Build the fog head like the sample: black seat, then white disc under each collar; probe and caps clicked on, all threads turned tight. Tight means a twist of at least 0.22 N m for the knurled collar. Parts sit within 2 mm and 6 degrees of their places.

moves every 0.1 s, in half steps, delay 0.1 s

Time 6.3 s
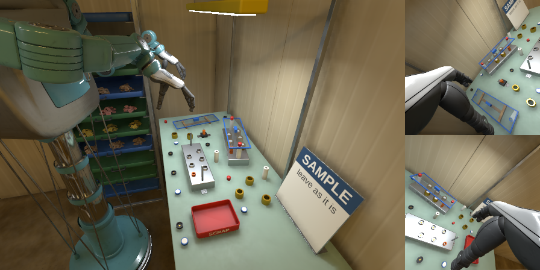C532 R475577418500600500600500495096t515488623i521606624m504606625e433519348 L459582526500600500400500505096t515512623i521394624m504394625e371565525

hold
L502506486
L503518466500504500500
L507532440500508500500
L510546414500510500500
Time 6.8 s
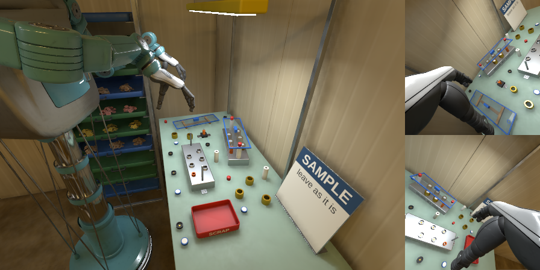C532 R475577418500600500600500495096t515488623i521606624m504606625e433519348 L460586519500600500400500508096t515512623i521394624m504394625e371567522

L512554397500512500500
L514558389500516500500
L514558387500518500500
L514560387500518500500
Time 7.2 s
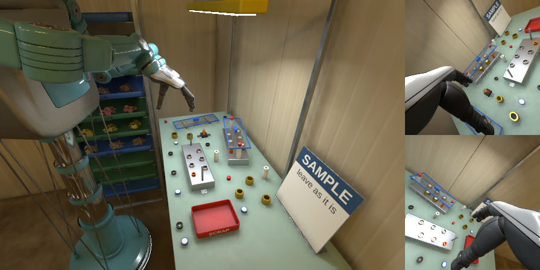C532 R475577418500600500600500495096t515488623i521606624m504606625e433519348 L463598496500600500402499519096t515512623i521394624m504394625e372572512

L514560389498516500500e510522439
L513562395498514498500
L509558416500512498500
L507552444500508500500
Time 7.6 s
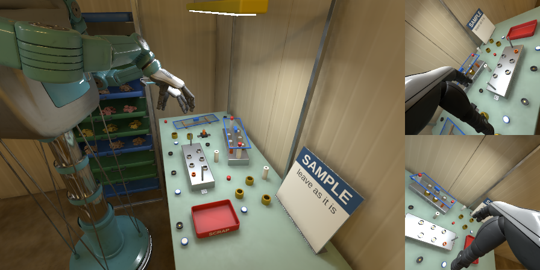C532 R475577418500600500600500495096t515488623i521606624m504606625e433519348 L465613473500600500405500530096t515512623i521394624m504394625e374576500

L502536472
L500516490498502500500
hold
hold
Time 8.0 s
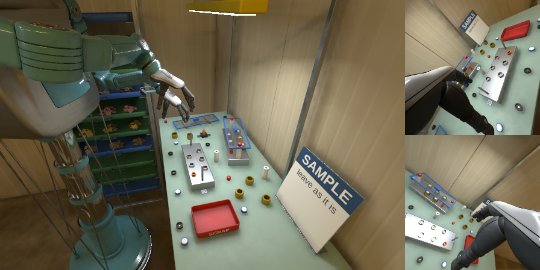C532 R475577418500600500600500495096t515488623i521606624m504606625e433519348 L466616471500600500405500531096t515512623i521394624m504394625e374576498

hold
hold
B504498503
B513494511
B525489521
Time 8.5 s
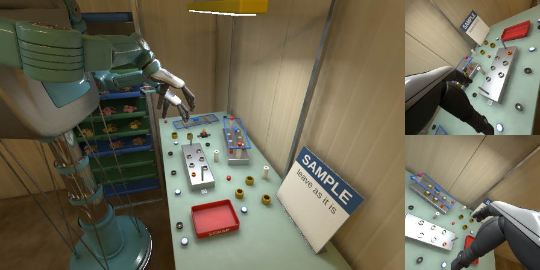C532 R477576419500600500600500496096t515488623i521606624m504606625e436519348 L466616471500600499405500530096t515512623i521394624m504394625e376576497

B537484530
B547480537
B553478542
B556477545
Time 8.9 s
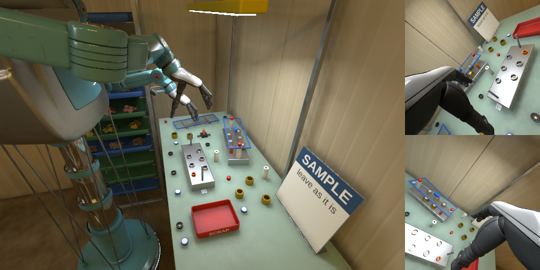C532 R496577422500600500600500507096t515488623i521606624m504606625e463519348 L480616474500600500402500519096t515512623i521394624m504394625e386576490

B555477544
B551479541
B545481536
B535485529
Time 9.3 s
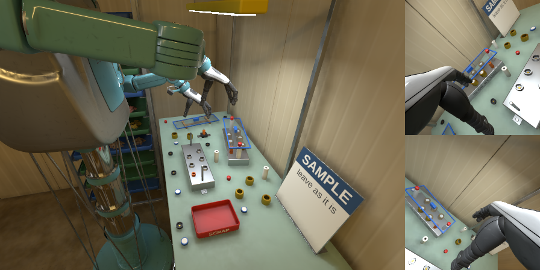C532 R518577430500600500598500520096t515488623i521606624m504606625e494519352 L496616479500600500400500507096t515512623i521394624m504394625e400576483

B524490520
B511495510
hold
hold
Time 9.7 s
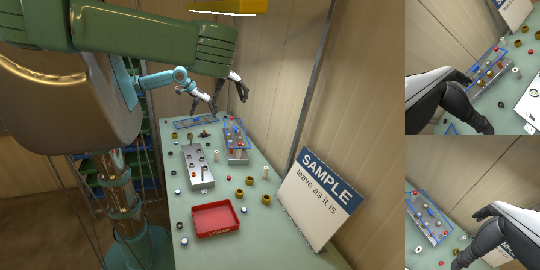C532 R524577433500600500597500523096t515488623i521606624m504606625e503519354 L500616481500600500400500503096t515512623i521394624m504394625e404576481

hold
hold
hold
hold
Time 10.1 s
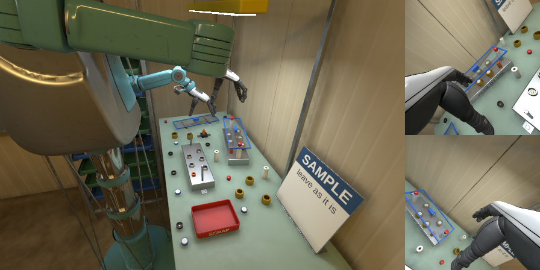C532 R524577433500600500597500523096t515488623i521606624m504606625e503519354 L499616481500600500400500503096t515512623i521394624m504394625e404576481

hold
hold
hold
hold
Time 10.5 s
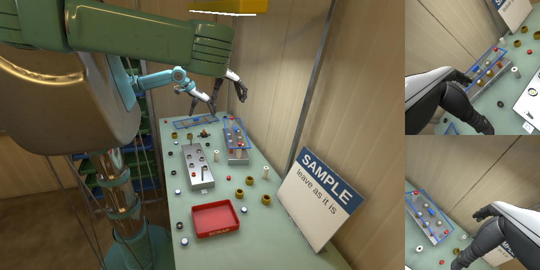C532 R524577433500600500597500523096t515488623i521606624m504606625e503519354 L499616481500600500400500503096t515512623i521394624m504394625e404576481

R500506500e502498501 L500506500e499504506
R500522500e505502504 L500522500e499518517
R500538500e506514505 L500538500e499532521
R500550500e505524504 L500550500e499538521
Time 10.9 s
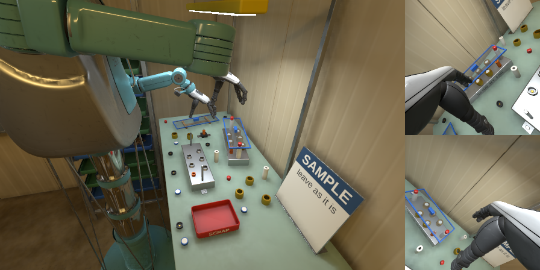C532 R524582433500600500597500523096t515488623i521606624m504606625e504520355 L499621481500600500400500503096t515512623i521394624m504394625e404580484

R500552500e504526506 L500552500e498538519
R500546500e504526506 L500548500e499538517
R500536500e505524504 L500534500e500536518
R500518500e505510503 L500518500e502526519
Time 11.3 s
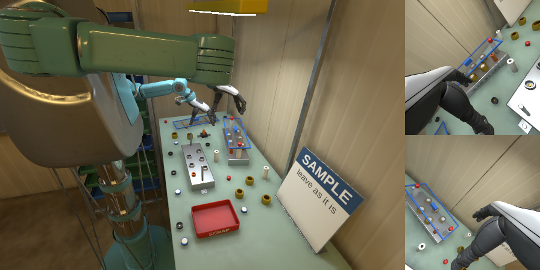C532 R524592433500600500597500523096t515488623i521606624m504606625e505525356 L499631481500600500400500503096t515512623i521394624m504394625e403588488

L500504500e501510512
hold
hold
hold
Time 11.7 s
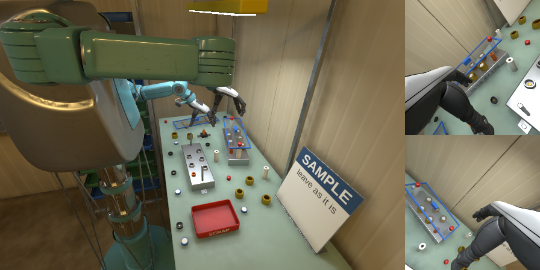C532 R524592433500600500597500523096t515488623i521606624m504606625e505525356 L499631481500600500400500503096t515512623i521394624m504394625e404589489

hold
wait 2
R500498500e502502501 L500500500e501508503
Re503506499 Le502514505
Re503508499 Le502518505
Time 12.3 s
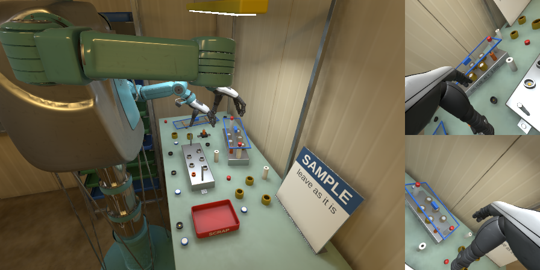C532 R524592433500600500597500523096t515488623i521606624m504606625e505526356 L499631481500600500400500503096t515512623i521394624m504394625e404591490

Re504508497 Le505518504
Re504510497 L500498500e505522504
Re504512497 Le506526505
Re504514497 Le505528507
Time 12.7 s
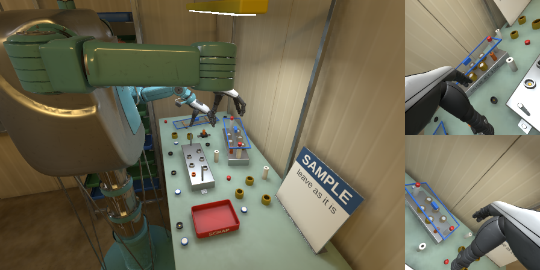C532 R524592433500600500597500523096t515488623i521606624m504606625e506528355 L499631481500600500400500503096t515512623i521394624m504394625e405595491

Re504514497 Le507530508
Re505516498 Le510534507
R500498500e505518498 Le512536508
Re505518498 L500498500e514536509
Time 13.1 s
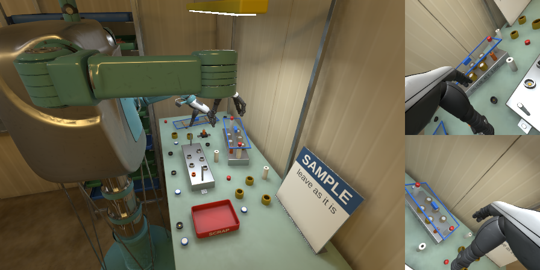C532 R524592433500600500597500523096t515488623i521606624m504606625e507532354 L499631481500600500400500503096t515512623i521394624m504394625e406602492

Re505518498 Le515536510
Re505520498 Le515538510
Re505520498 Le517538510
Re504520500 Le520538509
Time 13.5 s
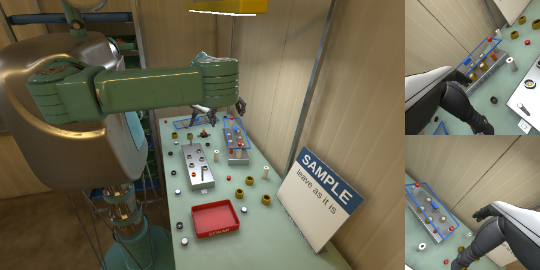C532 R524592433500600500597500523096t515488623i521606624m504606625e508536354 L499631481500600500400500503096t515512623i521394624m504394625e410610494

Re504520500 Le523538509
Re504520500 Le523538509
Re504520500 Le524536509
Re504520500 Le524536509
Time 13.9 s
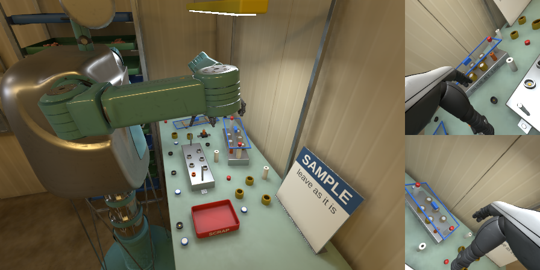C532 R524592433500600500597500523096t515488623i521606624m504606625e509540354 L499631481500600500400500503096t515512623i521394624m504394625e414618496

Re504520500 Le526536510
Re505520503 Le529536509
Re505522503 Le531536510
Re505522503 Le533536509
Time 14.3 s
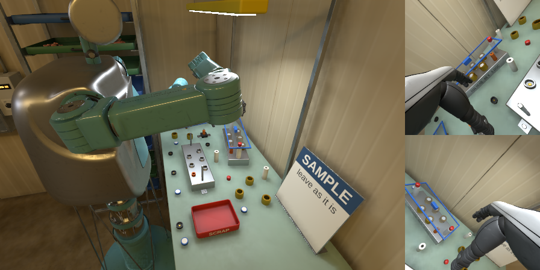C532 R524592433500600500597500523096t515488623i521606624m504606625e510545354 L499631481500600500400500503096t515512623i521394624m504394625e420626498

Re505522503 Le533534509
R500502500e505522503 L500502500e534532507
Re505522503 Le536532508
Re505518504 Le534528507
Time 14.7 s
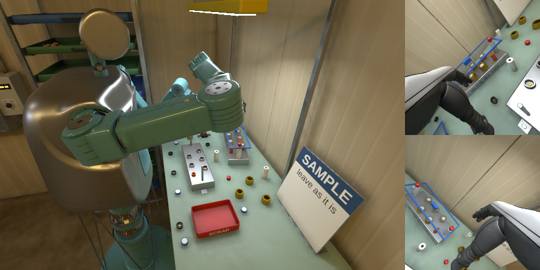C532 R524592433500600500597500523096t515488623i521606624m504606625e511550354 L499631481500600500400500503096t515512623i521394624m504394625e427633500

Re503514504 Le529522505
Re503512504 Le522516504
Re504510502 L500502500e518512504
R500502500 Le514510502
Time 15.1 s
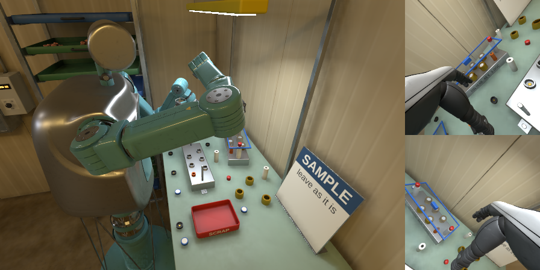C532 R524592433500600500597500523096t515488623i521606624m504606625e512552355 L499631481500600500400500503096t515512623i521394624m504394625e433637501

hold
hold
hold
hold
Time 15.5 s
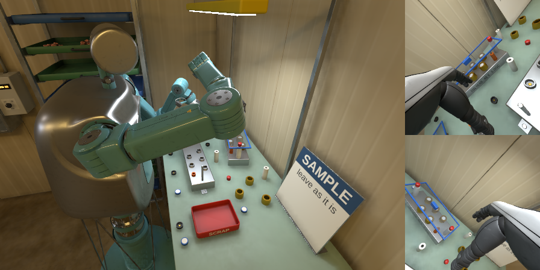C532 R524592433500600500597500523096t515488623i521606624m504606625e512553355 L499631481500600500400500503096t515512623i521394624m504394625e434638501

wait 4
Ri501500500
Ri502500500m501500500
Rm502500500
Rm502500500
hold
Ri501500500
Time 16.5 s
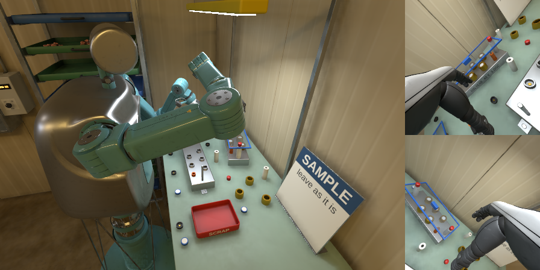C532 R524592433500600500597500523096t515488623i524605624m506606625e512553355 L499631481500600500400500503096t515512623i521394624m504394625e434638501

hold
hold
hold
Li501500500
Li502500500m501500500
Lm502500500
Li502500500
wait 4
R494516517500494500500t500505501i500491501m500494500 L517496515500502500500t500495501i500508501m500506500e510490520
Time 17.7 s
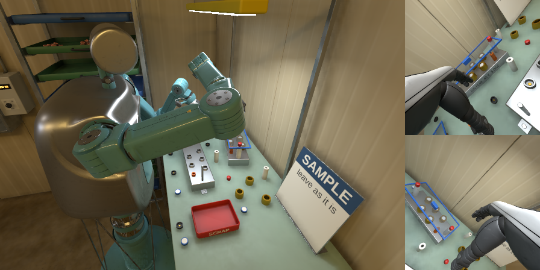C532 R524592433500600500597500523096t515488623i524605624m506606625e512553355 L499631481500600500400500503096t515512623i524395624m506394625e434638501

R485534537500486500500t500510501i500486501m500489500 L540492532500504500500t500490501i500514501m500511500e516472545
R478558560500474500500t500512501i500486501m500488500 L565488553500506500500t500488501i500514501m500512500e519446571
R473570576500464500500t500513500i500489500m500488500 L583484568500510500500t500487500i500511500m500512500e524432571
R467582584500454500500t500512500i500489500m500488500 L594480578500512500500t500488500i500511500m500512500e538438545
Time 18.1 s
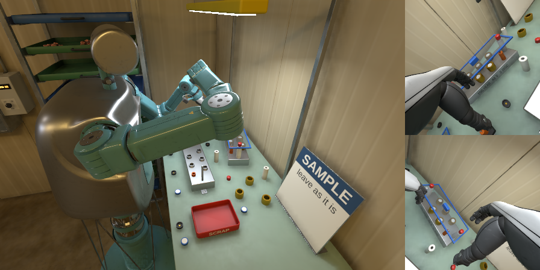C532 R518605447500600499590500544072t515503624i524588626m506592625e513559363 L514628493499600500400499509072t515497624i524412626m506408625e438628513

R465586587502448501500t500512500i500489500m500488500 L598478582499514497500t500488500i500511500m500512500
R466588590502444501500t500513500i500490500m500488500 L601480581499514497500t500487500i500510500m500512500
R466588590502442501500i500495500m500495500 L601484581501514498500t500495500i500505500m500505500
R468592586502442501500t500503500i500497500m500495500 L594494576501514498500t500497500i500503500m500505500
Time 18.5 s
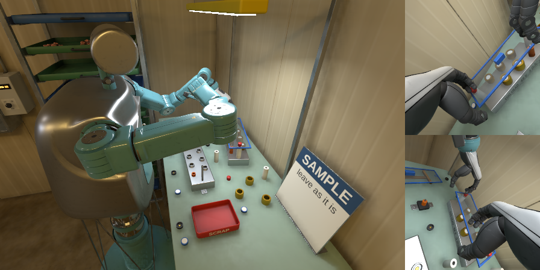C532 R512621463499600499569501573049t515515624i524578626m506580625e511571374 L533624508499600499402499518050t515486624i524422626m506420625e451616516

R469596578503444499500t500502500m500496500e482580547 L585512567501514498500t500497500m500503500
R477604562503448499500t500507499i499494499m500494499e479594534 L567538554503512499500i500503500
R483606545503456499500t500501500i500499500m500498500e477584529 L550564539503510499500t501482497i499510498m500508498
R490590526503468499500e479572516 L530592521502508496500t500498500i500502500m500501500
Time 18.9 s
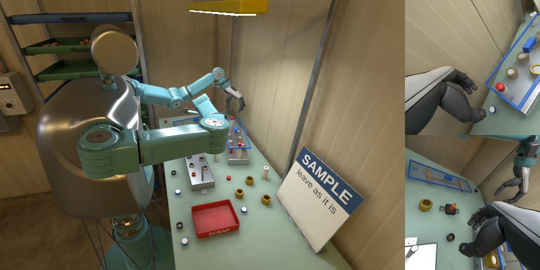C532 R506645478500600500534500594041t515519624i523574625m506575625e507587382 L548633521499600499404499527034t516477624i523429625m506426624e461607514

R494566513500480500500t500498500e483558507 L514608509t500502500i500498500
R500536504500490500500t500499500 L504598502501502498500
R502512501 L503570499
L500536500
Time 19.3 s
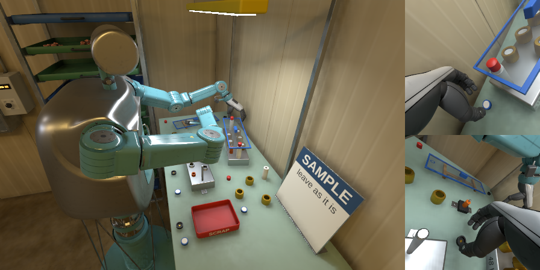C532 R506652479500600500528500596043t515518624i524576626m506576625e504595383 L549650522500600499404500528043t515482624i524424625m506424625e460613511

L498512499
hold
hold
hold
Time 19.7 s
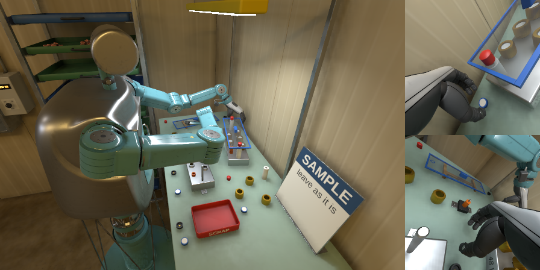C532 R506652479500600500528500596043t515517624i524576626m506576625e505595383 L549652522500600500404501528043t515482624i524424625m506424625e459614510

R500496482500494500500
R500490462500484500500
R503490442500474500500
R501492434500468500500
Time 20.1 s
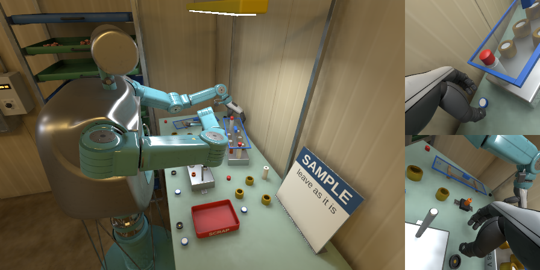C532 R506650470500600500515500599043t515517624i524576626m506576625e508594376 L549652522500600500404501528043t515482624i524424625m506424625e459614510

R501504447500472500500
R501514465499482502500
R499512484499490502500
hold
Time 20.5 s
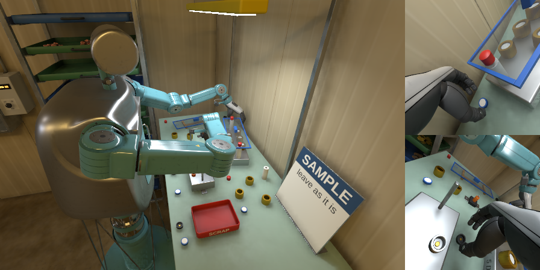C532 R506652463500600500503500600043t515517624i524576626m506576625e511595367 L549652522500600500404501528043t515482624i524424625m506424625e459614510

hold
hold
R503516499t500505500i500494500m500495500
R503532499
R501536498i500494500m500495500
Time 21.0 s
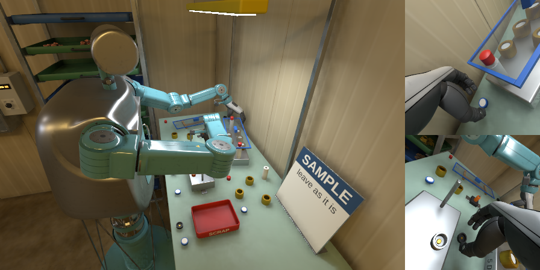C532 R507655463500600500502500600037t515521624i524572626m506572625e510596368 L549652522500600500404501528043t515482624i524424625m506424625e459614510

R498528499t500504500i500494500m500495500
R500516500t500504500i500494500m500495500
Ri500494500m500495500
R500500500t500504500i500494500m500495500
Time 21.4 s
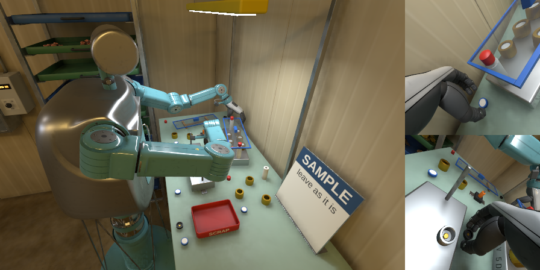C532 R507659463500600500502500600027t515524624i524566626m506567625e510598368 L549652522500600500404501528043t515482624i524424625m506424625e459614510

Rt500504500i500494500m500495500
Rt500504500i500494500m500495500
Rt499500500i500497500m500495500
Rt500499500i500499499m500495500
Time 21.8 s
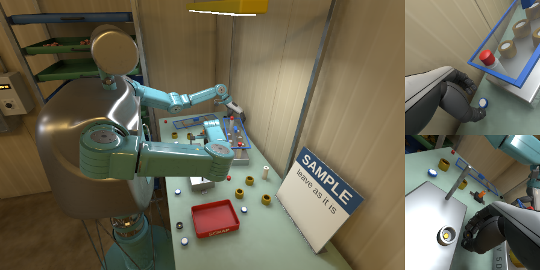C532 R507659463500600500502500600019t515527625i524560626m506561626e510598368 L549652522500600500404501528043t515482624i524424625m506424625e459614510

Rm500497500
Rt501509499i499495499m500499499
R500496500t501515497i499492498m500497498
R501476498500504500500t500510498i499494499m500499499
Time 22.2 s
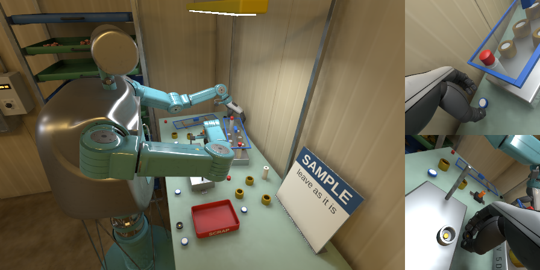C532 R507659463500600500502500600018t515527625i524559626m506560626e510598368 L549652522500600500404501528043t515482624i524424625m506424625e459614510

R498450495500506500500t500510497i499493498m500496498
R493430481500512500500t501511497
R489424462500516500500i498492497m500495497
R481442433500520500500t502513497
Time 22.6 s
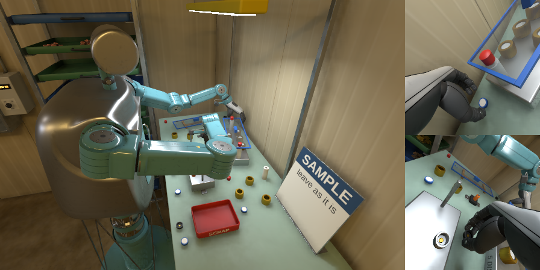C532 R506648460500600500509500600016t515528624i525558626m506560625e513591363 L549652522500600500404501528043t515482624i524424625m506424625e459614510

R473464412500524500500t502514496i498491497m500494497
R470484406499522502500t502516496
R473500412499518502500i498491497m500494498
R482518440497512501500
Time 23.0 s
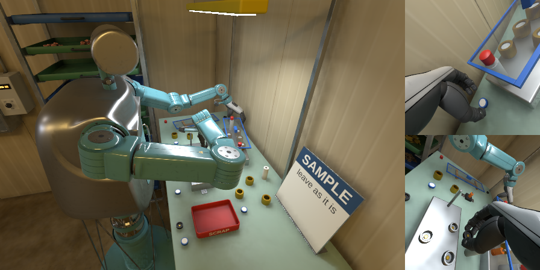C532 R500641440500600501526499597015t515528624i525558626m506560625e514590346 L549652522500600500404501528043t515482624i524424625m506424625e459614510

R491528469
R496520489
hold
hold
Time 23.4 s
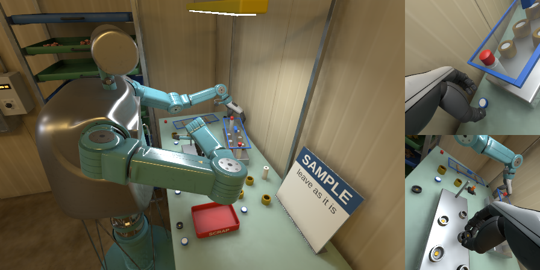C532 R499644436500600500528500596016t515528624i524558626m506560625e514592343 L549652522500600500404501528043t515482624i524424625m506424625e459614510

hold
R499502502
R500506504
R499512502
R500516500
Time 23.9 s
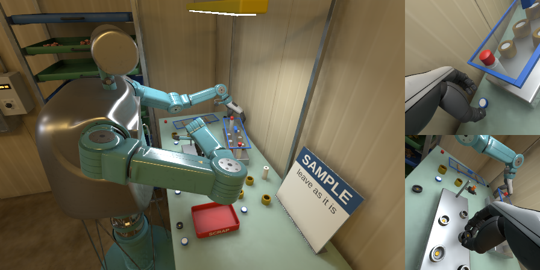C532 R498646436500600499528501596016t515528624i524558626m506560625e514593343 L549652522500600500404501528043t515482624i524424625m506424625e459614510

hold
R500506500
hold
hold
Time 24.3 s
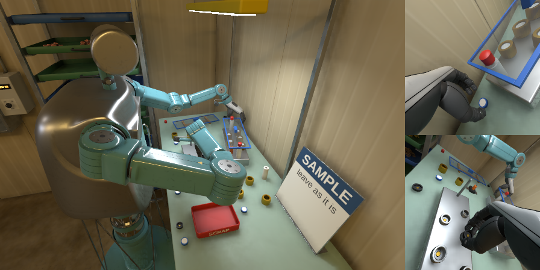C532 R498647436500600500528500596015t515528625i524558626m506559624e514593343 L549652522500600500404501528043t515482624i524424625m506424625e459614510

R501504498500504500500t502512497i498492497m500496499 L502518501t500498500i500503500m500503500
R501504498500506500500t501504499i499497499m500499500 L502532501t500495500i500505500m500505500
Rt500499500i500501500m500501500 L500536500i500505500
Ri500502500 L500528500t500496500i500505500m500505500
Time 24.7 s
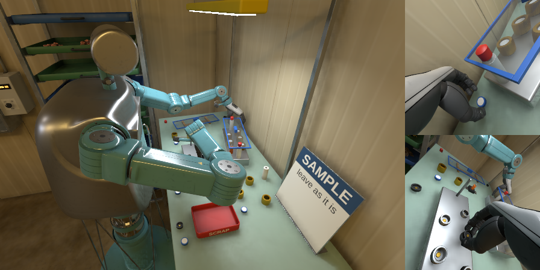C532 R498647436500600500530500595017t516527625i524558626m507559624e513594343 L549656522500600500404500528037t515480624i524428625m506427625e460615509

Rt499499500i500502500m500503500 L500516500t500497500i500505500m501505500
R500500500t500498500i500502500m500503501 Lt500497500i500505500m501505500
R496486498t500495500i500507500m500508501 Lt500496500i500505500m500505500
R489470495500496500500t500491499i500515499m500513500 Li500505500m500505500
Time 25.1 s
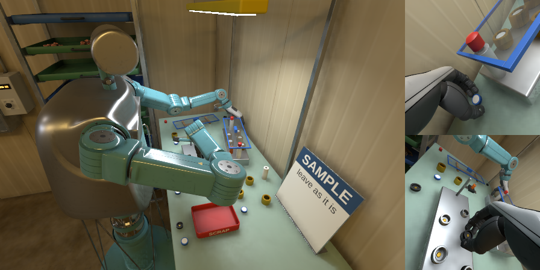C532 R498647436500600500531500595022t515525625i524561626m507562625e514593343 L549659522500600500404501528028t516476624i524433625m507433625e460615509

R465472485500480500500t500491499i500515499m500513500 Lt500496500i500505500m500505500
R437484474500462500500t500495500 Lt500496500i500505500m500505500
R412496462500442500500t500499500i499504500m500504501 Lt499496500i500505500m500505500
R395504456499428502500e498494481 Lt499501500i500501500m500503500
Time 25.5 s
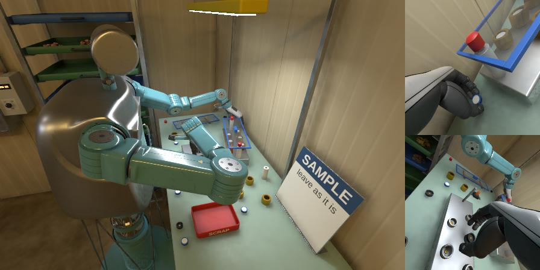C532 R489642432500600500511500599045t515516624i524576625m507575625e514590340 L549659522500600500404501528019t516473624i524438626m507439626e459615509

R398516458499426502500 Lt500494499i499503499m500502499
R413532465499434502500 L500498500t501487497i499505498m499504497
R441544476499450502500 L500476500t502482495i499507497m499506496
R468548487499466502500e503494517 L500446500t502484495
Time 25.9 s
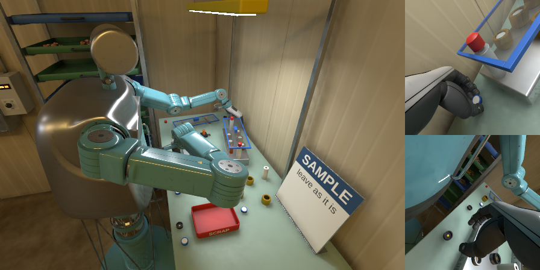C532 R469647424500600500462500593044t515517624i523577625m507576625e514591340 L549658522500600500404500528017t515472624i524440626m506440625e459615509

R487532496500484500500e507482514 L500410500t502484495i499509497m500508497
L499386497500502500500
R500500500 L493386488499506502500t501485496
L484402473499508502500
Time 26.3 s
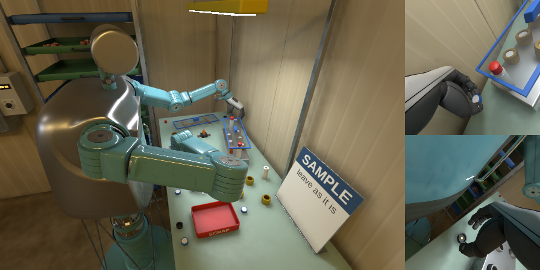C532 R466652423500600500453500588044t515517624i523577625m507576625e514589342 L549636521500600500405500530016t516471624i525440625m506440625e461608513

L470428448500512500500
L455450423500514500500
L441478401499516502500
L434500388499520502500
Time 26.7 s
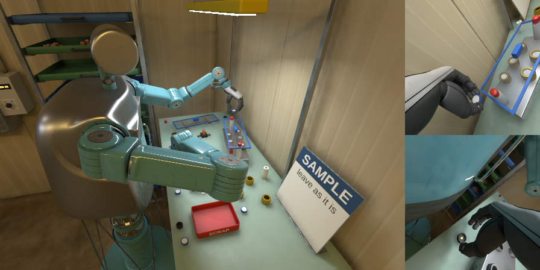C532 R466652423500600500453500588044t515517624i523577625m507576625e514589342 L540624506501600500408500539016t515471624i525440625m506440625e457612514

L430516382499522502500
L431524380499522502500
L431528380497522501500
L431528380497524501500
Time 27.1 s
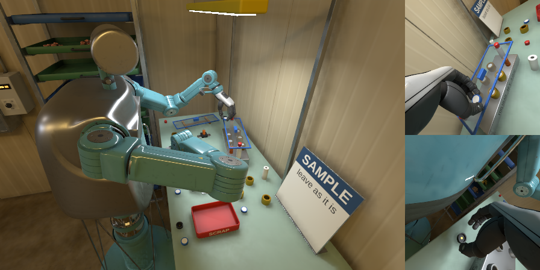C532 R466652423500600500453500588044t515517624i523577625m507576625e514589342 L525628481501600501415500553016t515471624i525440625m506440625e451622510

L431528380499524502500
L433528381499522502500
L433530381497520501500
L434530384497518501500
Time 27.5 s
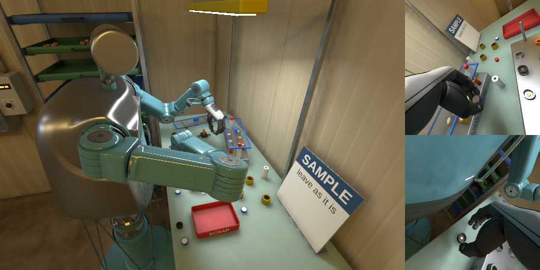C532 R466652423500600500453500588044t515517624i523577625m507576625e514589342 L512633459500600501423500564016t515471624i525440625m506440625e447630504

L439528396499516502500e492534452
L448526413499512502500e490530455
L466530442500508500500e485524471
L483532470
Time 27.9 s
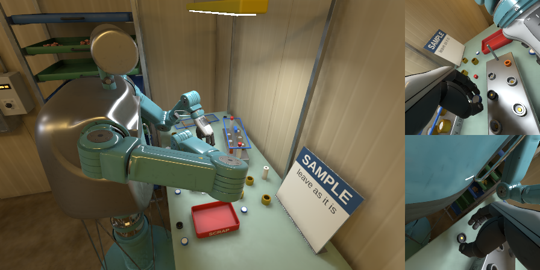C532 R466652423500600500453500588044t515517624i523577625m507576625e514589342 L500639438500600500430500572016t515471624i525440625m506440625e445637495

L494520490
Lt502484495
L500502500
hold
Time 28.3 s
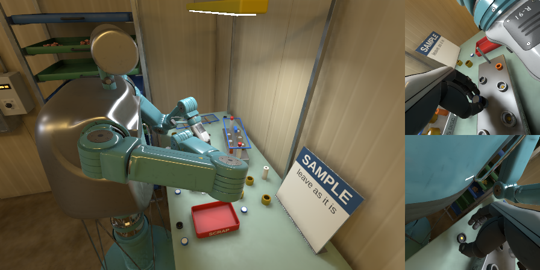C532 R466652423500600500453500588044t515517624i523577625m507576625e514589342 L498643436500600500431500572016t516471624i525440625m506440625e443638494

hold
L502502501
L503508499
L501512498
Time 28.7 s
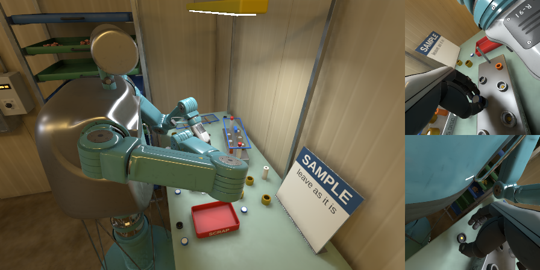C532 R466652423500600500453500588044t515517624i523577625m507576625e514589342 L499644436500600500431500572016t516471624i525440625m506440625e443638494

L501514498
hold
hold
hold
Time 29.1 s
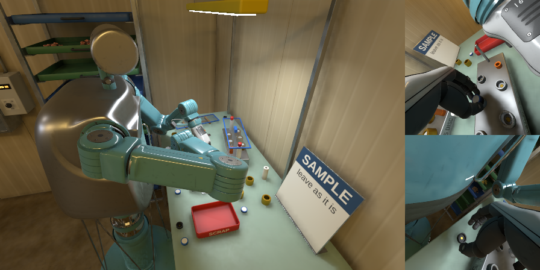C532 R466652423500600500453500588044t515517624i523577625m507576625e514589342 L499645435500600500431500572016t516471624i525440625m506440625e442638495

R501516498t500505500i500496500m500495500 L500502500500504500500t501492498i499504499m500504499
R503530499e499506502 L500502500500506500500t500501500i500501500m500501500
R503534499t500505500i500495500m500495500e500506504 L500502500499504502500i500499500m500499500
R501528498500498500500t500504500i500496500m500495500 Lt500501500i500498500m500498500
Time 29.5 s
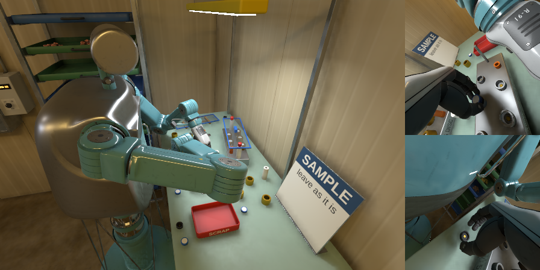C532 R467657423500600500453500588035t515522624i523573625m507572625e514590342 L499645435500600500433500574018t516473624i525440625m506439625e442638495

Rt500503500i500496500m500495500 Lt500501500i500497500m500497500
R500504500t500503500i500496500m500495500 L500496500t500502500i500497500m500497500
Rt500503500i500496500m500494500 L500476500500502500500t500508500i500490500m500490500
Rt500504500i500496500m500495500 L497452501500510500500t500511500i499487500m500487500
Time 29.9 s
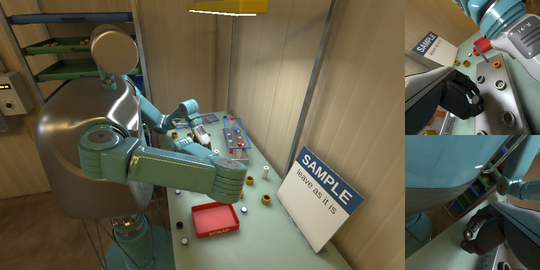C532 R467659423500600500452500588027t516525624i523568625m507566626e514591342 L499643435499600500434500575026t516475624i525435625m507435625e444638495

Ri500496500m500494500 L491428505501536498500t500508500e551460518
Rt499504500i500496500m500494500 L481414511501562498500e564426553
Rt499504500i500496500m500494500 L465420521500578500500e552416567
Rt500499500i500496500m500500499 L452438530499582502500i500499500e532422564
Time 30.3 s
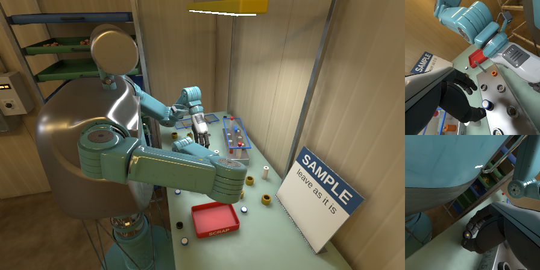C532 R467659423500600500452500588019t515528625i523563625m507560626e514591342 L495627438501600501467500594044t515483624i524424625m507424625e455625503

Rt500499500i500496500 L442458534499584502500e514438553
Ri500495500 L436474536499584502500t500499500e506446547
Rt500503500i501500500m500499500 L435486538499584502500e502448543
R502496501t500509498i500499499m500496499 L437494539499584502500e501444540
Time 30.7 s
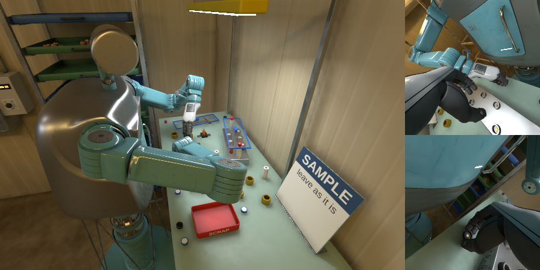C532 R467659423500600500452500588019t515526625i524560626m507561625e514591342 L480621446501600500535500594044t516483624i524424625m507424625e457613514

R504474502500504500500t501512497i499498498m499495498e507464503 L436502536501586503500e499438539
R511448501500510500500i499496498e510426507 L436510536501586503500e501444531
R536434504500518500500t501511497i499494498m499494497e507412495 L436522536499584502500e500452524
R561434507500526500500m500494498e502426477 L439534535499584502500e499456520
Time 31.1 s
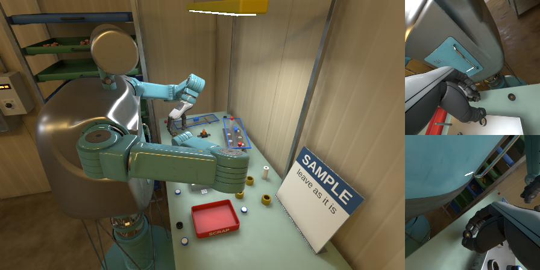C532 R470650423500600500459500591016t516529624i524561625m506560625e515579342 L468623453501600500579500562044t516483624i524424625m507424625e457601521

R580448509500530500500e498448468 L448552530502584501500e507460512
R584468509500526500500e496468471 L457570526502580501500e514466502
R562494505500516500500e497490483 L473590516499566502500e515488492
R534514503500508500500 L485600508499550502500e512518484
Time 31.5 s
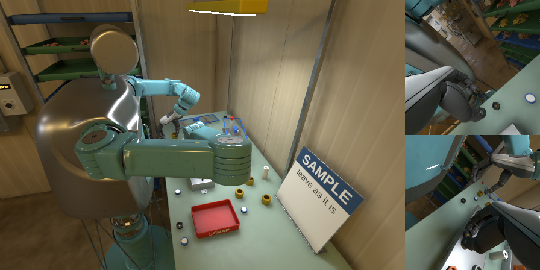C532 R486643425500600500476500597016t515529624i524561625m506560625e515572337 L459640458500600500600500505044t516483624i524424625m507424625e459595522

R511518501 L494588504500528500500
L497564501
L500534500
L500512500
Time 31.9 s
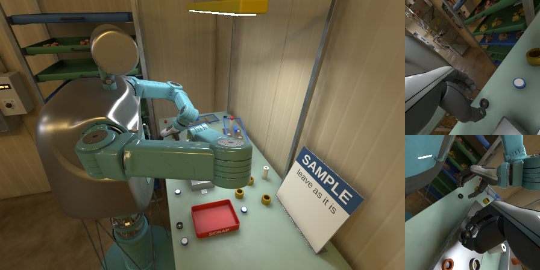C532 R487644425500600500477500597016t515529624i524561625m506560625e515573337 L458652459500600500600500497044t516483624i524424625m507424625e459601519

hold
hold
R502504501
R501506503
R501512503
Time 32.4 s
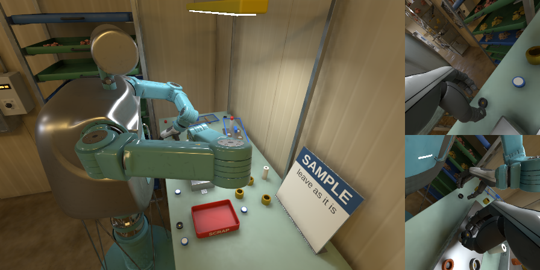C532 R487645425500600500477500597016t515529624i524561625m506560625e515574337 L458652459500600500600500498044t516483624i524424625m507424625e458601519

R500516500
hold
hold
hold
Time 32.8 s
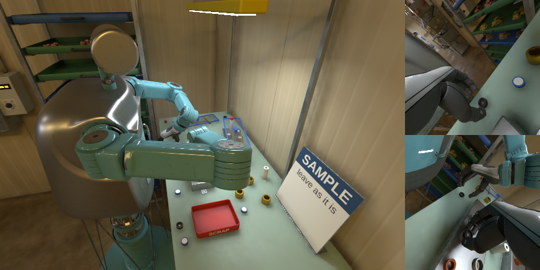C532 R487647425500600500476500597016t515529624i524561625m506560625e515575337 L458652459500600500600500498044t516483624i524424625m507424625e458601519

R500502500500504500500t500505499i499497500m500497499 L501516498t500495500i500505500m500505500
R500502500500506500500t500499500i500499500m500499500 L501530498
R500500500500504500500i500501500m500501500 L501534498i500505500m500505500
Rt500499500i500502500m500502500 L500528500t499496500i500505500m500505500
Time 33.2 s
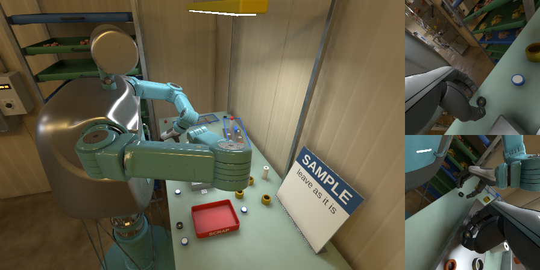C532 R487647425500600500479500598018t515528624i524561625m506560625e515576337 L458656458500600500600500498036t516479624i524428625m507428625e458603519

Rt500499500i500503500m500503500 L500516500t499496500i500505500m500505500
R500496500t500498500i500503500m500503500 Li500505500m500505500
R500476500500504500500t500492500i500509500m500511500 Lt500496500i500505500m500505500
R504448497500510500500t500490500i500512500m500514500 Lt500496500i500505500m500505500
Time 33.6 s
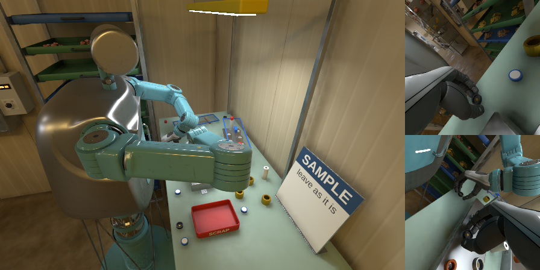C532 R487645425500600500480500598025t515525624i524566625m506565625e515575337 L458659458500600500600500498025t515475624i524434626m506434625e458604518

R512424488500532500500t500492500m500511500 Lt500496500i500505500m500505500
R526416473500554500500t500496500i500506500 Lt500495500i500506500m500505500
R545428453500572500500 Lt501500500i500506500m500506500
R561446438500582500500e477472432 Lt500497499i499502499m500502499
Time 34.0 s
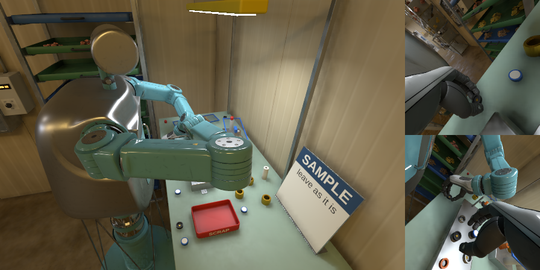C532 R491631421500600500508500600043t515517624i524576625m506576625e512567327 L458659458500600500600500498018t515472625i524439626m507439626e457604519

R569468431500588500500e477484440 Lt501490497i499503498m500503498
R569486429500590500500e481494451 L500498500t501482495i499504498m499504497
R567500430499590502500 L504476500i499506498m499506497
R567504430499590502500 L514452498500496500500t501484496i499508498m499507497
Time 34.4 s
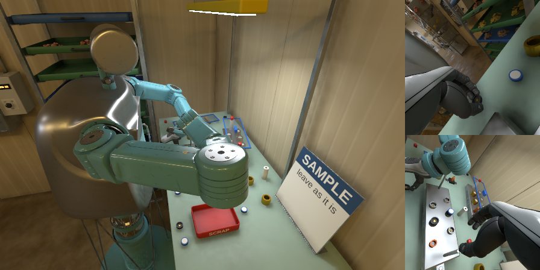C532 R507625404500600501573500569044t515517624i524576625m506576625e508565316 L459657458500600500600500498016t515470624i524439625m506439625e458603519

R566508432498590499500 L542442491500488500500i498509497m500508497
R568512433498590499500 L574442484500482500500t501486496
R568518433497590501500 L605450479500478500500e551452471
R569526431497592501500e506510510 L622462476500476500500e557448461
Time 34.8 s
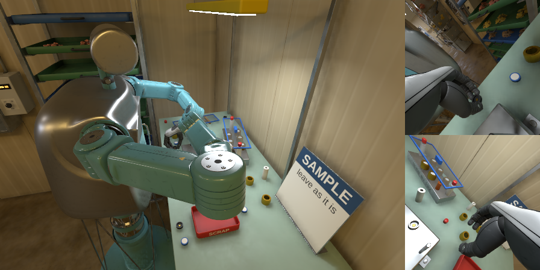C532 R520626392500600501598500518044t515517624i524576625m506576625e508568315 L470646456500600500600500507015t515470624i524439625m506439625e465596515

R567540430498592499500e508518515 L617476478500478500500e550466455
R563554433498590499500 L597488482500482500500e539484456
R553574445497584501500 L563506488501490498500
R540590459499572502500 L532520493499496497500
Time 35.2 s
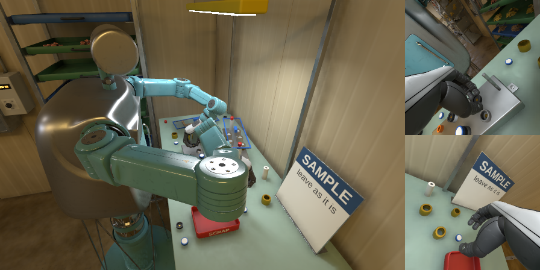C532 R534635377500600501588500453044t515517624i524576625m506576625e510573318 L492642452499600500598501522015t515470624i524439625m506440625e474591506

R520588476498550499500 L510520498
R506570492498526499500
R500540500500510500500
hold
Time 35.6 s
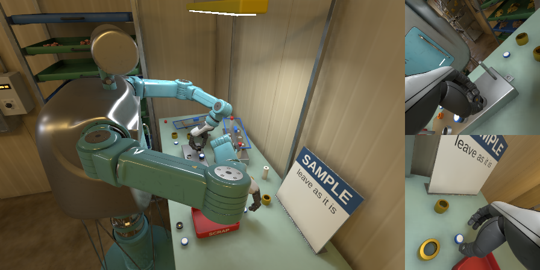C532 R537651373499600500569500428044t515517624i524576625m506576625e511582323 L495644451500600499597500523015t515470624i524439625m506440625e474592505

R500502500 L500500500
hold
hold
L500502500
L500506500
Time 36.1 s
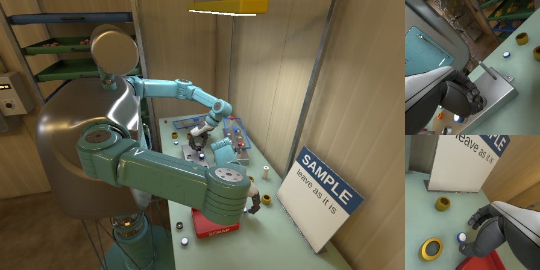C532 R538652373500600500569500427044t515517624i524576625m506576625e511582323 L495645451500600499597500523015t515470624i524439625m506440625e474592505

L499512502
L499516502
hold
L500506500
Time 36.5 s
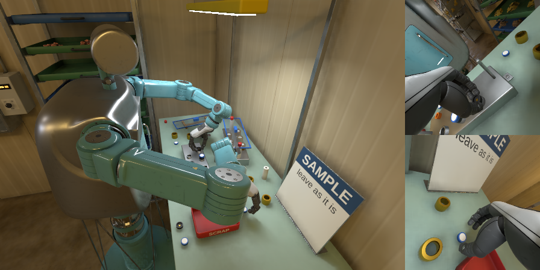C532 R537652373500600500569500428044t515517624i524576625m506576625e511582323 L495647451500600499597500523015t515470624i524440625m506440625e474594505

hold
hold
R500500500500530500500e508494524 L502504501502502501500t500488497i499506499m500505499
R500500500500558500500e516484550 L502504501503504499500t500496499i500502499m500502499
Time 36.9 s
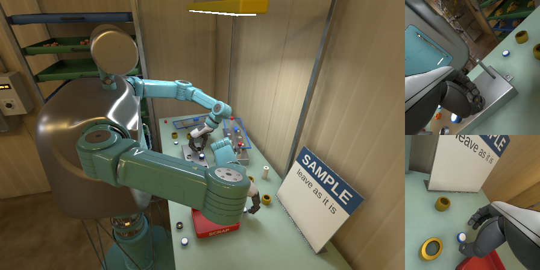C532 R537652373500600501558501418044t515517624i524576625m506576625e512582324 L495647451499600500598501522016t515471624i524440626m506440625e474594505

R501500503498570499500e517472557 L502504501501504498500t500501500i500499500m500499500
R502500501498566499500e514468553 Lt500501500m500499500
R502500501500542500500 Lt500501500i500498500m500498500
L500498500t500502500i500497500m500497501
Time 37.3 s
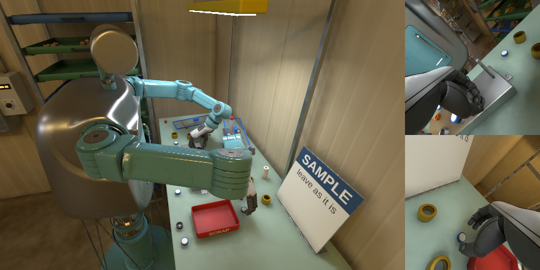C532 R538652373500600500523500403044t515517624i524576625m506576625e514577334 L495647451500600500598500521020t515473625i524438625m506439624e474594505

L500476500t500505500i500492500m500492501
L499450502500502500500t500511500i500488500m500485501e503462508
L490424511500506500500t500509500i500489500e504432515
L478410523500508500500m500492500e493420528
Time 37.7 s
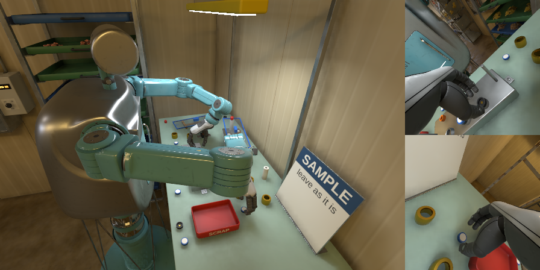C532 R538652373500600500523500403044t515517624i524576625m506576625e514577334 L494637452500600500598500519040t515481625i524427625m506426625e475586507

L459424540500508500500t500502500i500497500e474438545
L438448559499510502500e454464560
L419480577501514503500e434488573
L409506587501516503500e418502578
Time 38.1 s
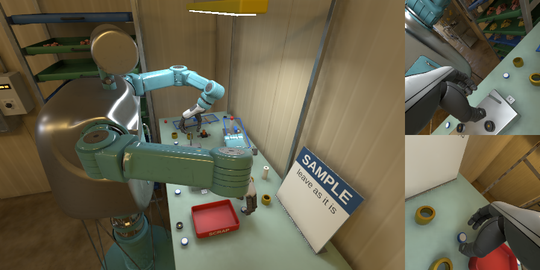C532 R538652373500600500524500403044t515517624i524576625m506576625e514577334 L479626466501600500600499510044t515483625i524424625m506424625e465577519

L412536587500516500500e413516571
L421558577499514502500
R500498500 L439582557501512503500
L460598536502510501500
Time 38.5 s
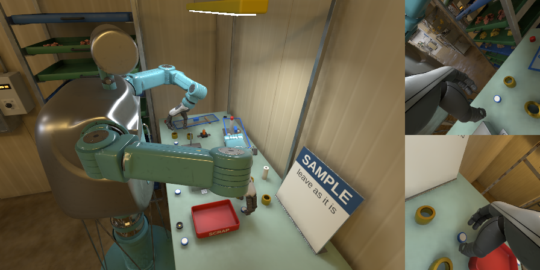C532 R538652373500600500524500403044t515517624i524576625m506576625e514577334 L465637480500600499600500501044t515483625i524424625m506424625e448582531

L480590519502508501500
L494570508
L500538500
L500512500
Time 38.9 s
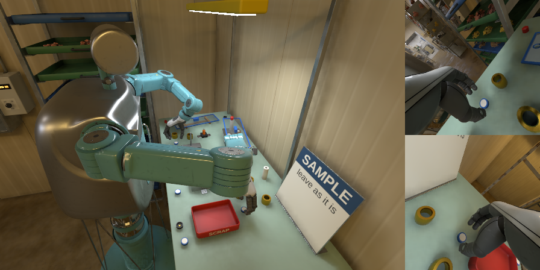C532 R538652373500600500524500403044t515517624i524576625m506576625e514577334 L463652483500600500600500497044t515483625i524424625m506424625e446589532

hold
L500500500
R500504500t500504500i500497500m500497500
R500516500t500506500i500495500m500495500
R500528500m500495500
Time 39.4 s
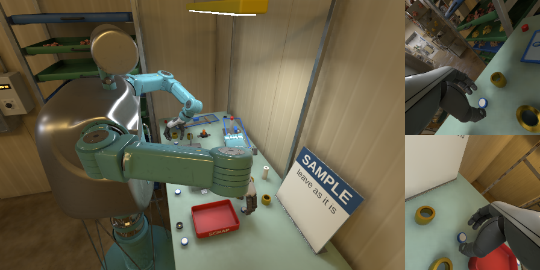C532 R538653373500600500523500403039t515520624i524574625m506574625e514577334 L463652483500600500600500497044t515483625i524424625m506424625e446589532

R500532500t500505500i500495500m500495500
R500528500t500504500i500495500m500495500
R500516500t500504500i500495500m500495500
Rt500504500i500495500m500495500
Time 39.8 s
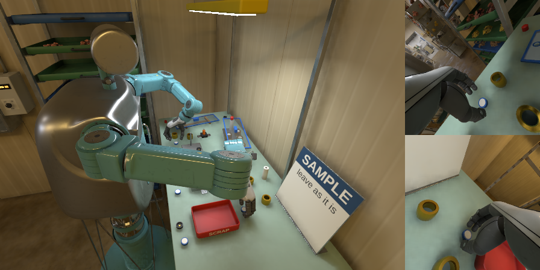C532 R538659373500600500523500403027t515525624i524567625m506568625e515581335 L463652483500600500600500497044t515483625i524424625m506424625e446589532

Rt500504500i500495500m500495500
Rt500504500i500495500m500495500
Rt500505500i500495500m500495500
Rt499500500i500495500m500494500
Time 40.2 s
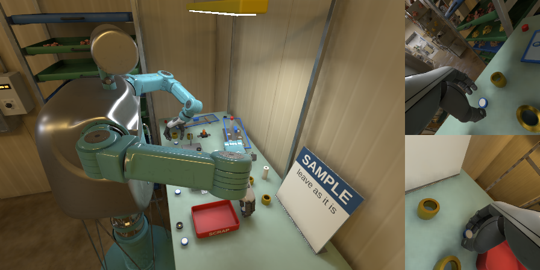C532 R538659373500600500524500403020t515528625i524563626m506563626e515581335 L463652483500600500600500497044t515483625i524424625m506424625e446589532

Rt500504499i499498499m500498499
Rt501511497i499497499m500497498
Rt501516495i499496498m500496497
R499498502
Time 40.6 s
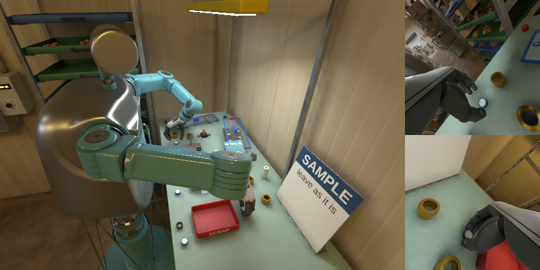C532 R538659373500600500524500403017t515529624i524562625m506561625e514581335 L463652483500600500600500497044t515483625i524424625m506424625e446589532

R497478501500498500500t501514496i499493498m500493497
R495454506500494500500t501512497i498492498
R482430520500488500500e501444503
R463418540500480500500e500414527
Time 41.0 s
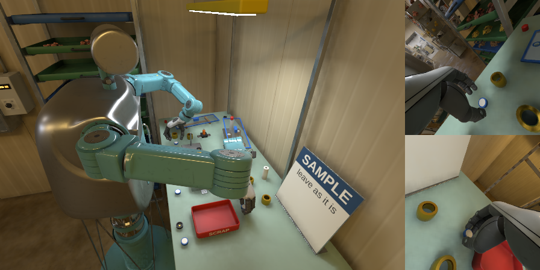C532 R537652374500600500526500404016t515530624i524562626m507562625e515574335 L463652482500600500600500497044t515483625i524424625m506424625e446589532

R443420559500474500500t501514496e498412546
R428430572499470502500t501516495i499492497m499492497e493418565
R422444580499468502500e491434575
R417452585499466502500e484444583
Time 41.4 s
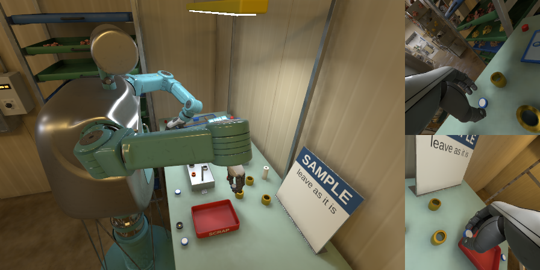C532 R522635389500600500548500412016t515530624i524561625m506561625e513557347 L463652483500600500600500497044t515483625i524424625m506424625e446589532

R415458586499464502500e479448585
R414462587500462500500e475462590
R415472590500464500500e472476591
R416480588501466503500e476504586 Le502492501
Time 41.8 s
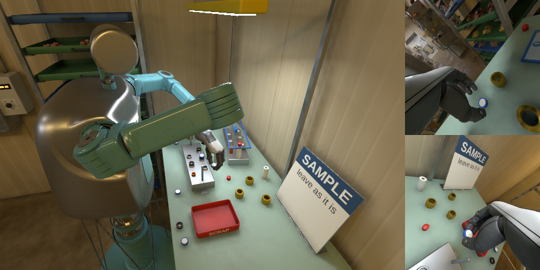C532 R506628406501600500567499426016t515530624i524561625m506561625e508548367 L463652483500600500600500497044t515483625i524424625m506424625e446589532

R422500580501470503500e491544575
R434522568502476501500e499582566
R452548550502480501500e502598552
R468564534500484500500e501596536
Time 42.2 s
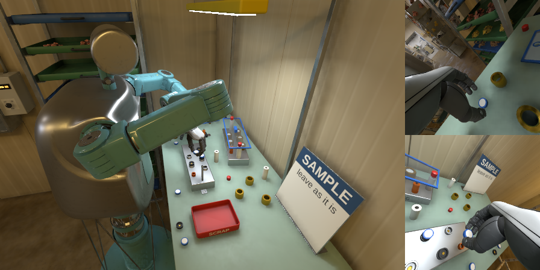C532 R489631423500600500582500443016t515530624i524561625m506561625e507563382 L463652483500600500600500497044t515483625i524424625m506424625e446588532

R483568516500488500500e500584518
R496558505e500568504
R500534500e501540498
R500512500
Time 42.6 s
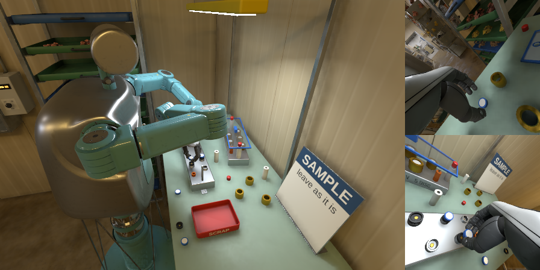C532 R487642425500600499585500447016t515530624i524561625m506561625e507577384 L463652483500600500600500497044t515483625i524424625m506424625e446588532

hold
hold
R501504498
R501508498e503518495
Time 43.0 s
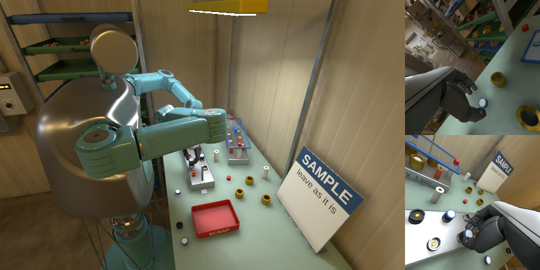C532 R487643425500600500585500447016t515530624i524561625m506561625e507577384 L463652483500600500600500497044t515483625i524424625m506424625e446588532

R500512500e503528495
R500512500e502524496
R500508500e502512496
Re501504498
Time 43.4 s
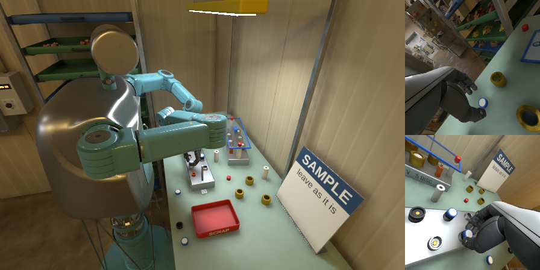C532 R487645425500600500585500447016t515530624i524561625m506561625e507582383 L463652483500600500600500497044t515483625i524424625m506424625e446588532

hold
hold
R500502500500502500500t501508498i499496499m500496499 L500516500t500493500i500505500m500505500
R500502500500504500500t500501500i500500501m500499500 L501530498
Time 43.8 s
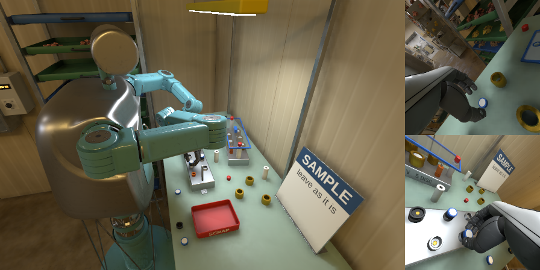C532 R487645425500600500585500447017t515530624i524561625m506561625e507582383 L463654483500600500600500497039t515480625i524426625m506426625e446589531

R500500500500504500500t500499500i500501500m500501500 L503534499i500505500
Rt500499500i500502500m500502500 L502528501t500495500i500505500m500505500
R500502500t500498499i500502499m500502499 L500516500t500495500i500505500
R500498500t500498500i500503500m500503500 Lt500495500i500505500m500504500
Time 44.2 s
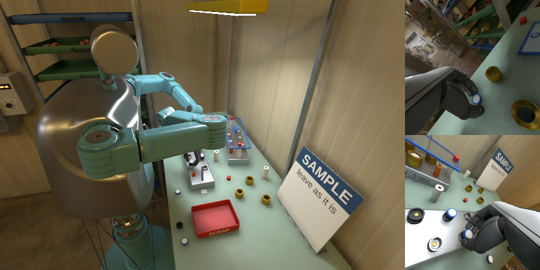C532 R487645425500600500584500445021t515528624i524564625m506563625e507582383 L463659482500600500600500497028t515475625i524432625m506431625e447591531

R500478500500498500500t500492500i500509500m500510500e504480497 Lt500495500i500505500m500505500
R504456497500496500500t500487500i500514500m500515500e504460495 Lt500495500i500505500
R511438487500488500500t500489500i500513500m500513500e513444477 Lt500495500i500505500m500505500
R521430475500478500500e518434458 Lt500500499i500501500m500505500
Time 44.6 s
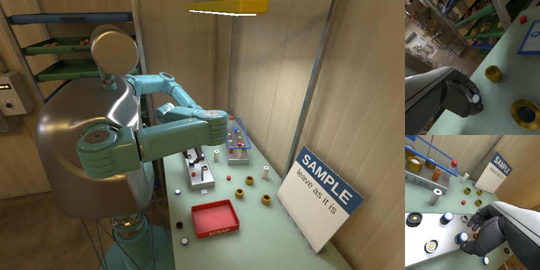C532 R489635423500600500587500451047t515516624i524577625m506578625e508575381 L463659482500600500600500497019t515470625i524437626m506436625e447591531

R540436453500470500500e522410426 Lt500500499m500502500
R557448432500464500500e523408391 Lt501492498i499504499m500501499
R568464417500458500500e522434357 Lt501485496i499507498m500503498
R574476409500452500500 L500496500
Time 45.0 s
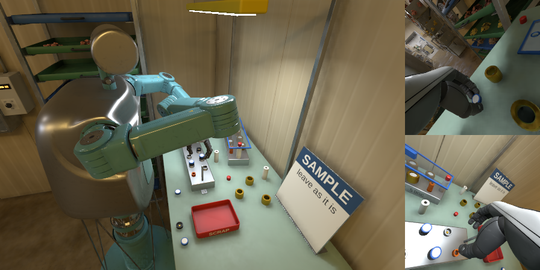C532 R499626411500600501596500473050t515514624i524579625m506579625e513558359 L463659482500600500600500497017t515469624i524437626m506437625e447591531

R577482404498450499500 L500474500t501488497m500505498
R577484404498450499500 L502444496500496500500
R577484404500450500500 L512412488500488500500
R577486404500452500500 L525392476500480500500i498507498
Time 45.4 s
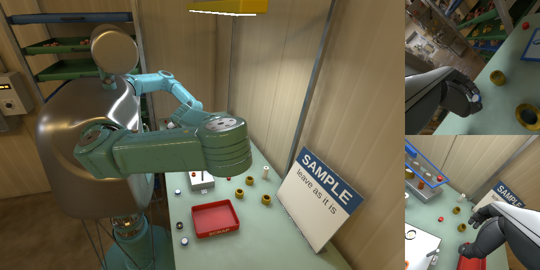C532 R515622391500600501599500510050t515514624i524579625m506579625e507557318 L464648482500600500600500501016t515468624i524437626m506436625e447587532

R576486406498458499500 L547394454500474500500t502487496i498508497m500506497e542454482
R572486415498464499500 L567406434499468502500t502485495i498509497m500507497e563458466
R557488432500472500500 L584428421499466502500t502484495e578468449
R541492451500482500500 L591450413500466500500e578480440
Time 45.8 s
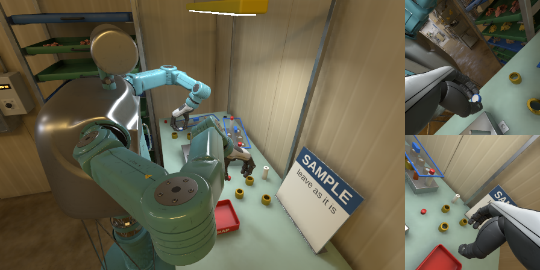C532 R531619372499600500593500538050t515514624i524579625m506579625e490563292 L479627466500600500597500526016t515468624i524438625m507437625e458578525

R522496473 L585480419500470500500e570492438
L574510429498474499500e556506443
L554546448498478499500e536524457
L537572464501480498500e520536472
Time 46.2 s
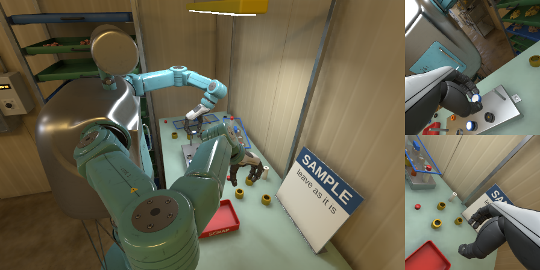C532 R533619369500600500592500539050t515514624i524579625m506579625e487565290 L492629454499600500591501542016t515468624i524438625m507437625e471579513

L519578483501486498500e507538486
L507570495e500534496
L501540498498498499500e498518499
R500500500
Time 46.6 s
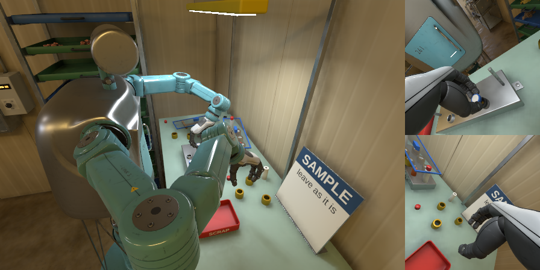C532 R533619369500600500592500539050t515514624i524579625m506579625e487565290 L495642451499600500588500547016t515468624i524438625m507437625e472586511

L500500500
hold
hold
L501504503
L501510503
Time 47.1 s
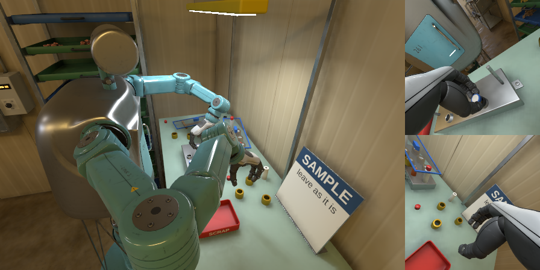C532 R533619369500600500592500539050t515514624i524579625m506579625e487565290 L495643452500600500588500548016t515468624i524438625m507437625e472586511

L501514503
L502514501
hold
hold
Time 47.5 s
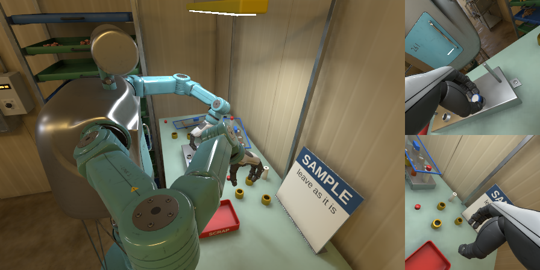C532 R533619369500600500592500539050t515514624i524579625m506579625e487565290 L495645452500600500588501548016t515468624i524438625m507437625e472587510

L500502500
hold
Lt502488497i499506498m499505498
L500502500500502500500t501496499i500502499m500502499
L500502500500506500500t500501500i500499500m500499500
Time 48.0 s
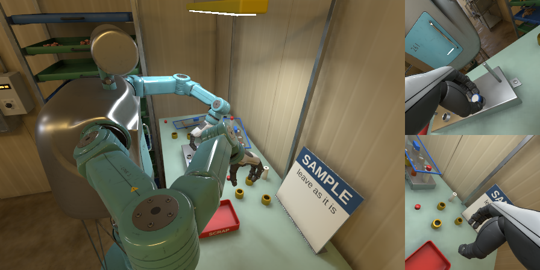C532 R533619369500600500592500539050t515514624i524579625m506579625e487565290 L495645452500600500589500546017t515469624i524437625m506437625e472587510

Lt500501500i500499500
Lt500502500i500498500m500498500
Lt500502500i500497500m500497500
L500496500t500506500i500494500m500494500
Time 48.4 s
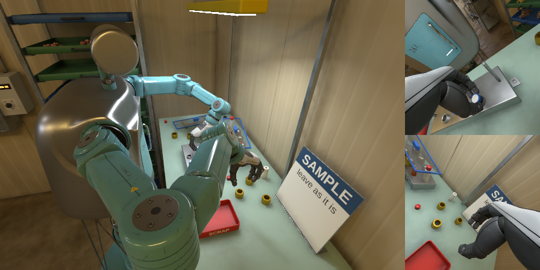C532 R533619369500600500592500539050t515514624i524579625m506579625e487565290 L495645452500600500589500545021t515471624i524435625m506435625e472587510

L499480497t500511500i500489500m500489500
L498462490501498498500
L495460469500492500500
L490470442500488500500m500498501
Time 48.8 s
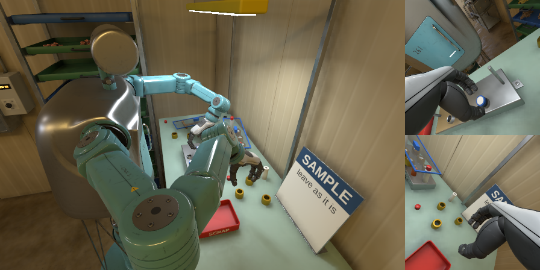C532 R533619369500600500592500539050t515514624i524579625m506579625e487565290 L495639449500600500588500547042t515481624i524425625m506424625e473585510

L486484409500480500500e527492462
L483496383500474500500e530498450
L479508372500470500500e532508442
L478514370498466499500e530512437
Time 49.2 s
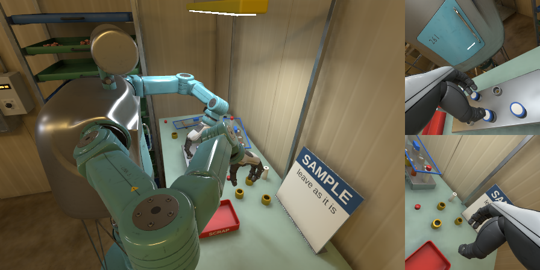C532 R533619369500600500592500539050t515514624i524579625m506579625e487565290 L490638423500600501577499564043t515482624i524424625m506424626e479585499

L478518370497464501500e527512433
R500500500501498498500 L478518370498464499500e526510428
R500500500 L478518370498462499500e525508421
R500500500500500500500 L478518370498462499500e521504415
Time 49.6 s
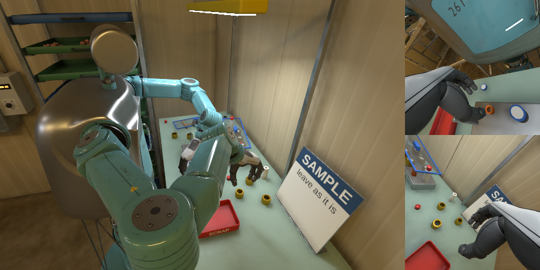C532 R533619369500600500592500540050t515514624i524579625m506579625e487565290 L486642395500600501557499582043t515482624i524424625m506424626e485587484

L480520371498464499500e513522409
L480522371498468499500e500552402
L481526373498470499500e488568401
L483528383498472499500e480560404
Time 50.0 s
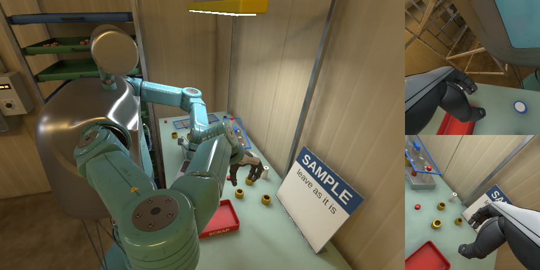C532 R533619369500600500592500540050t515514624i524579625m506579625e487565290 L482646371499600501539500592043t515482624i524424625m506424626e485595463

L485530411498480499500e476548424
L491530440499488497500e480532448
L496522471499494497500
L500508491
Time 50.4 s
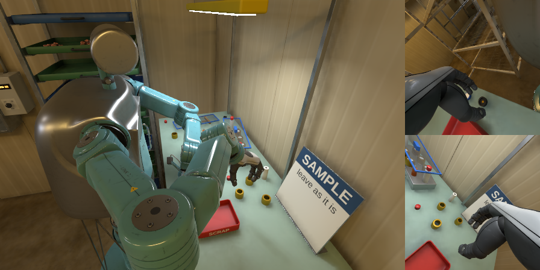C532 R533619369500600500592500540050t515514624i524579625m506579625e487565290 L479652357500600500529500596043t515482624i524424625m506424626e481602451

hold
hold
L502516501t500496500i499503500m500503500e493520501
L502532501t500494500i499505500m500506500e485538499
L500536500
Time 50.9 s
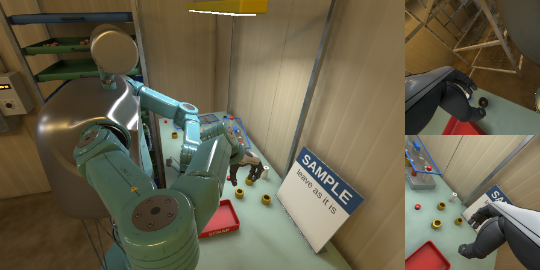C532 R533619369500600500592500540050t515514624i524579625m506579625e487565290 L480654357500600500529500596040t515481624i524426625m506425626e480606450

L500528500t500495500i500505500m500506500
L500516500t500496500i500505500m500506500
L500506500t500496500i500505500m500506500
Lt500496500i500505500m500506500
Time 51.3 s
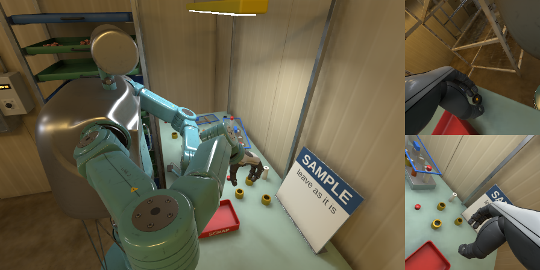C532 R533619369500600500592500540050t515514624i524579625m506579625e487565290 L480659357500600500529500596027t515475624i524432625m506433626e479608450

Lt500495500i500505500m500506500
Lt500495500i500505500m500506500
Lt500498500i500505500m500506500
Lt500497499i500501500m500502499
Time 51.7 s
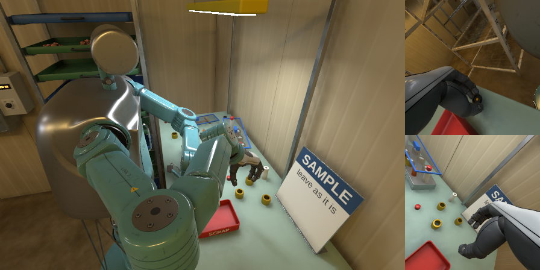C532 R533619369500600500592500540050t515514624i524579625m506579625e487565290 L480659357500600500529500596018t515472625i524437626m507439626e479608450

Lt501490497i500503498m500504497
Lt502484495i499505498m499506496
L500496500t501483495i499507498m499507497
L500478500500498500500
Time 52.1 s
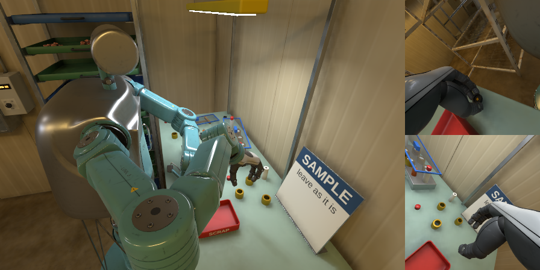C532 R533619369500600500592500540050t515514624i524579625m506579625e487565290 L480659357500600500529500596016t515469624i524437625m506440625e479608450

L501454503500496500500t501486496i498509498
L506428512500488500500i498509497
L509410527500478500500e527446537
L519410553500468500500e527442564
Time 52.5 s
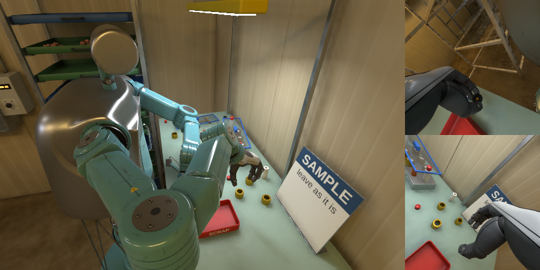C532 R533619369500600500592500540050t515514624i524579625m506579625e487565290 L480647359500600500522500597015t515469624i524437626m506440625e483601454

L527418577499460502500e525436587
L534436596499456502500e519426604
L538450607500452500500e505438611
L540462612502450501500e489464610
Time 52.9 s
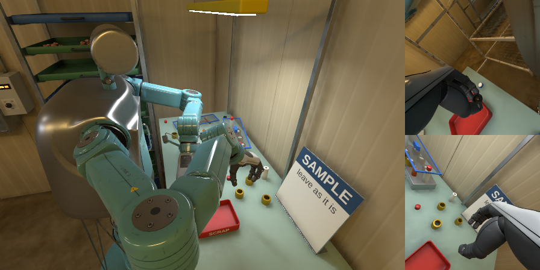C532 R533619369500600500592500540050t515514624i524579625m506579625e487565290 L488630379501600499488501599015t515469624i524437625m506440625e486587476

L540472615501450503500e477482609
L541484617501450503500e466502603
L542494616500452500500
L538514607502458501500
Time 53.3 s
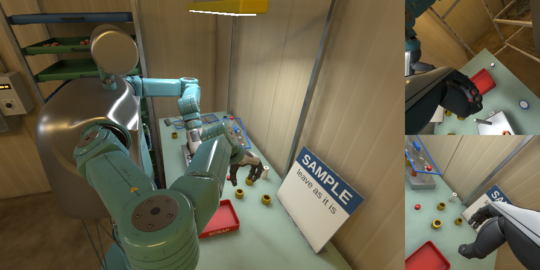C532 R533619369500600500592500540050t515514624i524579625m506579625e487565290 L496626404500600499453501588015t515469624i524437625m506440625e479586498

L532534591502464501500
L524556565502470501500
L515572543500476500500
L508570521500484500500
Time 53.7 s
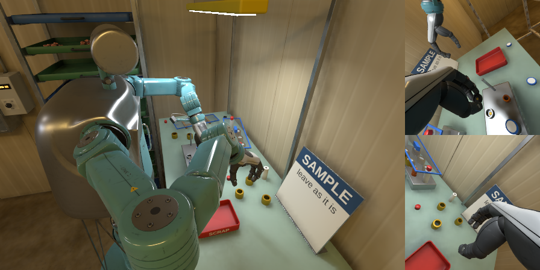C532 R533619369500600500592500540050t515514624i524579625m506579625e487565290 L502634418500600500435500576015t515469624i524437625m506440625e471593509

L501558507
L500534500503498499500
hold
hold
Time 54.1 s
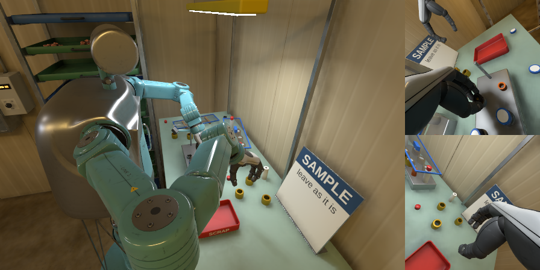C532 R533619369500600500592500540050t515514624i524579625m506579625e487565290 L502644420500600500431500573015t515469624i524437625m506440625e469598509

hold
L502502501
L504508502
L502514501
L500516500
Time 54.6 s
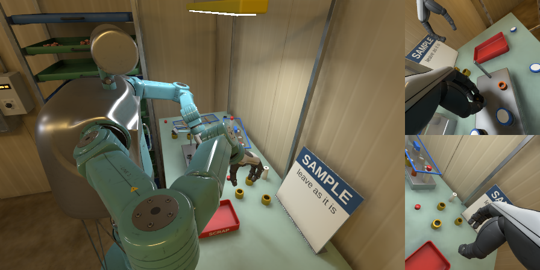C532 R533619369500600500592500540050t515514624i524579625m506579625e487565290 L503646420500600500431500573015t515469624i524437625m506440625e469599509

hold
L500504500
hold
hold
L500500500500502500500t500493498i499505499m500503499
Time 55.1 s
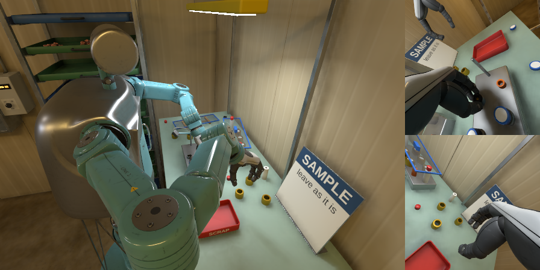C532 R533619369500600500592500540050t515514624i524579625m506579625e487565290 L503647420500600500431500573015t515469624i524437625m506441625e469599509

L500500500500504500500t500501500i500501500m500501500
L500502500500504500500i500499500m500499500
Lt500501500i500498500m500498500
Lt500501500i500497500m500497500
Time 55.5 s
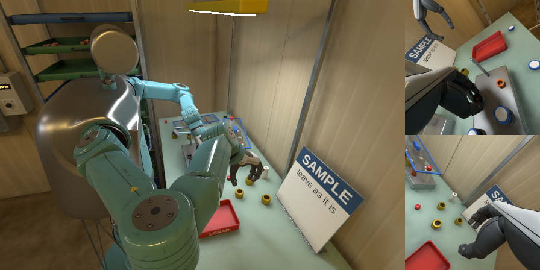C532 R533619369500600500592500540050t515514624i524579625m506579625e487565290 L503647420500600500433500574018t515471624i524436625m506440625e469599510

L500496500t500502500i500497500m500497500
L500476500500502500500t500508500i500492500m500489500
L498450499500506500500t500511500i500489500m500486500
L491424491500518500500i500491500e516446503
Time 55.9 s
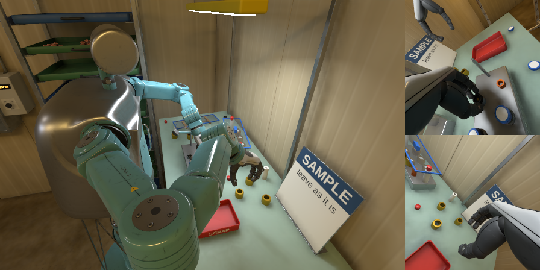C532 R533619369500600500592500540050t515514624i524579625m506579625e487565290 L502642420500600500435500576034t515478624i524428626m506430625e469596510

L482410482500532500500m501494500
L465422468500542500500i500499500
L449446453499546502500
L429478435499556502500
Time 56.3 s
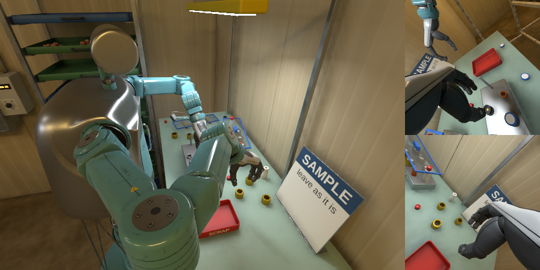C532 R533619369500600500592500540050t515514624i524579625m506579625e487565290 L495626414500600500458500591044t515483624i524424626m507424625e474586507

L417504423500564500500
L418534425500564500500
L429560435499562502500
L448584455499556502500
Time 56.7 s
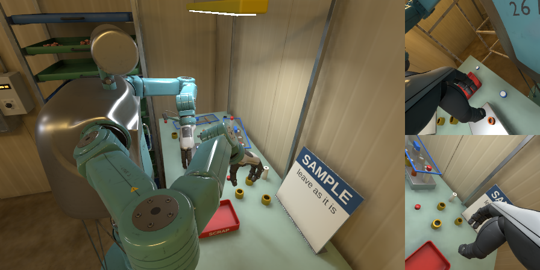C532 R533619369500600500592500540050t515514624i524579625m506579625e487565290 L480630400500600500498500600044t515483624i524424626m507424625e480590494

L467596471500546500500e502550463
L485588486500530500500
L495568496498516499500
L500538500
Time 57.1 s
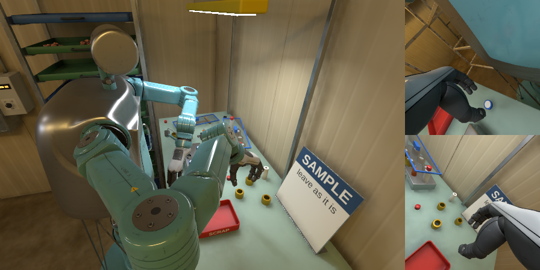C532 R533619369500600500592500540050t515514624i524579625m506579625e487565290 L474649395500600500527500596044t515483624i524424626m507424625e480600489

hold
hold
hold
L500514500t500495500i500505500m500505500
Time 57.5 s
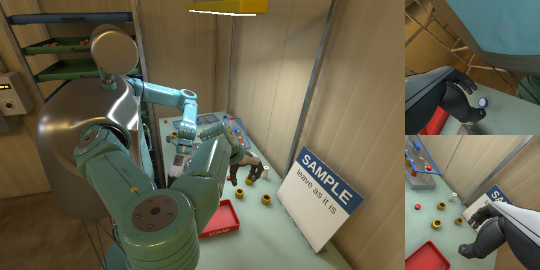C532 R533619369500600500592500540050t515514624i524579625m506579625e487565290 L474652395500600500528500596044t515483624i524424626m507424625e479601489

L500530500
L500534500t500495500i500505500m500505500
L499528502t500496500i500506500m500505500
L499516502t500496500i500506500m500505500
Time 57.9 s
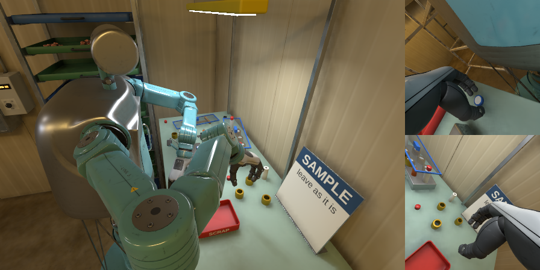C532 R533619369500600500592500540050t515514624i524579625m506579625e487565290 L474658395500600499528500596033t515478624i524430626m507429625e478605489

L500506500t500496500i500506500m500505500
Lt500496500i500506500m500505500
Lt500496500i500506500m500505500
Lt500496500i500506500m500505500
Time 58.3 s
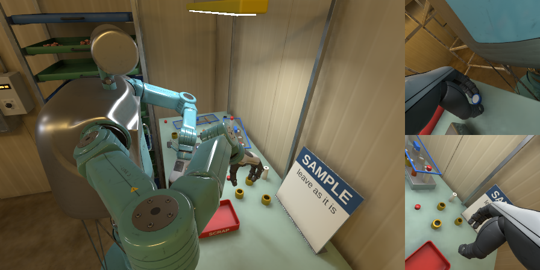C532 R533619369500600500592500540050t515514624i524579625m506579625e487565290 L474659395500600500528500596021t515473624i524438626m507437625e478605489

Lt500496500i500506500m500505500
Lt500501500i500501500m500506500
Lt501496499i499503499m500502499
Lt501489497i499505498m500503498
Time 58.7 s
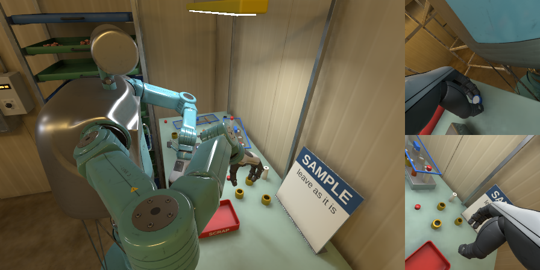C532 R533619369500600500592500540050t515514624i524579625m506579625e487565290 L474659395500600499528500596019t515474625i524440626m507440626e478605489

L500496500t501483495i499507497m499504497
L502476501502496501500
L505452504502490501500i499508497m499506497
L517424515500478500500
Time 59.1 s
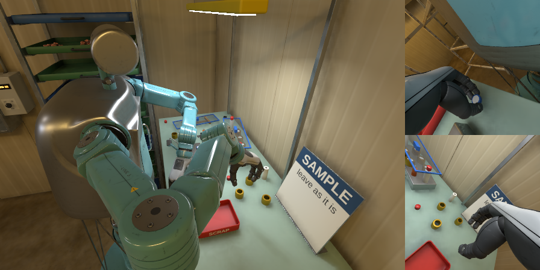C532 R533619369500600500592500540050t515514624i524579625m506579625e487565290 L475652396500600500523500597016t515471624i525440625m506439625e479602489

L531404528500468500500i498509497m500507497e503442539
L549402546500456500500t502485496e496438554
L565412558500450500500t502484496i498510497e486444562
L575428567500448500500e477454562
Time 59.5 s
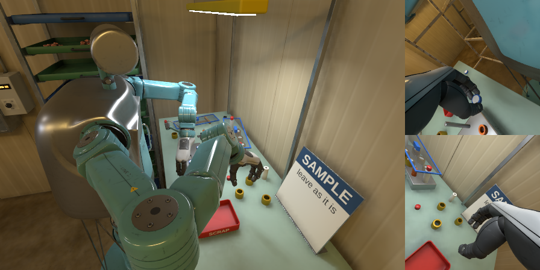C532 R533619369500600500592500540050t515514624i524579625m506579625e487565290 L484634404500600500495500600016t515471624i524440625m506440625e478590500

L575444569500450500500e473462556
L566474561500458500500
L556504549500468500500
L541540535500474500500
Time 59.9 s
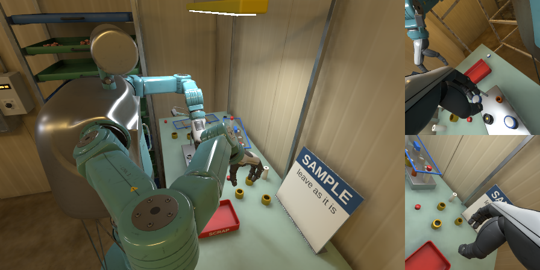C532 R533619369500600500592500540050t515514624i524579625m506579625e487565290 L500629418500600500462500593016t514471624i525440626m506440625e473586509

L525566523500476500500
L512570512500482500500
L505560504
L500536500501496498500
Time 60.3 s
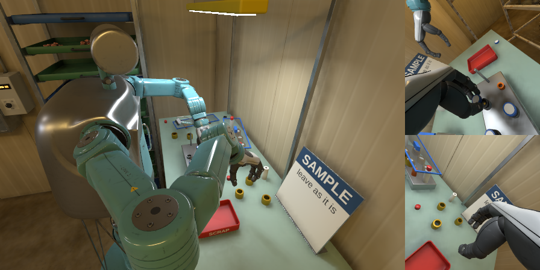C532 R533619369500600500592500540050t515514624i524579625m506579625e487565290 L502641420500600499453500588016t514471624i525440626m506440625e469594511

hold
hold
hold
L503502499
L503506499
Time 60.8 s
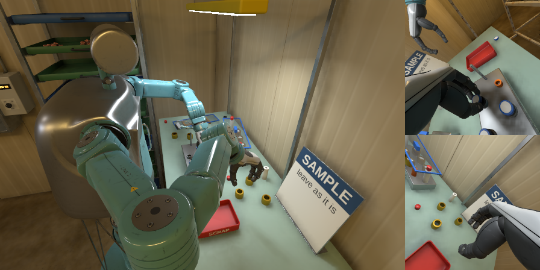C532 R533619369500600500592500540050t515514624i524579625m506579625e487565290 L502643420500600500452500588016t514471624i525440626m506440625e469595511

L501512498
L498512499
L498508499
L500504500t503484496
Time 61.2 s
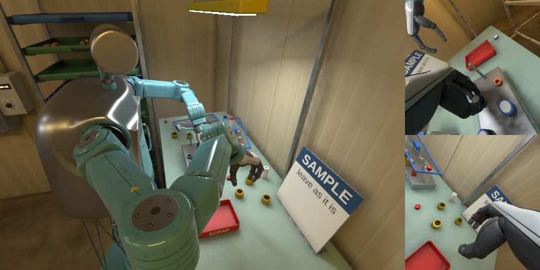C532 R533619369500600500592500540050t515514624i524579625m506579625e487565290 L502645420500600500452500588016t514471624i525440626m506440625e469596511

hold
hold
L500500500500504500500t502488497i498508498m500505499
L500500500500506500500t501496499i499503499m500502499
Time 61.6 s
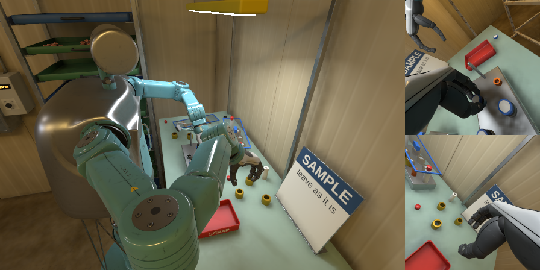C532 R533619369500600500592500540050t515514624i524579625m506579625e487565290 L502645420500600500453500588016t515471624i525440626m506439625e469596511

Lt500501500i500499500m500499500
Lt500501500
Lt500501500i500498500m500498500
L500496500t500502500i500498500m500497500
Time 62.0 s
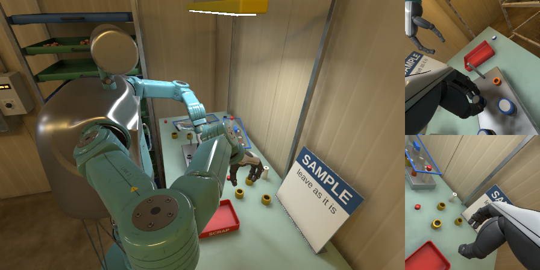C532 R533619369500600500592500540050t515514624i524579625m506579625e487565290 L502645420500600500454500589019t515473625i525439626m506438625e469596511

L501476503t500505500i500493500m500493500
L503452508500498500500t500510500i499487500m500489500e505466507
L507436528500492500500t500509500i499487500m500489500
L513436553500488500500t500506500m500492500
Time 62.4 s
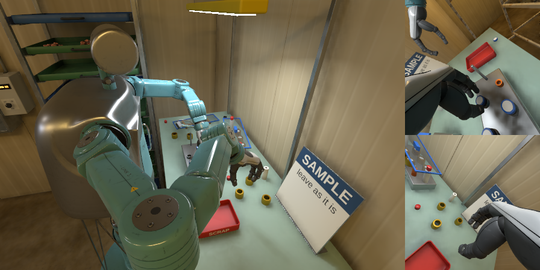C532 R533619369500600500592500540050t515514624i524579625m506579625e487565290 L503636423501600500452500588038t515481625i524427626m506428625e469590513

L520448587499484502500t500502500
L528464613499480502500
L534480629500476500500
L534492634502474501500
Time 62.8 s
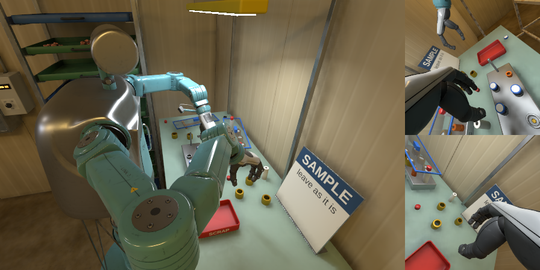C532 R533619369500600500592500540050t515514624i524579625m506579625e487565290 L508628441500600499442501581044t515483625i524424626m506424625e456585526

L534498634502472501500e429484546
L535500632500470500500
L535500632500470500500
L534502634502468501500
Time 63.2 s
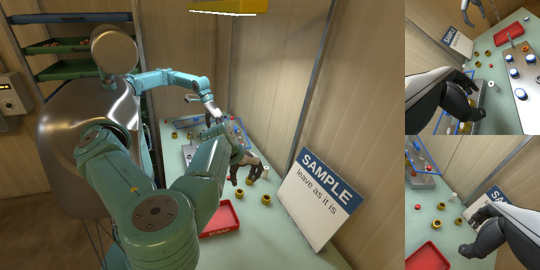C532 R533619369500600500592500540050t515514624i524579625m506579625e487565290 L515628470500600499426501567044t515483625i524424626m506424625e442583534

L534502634502468501500
L534500634500468500500
L535500632501468498500
L535502632503468499500e487492505
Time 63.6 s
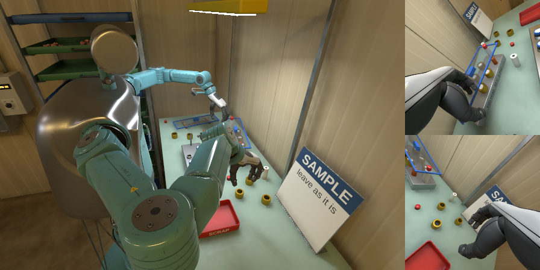C532 R533619369500600500592500540050t515514624i524579625m506579625e487565290 L523628502500600499411500546044t515483625i524424626m506424625e435583537

L534500634502470501500e497492501
L534500634500470500500e508496497
L535506632501470498500
L534514629503472499500
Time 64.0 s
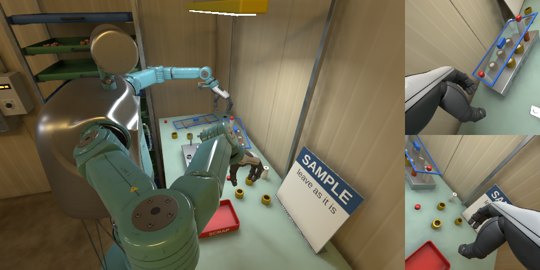C532 R533619369500600500592500540050t515514624i524579625m506579625e487564290 L530628531500600499403500525044t515483625i524424626m506424625e436582537

L533530622502476501500
L531548612502478501500
L523570586503480499500
L515584556503484499500
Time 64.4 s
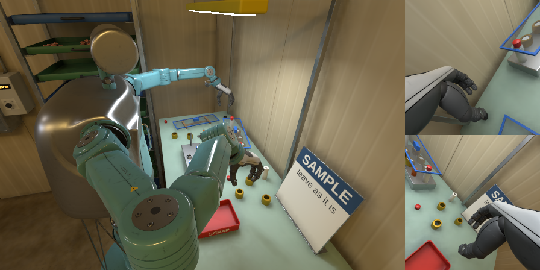C532 R533619369500600500592500540050t515514624i524579625m506579625e487564290 L536636552500600499400500510044t515483625i524424626m506424625e447586532

L510582529503490499500
L506568510503494499500
L502540501
hold
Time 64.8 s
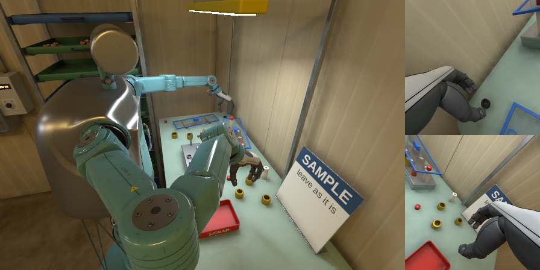C532 R533619369500600500592500540050t515514624i524579625m506579625e487564290 L537652558500600500400500503044t515483625i524424626m506424625e452592527

L500502500500500500500
hold
hold
L501514498t500496500i500504500m500503500
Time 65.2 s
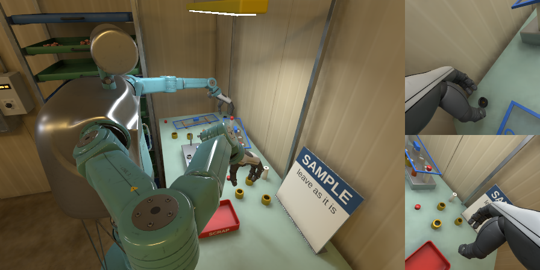C532 R533619369500600500592500540050t515514624i524579625m506579625e487564290 L537652558500600500400500503044t515483625i524424626m506424625e452592527

L501530498t500493500i500507500m500505500
L501534498
L500528500t500495500i500507499m500505500
L500516500t500495500i500507499m500505500
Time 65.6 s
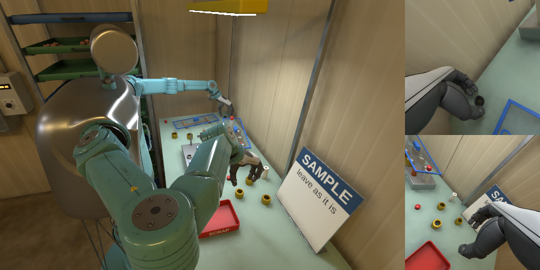C532 R533619369500600500592500540050t515514624i524579625m506579625e487564290 L537657558500600500400500503033t515477625i524430626m506428625e454595525

Lt500495500i500507500m500505500
Lt500495500m500505500
Lt500495500i500505500m500505500
Lt500495500i500506500m500505500
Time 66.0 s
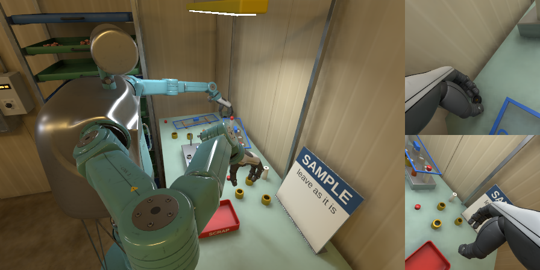C532 R533619369500600500592500540050t515514624i524579625m506579625e487564290 L538659558500600500400500503021t515472625i524437626m506434625e454595525

Lt500500499i500502500m500505500
Lt500498499i499502499m500501500
Lt501491498i499504499m500502499
Lt502484496i499506498m500504498
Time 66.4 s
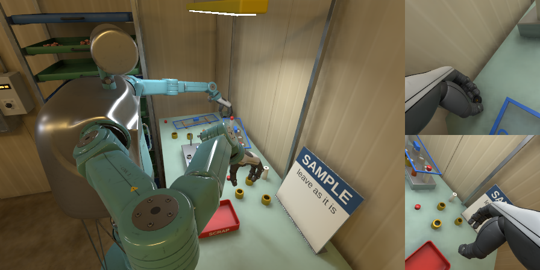C532 R533619369500600500592500540050t515514624i524579625m506579625e487564290 L538659558500600500400500503018t515472625i524439626m506437626e454595525

L500496500t502481495i499508497m500506497
L500478500t502483495i498509497m500507497
L499452497500506500500i498510497m500508497
L493428486500520500500e479462525
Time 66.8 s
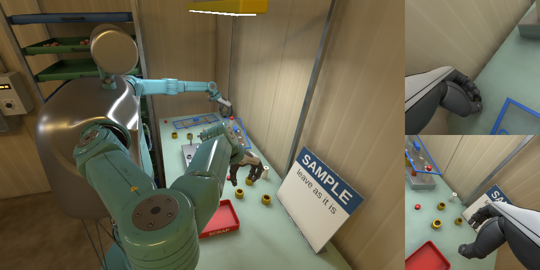C532 R533619369500600500592500540050t515514624i524579625m506579625e487564290 L538654558500600500400500504015t515469624i524439626m506437625e453593526

L487414472500534500500
L474418448500546500500
L466430424500554500500
L455450403499564502500
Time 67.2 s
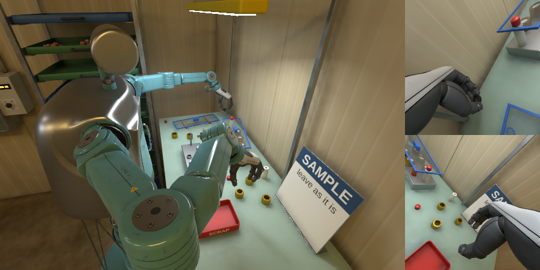C532 R533619369500600500592500540050t515514624i524579625m506579625e487565290 L533637547500600501406500535015t515469624i524440626m507437625e445586533

L451466390497572501500
L448482382497578501500
L446490381497582501500e489498504
L446494381499584502500
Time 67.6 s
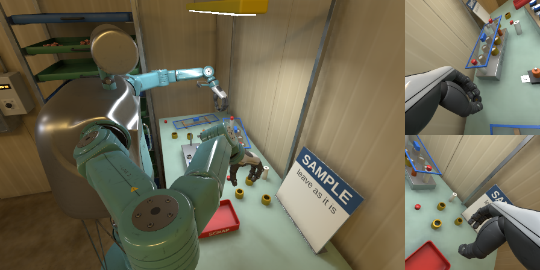C532 R533619369500600500592500540050t515514624i524579625m506579625e487565290 L521632523500600501439500579015t515469624i524440626m507437625e439586535

L448494382499584502500
L450496383497586501500
L449496385497586501500
L449496385499586502500
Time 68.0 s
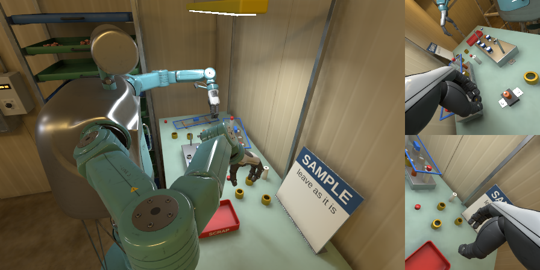C532 R533619369500600500592500540050t515514624i524579625m506579625e487565290 L510631499501600501496499600015t515469624i524440626m507437625e443587533

L449496385499584502500e551504473
L448496382499584502500
L447496379499584502500
L446496381499580502500
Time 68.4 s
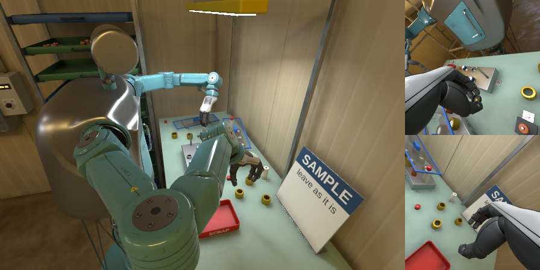C532 R533619369500600500592500540050t515514624i524579625m506579625e487565290 L500630477500600501549499587015t515469624i524440626m507437625e455589526

L448500382499574502500
L449510385499568502500e568512433
L451522390497564501500e564514426
L460538412497552501500
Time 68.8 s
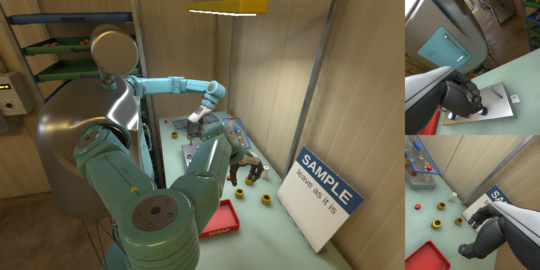C532 R533619369500600500592500540050t515514624i524579625m506579625e487565290 L488632450500600500590500544015t515469624i524440626m507437625e469591512

L470550437500538500500
L483556465500526500500
L492552485499516502500
L498532495
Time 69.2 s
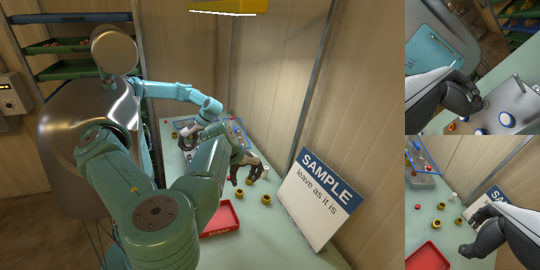C532 R533619369500600500592500540050t515514624i524579625m506579625e487565290 L484642441500600501597500525015t515469624i524440626m507437625e474598503

L500512500
L500502500499500497500
hold
L502498501500500500500
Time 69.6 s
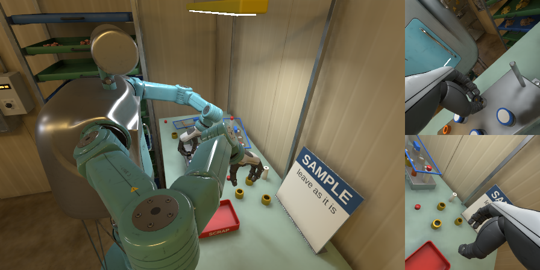C532 R533619369500600500592500540050t515514624i524579625m506579625e487565290 L483644440500600500597500523015t515469624i524440626m507437625e474599503

hold
hold
L500504500
L499508502
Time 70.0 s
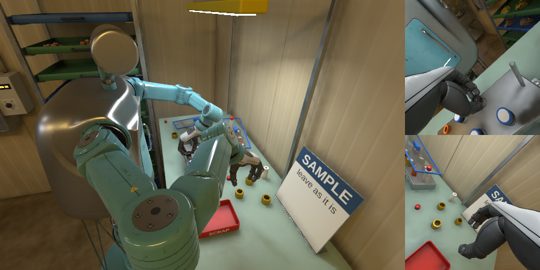C532 R533619369500600500592500540050t515514624i524579625m506579625e487565290 L484645440500600500597500523015t515469624i524440626m507437625e474599503

L499514502
L500516500
L500510500
hold
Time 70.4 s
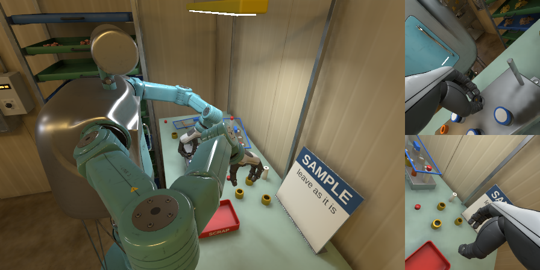C532 R533619369500600500592500540050t515514624i524579625m506579625e487565290 L484647441500600500597500523015t515469624i524440626m507438625e473600503

L500502500
hold
Lt501488497i499507498m499506498
L500502500500502500500t500496499i499502499m500502499
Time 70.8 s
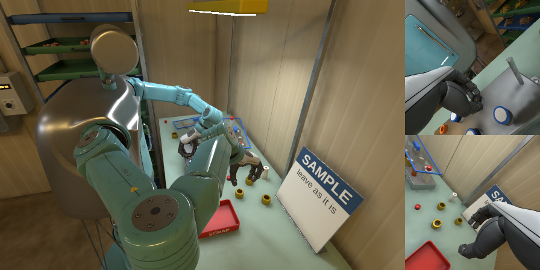C532 R533619369500600500592500540050t515514624i524579625m506579625e487565290 L484647441500600500597500523015t515469625i525440626m506438625e473600503

L500502500500506500500t500501500i500499500m500499500
Lt500501500i500498500
Lt500502500i500498500m500498500
Lt500502500i500498500m500497500
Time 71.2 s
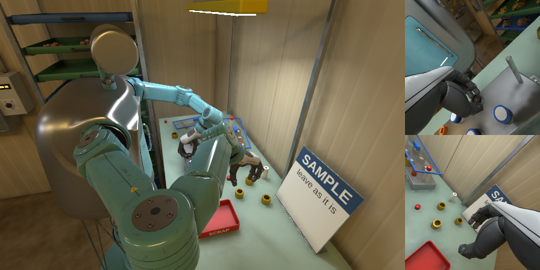C532 R533619369500600500592500540050t515514624i524579625m506579625e487565290 L484647441500600500598500521019t515471625i525438626m506436625e474600502

L500496500t500505500i500493500m500494500
L500472500t500510500i500488500m500489500
L500444500500498500500t500510500i499488500m500490500
L500432500500496500500e509456509
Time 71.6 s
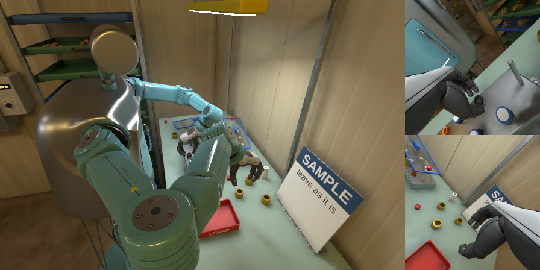C532 R533619369500600500592500540050t515514624i524579625m506579625e487565290 L484641441500600500598500521038t515479625i524427626m507426625e474597502

L500434500500496500500e511440510
L500460500e507456508
L500486500
hold
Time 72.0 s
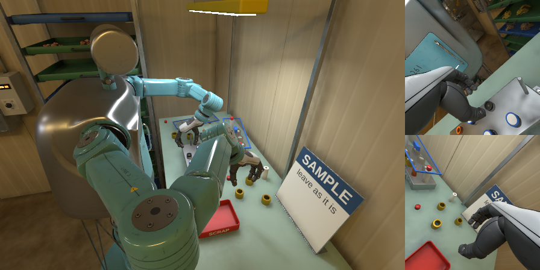C532 R533619369500600500592500540050t515514624i524579625m506579625e487565290 L483632441500600500597500523044t515483625i524424626m507424625e476589504

hold
B499499500
B496493500
B490480500
B483467500
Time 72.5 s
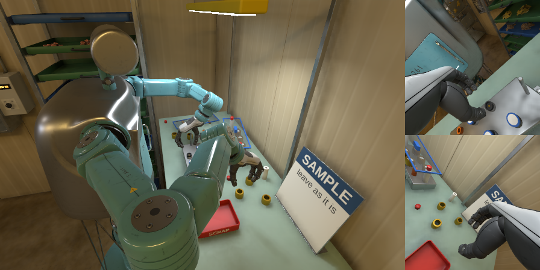C532 R532619366500600500592500540050t515514624i524579625m506579625e486565286 L483633437500600500597500523044t515483625i524424626m507424625e475589500

B478457500
B475451500
B475450501
B477455501
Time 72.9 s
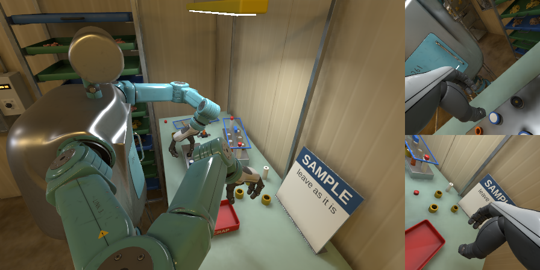C532 R527619346500600500592500540050t515514624i524579625m506579625e481565263 L478632417500600500597500523044t515483625i524424626m507424625e469589477

B481463500
B487475500
B495489500
hold
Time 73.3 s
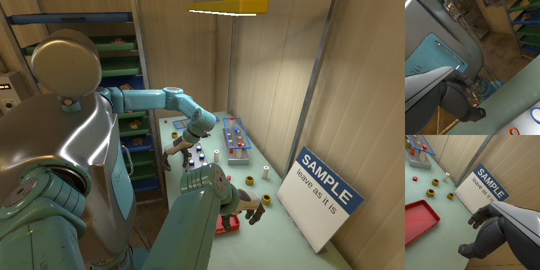C532 R523619329500600501592500540050t515514624i524579625m506579625e477565250 L474632400500600500597500523044t515483625i524424626m507424625e466589464

hold
hold
hold
hold
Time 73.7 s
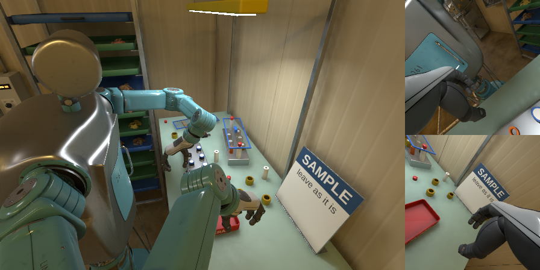C532 R523619331500600500592500540050t515514624i524579625m506579625e478565251 L474632402500600500597500523044t515483625i524424626m507424625e466589465

hold
hold
hold
R507506519500498500500t500498500i500502500m500503500
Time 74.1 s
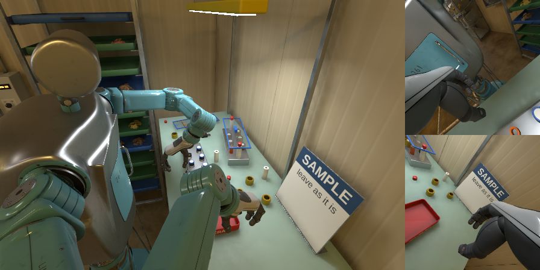C532 R523619330500600500592500540050t515514624i524579625m506579625e478565251 L474632402500600500597500523044t515483625i524424626m507424625e466589465

R515514543500496500500
R525524572500494500500
R531530593500490500500
R535534603500488500500
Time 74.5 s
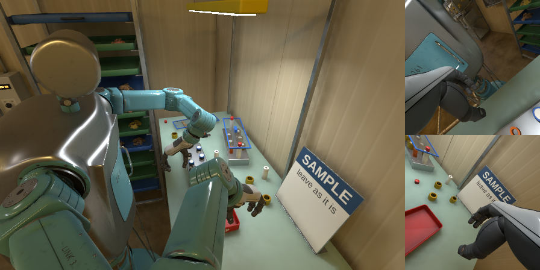C532 R529624347500600500589501545054t515513624i524581625m506582625e489563263 L474632402500600500597500523044t515483625i524424626m507424625e466589465

R537536609501486498500e564504597
R538536611501484498500e556506605
R539536612501484498500
R539536612501484498500
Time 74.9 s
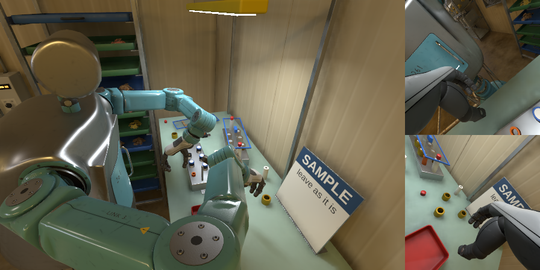C532 R537632371500600499584500555054t515513624i524581625m506582625e502565285 L474632402500600500597500523044t515483625i524424626m507424625e466589465

R538538611503482499500
R538536611503484499500
R538536611501484498500 L502500496500498500500
R538540607501486498500 L504506478500490500500
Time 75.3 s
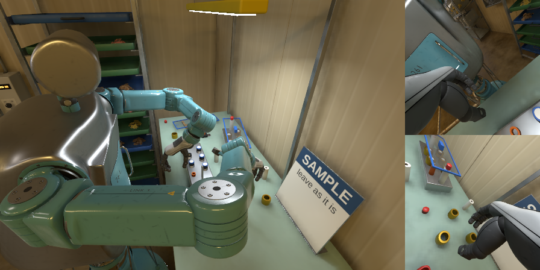C532 R545640395500600500576501565054t515513624i524581625m506582625e506571308 L474632401500600500597500524044t515483625i524424626m507424625e466589465

R534544596501488498500 L509512453500478500500
R527542568501492498500 L513520422500458500500
R518536542501496498500 L518526398500440500500
R509522518501498498500 L521530386500426500500e514518462
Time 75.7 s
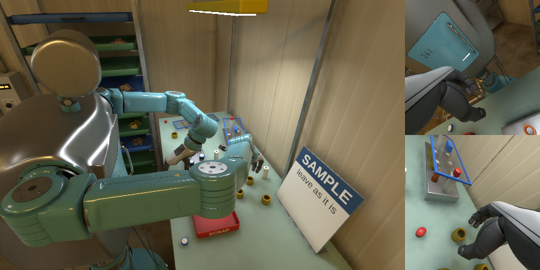C532 R549648408500600500573500569054t515513624i524581625m506582625e505580326 L478637383500600501583500556044t515483625i524424626m507424625e469593458

R504508506 L522530384498420499500e512514466
L522530384499416497500
L520530383498416499500
L520532385496420498500
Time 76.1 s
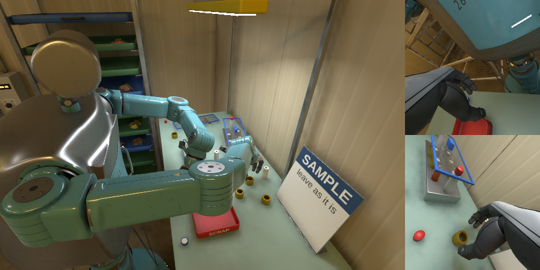C532 R550649408500600500573500569054t515513624i524581625m506582625e504581327 L482643362499600501543499590044t515483625i524424626m507424625e472596449

L521538392496430498500
L515540418498448499500
L510536447498466499500
R500500500 L505522476
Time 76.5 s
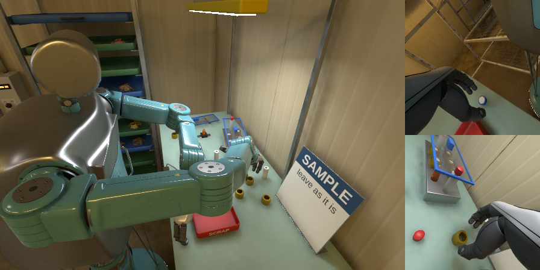C532 R550649408500600500573500569054t515513624i524581625m506582625e504581327 L485651344499600501505500600044t515483625i524424626m507423625e474599438

L501508494499494497500
hold
L500500500
hold
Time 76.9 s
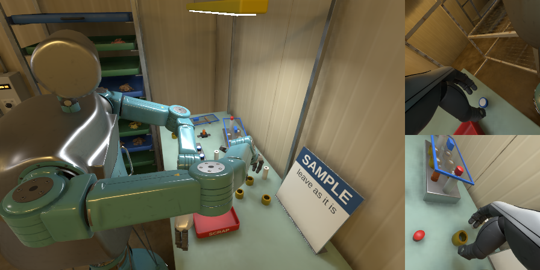C532 R550649408500600500573500569054t515513624i524581625m506582625e504581327 L485652343500600500502500600044t515483625i524424626m507423625e474599437

hold
L500516500t501493500i500507500m500505500
L499532502
L499536502t500493500i500507500m500505500e495512497
L499528502t500494500i500507500m500505500
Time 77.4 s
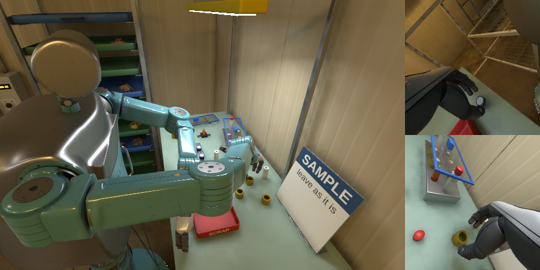C532 R550649408500600500573500569054t515513624i524581625m506582625e504581327 L485657343500600500502500600032t515476625i524430626m506428625e473602437

L500516500t500495500i500507500m500505500
Lt500495500i500507500m500505500
L500500500t500495500i500507500m500505500
Lt500495499i500507499m500505500
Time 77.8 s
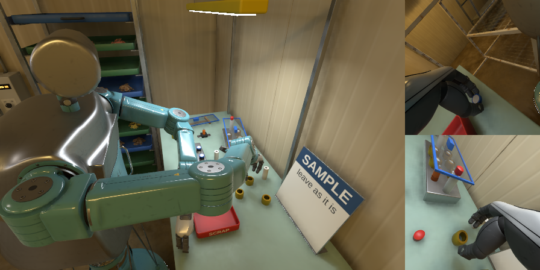C532 R550649408500600500573500569054t515513624i524581625m506582625e504581327 L485659343500600500502500600020t515471625i524438627m506435625e473603437

Lt500500499i500502499m500505500
Lm500505500
Lm500505500
Lt501496499i499503499m500501499
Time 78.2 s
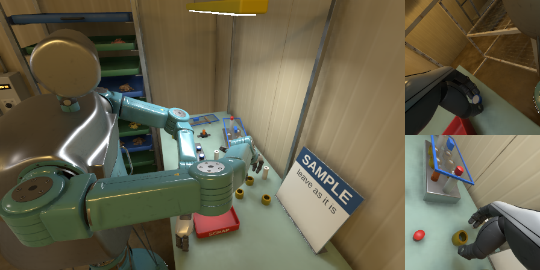C532 R550649408500600500573500569054t515513624i524581625m506582625e504581327 L485659343500600500502500600019t515473624i524439626m506439626e473603437

Lt501489498i499506499m500502498
L500496500t501483496i499509498m500505497
L501480503t501482495i499509497m499506497
L501462512500502500500i498510496m499507497
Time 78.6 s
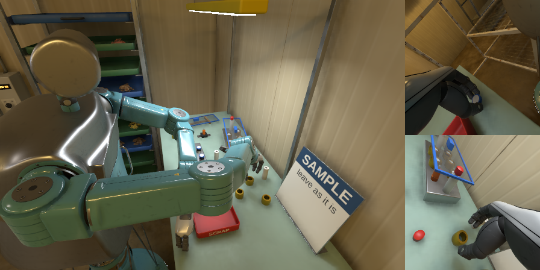C532 R550649408500600500573500569054t515513624i524581625m506582625e504581327 L485656344500600500503500600016t514470624i524440626m506439625e473602437

L500452538500504500500
L497450565499506502500i498509497
L497456594499506502500
L500462611500508500500
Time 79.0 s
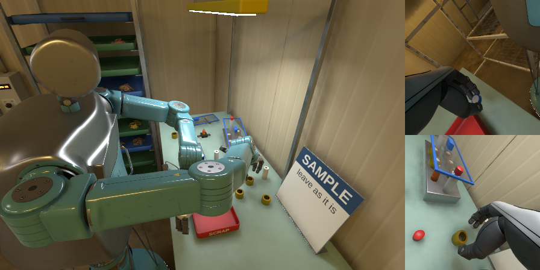C532 R550649408500600500573500569054t515513624i524581625m506582625e504581327 L485646359500600500507500600016t514470624i524439626m506439625e471597450

L497470621502510501500e462474602
L498476623502510501500e453476597
L498478623500510500500e444482593
L498480625501512503500e437486585
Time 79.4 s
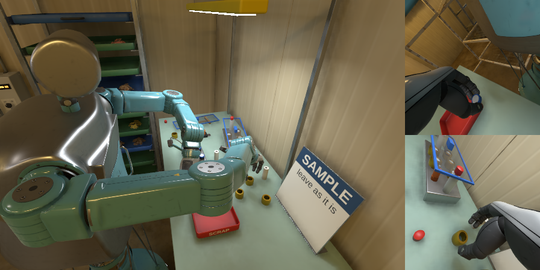C532 R550649408500600500573500569054t515513624i524581625m506582625e504581327 L484641382501600500513500599016t514470624i524439626m506439625e461592471

L498482625501512503500e435486575
L498482623502512501500e432484567
L498482623502510501500e431484560
L498484625502510501500e433484552
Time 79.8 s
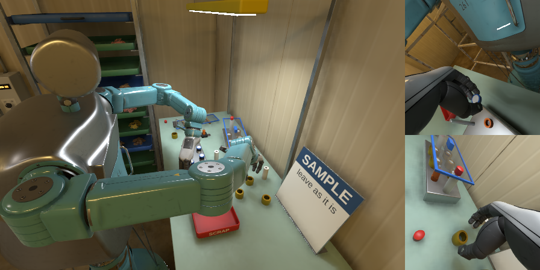C532 R550649408500600500573500569054t515513624i524581625m506582625e504581327 L484637409501600500521500598016t514470624i524439626m506439625e447589486

L498490625500510500500e437486543
L499496622500508500500e441488536
L499506604501506503500
L499518581501506503500
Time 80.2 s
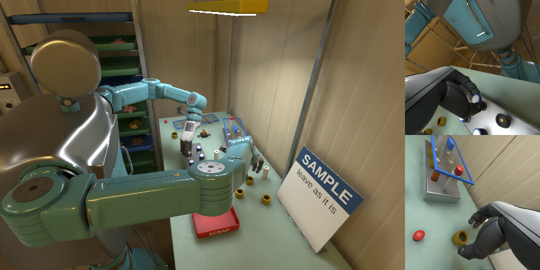C532 R550649408500600500573500569054t515513624i524581625m506582625e504581327 L483637436500600499527501596016t514470624i524439626m506439625e434587494

L501532549
L500536522
L500526504
hold
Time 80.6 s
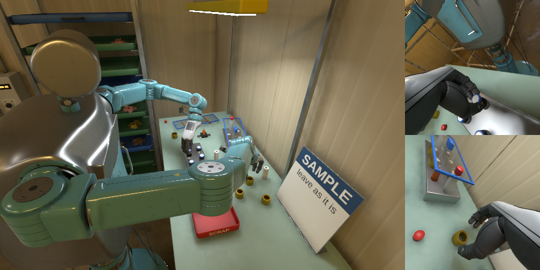C532 R550649408500600500573500569054t515513624i524581625m506582625e504581327 L483643440500600499528501596016t514470624i524439626m506439625e432589495

Lt503484496i498510497
L500500500
hold
L500504500
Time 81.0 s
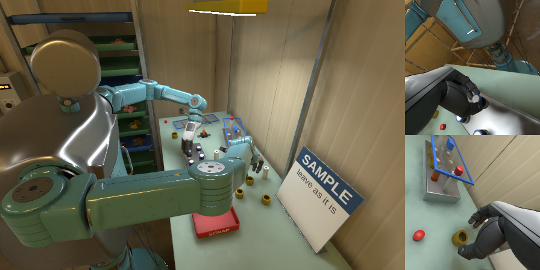C532 R550649408500600500573500569054t515513624i524581625m506582625e504581327 L483643440500600500528500596016t514470624i524439626m506439625e432589495

L500508500
L500512500
L500514500
L500510500
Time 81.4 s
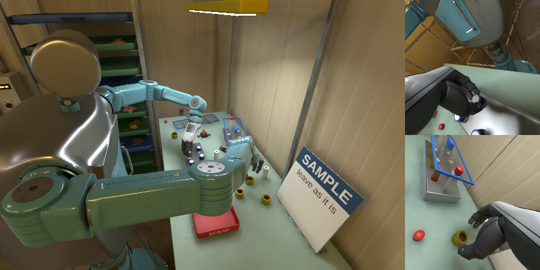C532 R550649408500600500573500569054t515513624i524581625m506582625e504581327 L483645440500600500528500596016t514470624i524439626m506439625e432590495

hold
hold
R500516500t500506500i500495500m500495500 L500500500500504500500t502492498i499505498m500503499
R499532502 L500500500500506500500t500499500i500500501m500501500
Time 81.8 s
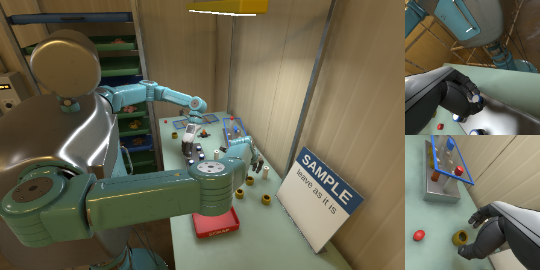C532 R550651408500600500573500569049t515515624i524579625m506579625e504582327 L483645440500600500530500595017t514471625i524439626m506439625e432590494

R499536502i500495500m500495500 Lt500501500i500499500m500499500
R500528500t500504500i500495500m500495500 Lt500501500i500498500m500498500
R501516498t500503500i500495500m500495500 Lt500502499i500498499m500497499
R501506498t500503500i500495500m500495500 L499498502t500502500i500497500m500497500
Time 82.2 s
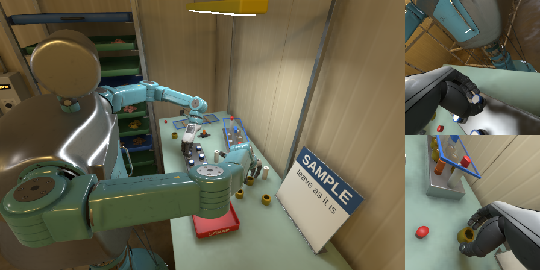C532 R550656408500600500573500569039t515519624i524573625m506574625e504585328 L483645440500600500531500595021t514473625i524437626m506437625e432590494

Rt500504500i500495500m500495500 L499478502t500508499i500490499m500491500
Rt500504500i500495500m500495500 L500452504500498500500t501512500i499486500m500487501
Rt500504500i500495500m500495500 L495432520500494500500t501511500i499486499m500487500
R500500500t500504500i500494500m500495500 L487426540500490500500i500492500e467464518
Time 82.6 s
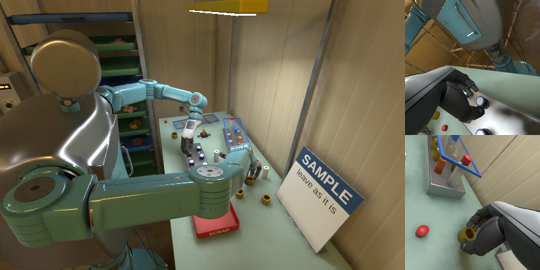C532 R550656408500600500573500569030t515523624i524568626m506568625e504585328 L483636442500600500529500596043t515483624i524424626m506425625e431587496

Rt500499500i499500500m500495500 L478434569500486500500e447462523
Rt500502499i499498499m500499499 L470448594500482500500i500499500
Rt501509498i499495498m500498498 L463464613500480500500
Rt501513497i499494498m500497498 L462476621500478500500
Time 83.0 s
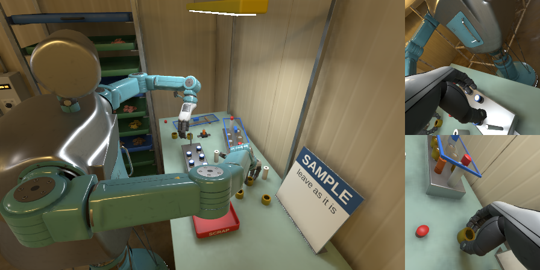C532 R550656408500600500573500569028t515523624i524566625m506566625e504585328 L476624464501600500515500599050t515486624i524421625m506421625e417580500

Rm500496499 L461482623502478501500
R500498500t501511498 L461482623502478501500
R492486503500496500500i500494499 L463482620502480501500
R477470507500490500500 L463484613502484501500
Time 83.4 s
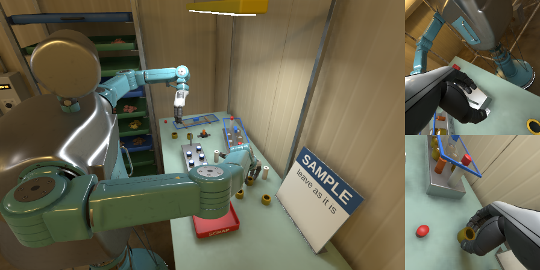C532 R549655408500600500572500569027t515524624i524567625m506566625e504585328 L469621487501600500501500600050t515486624i524421625m506421625e404578502

R447460512500478500500 L470488590502488501500
R419456521500464500500t501511498i499493498m500495498 L480492566502492501500
R398452524500450500500t501513497i499492498 L490496535
R387450528499440502500t501514497m500494498
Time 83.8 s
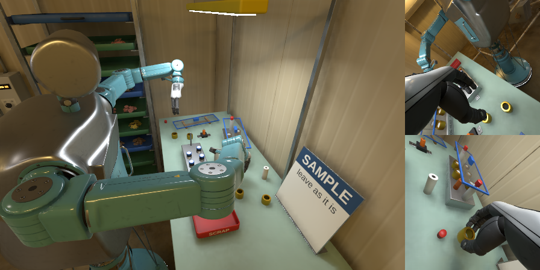C532 R533646412501600500553500585027t515524624i524567625m506566625e505578323 L464619502500600500494500600050t515486624i524421625m506421625e402577502

R382450530499436502500t501515497m500494498 L501500498500500500500
R383454531500438500500i498492498 L501500498
R397462526502450501500
R417474520501464503500e497486516
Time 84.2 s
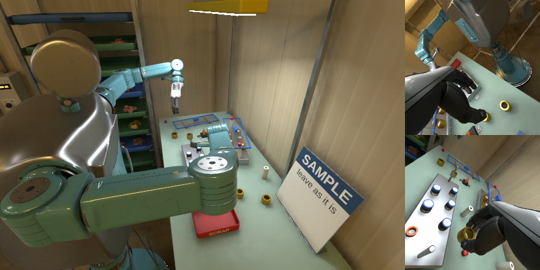C532 R510637418501600500513499599027t515525624i524567625m506566625e505574323 L464619502500600500494500600050t515486624i524421625m506421625e402577502

R447496512499478502500
R474512508
R489514504499496502500
R497506501
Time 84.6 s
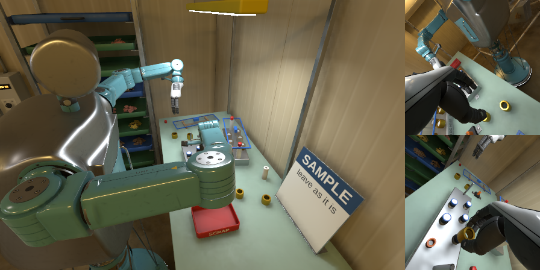C532 R502637420500600500502500600027t515525624i524567625m506566625e505574325 L464619502500600500494500600050t515486624i524421625m506421625e402577502

hold
hold
R502504501
R502508501502500501500
R501512503
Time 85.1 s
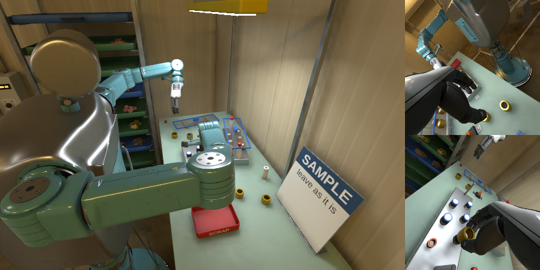C532 R502638420500600500502500600027t515525624i524567625m506566625e505575325 L464619502500600500494500600050t515486624i524421625m506421625e402577502

R502514501
R500510500
hold
hold
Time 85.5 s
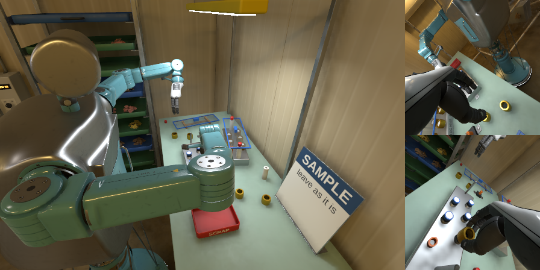C532 R502640420499600501502499600027t515525624i524567625m506566625e505576326 L464619502500600500494500600050t515486624i524421625m506421625e402577502

R500508500
R500518500
R500522500
R500516500500506500500
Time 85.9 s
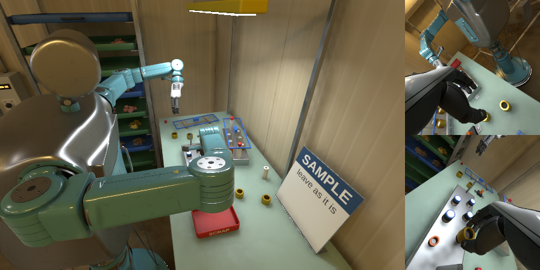C532 R503643420500600501502499600027t515525624i524567625m506566625e505578326 L464619502500600500494500600050t515486624i524421625m506421625e402577502

R498510499500530500500e500520496
R498506499500556500500e499546493
R500504500500570500500e494568499
R501504498500588500500e488560521
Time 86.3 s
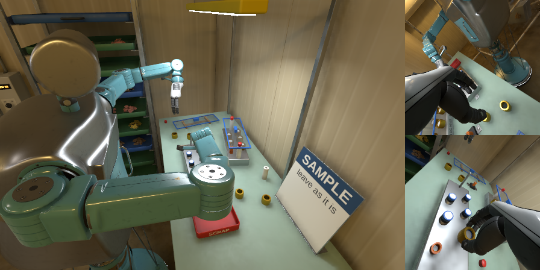C532 R502644420500600501535499594026t514525624i524567625m506566625e504586325 L464619502500600500494500600050t515486624i524421625m506421625e402577502

R501504498500606500500
R501504498500616500500
R500504500500618500500t503515496
R500504500500618500500e451526594
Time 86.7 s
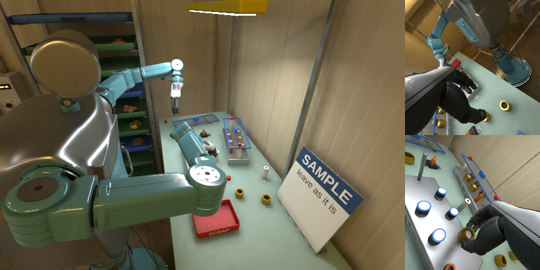C532 R502644420500600501595500530026t514525624i524566625m506566625e499591338 L464618502500600500494500600050t515486624i524421625m506421625e402577502

R500504500498614499500e444514593
R498504499498578499500e461494568
R498504499499534497500
hold
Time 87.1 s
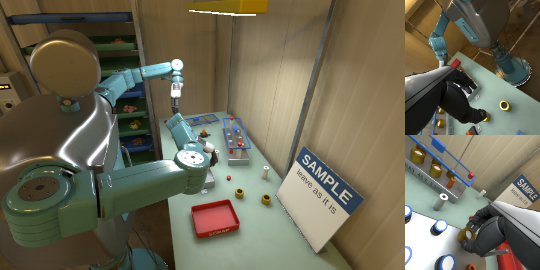C532 R502644420501600501599499485026t514525624i524566625m506566625e491592352 L464619502500600500494500600050t515486624i524421625m506421625e402577502

hold
R516500519t503513497i499493498
R523498535497500501500t501505499i500497499m500498499
R503498535t502501500i500503501m500501500
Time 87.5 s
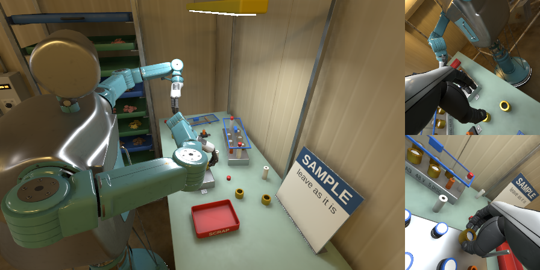C532 R504644423500600500599500485024t514523624i523561624m506564624e489591355 L464618502501600500494500600050t515486624i524421625m506421625e402577502

R473500514
R464500465i500506501m500504501
R476500426
R505502434
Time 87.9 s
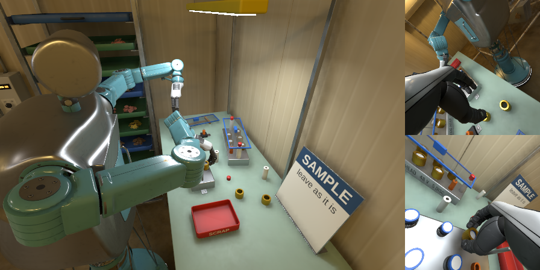C532 R500644416501600501599499485033t515524624i525574626m506570626e492592351 L464619502500600500494500600050t515486624i524421625m506421625e402577502

R530502474i499493499m500495499
R535502534m500499499
R521502572i500499500m500501500 L501502503
R489498564t506503500m500501500
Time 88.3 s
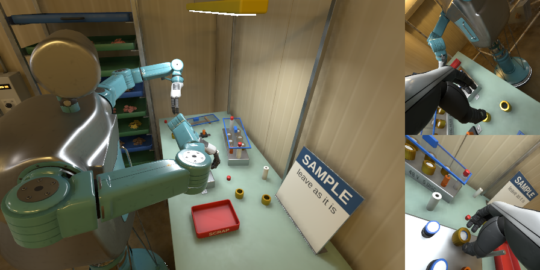C532 R504644424500600500599500485035t511519624i524568625m506568625e490590354 L464618502500600500494500600050t515486624i524421625m506421625e402577502

R468500525t508509500e477508525
R465502466e514518476
R480500426t500501500
R507502435m499492498
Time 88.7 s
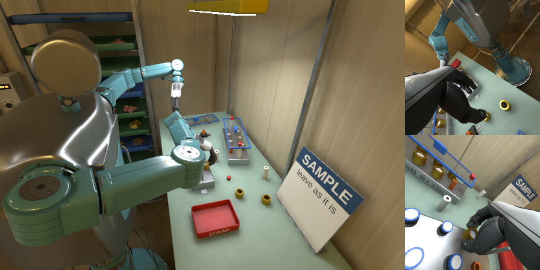C532 R500644418501600501599499485033t516525624i525575626m507572626e492592351 L464619502500600500494500600050t515486624i524421625m506421625e402577502

R530502474m499495499
R535500534i499497499m500499500
R521500572499500502500
R489500564t506503500
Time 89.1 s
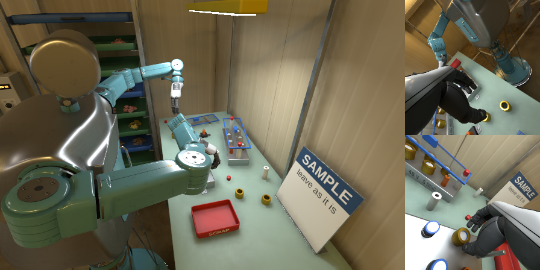C532 R505644424500600500599500485035t511519625i523568625m507568625e490591353 L464618502500600500494500600050t515486624i524421625m506421625e402577502

R468500525t509510500
R463502467t503504500
R478500425t500501500i501501500e539518441
R507502435m498492498
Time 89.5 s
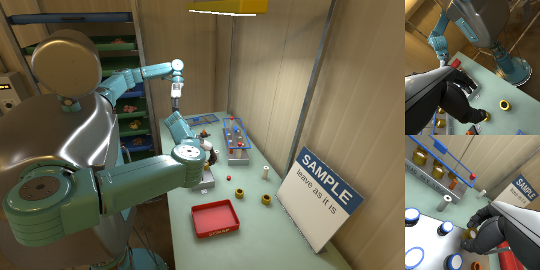C532 R500644418501600501599499485033t516525624i525575626m507572626e492592351 L464619502500600500494500600050t515486624i524421625m506421625e402577502

R530502474i499493499m499495499
R536500535i499496500m500499500
R521502572i500499500
R489500564t506503500m500501500
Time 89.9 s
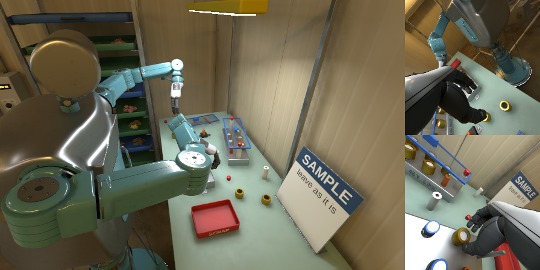C532 R505644422499600500599501485037t508517625i524568625m506568625e490591353 L464618502500600500494500600050t515486624i524421625m506421625e402577502

R468500525501502498500t509510500
R463500467t503504500
R478500425e539516441
R507502435t499500500m499491498
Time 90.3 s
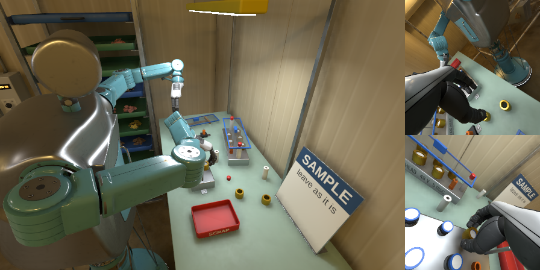C532 R500644418501600501599499485033t516525625i526575626m507573626e492592351 L464619502500600500494500600050t515486624i524421625m506421625e402577502

R530502474t499499500i498493499
R535500534m500499500
R521502572
R489500564t506503500
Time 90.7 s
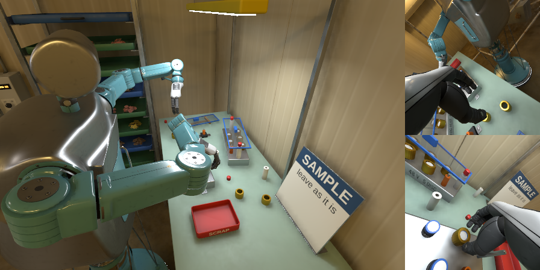C532 R504644424500600500599500485034t511519625i524568625m506568625e490591353 L464618502500600500494500600050t515486624i524421625m506421625e402577502

R468500525t508509499
R465502466
R478500425t500501500e539516441
R507502435m499492498
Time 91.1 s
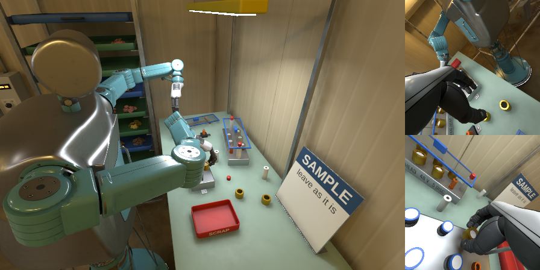C532 R500645416501600501599500485032t516525624i525574626m506570626e492592351 L464619502500600500494500600050t515486624i524421625m506421625e402577502

R530502474
R535500534m500499500
R521502572
R489500564
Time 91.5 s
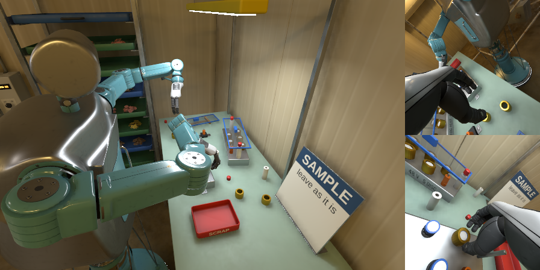C532 R505645424500600500599500485035t511519625i524568625m506568625e490591353 L464618502500600500494500600050t515486624i524421625m506421625e402577502

R468500525t509510499
R463502467t503504499
R477500427t501501500e538518443
R507502435t499499500m499492498
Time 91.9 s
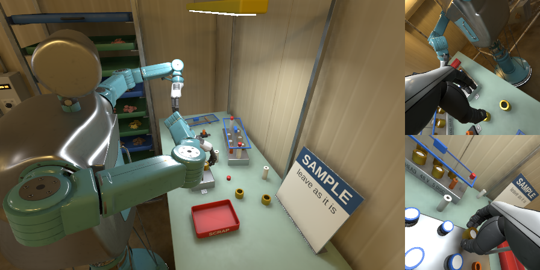C532 R500645416501600501599500485032t516525624i525574626m507570626e492592351 L464619502500600500494500600050t515486624i524421625m506421625e402577502

R530502474
R535500534
R521502572
R489500564
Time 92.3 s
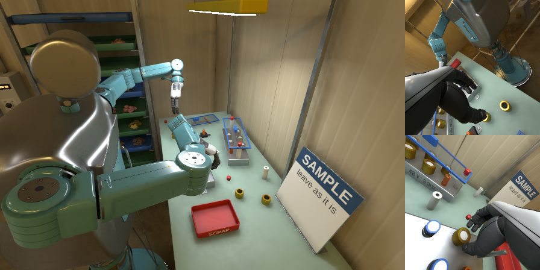C532 R505645424500600500599500485034t512519625i524568625m506568625e490591354 L464618502501600500494500600050t515486624i524421625m506421625e402577502

R468500525t508510500m500501500
R464500465t503504500
R478500425t501501500m500499500
R507502435m499491498e536512444
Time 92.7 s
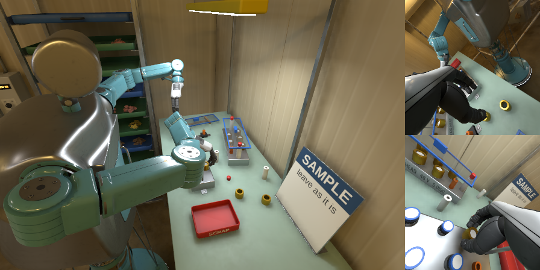C532 R500645419501600501599499485034t516525624i526575626m507573626e492592351 L464619502500600500494500600050t515486624i524421625m506421625e402577502

R528502469t499499500
R520502514i499496500m500499500
R499500539i500499500
R491500533i500501500
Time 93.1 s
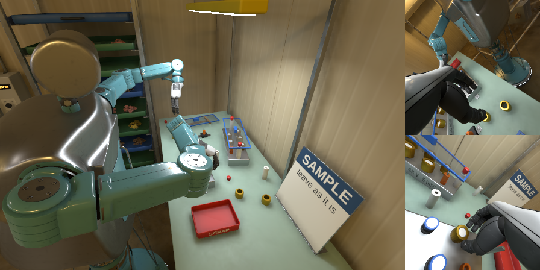C532 R502645420500600500599500485030t513523624i524568625m507569625e492592351 L464619502500600500494500600050t515486624i524421625m506421625e402577502

Rt503502500i500501500
hold
Rt501503500
Rt501500500i500503500m500503500
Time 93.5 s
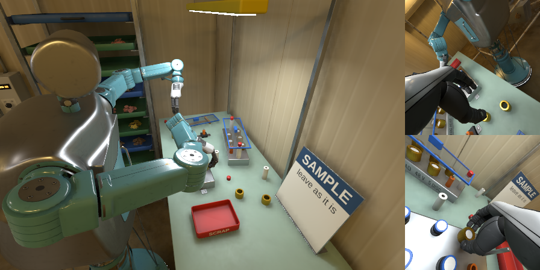C532 R502645420500600500599500484031t515523625i524569625m507569626e491592352 L464619502500600500494500600050t515486624i524421625m506421625e402577502

R500500500500504500500t501497500i500505500m500505500
R500500500500506500500t501496500
hold
R500500500500494500500t499498500
R500500500500458500500
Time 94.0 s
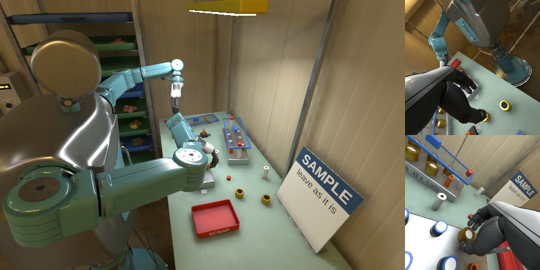C532 R502645420500600500598500482039t516520625i524574625m507574626e491592352 L464619502500600500494500600050t515486624i524421625m506421625e402577502

R500500500500418500500t499500500
R501500498500398500500e545500415
R499500497500394500500e539514410
R499500497500394500500
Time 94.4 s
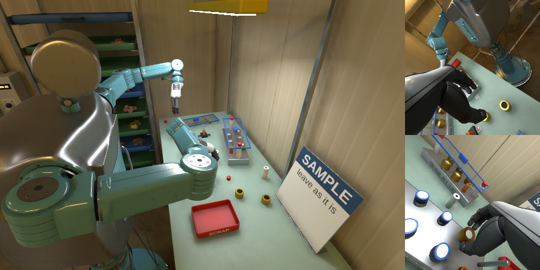C532 R502645420500600500587500549039t515520625i524574625m507574626e499591337 L464619502500600500494500600050t515486624i524421625m506421625e402577502

R500500500500394500500
R502500501502394501500
R500500500501402503500e515466465
R502498501502438501500
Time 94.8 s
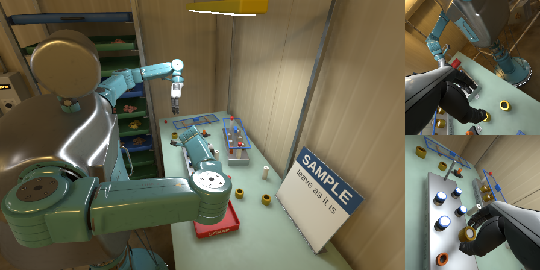C532 R502645420500600499538500593039t515520625i524574625m507574626e504587325 L464619502500600500494500600050t515486624i524421625m506421625e402577502

R504496502
hold
hold
R502500501500504500500t500504500i500497500m500496500
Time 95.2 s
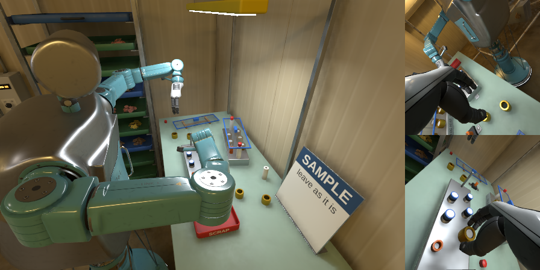C532 R502645420500600500520500598039t515520625i524574625m507574626e504585324 L464619502500600500494500600050t515486624i524421625m506421625e402577502

R502500501500506500500t500506500i500495500m500494500
R500500500500508500500
R498500499500508500500t500505500i500495500m500494500
R498500499500508500500t500502500i500495500m500499500
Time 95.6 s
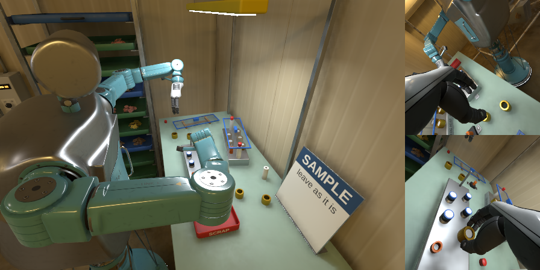C532 R502645420500600500525500597029t515525625i524570625m507569626e504585325 L464619502500600500494500600050t515486624i524421625m506421625e402577502

R498500499499514502500t501506498i500497499m500496498
R498502499499546502500t502516495i499493498m499491496
R498502499500582500500t503526491i498488496m499486494e489520532
R500500500500602500500t504527490i498487496m499485494
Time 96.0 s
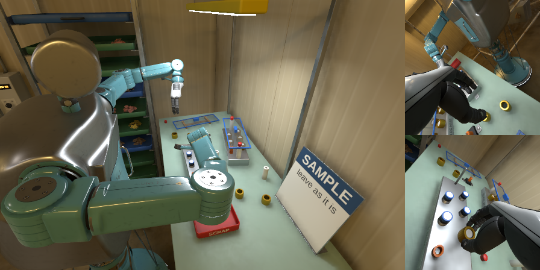C532 R502645420499600500547500588026t514527624i524568625m506568625e503587328 L464619502500600500494500600050t515486624i524421625m506421625e402577502

R502498501500600500500i498486496e474528563
R503498499499564497500t507526491
Rt510526491m499485494
R500498500500506500500i497488497
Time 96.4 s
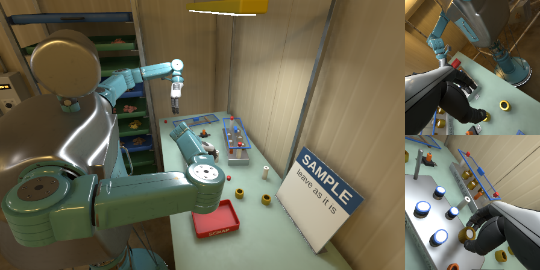C532 R502645420500600500587500550024t509528623i525567625m506567625e500591336 L464619502500600500494500600050t515486624i524421625m506421625e402577502

Rt512526491
hold
R499498502500504500500
R499500502500526500500
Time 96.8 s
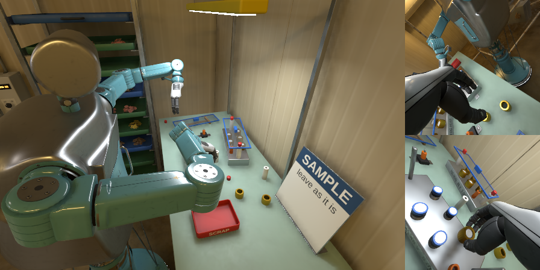C532 R502645420500600500587500549024t510528623i525567625m506566625e500591337 L464619502500600500494500600050t515486624i524421625m506421625e402577502

R499500502500546500500t513527490i497487495m500488495
R499498502500538500500
hold
hold
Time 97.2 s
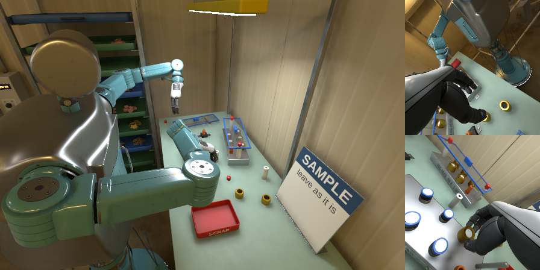C532 R502645420500600500596500528023t509528623i525567625m506566624e497592342 L464619502500600500494500600050t515486624i524421625m506421625e402577502

Rt515527490i496486496
R498498504500504500500
R498498504500520500500t516527490e489510519
R498500504500536500500
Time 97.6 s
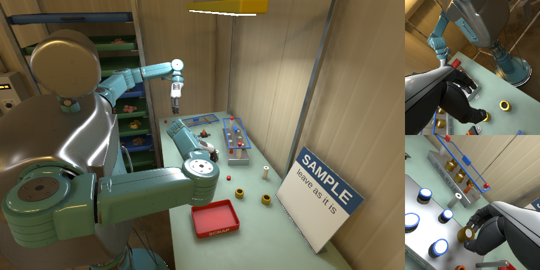C532 R502645420500600500597500526023t510528623i524568625m506565624e497593343 L464619502500600500494500600050t515486624i524421625m506421625e402577502

R498500504500528500500
Rt518528490
hold
hold
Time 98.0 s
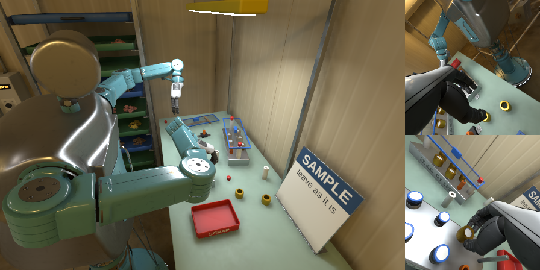C532 R502645419500600500599500511023t511528624i523568625m506564624e495594345 L464618502500600500494500600050t515486624i524421625m506421625e402577502

R498498508500524500500m500491497
R498498508500544500500
R497498510502534501500t517527489i498484495m500494498
Re490492515
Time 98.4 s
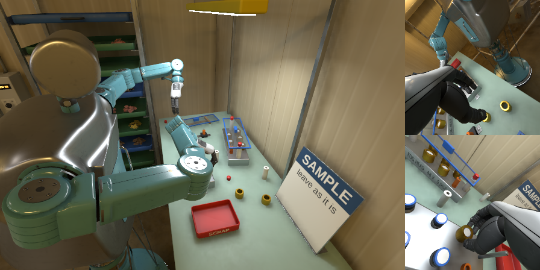C532 R502645419500600499600500492021t510529623i523568625m506562624e492594350 L464618502500600500494500600050t515486624i524421625m506421625e402577502

R499500511
hold
Rt514521493i498488496m500496498 Lt500502500i500498500m501498500
R499498511503504499500t505507499i499496499m500498500
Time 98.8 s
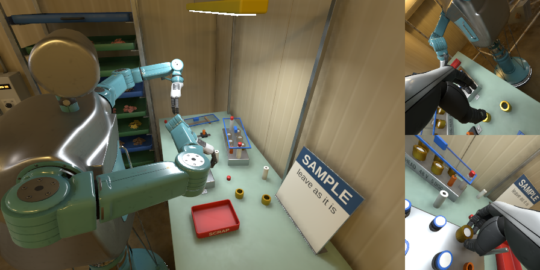C532 R502645419500600499600500491021t510529623i523568625m506562623e492593350 L464618502500600500494500600050t515486624i524420625m506421625e402577502

R499498511503508499500t500499500i500501500m500501500
Rt501498500i500501500m500501500
Rt503498500i500502500m500502500 L503502499500498500500
Rt502499500i500503500m500501500 L514504480500492500500
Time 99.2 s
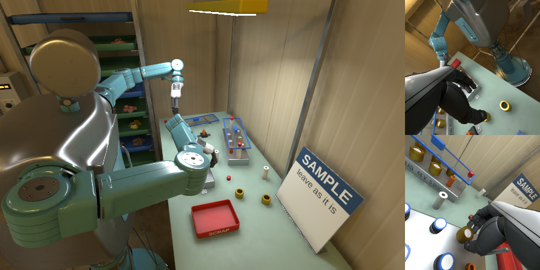C532 R502645420500600500599500487026t508526624i523569625m506565624e491593351 L464619502500600500494500600053t515487624i524419625m507419625e402577502

R498498504t503494500i500506500m500506500 L527508458500482500500
R499478502500498500500t504488500i500511500m501513500 L547514429500466500500
R499454497500494500500t505488500m501516500e512464497 L560518407500452500500
R502436481500488500500t503493500i500505500m501510500e528442478 L569518393500442500500
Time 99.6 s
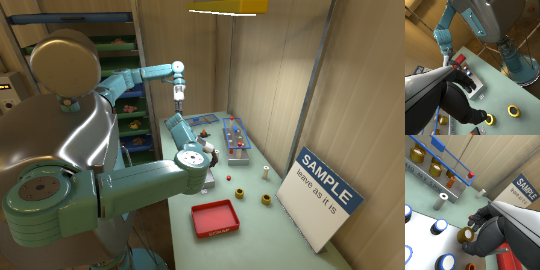C532 R502642420500600500599500488043t512518624i523578625m506574625e492590351 L472621491500600501476499597054t515488624i524419625m507419625e401578502

R503428461500482500500t502498501i500500501m500503501e538428458 L572520388500434500500
R503438433499474502500e545436424 L571520390498430499500e516500503
R503454410499470502500i500499500e547438398 L568518395499430497500
R504470400499468502500m500499500e541452387 L564516400499430497500
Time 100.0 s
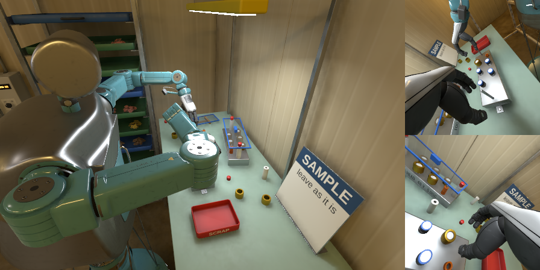C532 R503627407500600501600500507051t515514625i523579626m506580626e502576336 L488626465499600501429498570054t515488624i524419625m507419625e405578502

R505484396497466501500 L560516402499432497500
R505490396497464501500 L560518407499432497500
R505490393500462500500 L562516408501432498500
R504490391499460502500e493504348 L563516406501430498500e626538459
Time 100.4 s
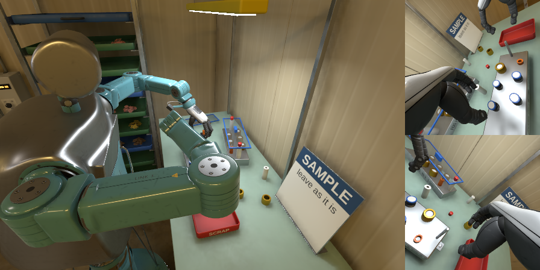C532 R503624388501600500596499529051t515514625i523579625m506580625e506571308 L499629448499600500406498534054t515488624i524419625m507419625e422582499

R505490383499458502500e474510332 L566516399499424497500e646544431
R506490376499456502500 L572518391500418496500e661540400
R506490372499456502500 L574520387501418498500e662524371
R507486370500458500500 L575520385503420499500e644516347
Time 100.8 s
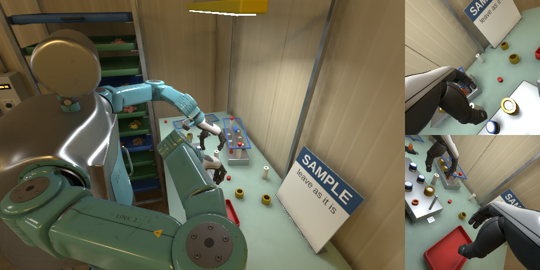C532 R504622359500600500579500561051t515514625i523579625m506580625e496572271 L515633422499600499404499472054t515488624i524419625m507419625e455589479

R506486372500462500500 L574522387503424499500e618516333
R505488378500468500500 L572524388503430499500e589516323
R505492402500476500500 L565536398501438498500e558518328
R505494429498484499500 L556548411501448498500e533510343
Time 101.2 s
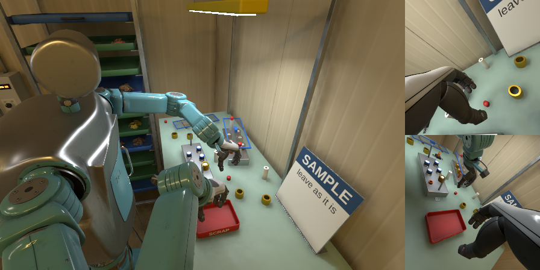C532 R505619334500600501563499578051t515514625i523579625m506580625e470574245 L531639399500600500430499428054t515488624i524419625m507419625e474593444

R503496461497492501500 L537554442503460499500e517498382
L521554470500472500500e505500425
L510534489500486500500
hold
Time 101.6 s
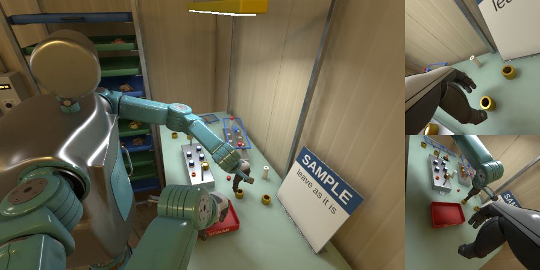C532 R506619329500600500560500580051t515514625i523579625m506580625e465574242 L536648391499600500447500415054t515488624i524419625m507419625e476593425

L499502502
hold
hold
L500500500
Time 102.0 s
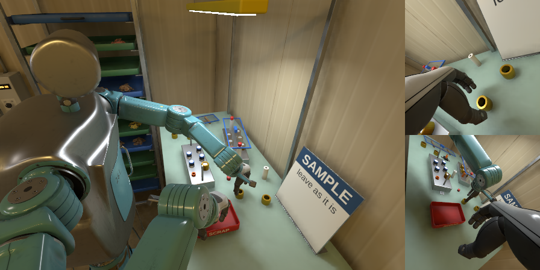C532 R506619329500600500560500580051t515514625i523579625m506580625e466574242 L536649391500600500448500415054t515488624i524419625m507419625e476593425

L500508500t500494500i500505500m500504500
L500522500
L500532500i500505500m500505500
L500532500t500496500i500505500m500504500
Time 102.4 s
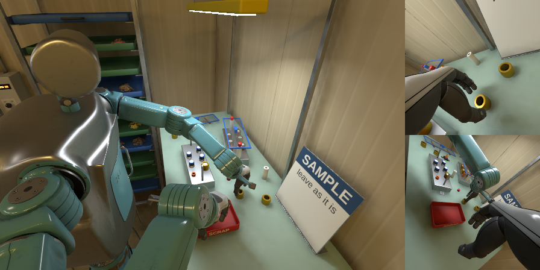C532 R506619329500600500560500580051t515514625i523579625m506580625e466574242 L536653391499600500447500415044t515483624i524423625m507423625e476595424

L500522500t500496500i500505500m500504500
L498512499i500505500m500504500
Lt500496500i500505500m500504500
Lt500496500i500505500m500504500
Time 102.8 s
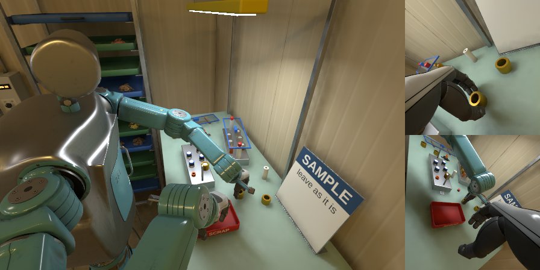C532 R505619329500600500560500580051t515514625i523579625m506580625e466574242 L536656390500600500447500415035t515479624i524429625m507428625e475597424

Lt500496500i500505500m500504500
Lt500496500i500505500m500504500
Lt500501500i500499500m500504501
Lt500501500i500499500m500504501
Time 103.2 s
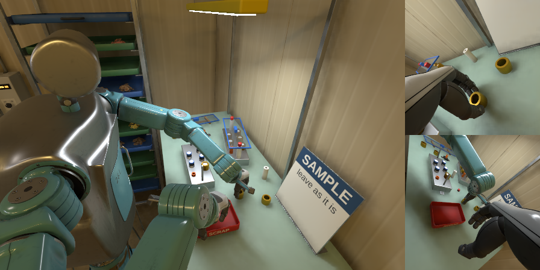C532 R505619329500600500560500580051t515514625i523579625m506580625e466574242 L536656391500600500447500415029t515477625i524432626m507432625e475597424

Lt500498500i500502500m499500500
Lt500491498i499505499m499501498
Lt501485497i499507499m500503498
Lt501487497i499506498m500504498
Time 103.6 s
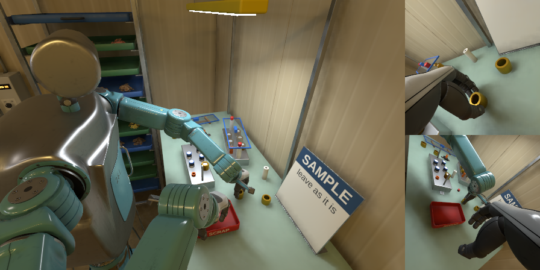C532 R506619329500600500560500580051t515514625i523579625m506580625e466574242 L536656391500600500447500415028t515475624i524433626m506433625e475597424

L500488500498498499500m500505499
L499466502498494499500i499507498
L492446512500488500500
L475432528502480501500i499508498m500505498e509462533
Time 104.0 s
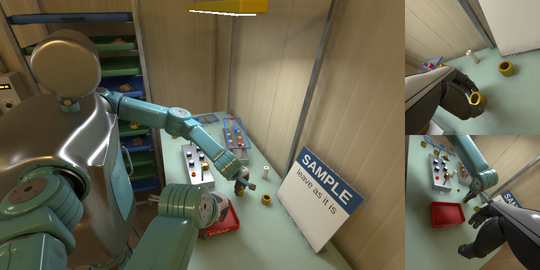C532 R506619329500600500560500580051t515514625i523579625m506580625e466574242 L534648392500600500453500412027t515475624i524433625m506433625e476595425

L458430551500470500500t501487497m500506498e511444556
L439442575500460500500t501485497i499509498e505436578
L425458591500452500500t501484496m500506498e496434587
L419472599501448503500e486434589
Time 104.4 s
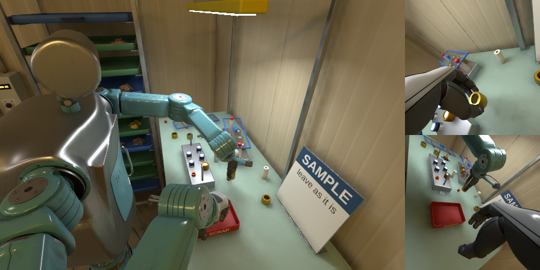C532 R506619329500600500560500580051t515514625i523579625m506580625e466574242 L523638406501600500477500403026t515475624i524433625m506433625e477582441

L416480602501448503500e478434587
L416486602501450503500e469430583
L421492595501456503500e465432572
L430496582499464502500e464442561
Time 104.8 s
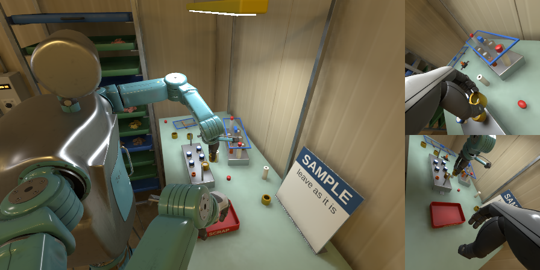C532 R506618330500600500560500580051t515514625i523579625m506580625e466574242 L506634426501600500511500401026t515474624i524433625m506433625e471568458

L446506561499476502500e469458545
L469518536501486503500e486472515
L487522518e495480502
L497512505
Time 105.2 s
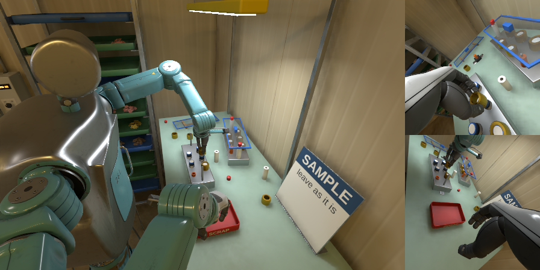C532 R506619329500600500560500580051t515514625i523579625m506580625e466574242 L499637436500600500523500403026t515474624i524433625m506433625e467561464

L499502502
hold
hold
L500504500
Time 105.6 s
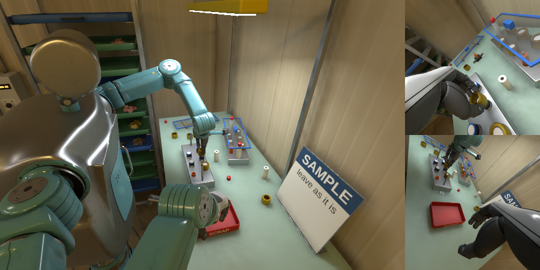C532 R506619329500600500560500580051t515514625i523579625m506580625e466574242 L499638436500600500523500403026t515474624i524433625m506433625e467561464

L497508501
L497514501
L499514502
L500510500
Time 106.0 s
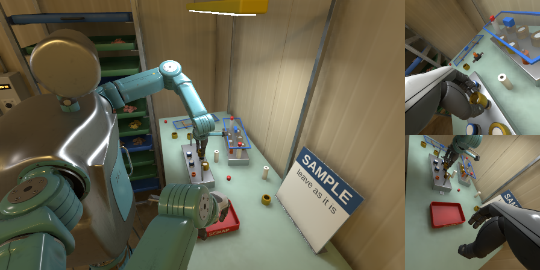C532 R505619329500600500560500580051t515514625i523579625m506580625e466574242 L498640436500600500523500403026t515474624i524433625m506433625e467563464

hold
hold
hold
L500510500
L500518500
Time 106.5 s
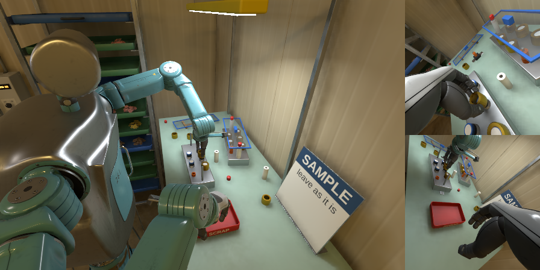C532 R505619329500600500560500580051t515514625i523579625m506580625e466574242 L498641436500600500523500403026t515474624i524433625m506433625e467563463

L500520500
L500516500500506500500
L500510500500540500500
L499504502500578500500e483478521
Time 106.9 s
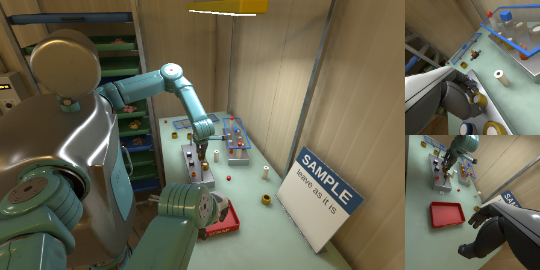C532 R506619329500600500560500580051t515514625i523579625m506580625e466574242 L498644436500600501512501401026t515474624i524433625m506434625e467564464

L499504502499596502500
R500500500 L499504502499600502500e464488547
L499504502500600500500e454498560
L499504502500600500500e442512570
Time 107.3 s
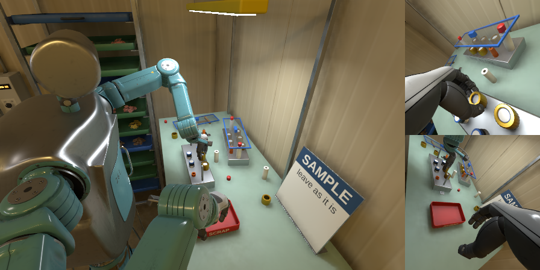C532 R505619329500600500560500580051t515514625i523579625m506580625e465574242 L498644436500600500444500417026t516475624i524433625m506434625e460561473

L500504500500602500500e427520578
L500504500500602500500e415532581
L499504502500602500500e406538575
L499504502500594500500
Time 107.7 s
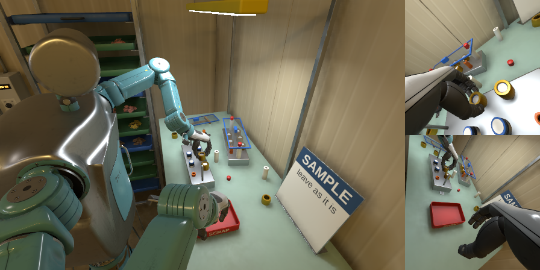C532 R505619329500600500560500580051t515514625i523579625m506580625e465574242 L498644436500600501403500476026t516474624i524433625m506434625e443566489

L499504502500560500500e447516532
hold
L500504500498504499500
hold
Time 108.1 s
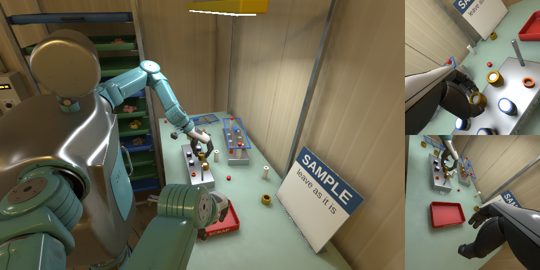C532 R505619329500600500560500580051t515514625i523579625m506580625e465574242 L499644436500600501400500502026t516474624i524433625m506434625e436568493

hold
L512500521t500489497i499507498m500505498
L518496537499500502500t500496499i500502499m500502499
L498496537t499499500i500499500m500498500e466514515
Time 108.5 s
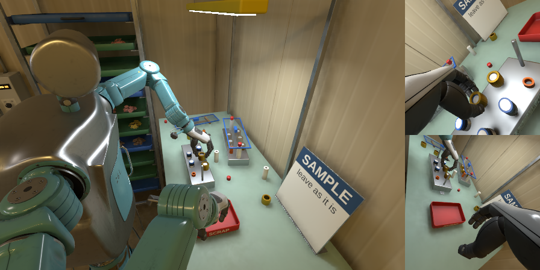C532 R505619329500600500560500580051t515514625i523579625m506580625e465574242 L500644439500600500400500502025t517476624i524435625m506437623e434568494

L472498511500500500500t499500500
L468502460t500502500i500496500m500496501
L486502422i499500500
L513502431i500507499
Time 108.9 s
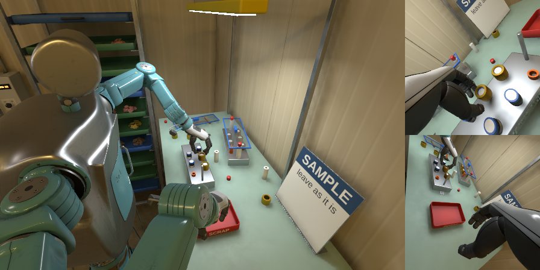C532 R505619330500600500560500580051t515514625i523579625m506580625e466574242 L497644437501600500400501502033t516475624i525424626m506430625e436571494

L531502473m501507499
L529500536m500505499e488488507
L510500576m500501500
L484500566t496499500m500499500
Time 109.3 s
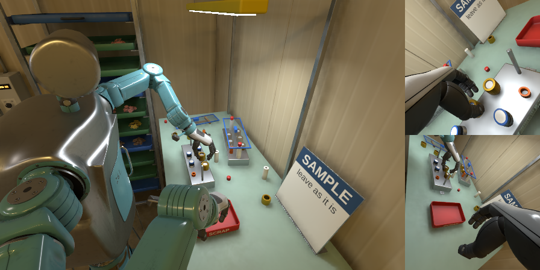C532 R505619329500600500560500580051t515514625i523579625m506580625e465574242 L500644437499600500400499503035t522482625i524431625m506433625e436570494

L466500526t492492499
L469502463t497496500
L488500423t499499500
L513502431t501500500i500508499
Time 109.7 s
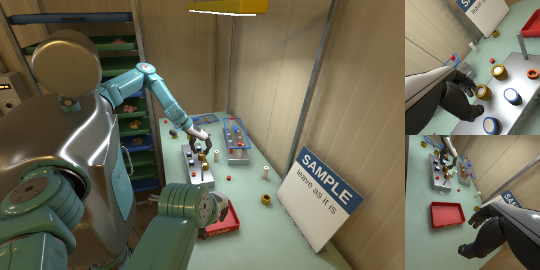C532 R506619330500600500560500580051t515514625i523579625m506580625e466574242 L497644434501600500400501502033t514475624i524427626m506426626e436571494

L531502473i499506499m501506499e543492476
L531500537i500501500m500505499e488490506
L512500577m500501500e444494529
L481500567i500499500
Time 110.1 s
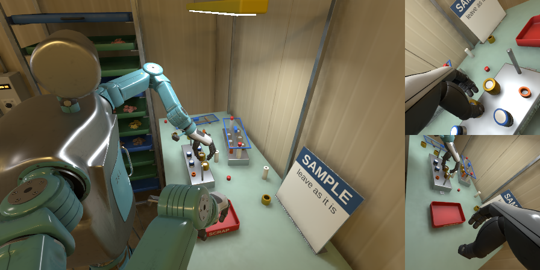C532 R505619329500600500560500580051t515514625i523579625m506580625e465574242 L501644435499600499400499503033t523480625i524432625m506432625e435570494

L466502526t492492499
L470502461
L488500423t499499500
L513502431i500508499e567498468
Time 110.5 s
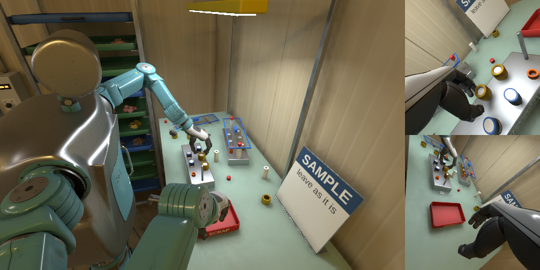C532 R506619330500600500560500580051t515514625i523579625m506580625e466574242 L497644437501600500400501502033t514475624i524424626m506429626e436571494

L531502473t501500500e543492476
L529502536i500501500m500504499e488492506
L510502576m500501500e448496526
L484500566
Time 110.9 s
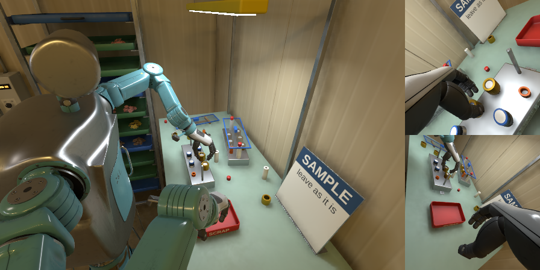C532 R505619329500600500560500580051t515514625i523579625m506580625e465574242 L500644437499600500400499502035t521482625i524432625m506431625e436570494

L466500526t492492499
L469500463t498497500
L488500423
L515502432i500508499
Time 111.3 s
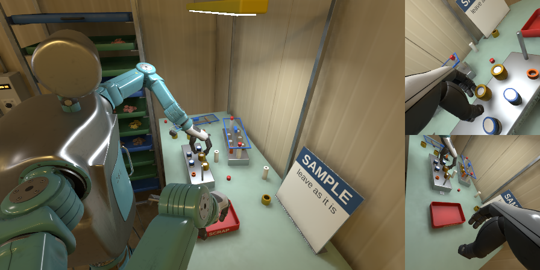C532 R506619330500600500560500580051t515514625i523579625m506580625e466574242 L497644435501600500400501502033t514475624i524427626m506426627e436571494

L531504473i500506499
L529502536i500501500m500504499e488492506
L511500574m500501500e447488528
L482500565
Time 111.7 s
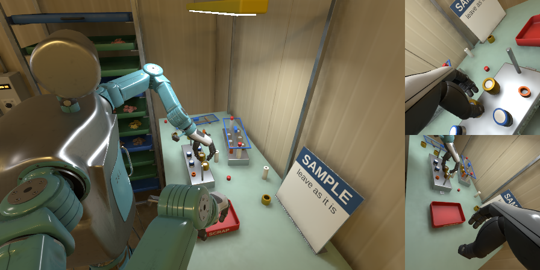C532 R505619329500600500560500580051t515514625i523579625m506580625e465574242 L501645435499600499400499503033t522480625i524432625m506431625e436570494

L466500526t493492499
L469500463
L488500423t500499500
L515502432i500508499
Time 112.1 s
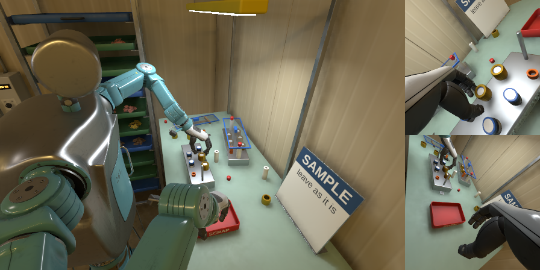C532 R506619330500600500560500580051t515514625i523579625m506580625e466574242 L497644434501600500400501502033t514475625i524427626m506425627e436571494

L531504473i500506499m501506498
L529502536i500501500m500504499e488488507
L510500576m500501500
L481500567
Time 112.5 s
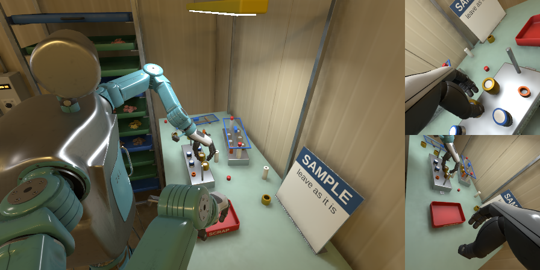C532 R505619329500600500560500580051t515514625i523579625m506580625e465574242 L500645437499600500400499503035t521482626i524432626m506432625e436570494

L466500526t492492498
L470500461t498497499
L488500423
L515502432i500508498
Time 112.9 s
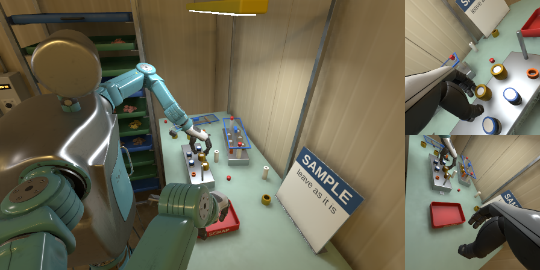C532 R506619330500600500560500580051t515514625i523579625m506580625e466574242 L497645437501600500400501502033t514475624i524424627m506429626e436571494

L531504473m501506498e542492478
L529502536e492486503
L510500576i500499500e448492526
L484500566i500499501e436506531
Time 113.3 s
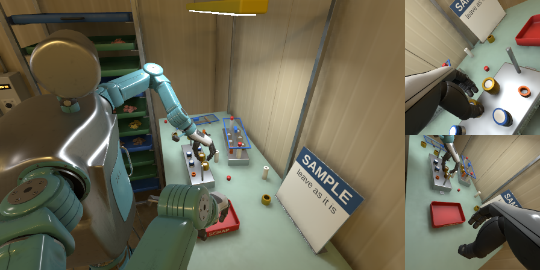C532 R505619329500600500560500580051t515514625i523579625m506580625e465574242 L501645435500600499400500503033t522480625i524432625m507432625e436570494

L466500526t493492499e455508520
L469500463e512502494
L488500423t500499500
L515502432i500508498
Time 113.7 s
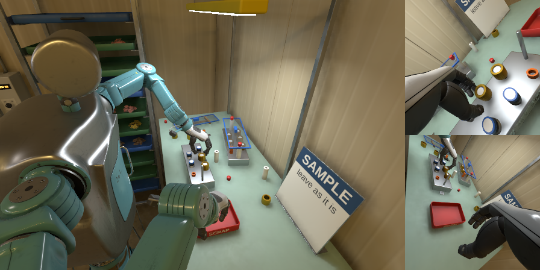C532 R505619330500600500560500580051t515514625i523579625m506580625e466574242 L497645437501600500400501502033t514475624i524424627m506429626e436571494

L528502469i500506499m500506499
L517500515i500501500
L493500539
L487500532i500499500
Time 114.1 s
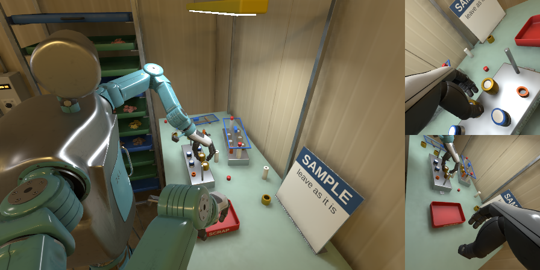C532 R505619329500600500560500580051t515514625i523579625m506580625e465574242 L499645434500600500400500502030t517476625i524432625m506431625e437571493

hold
hold
hold
L500500500500504500500i500503500
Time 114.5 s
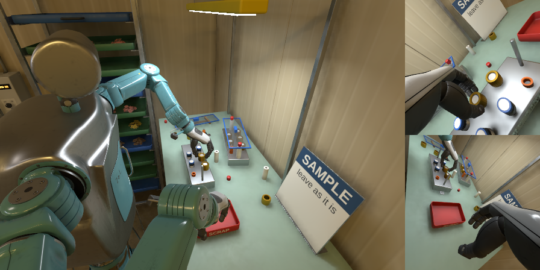C532 R505619329500600500560500580051t515514625i523579625m506580625e465574242 L498645436500600500400500503030t515476625i524431625m506431625e436571494

L500500500500506500500i500505500
L500500500500508500500i499500500
L500500500500512500500t501488498i499504499m500505499
L499502502500540500500t502478494i499509497m500510497e485486504
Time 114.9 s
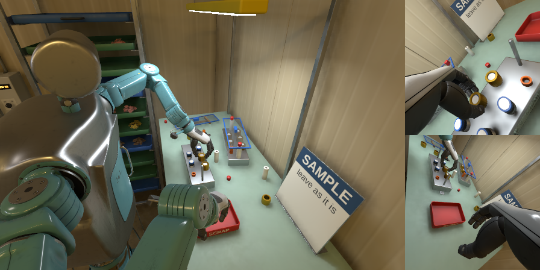C532 R505619329500600500560500580051t515514625i523579625m506580625e465574242 L498645436500600500400500509029t515476625i523432626m506432625e435571495

L497502501501570503500t502474492i499512497m500511496e482462505
L500500500499576502500t501474491i499513496m500511495
Re500502500 L501500498498562499500t499474491i498514496m500513495e508454488
L499500497499550497500
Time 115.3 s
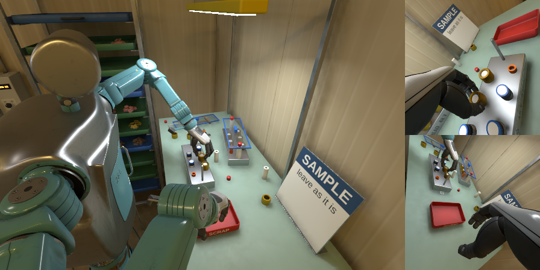C532 R505619329500600500560500580051t515514625i523579625m506580625e465574242 L498645436499600500416500554025t519473624i524433625m506433625e433563494

L501500498501546498500e514484489
L501500498502546501500t497474491e501520503
L499498497500534500500
Lt494474490m500510496
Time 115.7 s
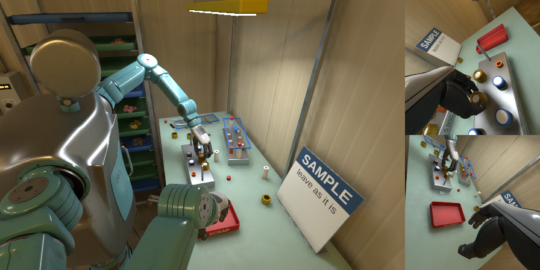C532 R505619329500600500560500580051t515514625i523579625m506580625e466574242 L499645436500600500433500574024t521473624i524432625m506434625e434563494

hold
Lt492474490
L499498497500504500500
L499500497500526500500e500532504
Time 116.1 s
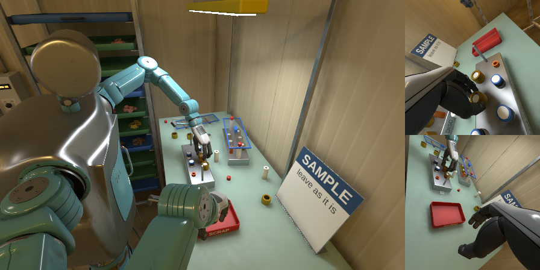C532 R505619329500600500560500580051t515514625i523579625m506580625e465574242 L499645436500600500436500577024t521473624i524432625m505434625e434564494

L499500497502552501500e507558503
L499500497499566502500t491474490
L497498496497550501500
L495498496500524500500
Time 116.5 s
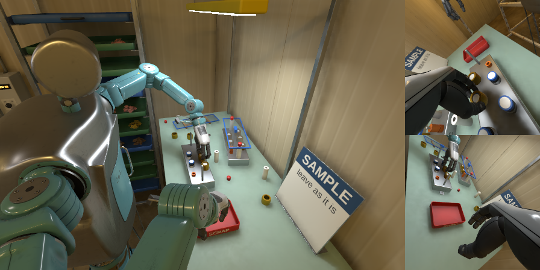C532 R506619329500600500560500580051t515514625i523579625m506580625e465574242 L499645436500600500467500594024t521473624i524432625m505435625e436573494

Lt489474490
hold
R500500500t500499500i500502500m500502500 Lt491478492i499513496m501508496
R514506513500508500500 L495498496500506500500t495491498i500505499m501503499
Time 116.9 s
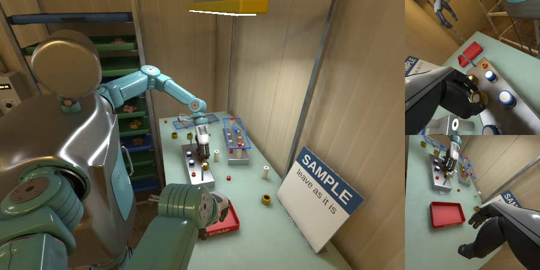C532 R506619330500600500561500580052t515514625i523580625m506580625e466574242 L499645436500600500469500595025t520473624i524432625m505435625e436573494

R532516531500520500500 L495498496500510500500t501500500i500499500m500499500
R556528554500540500500 Lt500501500
R577536575500560500500e610502586 Lt500501500i500497500m500499500
R589540587501576498500e620506615 Lt500501500i500497500m500498500
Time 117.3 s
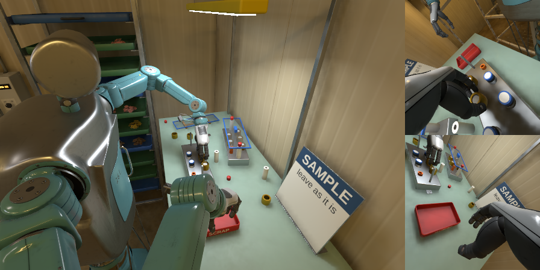C532 R517624340499600500579501561053t515513625i523581625m506581625e482575253 L498645436500600500472500596029t521476625i524430625m505433625e437574494

R590542590499586497500 Lt500503500i500495500m500496500
R589542587499590497500 L499480502500496500500t497510499i500491500m501490500
R588538584501592498500 L499454506500490500500t496512500i500490500m501488500
R585538583501588498500 L494440522500478500500t496509500i500493500
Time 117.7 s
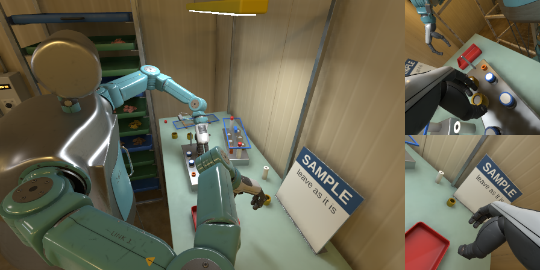C532 R536633358499600500600501501053t515513625i523581625m506581625e503579285 L499640436500600500469500595046t519484624i524422625m505424625e435572494

R579536580499582497500 L487440540499466502500t497504500m501495500
R570534571499572497500 L482450556499456502500t498501500
R558532559499556497500 L481466562500452500500e425484522
R552530549499546497500 L480476564500452500500
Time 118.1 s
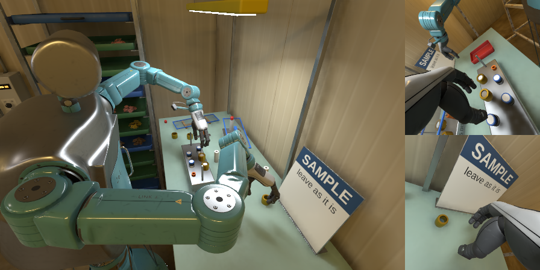C532 R552641375500600500585500447053t515513625i523581625m506581625e506584316 L495629449500600500439500579054t516488624i524419625m506419625e421568499

R547528545501540498500 L481480566500452500500
R539530539500534500500 L479486576500444500500
R530534530500526500500 L475492584500436500500
R522530519501518498500 L472496591500430500500
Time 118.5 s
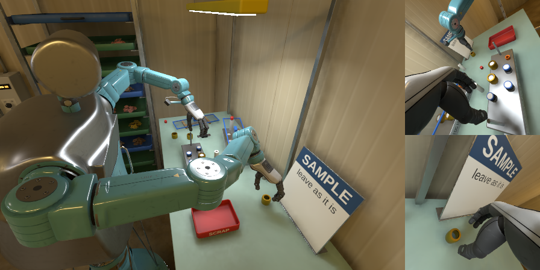C532 R560648382499600500571500429053t515513625i523581625m506581625e499588340 L490627465500600500411501546054t516488624i524419625m506419625e404571502

R512516508501510498500 L471500602502420501500
L470512608501414503500
L470528610500414500500
L472548600500418500500
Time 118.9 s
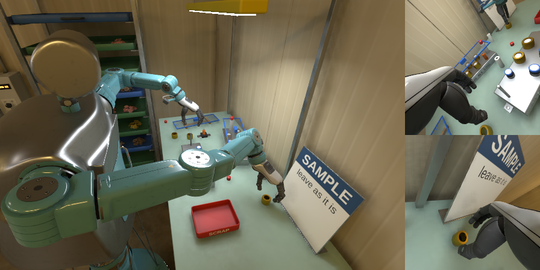C532 R561649383500600500569500427053t515513625i523581625m506581625e496589346 L484631488500600500401500486054t516488624i524419625m506419625e389578501

L476572577502430501500
L485584550502446501500
L493578523500466500500
L499560506500484500500
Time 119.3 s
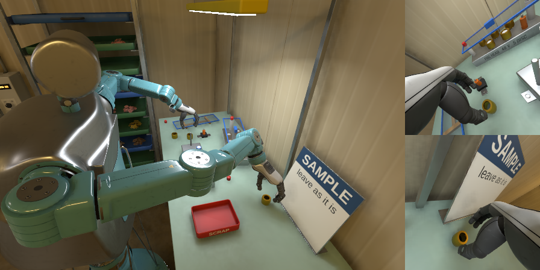C532 R561649383500600500569500427053t515513625i523581625m506581625e496589346 L481645497500600500411500455054t516488624i524419625m506419625e389579501

L500532500
hold
hold
L501516498t499498500i500502500m500501500
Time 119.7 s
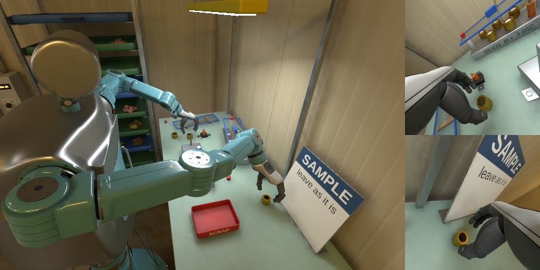C532 R561649383500600500569500427053t515513625i523581625m506581625e496589346 L481649497500600500412500453054t516488624i524419625m506419625e391579501

L501532498t499494500i500505500m500505500
L500536500500498500500
L500528500t500495500i500505500m500505500
L498516499t500496500i500505500m500505500
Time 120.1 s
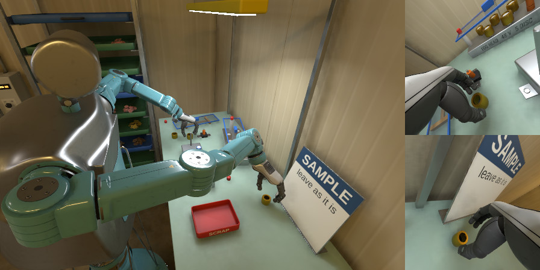C532 R561649383500600500569500427053t515513625i523581625m506581625e496589346 L481655497500600500412500452044t515483624i524424625m506424625e393579501

Lt500496500i500505500
L500500500t500496500i500505500m500504500
Lt500496500i500505500m500504500
Lt500496500i500505500m500504500
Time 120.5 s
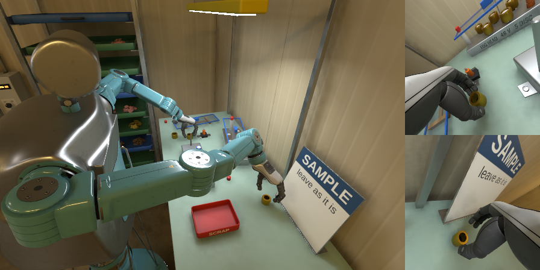C532 R561649383500600500569500427053t515513625i523581625m506581625e496589346 L481656497500600500412500452033t515478624i524430626m506430625e394579501

Lt500496500i500505500m500504500
Lt500495500i500506500m500504500
Lt500501500i500501500m500505500
Lt500495499i499503499m500501500
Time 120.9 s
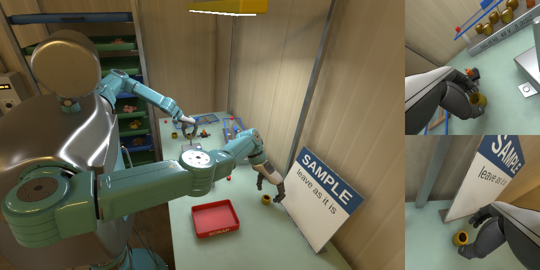C532 R561649383500600500569500427053t515513625i523581625m506581625e496589346 L481656497500600500412500452029t515477625i524433626m506433625e394579501

Lt501489497i499505498m500503498
Lt502482496i499508498m500504498
L500496500t502483496m500506498
L500476500i499509498
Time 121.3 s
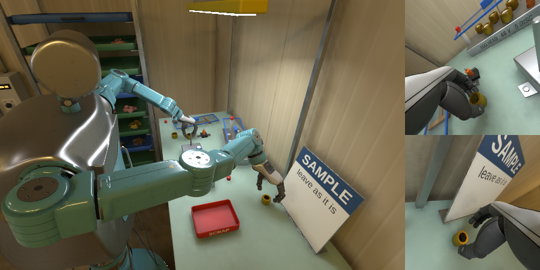C532 R561649383500600500569500427053t515513625i523581625m506581625e496589346 L481656497500600500412500452027t515475624i524433626m506433625e394579501

L500452500m500507497
L501422498500492500500
L503400493500482500500
L509396477500466500500
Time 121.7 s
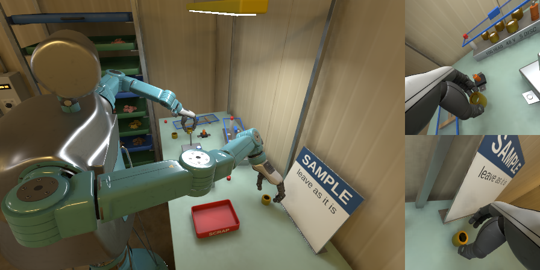C532 R561649383500600500569500427053t515513625i523581625m506581625e496589346 L481641497500600500415500447027t515475624i524433626m507433625e390578501

L514406458499452502500
L522426431499438502500
L530446410502428501500
L533468394502422501500
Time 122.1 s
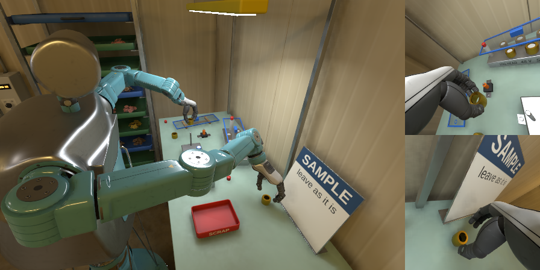C532 R561649383500600500569500427053t515513625i523581625m506581625e496589346 L485625483500600499445500416027t515475624i524433626m507433625e409571501

L537486387502420501500e690450447
L537504385500422500500e679446424
L533520389500428500500e657448404
L526538413502442501500e618464410
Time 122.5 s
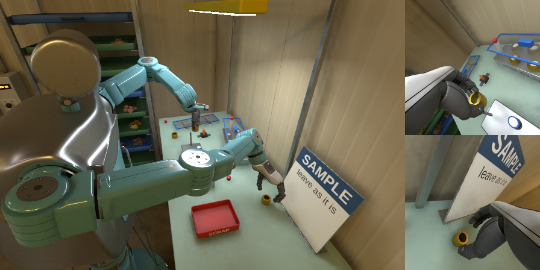C532 R561649383500600500569500427053t515513625i523581625m506581625e495589346 L492625460500600500498500400027t515475624i524433626m507433625e445560487

L517552442500454500500e580492430
L510558469498470499500e549520459
L503554488498484499500e524526483
L501532498500492500500
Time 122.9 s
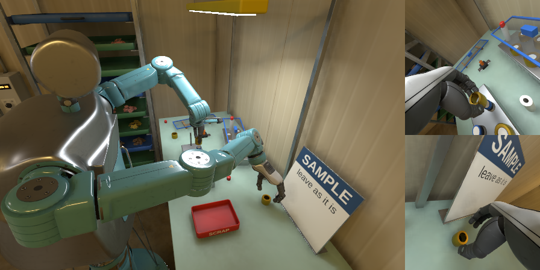C532 R561649383500600500569500427053t515513625i523581625m506581625e496589346 L495637451500600500523500403027t515475624i524433626m507433625e457562476

L500510500
hold
hold
hold
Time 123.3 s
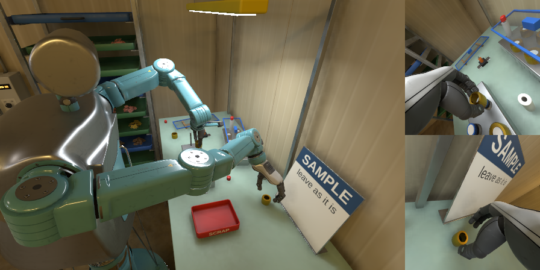C532 R561649383500600500569500427053t515513625i523581625m506581625e495589347 L495638451500600500524500403027t515475624i524433626m507433625e458562476

hold
R500500500 L500502500499500497500
L500504500500500496500
L498510499
L498514499501500498500
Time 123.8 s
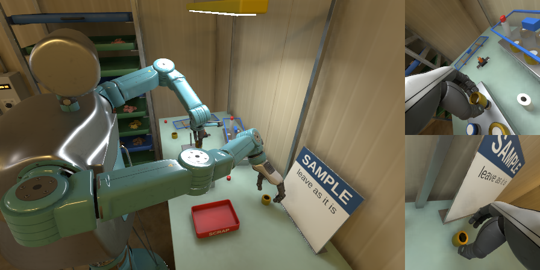C532 R561649383500600500569500427053t515513625i523581625m506581625e495589347 L495638451502600500524500403027t515475624i524433626m507433625e458563476

L500510500
hold
hold
hold
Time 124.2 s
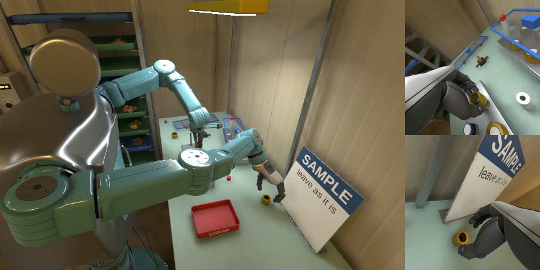C532 R561649383500600500569500427053t515513625i523581625m506581625e495589347 L495640451502600500524500403027t515475624i524433626m507433625e458564476

L500510500
L500520500
L500520500
L500514500500508500500
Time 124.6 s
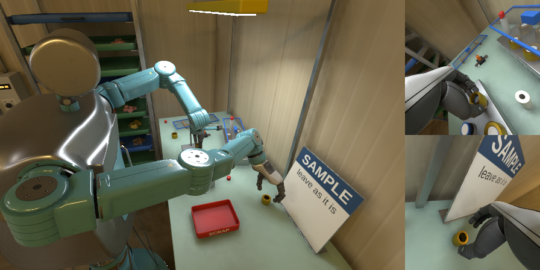C532 R561649383500600500569500427053t515513625i523581625m506581625e495589347 L495644451502600500523500403027t515475624i524433626m507433625e459566476

L500508500500542500500
L500504500500578500500e471482528
L500502500498596499500t502484496m499506499
L500502500500598500500e442502552
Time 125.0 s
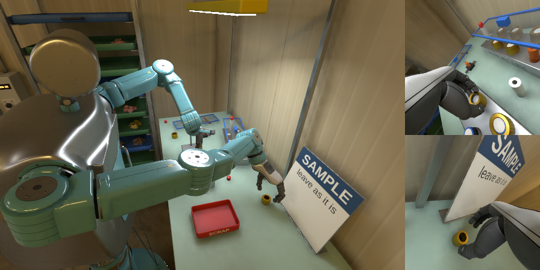C532 R561649383500600500569500427053t515513625i523581625m506581625e495589346 L495644451502600499468500405027t515475624i524433626m506433625e453563481

L500502500500598500500e422522565
L500502500498598499500e409528565
L500502500498600499500e398532560
L500502500500600500500e396534550
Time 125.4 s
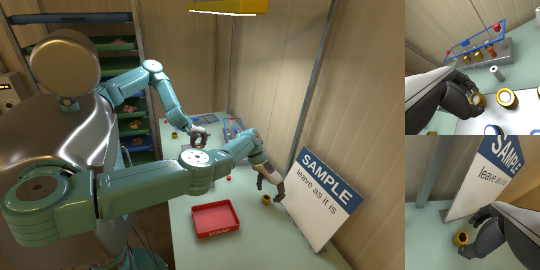C532 R561649383500600500569500427053t515513625i523581625m506581625e496589346 L495644451501600498413500451026t516475624i524433626m505433625e435568494

L500502500500600500500
L500500500500592500500
L500500500498558499500
L502500501498522499500
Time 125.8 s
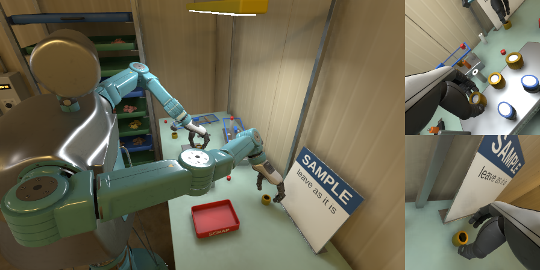C532 R561649383500600500569500427053t515513625i523581625m506581625e495589346 L495644451500600497400500502026t516474624i524433626m505433625e420571500

hold
hold
L513500519503500499500t499488497i499507498m501504498e495510502
L519498538504500500500t500496499i500502499m500501499e493512501
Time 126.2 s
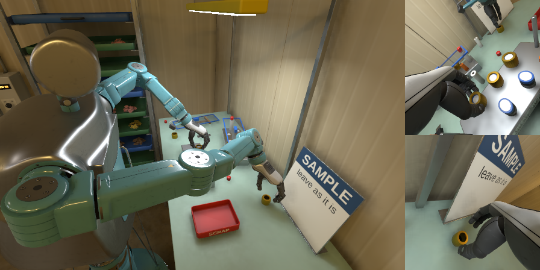C532 R560649383500600500569500427053t515513625i523581625m506581625e496589346 L496644453500600498400500503026t518477625i524434625m506436624e419572500

L499498535t499499500i500499500m500498501
L473498509503500499500t499500500i500497501m499495502
L468500460t500502500i500495501
L485500424m500498500
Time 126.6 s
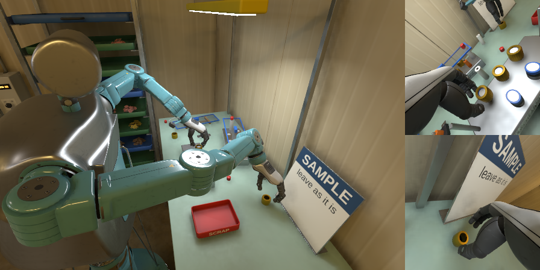C532 R561649383500600500569500427053t515513625i523581625m506581625e496589346 L493644454501600500400501502032t516475624i524424627m505432625e415573501

L514504434
L533504474i500504499m501507498
L531500537
L511502574m501501500e456492512
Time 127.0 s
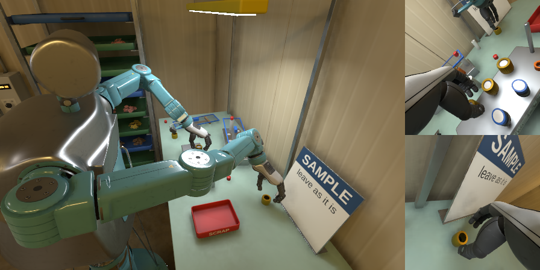C532 R561649383500600500569500427053t515513625i523581625m506581625e496589346 L497644450500600499400500503034t523480625i524431626m505432625e423573499

L482500565t495498500
L466500526t491492499
L469502463
L487500425t499499500i499502500
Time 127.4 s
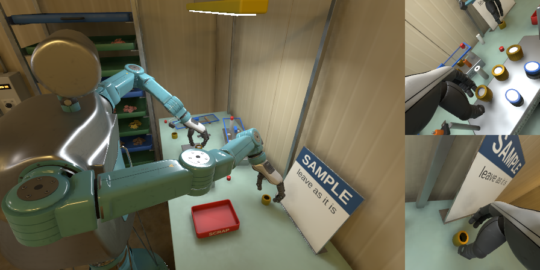C532 R561649383500600500569500427053t515513625i523581625m506581625e496589346 L493644454501600500400501502032t515475624i524424626m506432625e416573501

L514502434i499508499
L533504474t501500500
L531500537i500501500m500504499
L511500574m500501500
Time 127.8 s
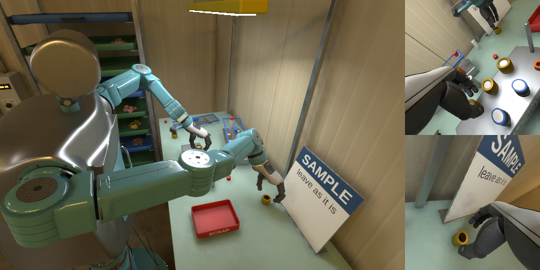C532 R561649383500600500569500427053t515513625i523581625m506581625e496589346 L497644448500600500400500503031t520477625i524432625m506431625e424573499

L482500565t495498500e439498515
L466502526t491491499m500499500
L469502463t497496500
L487500425t500499500
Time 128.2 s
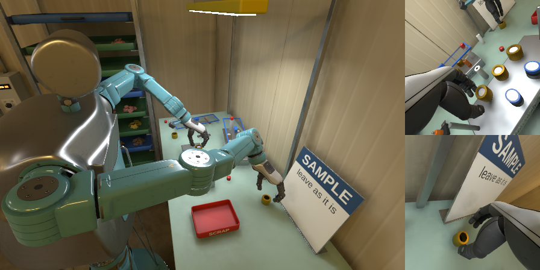C532 R561649383500600500569500427053t515513625i523581625m506581625e496589346 L493644454501600500400501502032t514475624i524425627m506431625e416573501

L514502434
L533502474i500505499m501506499
L531500537i500501499m500504499
L511502574e456492512
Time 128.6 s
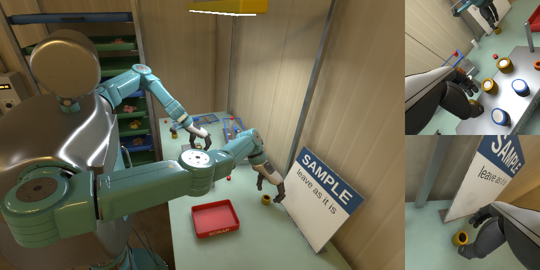C532 R561649383500600500569500427053t515513625i523581625m506581625e496589346 L497644448500600500400500503031t520477625i524432625m507431625e424573499

L481500567i500499500
L466500526t491491499
L469502463t497496499
L488500423t500499500m500499500
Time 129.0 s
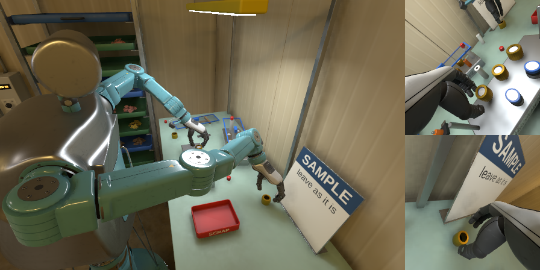C532 R561649383500600500569500427053t515513625i523581625m506581625e496589346 L493644454501600500400501502032t514475624i524424626m506432625e416573501

L514502434i500508499
L533504474m501506499
L531502537i500501500
L511500574
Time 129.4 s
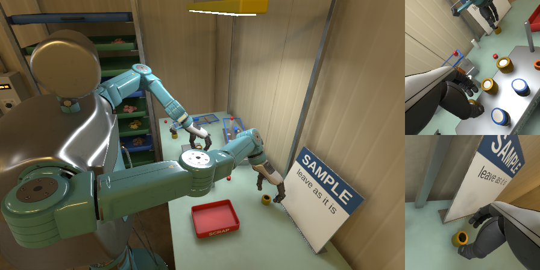C532 R561649383500600500569500427053t515513625i523581625m506581625e496589346 L497645448500600500400500503031t520477625i524432625m507431625e424573499

L481500567e443498513
L466500526t491491498
L469500463500500500500t497496499
L488500423t500499500
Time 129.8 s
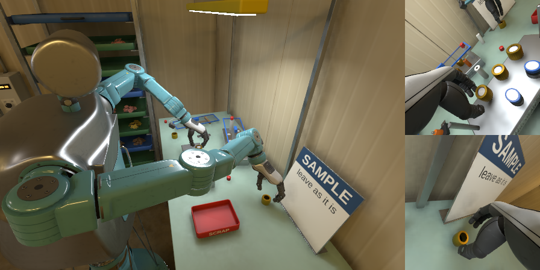C532 R561649383500600500569500427053t515513625i523581625m506581625e496589346 L493644452501600500400501502033t514475624i524424626m506429626e416573501

L514502434i500508499
L533504474
L529500536i500501500m500504499
L509500573m500501500
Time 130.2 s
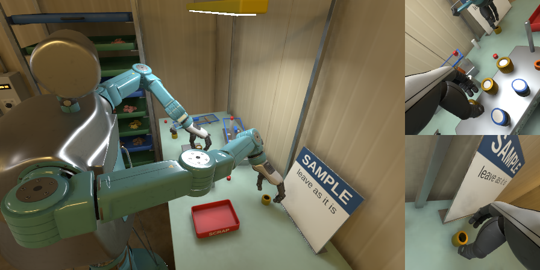C532 R561649383500600500569500427053t515513625i523581625m506581625e496589346 L497645450499600499400499503033t523480625i524432625m507432625e424572499

L481500567
L466500526t491492499m500499500
L469502463t497496499e500498500
L488500423t499499500
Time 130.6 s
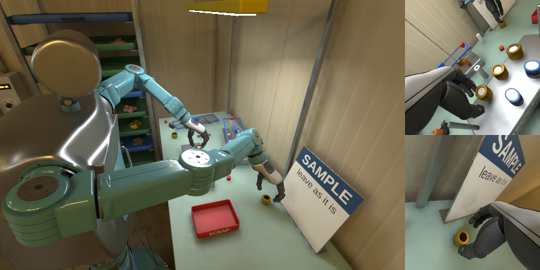C532 R561649383500600500569500427053t515513625i523581625m506581625e496589346 L493645454501600500400501502033t514475625i524424627m507431625e416573501

L514502434t501500500i500508499
L533504474m500506499
L531500537m500504499
L511500574i500500499m500501500
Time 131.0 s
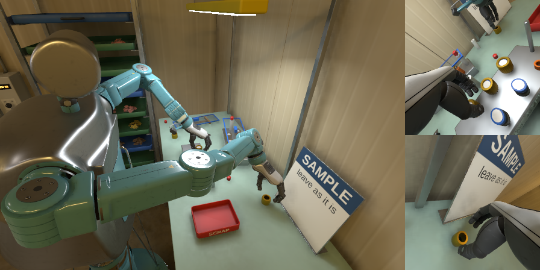C532 R561649383500600500569500427053t515513625i523581625m506581625e496589346 L497645450499600499400499503034t523480625i524432626m506431625e424572499

L481500567i500499500
L466500526t491491499i500499500
L469502463t497496499e500498500
L488500423t500499500
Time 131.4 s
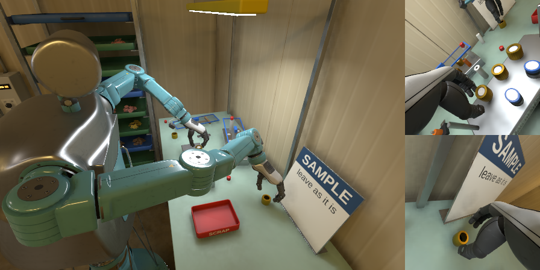C532 R561649383500600500569500427053t515513625i523581625m506581625e496589346 L493645454501600500400501502032t514475625i524424626m506431626e416573501

L514502434t501500500i500508499
L530502470
L519500516i500501500m500504499
L493500537m500501499
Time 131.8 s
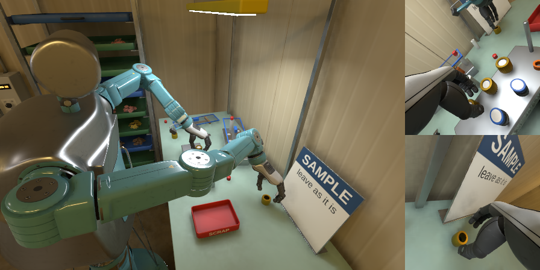C532 R561649383500600500569500427053t515513625i523581625m506581625e496589346 L496645448500600500400500502029t517476625i524432625m506431625e425572498

L487500532
L495498515
hold
hold
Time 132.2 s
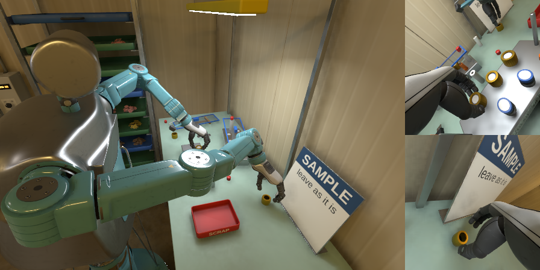C532 R561649383500600500569500427053t515513625i523581625m506581625e496589346 L495645451500600500400500502030t516476625i524431625m506431625e420573500

Lt499498499
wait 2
L501500503m500500501
Lt499498500
Lt499497500
hold
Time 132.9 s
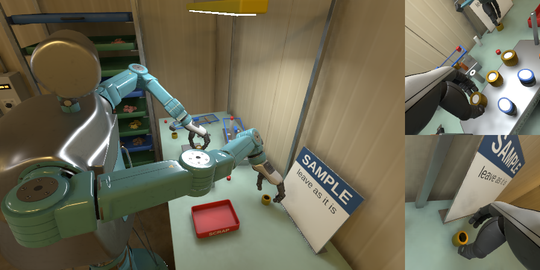C532 R561649383500600500569500427053t515513625i523581625m506581625e496589346 L495645451500600500400500502030t515476625i524431625m506431626e420573500

hold
L500500500500504500500t499499500i500505500m500506500
L500500500500506500500m500506499
L500500500500508500500t500498500i500501500m500502499
L500502500500512500500t501486497i499504498m500504497
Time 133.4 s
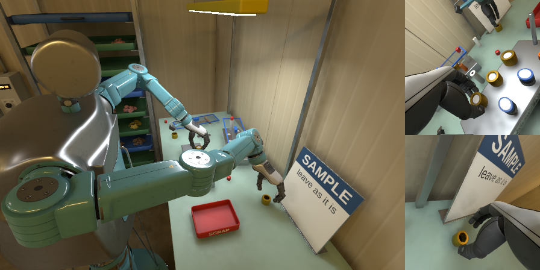C532 R561649383500600500569500427053t515513625i523581625m506581625e496589346 L495645451500600500400500507029t515477625i524433626m507433626e419572500

L498502499499532502500t502475493i498509497m499509496e496484500
L498502499499552502500t502469489i498514496m499513495
L501500498500564500500i498515496
L501500498500564500500t500476492i499513496m500511496
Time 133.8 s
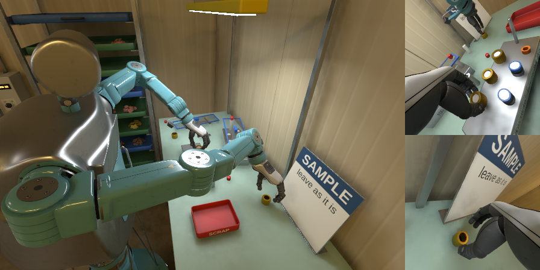C532 R561649383500600500569500427053t515513625i523581625m506581625e496589346 L495645452499600500407499538025t517473624i523432626m506434625e418569500

L501500498500562500500t499478493m500510496e504502500
L501500498500560500500t499475492i499514496m500511496e504522502
L499500497500556500500t498472490i498516496m500512496
L499498497498536499500e507520499
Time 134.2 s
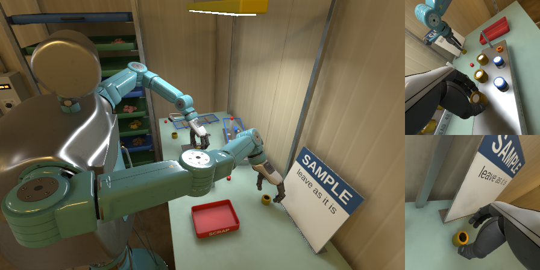C532 R561649383500600500569500427053t515513625i523581625m506581625e496589346 L495645452500600500431499573024t520473624i524432625m505435625e420572500

L499498497498516499500t496472490m501511496
Lt495472490
L497500496
L497500496502506501500
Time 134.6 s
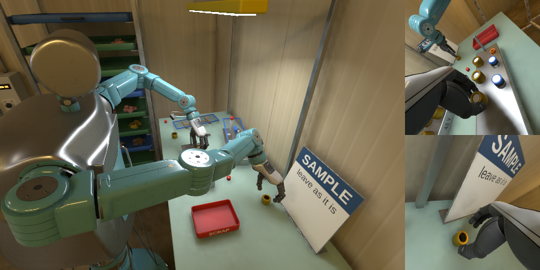C532 R561649383500600500569500427053t515513625i523581625m506581625e495589346 L495645452500600500436500577024t520473624i523432626m505436625e420573500

L497500496502526501500t493472490i499516495
L497500496500544500500
L497500496500536500500
hold
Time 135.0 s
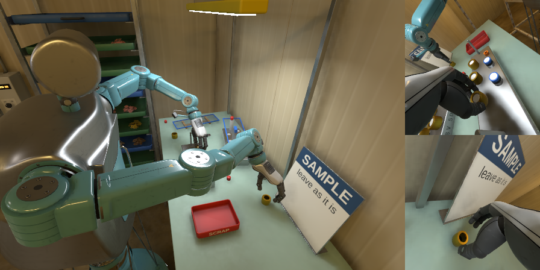C532 R561649383500600500569500427053t515513625i523581625m506581625e495589346 L495645452500600500454500589024t520473624i525433626m505436625e423575499

Lt492472489i497515495m501510496
hold
L495500496500506500500
L496500498500526500500
L496500498501542503500t491472489
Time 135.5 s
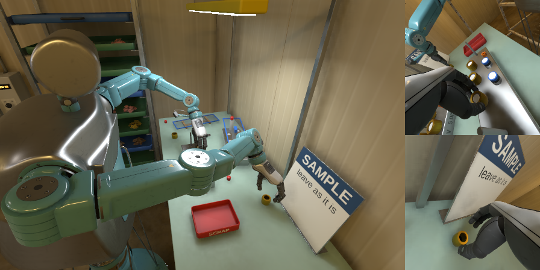C532 R561649383500600500569500427053t515513625i523581625m506581625e495589346 L495645452501600500460501591024t519473624i524432626m505435625e425575499

L495500496501534503500
hold
hold
Lt490472490m501509496
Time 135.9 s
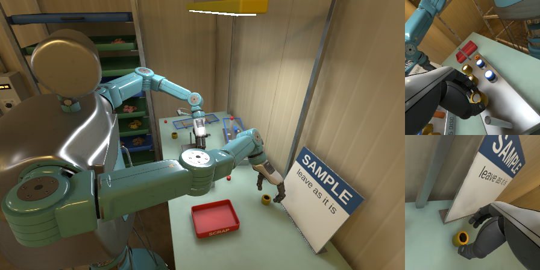C532 R561649383500600500569500427053t515513625i523581625m506581625e495589346 L496645452501600500472500596025t519473624i524432626m505436625e428576498

Lt495480494i499512497m501507497
L495500497501508503500t497493498i500504499m500502499
L495500497501510503500t500501500i500499500m500499500
Li500498500
L496500498500504500500t499501500i500498500m500498500
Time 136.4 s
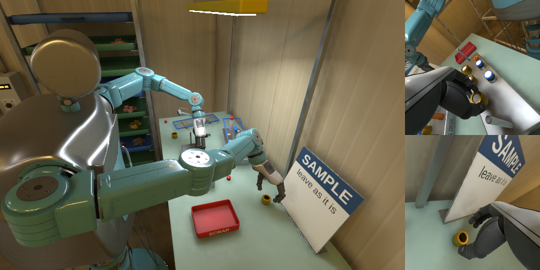C532 R561649383500600500569500427053t515513625i523581625m506581625e495589346 L495645451500600500475500597028t520475624i524431626m505434625e428576497

Lt499501500i500497500m500498500
L499496502t499505500i500495500m500494500
L499478502t497511500i500490500m501487500
L499454502500498500500t497512500i500490500m501487500e492476503
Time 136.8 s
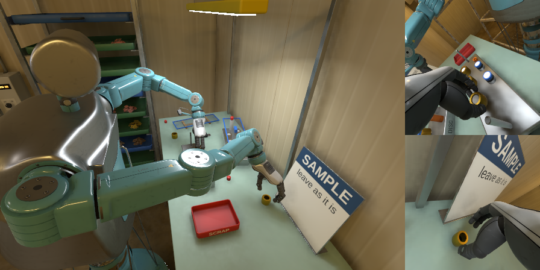C532 R561649383500600500569500427053t515513625i523581625m506581625e495589346 L495643451500600500477500597039t518481625i524425626m505427626e428576497

L493432510500494500500t497508500i500493500
L483422521500488500500t498503500m500497500
L468432543500484500500
L453452562502482501500
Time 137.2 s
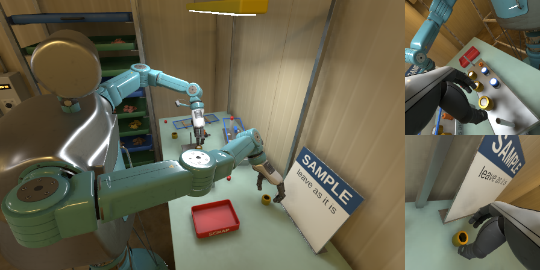C532 R561649383500600500569500427053t515513625i523581625m506581625e496589346 L491629456500600500469500595055t515488625i524418626m506418626e419571500

L440476580500480500500
L431496593499476502500
L426514600499474502500
L426526600502472501500
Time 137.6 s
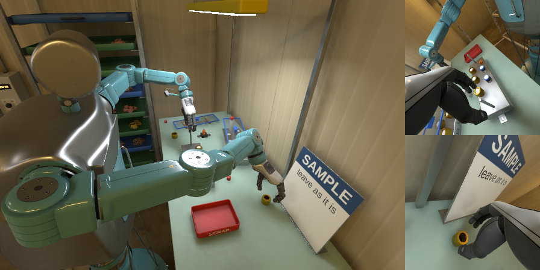C532 R561649383500600500569500427053t515513625i523581625m506581625e496589346 L479626472500600500455501589055t515488625i524418626m506419626e398575502

L427538596502472501500
L432550591499474502500
L442564579499478502500
L454574562502480501500e464516487
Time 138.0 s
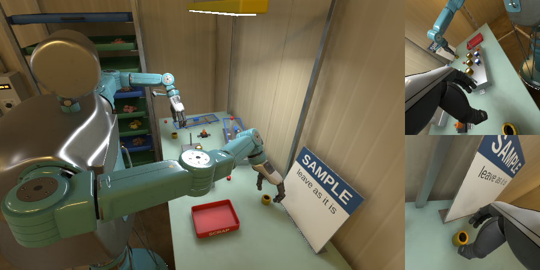C532 R561649383500600500569500427053t515513625i523581625m506581625e496589346 L464635493500600499438501579055t515488625i524418626m506419626e383578499

L471570537502486501500
L487556518502490501500
L497532507
hold
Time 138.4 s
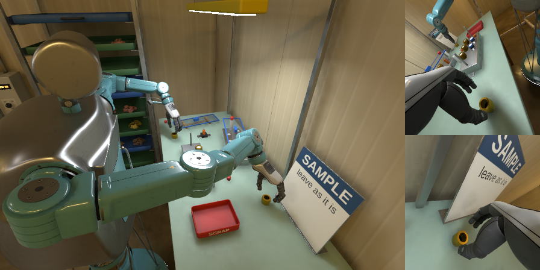C532 R561649383500600500569500427053t515513625i523581625m506581625e496589346 L459649500499600500431500572055t515488625i524418626m506419626e381580498

hold
L501500498
L501502498t500496500i500503500m501503500
L501516498t500494500i500505500m501506500
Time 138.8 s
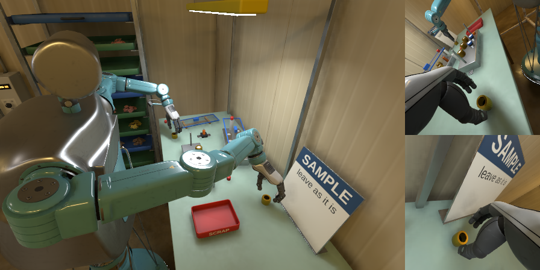C532 R561649383500600500569500427053t515513625i523581625m506581625e496589346 L459649500500600500431500572055t515488625i524418626m506419626e381580498

L501528498
L500532500t500495500i500505500m500506500
L500528500t500496500i500506500m500506500
L500516500t500496500i500506500m500506500
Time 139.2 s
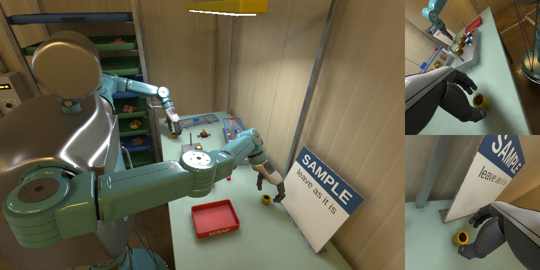C532 R561649383500600500569500427053t515513625i523581625m506581625e496589346 L459654500499600500431500573042t515482625i524424626m507426626e383580499

Lt500495500i500506500m500506500
Lt500495500i500506500m500506500
Lt500495500i500506500m500506500
Lt500495500i500506500m500506500
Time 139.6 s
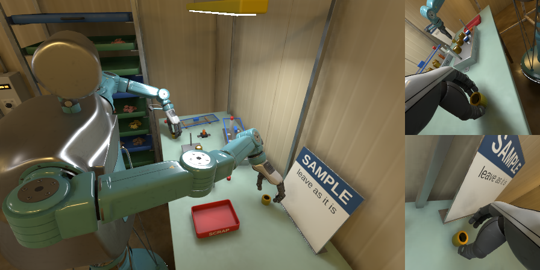C532 R561649383500600500569500427053t515513625i523581625m506581625e496589346 L459656500500600500431499573030t515477625i524432626m507433626e383580499

Lt500498499i500502499m500502499
Lt500491498i499503499m499504498
Lt501485496i499505498m499506497
Lt501482495i499508498m499508497
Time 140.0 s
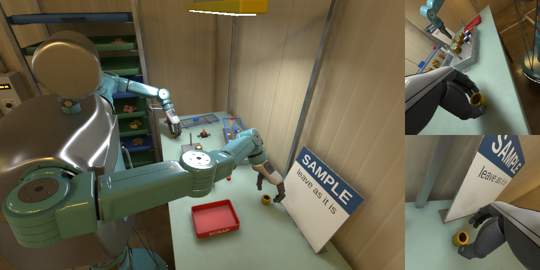C532 R561649383500600500569500427053t515513625i523581625m506581625e496589346 L459656500500600500431499573028t515477625i524434626m506434626e383580499

L500500500
Lm500509497
L500496500t501484496i499509498
L501478498
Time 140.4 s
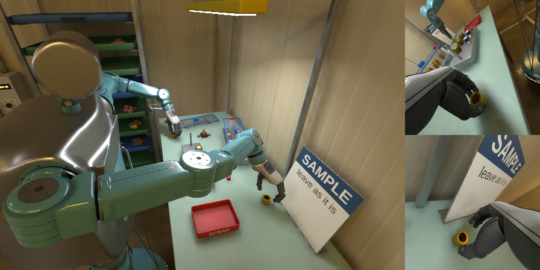C532 R561649383500600500569500427053t515513625i523581625m506581625e496589346 L459656500500600500431499573026t516475624i524434626m506434626e383580499

L503454493500498500500
L510432474500494500500
L521420452498492499500
L531424426500490500500
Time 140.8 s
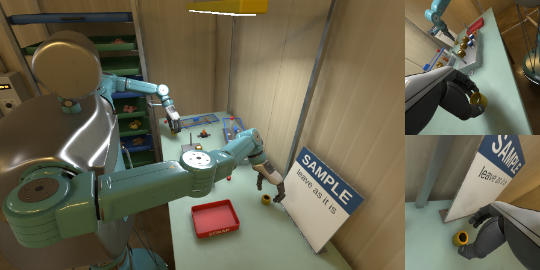C532 R561649383500600500569500427053t515513625i523581625m506581625e496589346 L461643494500600500429500570026t516475624i525434626m506434626e379580498

L541434406500488500500
L546446395500486500500
L547456389498486499500
L546466387498486499500
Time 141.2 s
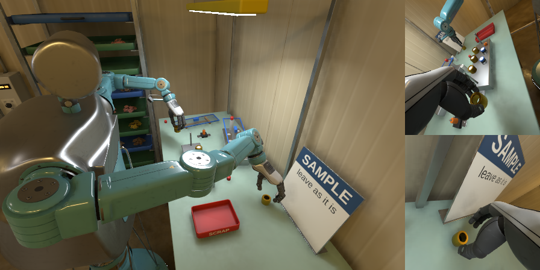C532 R561649383500600500569500427053t515513625i523581625m506581625e496589346 L469632476500600501423499564026t516475624i525434626m506434626e383578499

L548472386498486499500
L547484387498486499500e587482513
L544498395497488501500e595476510
L534518416498490499500e582478504
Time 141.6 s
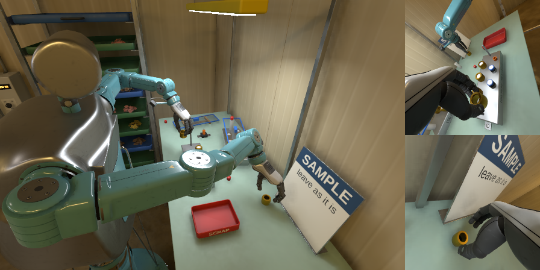C532 R561649383500600500569500427053t515513625i523581625m506581625e495588347 L480627449500600501417499556026t516475624i525434626m506434626e400574502

L526536441498492499500e565494498
L516546468
L504548487
L499532497500498500500
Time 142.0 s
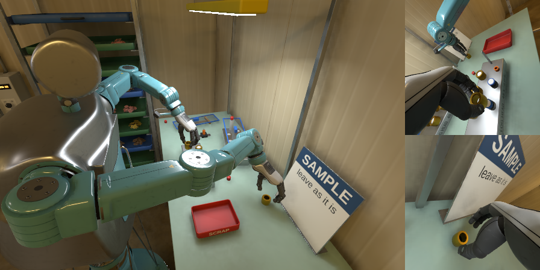C532 R561649383500600500569500427053t515513625i523581625m506581625e496589346 L484636440500600500415500553026t516475624i525434626m506434626e411575501

hold
hold
hold
L499504502498500499500
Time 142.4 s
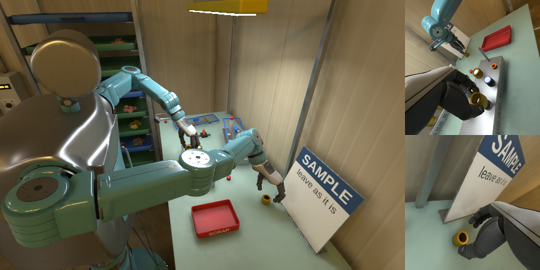C532 R561649383500600500569500427053t515513625i523581625m506581625e496589346 L484637440500600500415500552026t516475624i525434626m506434626e411575501

L501508503496500498500
L501512503
L500514500
hold
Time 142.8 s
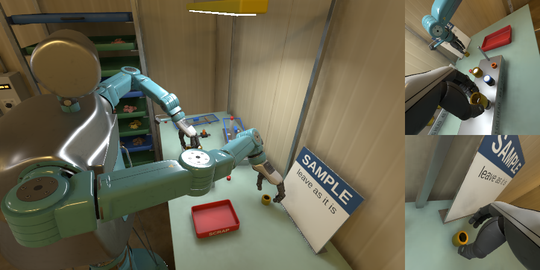C532 R561649383500600500569500427053t515513625i523581625m506581625e496589346 L484640441501600498415501552026t516475624i525434626m506434626e410576501

hold
L500500500
hold
L500502500
L500510500
L500518500
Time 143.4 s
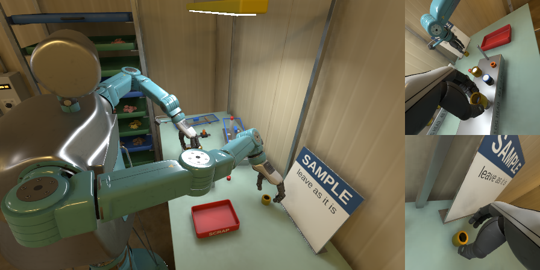C532 R561649383500600500569500427053t515513625i523581625m506581625e496589346 L484641441501600499415501552026t516475624i525434626m506434626e411576501

L500520500
L500516500500504500500
L500510500500528500500
L499506502500556500500
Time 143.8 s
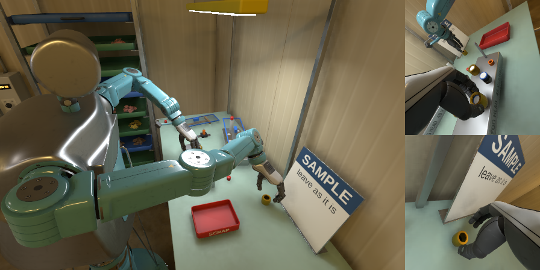C532 R561649383500600500569500427053t515513625i523581625m506581625e496589346 L484644440501600498419502559026t516475624i525434626m506435626e412577501

L499506502502570501500
L499504502502576501500t500484496i498509497
L499504502500580500500
L499504502499586502500
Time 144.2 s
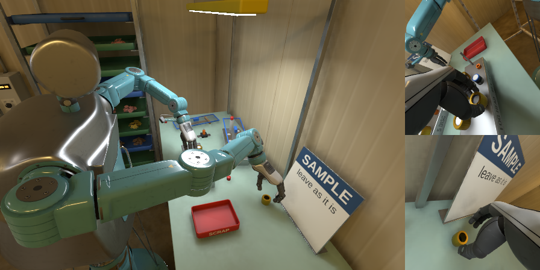C532 R561649383500600500569500427053t515513625i523581625m506581625e496589346 L484644440500600499461501592026t516475624i524434625m506435626e419577500

L499504502499594502500
L499504502499600502500
L499504502500602500500
L499504502500602500500e587504457
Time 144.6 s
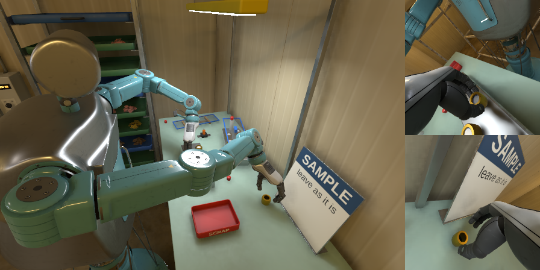C532 R561649383500600500569500427053t515513625i523581625m506581625e496589346 L484644440499600499521501598025t516475624i524434625m506435626e435579495

L499504502500600500500
L499504502500572500500
L499504502502532501500
hold
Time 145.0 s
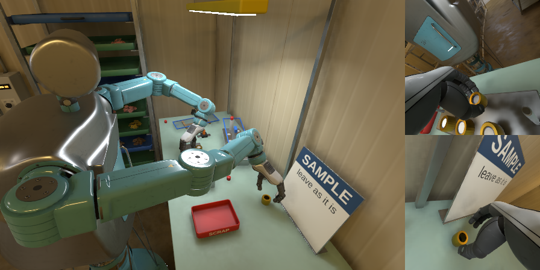C532 R561649383500600500569500427053t515513625i523581625m506581625e495589346 L483644440499600499572501570025t516475624i524434625m506435626e446580488

hold
L508500479t500486497i498508498m500508497
L516500461501502498500t500494499i499504499m500504499
L529500476t499499500i500499500m500498501
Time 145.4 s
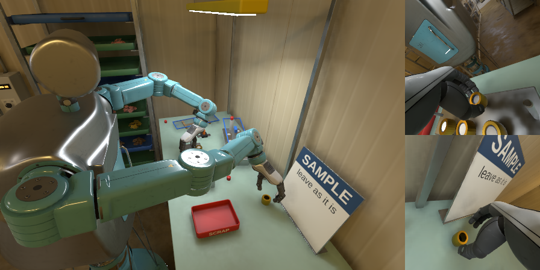C532 R561649383500600500569500427053t515513625i523581625m506581625e495589346 L485644437499600500572500569024t517476625i524435625m506440624e448580487

L528498511t499500500m500493502
L492498549i501496500e475492519
L454502564t500502500e443488541
L443502539501500498500i500508499
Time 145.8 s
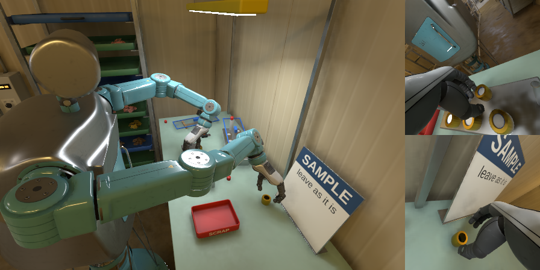C532 R561649382500600500569500427053t515513625i523581625m506581625e496589346 L486644441499600499573501569033t516476624i525425626m506430627e445579489

L460502496i499506499
L505502452i500501500m500506498
L546500438i500499500m500499499
L556500467t496498500
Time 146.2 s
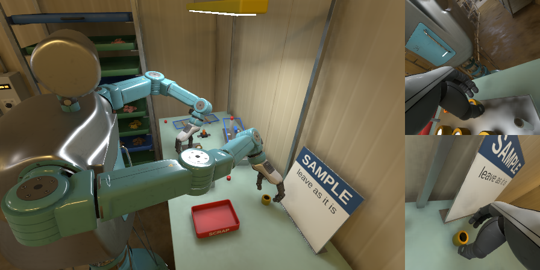C532 R561649383500600500569500427053t515513625i523581625m506581625e496589346 L482644439500600501572499569033t522481625i524433625m506433625e447580488

L540500510t493492499
L495500551e479492516
L455500562t499499500e446488538
L442502537t501500500i500509499
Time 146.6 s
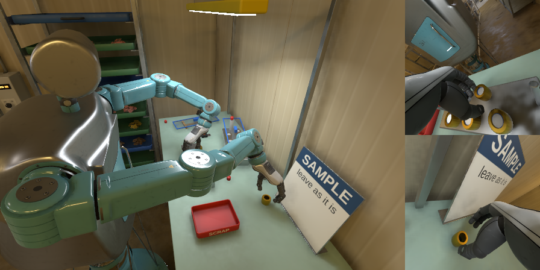C532 R561649382500600500569500427053t515513625i523581625m506581625e496589346 L484644443500600499573500569034t514475624i524427626m505424627e445579489

L459502494i499507499m501507499
L505502452i500502500m501505499
L546500438i500499500m500501500
L556500467t495498500
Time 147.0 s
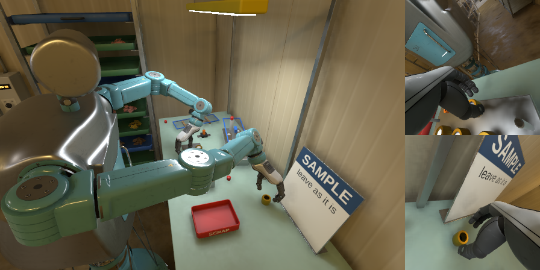C532 R561649383500600500569500427053t515513625i523581625m506581625e495589346 L484644438500600500572499569035t521482625i524432625m507431625e446580488

L540500510t493492499e524498483
L495500551e479492516
L455500562t500499500e446492538
L443502535i500509499
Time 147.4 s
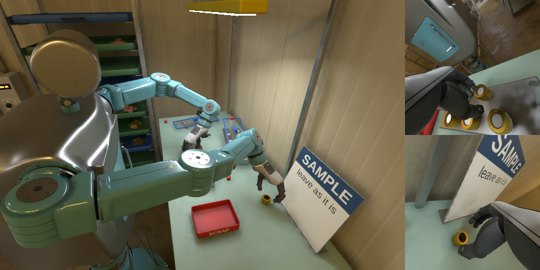C532 R561649382500600500569500427053t515513625i523581625m506581625e496589346 L486644441500600499573500569034t514475624i524424626m506428626e445579489

L459502494i499506499m501507498
L505502453i500502500m501505499
L545500439m500501500
L558500468i500499500
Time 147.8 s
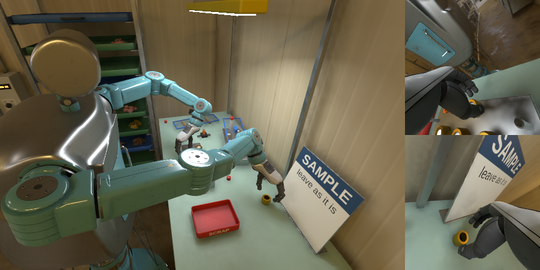C532 R561649383500600500569500427053t515513625i523581625m506581625e495589346 L481645440500600501572499569034t522480625i524432625m507432625e446580488

L540500508t493492498i500499500
L495500548t498496499e479492516
L455500562t500499500e446488538
L445502536i500508499
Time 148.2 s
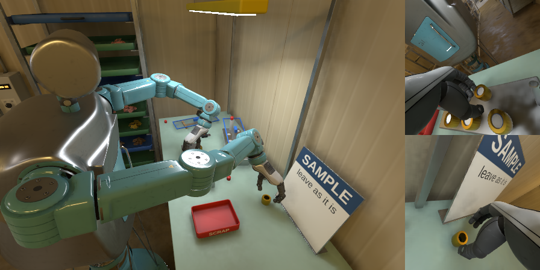C532 R561649382500600500569500427053t515513625i523581625m506581625e496589346 L484644443500600499573500569034t514474624i524427626m505425627e445579489

L461504494i500506499m501507498
L505502453i500502500m501505498
L545498439i500500501m500501500
L556498467i500499500
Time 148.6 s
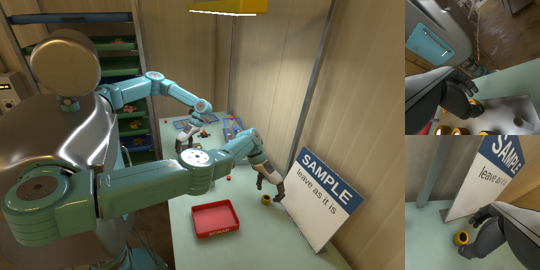C532 R561649383500600500569500427053t515513625i523581625m506581625e495589346 L482645440500600501572499569033t522480625i524432625m507432625e446580488

L540500508t493492499
L496500549t498497499e479492516
L455502562t500499500e449488538
L442502537i500509499
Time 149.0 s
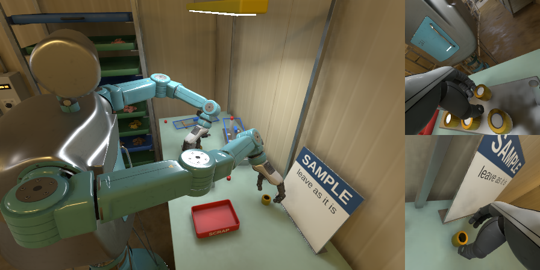C532 R561649382500600500569500427053t515513625i523581625m506581625e496589346 L486645441500600499573500569034t514475624i524424626m506428626e445579489

L458502495i500507499m501507498
L505502452i500501500
L546500438
L558500468
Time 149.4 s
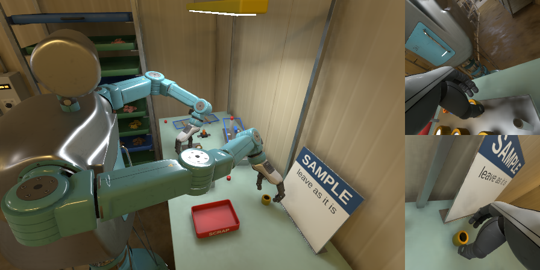C532 R561649383500600500569500427053t515513625i523581625m506581625e495589346 L483645438500600501572499569035t521482626i524432625m506432625e447580488

L540500508t493492498
L495500548t498497499e479494516
L455500562e449490538
L444502538i500508499e444492538
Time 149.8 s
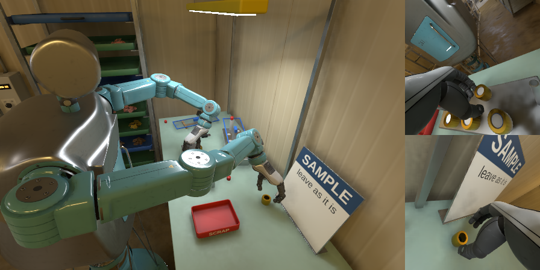C532 R561649382500600500569500427053t515513625i523581625m506581625e496589346 L484645443500600499573500569033t515475624i524427626m506425626e445579489

L460502496i500506499
L505502453i500501500m500505499
L546500438m500501500
L557500465
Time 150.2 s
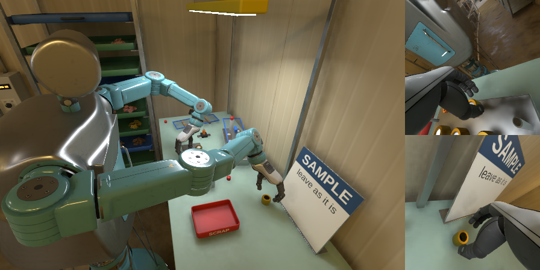C532 R561649383500600500569500427053t515513625i523581625m506581625e496589346 L483645438500600500572499569035t520482625i524432625m506432625e447580488

L540500508t494492499m500499500
L495500551t499497500e479492516
L455500562
L442500537t501500500i500509499
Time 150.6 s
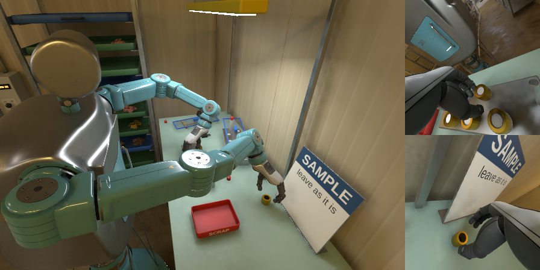C532 R561649382500600500569500427053t515513625i523581625m506581625e496589346 L486645441500600499573500569034t514475624i524424626m506428626e445579489

L458502500
L499502475i500501500m500505499
L532500475m500501500
L530500488
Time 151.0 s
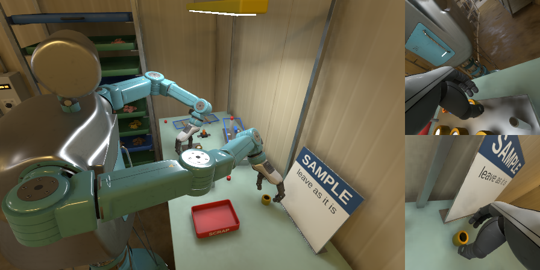C532 R561649383500600500569500427053t515513625i523581625m506581625e496589346 L481645442500600500573500569029t517476625i524432625m506432625e444580489

Lt497499500
hold
hold
L501500498500502500500i500504500
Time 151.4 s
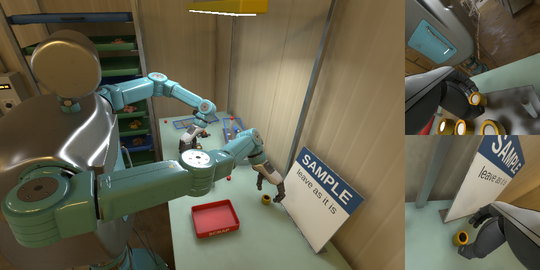C532 R561649383500600500569500427053t515513625i523581625m506581625e496589346 L484645441500600500573500569030t515476625i524431626m506431625e445580488

L501500498500506500500t500497500i500502500
L500500500500508500500t501487497i499506498m500505498
L502500501500514500500t502476493i498511496m500510496
L500500500500548500500t503470489i498515495m499513495e531494477
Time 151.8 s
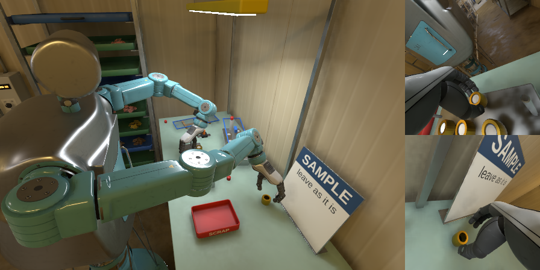C532 R561649383500600500569500427053t515513625i523581625m506581625e496589346 L484645441500600500576500565027t515474625i524432625m506432625e447580488

L500500500500586500500t502475491i498513496m500511496
L498498499500606500500t501480494i498511498m500508498e553490454
L498498499502600501500t499478493i498512497m500509497
L499498502502564501500t497475491i498514496m500510496
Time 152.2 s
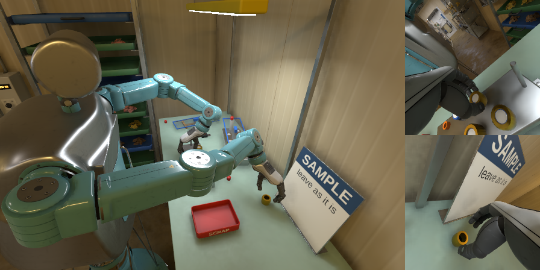C532 R561649383500600500569500427053t515513625i523581625m506581625e496589346 L484645440500600499600500510025t520473624i524432625m506434625e457579479

Lt495473490i498515495m501510496
Lt493474490m501510496
hold
L499498502500506500500t492474490
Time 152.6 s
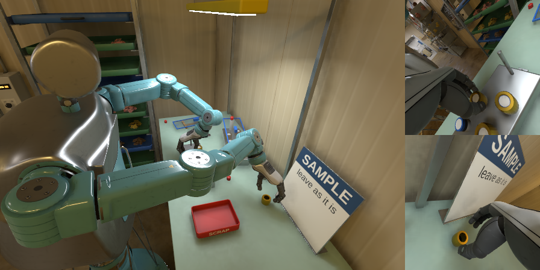C532 R561649383500600500569500427053t515513625i523581625m506581625e496589346 L484645440500600500600500491024t521472624i523432625m505434624e458579478

L499498502500526500500
L499498502501544498500
L499498502501534498500t491474490
hold
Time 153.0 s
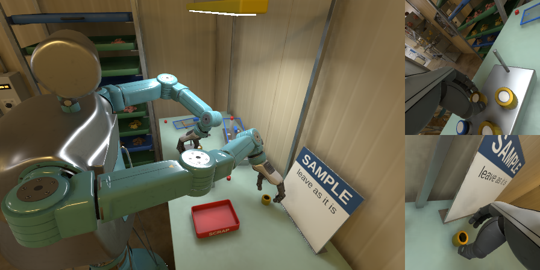C532 R561649383500600500569500427053t515513625i523581625m506581625e496589346 L484645440500600500595500470024t521472624i523432625m505434624e459578476

Lt489474490
hold
R500502500t500503500i500497500m500497500 L501500503500502500500t495481494i500511497m501507497e500492500
R499516502t500505500i500495500m500495500 L501500503500504500500t497493498i500504499m500503499e501486498
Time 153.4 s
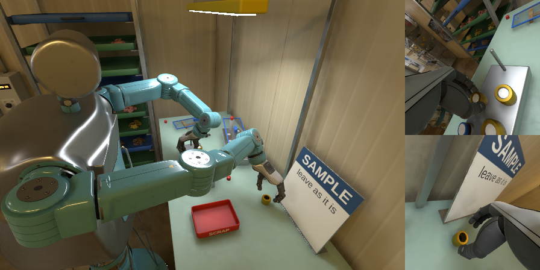C532 R561649383500600500569500427053t515513625i523581625m506581625e496589346 L484645441500600500595500469025t520473624i523433625m505433625e459578476

R496530503t500505500m500495500 L500498500500506500500t501500500i500499500m500501500e504486495
R496534503t500505500i500495500m500495500 L500500500500506500500t501501500i499498500m499500500
R500528500t500504500i500495500m500495500 Lt501501500i499497500m500499500
R502514501t500504500m500495500 Lt500502500i500497500m500498500
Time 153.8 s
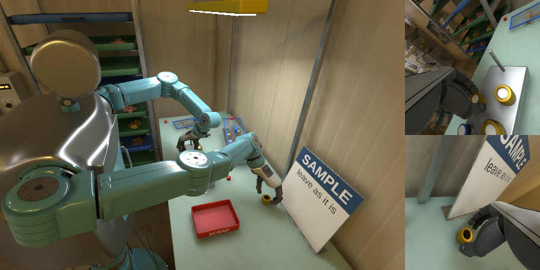C532 R560655383500600500569500427040t515519625i523574625m506575625e493592349 L484645441500600500594500466029t521475624i523430625m505432625e460576476

R500506500t500504500i500496500m500495500 L498496499t500504500i500496500m500496500
Rt500505500i500496500m500495500 L499476502500494500500i500498500m500496499e496476503
Rt500505500i500496500m500495500 L501452507500486500500t498504500m500498500e492464507
Rt500505500i500496500m500495500 L508436526500468500500t496502500i501500500m501499500
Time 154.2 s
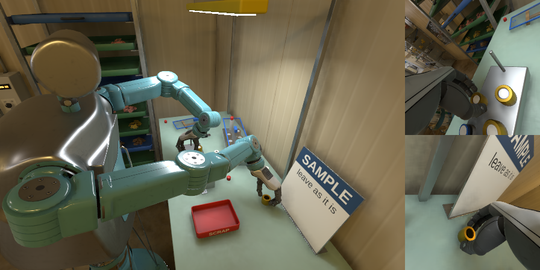C532 R560656383500600500569500427031t515523625i523570625m506569625e492592350 L484642441500600500595500469035t521478624i523427625m505428624e459572476

Rt500501500i500496500m500498500 L514432549500448500500t495501500
Rt500506499i500498500m500498499 L522442575500430500500t496500500
Rt501512497i500496499m500495498 L527456593500420500500e455488538
Rt501518495i499494498m500493497 L528470600500414500500m501499500e460492532
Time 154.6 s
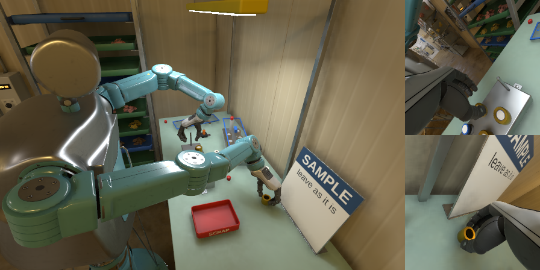C532 R560656383500600500569500427028t515525625i524568626m506567626e493592350 L487629453500600500599500510037t516479624i524427625m506428625e451568484

Rt501516495 L527480597500414500500t499500500e465502527
Rt501516496i499492498m500491497 L526488594500414500500e470504521
R500496500500498500500i499491498 L527492593500414500500
R499476502500492500500 L528498593503414499500
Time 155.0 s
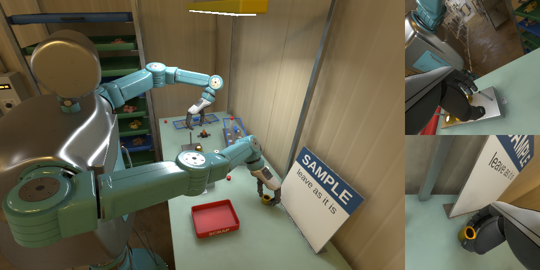C532 R560656383500600500569500428026t515527624i524568625m506567625e493592349 L493625474500600499573501568037t515479624i524427625m506427625e445569489

R496456505500484500500i499492498 L527506593503414499500
R481442513500472500500 L525518587501422498500
R465438518500460500500 L521528581500430500500
R446440530500446500500 L520546569502434501500
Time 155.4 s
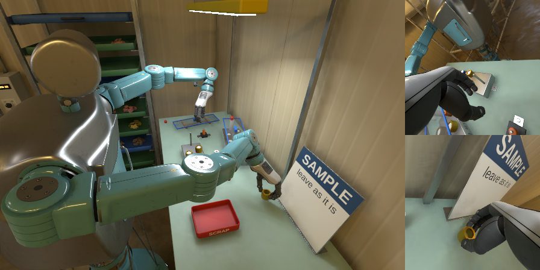C532 R556645386501600500582500443026t515526624i524568625m507567625e501586336 L499628495500600499515501599037t515479624i524427625m507427625e444574489

R425448541499430502500 L516568554503436499500
R411458551499420502500 L511578536503450499500
R409470552499416502500e512486452 L504572520501470498500
R411478551501416503500 L505552504501486498500
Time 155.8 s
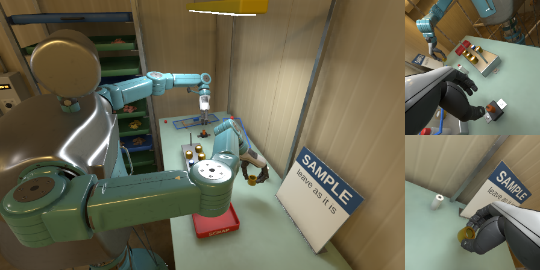C532 R542636394501600500599499487026t515526624i524568625m507567625e505581324 L501641503500600500480500598037t515479624i524427625m507427625e443582490

R411484551501414503500 L502524501
R411486551500414500500
R414488550500414500500
R413488552501416503500
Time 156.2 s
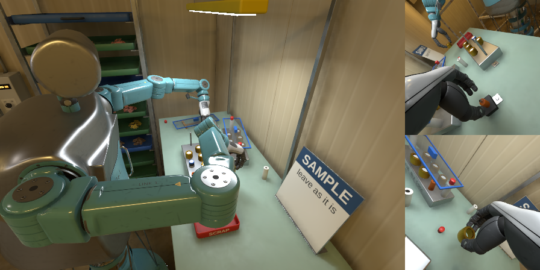C532 R521633405501600500584499554026t515526624i524568625m507567625e506579319 L501645503500600500477500597037t515479624i524427625m507427625e443583490

R411488552501416503500
R404490556500414500500
R398492560500416500500
R403500558501424503500
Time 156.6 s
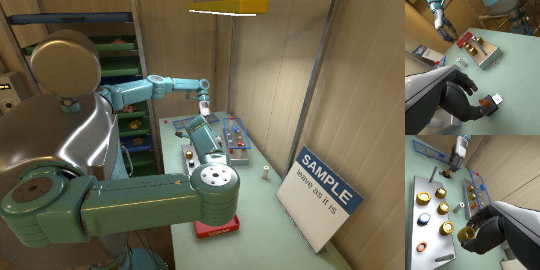C532 R503631415501600499544500590026t515526624i524568625m507567625e505578323 L501645503500600500477500597037t515479624i524427625m507427625e443583490

R419510550501440503500
R442524534502458501500t502517495
R467536518502476501500
R488534507502488501500
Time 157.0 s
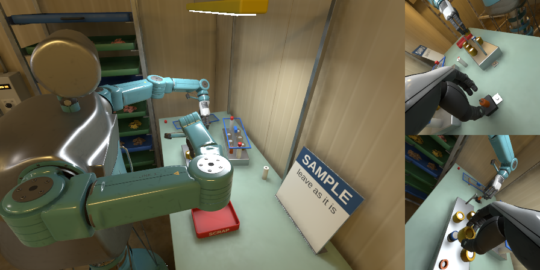C532 R487635425500600500504500600026t515526624i524568625m507567625e504581330 L501645503500600500477500597037t515479624i524427625m507427625e443583490

R498518504500496500500
hold
hold
hold
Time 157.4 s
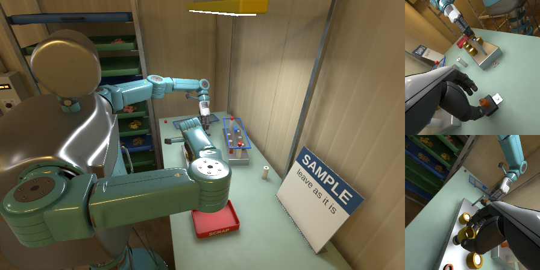C532 R487638425500600500503500600026t516526624i524568625m507567625e503583330 L501645503500600500477500597037t515479624i524427625m507427625e443583490

R502502496501500503500
R504506497
R503512499
R500516500
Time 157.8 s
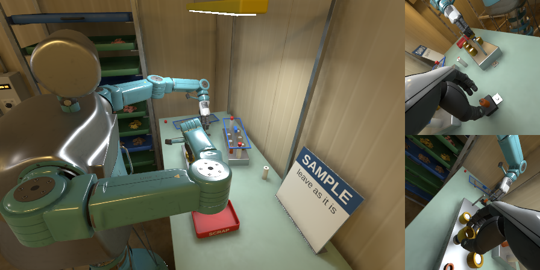C532 R488639425499600500502500600026t516526624i524568625m507567625e503584330 L501645503500600500477500597037t515479624i524427625m507427625e443583490

hold
hold
hold
R500510500
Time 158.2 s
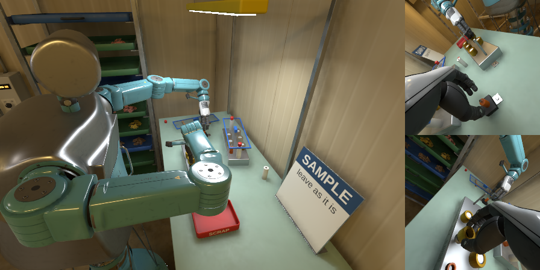C532 R488640425499600501503499600026t516526624i524568625m507567625e503585330 L501645503500600500477500597037t515479624i524427625m507427625e443583490

R500520500
R500522500
R500516500500506500500e497520501
R498508499499540502500e493538501
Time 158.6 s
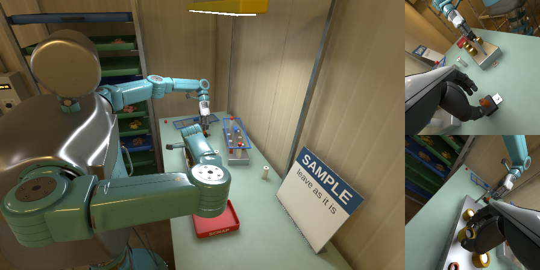C532 R487644425499600500504500600026t516526624i524568625m507567625e503588330 L501645503500600500477500597037t515479624i524427625m507427625e443583490

R499504497499576502500e487540514
R499504497500594500500
R498504499498600499500
R498504499498600499500
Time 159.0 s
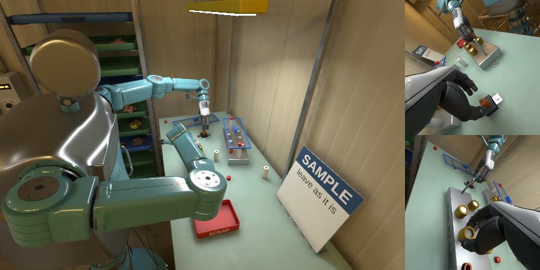C532 R487644425499600501568500573026t515527624i524568625m507567625e499594336 L501645503500600500477500597037t515479624i524427625m507427625e443583490

R498502499500600500500
R498502499500600500500
R498502499498592499500e454504573
R498502499499558497500
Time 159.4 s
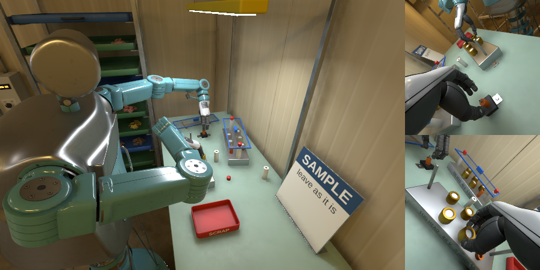C532 R487644425500600501599500515026t515527624i524568625m507567625e491596351 L501645503500600500477500597037t515479624i524427625m507427625e443583490

R500502500499524497500t503516496i498492498
hold
hold
R511500523497498501500t502512497i499494499m500494498
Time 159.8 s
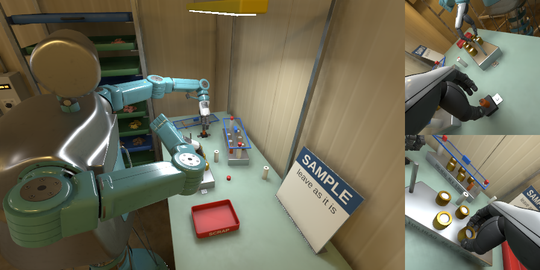C532 R487644425500600501599500510026t516526624i523567625m507566625e489596353 L501645503500600500477500597037t515479624i524427625m507427625e443583490

R515498543t500504499i500498499m500498499
R493498537500500500500t502502499i501503500m500501500
R471500506t501501500i501505501m500503501
R474500457t499497501m500504501
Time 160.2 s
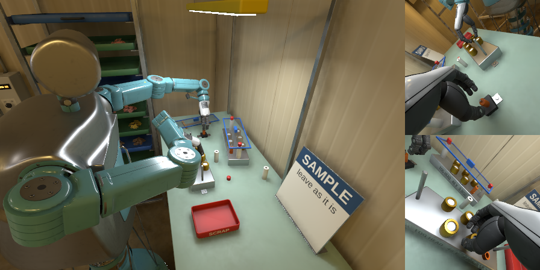C532 R485644429500600500599500511029t516526624i524568625m507573627e486595358 L502646504500600500477500597037t515479624i524427625m507427625e443583490

R497500423
R523502438
R535502482i498492499m499494498
R526500543m500499499
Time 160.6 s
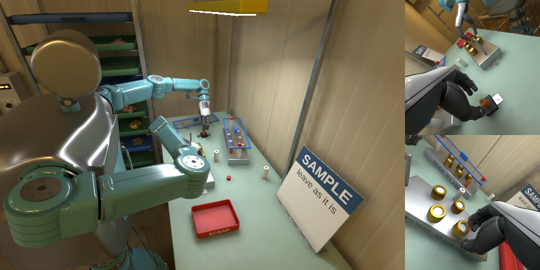C532 R490644421500600500599500510028t515524625i524568625m506566624e492595349 L501645503500600500477500597037t515479624i524427625m507427625e443583490

R503500577i500499500e459494558
R473500560m501504501e460502552
R464500516t508509499i500501500m500501501e479508521
R473500458t503504499 L501500498
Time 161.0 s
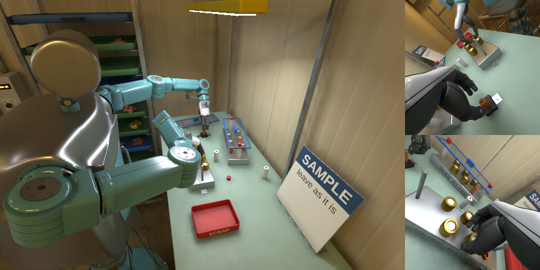C532 R485644429500600500599500511031t515525624i524568625m507573626e485595358 L502645504500600500477500597037t515479624i524427625m507427625e443583490

R497500423t501501500
R523504438m499491498
R537504482t499499500i498492499
R526500543m500499500
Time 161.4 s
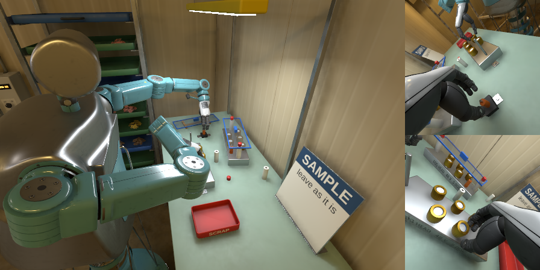C532 R489644420500600500599500511029t516525625i524569625m507568625e492595349 L502645503500600500477500597037t515479624i524427625m507427625e443583490

R501500576i500499500
R473502560t505503500m500505501
R464500516t508509500m500502500e481510522
R473500458t503504500
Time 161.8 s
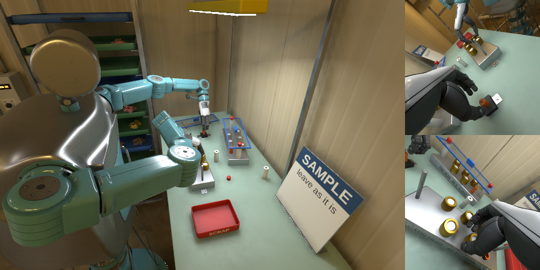C532 R485644430500600500599500510030t515524624i524568625m507571626e486594358 L501646504500600500477500597037t515479624i524427625m507427625e443583490

R499500424t500501500m500498500
R525502439m499491498
R535502482i498493499
R525500541m500499500
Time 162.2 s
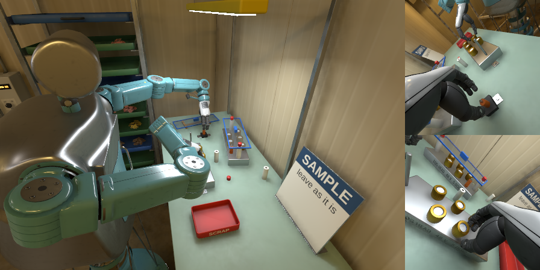C532 R489644420500600500599500511028t515525624i524569625m507568625e492595349 L501645503500600500477500597037t515479624i524427625m507427625e443583490

R501502576
R475502561m500504502e458502551
R463502518t508509499
R473500458i500501500
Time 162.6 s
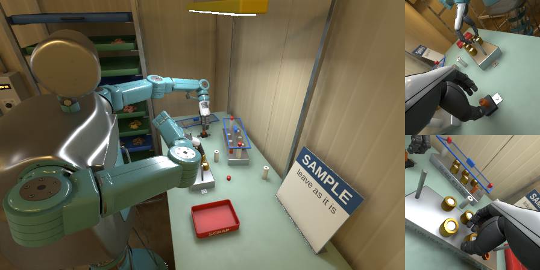C532 R485645430500600500599500510030t515524624i524568625m506570626e485595358 L501646504500600500477500597037t515479624i524427625m507427625e443583490

R497500423t501501500m500499499
R525502439m499491497
R535502482t499499500i498493499
R525500541i499496500m500499500
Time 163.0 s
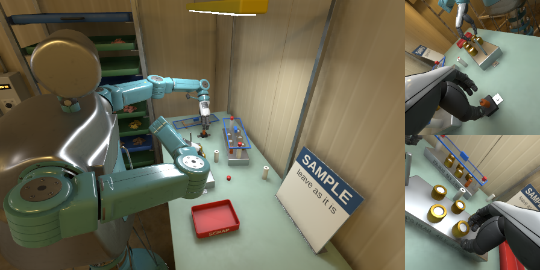C532 R490644421500600500599500510028t515524624i524569625m506566624e492595349 L501645503500600500477500597037t515479624i524427625m507427625e443583490

R503502577t499500500e459496558
R475502561t504503500m501505502e458504551
R463502518t507509500
R473500458i501501500m500501500
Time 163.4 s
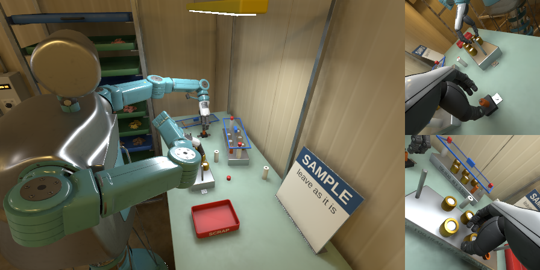C532 R486645430500600500599500510030t515524624i523568626m507570626e485595358 L501646504500600500477500597037t515479624i524427625m507427625e443583490

R497500423t501501500
R525502439m498491498
R535504482i498493499
R525502541i499496499m500498500
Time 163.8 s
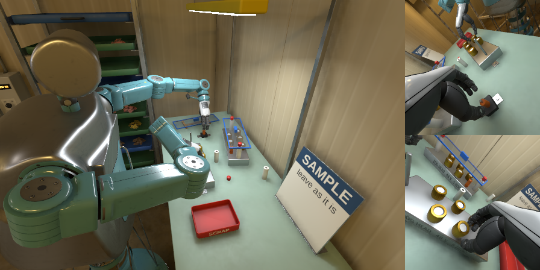C532 R490645421500600500599500510026t515525624i524569626m505563624e492595349 L501645503500600500477500597037t515479624i524427625m507427625e443583490

R503500577m501503501e459496558
R476504564m501507502
R465502518t506508499
R474500457t502503500i500501501m500501500
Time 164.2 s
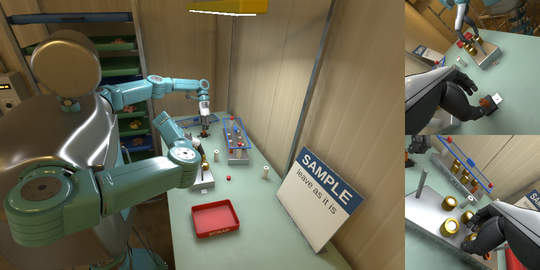C532 R485645430500600500599500510030t515524624i524568625m507570626e485595358 L501646504500600500477500597037t515479624i524427625m507427625e443583490

R498500421t500501500
R525502439m499491498
R536502484i498493499
R524500543i499496499
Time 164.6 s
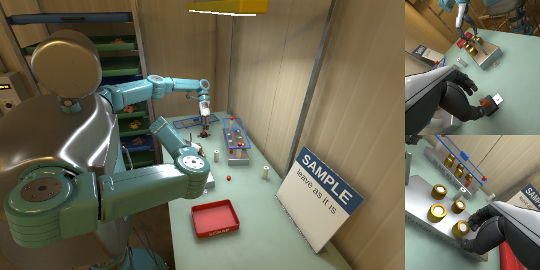C532 R489645420500600500599500511027t515525624i524569626m506565624e492595350 L501645503500600500477500597037t515479624i524427625m507427625e443583490

R503502577i500499499m500504501e457496557
R475504561m501507502
R464502516t507508500m500503501
R473500458m500501500
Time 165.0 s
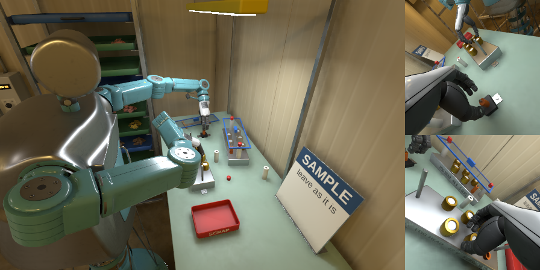C532 R485645429500600500599500511032t515525625i524568625m507574627e485595358 L501646504500600500477500597037t515479624i524427625m507427625e443583490

R499500424t500501500m500498500
R525502439m499490498
R535502477
R516500519i499496500m500499500e494502508
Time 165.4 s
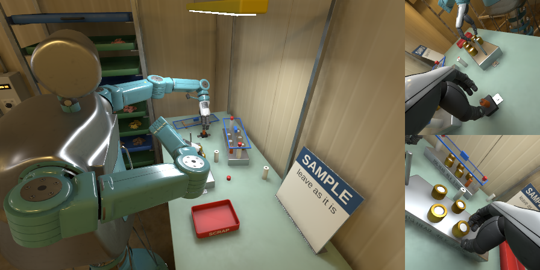C532 R489645420500600500599500511026t515525625i524569625m506563624e492595349 L501645503500600500477500597037t515479624i524427625m507427625e443583490

R491500538i500499500
R485502531m500506502
Rm500503500
Rt502501500m500501500
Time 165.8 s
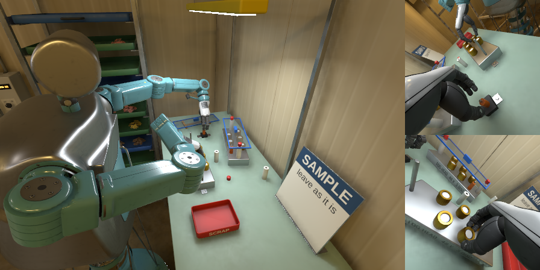C532 R487645425500600500599500510030t514524625i524569625m506569626e489595354 L501645503500600500477500597037t515479624i524427625m507427625e443583490

hold
Rt502499499i500502500m500502500
R500500500500504500500t501496499i499506500m500504500
R500500500500506500500t501495499m500504500
Rt500497500i500503500
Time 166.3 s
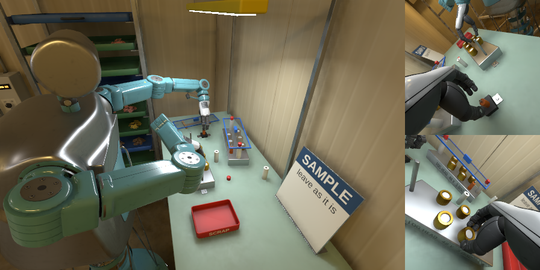C532 R487645425500600500600500508037t516521624i523573625m506573626e488595354 L501645503500600500477500597037t515479624i524427625m507427625e443583490

R500500500500494500500
R500500500500460500500
R500500500500424500500t499500500
R501500498500404500500e549486426
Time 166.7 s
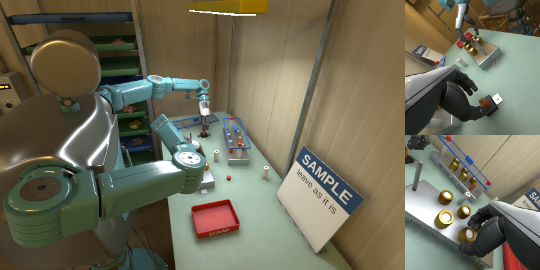C532 R487645425500600500596500527039t516519624i524574625m506574626e493593349 L501645503500600500477500597037t515479624i524427625m507427625e443583490

R501500498500400500500e541508420
R501500498502400501500e532510424
R500502500501400503500
R500500500500400500500
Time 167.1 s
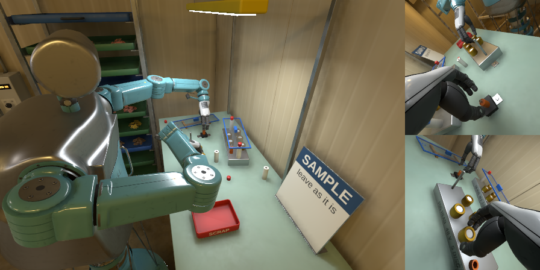C532 R487645425500600499545500589039t515519624i524574625m506574626e500593334 L501645503500600500477500597037t515479624i524427625m507427625e443583490

R501500498500408500500
R502498501502442501500
hold
hold
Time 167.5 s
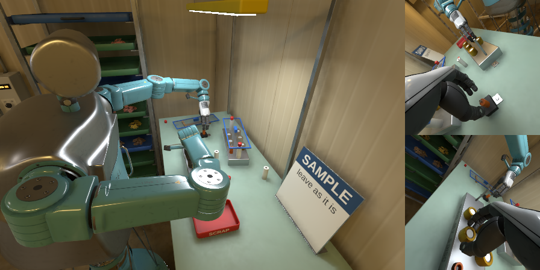C532 R487645425500600500503500600039t515519624i524574625m506574626e502589330 L501645503500600500477500597037t515479624i524427625m507427625e443583490

R503500499500500500500
hold
hold
R500500500500504500500t500502500i500497500m500497500
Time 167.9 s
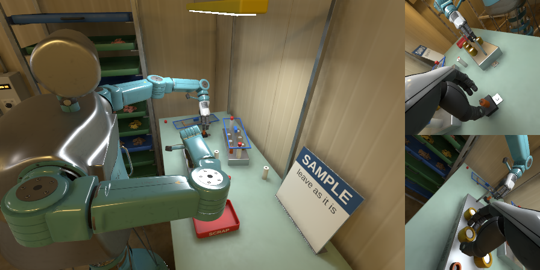C532 R487645425500600500503500600039t515519624i524574625m506574626e502589330 L501645503500600500477500597037t515479624i524427625m507427625e443583490

R500500500500506500500t500504500i500495500m500495500
R500500500500506500500t500504500i500495500m500495500
R499500502499508502500t500504500i500495500m500494500
R497500501500508500500t500503500i500495500m500497500
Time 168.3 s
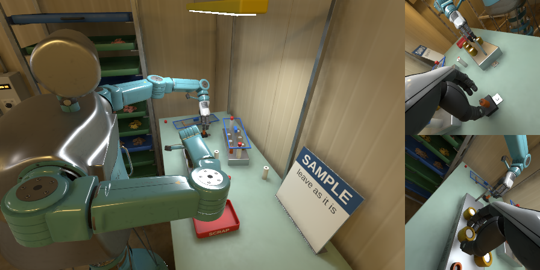C532 R487645425500600500507500600032t515523624i524570625m506569626e502589330 L501645503500600500477500597037t515479624i524427625m507427625e443583490

R498500499500514500500t500503500i500495500m500500499
R499502497500544500500t500504499i499498499m500496498
R498502499500578500500t501514497i499493498m500490497
R500500500500598500500t503523493i498488496m499485495e477536544
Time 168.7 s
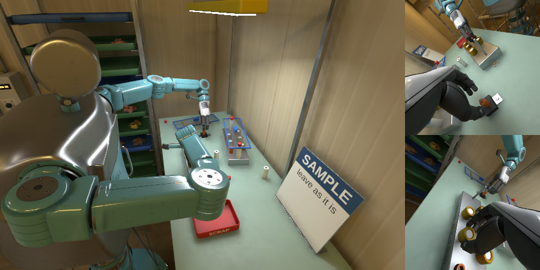C532 R487645425500600500538500592027t514526624i524567625m507568625e501591333 L501645503500600500477500597037t515479624i524427625m507427625e443583490

R500500500500600500500t504525492i498486496m499484494e466544557
R501500498500568500500t505526491i498486496m499484494
R501498498499528497500
Rm499484494
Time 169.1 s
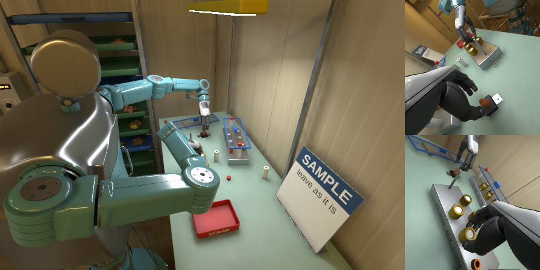C532 R487645425500600501576500565025t512527624i525565625m506567625e496597341 L501645503500600500477500597037t515479624i524427625m507427625e443583490

R502498496500502500500i497487496
hold
Rt508526492
R501500498498504499500
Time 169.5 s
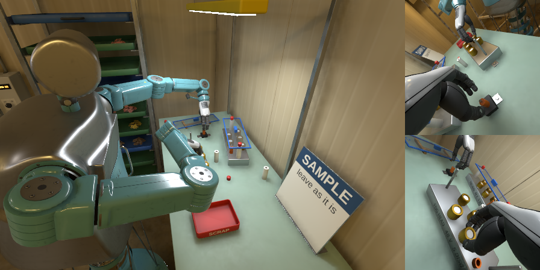C532 R487645425500600501577500564025t512527624i525566625m506567626e496597341 L501645503500600500477500597037t515479624i524427625m507427625e443583490

R501500498498532499500
R501500498499560502500
R501500498500550500500
hold
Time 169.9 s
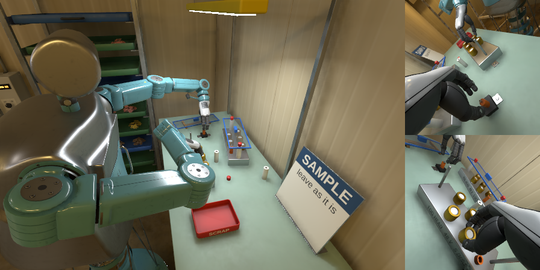C532 R487645425500600501591500542025t512527624i525566625m506567626e493598347 L501646503500600500477500597037t515479624i524427625m507427625e443583490

Rt511526491
hold
R502500496497504501500
R502500496497516501500
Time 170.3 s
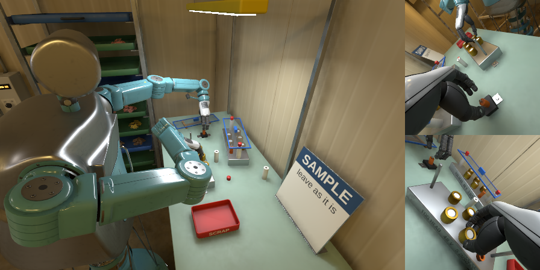C532 R487645425500600500593500538025t511527624i525565625m506567626e492598348 L501645503500600500477500597037t515479624i524427625m507427625e443583490

R502500496500526500500t512526490i496486495
R502500496500522500500
hold
hold
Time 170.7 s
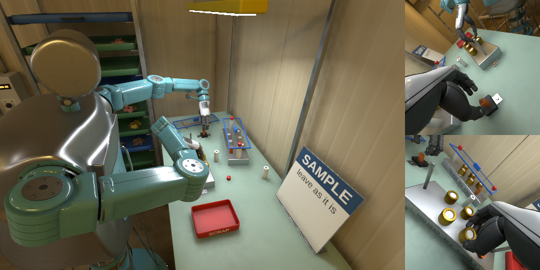C532 R487645425500600501596500526025t511527623i525565625m506567626e490598350 L501646503500600500477500597037t515479624i524427625m507427625e443583490

R500500496498506499500t511522494i497489497m500487495 L498518499t500498500i500502500m500501500
R500500496498508499500t504508499i499496499m500495499 L498534499t500495500i500505500m500504500
R502500496499508502500t500499500i500501500m499500500 L501538498
Rt500499500m499501500 L501530498t500496500i500505500m500504500
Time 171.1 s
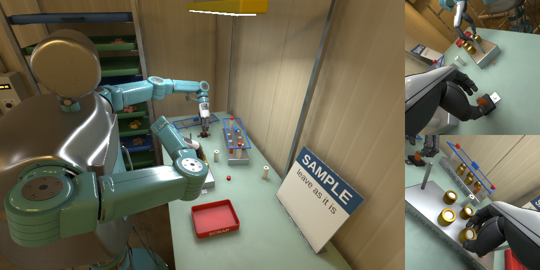C532 R487645425501600500597499523026t511526624i525566625m507568626e490598351 L501650503500600500477500597032t515477624i524430625m506429625e445587488

Rt500499500i500501500m500502500 L500518500t500496500i500505500m500504500
R497496501t500498500i500502500m500503500 Li500505500m500504500
R498476499t501495500i500505500m500505500e507472503 L500500500t500496500i500505500m500504500
R502454496t502490500i499511499m500510499e516446503 Lt500496500i500505500m500504500
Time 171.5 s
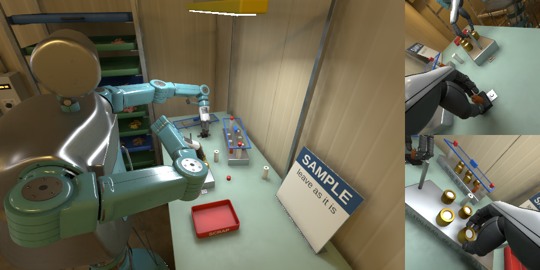C532 R487643425500600500598500522033t511523624i525570626m506571626e491596351 L501653503500600500477500597021t516472624i524437625m506434625e446588487

R508436484498498499500t503491500i499511499e525430490 Lt500496500i500505500m500504500
R515428465498496499500i499507500e534422470 Lt499496500i500505500m500504500
R527436435500494500500t502498500e545428439 Lt499496500i500505500m500504500
R536452411500494500500e550446411 Lt500496500i500505500m500504500
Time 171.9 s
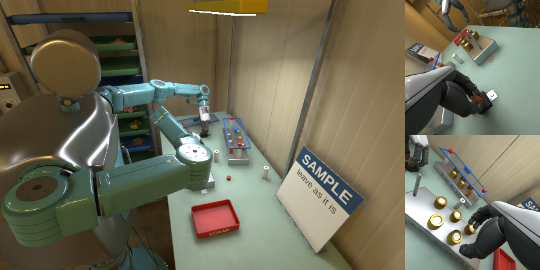C532 R489631419500600500597500524050t514514624i524580625m506579625e498581345 L501653503500600500477500597013t515468624i524442626m506439625e445588487

R545468393500494500500i500499500e547450389 Lt500501500i500500499m500504501
R546480385499492502500e538462374 Lm500505500
R548486381499492502500 Lt501492498i499504499m500501499
R548488381497492501500 L500498500t502484495i499508498m500503497
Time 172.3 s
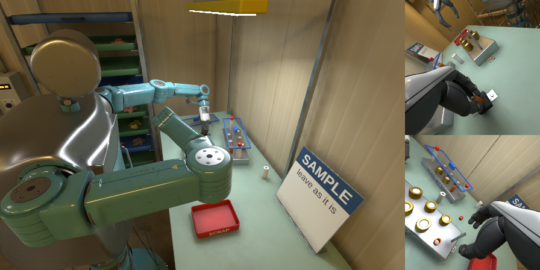C532 R498624396500600501596500529050t515514624i524579625m506580625e506573318 L501653503500600500477500597012t515469625i524442625m507442626e446588487

R550488382497492501500 L500478500t501487497i499507499m500501498
R550488382500492500500 L500456496t501488497i498507498m499504498
R548488381500492500500e470508350 L498440481500504500500m499506498e466454528
R548488381500494500500e454512356 L495436460500508500500i498508497
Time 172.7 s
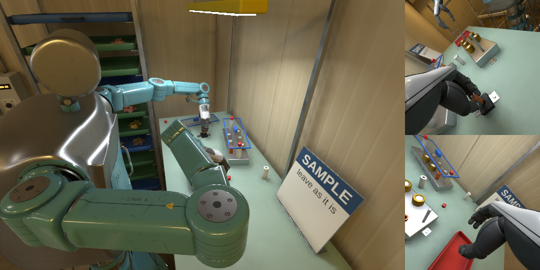C532 R509622371500600501594500535050t515514624i524579625m506580625e503573287 L501647502500600500477500597009t514466624i524443626m506440625e441582491

R547488383497494501500 L490444429500512500500t502488496
R543488392498494499500 L488454401500516500500
R534490414 L485468384497518501500
R526494437500498500500 L486478376497520501500t503486496i498508497m500505497e481482507
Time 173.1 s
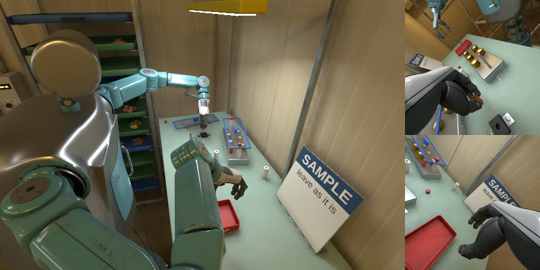C532 R518619347500600500592500539050t515514624i524579625m506580625e490574262 L499636486500600501487499599008t514466624i524444626m506441625e432575496

R516498468 L487486374498522499500t503485495i498509497m500506497e497484501
R505500489 L485490373498522499500t503483494i498510496m500507496e511492496
L484494372497522501500m500507497e520494492
L485494373499522502500e531494486
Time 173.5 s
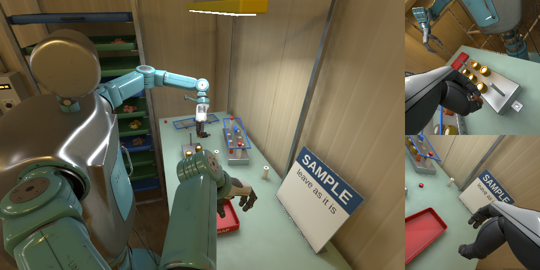C532 R521619341500600500592500540050t515514624i524579625m506580625e487574258 L496633459500600500502500600008t514466624i525445626m506441625e433573496

L485494373500522500500e543492479
L485494373498522499500t503486496i497508497m499506498e548492474
L485498375498520499500t503484495i497509497m499507497e552496470
L485506379497518501500e558498463
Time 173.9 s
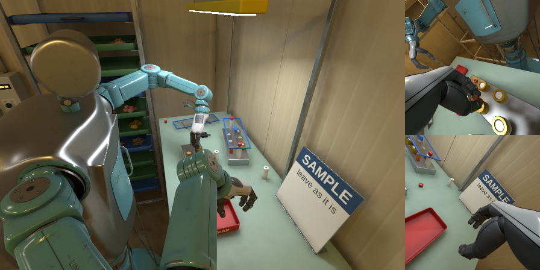C532 R521619341500600500592500540050t515514624i524579625m506580625e487574258 L493632432500600501518499598008t514466624i525444626m506441625e443571490

L488516396497514501500t503485495m500506497e553502463
L491524418498510499500t503484495i497510496m500507497e546504464
L493534450500506500500e528514478
L497538479500504500500e514520489
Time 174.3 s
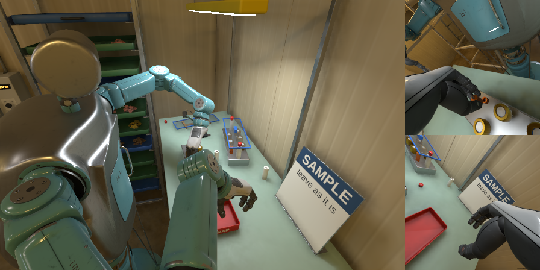C532 R521619341500600500592500540050t515514624i524579625m506580625e487574258 L490637411500600501528499596008t514466624i524444626m506441625e453572483

L500528496t503488496i498508497m500504498e507516495
hold
hold
hold
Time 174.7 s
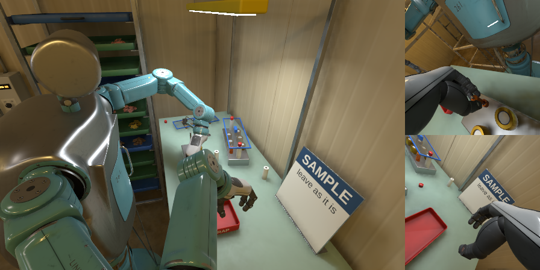C532 R521619341500600500592500540050t515514624i524579625m506580625e487574258 L490640410500600500528500596009t514466624i524444626m507441625e453574482

L500500500502500510500
L501500498505500518500
L501502498505500513500
L500506500t503487496
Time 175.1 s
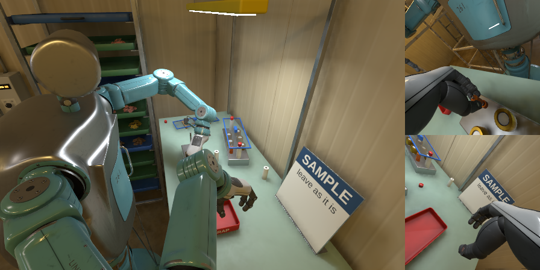C532 R521619341500600500592500540050t515514624i524579625m506580625e487574258 L490640410492600503529500596009t514466624i524444626m507441625e456574480

L499510502m499505498
L499510502t503486496i498509496
L502508501
hold
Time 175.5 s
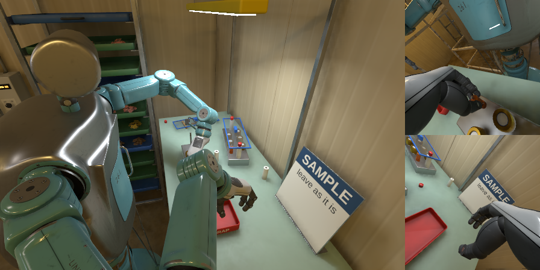C532 R521619341500600500592500540050t515514624i524579625m506580625e487574258 L490642410491600503528500596008t514466624i523444626m506442625e456575480

Lt504484495i498510496m500505498
Lt504483494m500506497
Lt504481493i498512495m500507497
L500508500t504478492i497513495m500508496
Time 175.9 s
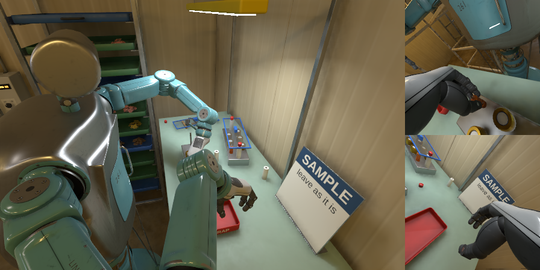C532 R521619341500600500592500540050t515514624i524579625m506580625e487574258 L490642410492600503528500596008t515466624i524444625m506442624e456575480

L500514500i497514494m500509496
L499518502
L499522502502500501500t504478492
L499520502
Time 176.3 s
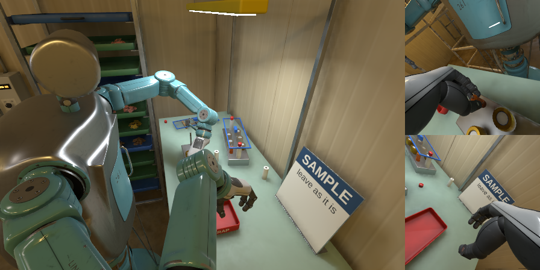C532 R521619341500600500592500540050t515514624i524579625m506580625e487574258 L490643410492600503528500596007t515466624i524445625m506442624e457576479

R502500501
Lt503477491i497511496
hold
Lt503475490i497512495m499510495
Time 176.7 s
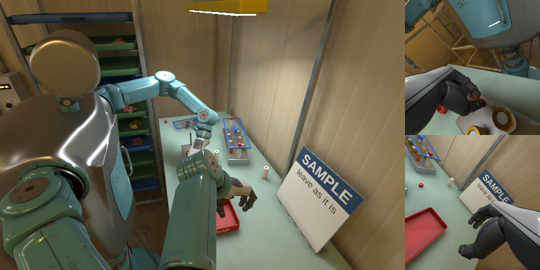C532 R521619341500600500592500540050t515514624i524579625m506580625e487574258 L490643410492600503528499596007t514465624i525445625m506441624e457576479

L497522501t504474489m499511495
L497526501i496513495
L497520501
hold
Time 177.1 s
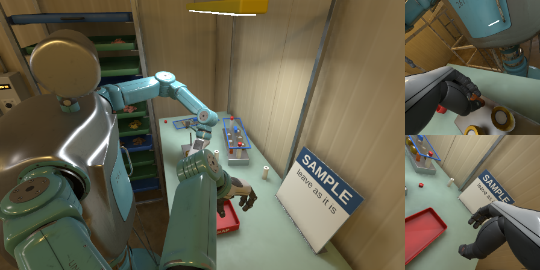C532 R520619342500600500592500540050t515514624i524579625m506580625e487574258 L490644410492600503528499596006t514464624i524445625m506441624e457577479

hold
L500512500t503477491i497512495m500510496
L500504500t503479492m500509496
L500498500t503480492i498511495
L500494500t503481493i498511496m500509496e500490500
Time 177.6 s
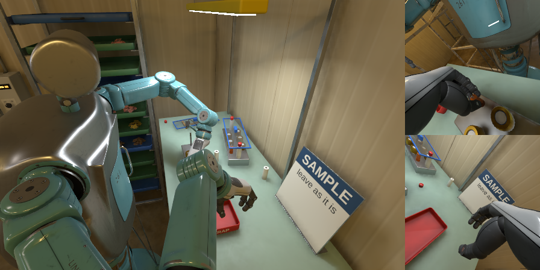C532 R521619341500600500592500540050t515514624i524579625m506580625e487574258 L490644410491600503528499596007t514464624i524445625m506441625e457577479

Li498510496
Lt503484495i497509497m500508497
Lt503482494i497509496m500509496
hold
Lt503480493i497511496m500510496
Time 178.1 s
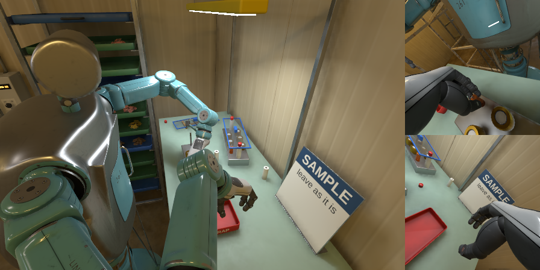C532 R521619341500600500592500540050t515514624i524579625m506580625e487574258 L490644410491600503528499596007t514464624i525445626m506440625e457576479

L500500500t504479491i497512495m499511495
L500504500t504478491
L500510500
L500512500t503485495i497508497m500508497
Lt503483494i497509497m500508497
Lt503481493i496510496m500509496
L500512500t504478491i496512495m500510495
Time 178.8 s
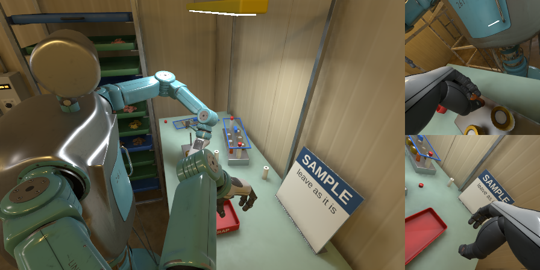C532 R521619341500600500592500540050t515514624i524579625m506580625e487574258 L490644410491600503528499596006t514464624i524445626m505441624e457576479

hold
L500510500t503484494i498509497m500508497
L500506500t501494498i500503499m500503499
L500502500t500501500i500499500m500499500
Lt500501500i500498500
Lt500501500i499498500m500498500
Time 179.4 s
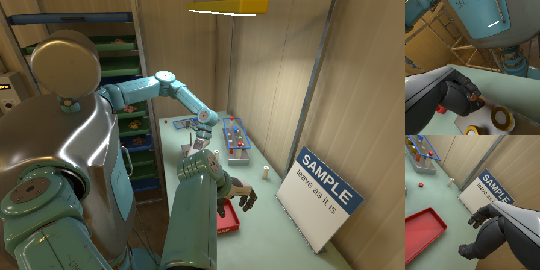C532 R521619341500600500592500540050t515514624i524579625m506580625e487574258 L490644410491600503528499596010t514467624i525443626m505440624e457576479

Lt500502500i500498500m500498500
Lt501505500i500493500m500494500
Lt501512500i501485499m500488500
Lt501509500i499488499m501491500
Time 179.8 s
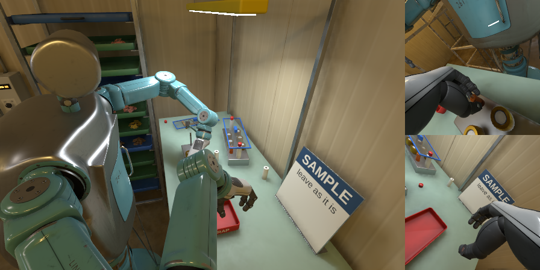C532 R521619341500600500592500540050t515514624i524579625m506580625e487574258 L490644410491600503528499596022t515471624i525436626m505434624e457576479

Li499493500m501496501
Lt500501500i499499500
L500496500t500503500i500498500m500498500
L500476500500498500500t500505500i500496500m500496500
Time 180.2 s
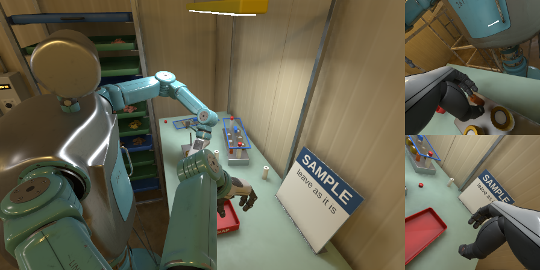C532 R521619341500600500592500540050t515514624i524579625m506580625e487574258 L490644410491600503528499596033t515477624i524429625m506429625e457576479

L503454504498496499500
L512440517498490499500e485466513
L526440534499482497500m500499500
L543454558500474496500
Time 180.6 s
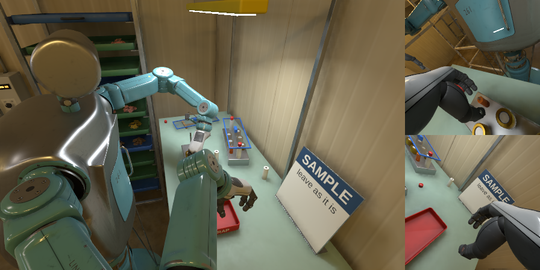C532 R521619341500600500592500540050t515514624i524579625m506580625e487574258 L494632415493600502519500598041t515482624i524425625m506425625e453570482

L559474581500468496500
L570496595498464495500
L574516600499460493500e481508516
L569534591502464492500
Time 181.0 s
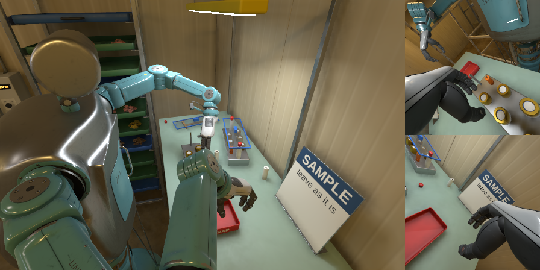C532 R521619342500600500592500540050t515514624i524579625m506580625e487574258 L509632435497600499491500600042t515482624i524425625m506425625e448571487

L560544578502470492500
L539552552502478496500
L522550528502484496500
L508532511
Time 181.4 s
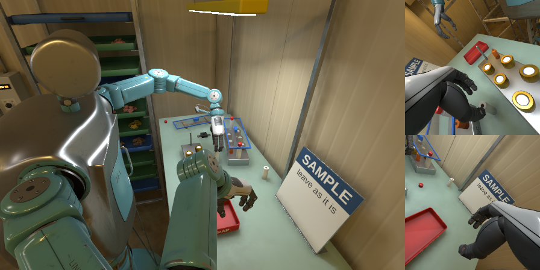C532 R521619341500600500592500540050t515514624i524579625m506580625e487574258 L516642445500600500477500597042t515482624i524425625m506425625e448576487

hold
hold
hold
hold
L498518499t500498500i500503500m500503500
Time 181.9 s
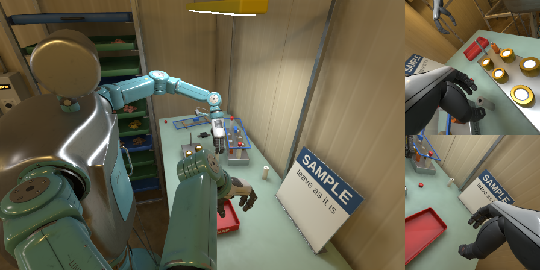C532 R521619341500600500592500540050t515514624i524579625m506580625e487574258 L516642445500600500477500597042t515482624i524425625m506425625e448577487

L498538499t500496500i500505500m500505500
L498542499
L501534498t500496500i500505500m500505500
L501520498t500497500i500505500m500505500
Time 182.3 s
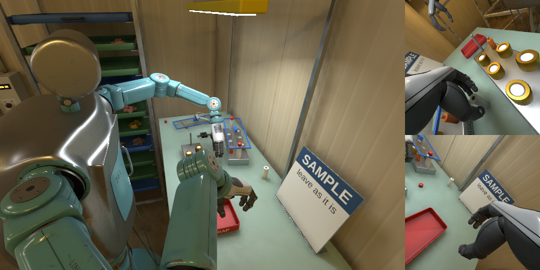C532 R521619341500600500592500540050t515514624i524579625m506580625e487574258 L516651445500600500477500597032t515477624i524431625m506431625e448581486

Lt500497500i500505500m500505500e504496497
Lt500497500i500505500m500505500
Lt500497500i500505500m500505500
Lt500497500i500505500m500505500
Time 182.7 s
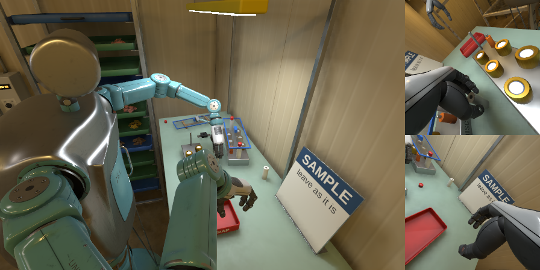C532 R521619341500600500592500540050t515514624i524579625m506580625e487574258 L516651445500600500477500597023t515475624i524436625m506436625e449581486

Lt500497500i500505500m500505500
Lt500496500i500505500m500505500
Li500505500m500505500
Lt500501500i500502500m500501500
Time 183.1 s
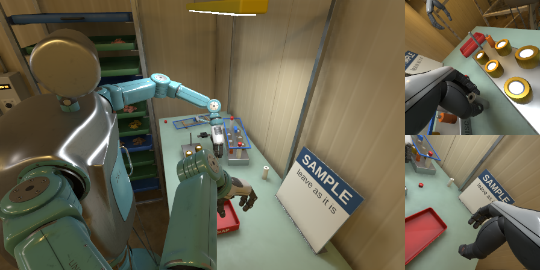C532 R521619341500600500592500540050t515514624i524579625m506580625e487574258 L516651445500600500477500597016t515473624i524442626m506442626e449581486

Lt500494499i499503499m500502499
Lt501487497i499505498m500504497
L499496502t502483495i499506497m500506496
L499476502500498500500
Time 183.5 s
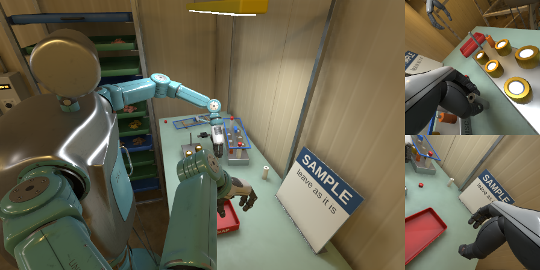C532 R521619341500600500592500540050t515514624i524579625m506580625e487574258 L516650445500600500477500597014t515471624i524442625m507441625e449581486

L496452503500496500500t502484495i498509497m499508497
L483426512500492500500t501485496m499509497
L465410523500486500500
L442408539500482500500e421452544
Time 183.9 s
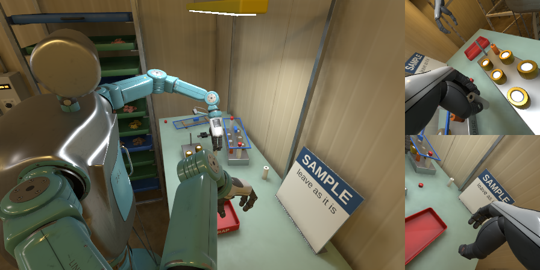C532 R521619341500600500592500540050t515514624i524579625m506580625e487574258 L511634448501600500469500595014t515471624i524442625m506442625e442574491

L423418550499480502500e401458545
L411432557499480502500
L407444560499482502500
L419458552499486502500
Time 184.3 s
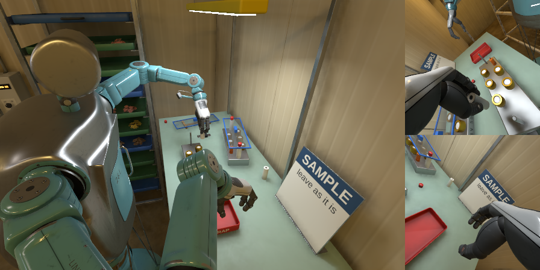C532 R521619341500600500592500540050t515514624i524579625m506580625e487574258 L494621459501600500457500590014t515471624i524443625m506442625e418569500

L435472542499490502500
L460496527500494500500
L481516513
L494516504
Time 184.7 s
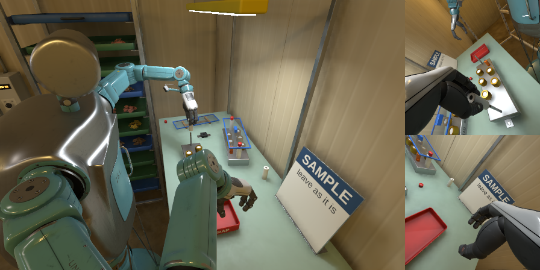C532 R521619341500600500592500540050t515514624i524579625m506580625e487574258 L485620465501600500452501588014t515471624i524443625m506442625e406571502

L499506502501500503500
hold
hold
L501504498497500501500
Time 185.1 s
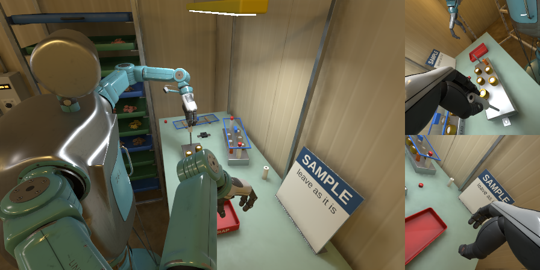C532 R521619341500600500592500540050t515514624i524579625m506580625e487574258 L485620465500600500452500588014t515471624i524443625m506442625e407571502

L501510498
L501514498
L501516498
L500512500
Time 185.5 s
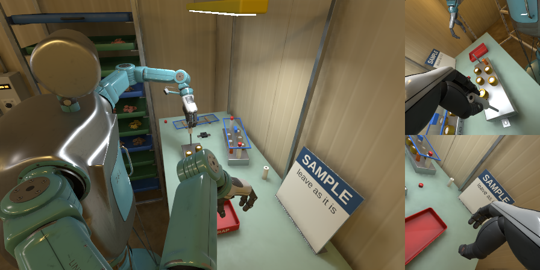C532 R521619341500600500592500540050t515514624i524579625m506580625e487574258 L485623465499600499452501588014t515471624i524443625m506442625e407572502

hold
hold
L500500500
L500502500
L500514500
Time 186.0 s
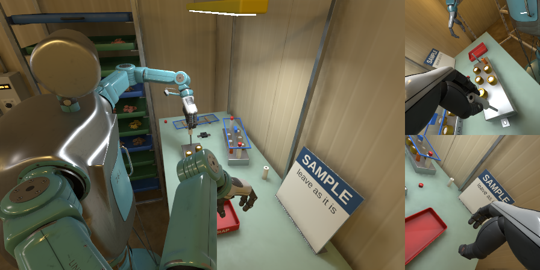C532 R521619341500600500592500540050t515514624i524579625m506580625e487574258 L485624465499600499452501588014t515471624i524443625m506442625e407572502

L500526500
L500540500
L500550500
L500554500
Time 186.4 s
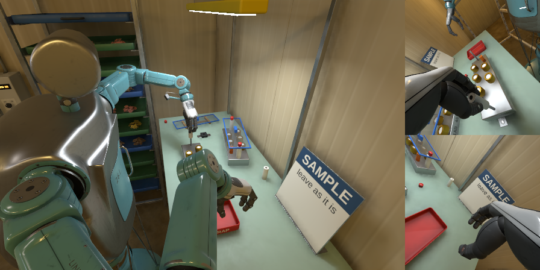C532 R521619341500600500592500540050t515514624i524579625m506580625e487574258 L485633465499600499452501588014t515471624i524443625m506442625e408574502

L500550500
L500538500
L500526500
L500518500
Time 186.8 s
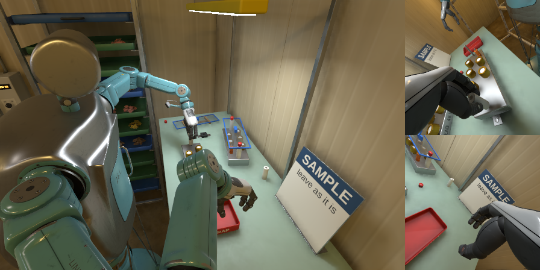C532 R521619341500600500592500540050t515514624i524579625m506580625e487574258 L485640465499600499452501588014t515471624i524443625m506442625e409575502

L500510500
L500504500
hold
hold
L500502500499502502500t501492498i499504499m500503499
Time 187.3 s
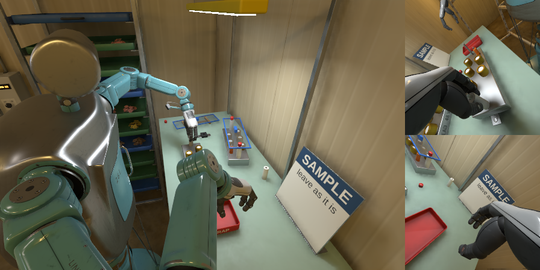C532 R521619341500600500592500540050t515514624i524579625m506580625e487574258 L485641465499600499452501588014t515471624i524443625m506442625e409576502

L500502500499506502500t500501500i500501500m500501500
Li500499500m500499500
Lt500501500i500498500m500498500
Lt500501500i500497500m500497500
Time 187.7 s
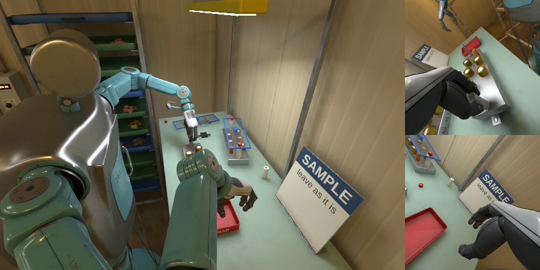C532 R521619341500600500592500540050t515514624i524579625m506580625e487574258 L485641465499600499455501589018t515473624i524441626m506441625e410576501

L500498500t500502500i500497500m500497500
L500478500t500508500i500489500m500489500e497486501
L503452499501498498500t500511500i500485500m500485500
L512428493500492500500t500508500
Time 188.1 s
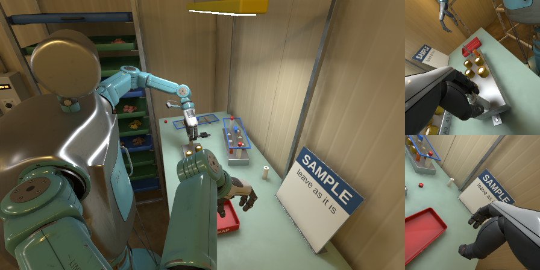C532 R521619341500600500592500540050t515514624i524579625m506580625e487574258 L485635465499600499454501589038t515481624i524429626m506429625e409574502

L525420485500488500500t500502500
L550430471500484500500
L572450457500480500500
L593474445500476500500
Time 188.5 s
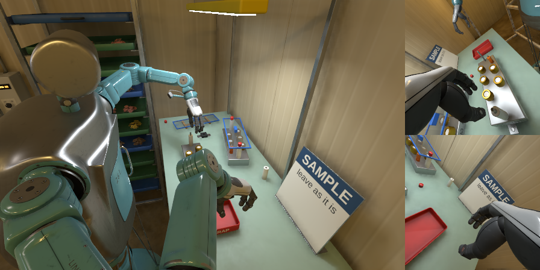C532 R521619341500600500592500540050t515514624i524579625m506580625e487574258 L497621458499600499442500582042t515482624i524424626m506424625e416569500

L608492437500472500500e599468470
L612508434501470498500
L612518434501468498500
L610524433501468498500
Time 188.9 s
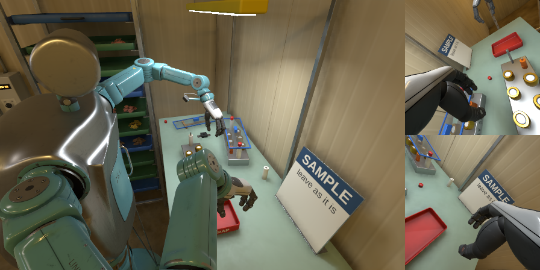C532 R521619341500600500592500540050t515514624i524579625m506580625e487573258 L518623445499600499428500569042t515482624i524424626m506424625e438564492

L612524434501466498500
L612522434501466498500e596490420
L612524434501468498500e593494407
L611528436502470496500e590506397
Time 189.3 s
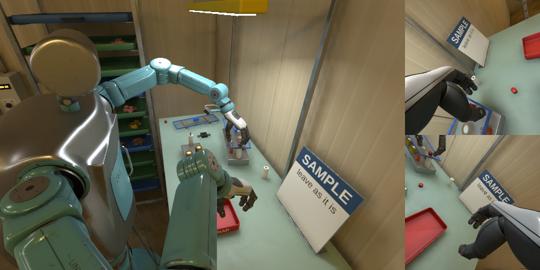C532 R521619341500600500592500540050t515514624i524579625m506580625e487574258 L544628429499600499412499548042t515482624i524424626m506424625e459562475

L610534437501472498500
L601538442501474498500
L589550449501478498500
L564554464502484496500
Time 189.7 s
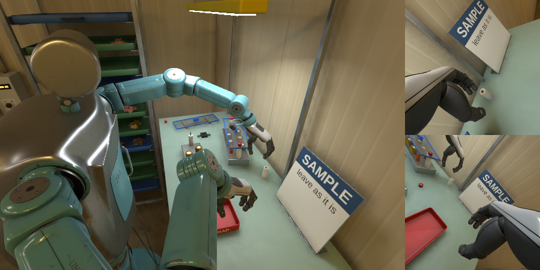C532 R521619341500600500592500540050t515514624i524579625m506580625e487574258 L563635418499600499406499533042t515482624i524424626m506424625e474572451

L536552480502490496500
L516534494501494498500
hold
L502504501
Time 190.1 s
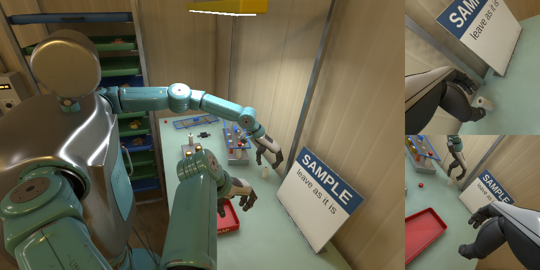C532 R521619342500600500592500540050t515514624i524579625m506580625e487574258 L567642415500600499404500528042t515482624i524424626m506424625e477579441

hold
hold
L500518500t500497500i500503500m500502500
L497536501t500495500i500506500m500505500
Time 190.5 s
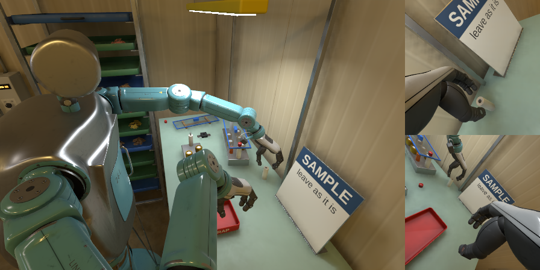C532 R521619341500600500592500540050t515514624i524579625m506580625e487574258 L567645415500600499404500528040t515480624i524426626m506425625e477580441

L498542499t500495500i500506500m500505500
L500534500t500495500i500506500m500505500
L500520500t500496500i500506500m500505500
Lt500496500i500506500m500505500
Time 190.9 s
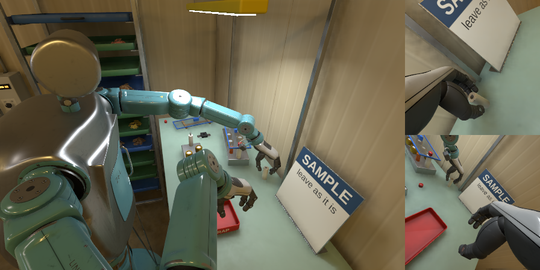C532 R521619341500600500592500540050t515514624i524579625m506580625e487574258 L567651416500600499404500528027t515475624i524433626m506432625e477585439

Lt500496500i500507500m500505500
Lt500496500i500507500m500505500
Lt500496500i500507500m500505500
Lt500496500i500507500m500505500
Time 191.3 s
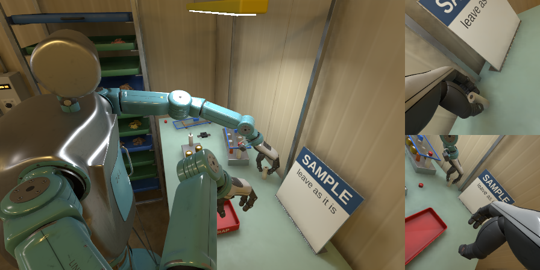C532 R521619341500600500592500540050t515514624i524579625m506580625e487574258 L567651416500600499404500528018t515471625i524440626m506437626e477585439

Lt500501500i500501499m500505500
Lm500505500
Lt500496499i499505498m500501499
Lt501489498i499507499m500502499
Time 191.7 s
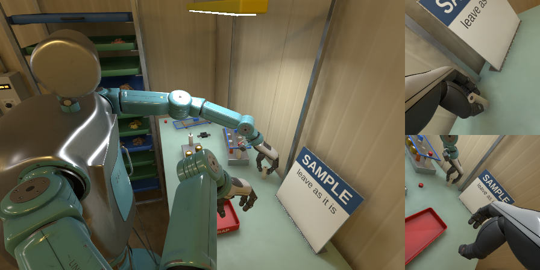C532 R521619341500600500592500540050t515514624i524579625m506580625e487574258 L567651416500600499404500528017t515473625i524442625m506441626e477585439

Lt501484496i499509498m500503497
L498498499m500504498
L492488498500502500500m500505498
L482472496501506498500
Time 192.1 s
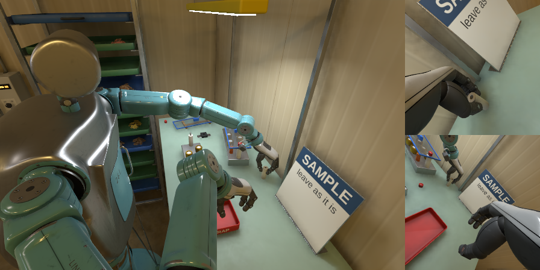C532 R521619341500600500592500540050t515514624i524579625m506580625e487574258 L567650415500600499404500529013t514470624i525443626m506440625e476584441

L457462493501512498500t503487497i498508498e487434565
L433458488500518500500e478422574
L409454485499526502500t504486496i497509497m499507497e466422579
L396448481499536502500t504484495i497510496m499508496e457432579
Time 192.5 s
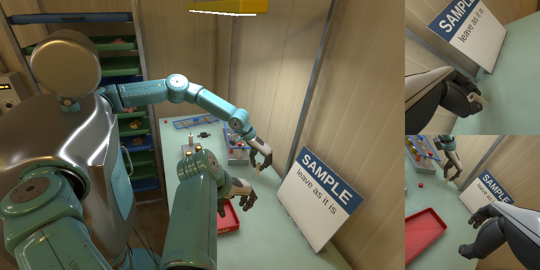C532 R521619341500600500592500540050t515514624i524579625m506580625e487574258 L551640413501600500410501544013t514470624i524443626m506441625e472568456

L388446479499542502500t504483495i497511496e453446575
L386444479499544502500m500507497e449456569
L386446479499544502500
L389446478499544502500
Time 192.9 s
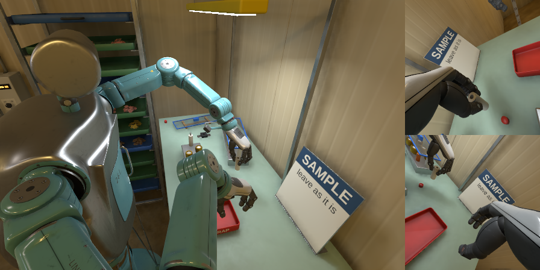C532 R521619341500600500592500540050t515514624i524579625m506580625e487574258 L530630409501600500425501567013t514470624i524444626m506441625e461558471

L389448478501542503500
L388450479502540501500e454480540
L402458482500532500500e458478533
L421468484499522502500e466482524
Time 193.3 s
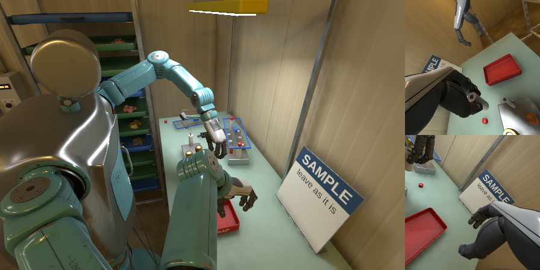C532 R521619341500600500592500540050t515514624i524579625m506580625e487573258 L507620405501600500446500584013t514470624i525444626m506441625e451554480

L450490489499514502500
L474510494499508502500
L490512497
hold
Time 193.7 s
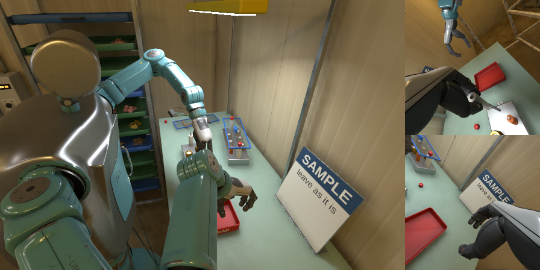C532 R521619341500600500592500540050t515514624i524579625m506580625e487574258 L499620403500600500452500588013t514470624i525444626m506441625e449554482

L500502500
hold
hold
hold
L501500498493500505500t504483495i497512495m500506497
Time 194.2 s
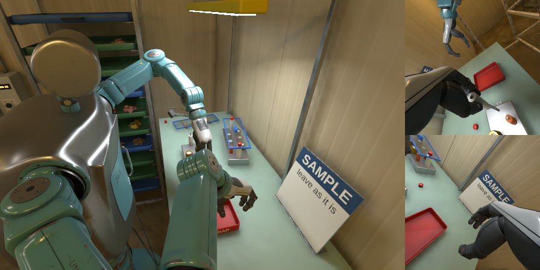C532 R521619341500600500592500540050t515514624i524579625m506580625e487574258 L499620403500600500452500588013t514470624i525444626m506441625e449554482

L503500499488500512500
L502502501491500509500
L502504501496500503500
L500510500
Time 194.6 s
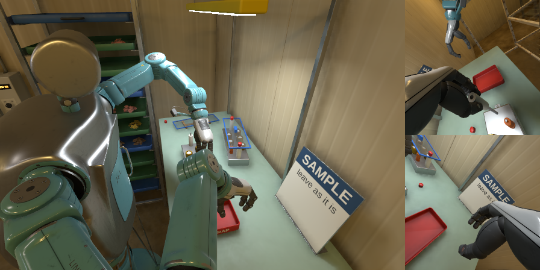C532 R521619342500600500592500540050t515514624i524579625m506580625e487574258 L499620403495600494452503588013t514470624i524444626m507441625e449557483

L500516500
L500514500
hold
hold
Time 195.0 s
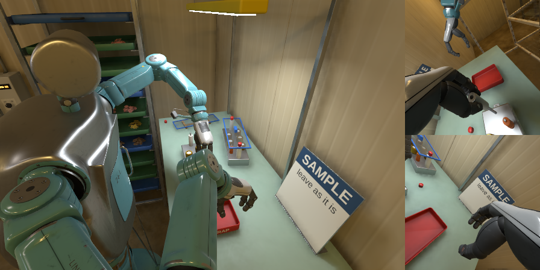C532 R521619342500600500592500540050t515514624i524579625m506580625e487574258 L499623403495600494452503588013t514470624i524444626m507441625e450559483

hold
L500512500
L500526500
L500542500e507516499
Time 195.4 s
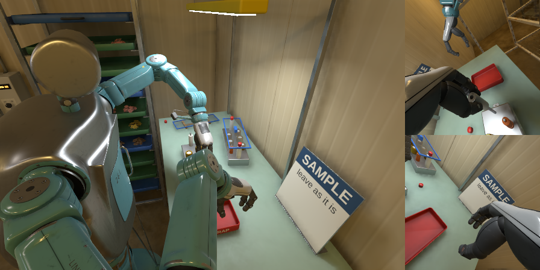C532 R521619341500600500592500540050t515514624i524579625m506580625e487574258 L499626403495600494452503588013t514470624i524444626m507441625e450560483

L500552500e512518494
L500552500e512518494
L500548500t505483495i497512495m499505498e512522494
L500538500e509516495
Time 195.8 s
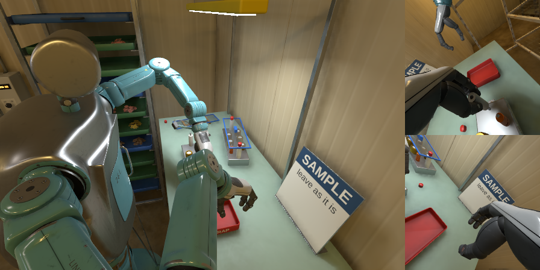C532 R521619341500600500592500540050t515514624i524579625m506580625e487574258 L499637403494600494452503588013t515470625i524444626m506441625e452564482

L500528500
L500516500
L500512500
hold
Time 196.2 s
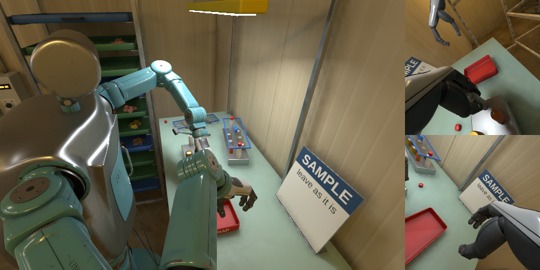C532 R521619341500600500592500540050t515514624i524579625m506580625e487574258 L499641403495600494452503588013t515470625i525444626m506441625e453566481

hold
hold
L499500502500504500500t502491498i498506498m500502499
L500500500500506500500t501500500i500501500m500501500
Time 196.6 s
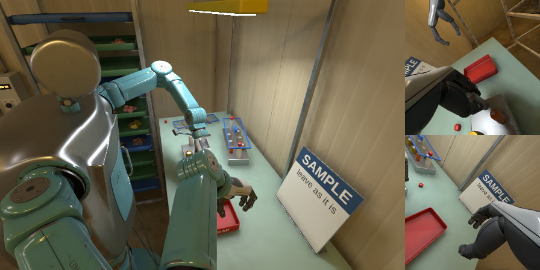C532 R521619341500600500592500540050t515514624i524579625m506580625e487574258 L499641403495600494454503589013t515470625i524443626m506441625e453566482

Lt500501500i500499500m500499500
Lt500502500i500499500m500498500
Lt500502500i500498500m500497500
L500498500t500502500i500497500m500497500
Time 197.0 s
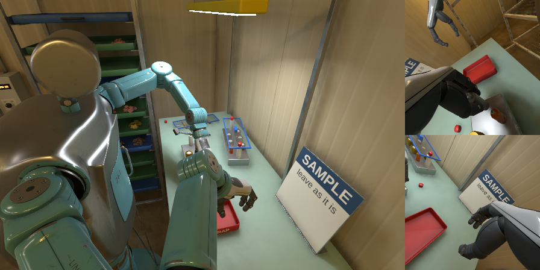C532 R521619341500600500592500540050t515514624i524579625m506580625e487574258 L499641403494600494454503589018t515473625i525441626m506438625e453567482

L500482500t500507500i499488499m500492500
L500462500t500511499i499483499m500487500
L500440500500498500500m500488500
L500428500500496500500t500505500e484462506
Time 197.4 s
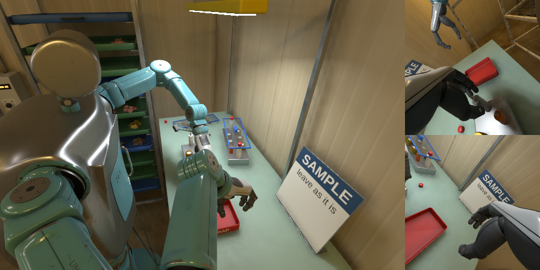C532 R521619341500600500592500540050t515514624i524579625m506580625e487574258 L500631403495600494453503588042t515483624i524425625m506426625e452564482

L500434500t500501500m501497500e488464501
L500450500500498500500e488474503
L500472500
hold
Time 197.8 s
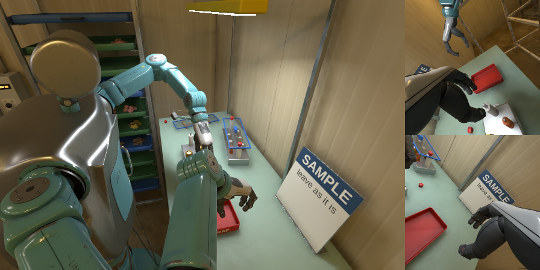C532 R521619341500600500592500540050t515514624i524579625m506580625e487574258 L499622403495600494452503588044t515483624i524424625m507424625e449558483

hold
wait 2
B499500500
B492500500
B481501500
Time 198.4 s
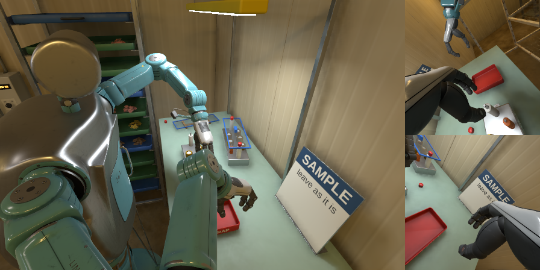C532 R520619341500600500592500540050t515514624i524579625m506580625e486574258 L499623402495600494452503588044t515483624i524424625m507424625e448558483

B475501500
B480500500
hold
L508504502
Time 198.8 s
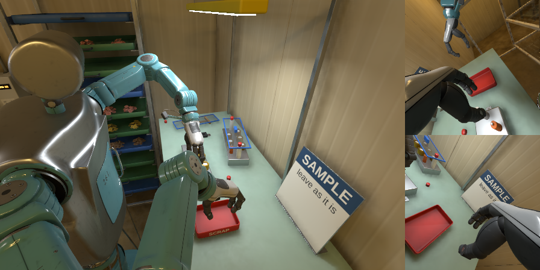C532 R511618339501600500592499540050t515514624i524579625m506580625e478574256 L490622400495600494452503588044t515483624i524424625m507424625e440558481

hold
hold
hold
hold
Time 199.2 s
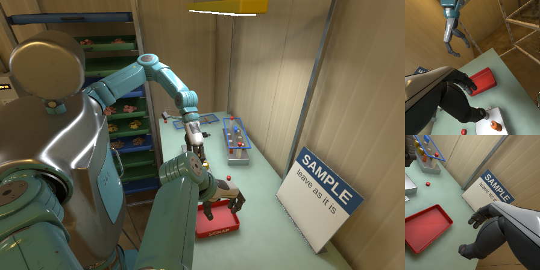C532 R512619340500600500592500540050t515514624i524579625m506580625e478574257 L491622401495600494452503588044t515483624i524424625m507424625e441558481

hold
L499502526500490500500t500494500i500505500m500505500
L498502555500478500500
L498504588500464500500i500505500
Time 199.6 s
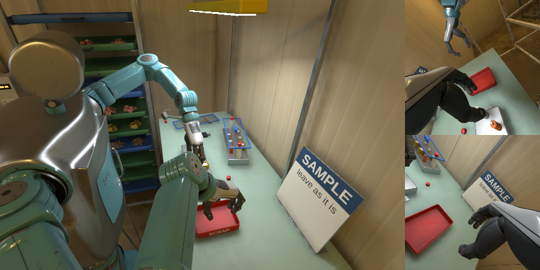C532 R512619339500600500592500540050t515514624i524579625m506580625e478574256 L491623406495600493446503584037t515479624i524427625m507428625e437558484

L498506615503450499500i500501500m500501500e414494550
L496508629503436499500t501493499i500503499m500503499e403506549
L497508632503428499500t500499500i500501500m500501500e402528546
L498510634502422501500t501494499i500504499m500504499e409536536
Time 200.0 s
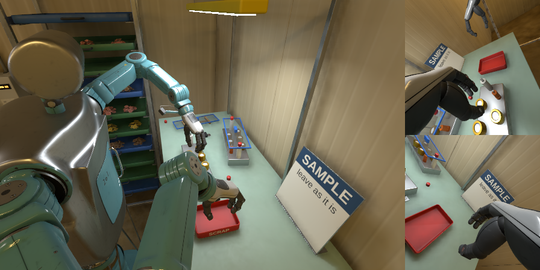C532 R512619340500600500592500540050t515514624i524579625m506580625e478574256 L490624432499600493415503553029t515474624i524430625m507430625e417561495

L498508634504418502500t500503501i500499501m500499501e421534526
L498508634504414502500e436534518
L499508632504412500500
L499508631504410502500
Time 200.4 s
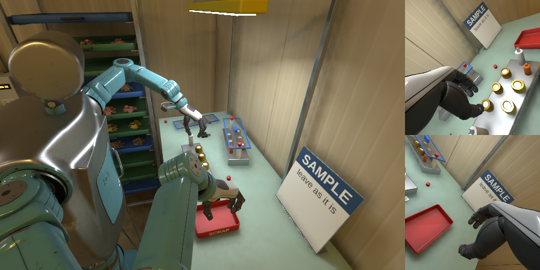C532 R512619340500600500592500540050t515514624i524579625m506580625e478574256 L490626461502600495400502493032t515476625i524429626m507430626e402568499

L500508629504410502500
L499508628504410502500
L499508628504412502500
L499508631503412504500e530490497
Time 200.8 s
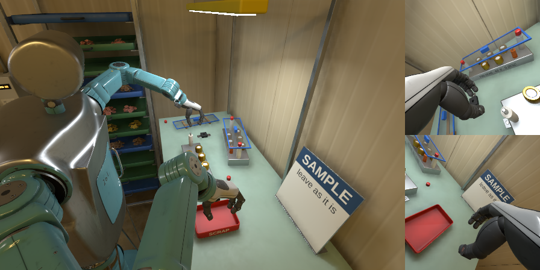C532 R512619340500600500592500540050t515514624i524579625m506580625e478574256 L490628488504600497425501433032t515477625i524429626m507430626e401570499

L500508633503412504500e545484495
L500508633503412504500e554484490
L500510633502416505500
L501514631500422504500
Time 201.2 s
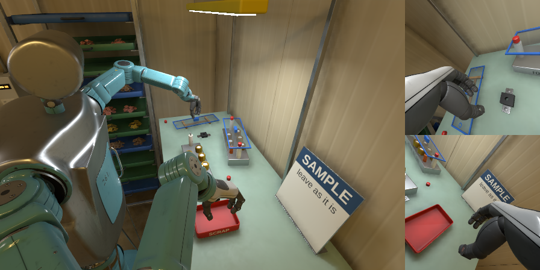C532 R512619340500600500592500540050t515514624i524579625m506580625e478574257 L489630514502600499473500404032t515477625i524429626m507430626e411567497

L500526624501428503500
L501546600502438501500
L503564572502450501500
L504568542502464501500
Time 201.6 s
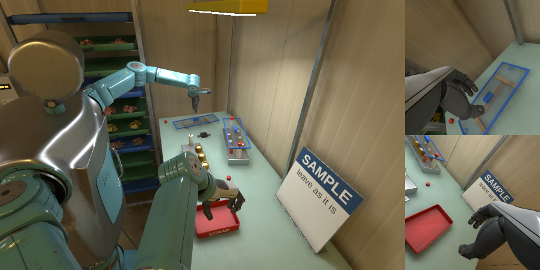C532 R512619340500600500592500540050t515514624i524579625m506580625e478574257 L489637538500600500522500402032t515477625i524429626m507430626e427572492

L503562517500474500500
L504540502500486500500
hold
hold
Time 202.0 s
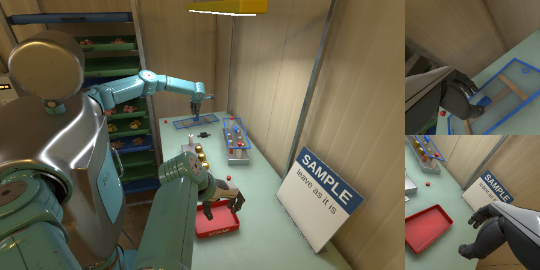C532 R512619340500600500592500540050t515514624i524579625m506580625e478574257 L489647542500600500538500407032t515477625i524429626m507430626e434579488

hold
hold
hold
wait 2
L501516498t500494500i500506500m500506500
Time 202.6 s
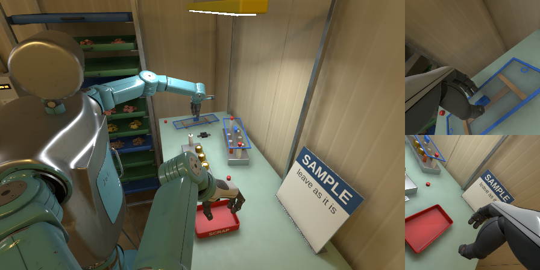C532 R512619340500600500592500540050t515514624i524579625m506580625e478574257 L489647542500600500537500407032t515477625i524429626m507430626e434578488

L501530498e512510493
L500534500t500494500i500507500m500506500
L500526500t500495500i500507500m500506500
L500518500t500495500i500507500m500506500
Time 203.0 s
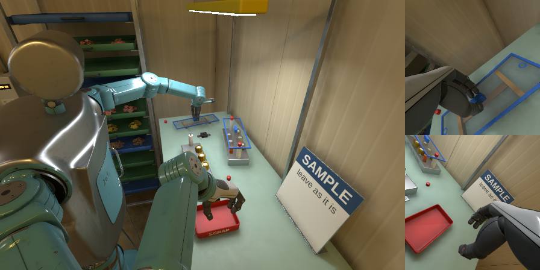C532 R512619340500600500592500540050t515514624i524579625m506580625e478574257 L489654541500600500537500407018t515470625i524437626m507436626e436581487

Lt500495500i500507500m500506500
Lt500495499i500502499m500506499
Lt500498499i500503499m500502499
Lt500493498i499505498m499503498
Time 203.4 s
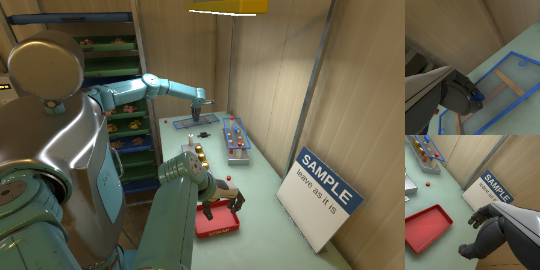C532 R512619340500600500592500540050t515514624i524579625m506580625e478574257 L489654542500600500537500407011t515467625i524442626m506441625e437582487

Lt501488496i499508498m499505497
Lt501484495i498509497m499507497
hold
hold
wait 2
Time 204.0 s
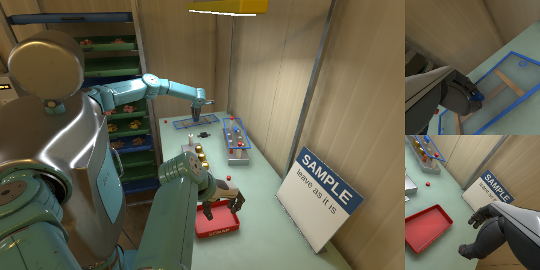C532 R512619340500600500592500540050t515514624i524579625m506580625e478574257 L489654542500600500537500407009t515466624i524442626m506442625e437582487

L500496500
L500476500
L499452497500504500500
L500426487500514500500
L500408471500524500500
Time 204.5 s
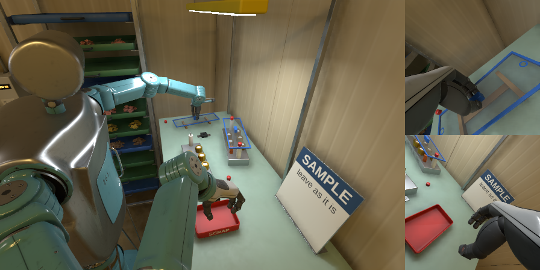C532 R512619340500600500592500540050t515514624i524579625m506580625e478574257 L489648541500600500535500406009t515466624i524442626m506442625e432576490

L502410445500534500500
L501422419500542500500e434450526
L502442399499548502500e439464520
L503458388499550502500e450480516
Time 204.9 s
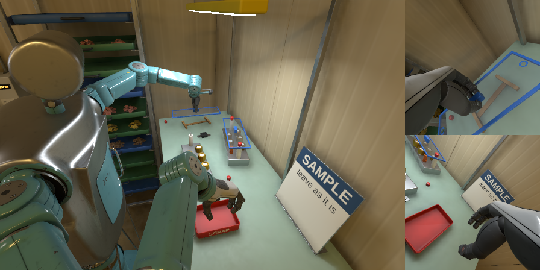C532 R512619340500600500592500540050t515514624i524579625m506580625e478574257 L490629525500600501504501400009t515466624i524442626m506442625e419566495

L504472386497552501500e461488508
L505480387497552501500
L504486389497552501500
L505486392497552501500
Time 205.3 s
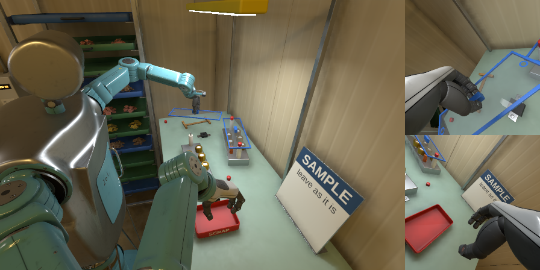C532 R512619340500600500592500540050t515514624i524579625m506580625e478574257 L490624501500600501467501406009t515466624i524442626m506442625e412564497

L503488393499552502500
L503488393500552500500e502486496
L504488391498552499500
L504486389497552501500
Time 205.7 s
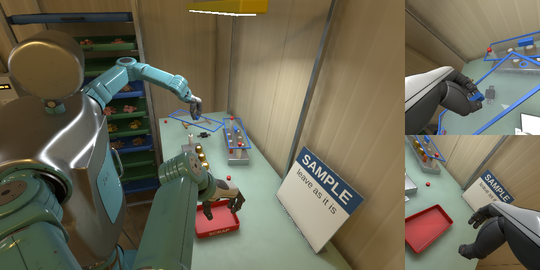C532 R512619340500600500592500540050t515514624i524579625m506580625e478574257 L491621478501600501434501425009t515466624i524442626m506442625e412562497

L504486385499552502500
L504488380499552502500e533478487
L503490377497550501500e543478481
L504496380497546501500e551482476
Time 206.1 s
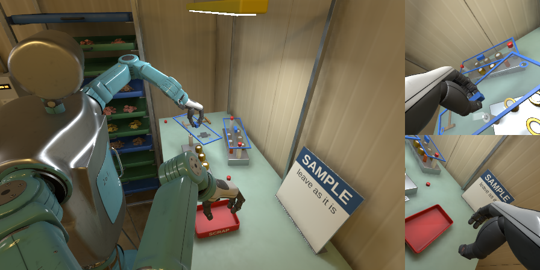C532 R512619340500600500592500540050t515514624i524579625m506580625e478574257 L492619456500600501413500451009t515466624i524442626m506442625e419559494

L504508395497538501500e552486474
L502518417498528499500
L501530452500516500500
L501536479500508500500
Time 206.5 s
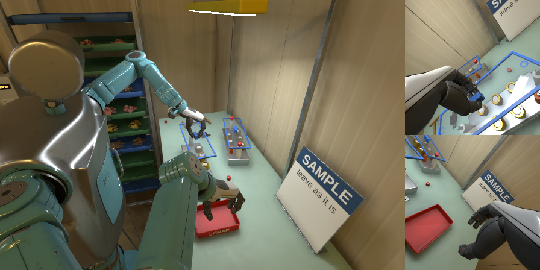C532 R512619339500600500592500540050t515514624i524579625m506580625e479574257 L492622435500600501403500476009t515466624i524442626m506442625e429557489

L501526494
hold
hold
hold
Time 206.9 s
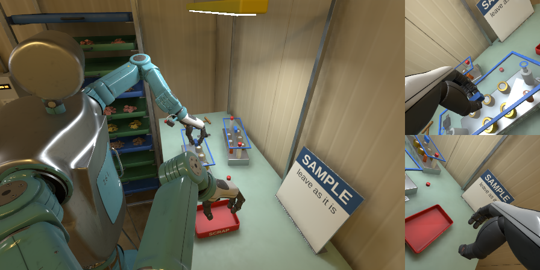C532 R512619340500600500592500540050t515514624i524579625m506580625e478574257 L492626434500600500403500477009t515466624i524442626m506442625e430559489

hold
L499506502
L497514501499498497500
L497518501499496497500
L500518500
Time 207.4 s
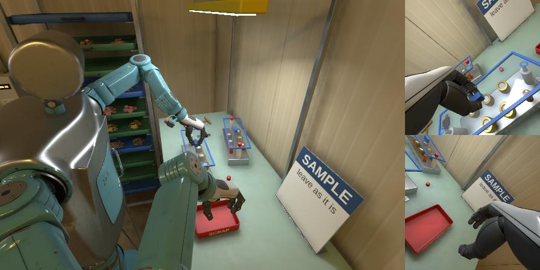C532 R512619340500600500592500540050t515514624i524579625m506580625e478574257 L492628434501600500403501476009t515466624i524442626m506442625e430561489

L502512501
L500504500
hold
hold
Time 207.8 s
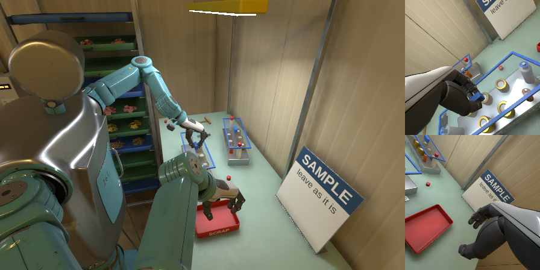C532 R512619340500600500592500540050t515514624i524579625m506580625e478574257 L492630434501600500403501475009t515466624i524442626m506442625e431562489

L500504500
L500510500
L500512500
L500508500
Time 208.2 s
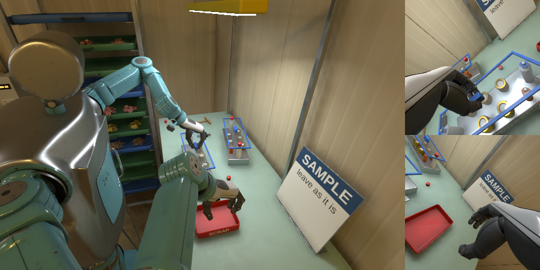C532 R512619340500600500592500540050t515514624i524579625m506580625e478574257 L492632434501600500403501475009t515466624i524442626m506442625e431563489

L500504500
hold
hold
Lt501492498i499504499m500503499
Lt500501500i500501500m500501500
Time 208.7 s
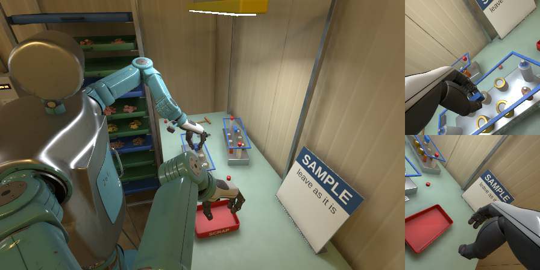C532 R512619340500600500592500540050t515514624i524579625m506580625e478574257 L492632434501600500403501475011t515468625i524442626m506441626e431563489

Li500499500m500499500
Lt500502500i500498500m500498500
Lt500501500i500497500m500497500
L500496500t500502500i500497500m500497500
L501480498500502500500t500508500i500491500m500492500e498482499
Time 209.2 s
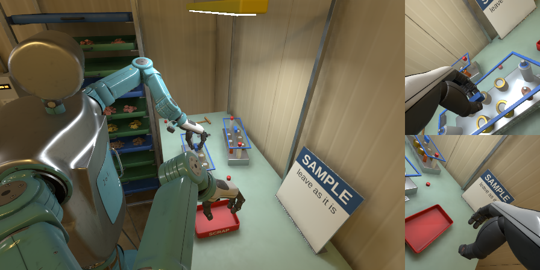C532 R512619340500600500592500540050t515514624i524579625m506580625e478574257 L492632434501600500403501475016t515470625i524439626m506438626e431563489

L504462495t500512500i500487500m500488500
L519460489502506501500t501509500
L539468479502512501500
L567480466500522500500
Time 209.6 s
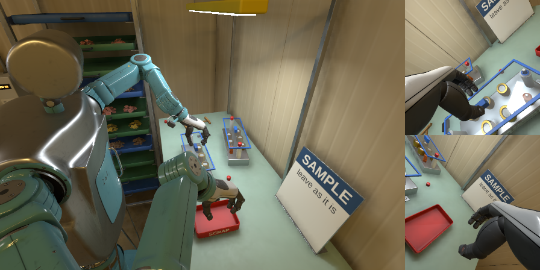C532 R512619340500600500592500540050t515514624i524579625m506580625e478574257 L498624431501600501402501482038t515479625i524427626m506427626e433558487

L587496453499528502500
L598514445499534502500e566504450
L600530444500536500500e565516447
L590548452499536497500e560530449
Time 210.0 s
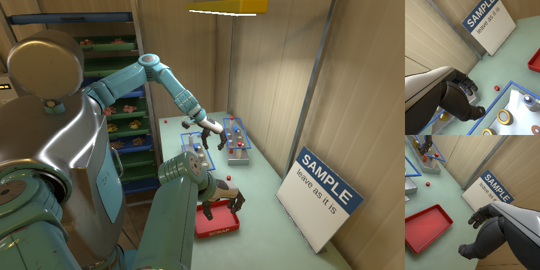C532 R512619339500600500592500540050t515514624i524579625m506580625e478574257 L519628419499600500400499507038t515480625i524426626m506427626e446559476

L572566461498534499500
L549584472500530500500
L531594482501524498500
L515584492499516497500
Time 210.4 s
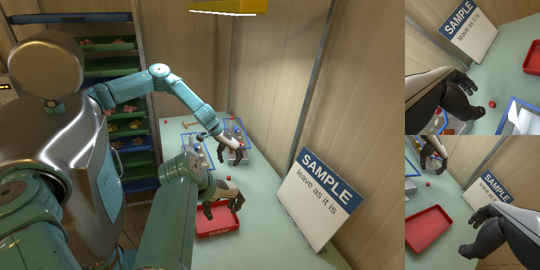C532 R512619340500600500592500540050t515514624i524579625m506580625e478574257 L528643414499600500403499525038t515480625i524426626m506427626e455570468

L504562500
L499534502500502500500e504514495
hold
hold
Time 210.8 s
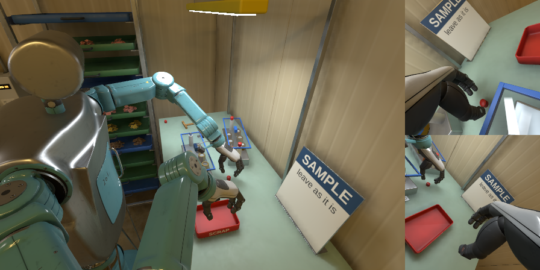C532 R512619340500600500592500540050t515514624i524579625m506580625e478574257 L528651414500600500404499528038t515480625i524426626m506427626e457574467

hold
hold
hold
L500516500t500494500i500507500m500506500
L497530501
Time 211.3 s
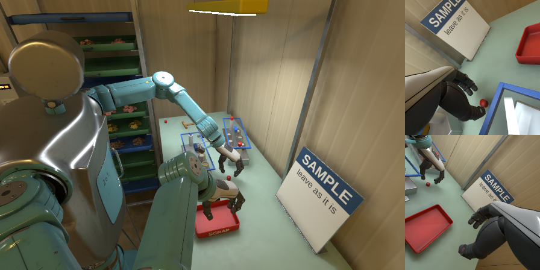C532 R512619340500600500592500540050t515514624i524579625m506580625e478574256 L528652414500600500404500528036t515479625i524427626m506428626e457575467

L497534501t500494500i500507500m500506500
L500528500t500495500i500507500m500506500
L500518500t500495500i500507500m500506500
Lt500495500i500507500m500506500
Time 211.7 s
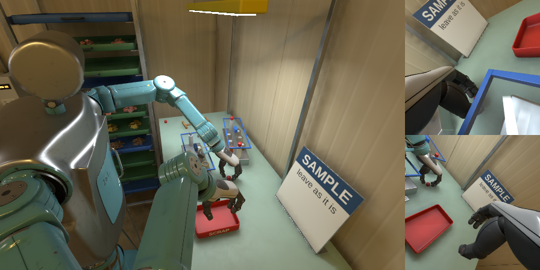C532 R512619340500600500592500540050t515514624i524579625m506580625e478574257 L528658414500600500404499528020t516472625i524437626m506436626e457579467

Lt500495500i500507500m500506500
Lt499495500i500507500m500506500
Lt499500499i500504499m500506499
Lt500498499i499504499m500502499
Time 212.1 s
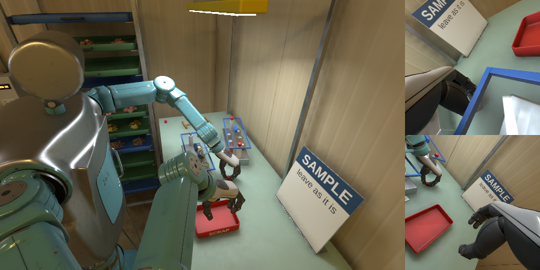C532 R512619340500600500592500540050t515514624i524579625m506580625e478574257 L528658414500600500404500528012t515470625i524443626m506442626e457579467

Lt501491497i499505498m500503498
Lt502483496i498507498m500504498
Lt502481494i498509497m500506497
L500496500m500507497
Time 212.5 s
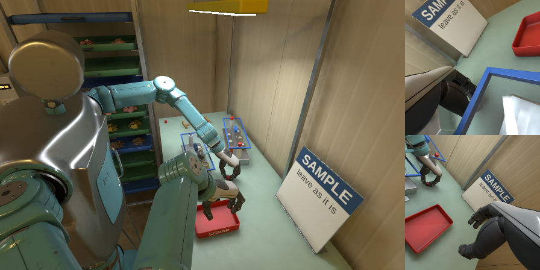C532 R512619340500600500592500540050t515514624i524579625m506580625e478574257 L528658414500600500404500528010t515467624i524443626m506442626e457579467

L500476500t502484495i498510496m499508496
L499450502498502499500
L490422511498508499500e483444521
L478408527500514500500e467436537
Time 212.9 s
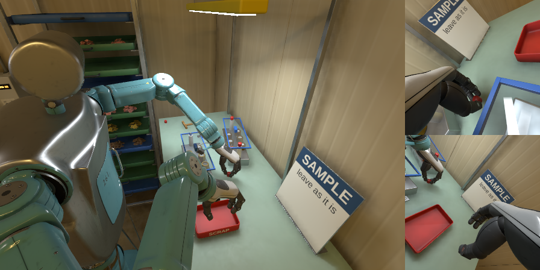C532 R512619340500600500592500540050t515514624i524579625m506580625e478574256 L527646416500600500405500532009t515467624i525444626m506442625e455572469

L460410547500520500500e447444555
L443424568500524500500
L429440583500528500500
L420454593501528503500
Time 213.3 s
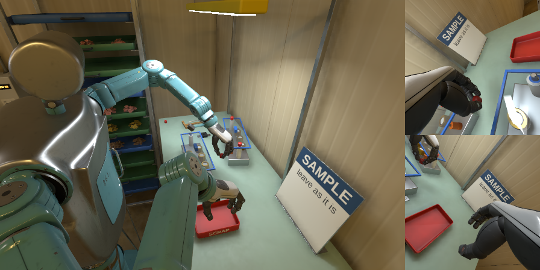C532 R512619340500600500592500540050t515514624i524579625m506580625e478574256 L516632428501600500411501546009t514467624i525444626m506443625e440563483

L417468598501530503500
L417478600499530502500
L416484602499528502500e391522547
L415486599499526502500e395518534
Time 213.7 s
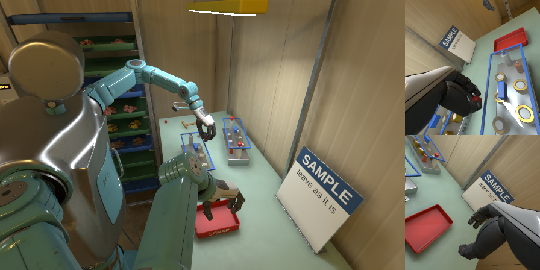C532 R512619340500600500592500540050t515514624i524579625m506580625e478574256 L498626449501600500423501563009t514467624i525444626m506443625e417567496

L425488586501520503500t504484495m500507497
L439496571501516503500
L461512548
L481522526502504501500
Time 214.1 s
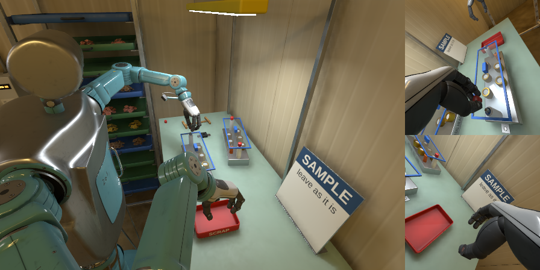C532 R512619340500600500592500540050t515514624i524579625m506580625e478574256 L485626465500600500431501572009t515467624i525444626m506443625e402571499

L493518510
hold
hold
hold
L500502500496500503500
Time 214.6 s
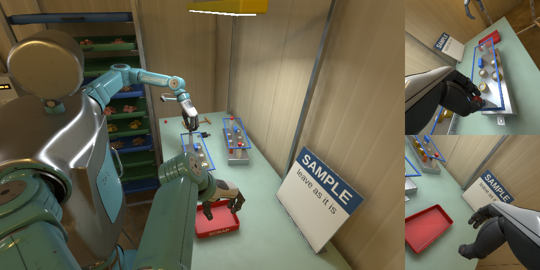C532 R512619340500600500592500540050t515514624i524579625m506580625e478574256 L485628465500600500431500572009t515467624i525444626m506443625e401571499

L498506499496500505500
L498514499
L500520500
L500514500
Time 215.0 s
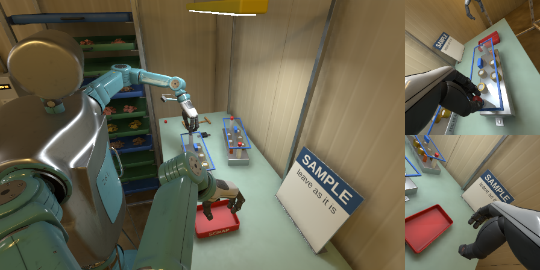C532 R512619340500600500592500540050t515514624i524579625m506580625e478574257 L485630465498600498431500573009t515467624i525444626m506443625e402572499

hold
L500500500
hold
Lt502488496i498508497m500505498
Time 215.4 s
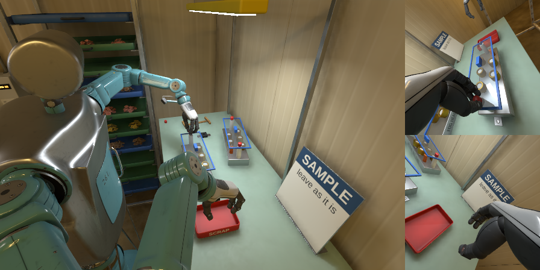C532 R512619340500600500592500540050t515514624i524579625m506580625e478574257 L485631465498600498431500572009t515467624i525444626m506443625e402572499

L500502500t501496499i499503499m500502499
L500504500t500501500i500499500m500499500
Lt500501500i500498500m500499500
Lt500501500i500498500m500498500
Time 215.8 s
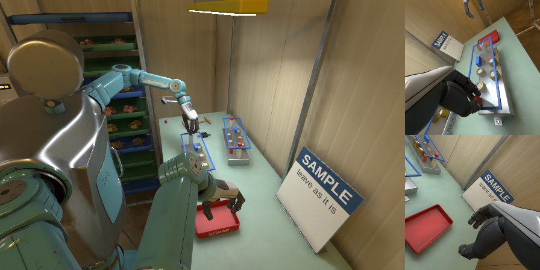C532 R512619340500600500592500540050t515514624i524579625m506580625e478574257 L485631465498600498431500572012t515469624i525443626m506442625e402572499

Lt500502500i500498500m500498500
L500498500t500505500i500493500m500494500
L500486500t500506500i499491499m500493500
L502474501t500503500i499493499
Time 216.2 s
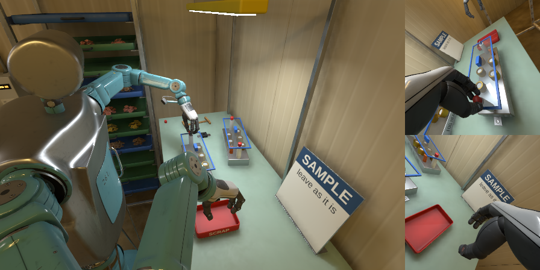C532 R512619340500600500592500540050t515514624i524579625m506580625e478574257 L485631465498600498431500573019t515472624i525438626m506438625e402572499

L503478499
Lt500499500
L500500500
hold
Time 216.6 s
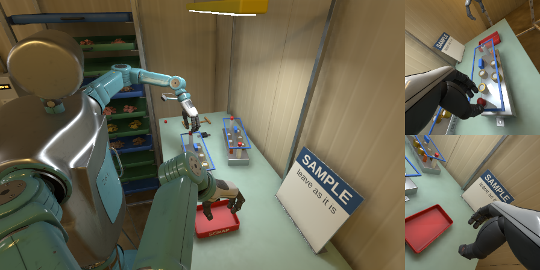C532 R512619340500600500592500540050t515514624i524579625m506580625e478574256 L485627465498600498431500572026t515474624i524433625m506433625e402572499

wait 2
Lt500494500i500505500m500505500
L500502500i500510500
Li500510500m500505500
Lt500495500i500505500m500505500
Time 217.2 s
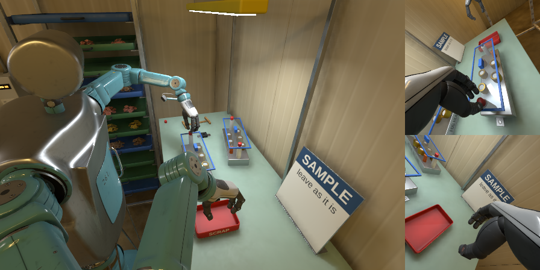C532 R512619340500600500592500540050t515514624i524579625m506580625e478574257 L485628465498600498431500572013t515468625i524442625m506438625e402572499

Lt500495500i500503500m500505500
Lt500497499m500502499
Lt501485495i498508498m500507497
L500502500t500496499i499502499m500502499
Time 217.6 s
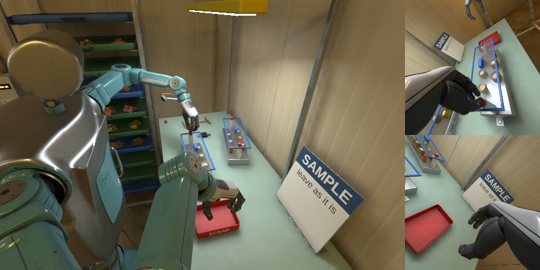C532 R512619340500600500592500540050t515514624i524579625m506580625e478574257 L485628465498600498431500572000t516459622i523446625m506444624e402572499

L499506502t501488496i499505498m500506498
L499512502t502484493i499508497m499508497
L497516501t500503501i501499501m500499501
L497522501t499508503i501496501m500496502
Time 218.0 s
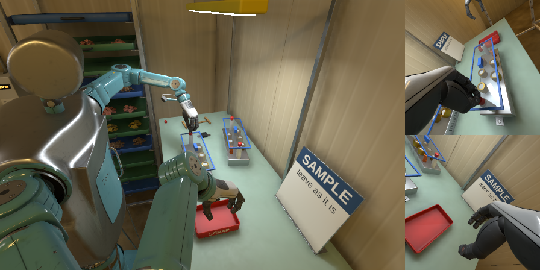C532 R512619339500600500592500540050t515514624i524579625m506580625e478574257 L485629465499600498431500572000t516457622i524446625m506448623e402572499

L496530503t500510503i500495501
L496534503t499509503i500496501m501495503
L495534502t500509503m501495503
Lm501498501
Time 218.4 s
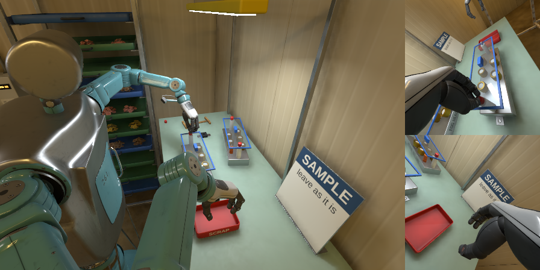C532 R512619339500600500592500540050t515514624i524579625m506580625e478574257 L485630466500600499431501572003t514460623i524442626m507442626e402572499

Lt501509503
Lt501510503m500501499
Lt501511503
L496528500t501515503i500497500m500498500
L498516499t501522503i500491500m500492500
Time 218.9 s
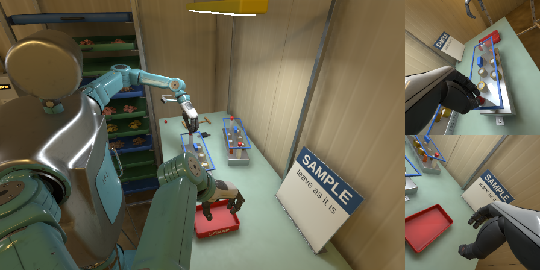C532 R512619339500600500592500540050t515514624i524579625m506580625e478574257 L485630466499600499431501572003t514460623i524442626m507443625e402572499

L499504497t502524502i500490499
L502492496t501514500i500494499m500494500
L502486496t500497499i500499500
L501492498t499491499i500502500
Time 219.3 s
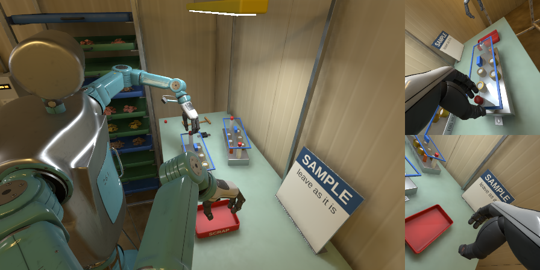C532 R512619340500600500592500540050t515514624i524579625m506580625e478574257 L485630465498600499431500572033t516482625i524433625m507435625e402572499

Lt499491499
hold
L497502501
L500510500
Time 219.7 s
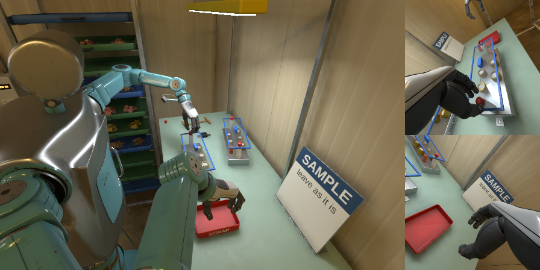C532 R512619340500600500592500540050t515514624i524579625m506580625e478574256 L485629465498600498431500572024t515473624i524435625m507434625e402572499

L500518500t500499500
hold
L500504500
hold
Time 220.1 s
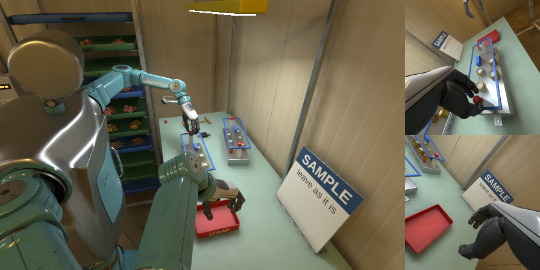C532 R512619340500600500592500540050t515514624i524579625m506580625e478574256 L485631465498600498431500572023t515472624i524435625m507434625e402573499

hold
L500502500t500495500i500504500m500505500
hold
L500502500t500495500i500504500m500505500
Lt500500499i500504500m500505500
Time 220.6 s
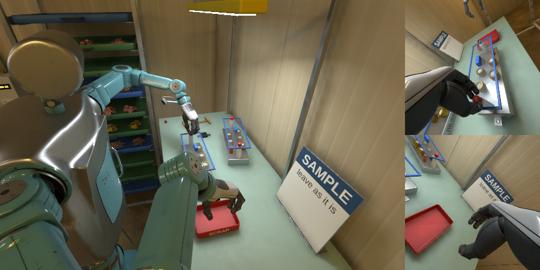C532 R512619340500600500592500540050t515514624i524579625m506580625e478574257 L485632465498600498431500572015t515469625i524438625m507439625e402573499

Lt500501500i500504500m500505500
Li500504500m500503500
Li500505500m500500499
Li500505500
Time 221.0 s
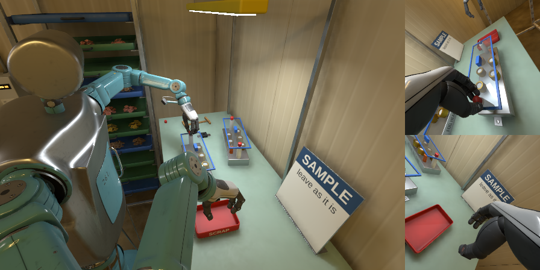C532 R512619340500600500592500540050t515514624i524579625m506580625e478574256 L485632465498600498431500572013t515471625i524442625m507442626e402573499

L500498500t500496499i500501500m499503499
L500494500t501490497i499502498m499506498
Lt502485496i498504498m499507498
Lt501488497m500505498
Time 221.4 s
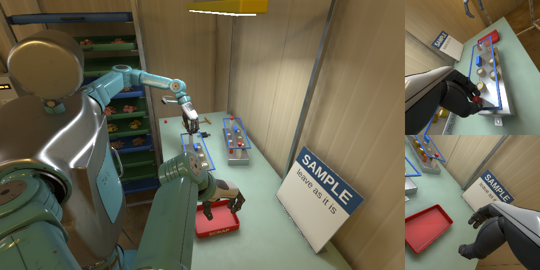C532 R512619340500600500592500540050t515514624i524579625m506580625e478574257 L485631465498600498431500573010t515468624i524443625m506443625e402573499

Li499505498
Li499506498m500505498
hold
L500498500
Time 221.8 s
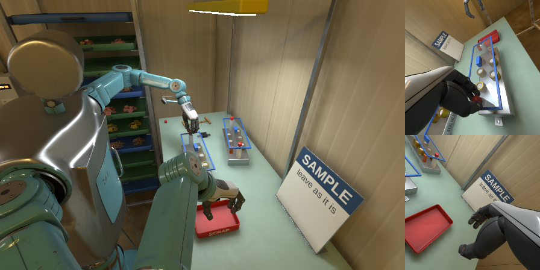C532 R512619340500600500592500540050t515514624i524579625m506580625e478574257 L485631465498600498431500572010t515468624i524443625m506443625e402573499

L500496500
L500496500
hold
hold
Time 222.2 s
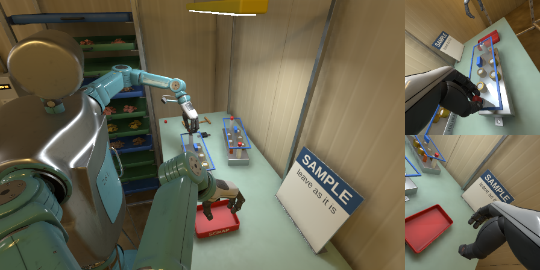C532 R512619340500600500592500540050t515514624i524579625m506580625e478574256 L485630465498600498431500572010t515468624i524443625m506443625e402573499

L500490500
L500480500
L500480500
L500488500
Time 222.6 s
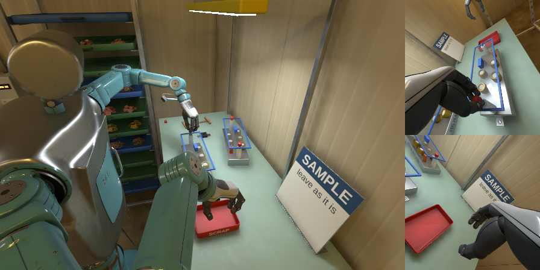C532 R512619340500600500592500540050t515514624i524579625m506580625e478574256 L485627465498600498431500572010t515468624i524443625m506443625e402572499

L500498500
L500506500
hold
hold
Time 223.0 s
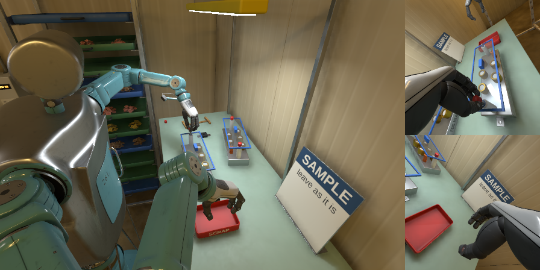C532 R512619340500600500592500540050t515514624i524579625m506580625e478574257 L485627465498600498431500572010t515468624i524443625m506443625e402572499

hold
L500500500502500496500
L498502499503500495500
L498506499
L500512500
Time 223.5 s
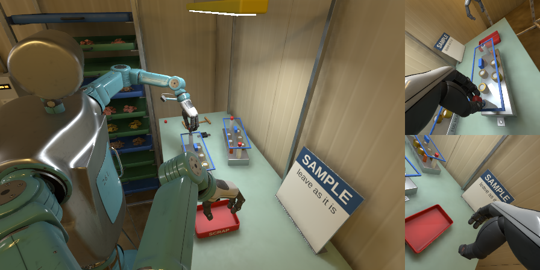C532 R512619340500600500592500540050t515514624i524579625m506580625e478574257 L485628465501600500431501572010t515468624i524443625m506443625e401573500

L500520500e502498501
L500522500e504494500
L500514500e500498500
L500504500
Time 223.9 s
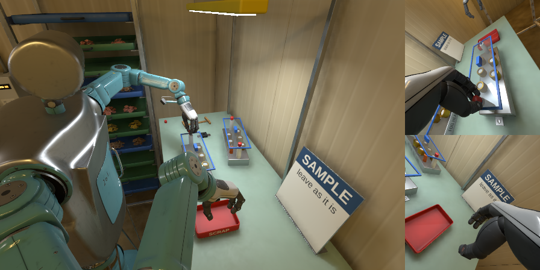C532 R512619340500600500592500540050t515514624i524579625m506580625e478574257 L485632465500600500431501572010t515468624i524443625m506443625e401572500

hold
hold
L500502500t500495499i499503499m500503499
L500504500t500499500i500501500m500501500
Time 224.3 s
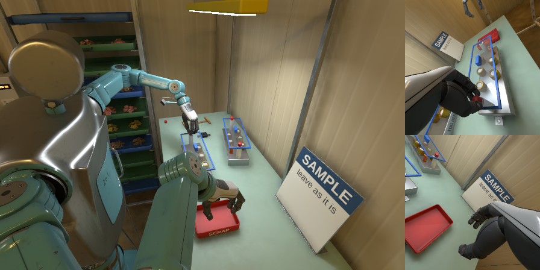C532 R512619340500600500592500540050t515514624i524579625m506580625e478574257 L485632465500600500431501572010t515468624i524443625m506443625e401572500

Lt500501500i500499500m500499500
Lt500502500i500498500m500498500
Lt500502500i500497500m500497500
L500498500t500503500i500497500m500497500
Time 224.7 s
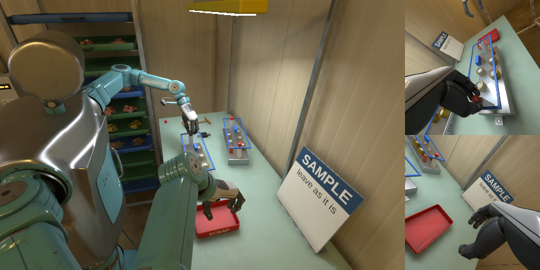C532 R512619340500600500592500540050t515514624i524579625m506580625e478574257 L485632465500600500431501572014t515470624i524441625m506441625e401572500

L500482500t500504500i500492500m500492500
L500468500t500502500
L500476500
hold
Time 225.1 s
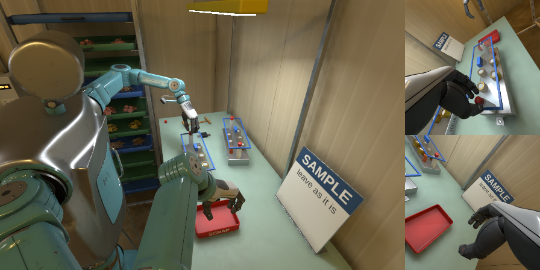C532 R512619340500600500592500540050t515514624i524579625m506580625e478574257 L485628465500600500431501572024t515473624i524434625m506434625e401572500

L500498500
hold
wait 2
Lt500493500i500506500m500505500
L501502503i500510500
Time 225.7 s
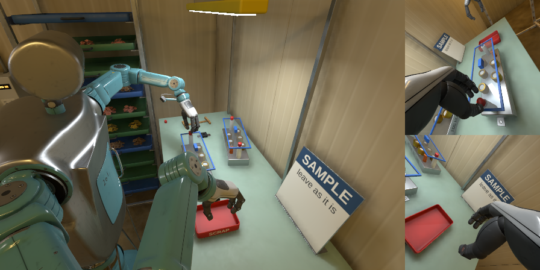C532 R512619340500600500592500540050t515514624i524579625m506580625e478574257 L485628465500600500431501572020t515470625i524436626m506435625e401572500

Li500505500m500505500
L500502500t500495500i500506500m500505500
Lt500496500i500503500m500505500
Lt501495498i499504499m500502499
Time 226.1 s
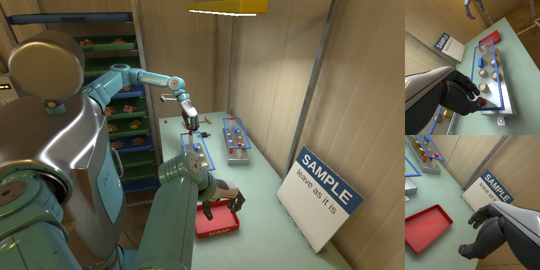C532 R512619340500600500592500540050t515514624i524579625m506580625e478574257 L485628465500600500431501572007t515464625i524443626m506442625e401572500

Lt502484494i498509497m499507497
L500502500t500500501i500499500m500501500
L500506500t499504502i501498501
L500510500
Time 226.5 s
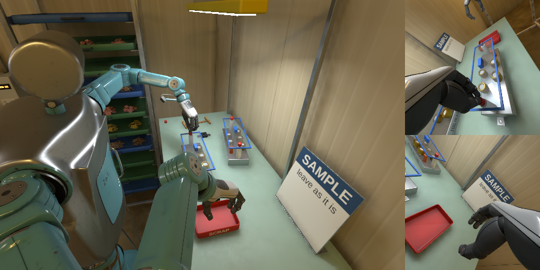C532 R512619340500600500592500540050t515514624i524579625m506580625e478574257 L485628465501600500431501572001t515460624i524444625m506444625e401572500

L497516501
L496524503502500501500
L496532505t500504501
L496536505t500505501
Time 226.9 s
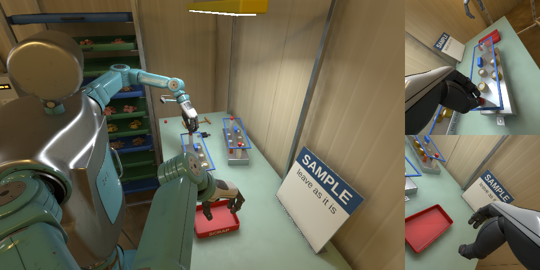C532 R512618339500600500592500540050t515514624i524579625m506580625e478574257 L485629465502600500431501572002t515460623i524443626m506443625e401572500

L496538505t500506502
Lt500507502
Lt500508502
Lt500508503m500501500
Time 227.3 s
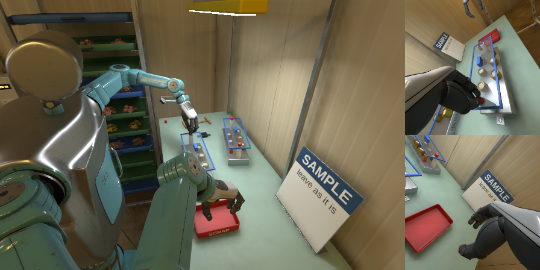C532 R512619339500600500592500540050t515514624i524579625m506580625e478574257 L485630466502600501431501572002t515460623i524443626m506443625e401572500

L496532503t501513503i499496499m500497500
L499518502t501519503i500490499m500491500
L501504498t501522502i500489499m500489500
L504496497t501519501i500493500m500493500
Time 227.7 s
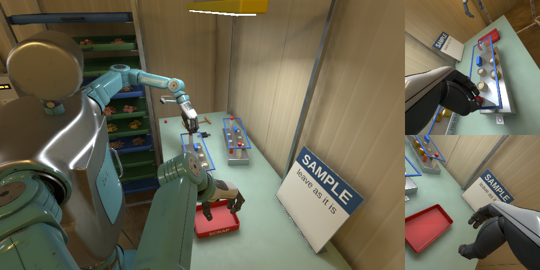C532 R512619340500600500592500540050t515514624i524579625m506580625e479574257 L485631466500600500431500572029t516478625i524434624m506434625e401573500

L502486496t500501500i500499501m500498501
Lt499493499m500501500
Lt499491499
Li500501500
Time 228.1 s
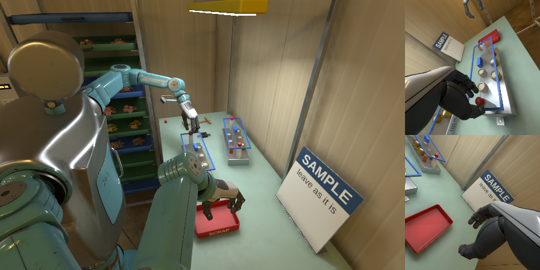C532 R512619340500600500592500540050t515514624i524579625m506580625e478574256 L485629465500600500431500572026t515475624i524434626m506434625e401572500

hold
L500508500
L499516502
L499514502
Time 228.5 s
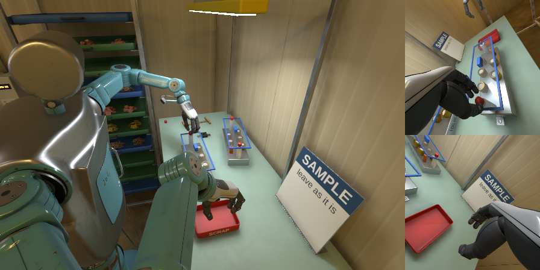C532 R512619340500600500592500540050t515514624i524579625m506580625e478574256 L485631465500600500431500572023t515472624i524434625m506434625e401572500

hold
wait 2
L501502498t500496500i500505500m500505500
L501504498
Li500506500
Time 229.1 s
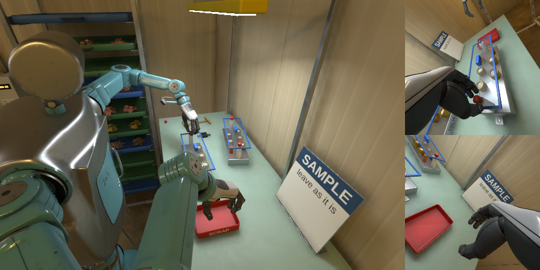C532 R512619340500600500592500540050t515514624i524579625m506580625e478574257 L485632465500600500431500572019t515471624i524436626m506436625e401573500

Lt500497500i500506500m500505500
Lt500501500i500506500m500505500
L500500500t500502500i500506500m500505500
Li500501499m500505500
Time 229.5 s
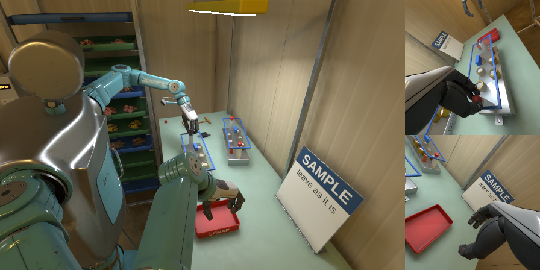C532 R512619340500600500592500540050t515514624i524579625m506580625e478574257 L485632465500600500431500572013t515470624i524443626m506442625e401573500

Lt501497499i499503499m500501499
L499498502t501490498i498505498m500503498
L499494502t501485496i498508497m499505496
Lt501489498i499507498m500505498
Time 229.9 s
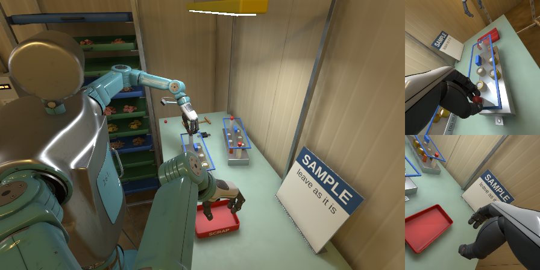C532 R512619340500600500592500540050t515514624i524579625m506580625e478574257 L485631465500600500431500572010t515468624i524444626m506443625e401573500

hold
Lt501490497
Li498507497
hold
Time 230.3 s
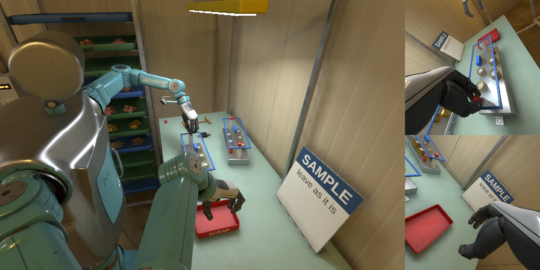C532 R512619340500600500592500540050t515514624i524579625m506580625e478574257 L485631465500600500431500572009t515468624i525444626m507443625e401573500

Lt501489497m499505497
Lt502489497
L498500499
Lt502488497i498508498
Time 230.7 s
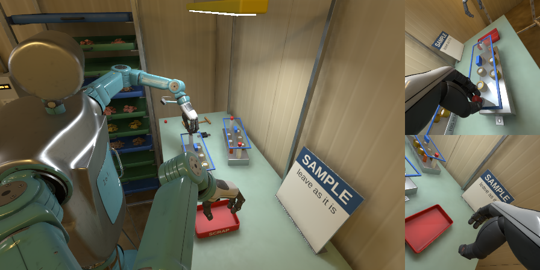C532 R512619340500600500592500540050t515514624i524579625m506580625e478574257 L485631465500600500431500572009t514468624i524444625m506444624e401573500

Li498508497
L499500502m500505498
Lt502487496
hold
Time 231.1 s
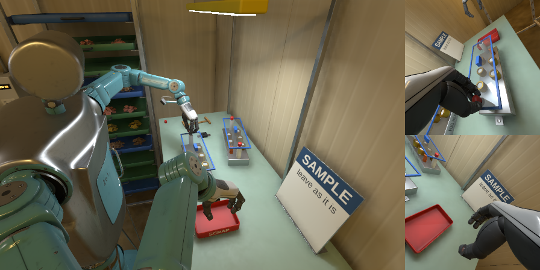C532 R512619340500600500592500540050t515514624i524579625m506580625e478574256 L485631465500600500431500572009t514468624i524444625m506444625e401573500

L500498500i498509497m499506498
L500496500t502487496
hold
hold
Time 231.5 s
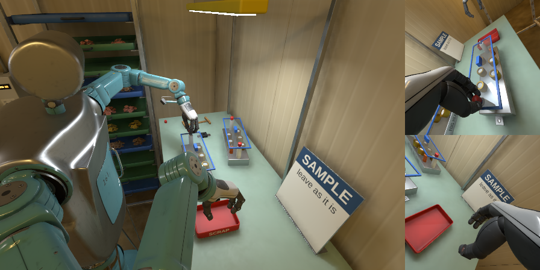C532 R512619340500600500592500540050t515514624i524579625m506580625e478574257 L485631465500600500431500572008t514467624i524444626m506444625e401573500

hold
L499490502
L497480501
L498480499
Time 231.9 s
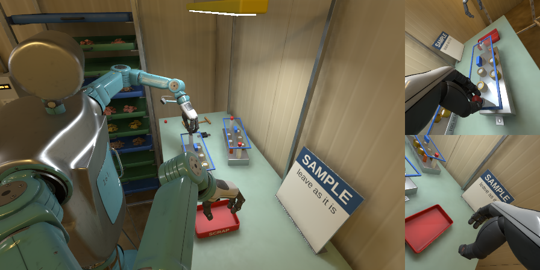C532 R512619340500600500592500540050t515514624i524579625m506580625e478574257 L485629465500600500431500572008t514467624i524444626m505444625e401572500

L501486498
L502498501
L500506500
L500506500
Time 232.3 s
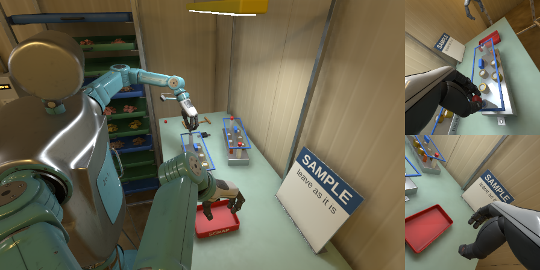C532 R512619340500600500592500540050t515514624i524579625m506580625e478574257 L485627465500600500431500572008t514468624i524444626m505444625e401572500

hold
hold
hold
L500506500
L501514498t502486496i497510496m500504498
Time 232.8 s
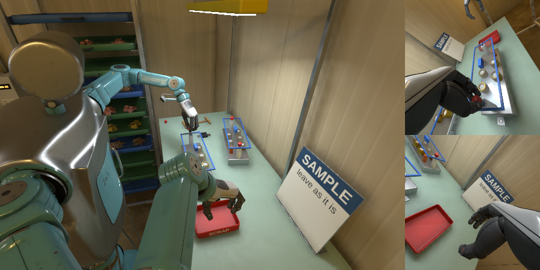C532 R512619340500600500592500540050t515514624i524579625m506580625e478574257 L485628465500600500431500572008t514468624i524444626m505444625e401572500

L501520498
L501520498
L500514500
hold
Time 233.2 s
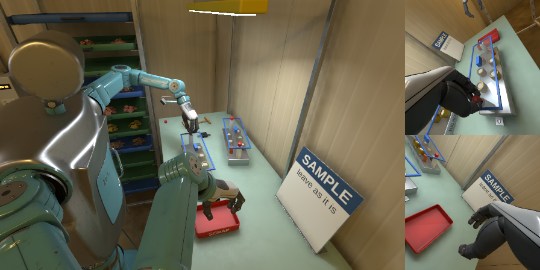C532 R512619340500600500592500540050t515514624i524579625m506580625e478574257 L485632465500600500431500572008t514468624i524445626m506444625e401573500

hold
hold
L500502500t501493498i499505498m500502499
Lt500499500i500501500m500501500
L500502500t500501500i500499500m500499500
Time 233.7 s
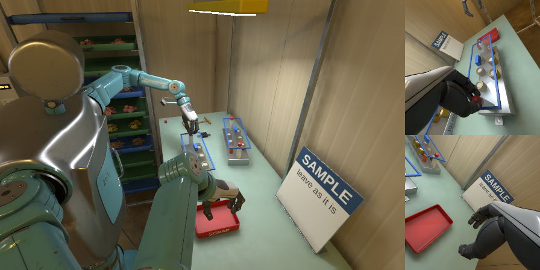C532 R512619340500600500592500540050t515514624i524579625m506580625e478574257 L485632465500600500431500572009t514468624i524444626m506444625e401573500

L500502500t500501500i500498500m500498500
Lt500502500i500498500m500497500
L500498500t500502500i500497500m500497500
L500482500t501506500i499490500m500491500
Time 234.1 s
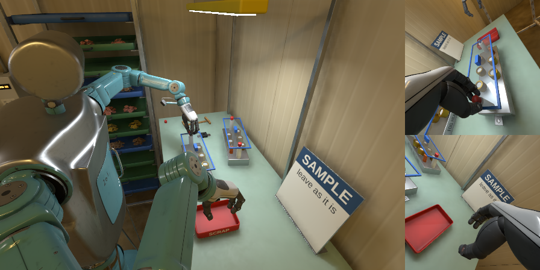C532 R512619340500600500592500540050t515514624i524579625m506580625e478574257 L485632465500600500431500572014t514471624i524442626m506441625e401573500

L499468502t501504500
L499474502t501502500i500494500m501494500
Lt501499500
hold
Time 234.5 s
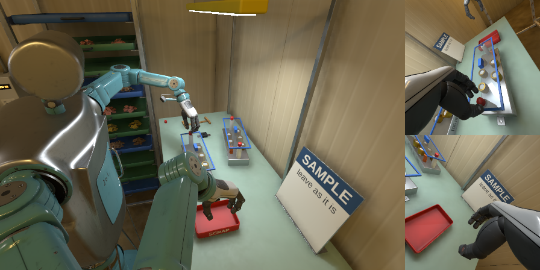C532 R512619340500600500592500540050t515514624i524579625m506580625e478574257 L485628465500600500431500572026t515474624i524433626m506433625e401572500

hold
L500502500t500495500i500507499m500505500
Lt500495500m500510500
L500502500t500495500i500506500m500505500
Lt500496500i500504500m500505500
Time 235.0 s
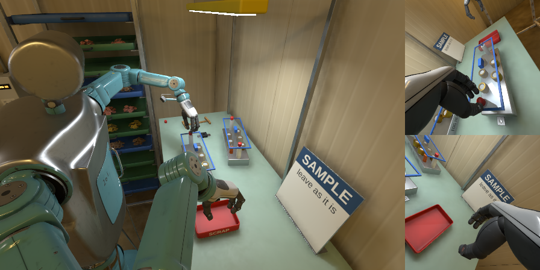C532 R512619340500600500592500540050t515514624i524579625m506580625e478574257 L485628465500600500431500572014t515469624i524440625m506441625e401572500

Lt500496500i500504500m500503500
Lt500496500i500503500
Lt500496499i499502499m500502499
L500502500t501486495i498507498m499507497
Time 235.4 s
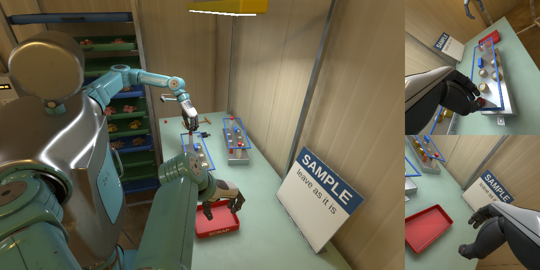C532 R512619340500600500592500540050t515514624i524579625m506580625e478574257 L485628465500600500431500572006t515464624i524443625m506443625e401572500

L500506500t500498500i500501500m500501500e504492500
L499510502t501491497i500504499m500504498
L499514502t501489496i499506498m500505498
L496524503t499505502i501497501m500496502
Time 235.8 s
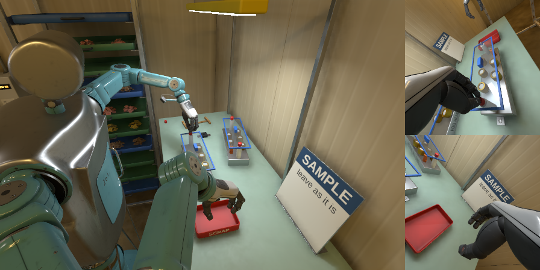C532 R512619339500600500592500540050t515514624i524579625m506580625e478574257 L485629465501600500431500572000t516458622i523447624m506447624e401572500

L496532503t499507502
L496540505t499508503i501496501m500492503
L494538504t499510503m501492503
Lt499511504m501492504
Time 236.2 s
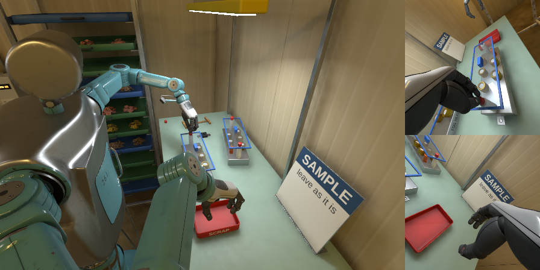C532 R512619339500600500592499540050t515514624i524579625m506580625e478574257 L485629466502600500431501572000t516458622i524443625m506447623e401572500

L495536502t499510503m501492505
Lm501491506
L494526504500500504500i499502500m501493503
Lt500498500m500497502
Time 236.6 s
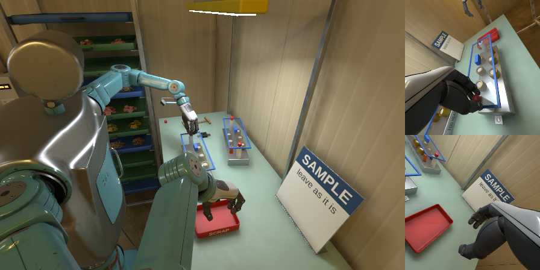C532 R512619339500600500592500540050t515514624i524579625m506580625e478574256 L484632466501600500431500572013t515468626i525440626m507440627e401573500

L497512501t500500499i499501499m500495501
L498498499t500506499i499495499m500490501
L502484496t500507499i499493499m500488500
L504480497t500505499i499494499
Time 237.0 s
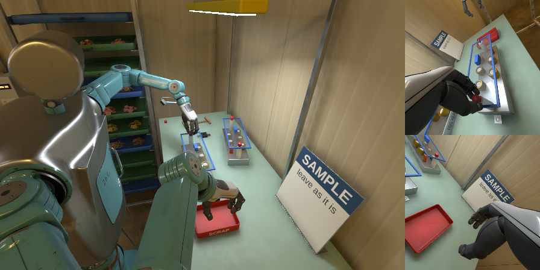C532 R512619340500600500592500540050t515514624i524579625m506580625e478574257 L485630465500600500431500572025t515473625i523436625m507430627e401572500

L502486496t500500499i500497500m500501499
Lm500505498
Li501501500
Lm500503499
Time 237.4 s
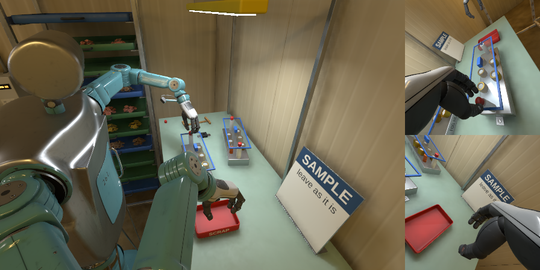C532 R512619340500600500592500540050t515514624i524579625m506580625e478574257 L485629465500600500431500572023t515472624i524435625m506434625e401572499

Li500501500
L500508500
L500516500
L500514500
hold
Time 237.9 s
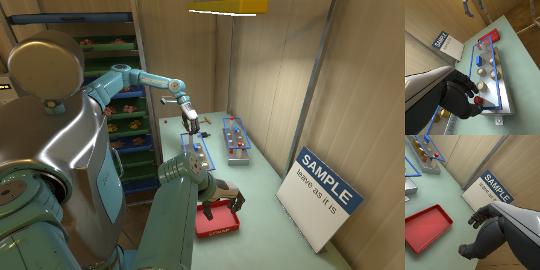C532 R512619340500600500592500540050t515514624i524579625m506580625e478574257 L485631465500600500431500572023t515472624i524435625m507434625e402572499

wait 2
L500502500t500497500i500504500m500505500
L500504500
Lt500497500i500504500m500505500
Lt500497500i500505500m500505500
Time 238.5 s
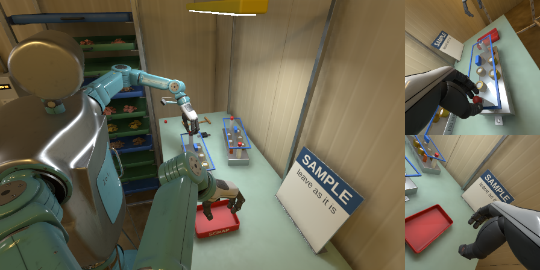C532 R512619340500600500592500540050t515514624i524579625m506580625e478574257 L485632465500600500431500572016t515470624i524438625m506439625e402572500

Lt500497500m500505500
Lt500502500i500505500m500505500
Li500505500m500500499
Lt501496499i500501499m500502498
L499498502t501489497i499503498m499505497
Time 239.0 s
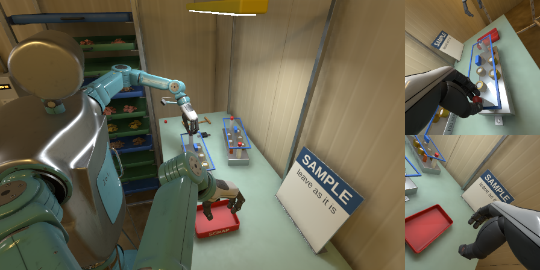C532 R512619339500600500592500540050t515514624i524579625m506580625e478574256 L485632465500600500431500572013t515471624i524443626m507442625e402572499

L499494502t501487497i499504498m499506498
Lt501491498
Lt501491498i499506498
Lt501490497m500507497
Lt501488496i498507497
Lt501490497i498505498m500506497
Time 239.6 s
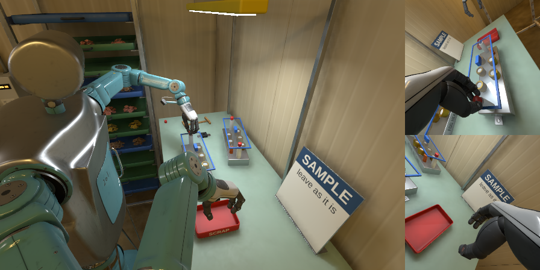C532 R512619340500600500592500540050t515514624i524579625m506580625e478574257 L485632465500600500431500572011t515468624i524442625m506442625e401572500

L500498500t500497499i500502499m500502499
Lt500501500i500499500m500499500
Lt500502500i500499500m500498500
L500500500t500502500i500498500m500498500
Lt500502500i500497500m500497500
L500498500t500505500i500493500m500493500
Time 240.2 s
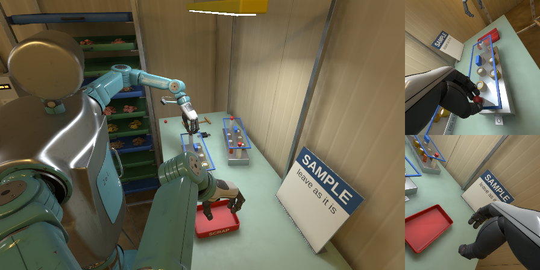C532 R512619340500600500592500540050t515514624i524579625m506580625e478574257 L485631465500600500431500572017t515471624i524439625m506439625e402572499

L499482502500498500500t500510500i500487500m500488500
L495464506500494500500m500489500
L483466525500486500500t500505500
L471478551500476500500
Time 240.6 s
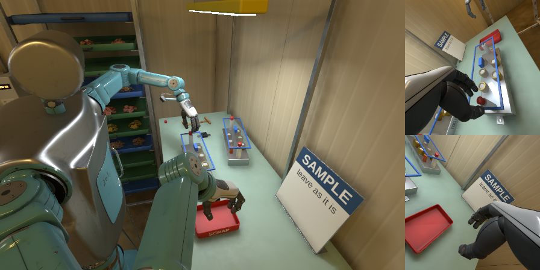C532 R512619339500600500592500540050t515514624i524579625m506580625e478574257 L483625469500600500426500567037t515479624i524427625m506427625e398572500

L456498579500460500500
L444512598500444500500
L437524607500432500500
L435532608500426500500e408534478
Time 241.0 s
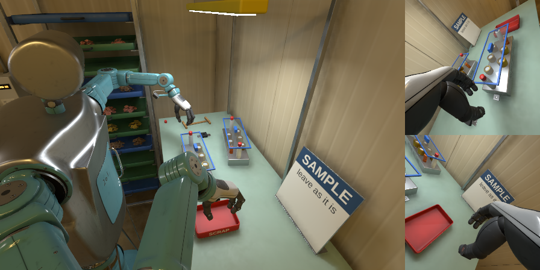C532 R512619340500600500592500540050t515514624i524579625m506580625e478574256 L472628487500600500407500536037t515480624i524427625m506427626e379577499

L436536611500420500500e421534475
L436538609500418500500e434528475
L436536609502418501500e447520477
L436538609502418501500
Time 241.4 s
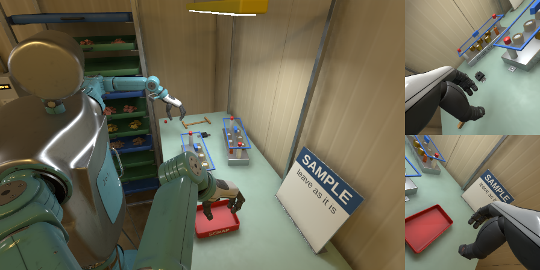C532 R512619340500600500592500540050t515514624i524579625m506580625e478574256 L459635510500600499403500478037t515480624i524427625m506427626e364583493

L436538609502420501500
L436540609502424501500
L440542607500432500500e496504498
L446544598500440500500e509504504
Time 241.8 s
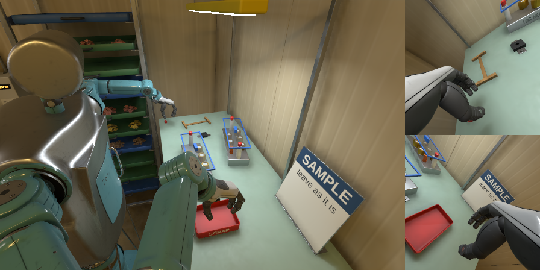C532 R512619340500600500592500540050t515514624i524579625m506580625e478574257 L445644533501600499429500429037t515479624i524427625m506427626e360584491

L458544573502456501500e514502507
L472538549502472501500e514500507
L486522524502486501500e511500505
Le507500503
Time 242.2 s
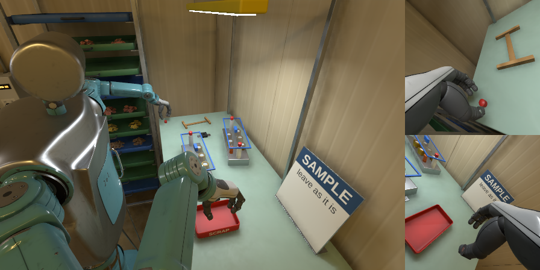C532 R512619340500600500592500540050t515514624i524579625m506580625e479574256 L438651545500600500448500415037t515479624i524427625m506427626e362585492

hold
hold
L501516498t500497500i499502500m500503500
L501532498t500495500i499504500m500505500
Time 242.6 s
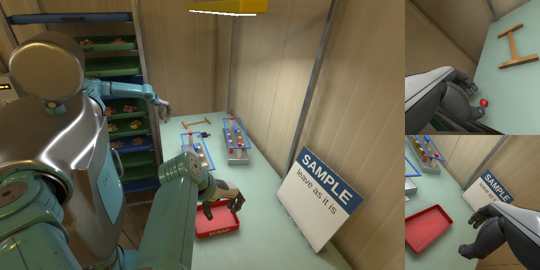C532 R512619340500600500592500540050t515514624i524579625m506580625e479574257 L439652545500600500448500415037t515479624i524427625m506427625e363584493

L500534500i500504500m500505500
L500526500t500496500i500504500m500505500
L500516500t500497500i500504500m500505500
Lt500497500i500504500m500505500
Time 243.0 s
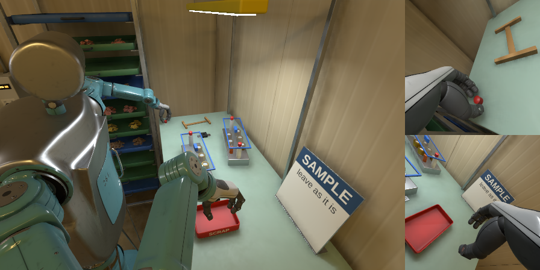C532 R512619340500600500592500540050t515514624i524579625m506580625e479574257 L439658545500600500448500415026t515474624i524432625m506434626e365584493

Lt500497500i500504500m500506500
Lt500496500i500504500m500506500
Li500504500m500506499
Lt500496500i500504500m500506499
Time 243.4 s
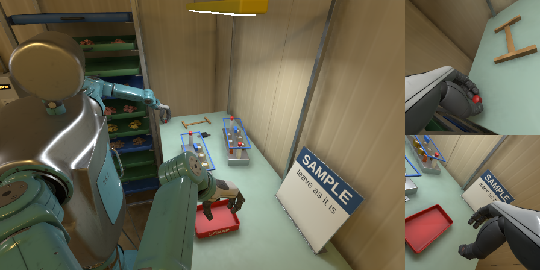C532 R512619340500600500592500540050t515514624i524579625m506580625e479574257 L439658545500600500448500415016t515470624i524437625m506441625e365584494

Lt500496500i500504500m500505500
Lt500501500i500504500m500499500
Li500505500m500499500
L501496498i500505500
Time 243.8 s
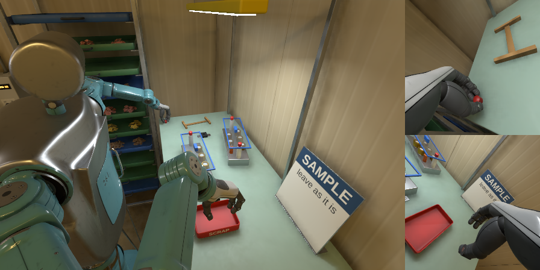C532 R512619340500600500592500540050t515514624i524579625m506580625e479574257 L439658545500600500448500415014t515471624i524442626m506442626e365584493

L502478496500504500500t500498500i500501500m500501500
L506460487500508500500t501493499i499501499m500503499
L516446461500514500500t501490498i499501499m500504498
L530442432500520500500i499503499
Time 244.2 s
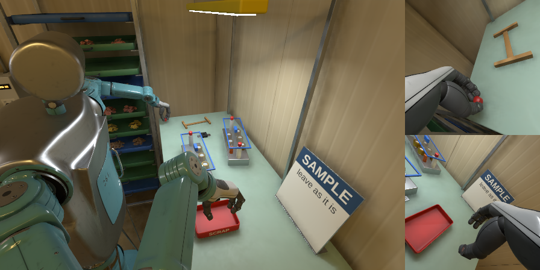C532 R512619340500600500592500540050t515514624i524579625m506580625e479574257 L441649539500600500441500419011t515469624i524442625m506443625e362584492

L540446408500528500500t501491497i499505498m500504498
L547454394499534502500t501490497i499506498m500505498
L548462386499538502500t501488497m499506498
L552468383498542499500t501487496i499506498m499507497
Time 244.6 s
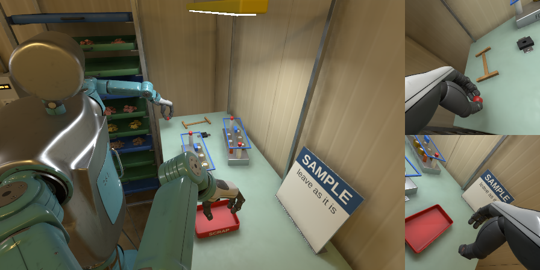C532 R512619340500600500592500540050t515514624i524579625m506580625e479574257 L450641519500600501425500434010t515468624i524443625m507443625e360582491

L553470381498544499500t501485496i499507498e521498508
L550470382498546499500i499507497e532498513
L550470382498548499500e536490517
L550472382499548502500e550488522
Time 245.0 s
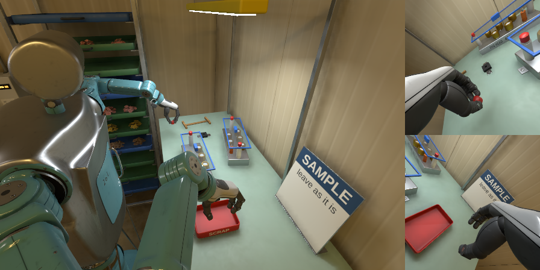C532 R512619340500600500592500540050t515514624i524579625m506580625e478574257 L460634494500600500407500462009t515467624i524443625m506443625e365581494

L552470383499548502500
L552470383498550499500t501489496i498506498m500506497
L550470382498550499500t501487496i498507498
L550470382498548499500m500507497
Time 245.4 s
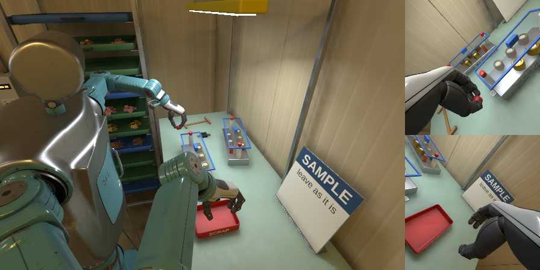C532 R512619340500600500592500540050t515514624i524579625m506580625e479574257 L471628469500600501400500498010t515468624i524443625m506443625e381577499

L552470383498548499500t501486496
L552472383498548499500e610464502
L552470383498546499500t500491497i499505498m500505498e615456491
L552470383500544500500t500489497i499506498
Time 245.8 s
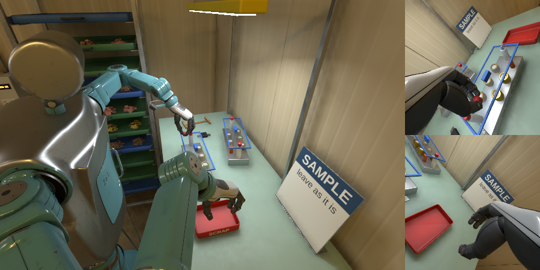C532 R512619340500600500592500540050t515514624i524579625m506580625e479574257 L483620440500600500407500536010t515468624i524443625m506443625e404570499

L550472382500544500500t500490497i499505498
L550476382498542499500t501490497
L549486384498536499500t501489497e613476445
L547498387498532499500t501488496i498505498m499506497e605482439
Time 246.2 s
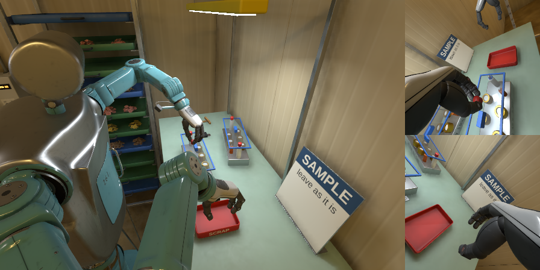C532 R512619340500600500592500540050t515514624i524579625m506580625e478574257 L493616418500600500419499559010t515468624i524443625m507443625e429563490

L539518410498528499500t502486496i498506498m499507497e584500445
L528538436498520499500i498507498e559518460
L516550466498512499500e536526475
L504550487499508497500t501488496m500506497e516524490
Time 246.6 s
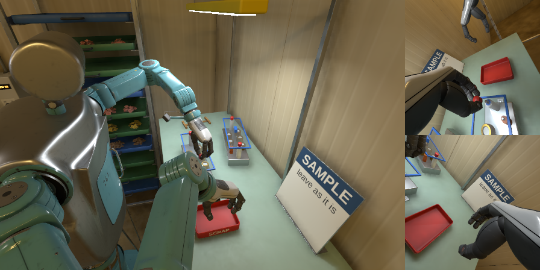C532 R512619340500600500592500540050t515514624i524579625m506580625e478574257 L499625403499600500430500572010t515468624i523443625m506443625e443565481

L499534497t501489497i499506498
L500512500500502500500t501491498i499505498m500504498
hold
Lt501490497
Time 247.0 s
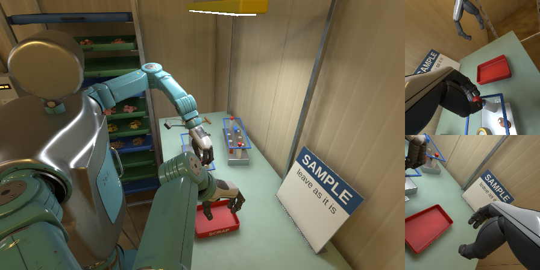C532 R512619340500600500592500540050t515514624i524579625m506580625e478574257 L499628403500600500431500573010t515468624i523443625m506443625e444567481

hold
hold
hold
L502498501
hold
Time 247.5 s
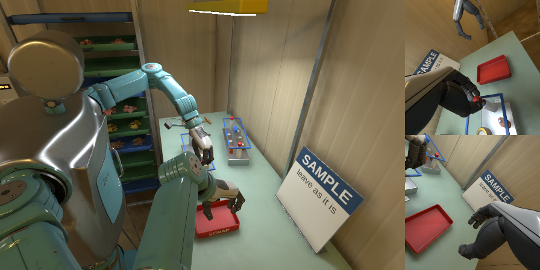C532 R512619340500600500592500540050t515514624i524579625m506580625e478574257 L499627403500600500431500573010t515468624i523443625m506443625e444567481

hold
hold
L500504500
L500510500
L500516500
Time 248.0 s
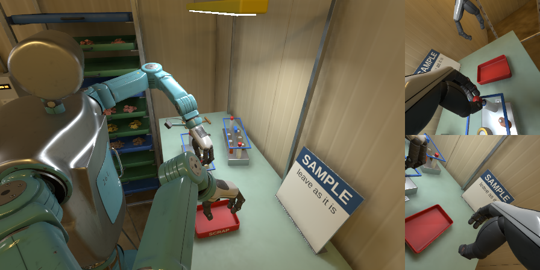C532 R512619340500600500592500540050t515514624i524579625m506580625e478574257 L499628403500600500431500573010t515468624i523443625m506443625e444567481

L500520500
L500514500
L500506500
hold
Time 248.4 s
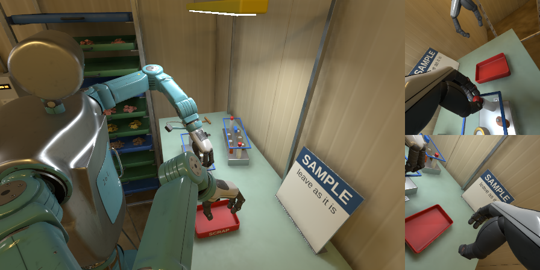C532 R512619340500600500592500540050t515514624i524579625m506580625e478574257 L499631403500600500431500573010t515468624i523443625m506443625e444569480

hold
L500502500t500493498i499504498m500503498
L500504500t500498500i500501500m500501500
Lt500501500i500499500m500499500
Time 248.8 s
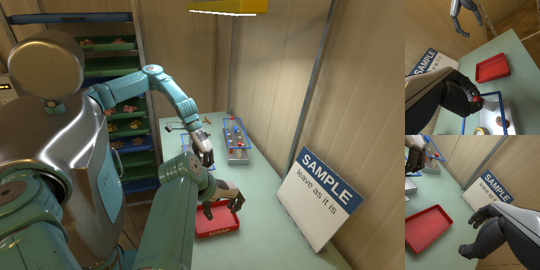C532 R512619340500600500592500540050t515514624i524579625m506580625e478574257 L499631403500600500431500573011t515468624i523442625m506443625e444569480

Lt500501500i500499500m500499500
Lt500502500i500498500m500498500
L500498500t500502500i500497500m500497500
L500486500t500505500i500492500m500492500
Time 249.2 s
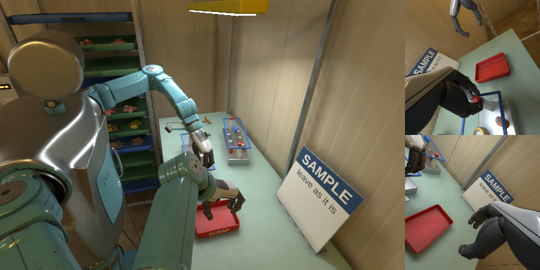C532 R512619340500600500592500540050t515514624i524579625m506580625e478574257 L499631403500600500431500573015t515471624i524440625m506440625e444569480

L500472500t500504500
L500478500t500501500i500495500
hold
hold
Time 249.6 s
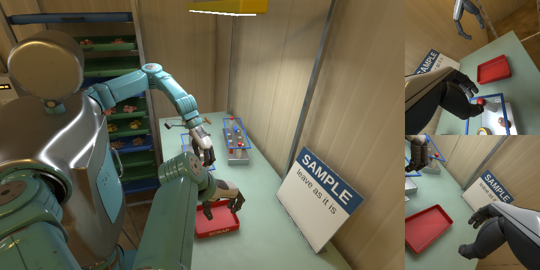C532 R512619340500600500592500540050t515514624i524579625m506580625e478574257 L499627403500600500431500573025t515473624i524433625m506433625e444568481

Lt500496500i500502500m500503500
L499502502t500494500i500508500m500508500
Lt500494500i500510500m500505500
L500502500t500495500i500505500m500505500
Lt500495500i500504500m500504500
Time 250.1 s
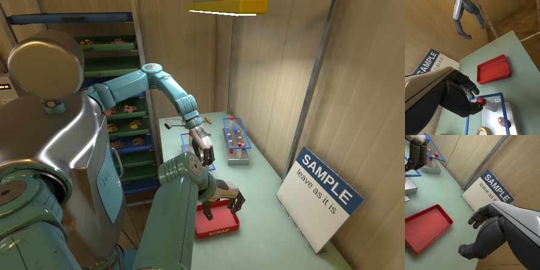C532 R512619340500600500592500540050t515514624i524579625m506580625e478574257 L499628403500600500431500573013t515468624i524441626m506439625e444568481

Lt500497499i500502499m500502499
Lt502484494i499509497m500507496
L500502500t500497499i500502499m500502499
L500506500t501487496i499506498m500506498
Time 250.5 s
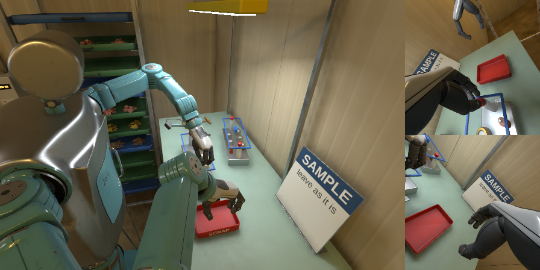C532 R512619340500600500592500540050t515514624i524579625m506580625e478574257 L499628403500600500431500573000t516457622i523447624m506445623e444568481

L500510500t502481491i498509496m499509496
L499516502t503477488i497511495m499511494
L496522503t500508503i501495502m501495503
L498530504t500510504m501493504
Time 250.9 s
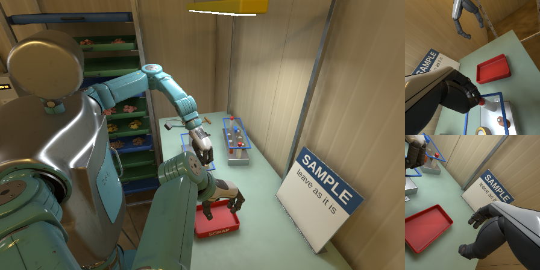C532 R512618340500600500592500540050t515514624i524579625m506580625e478574257 L499629403501600499431501573000t515455621i523447624m505449622e444569481

L499536506t500512504i501495502
Lt500511504
L497534505t499512503i500499500m501493504
L497532505i500501500m501491506
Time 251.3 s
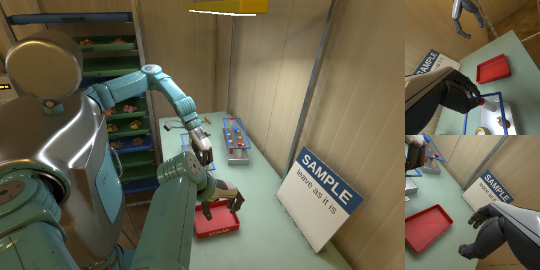C532 R512619339500600500592500540050t515514624i524579625m506580625e478574256 L499630403501600499432501573001t515461624i524442626m506449621e444569481

Lt499510502i500501500m501490506
L497528507t500508501i500497500m501485508
L497514505t500511500i500492500m501476509
L501500503t500504499i500492500m501473509
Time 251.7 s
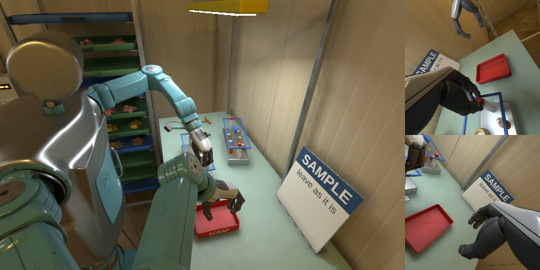C532 R512619339500600500592500540050t515514624i524579625m506580625e478574257 L499630403501600500431501573015t515474626i524440625m506448620e444569481

L503498499t500499499m501471509
L504498497t500495499m500481505
Lm500505498
L499496502m500512497
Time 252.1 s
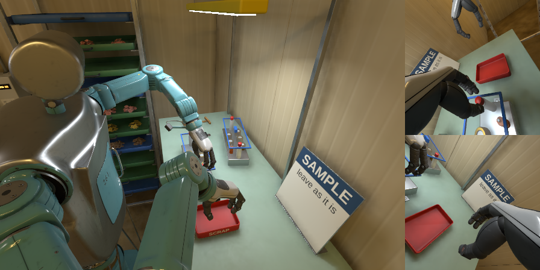C532 R512619340500600500592500540050t515514624i524579625m506580625e478574257 L499629403500600500431500573030t515473625i524435625m507422629e444569481

Lm500511497
L502502501
L500510500e500496500
L498516499
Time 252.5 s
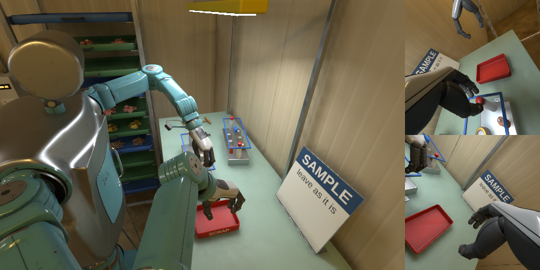C532 R512619340500600500592500540050t515514624i524579625m506580625e478574257 L500629403500600500431500573023t515472625i524435625m507434626e444569481

L500512500
hold
hold
hold
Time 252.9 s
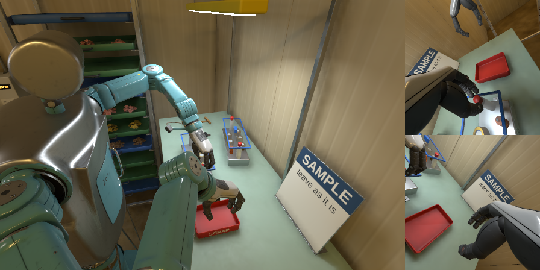C532 R512619340500600500592500540050t515514624i524579625m506580625e478574257 L499631403500600500431500573023t515472625i524435625m507434626e444569480

Lt500494500i500505500m500506500
L500502500
Lt500494500i500506500m500506500
Lt500499500i500506500m500506500
Li500506500m500506500
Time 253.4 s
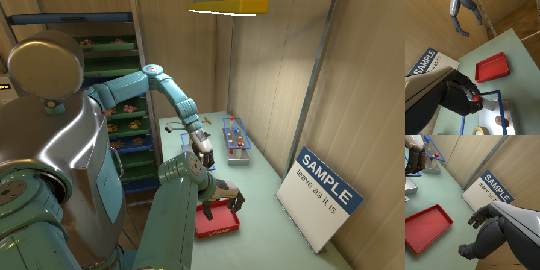C532 R512619340500600500592500540050t515514624i524579625m506580625e478574257 L499631403500600500431500573012t515468625i524441626m507441626e444569481

L501502498t501495499i499502499m500502499
Lt501488496i499503498m499503497
Lt502481494i498505497m499505496
L500498500t502480494i499507498m499506497
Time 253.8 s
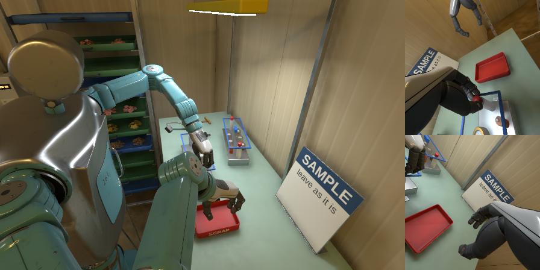C532 R512619340500600500592500540050t515514624i524579625m506580625e478574257 L499632403500600500431500573010t515467624i524441625m506442625e444569480

L501494498t502482494i498508497
L501494498
Lm500507497
Lt502483494
hold
Lt501487496i499506498m500505498
L501496498t500496499i500502499m500502499
L501498498t500501500i500499500m500499500
Lt500501500i500498500m500499500
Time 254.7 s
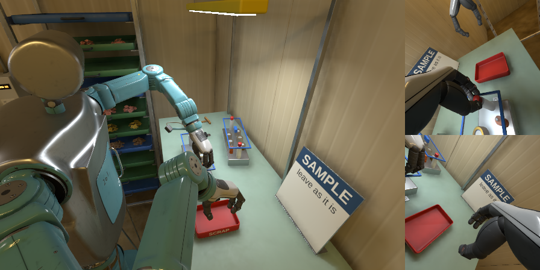C532 R512619340500600500592500540050t515514624i524579625m506580625e478574257 L499631403500600500431500573012t514468625i524441625m506441625e444569480

Lt500501500i500498500m500498500
Lt500501500i500497500m500497500
L500498500t501504499i500494500m500494500
L500480500t501510499i500489500m500489500
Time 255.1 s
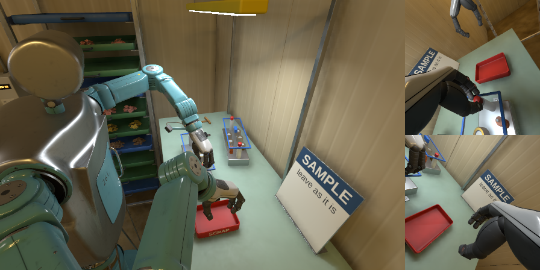C532 R512619340500600500592500540050t515514624i524579625m506580625e478574257 L499631403500600500431500573016t514470625i524438625m506439625e444569480

L496458503t501514499i500487500m500486500
L487434509t500510500i500490500
L474418517
L452416530500500500500
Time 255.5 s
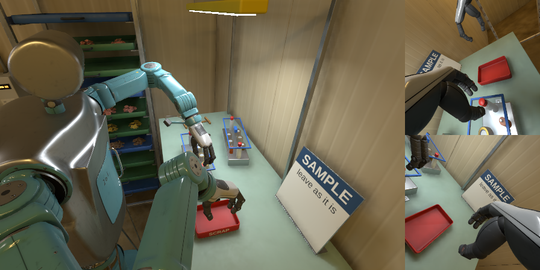C532 R512619340500600500592500540050t515514624i524579625m506580625e478574257 L497618405500600500431500573043t515483624i524424625m506425625e440563483

L434422541m500499500e428466539
L422434547
L422446547
L437462539
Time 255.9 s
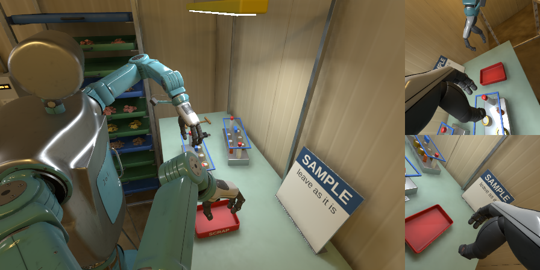C532 R512619340500600500592500540050t515514624i524579625m506580625e478574256 L484605413501600500431501573044t515483624i524424625m506424625e424559492

L453474528
L475486515
hold
hold
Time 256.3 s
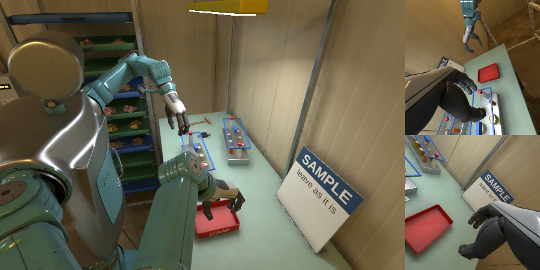C532 R512619340500600500592500540050t515514624i524579625m506580625e478574256 L475600418500600500431500573044t515483624i524424625m506424625e417559494

hold
hold
hold
hold
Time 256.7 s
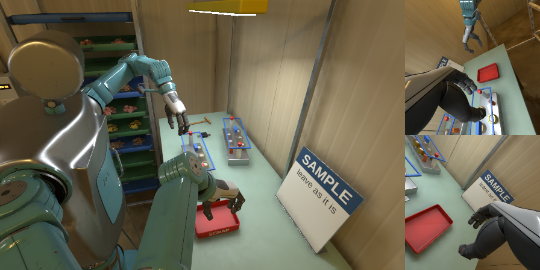C532 R512619340500600500592500540050t515514624i524579625m506580625e478574257 L475600418500600500431500573044t515483624i524424625m506424625e417559494

hold
hold
hold
hold
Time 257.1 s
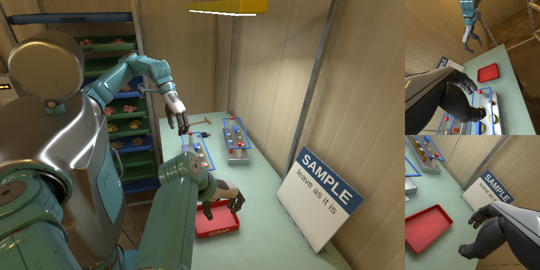C532 R512619340500600500592500540050t515514624i524579625m506580625e478574257 L475600418500600500431500573044t515483624i524424625m506424625e417559494

hold
hold
hold
hold
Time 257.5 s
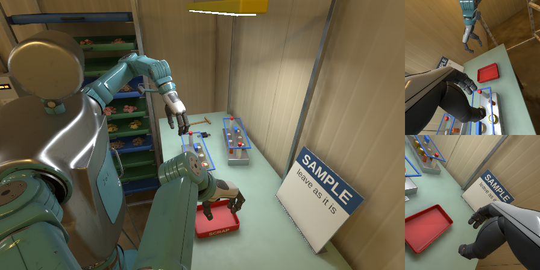C532 R512619340500600500592500540050t515514624i524579625m506580625e478574257 L475600418500600500431500573044t515483624i524424625m506424625e417559494

done
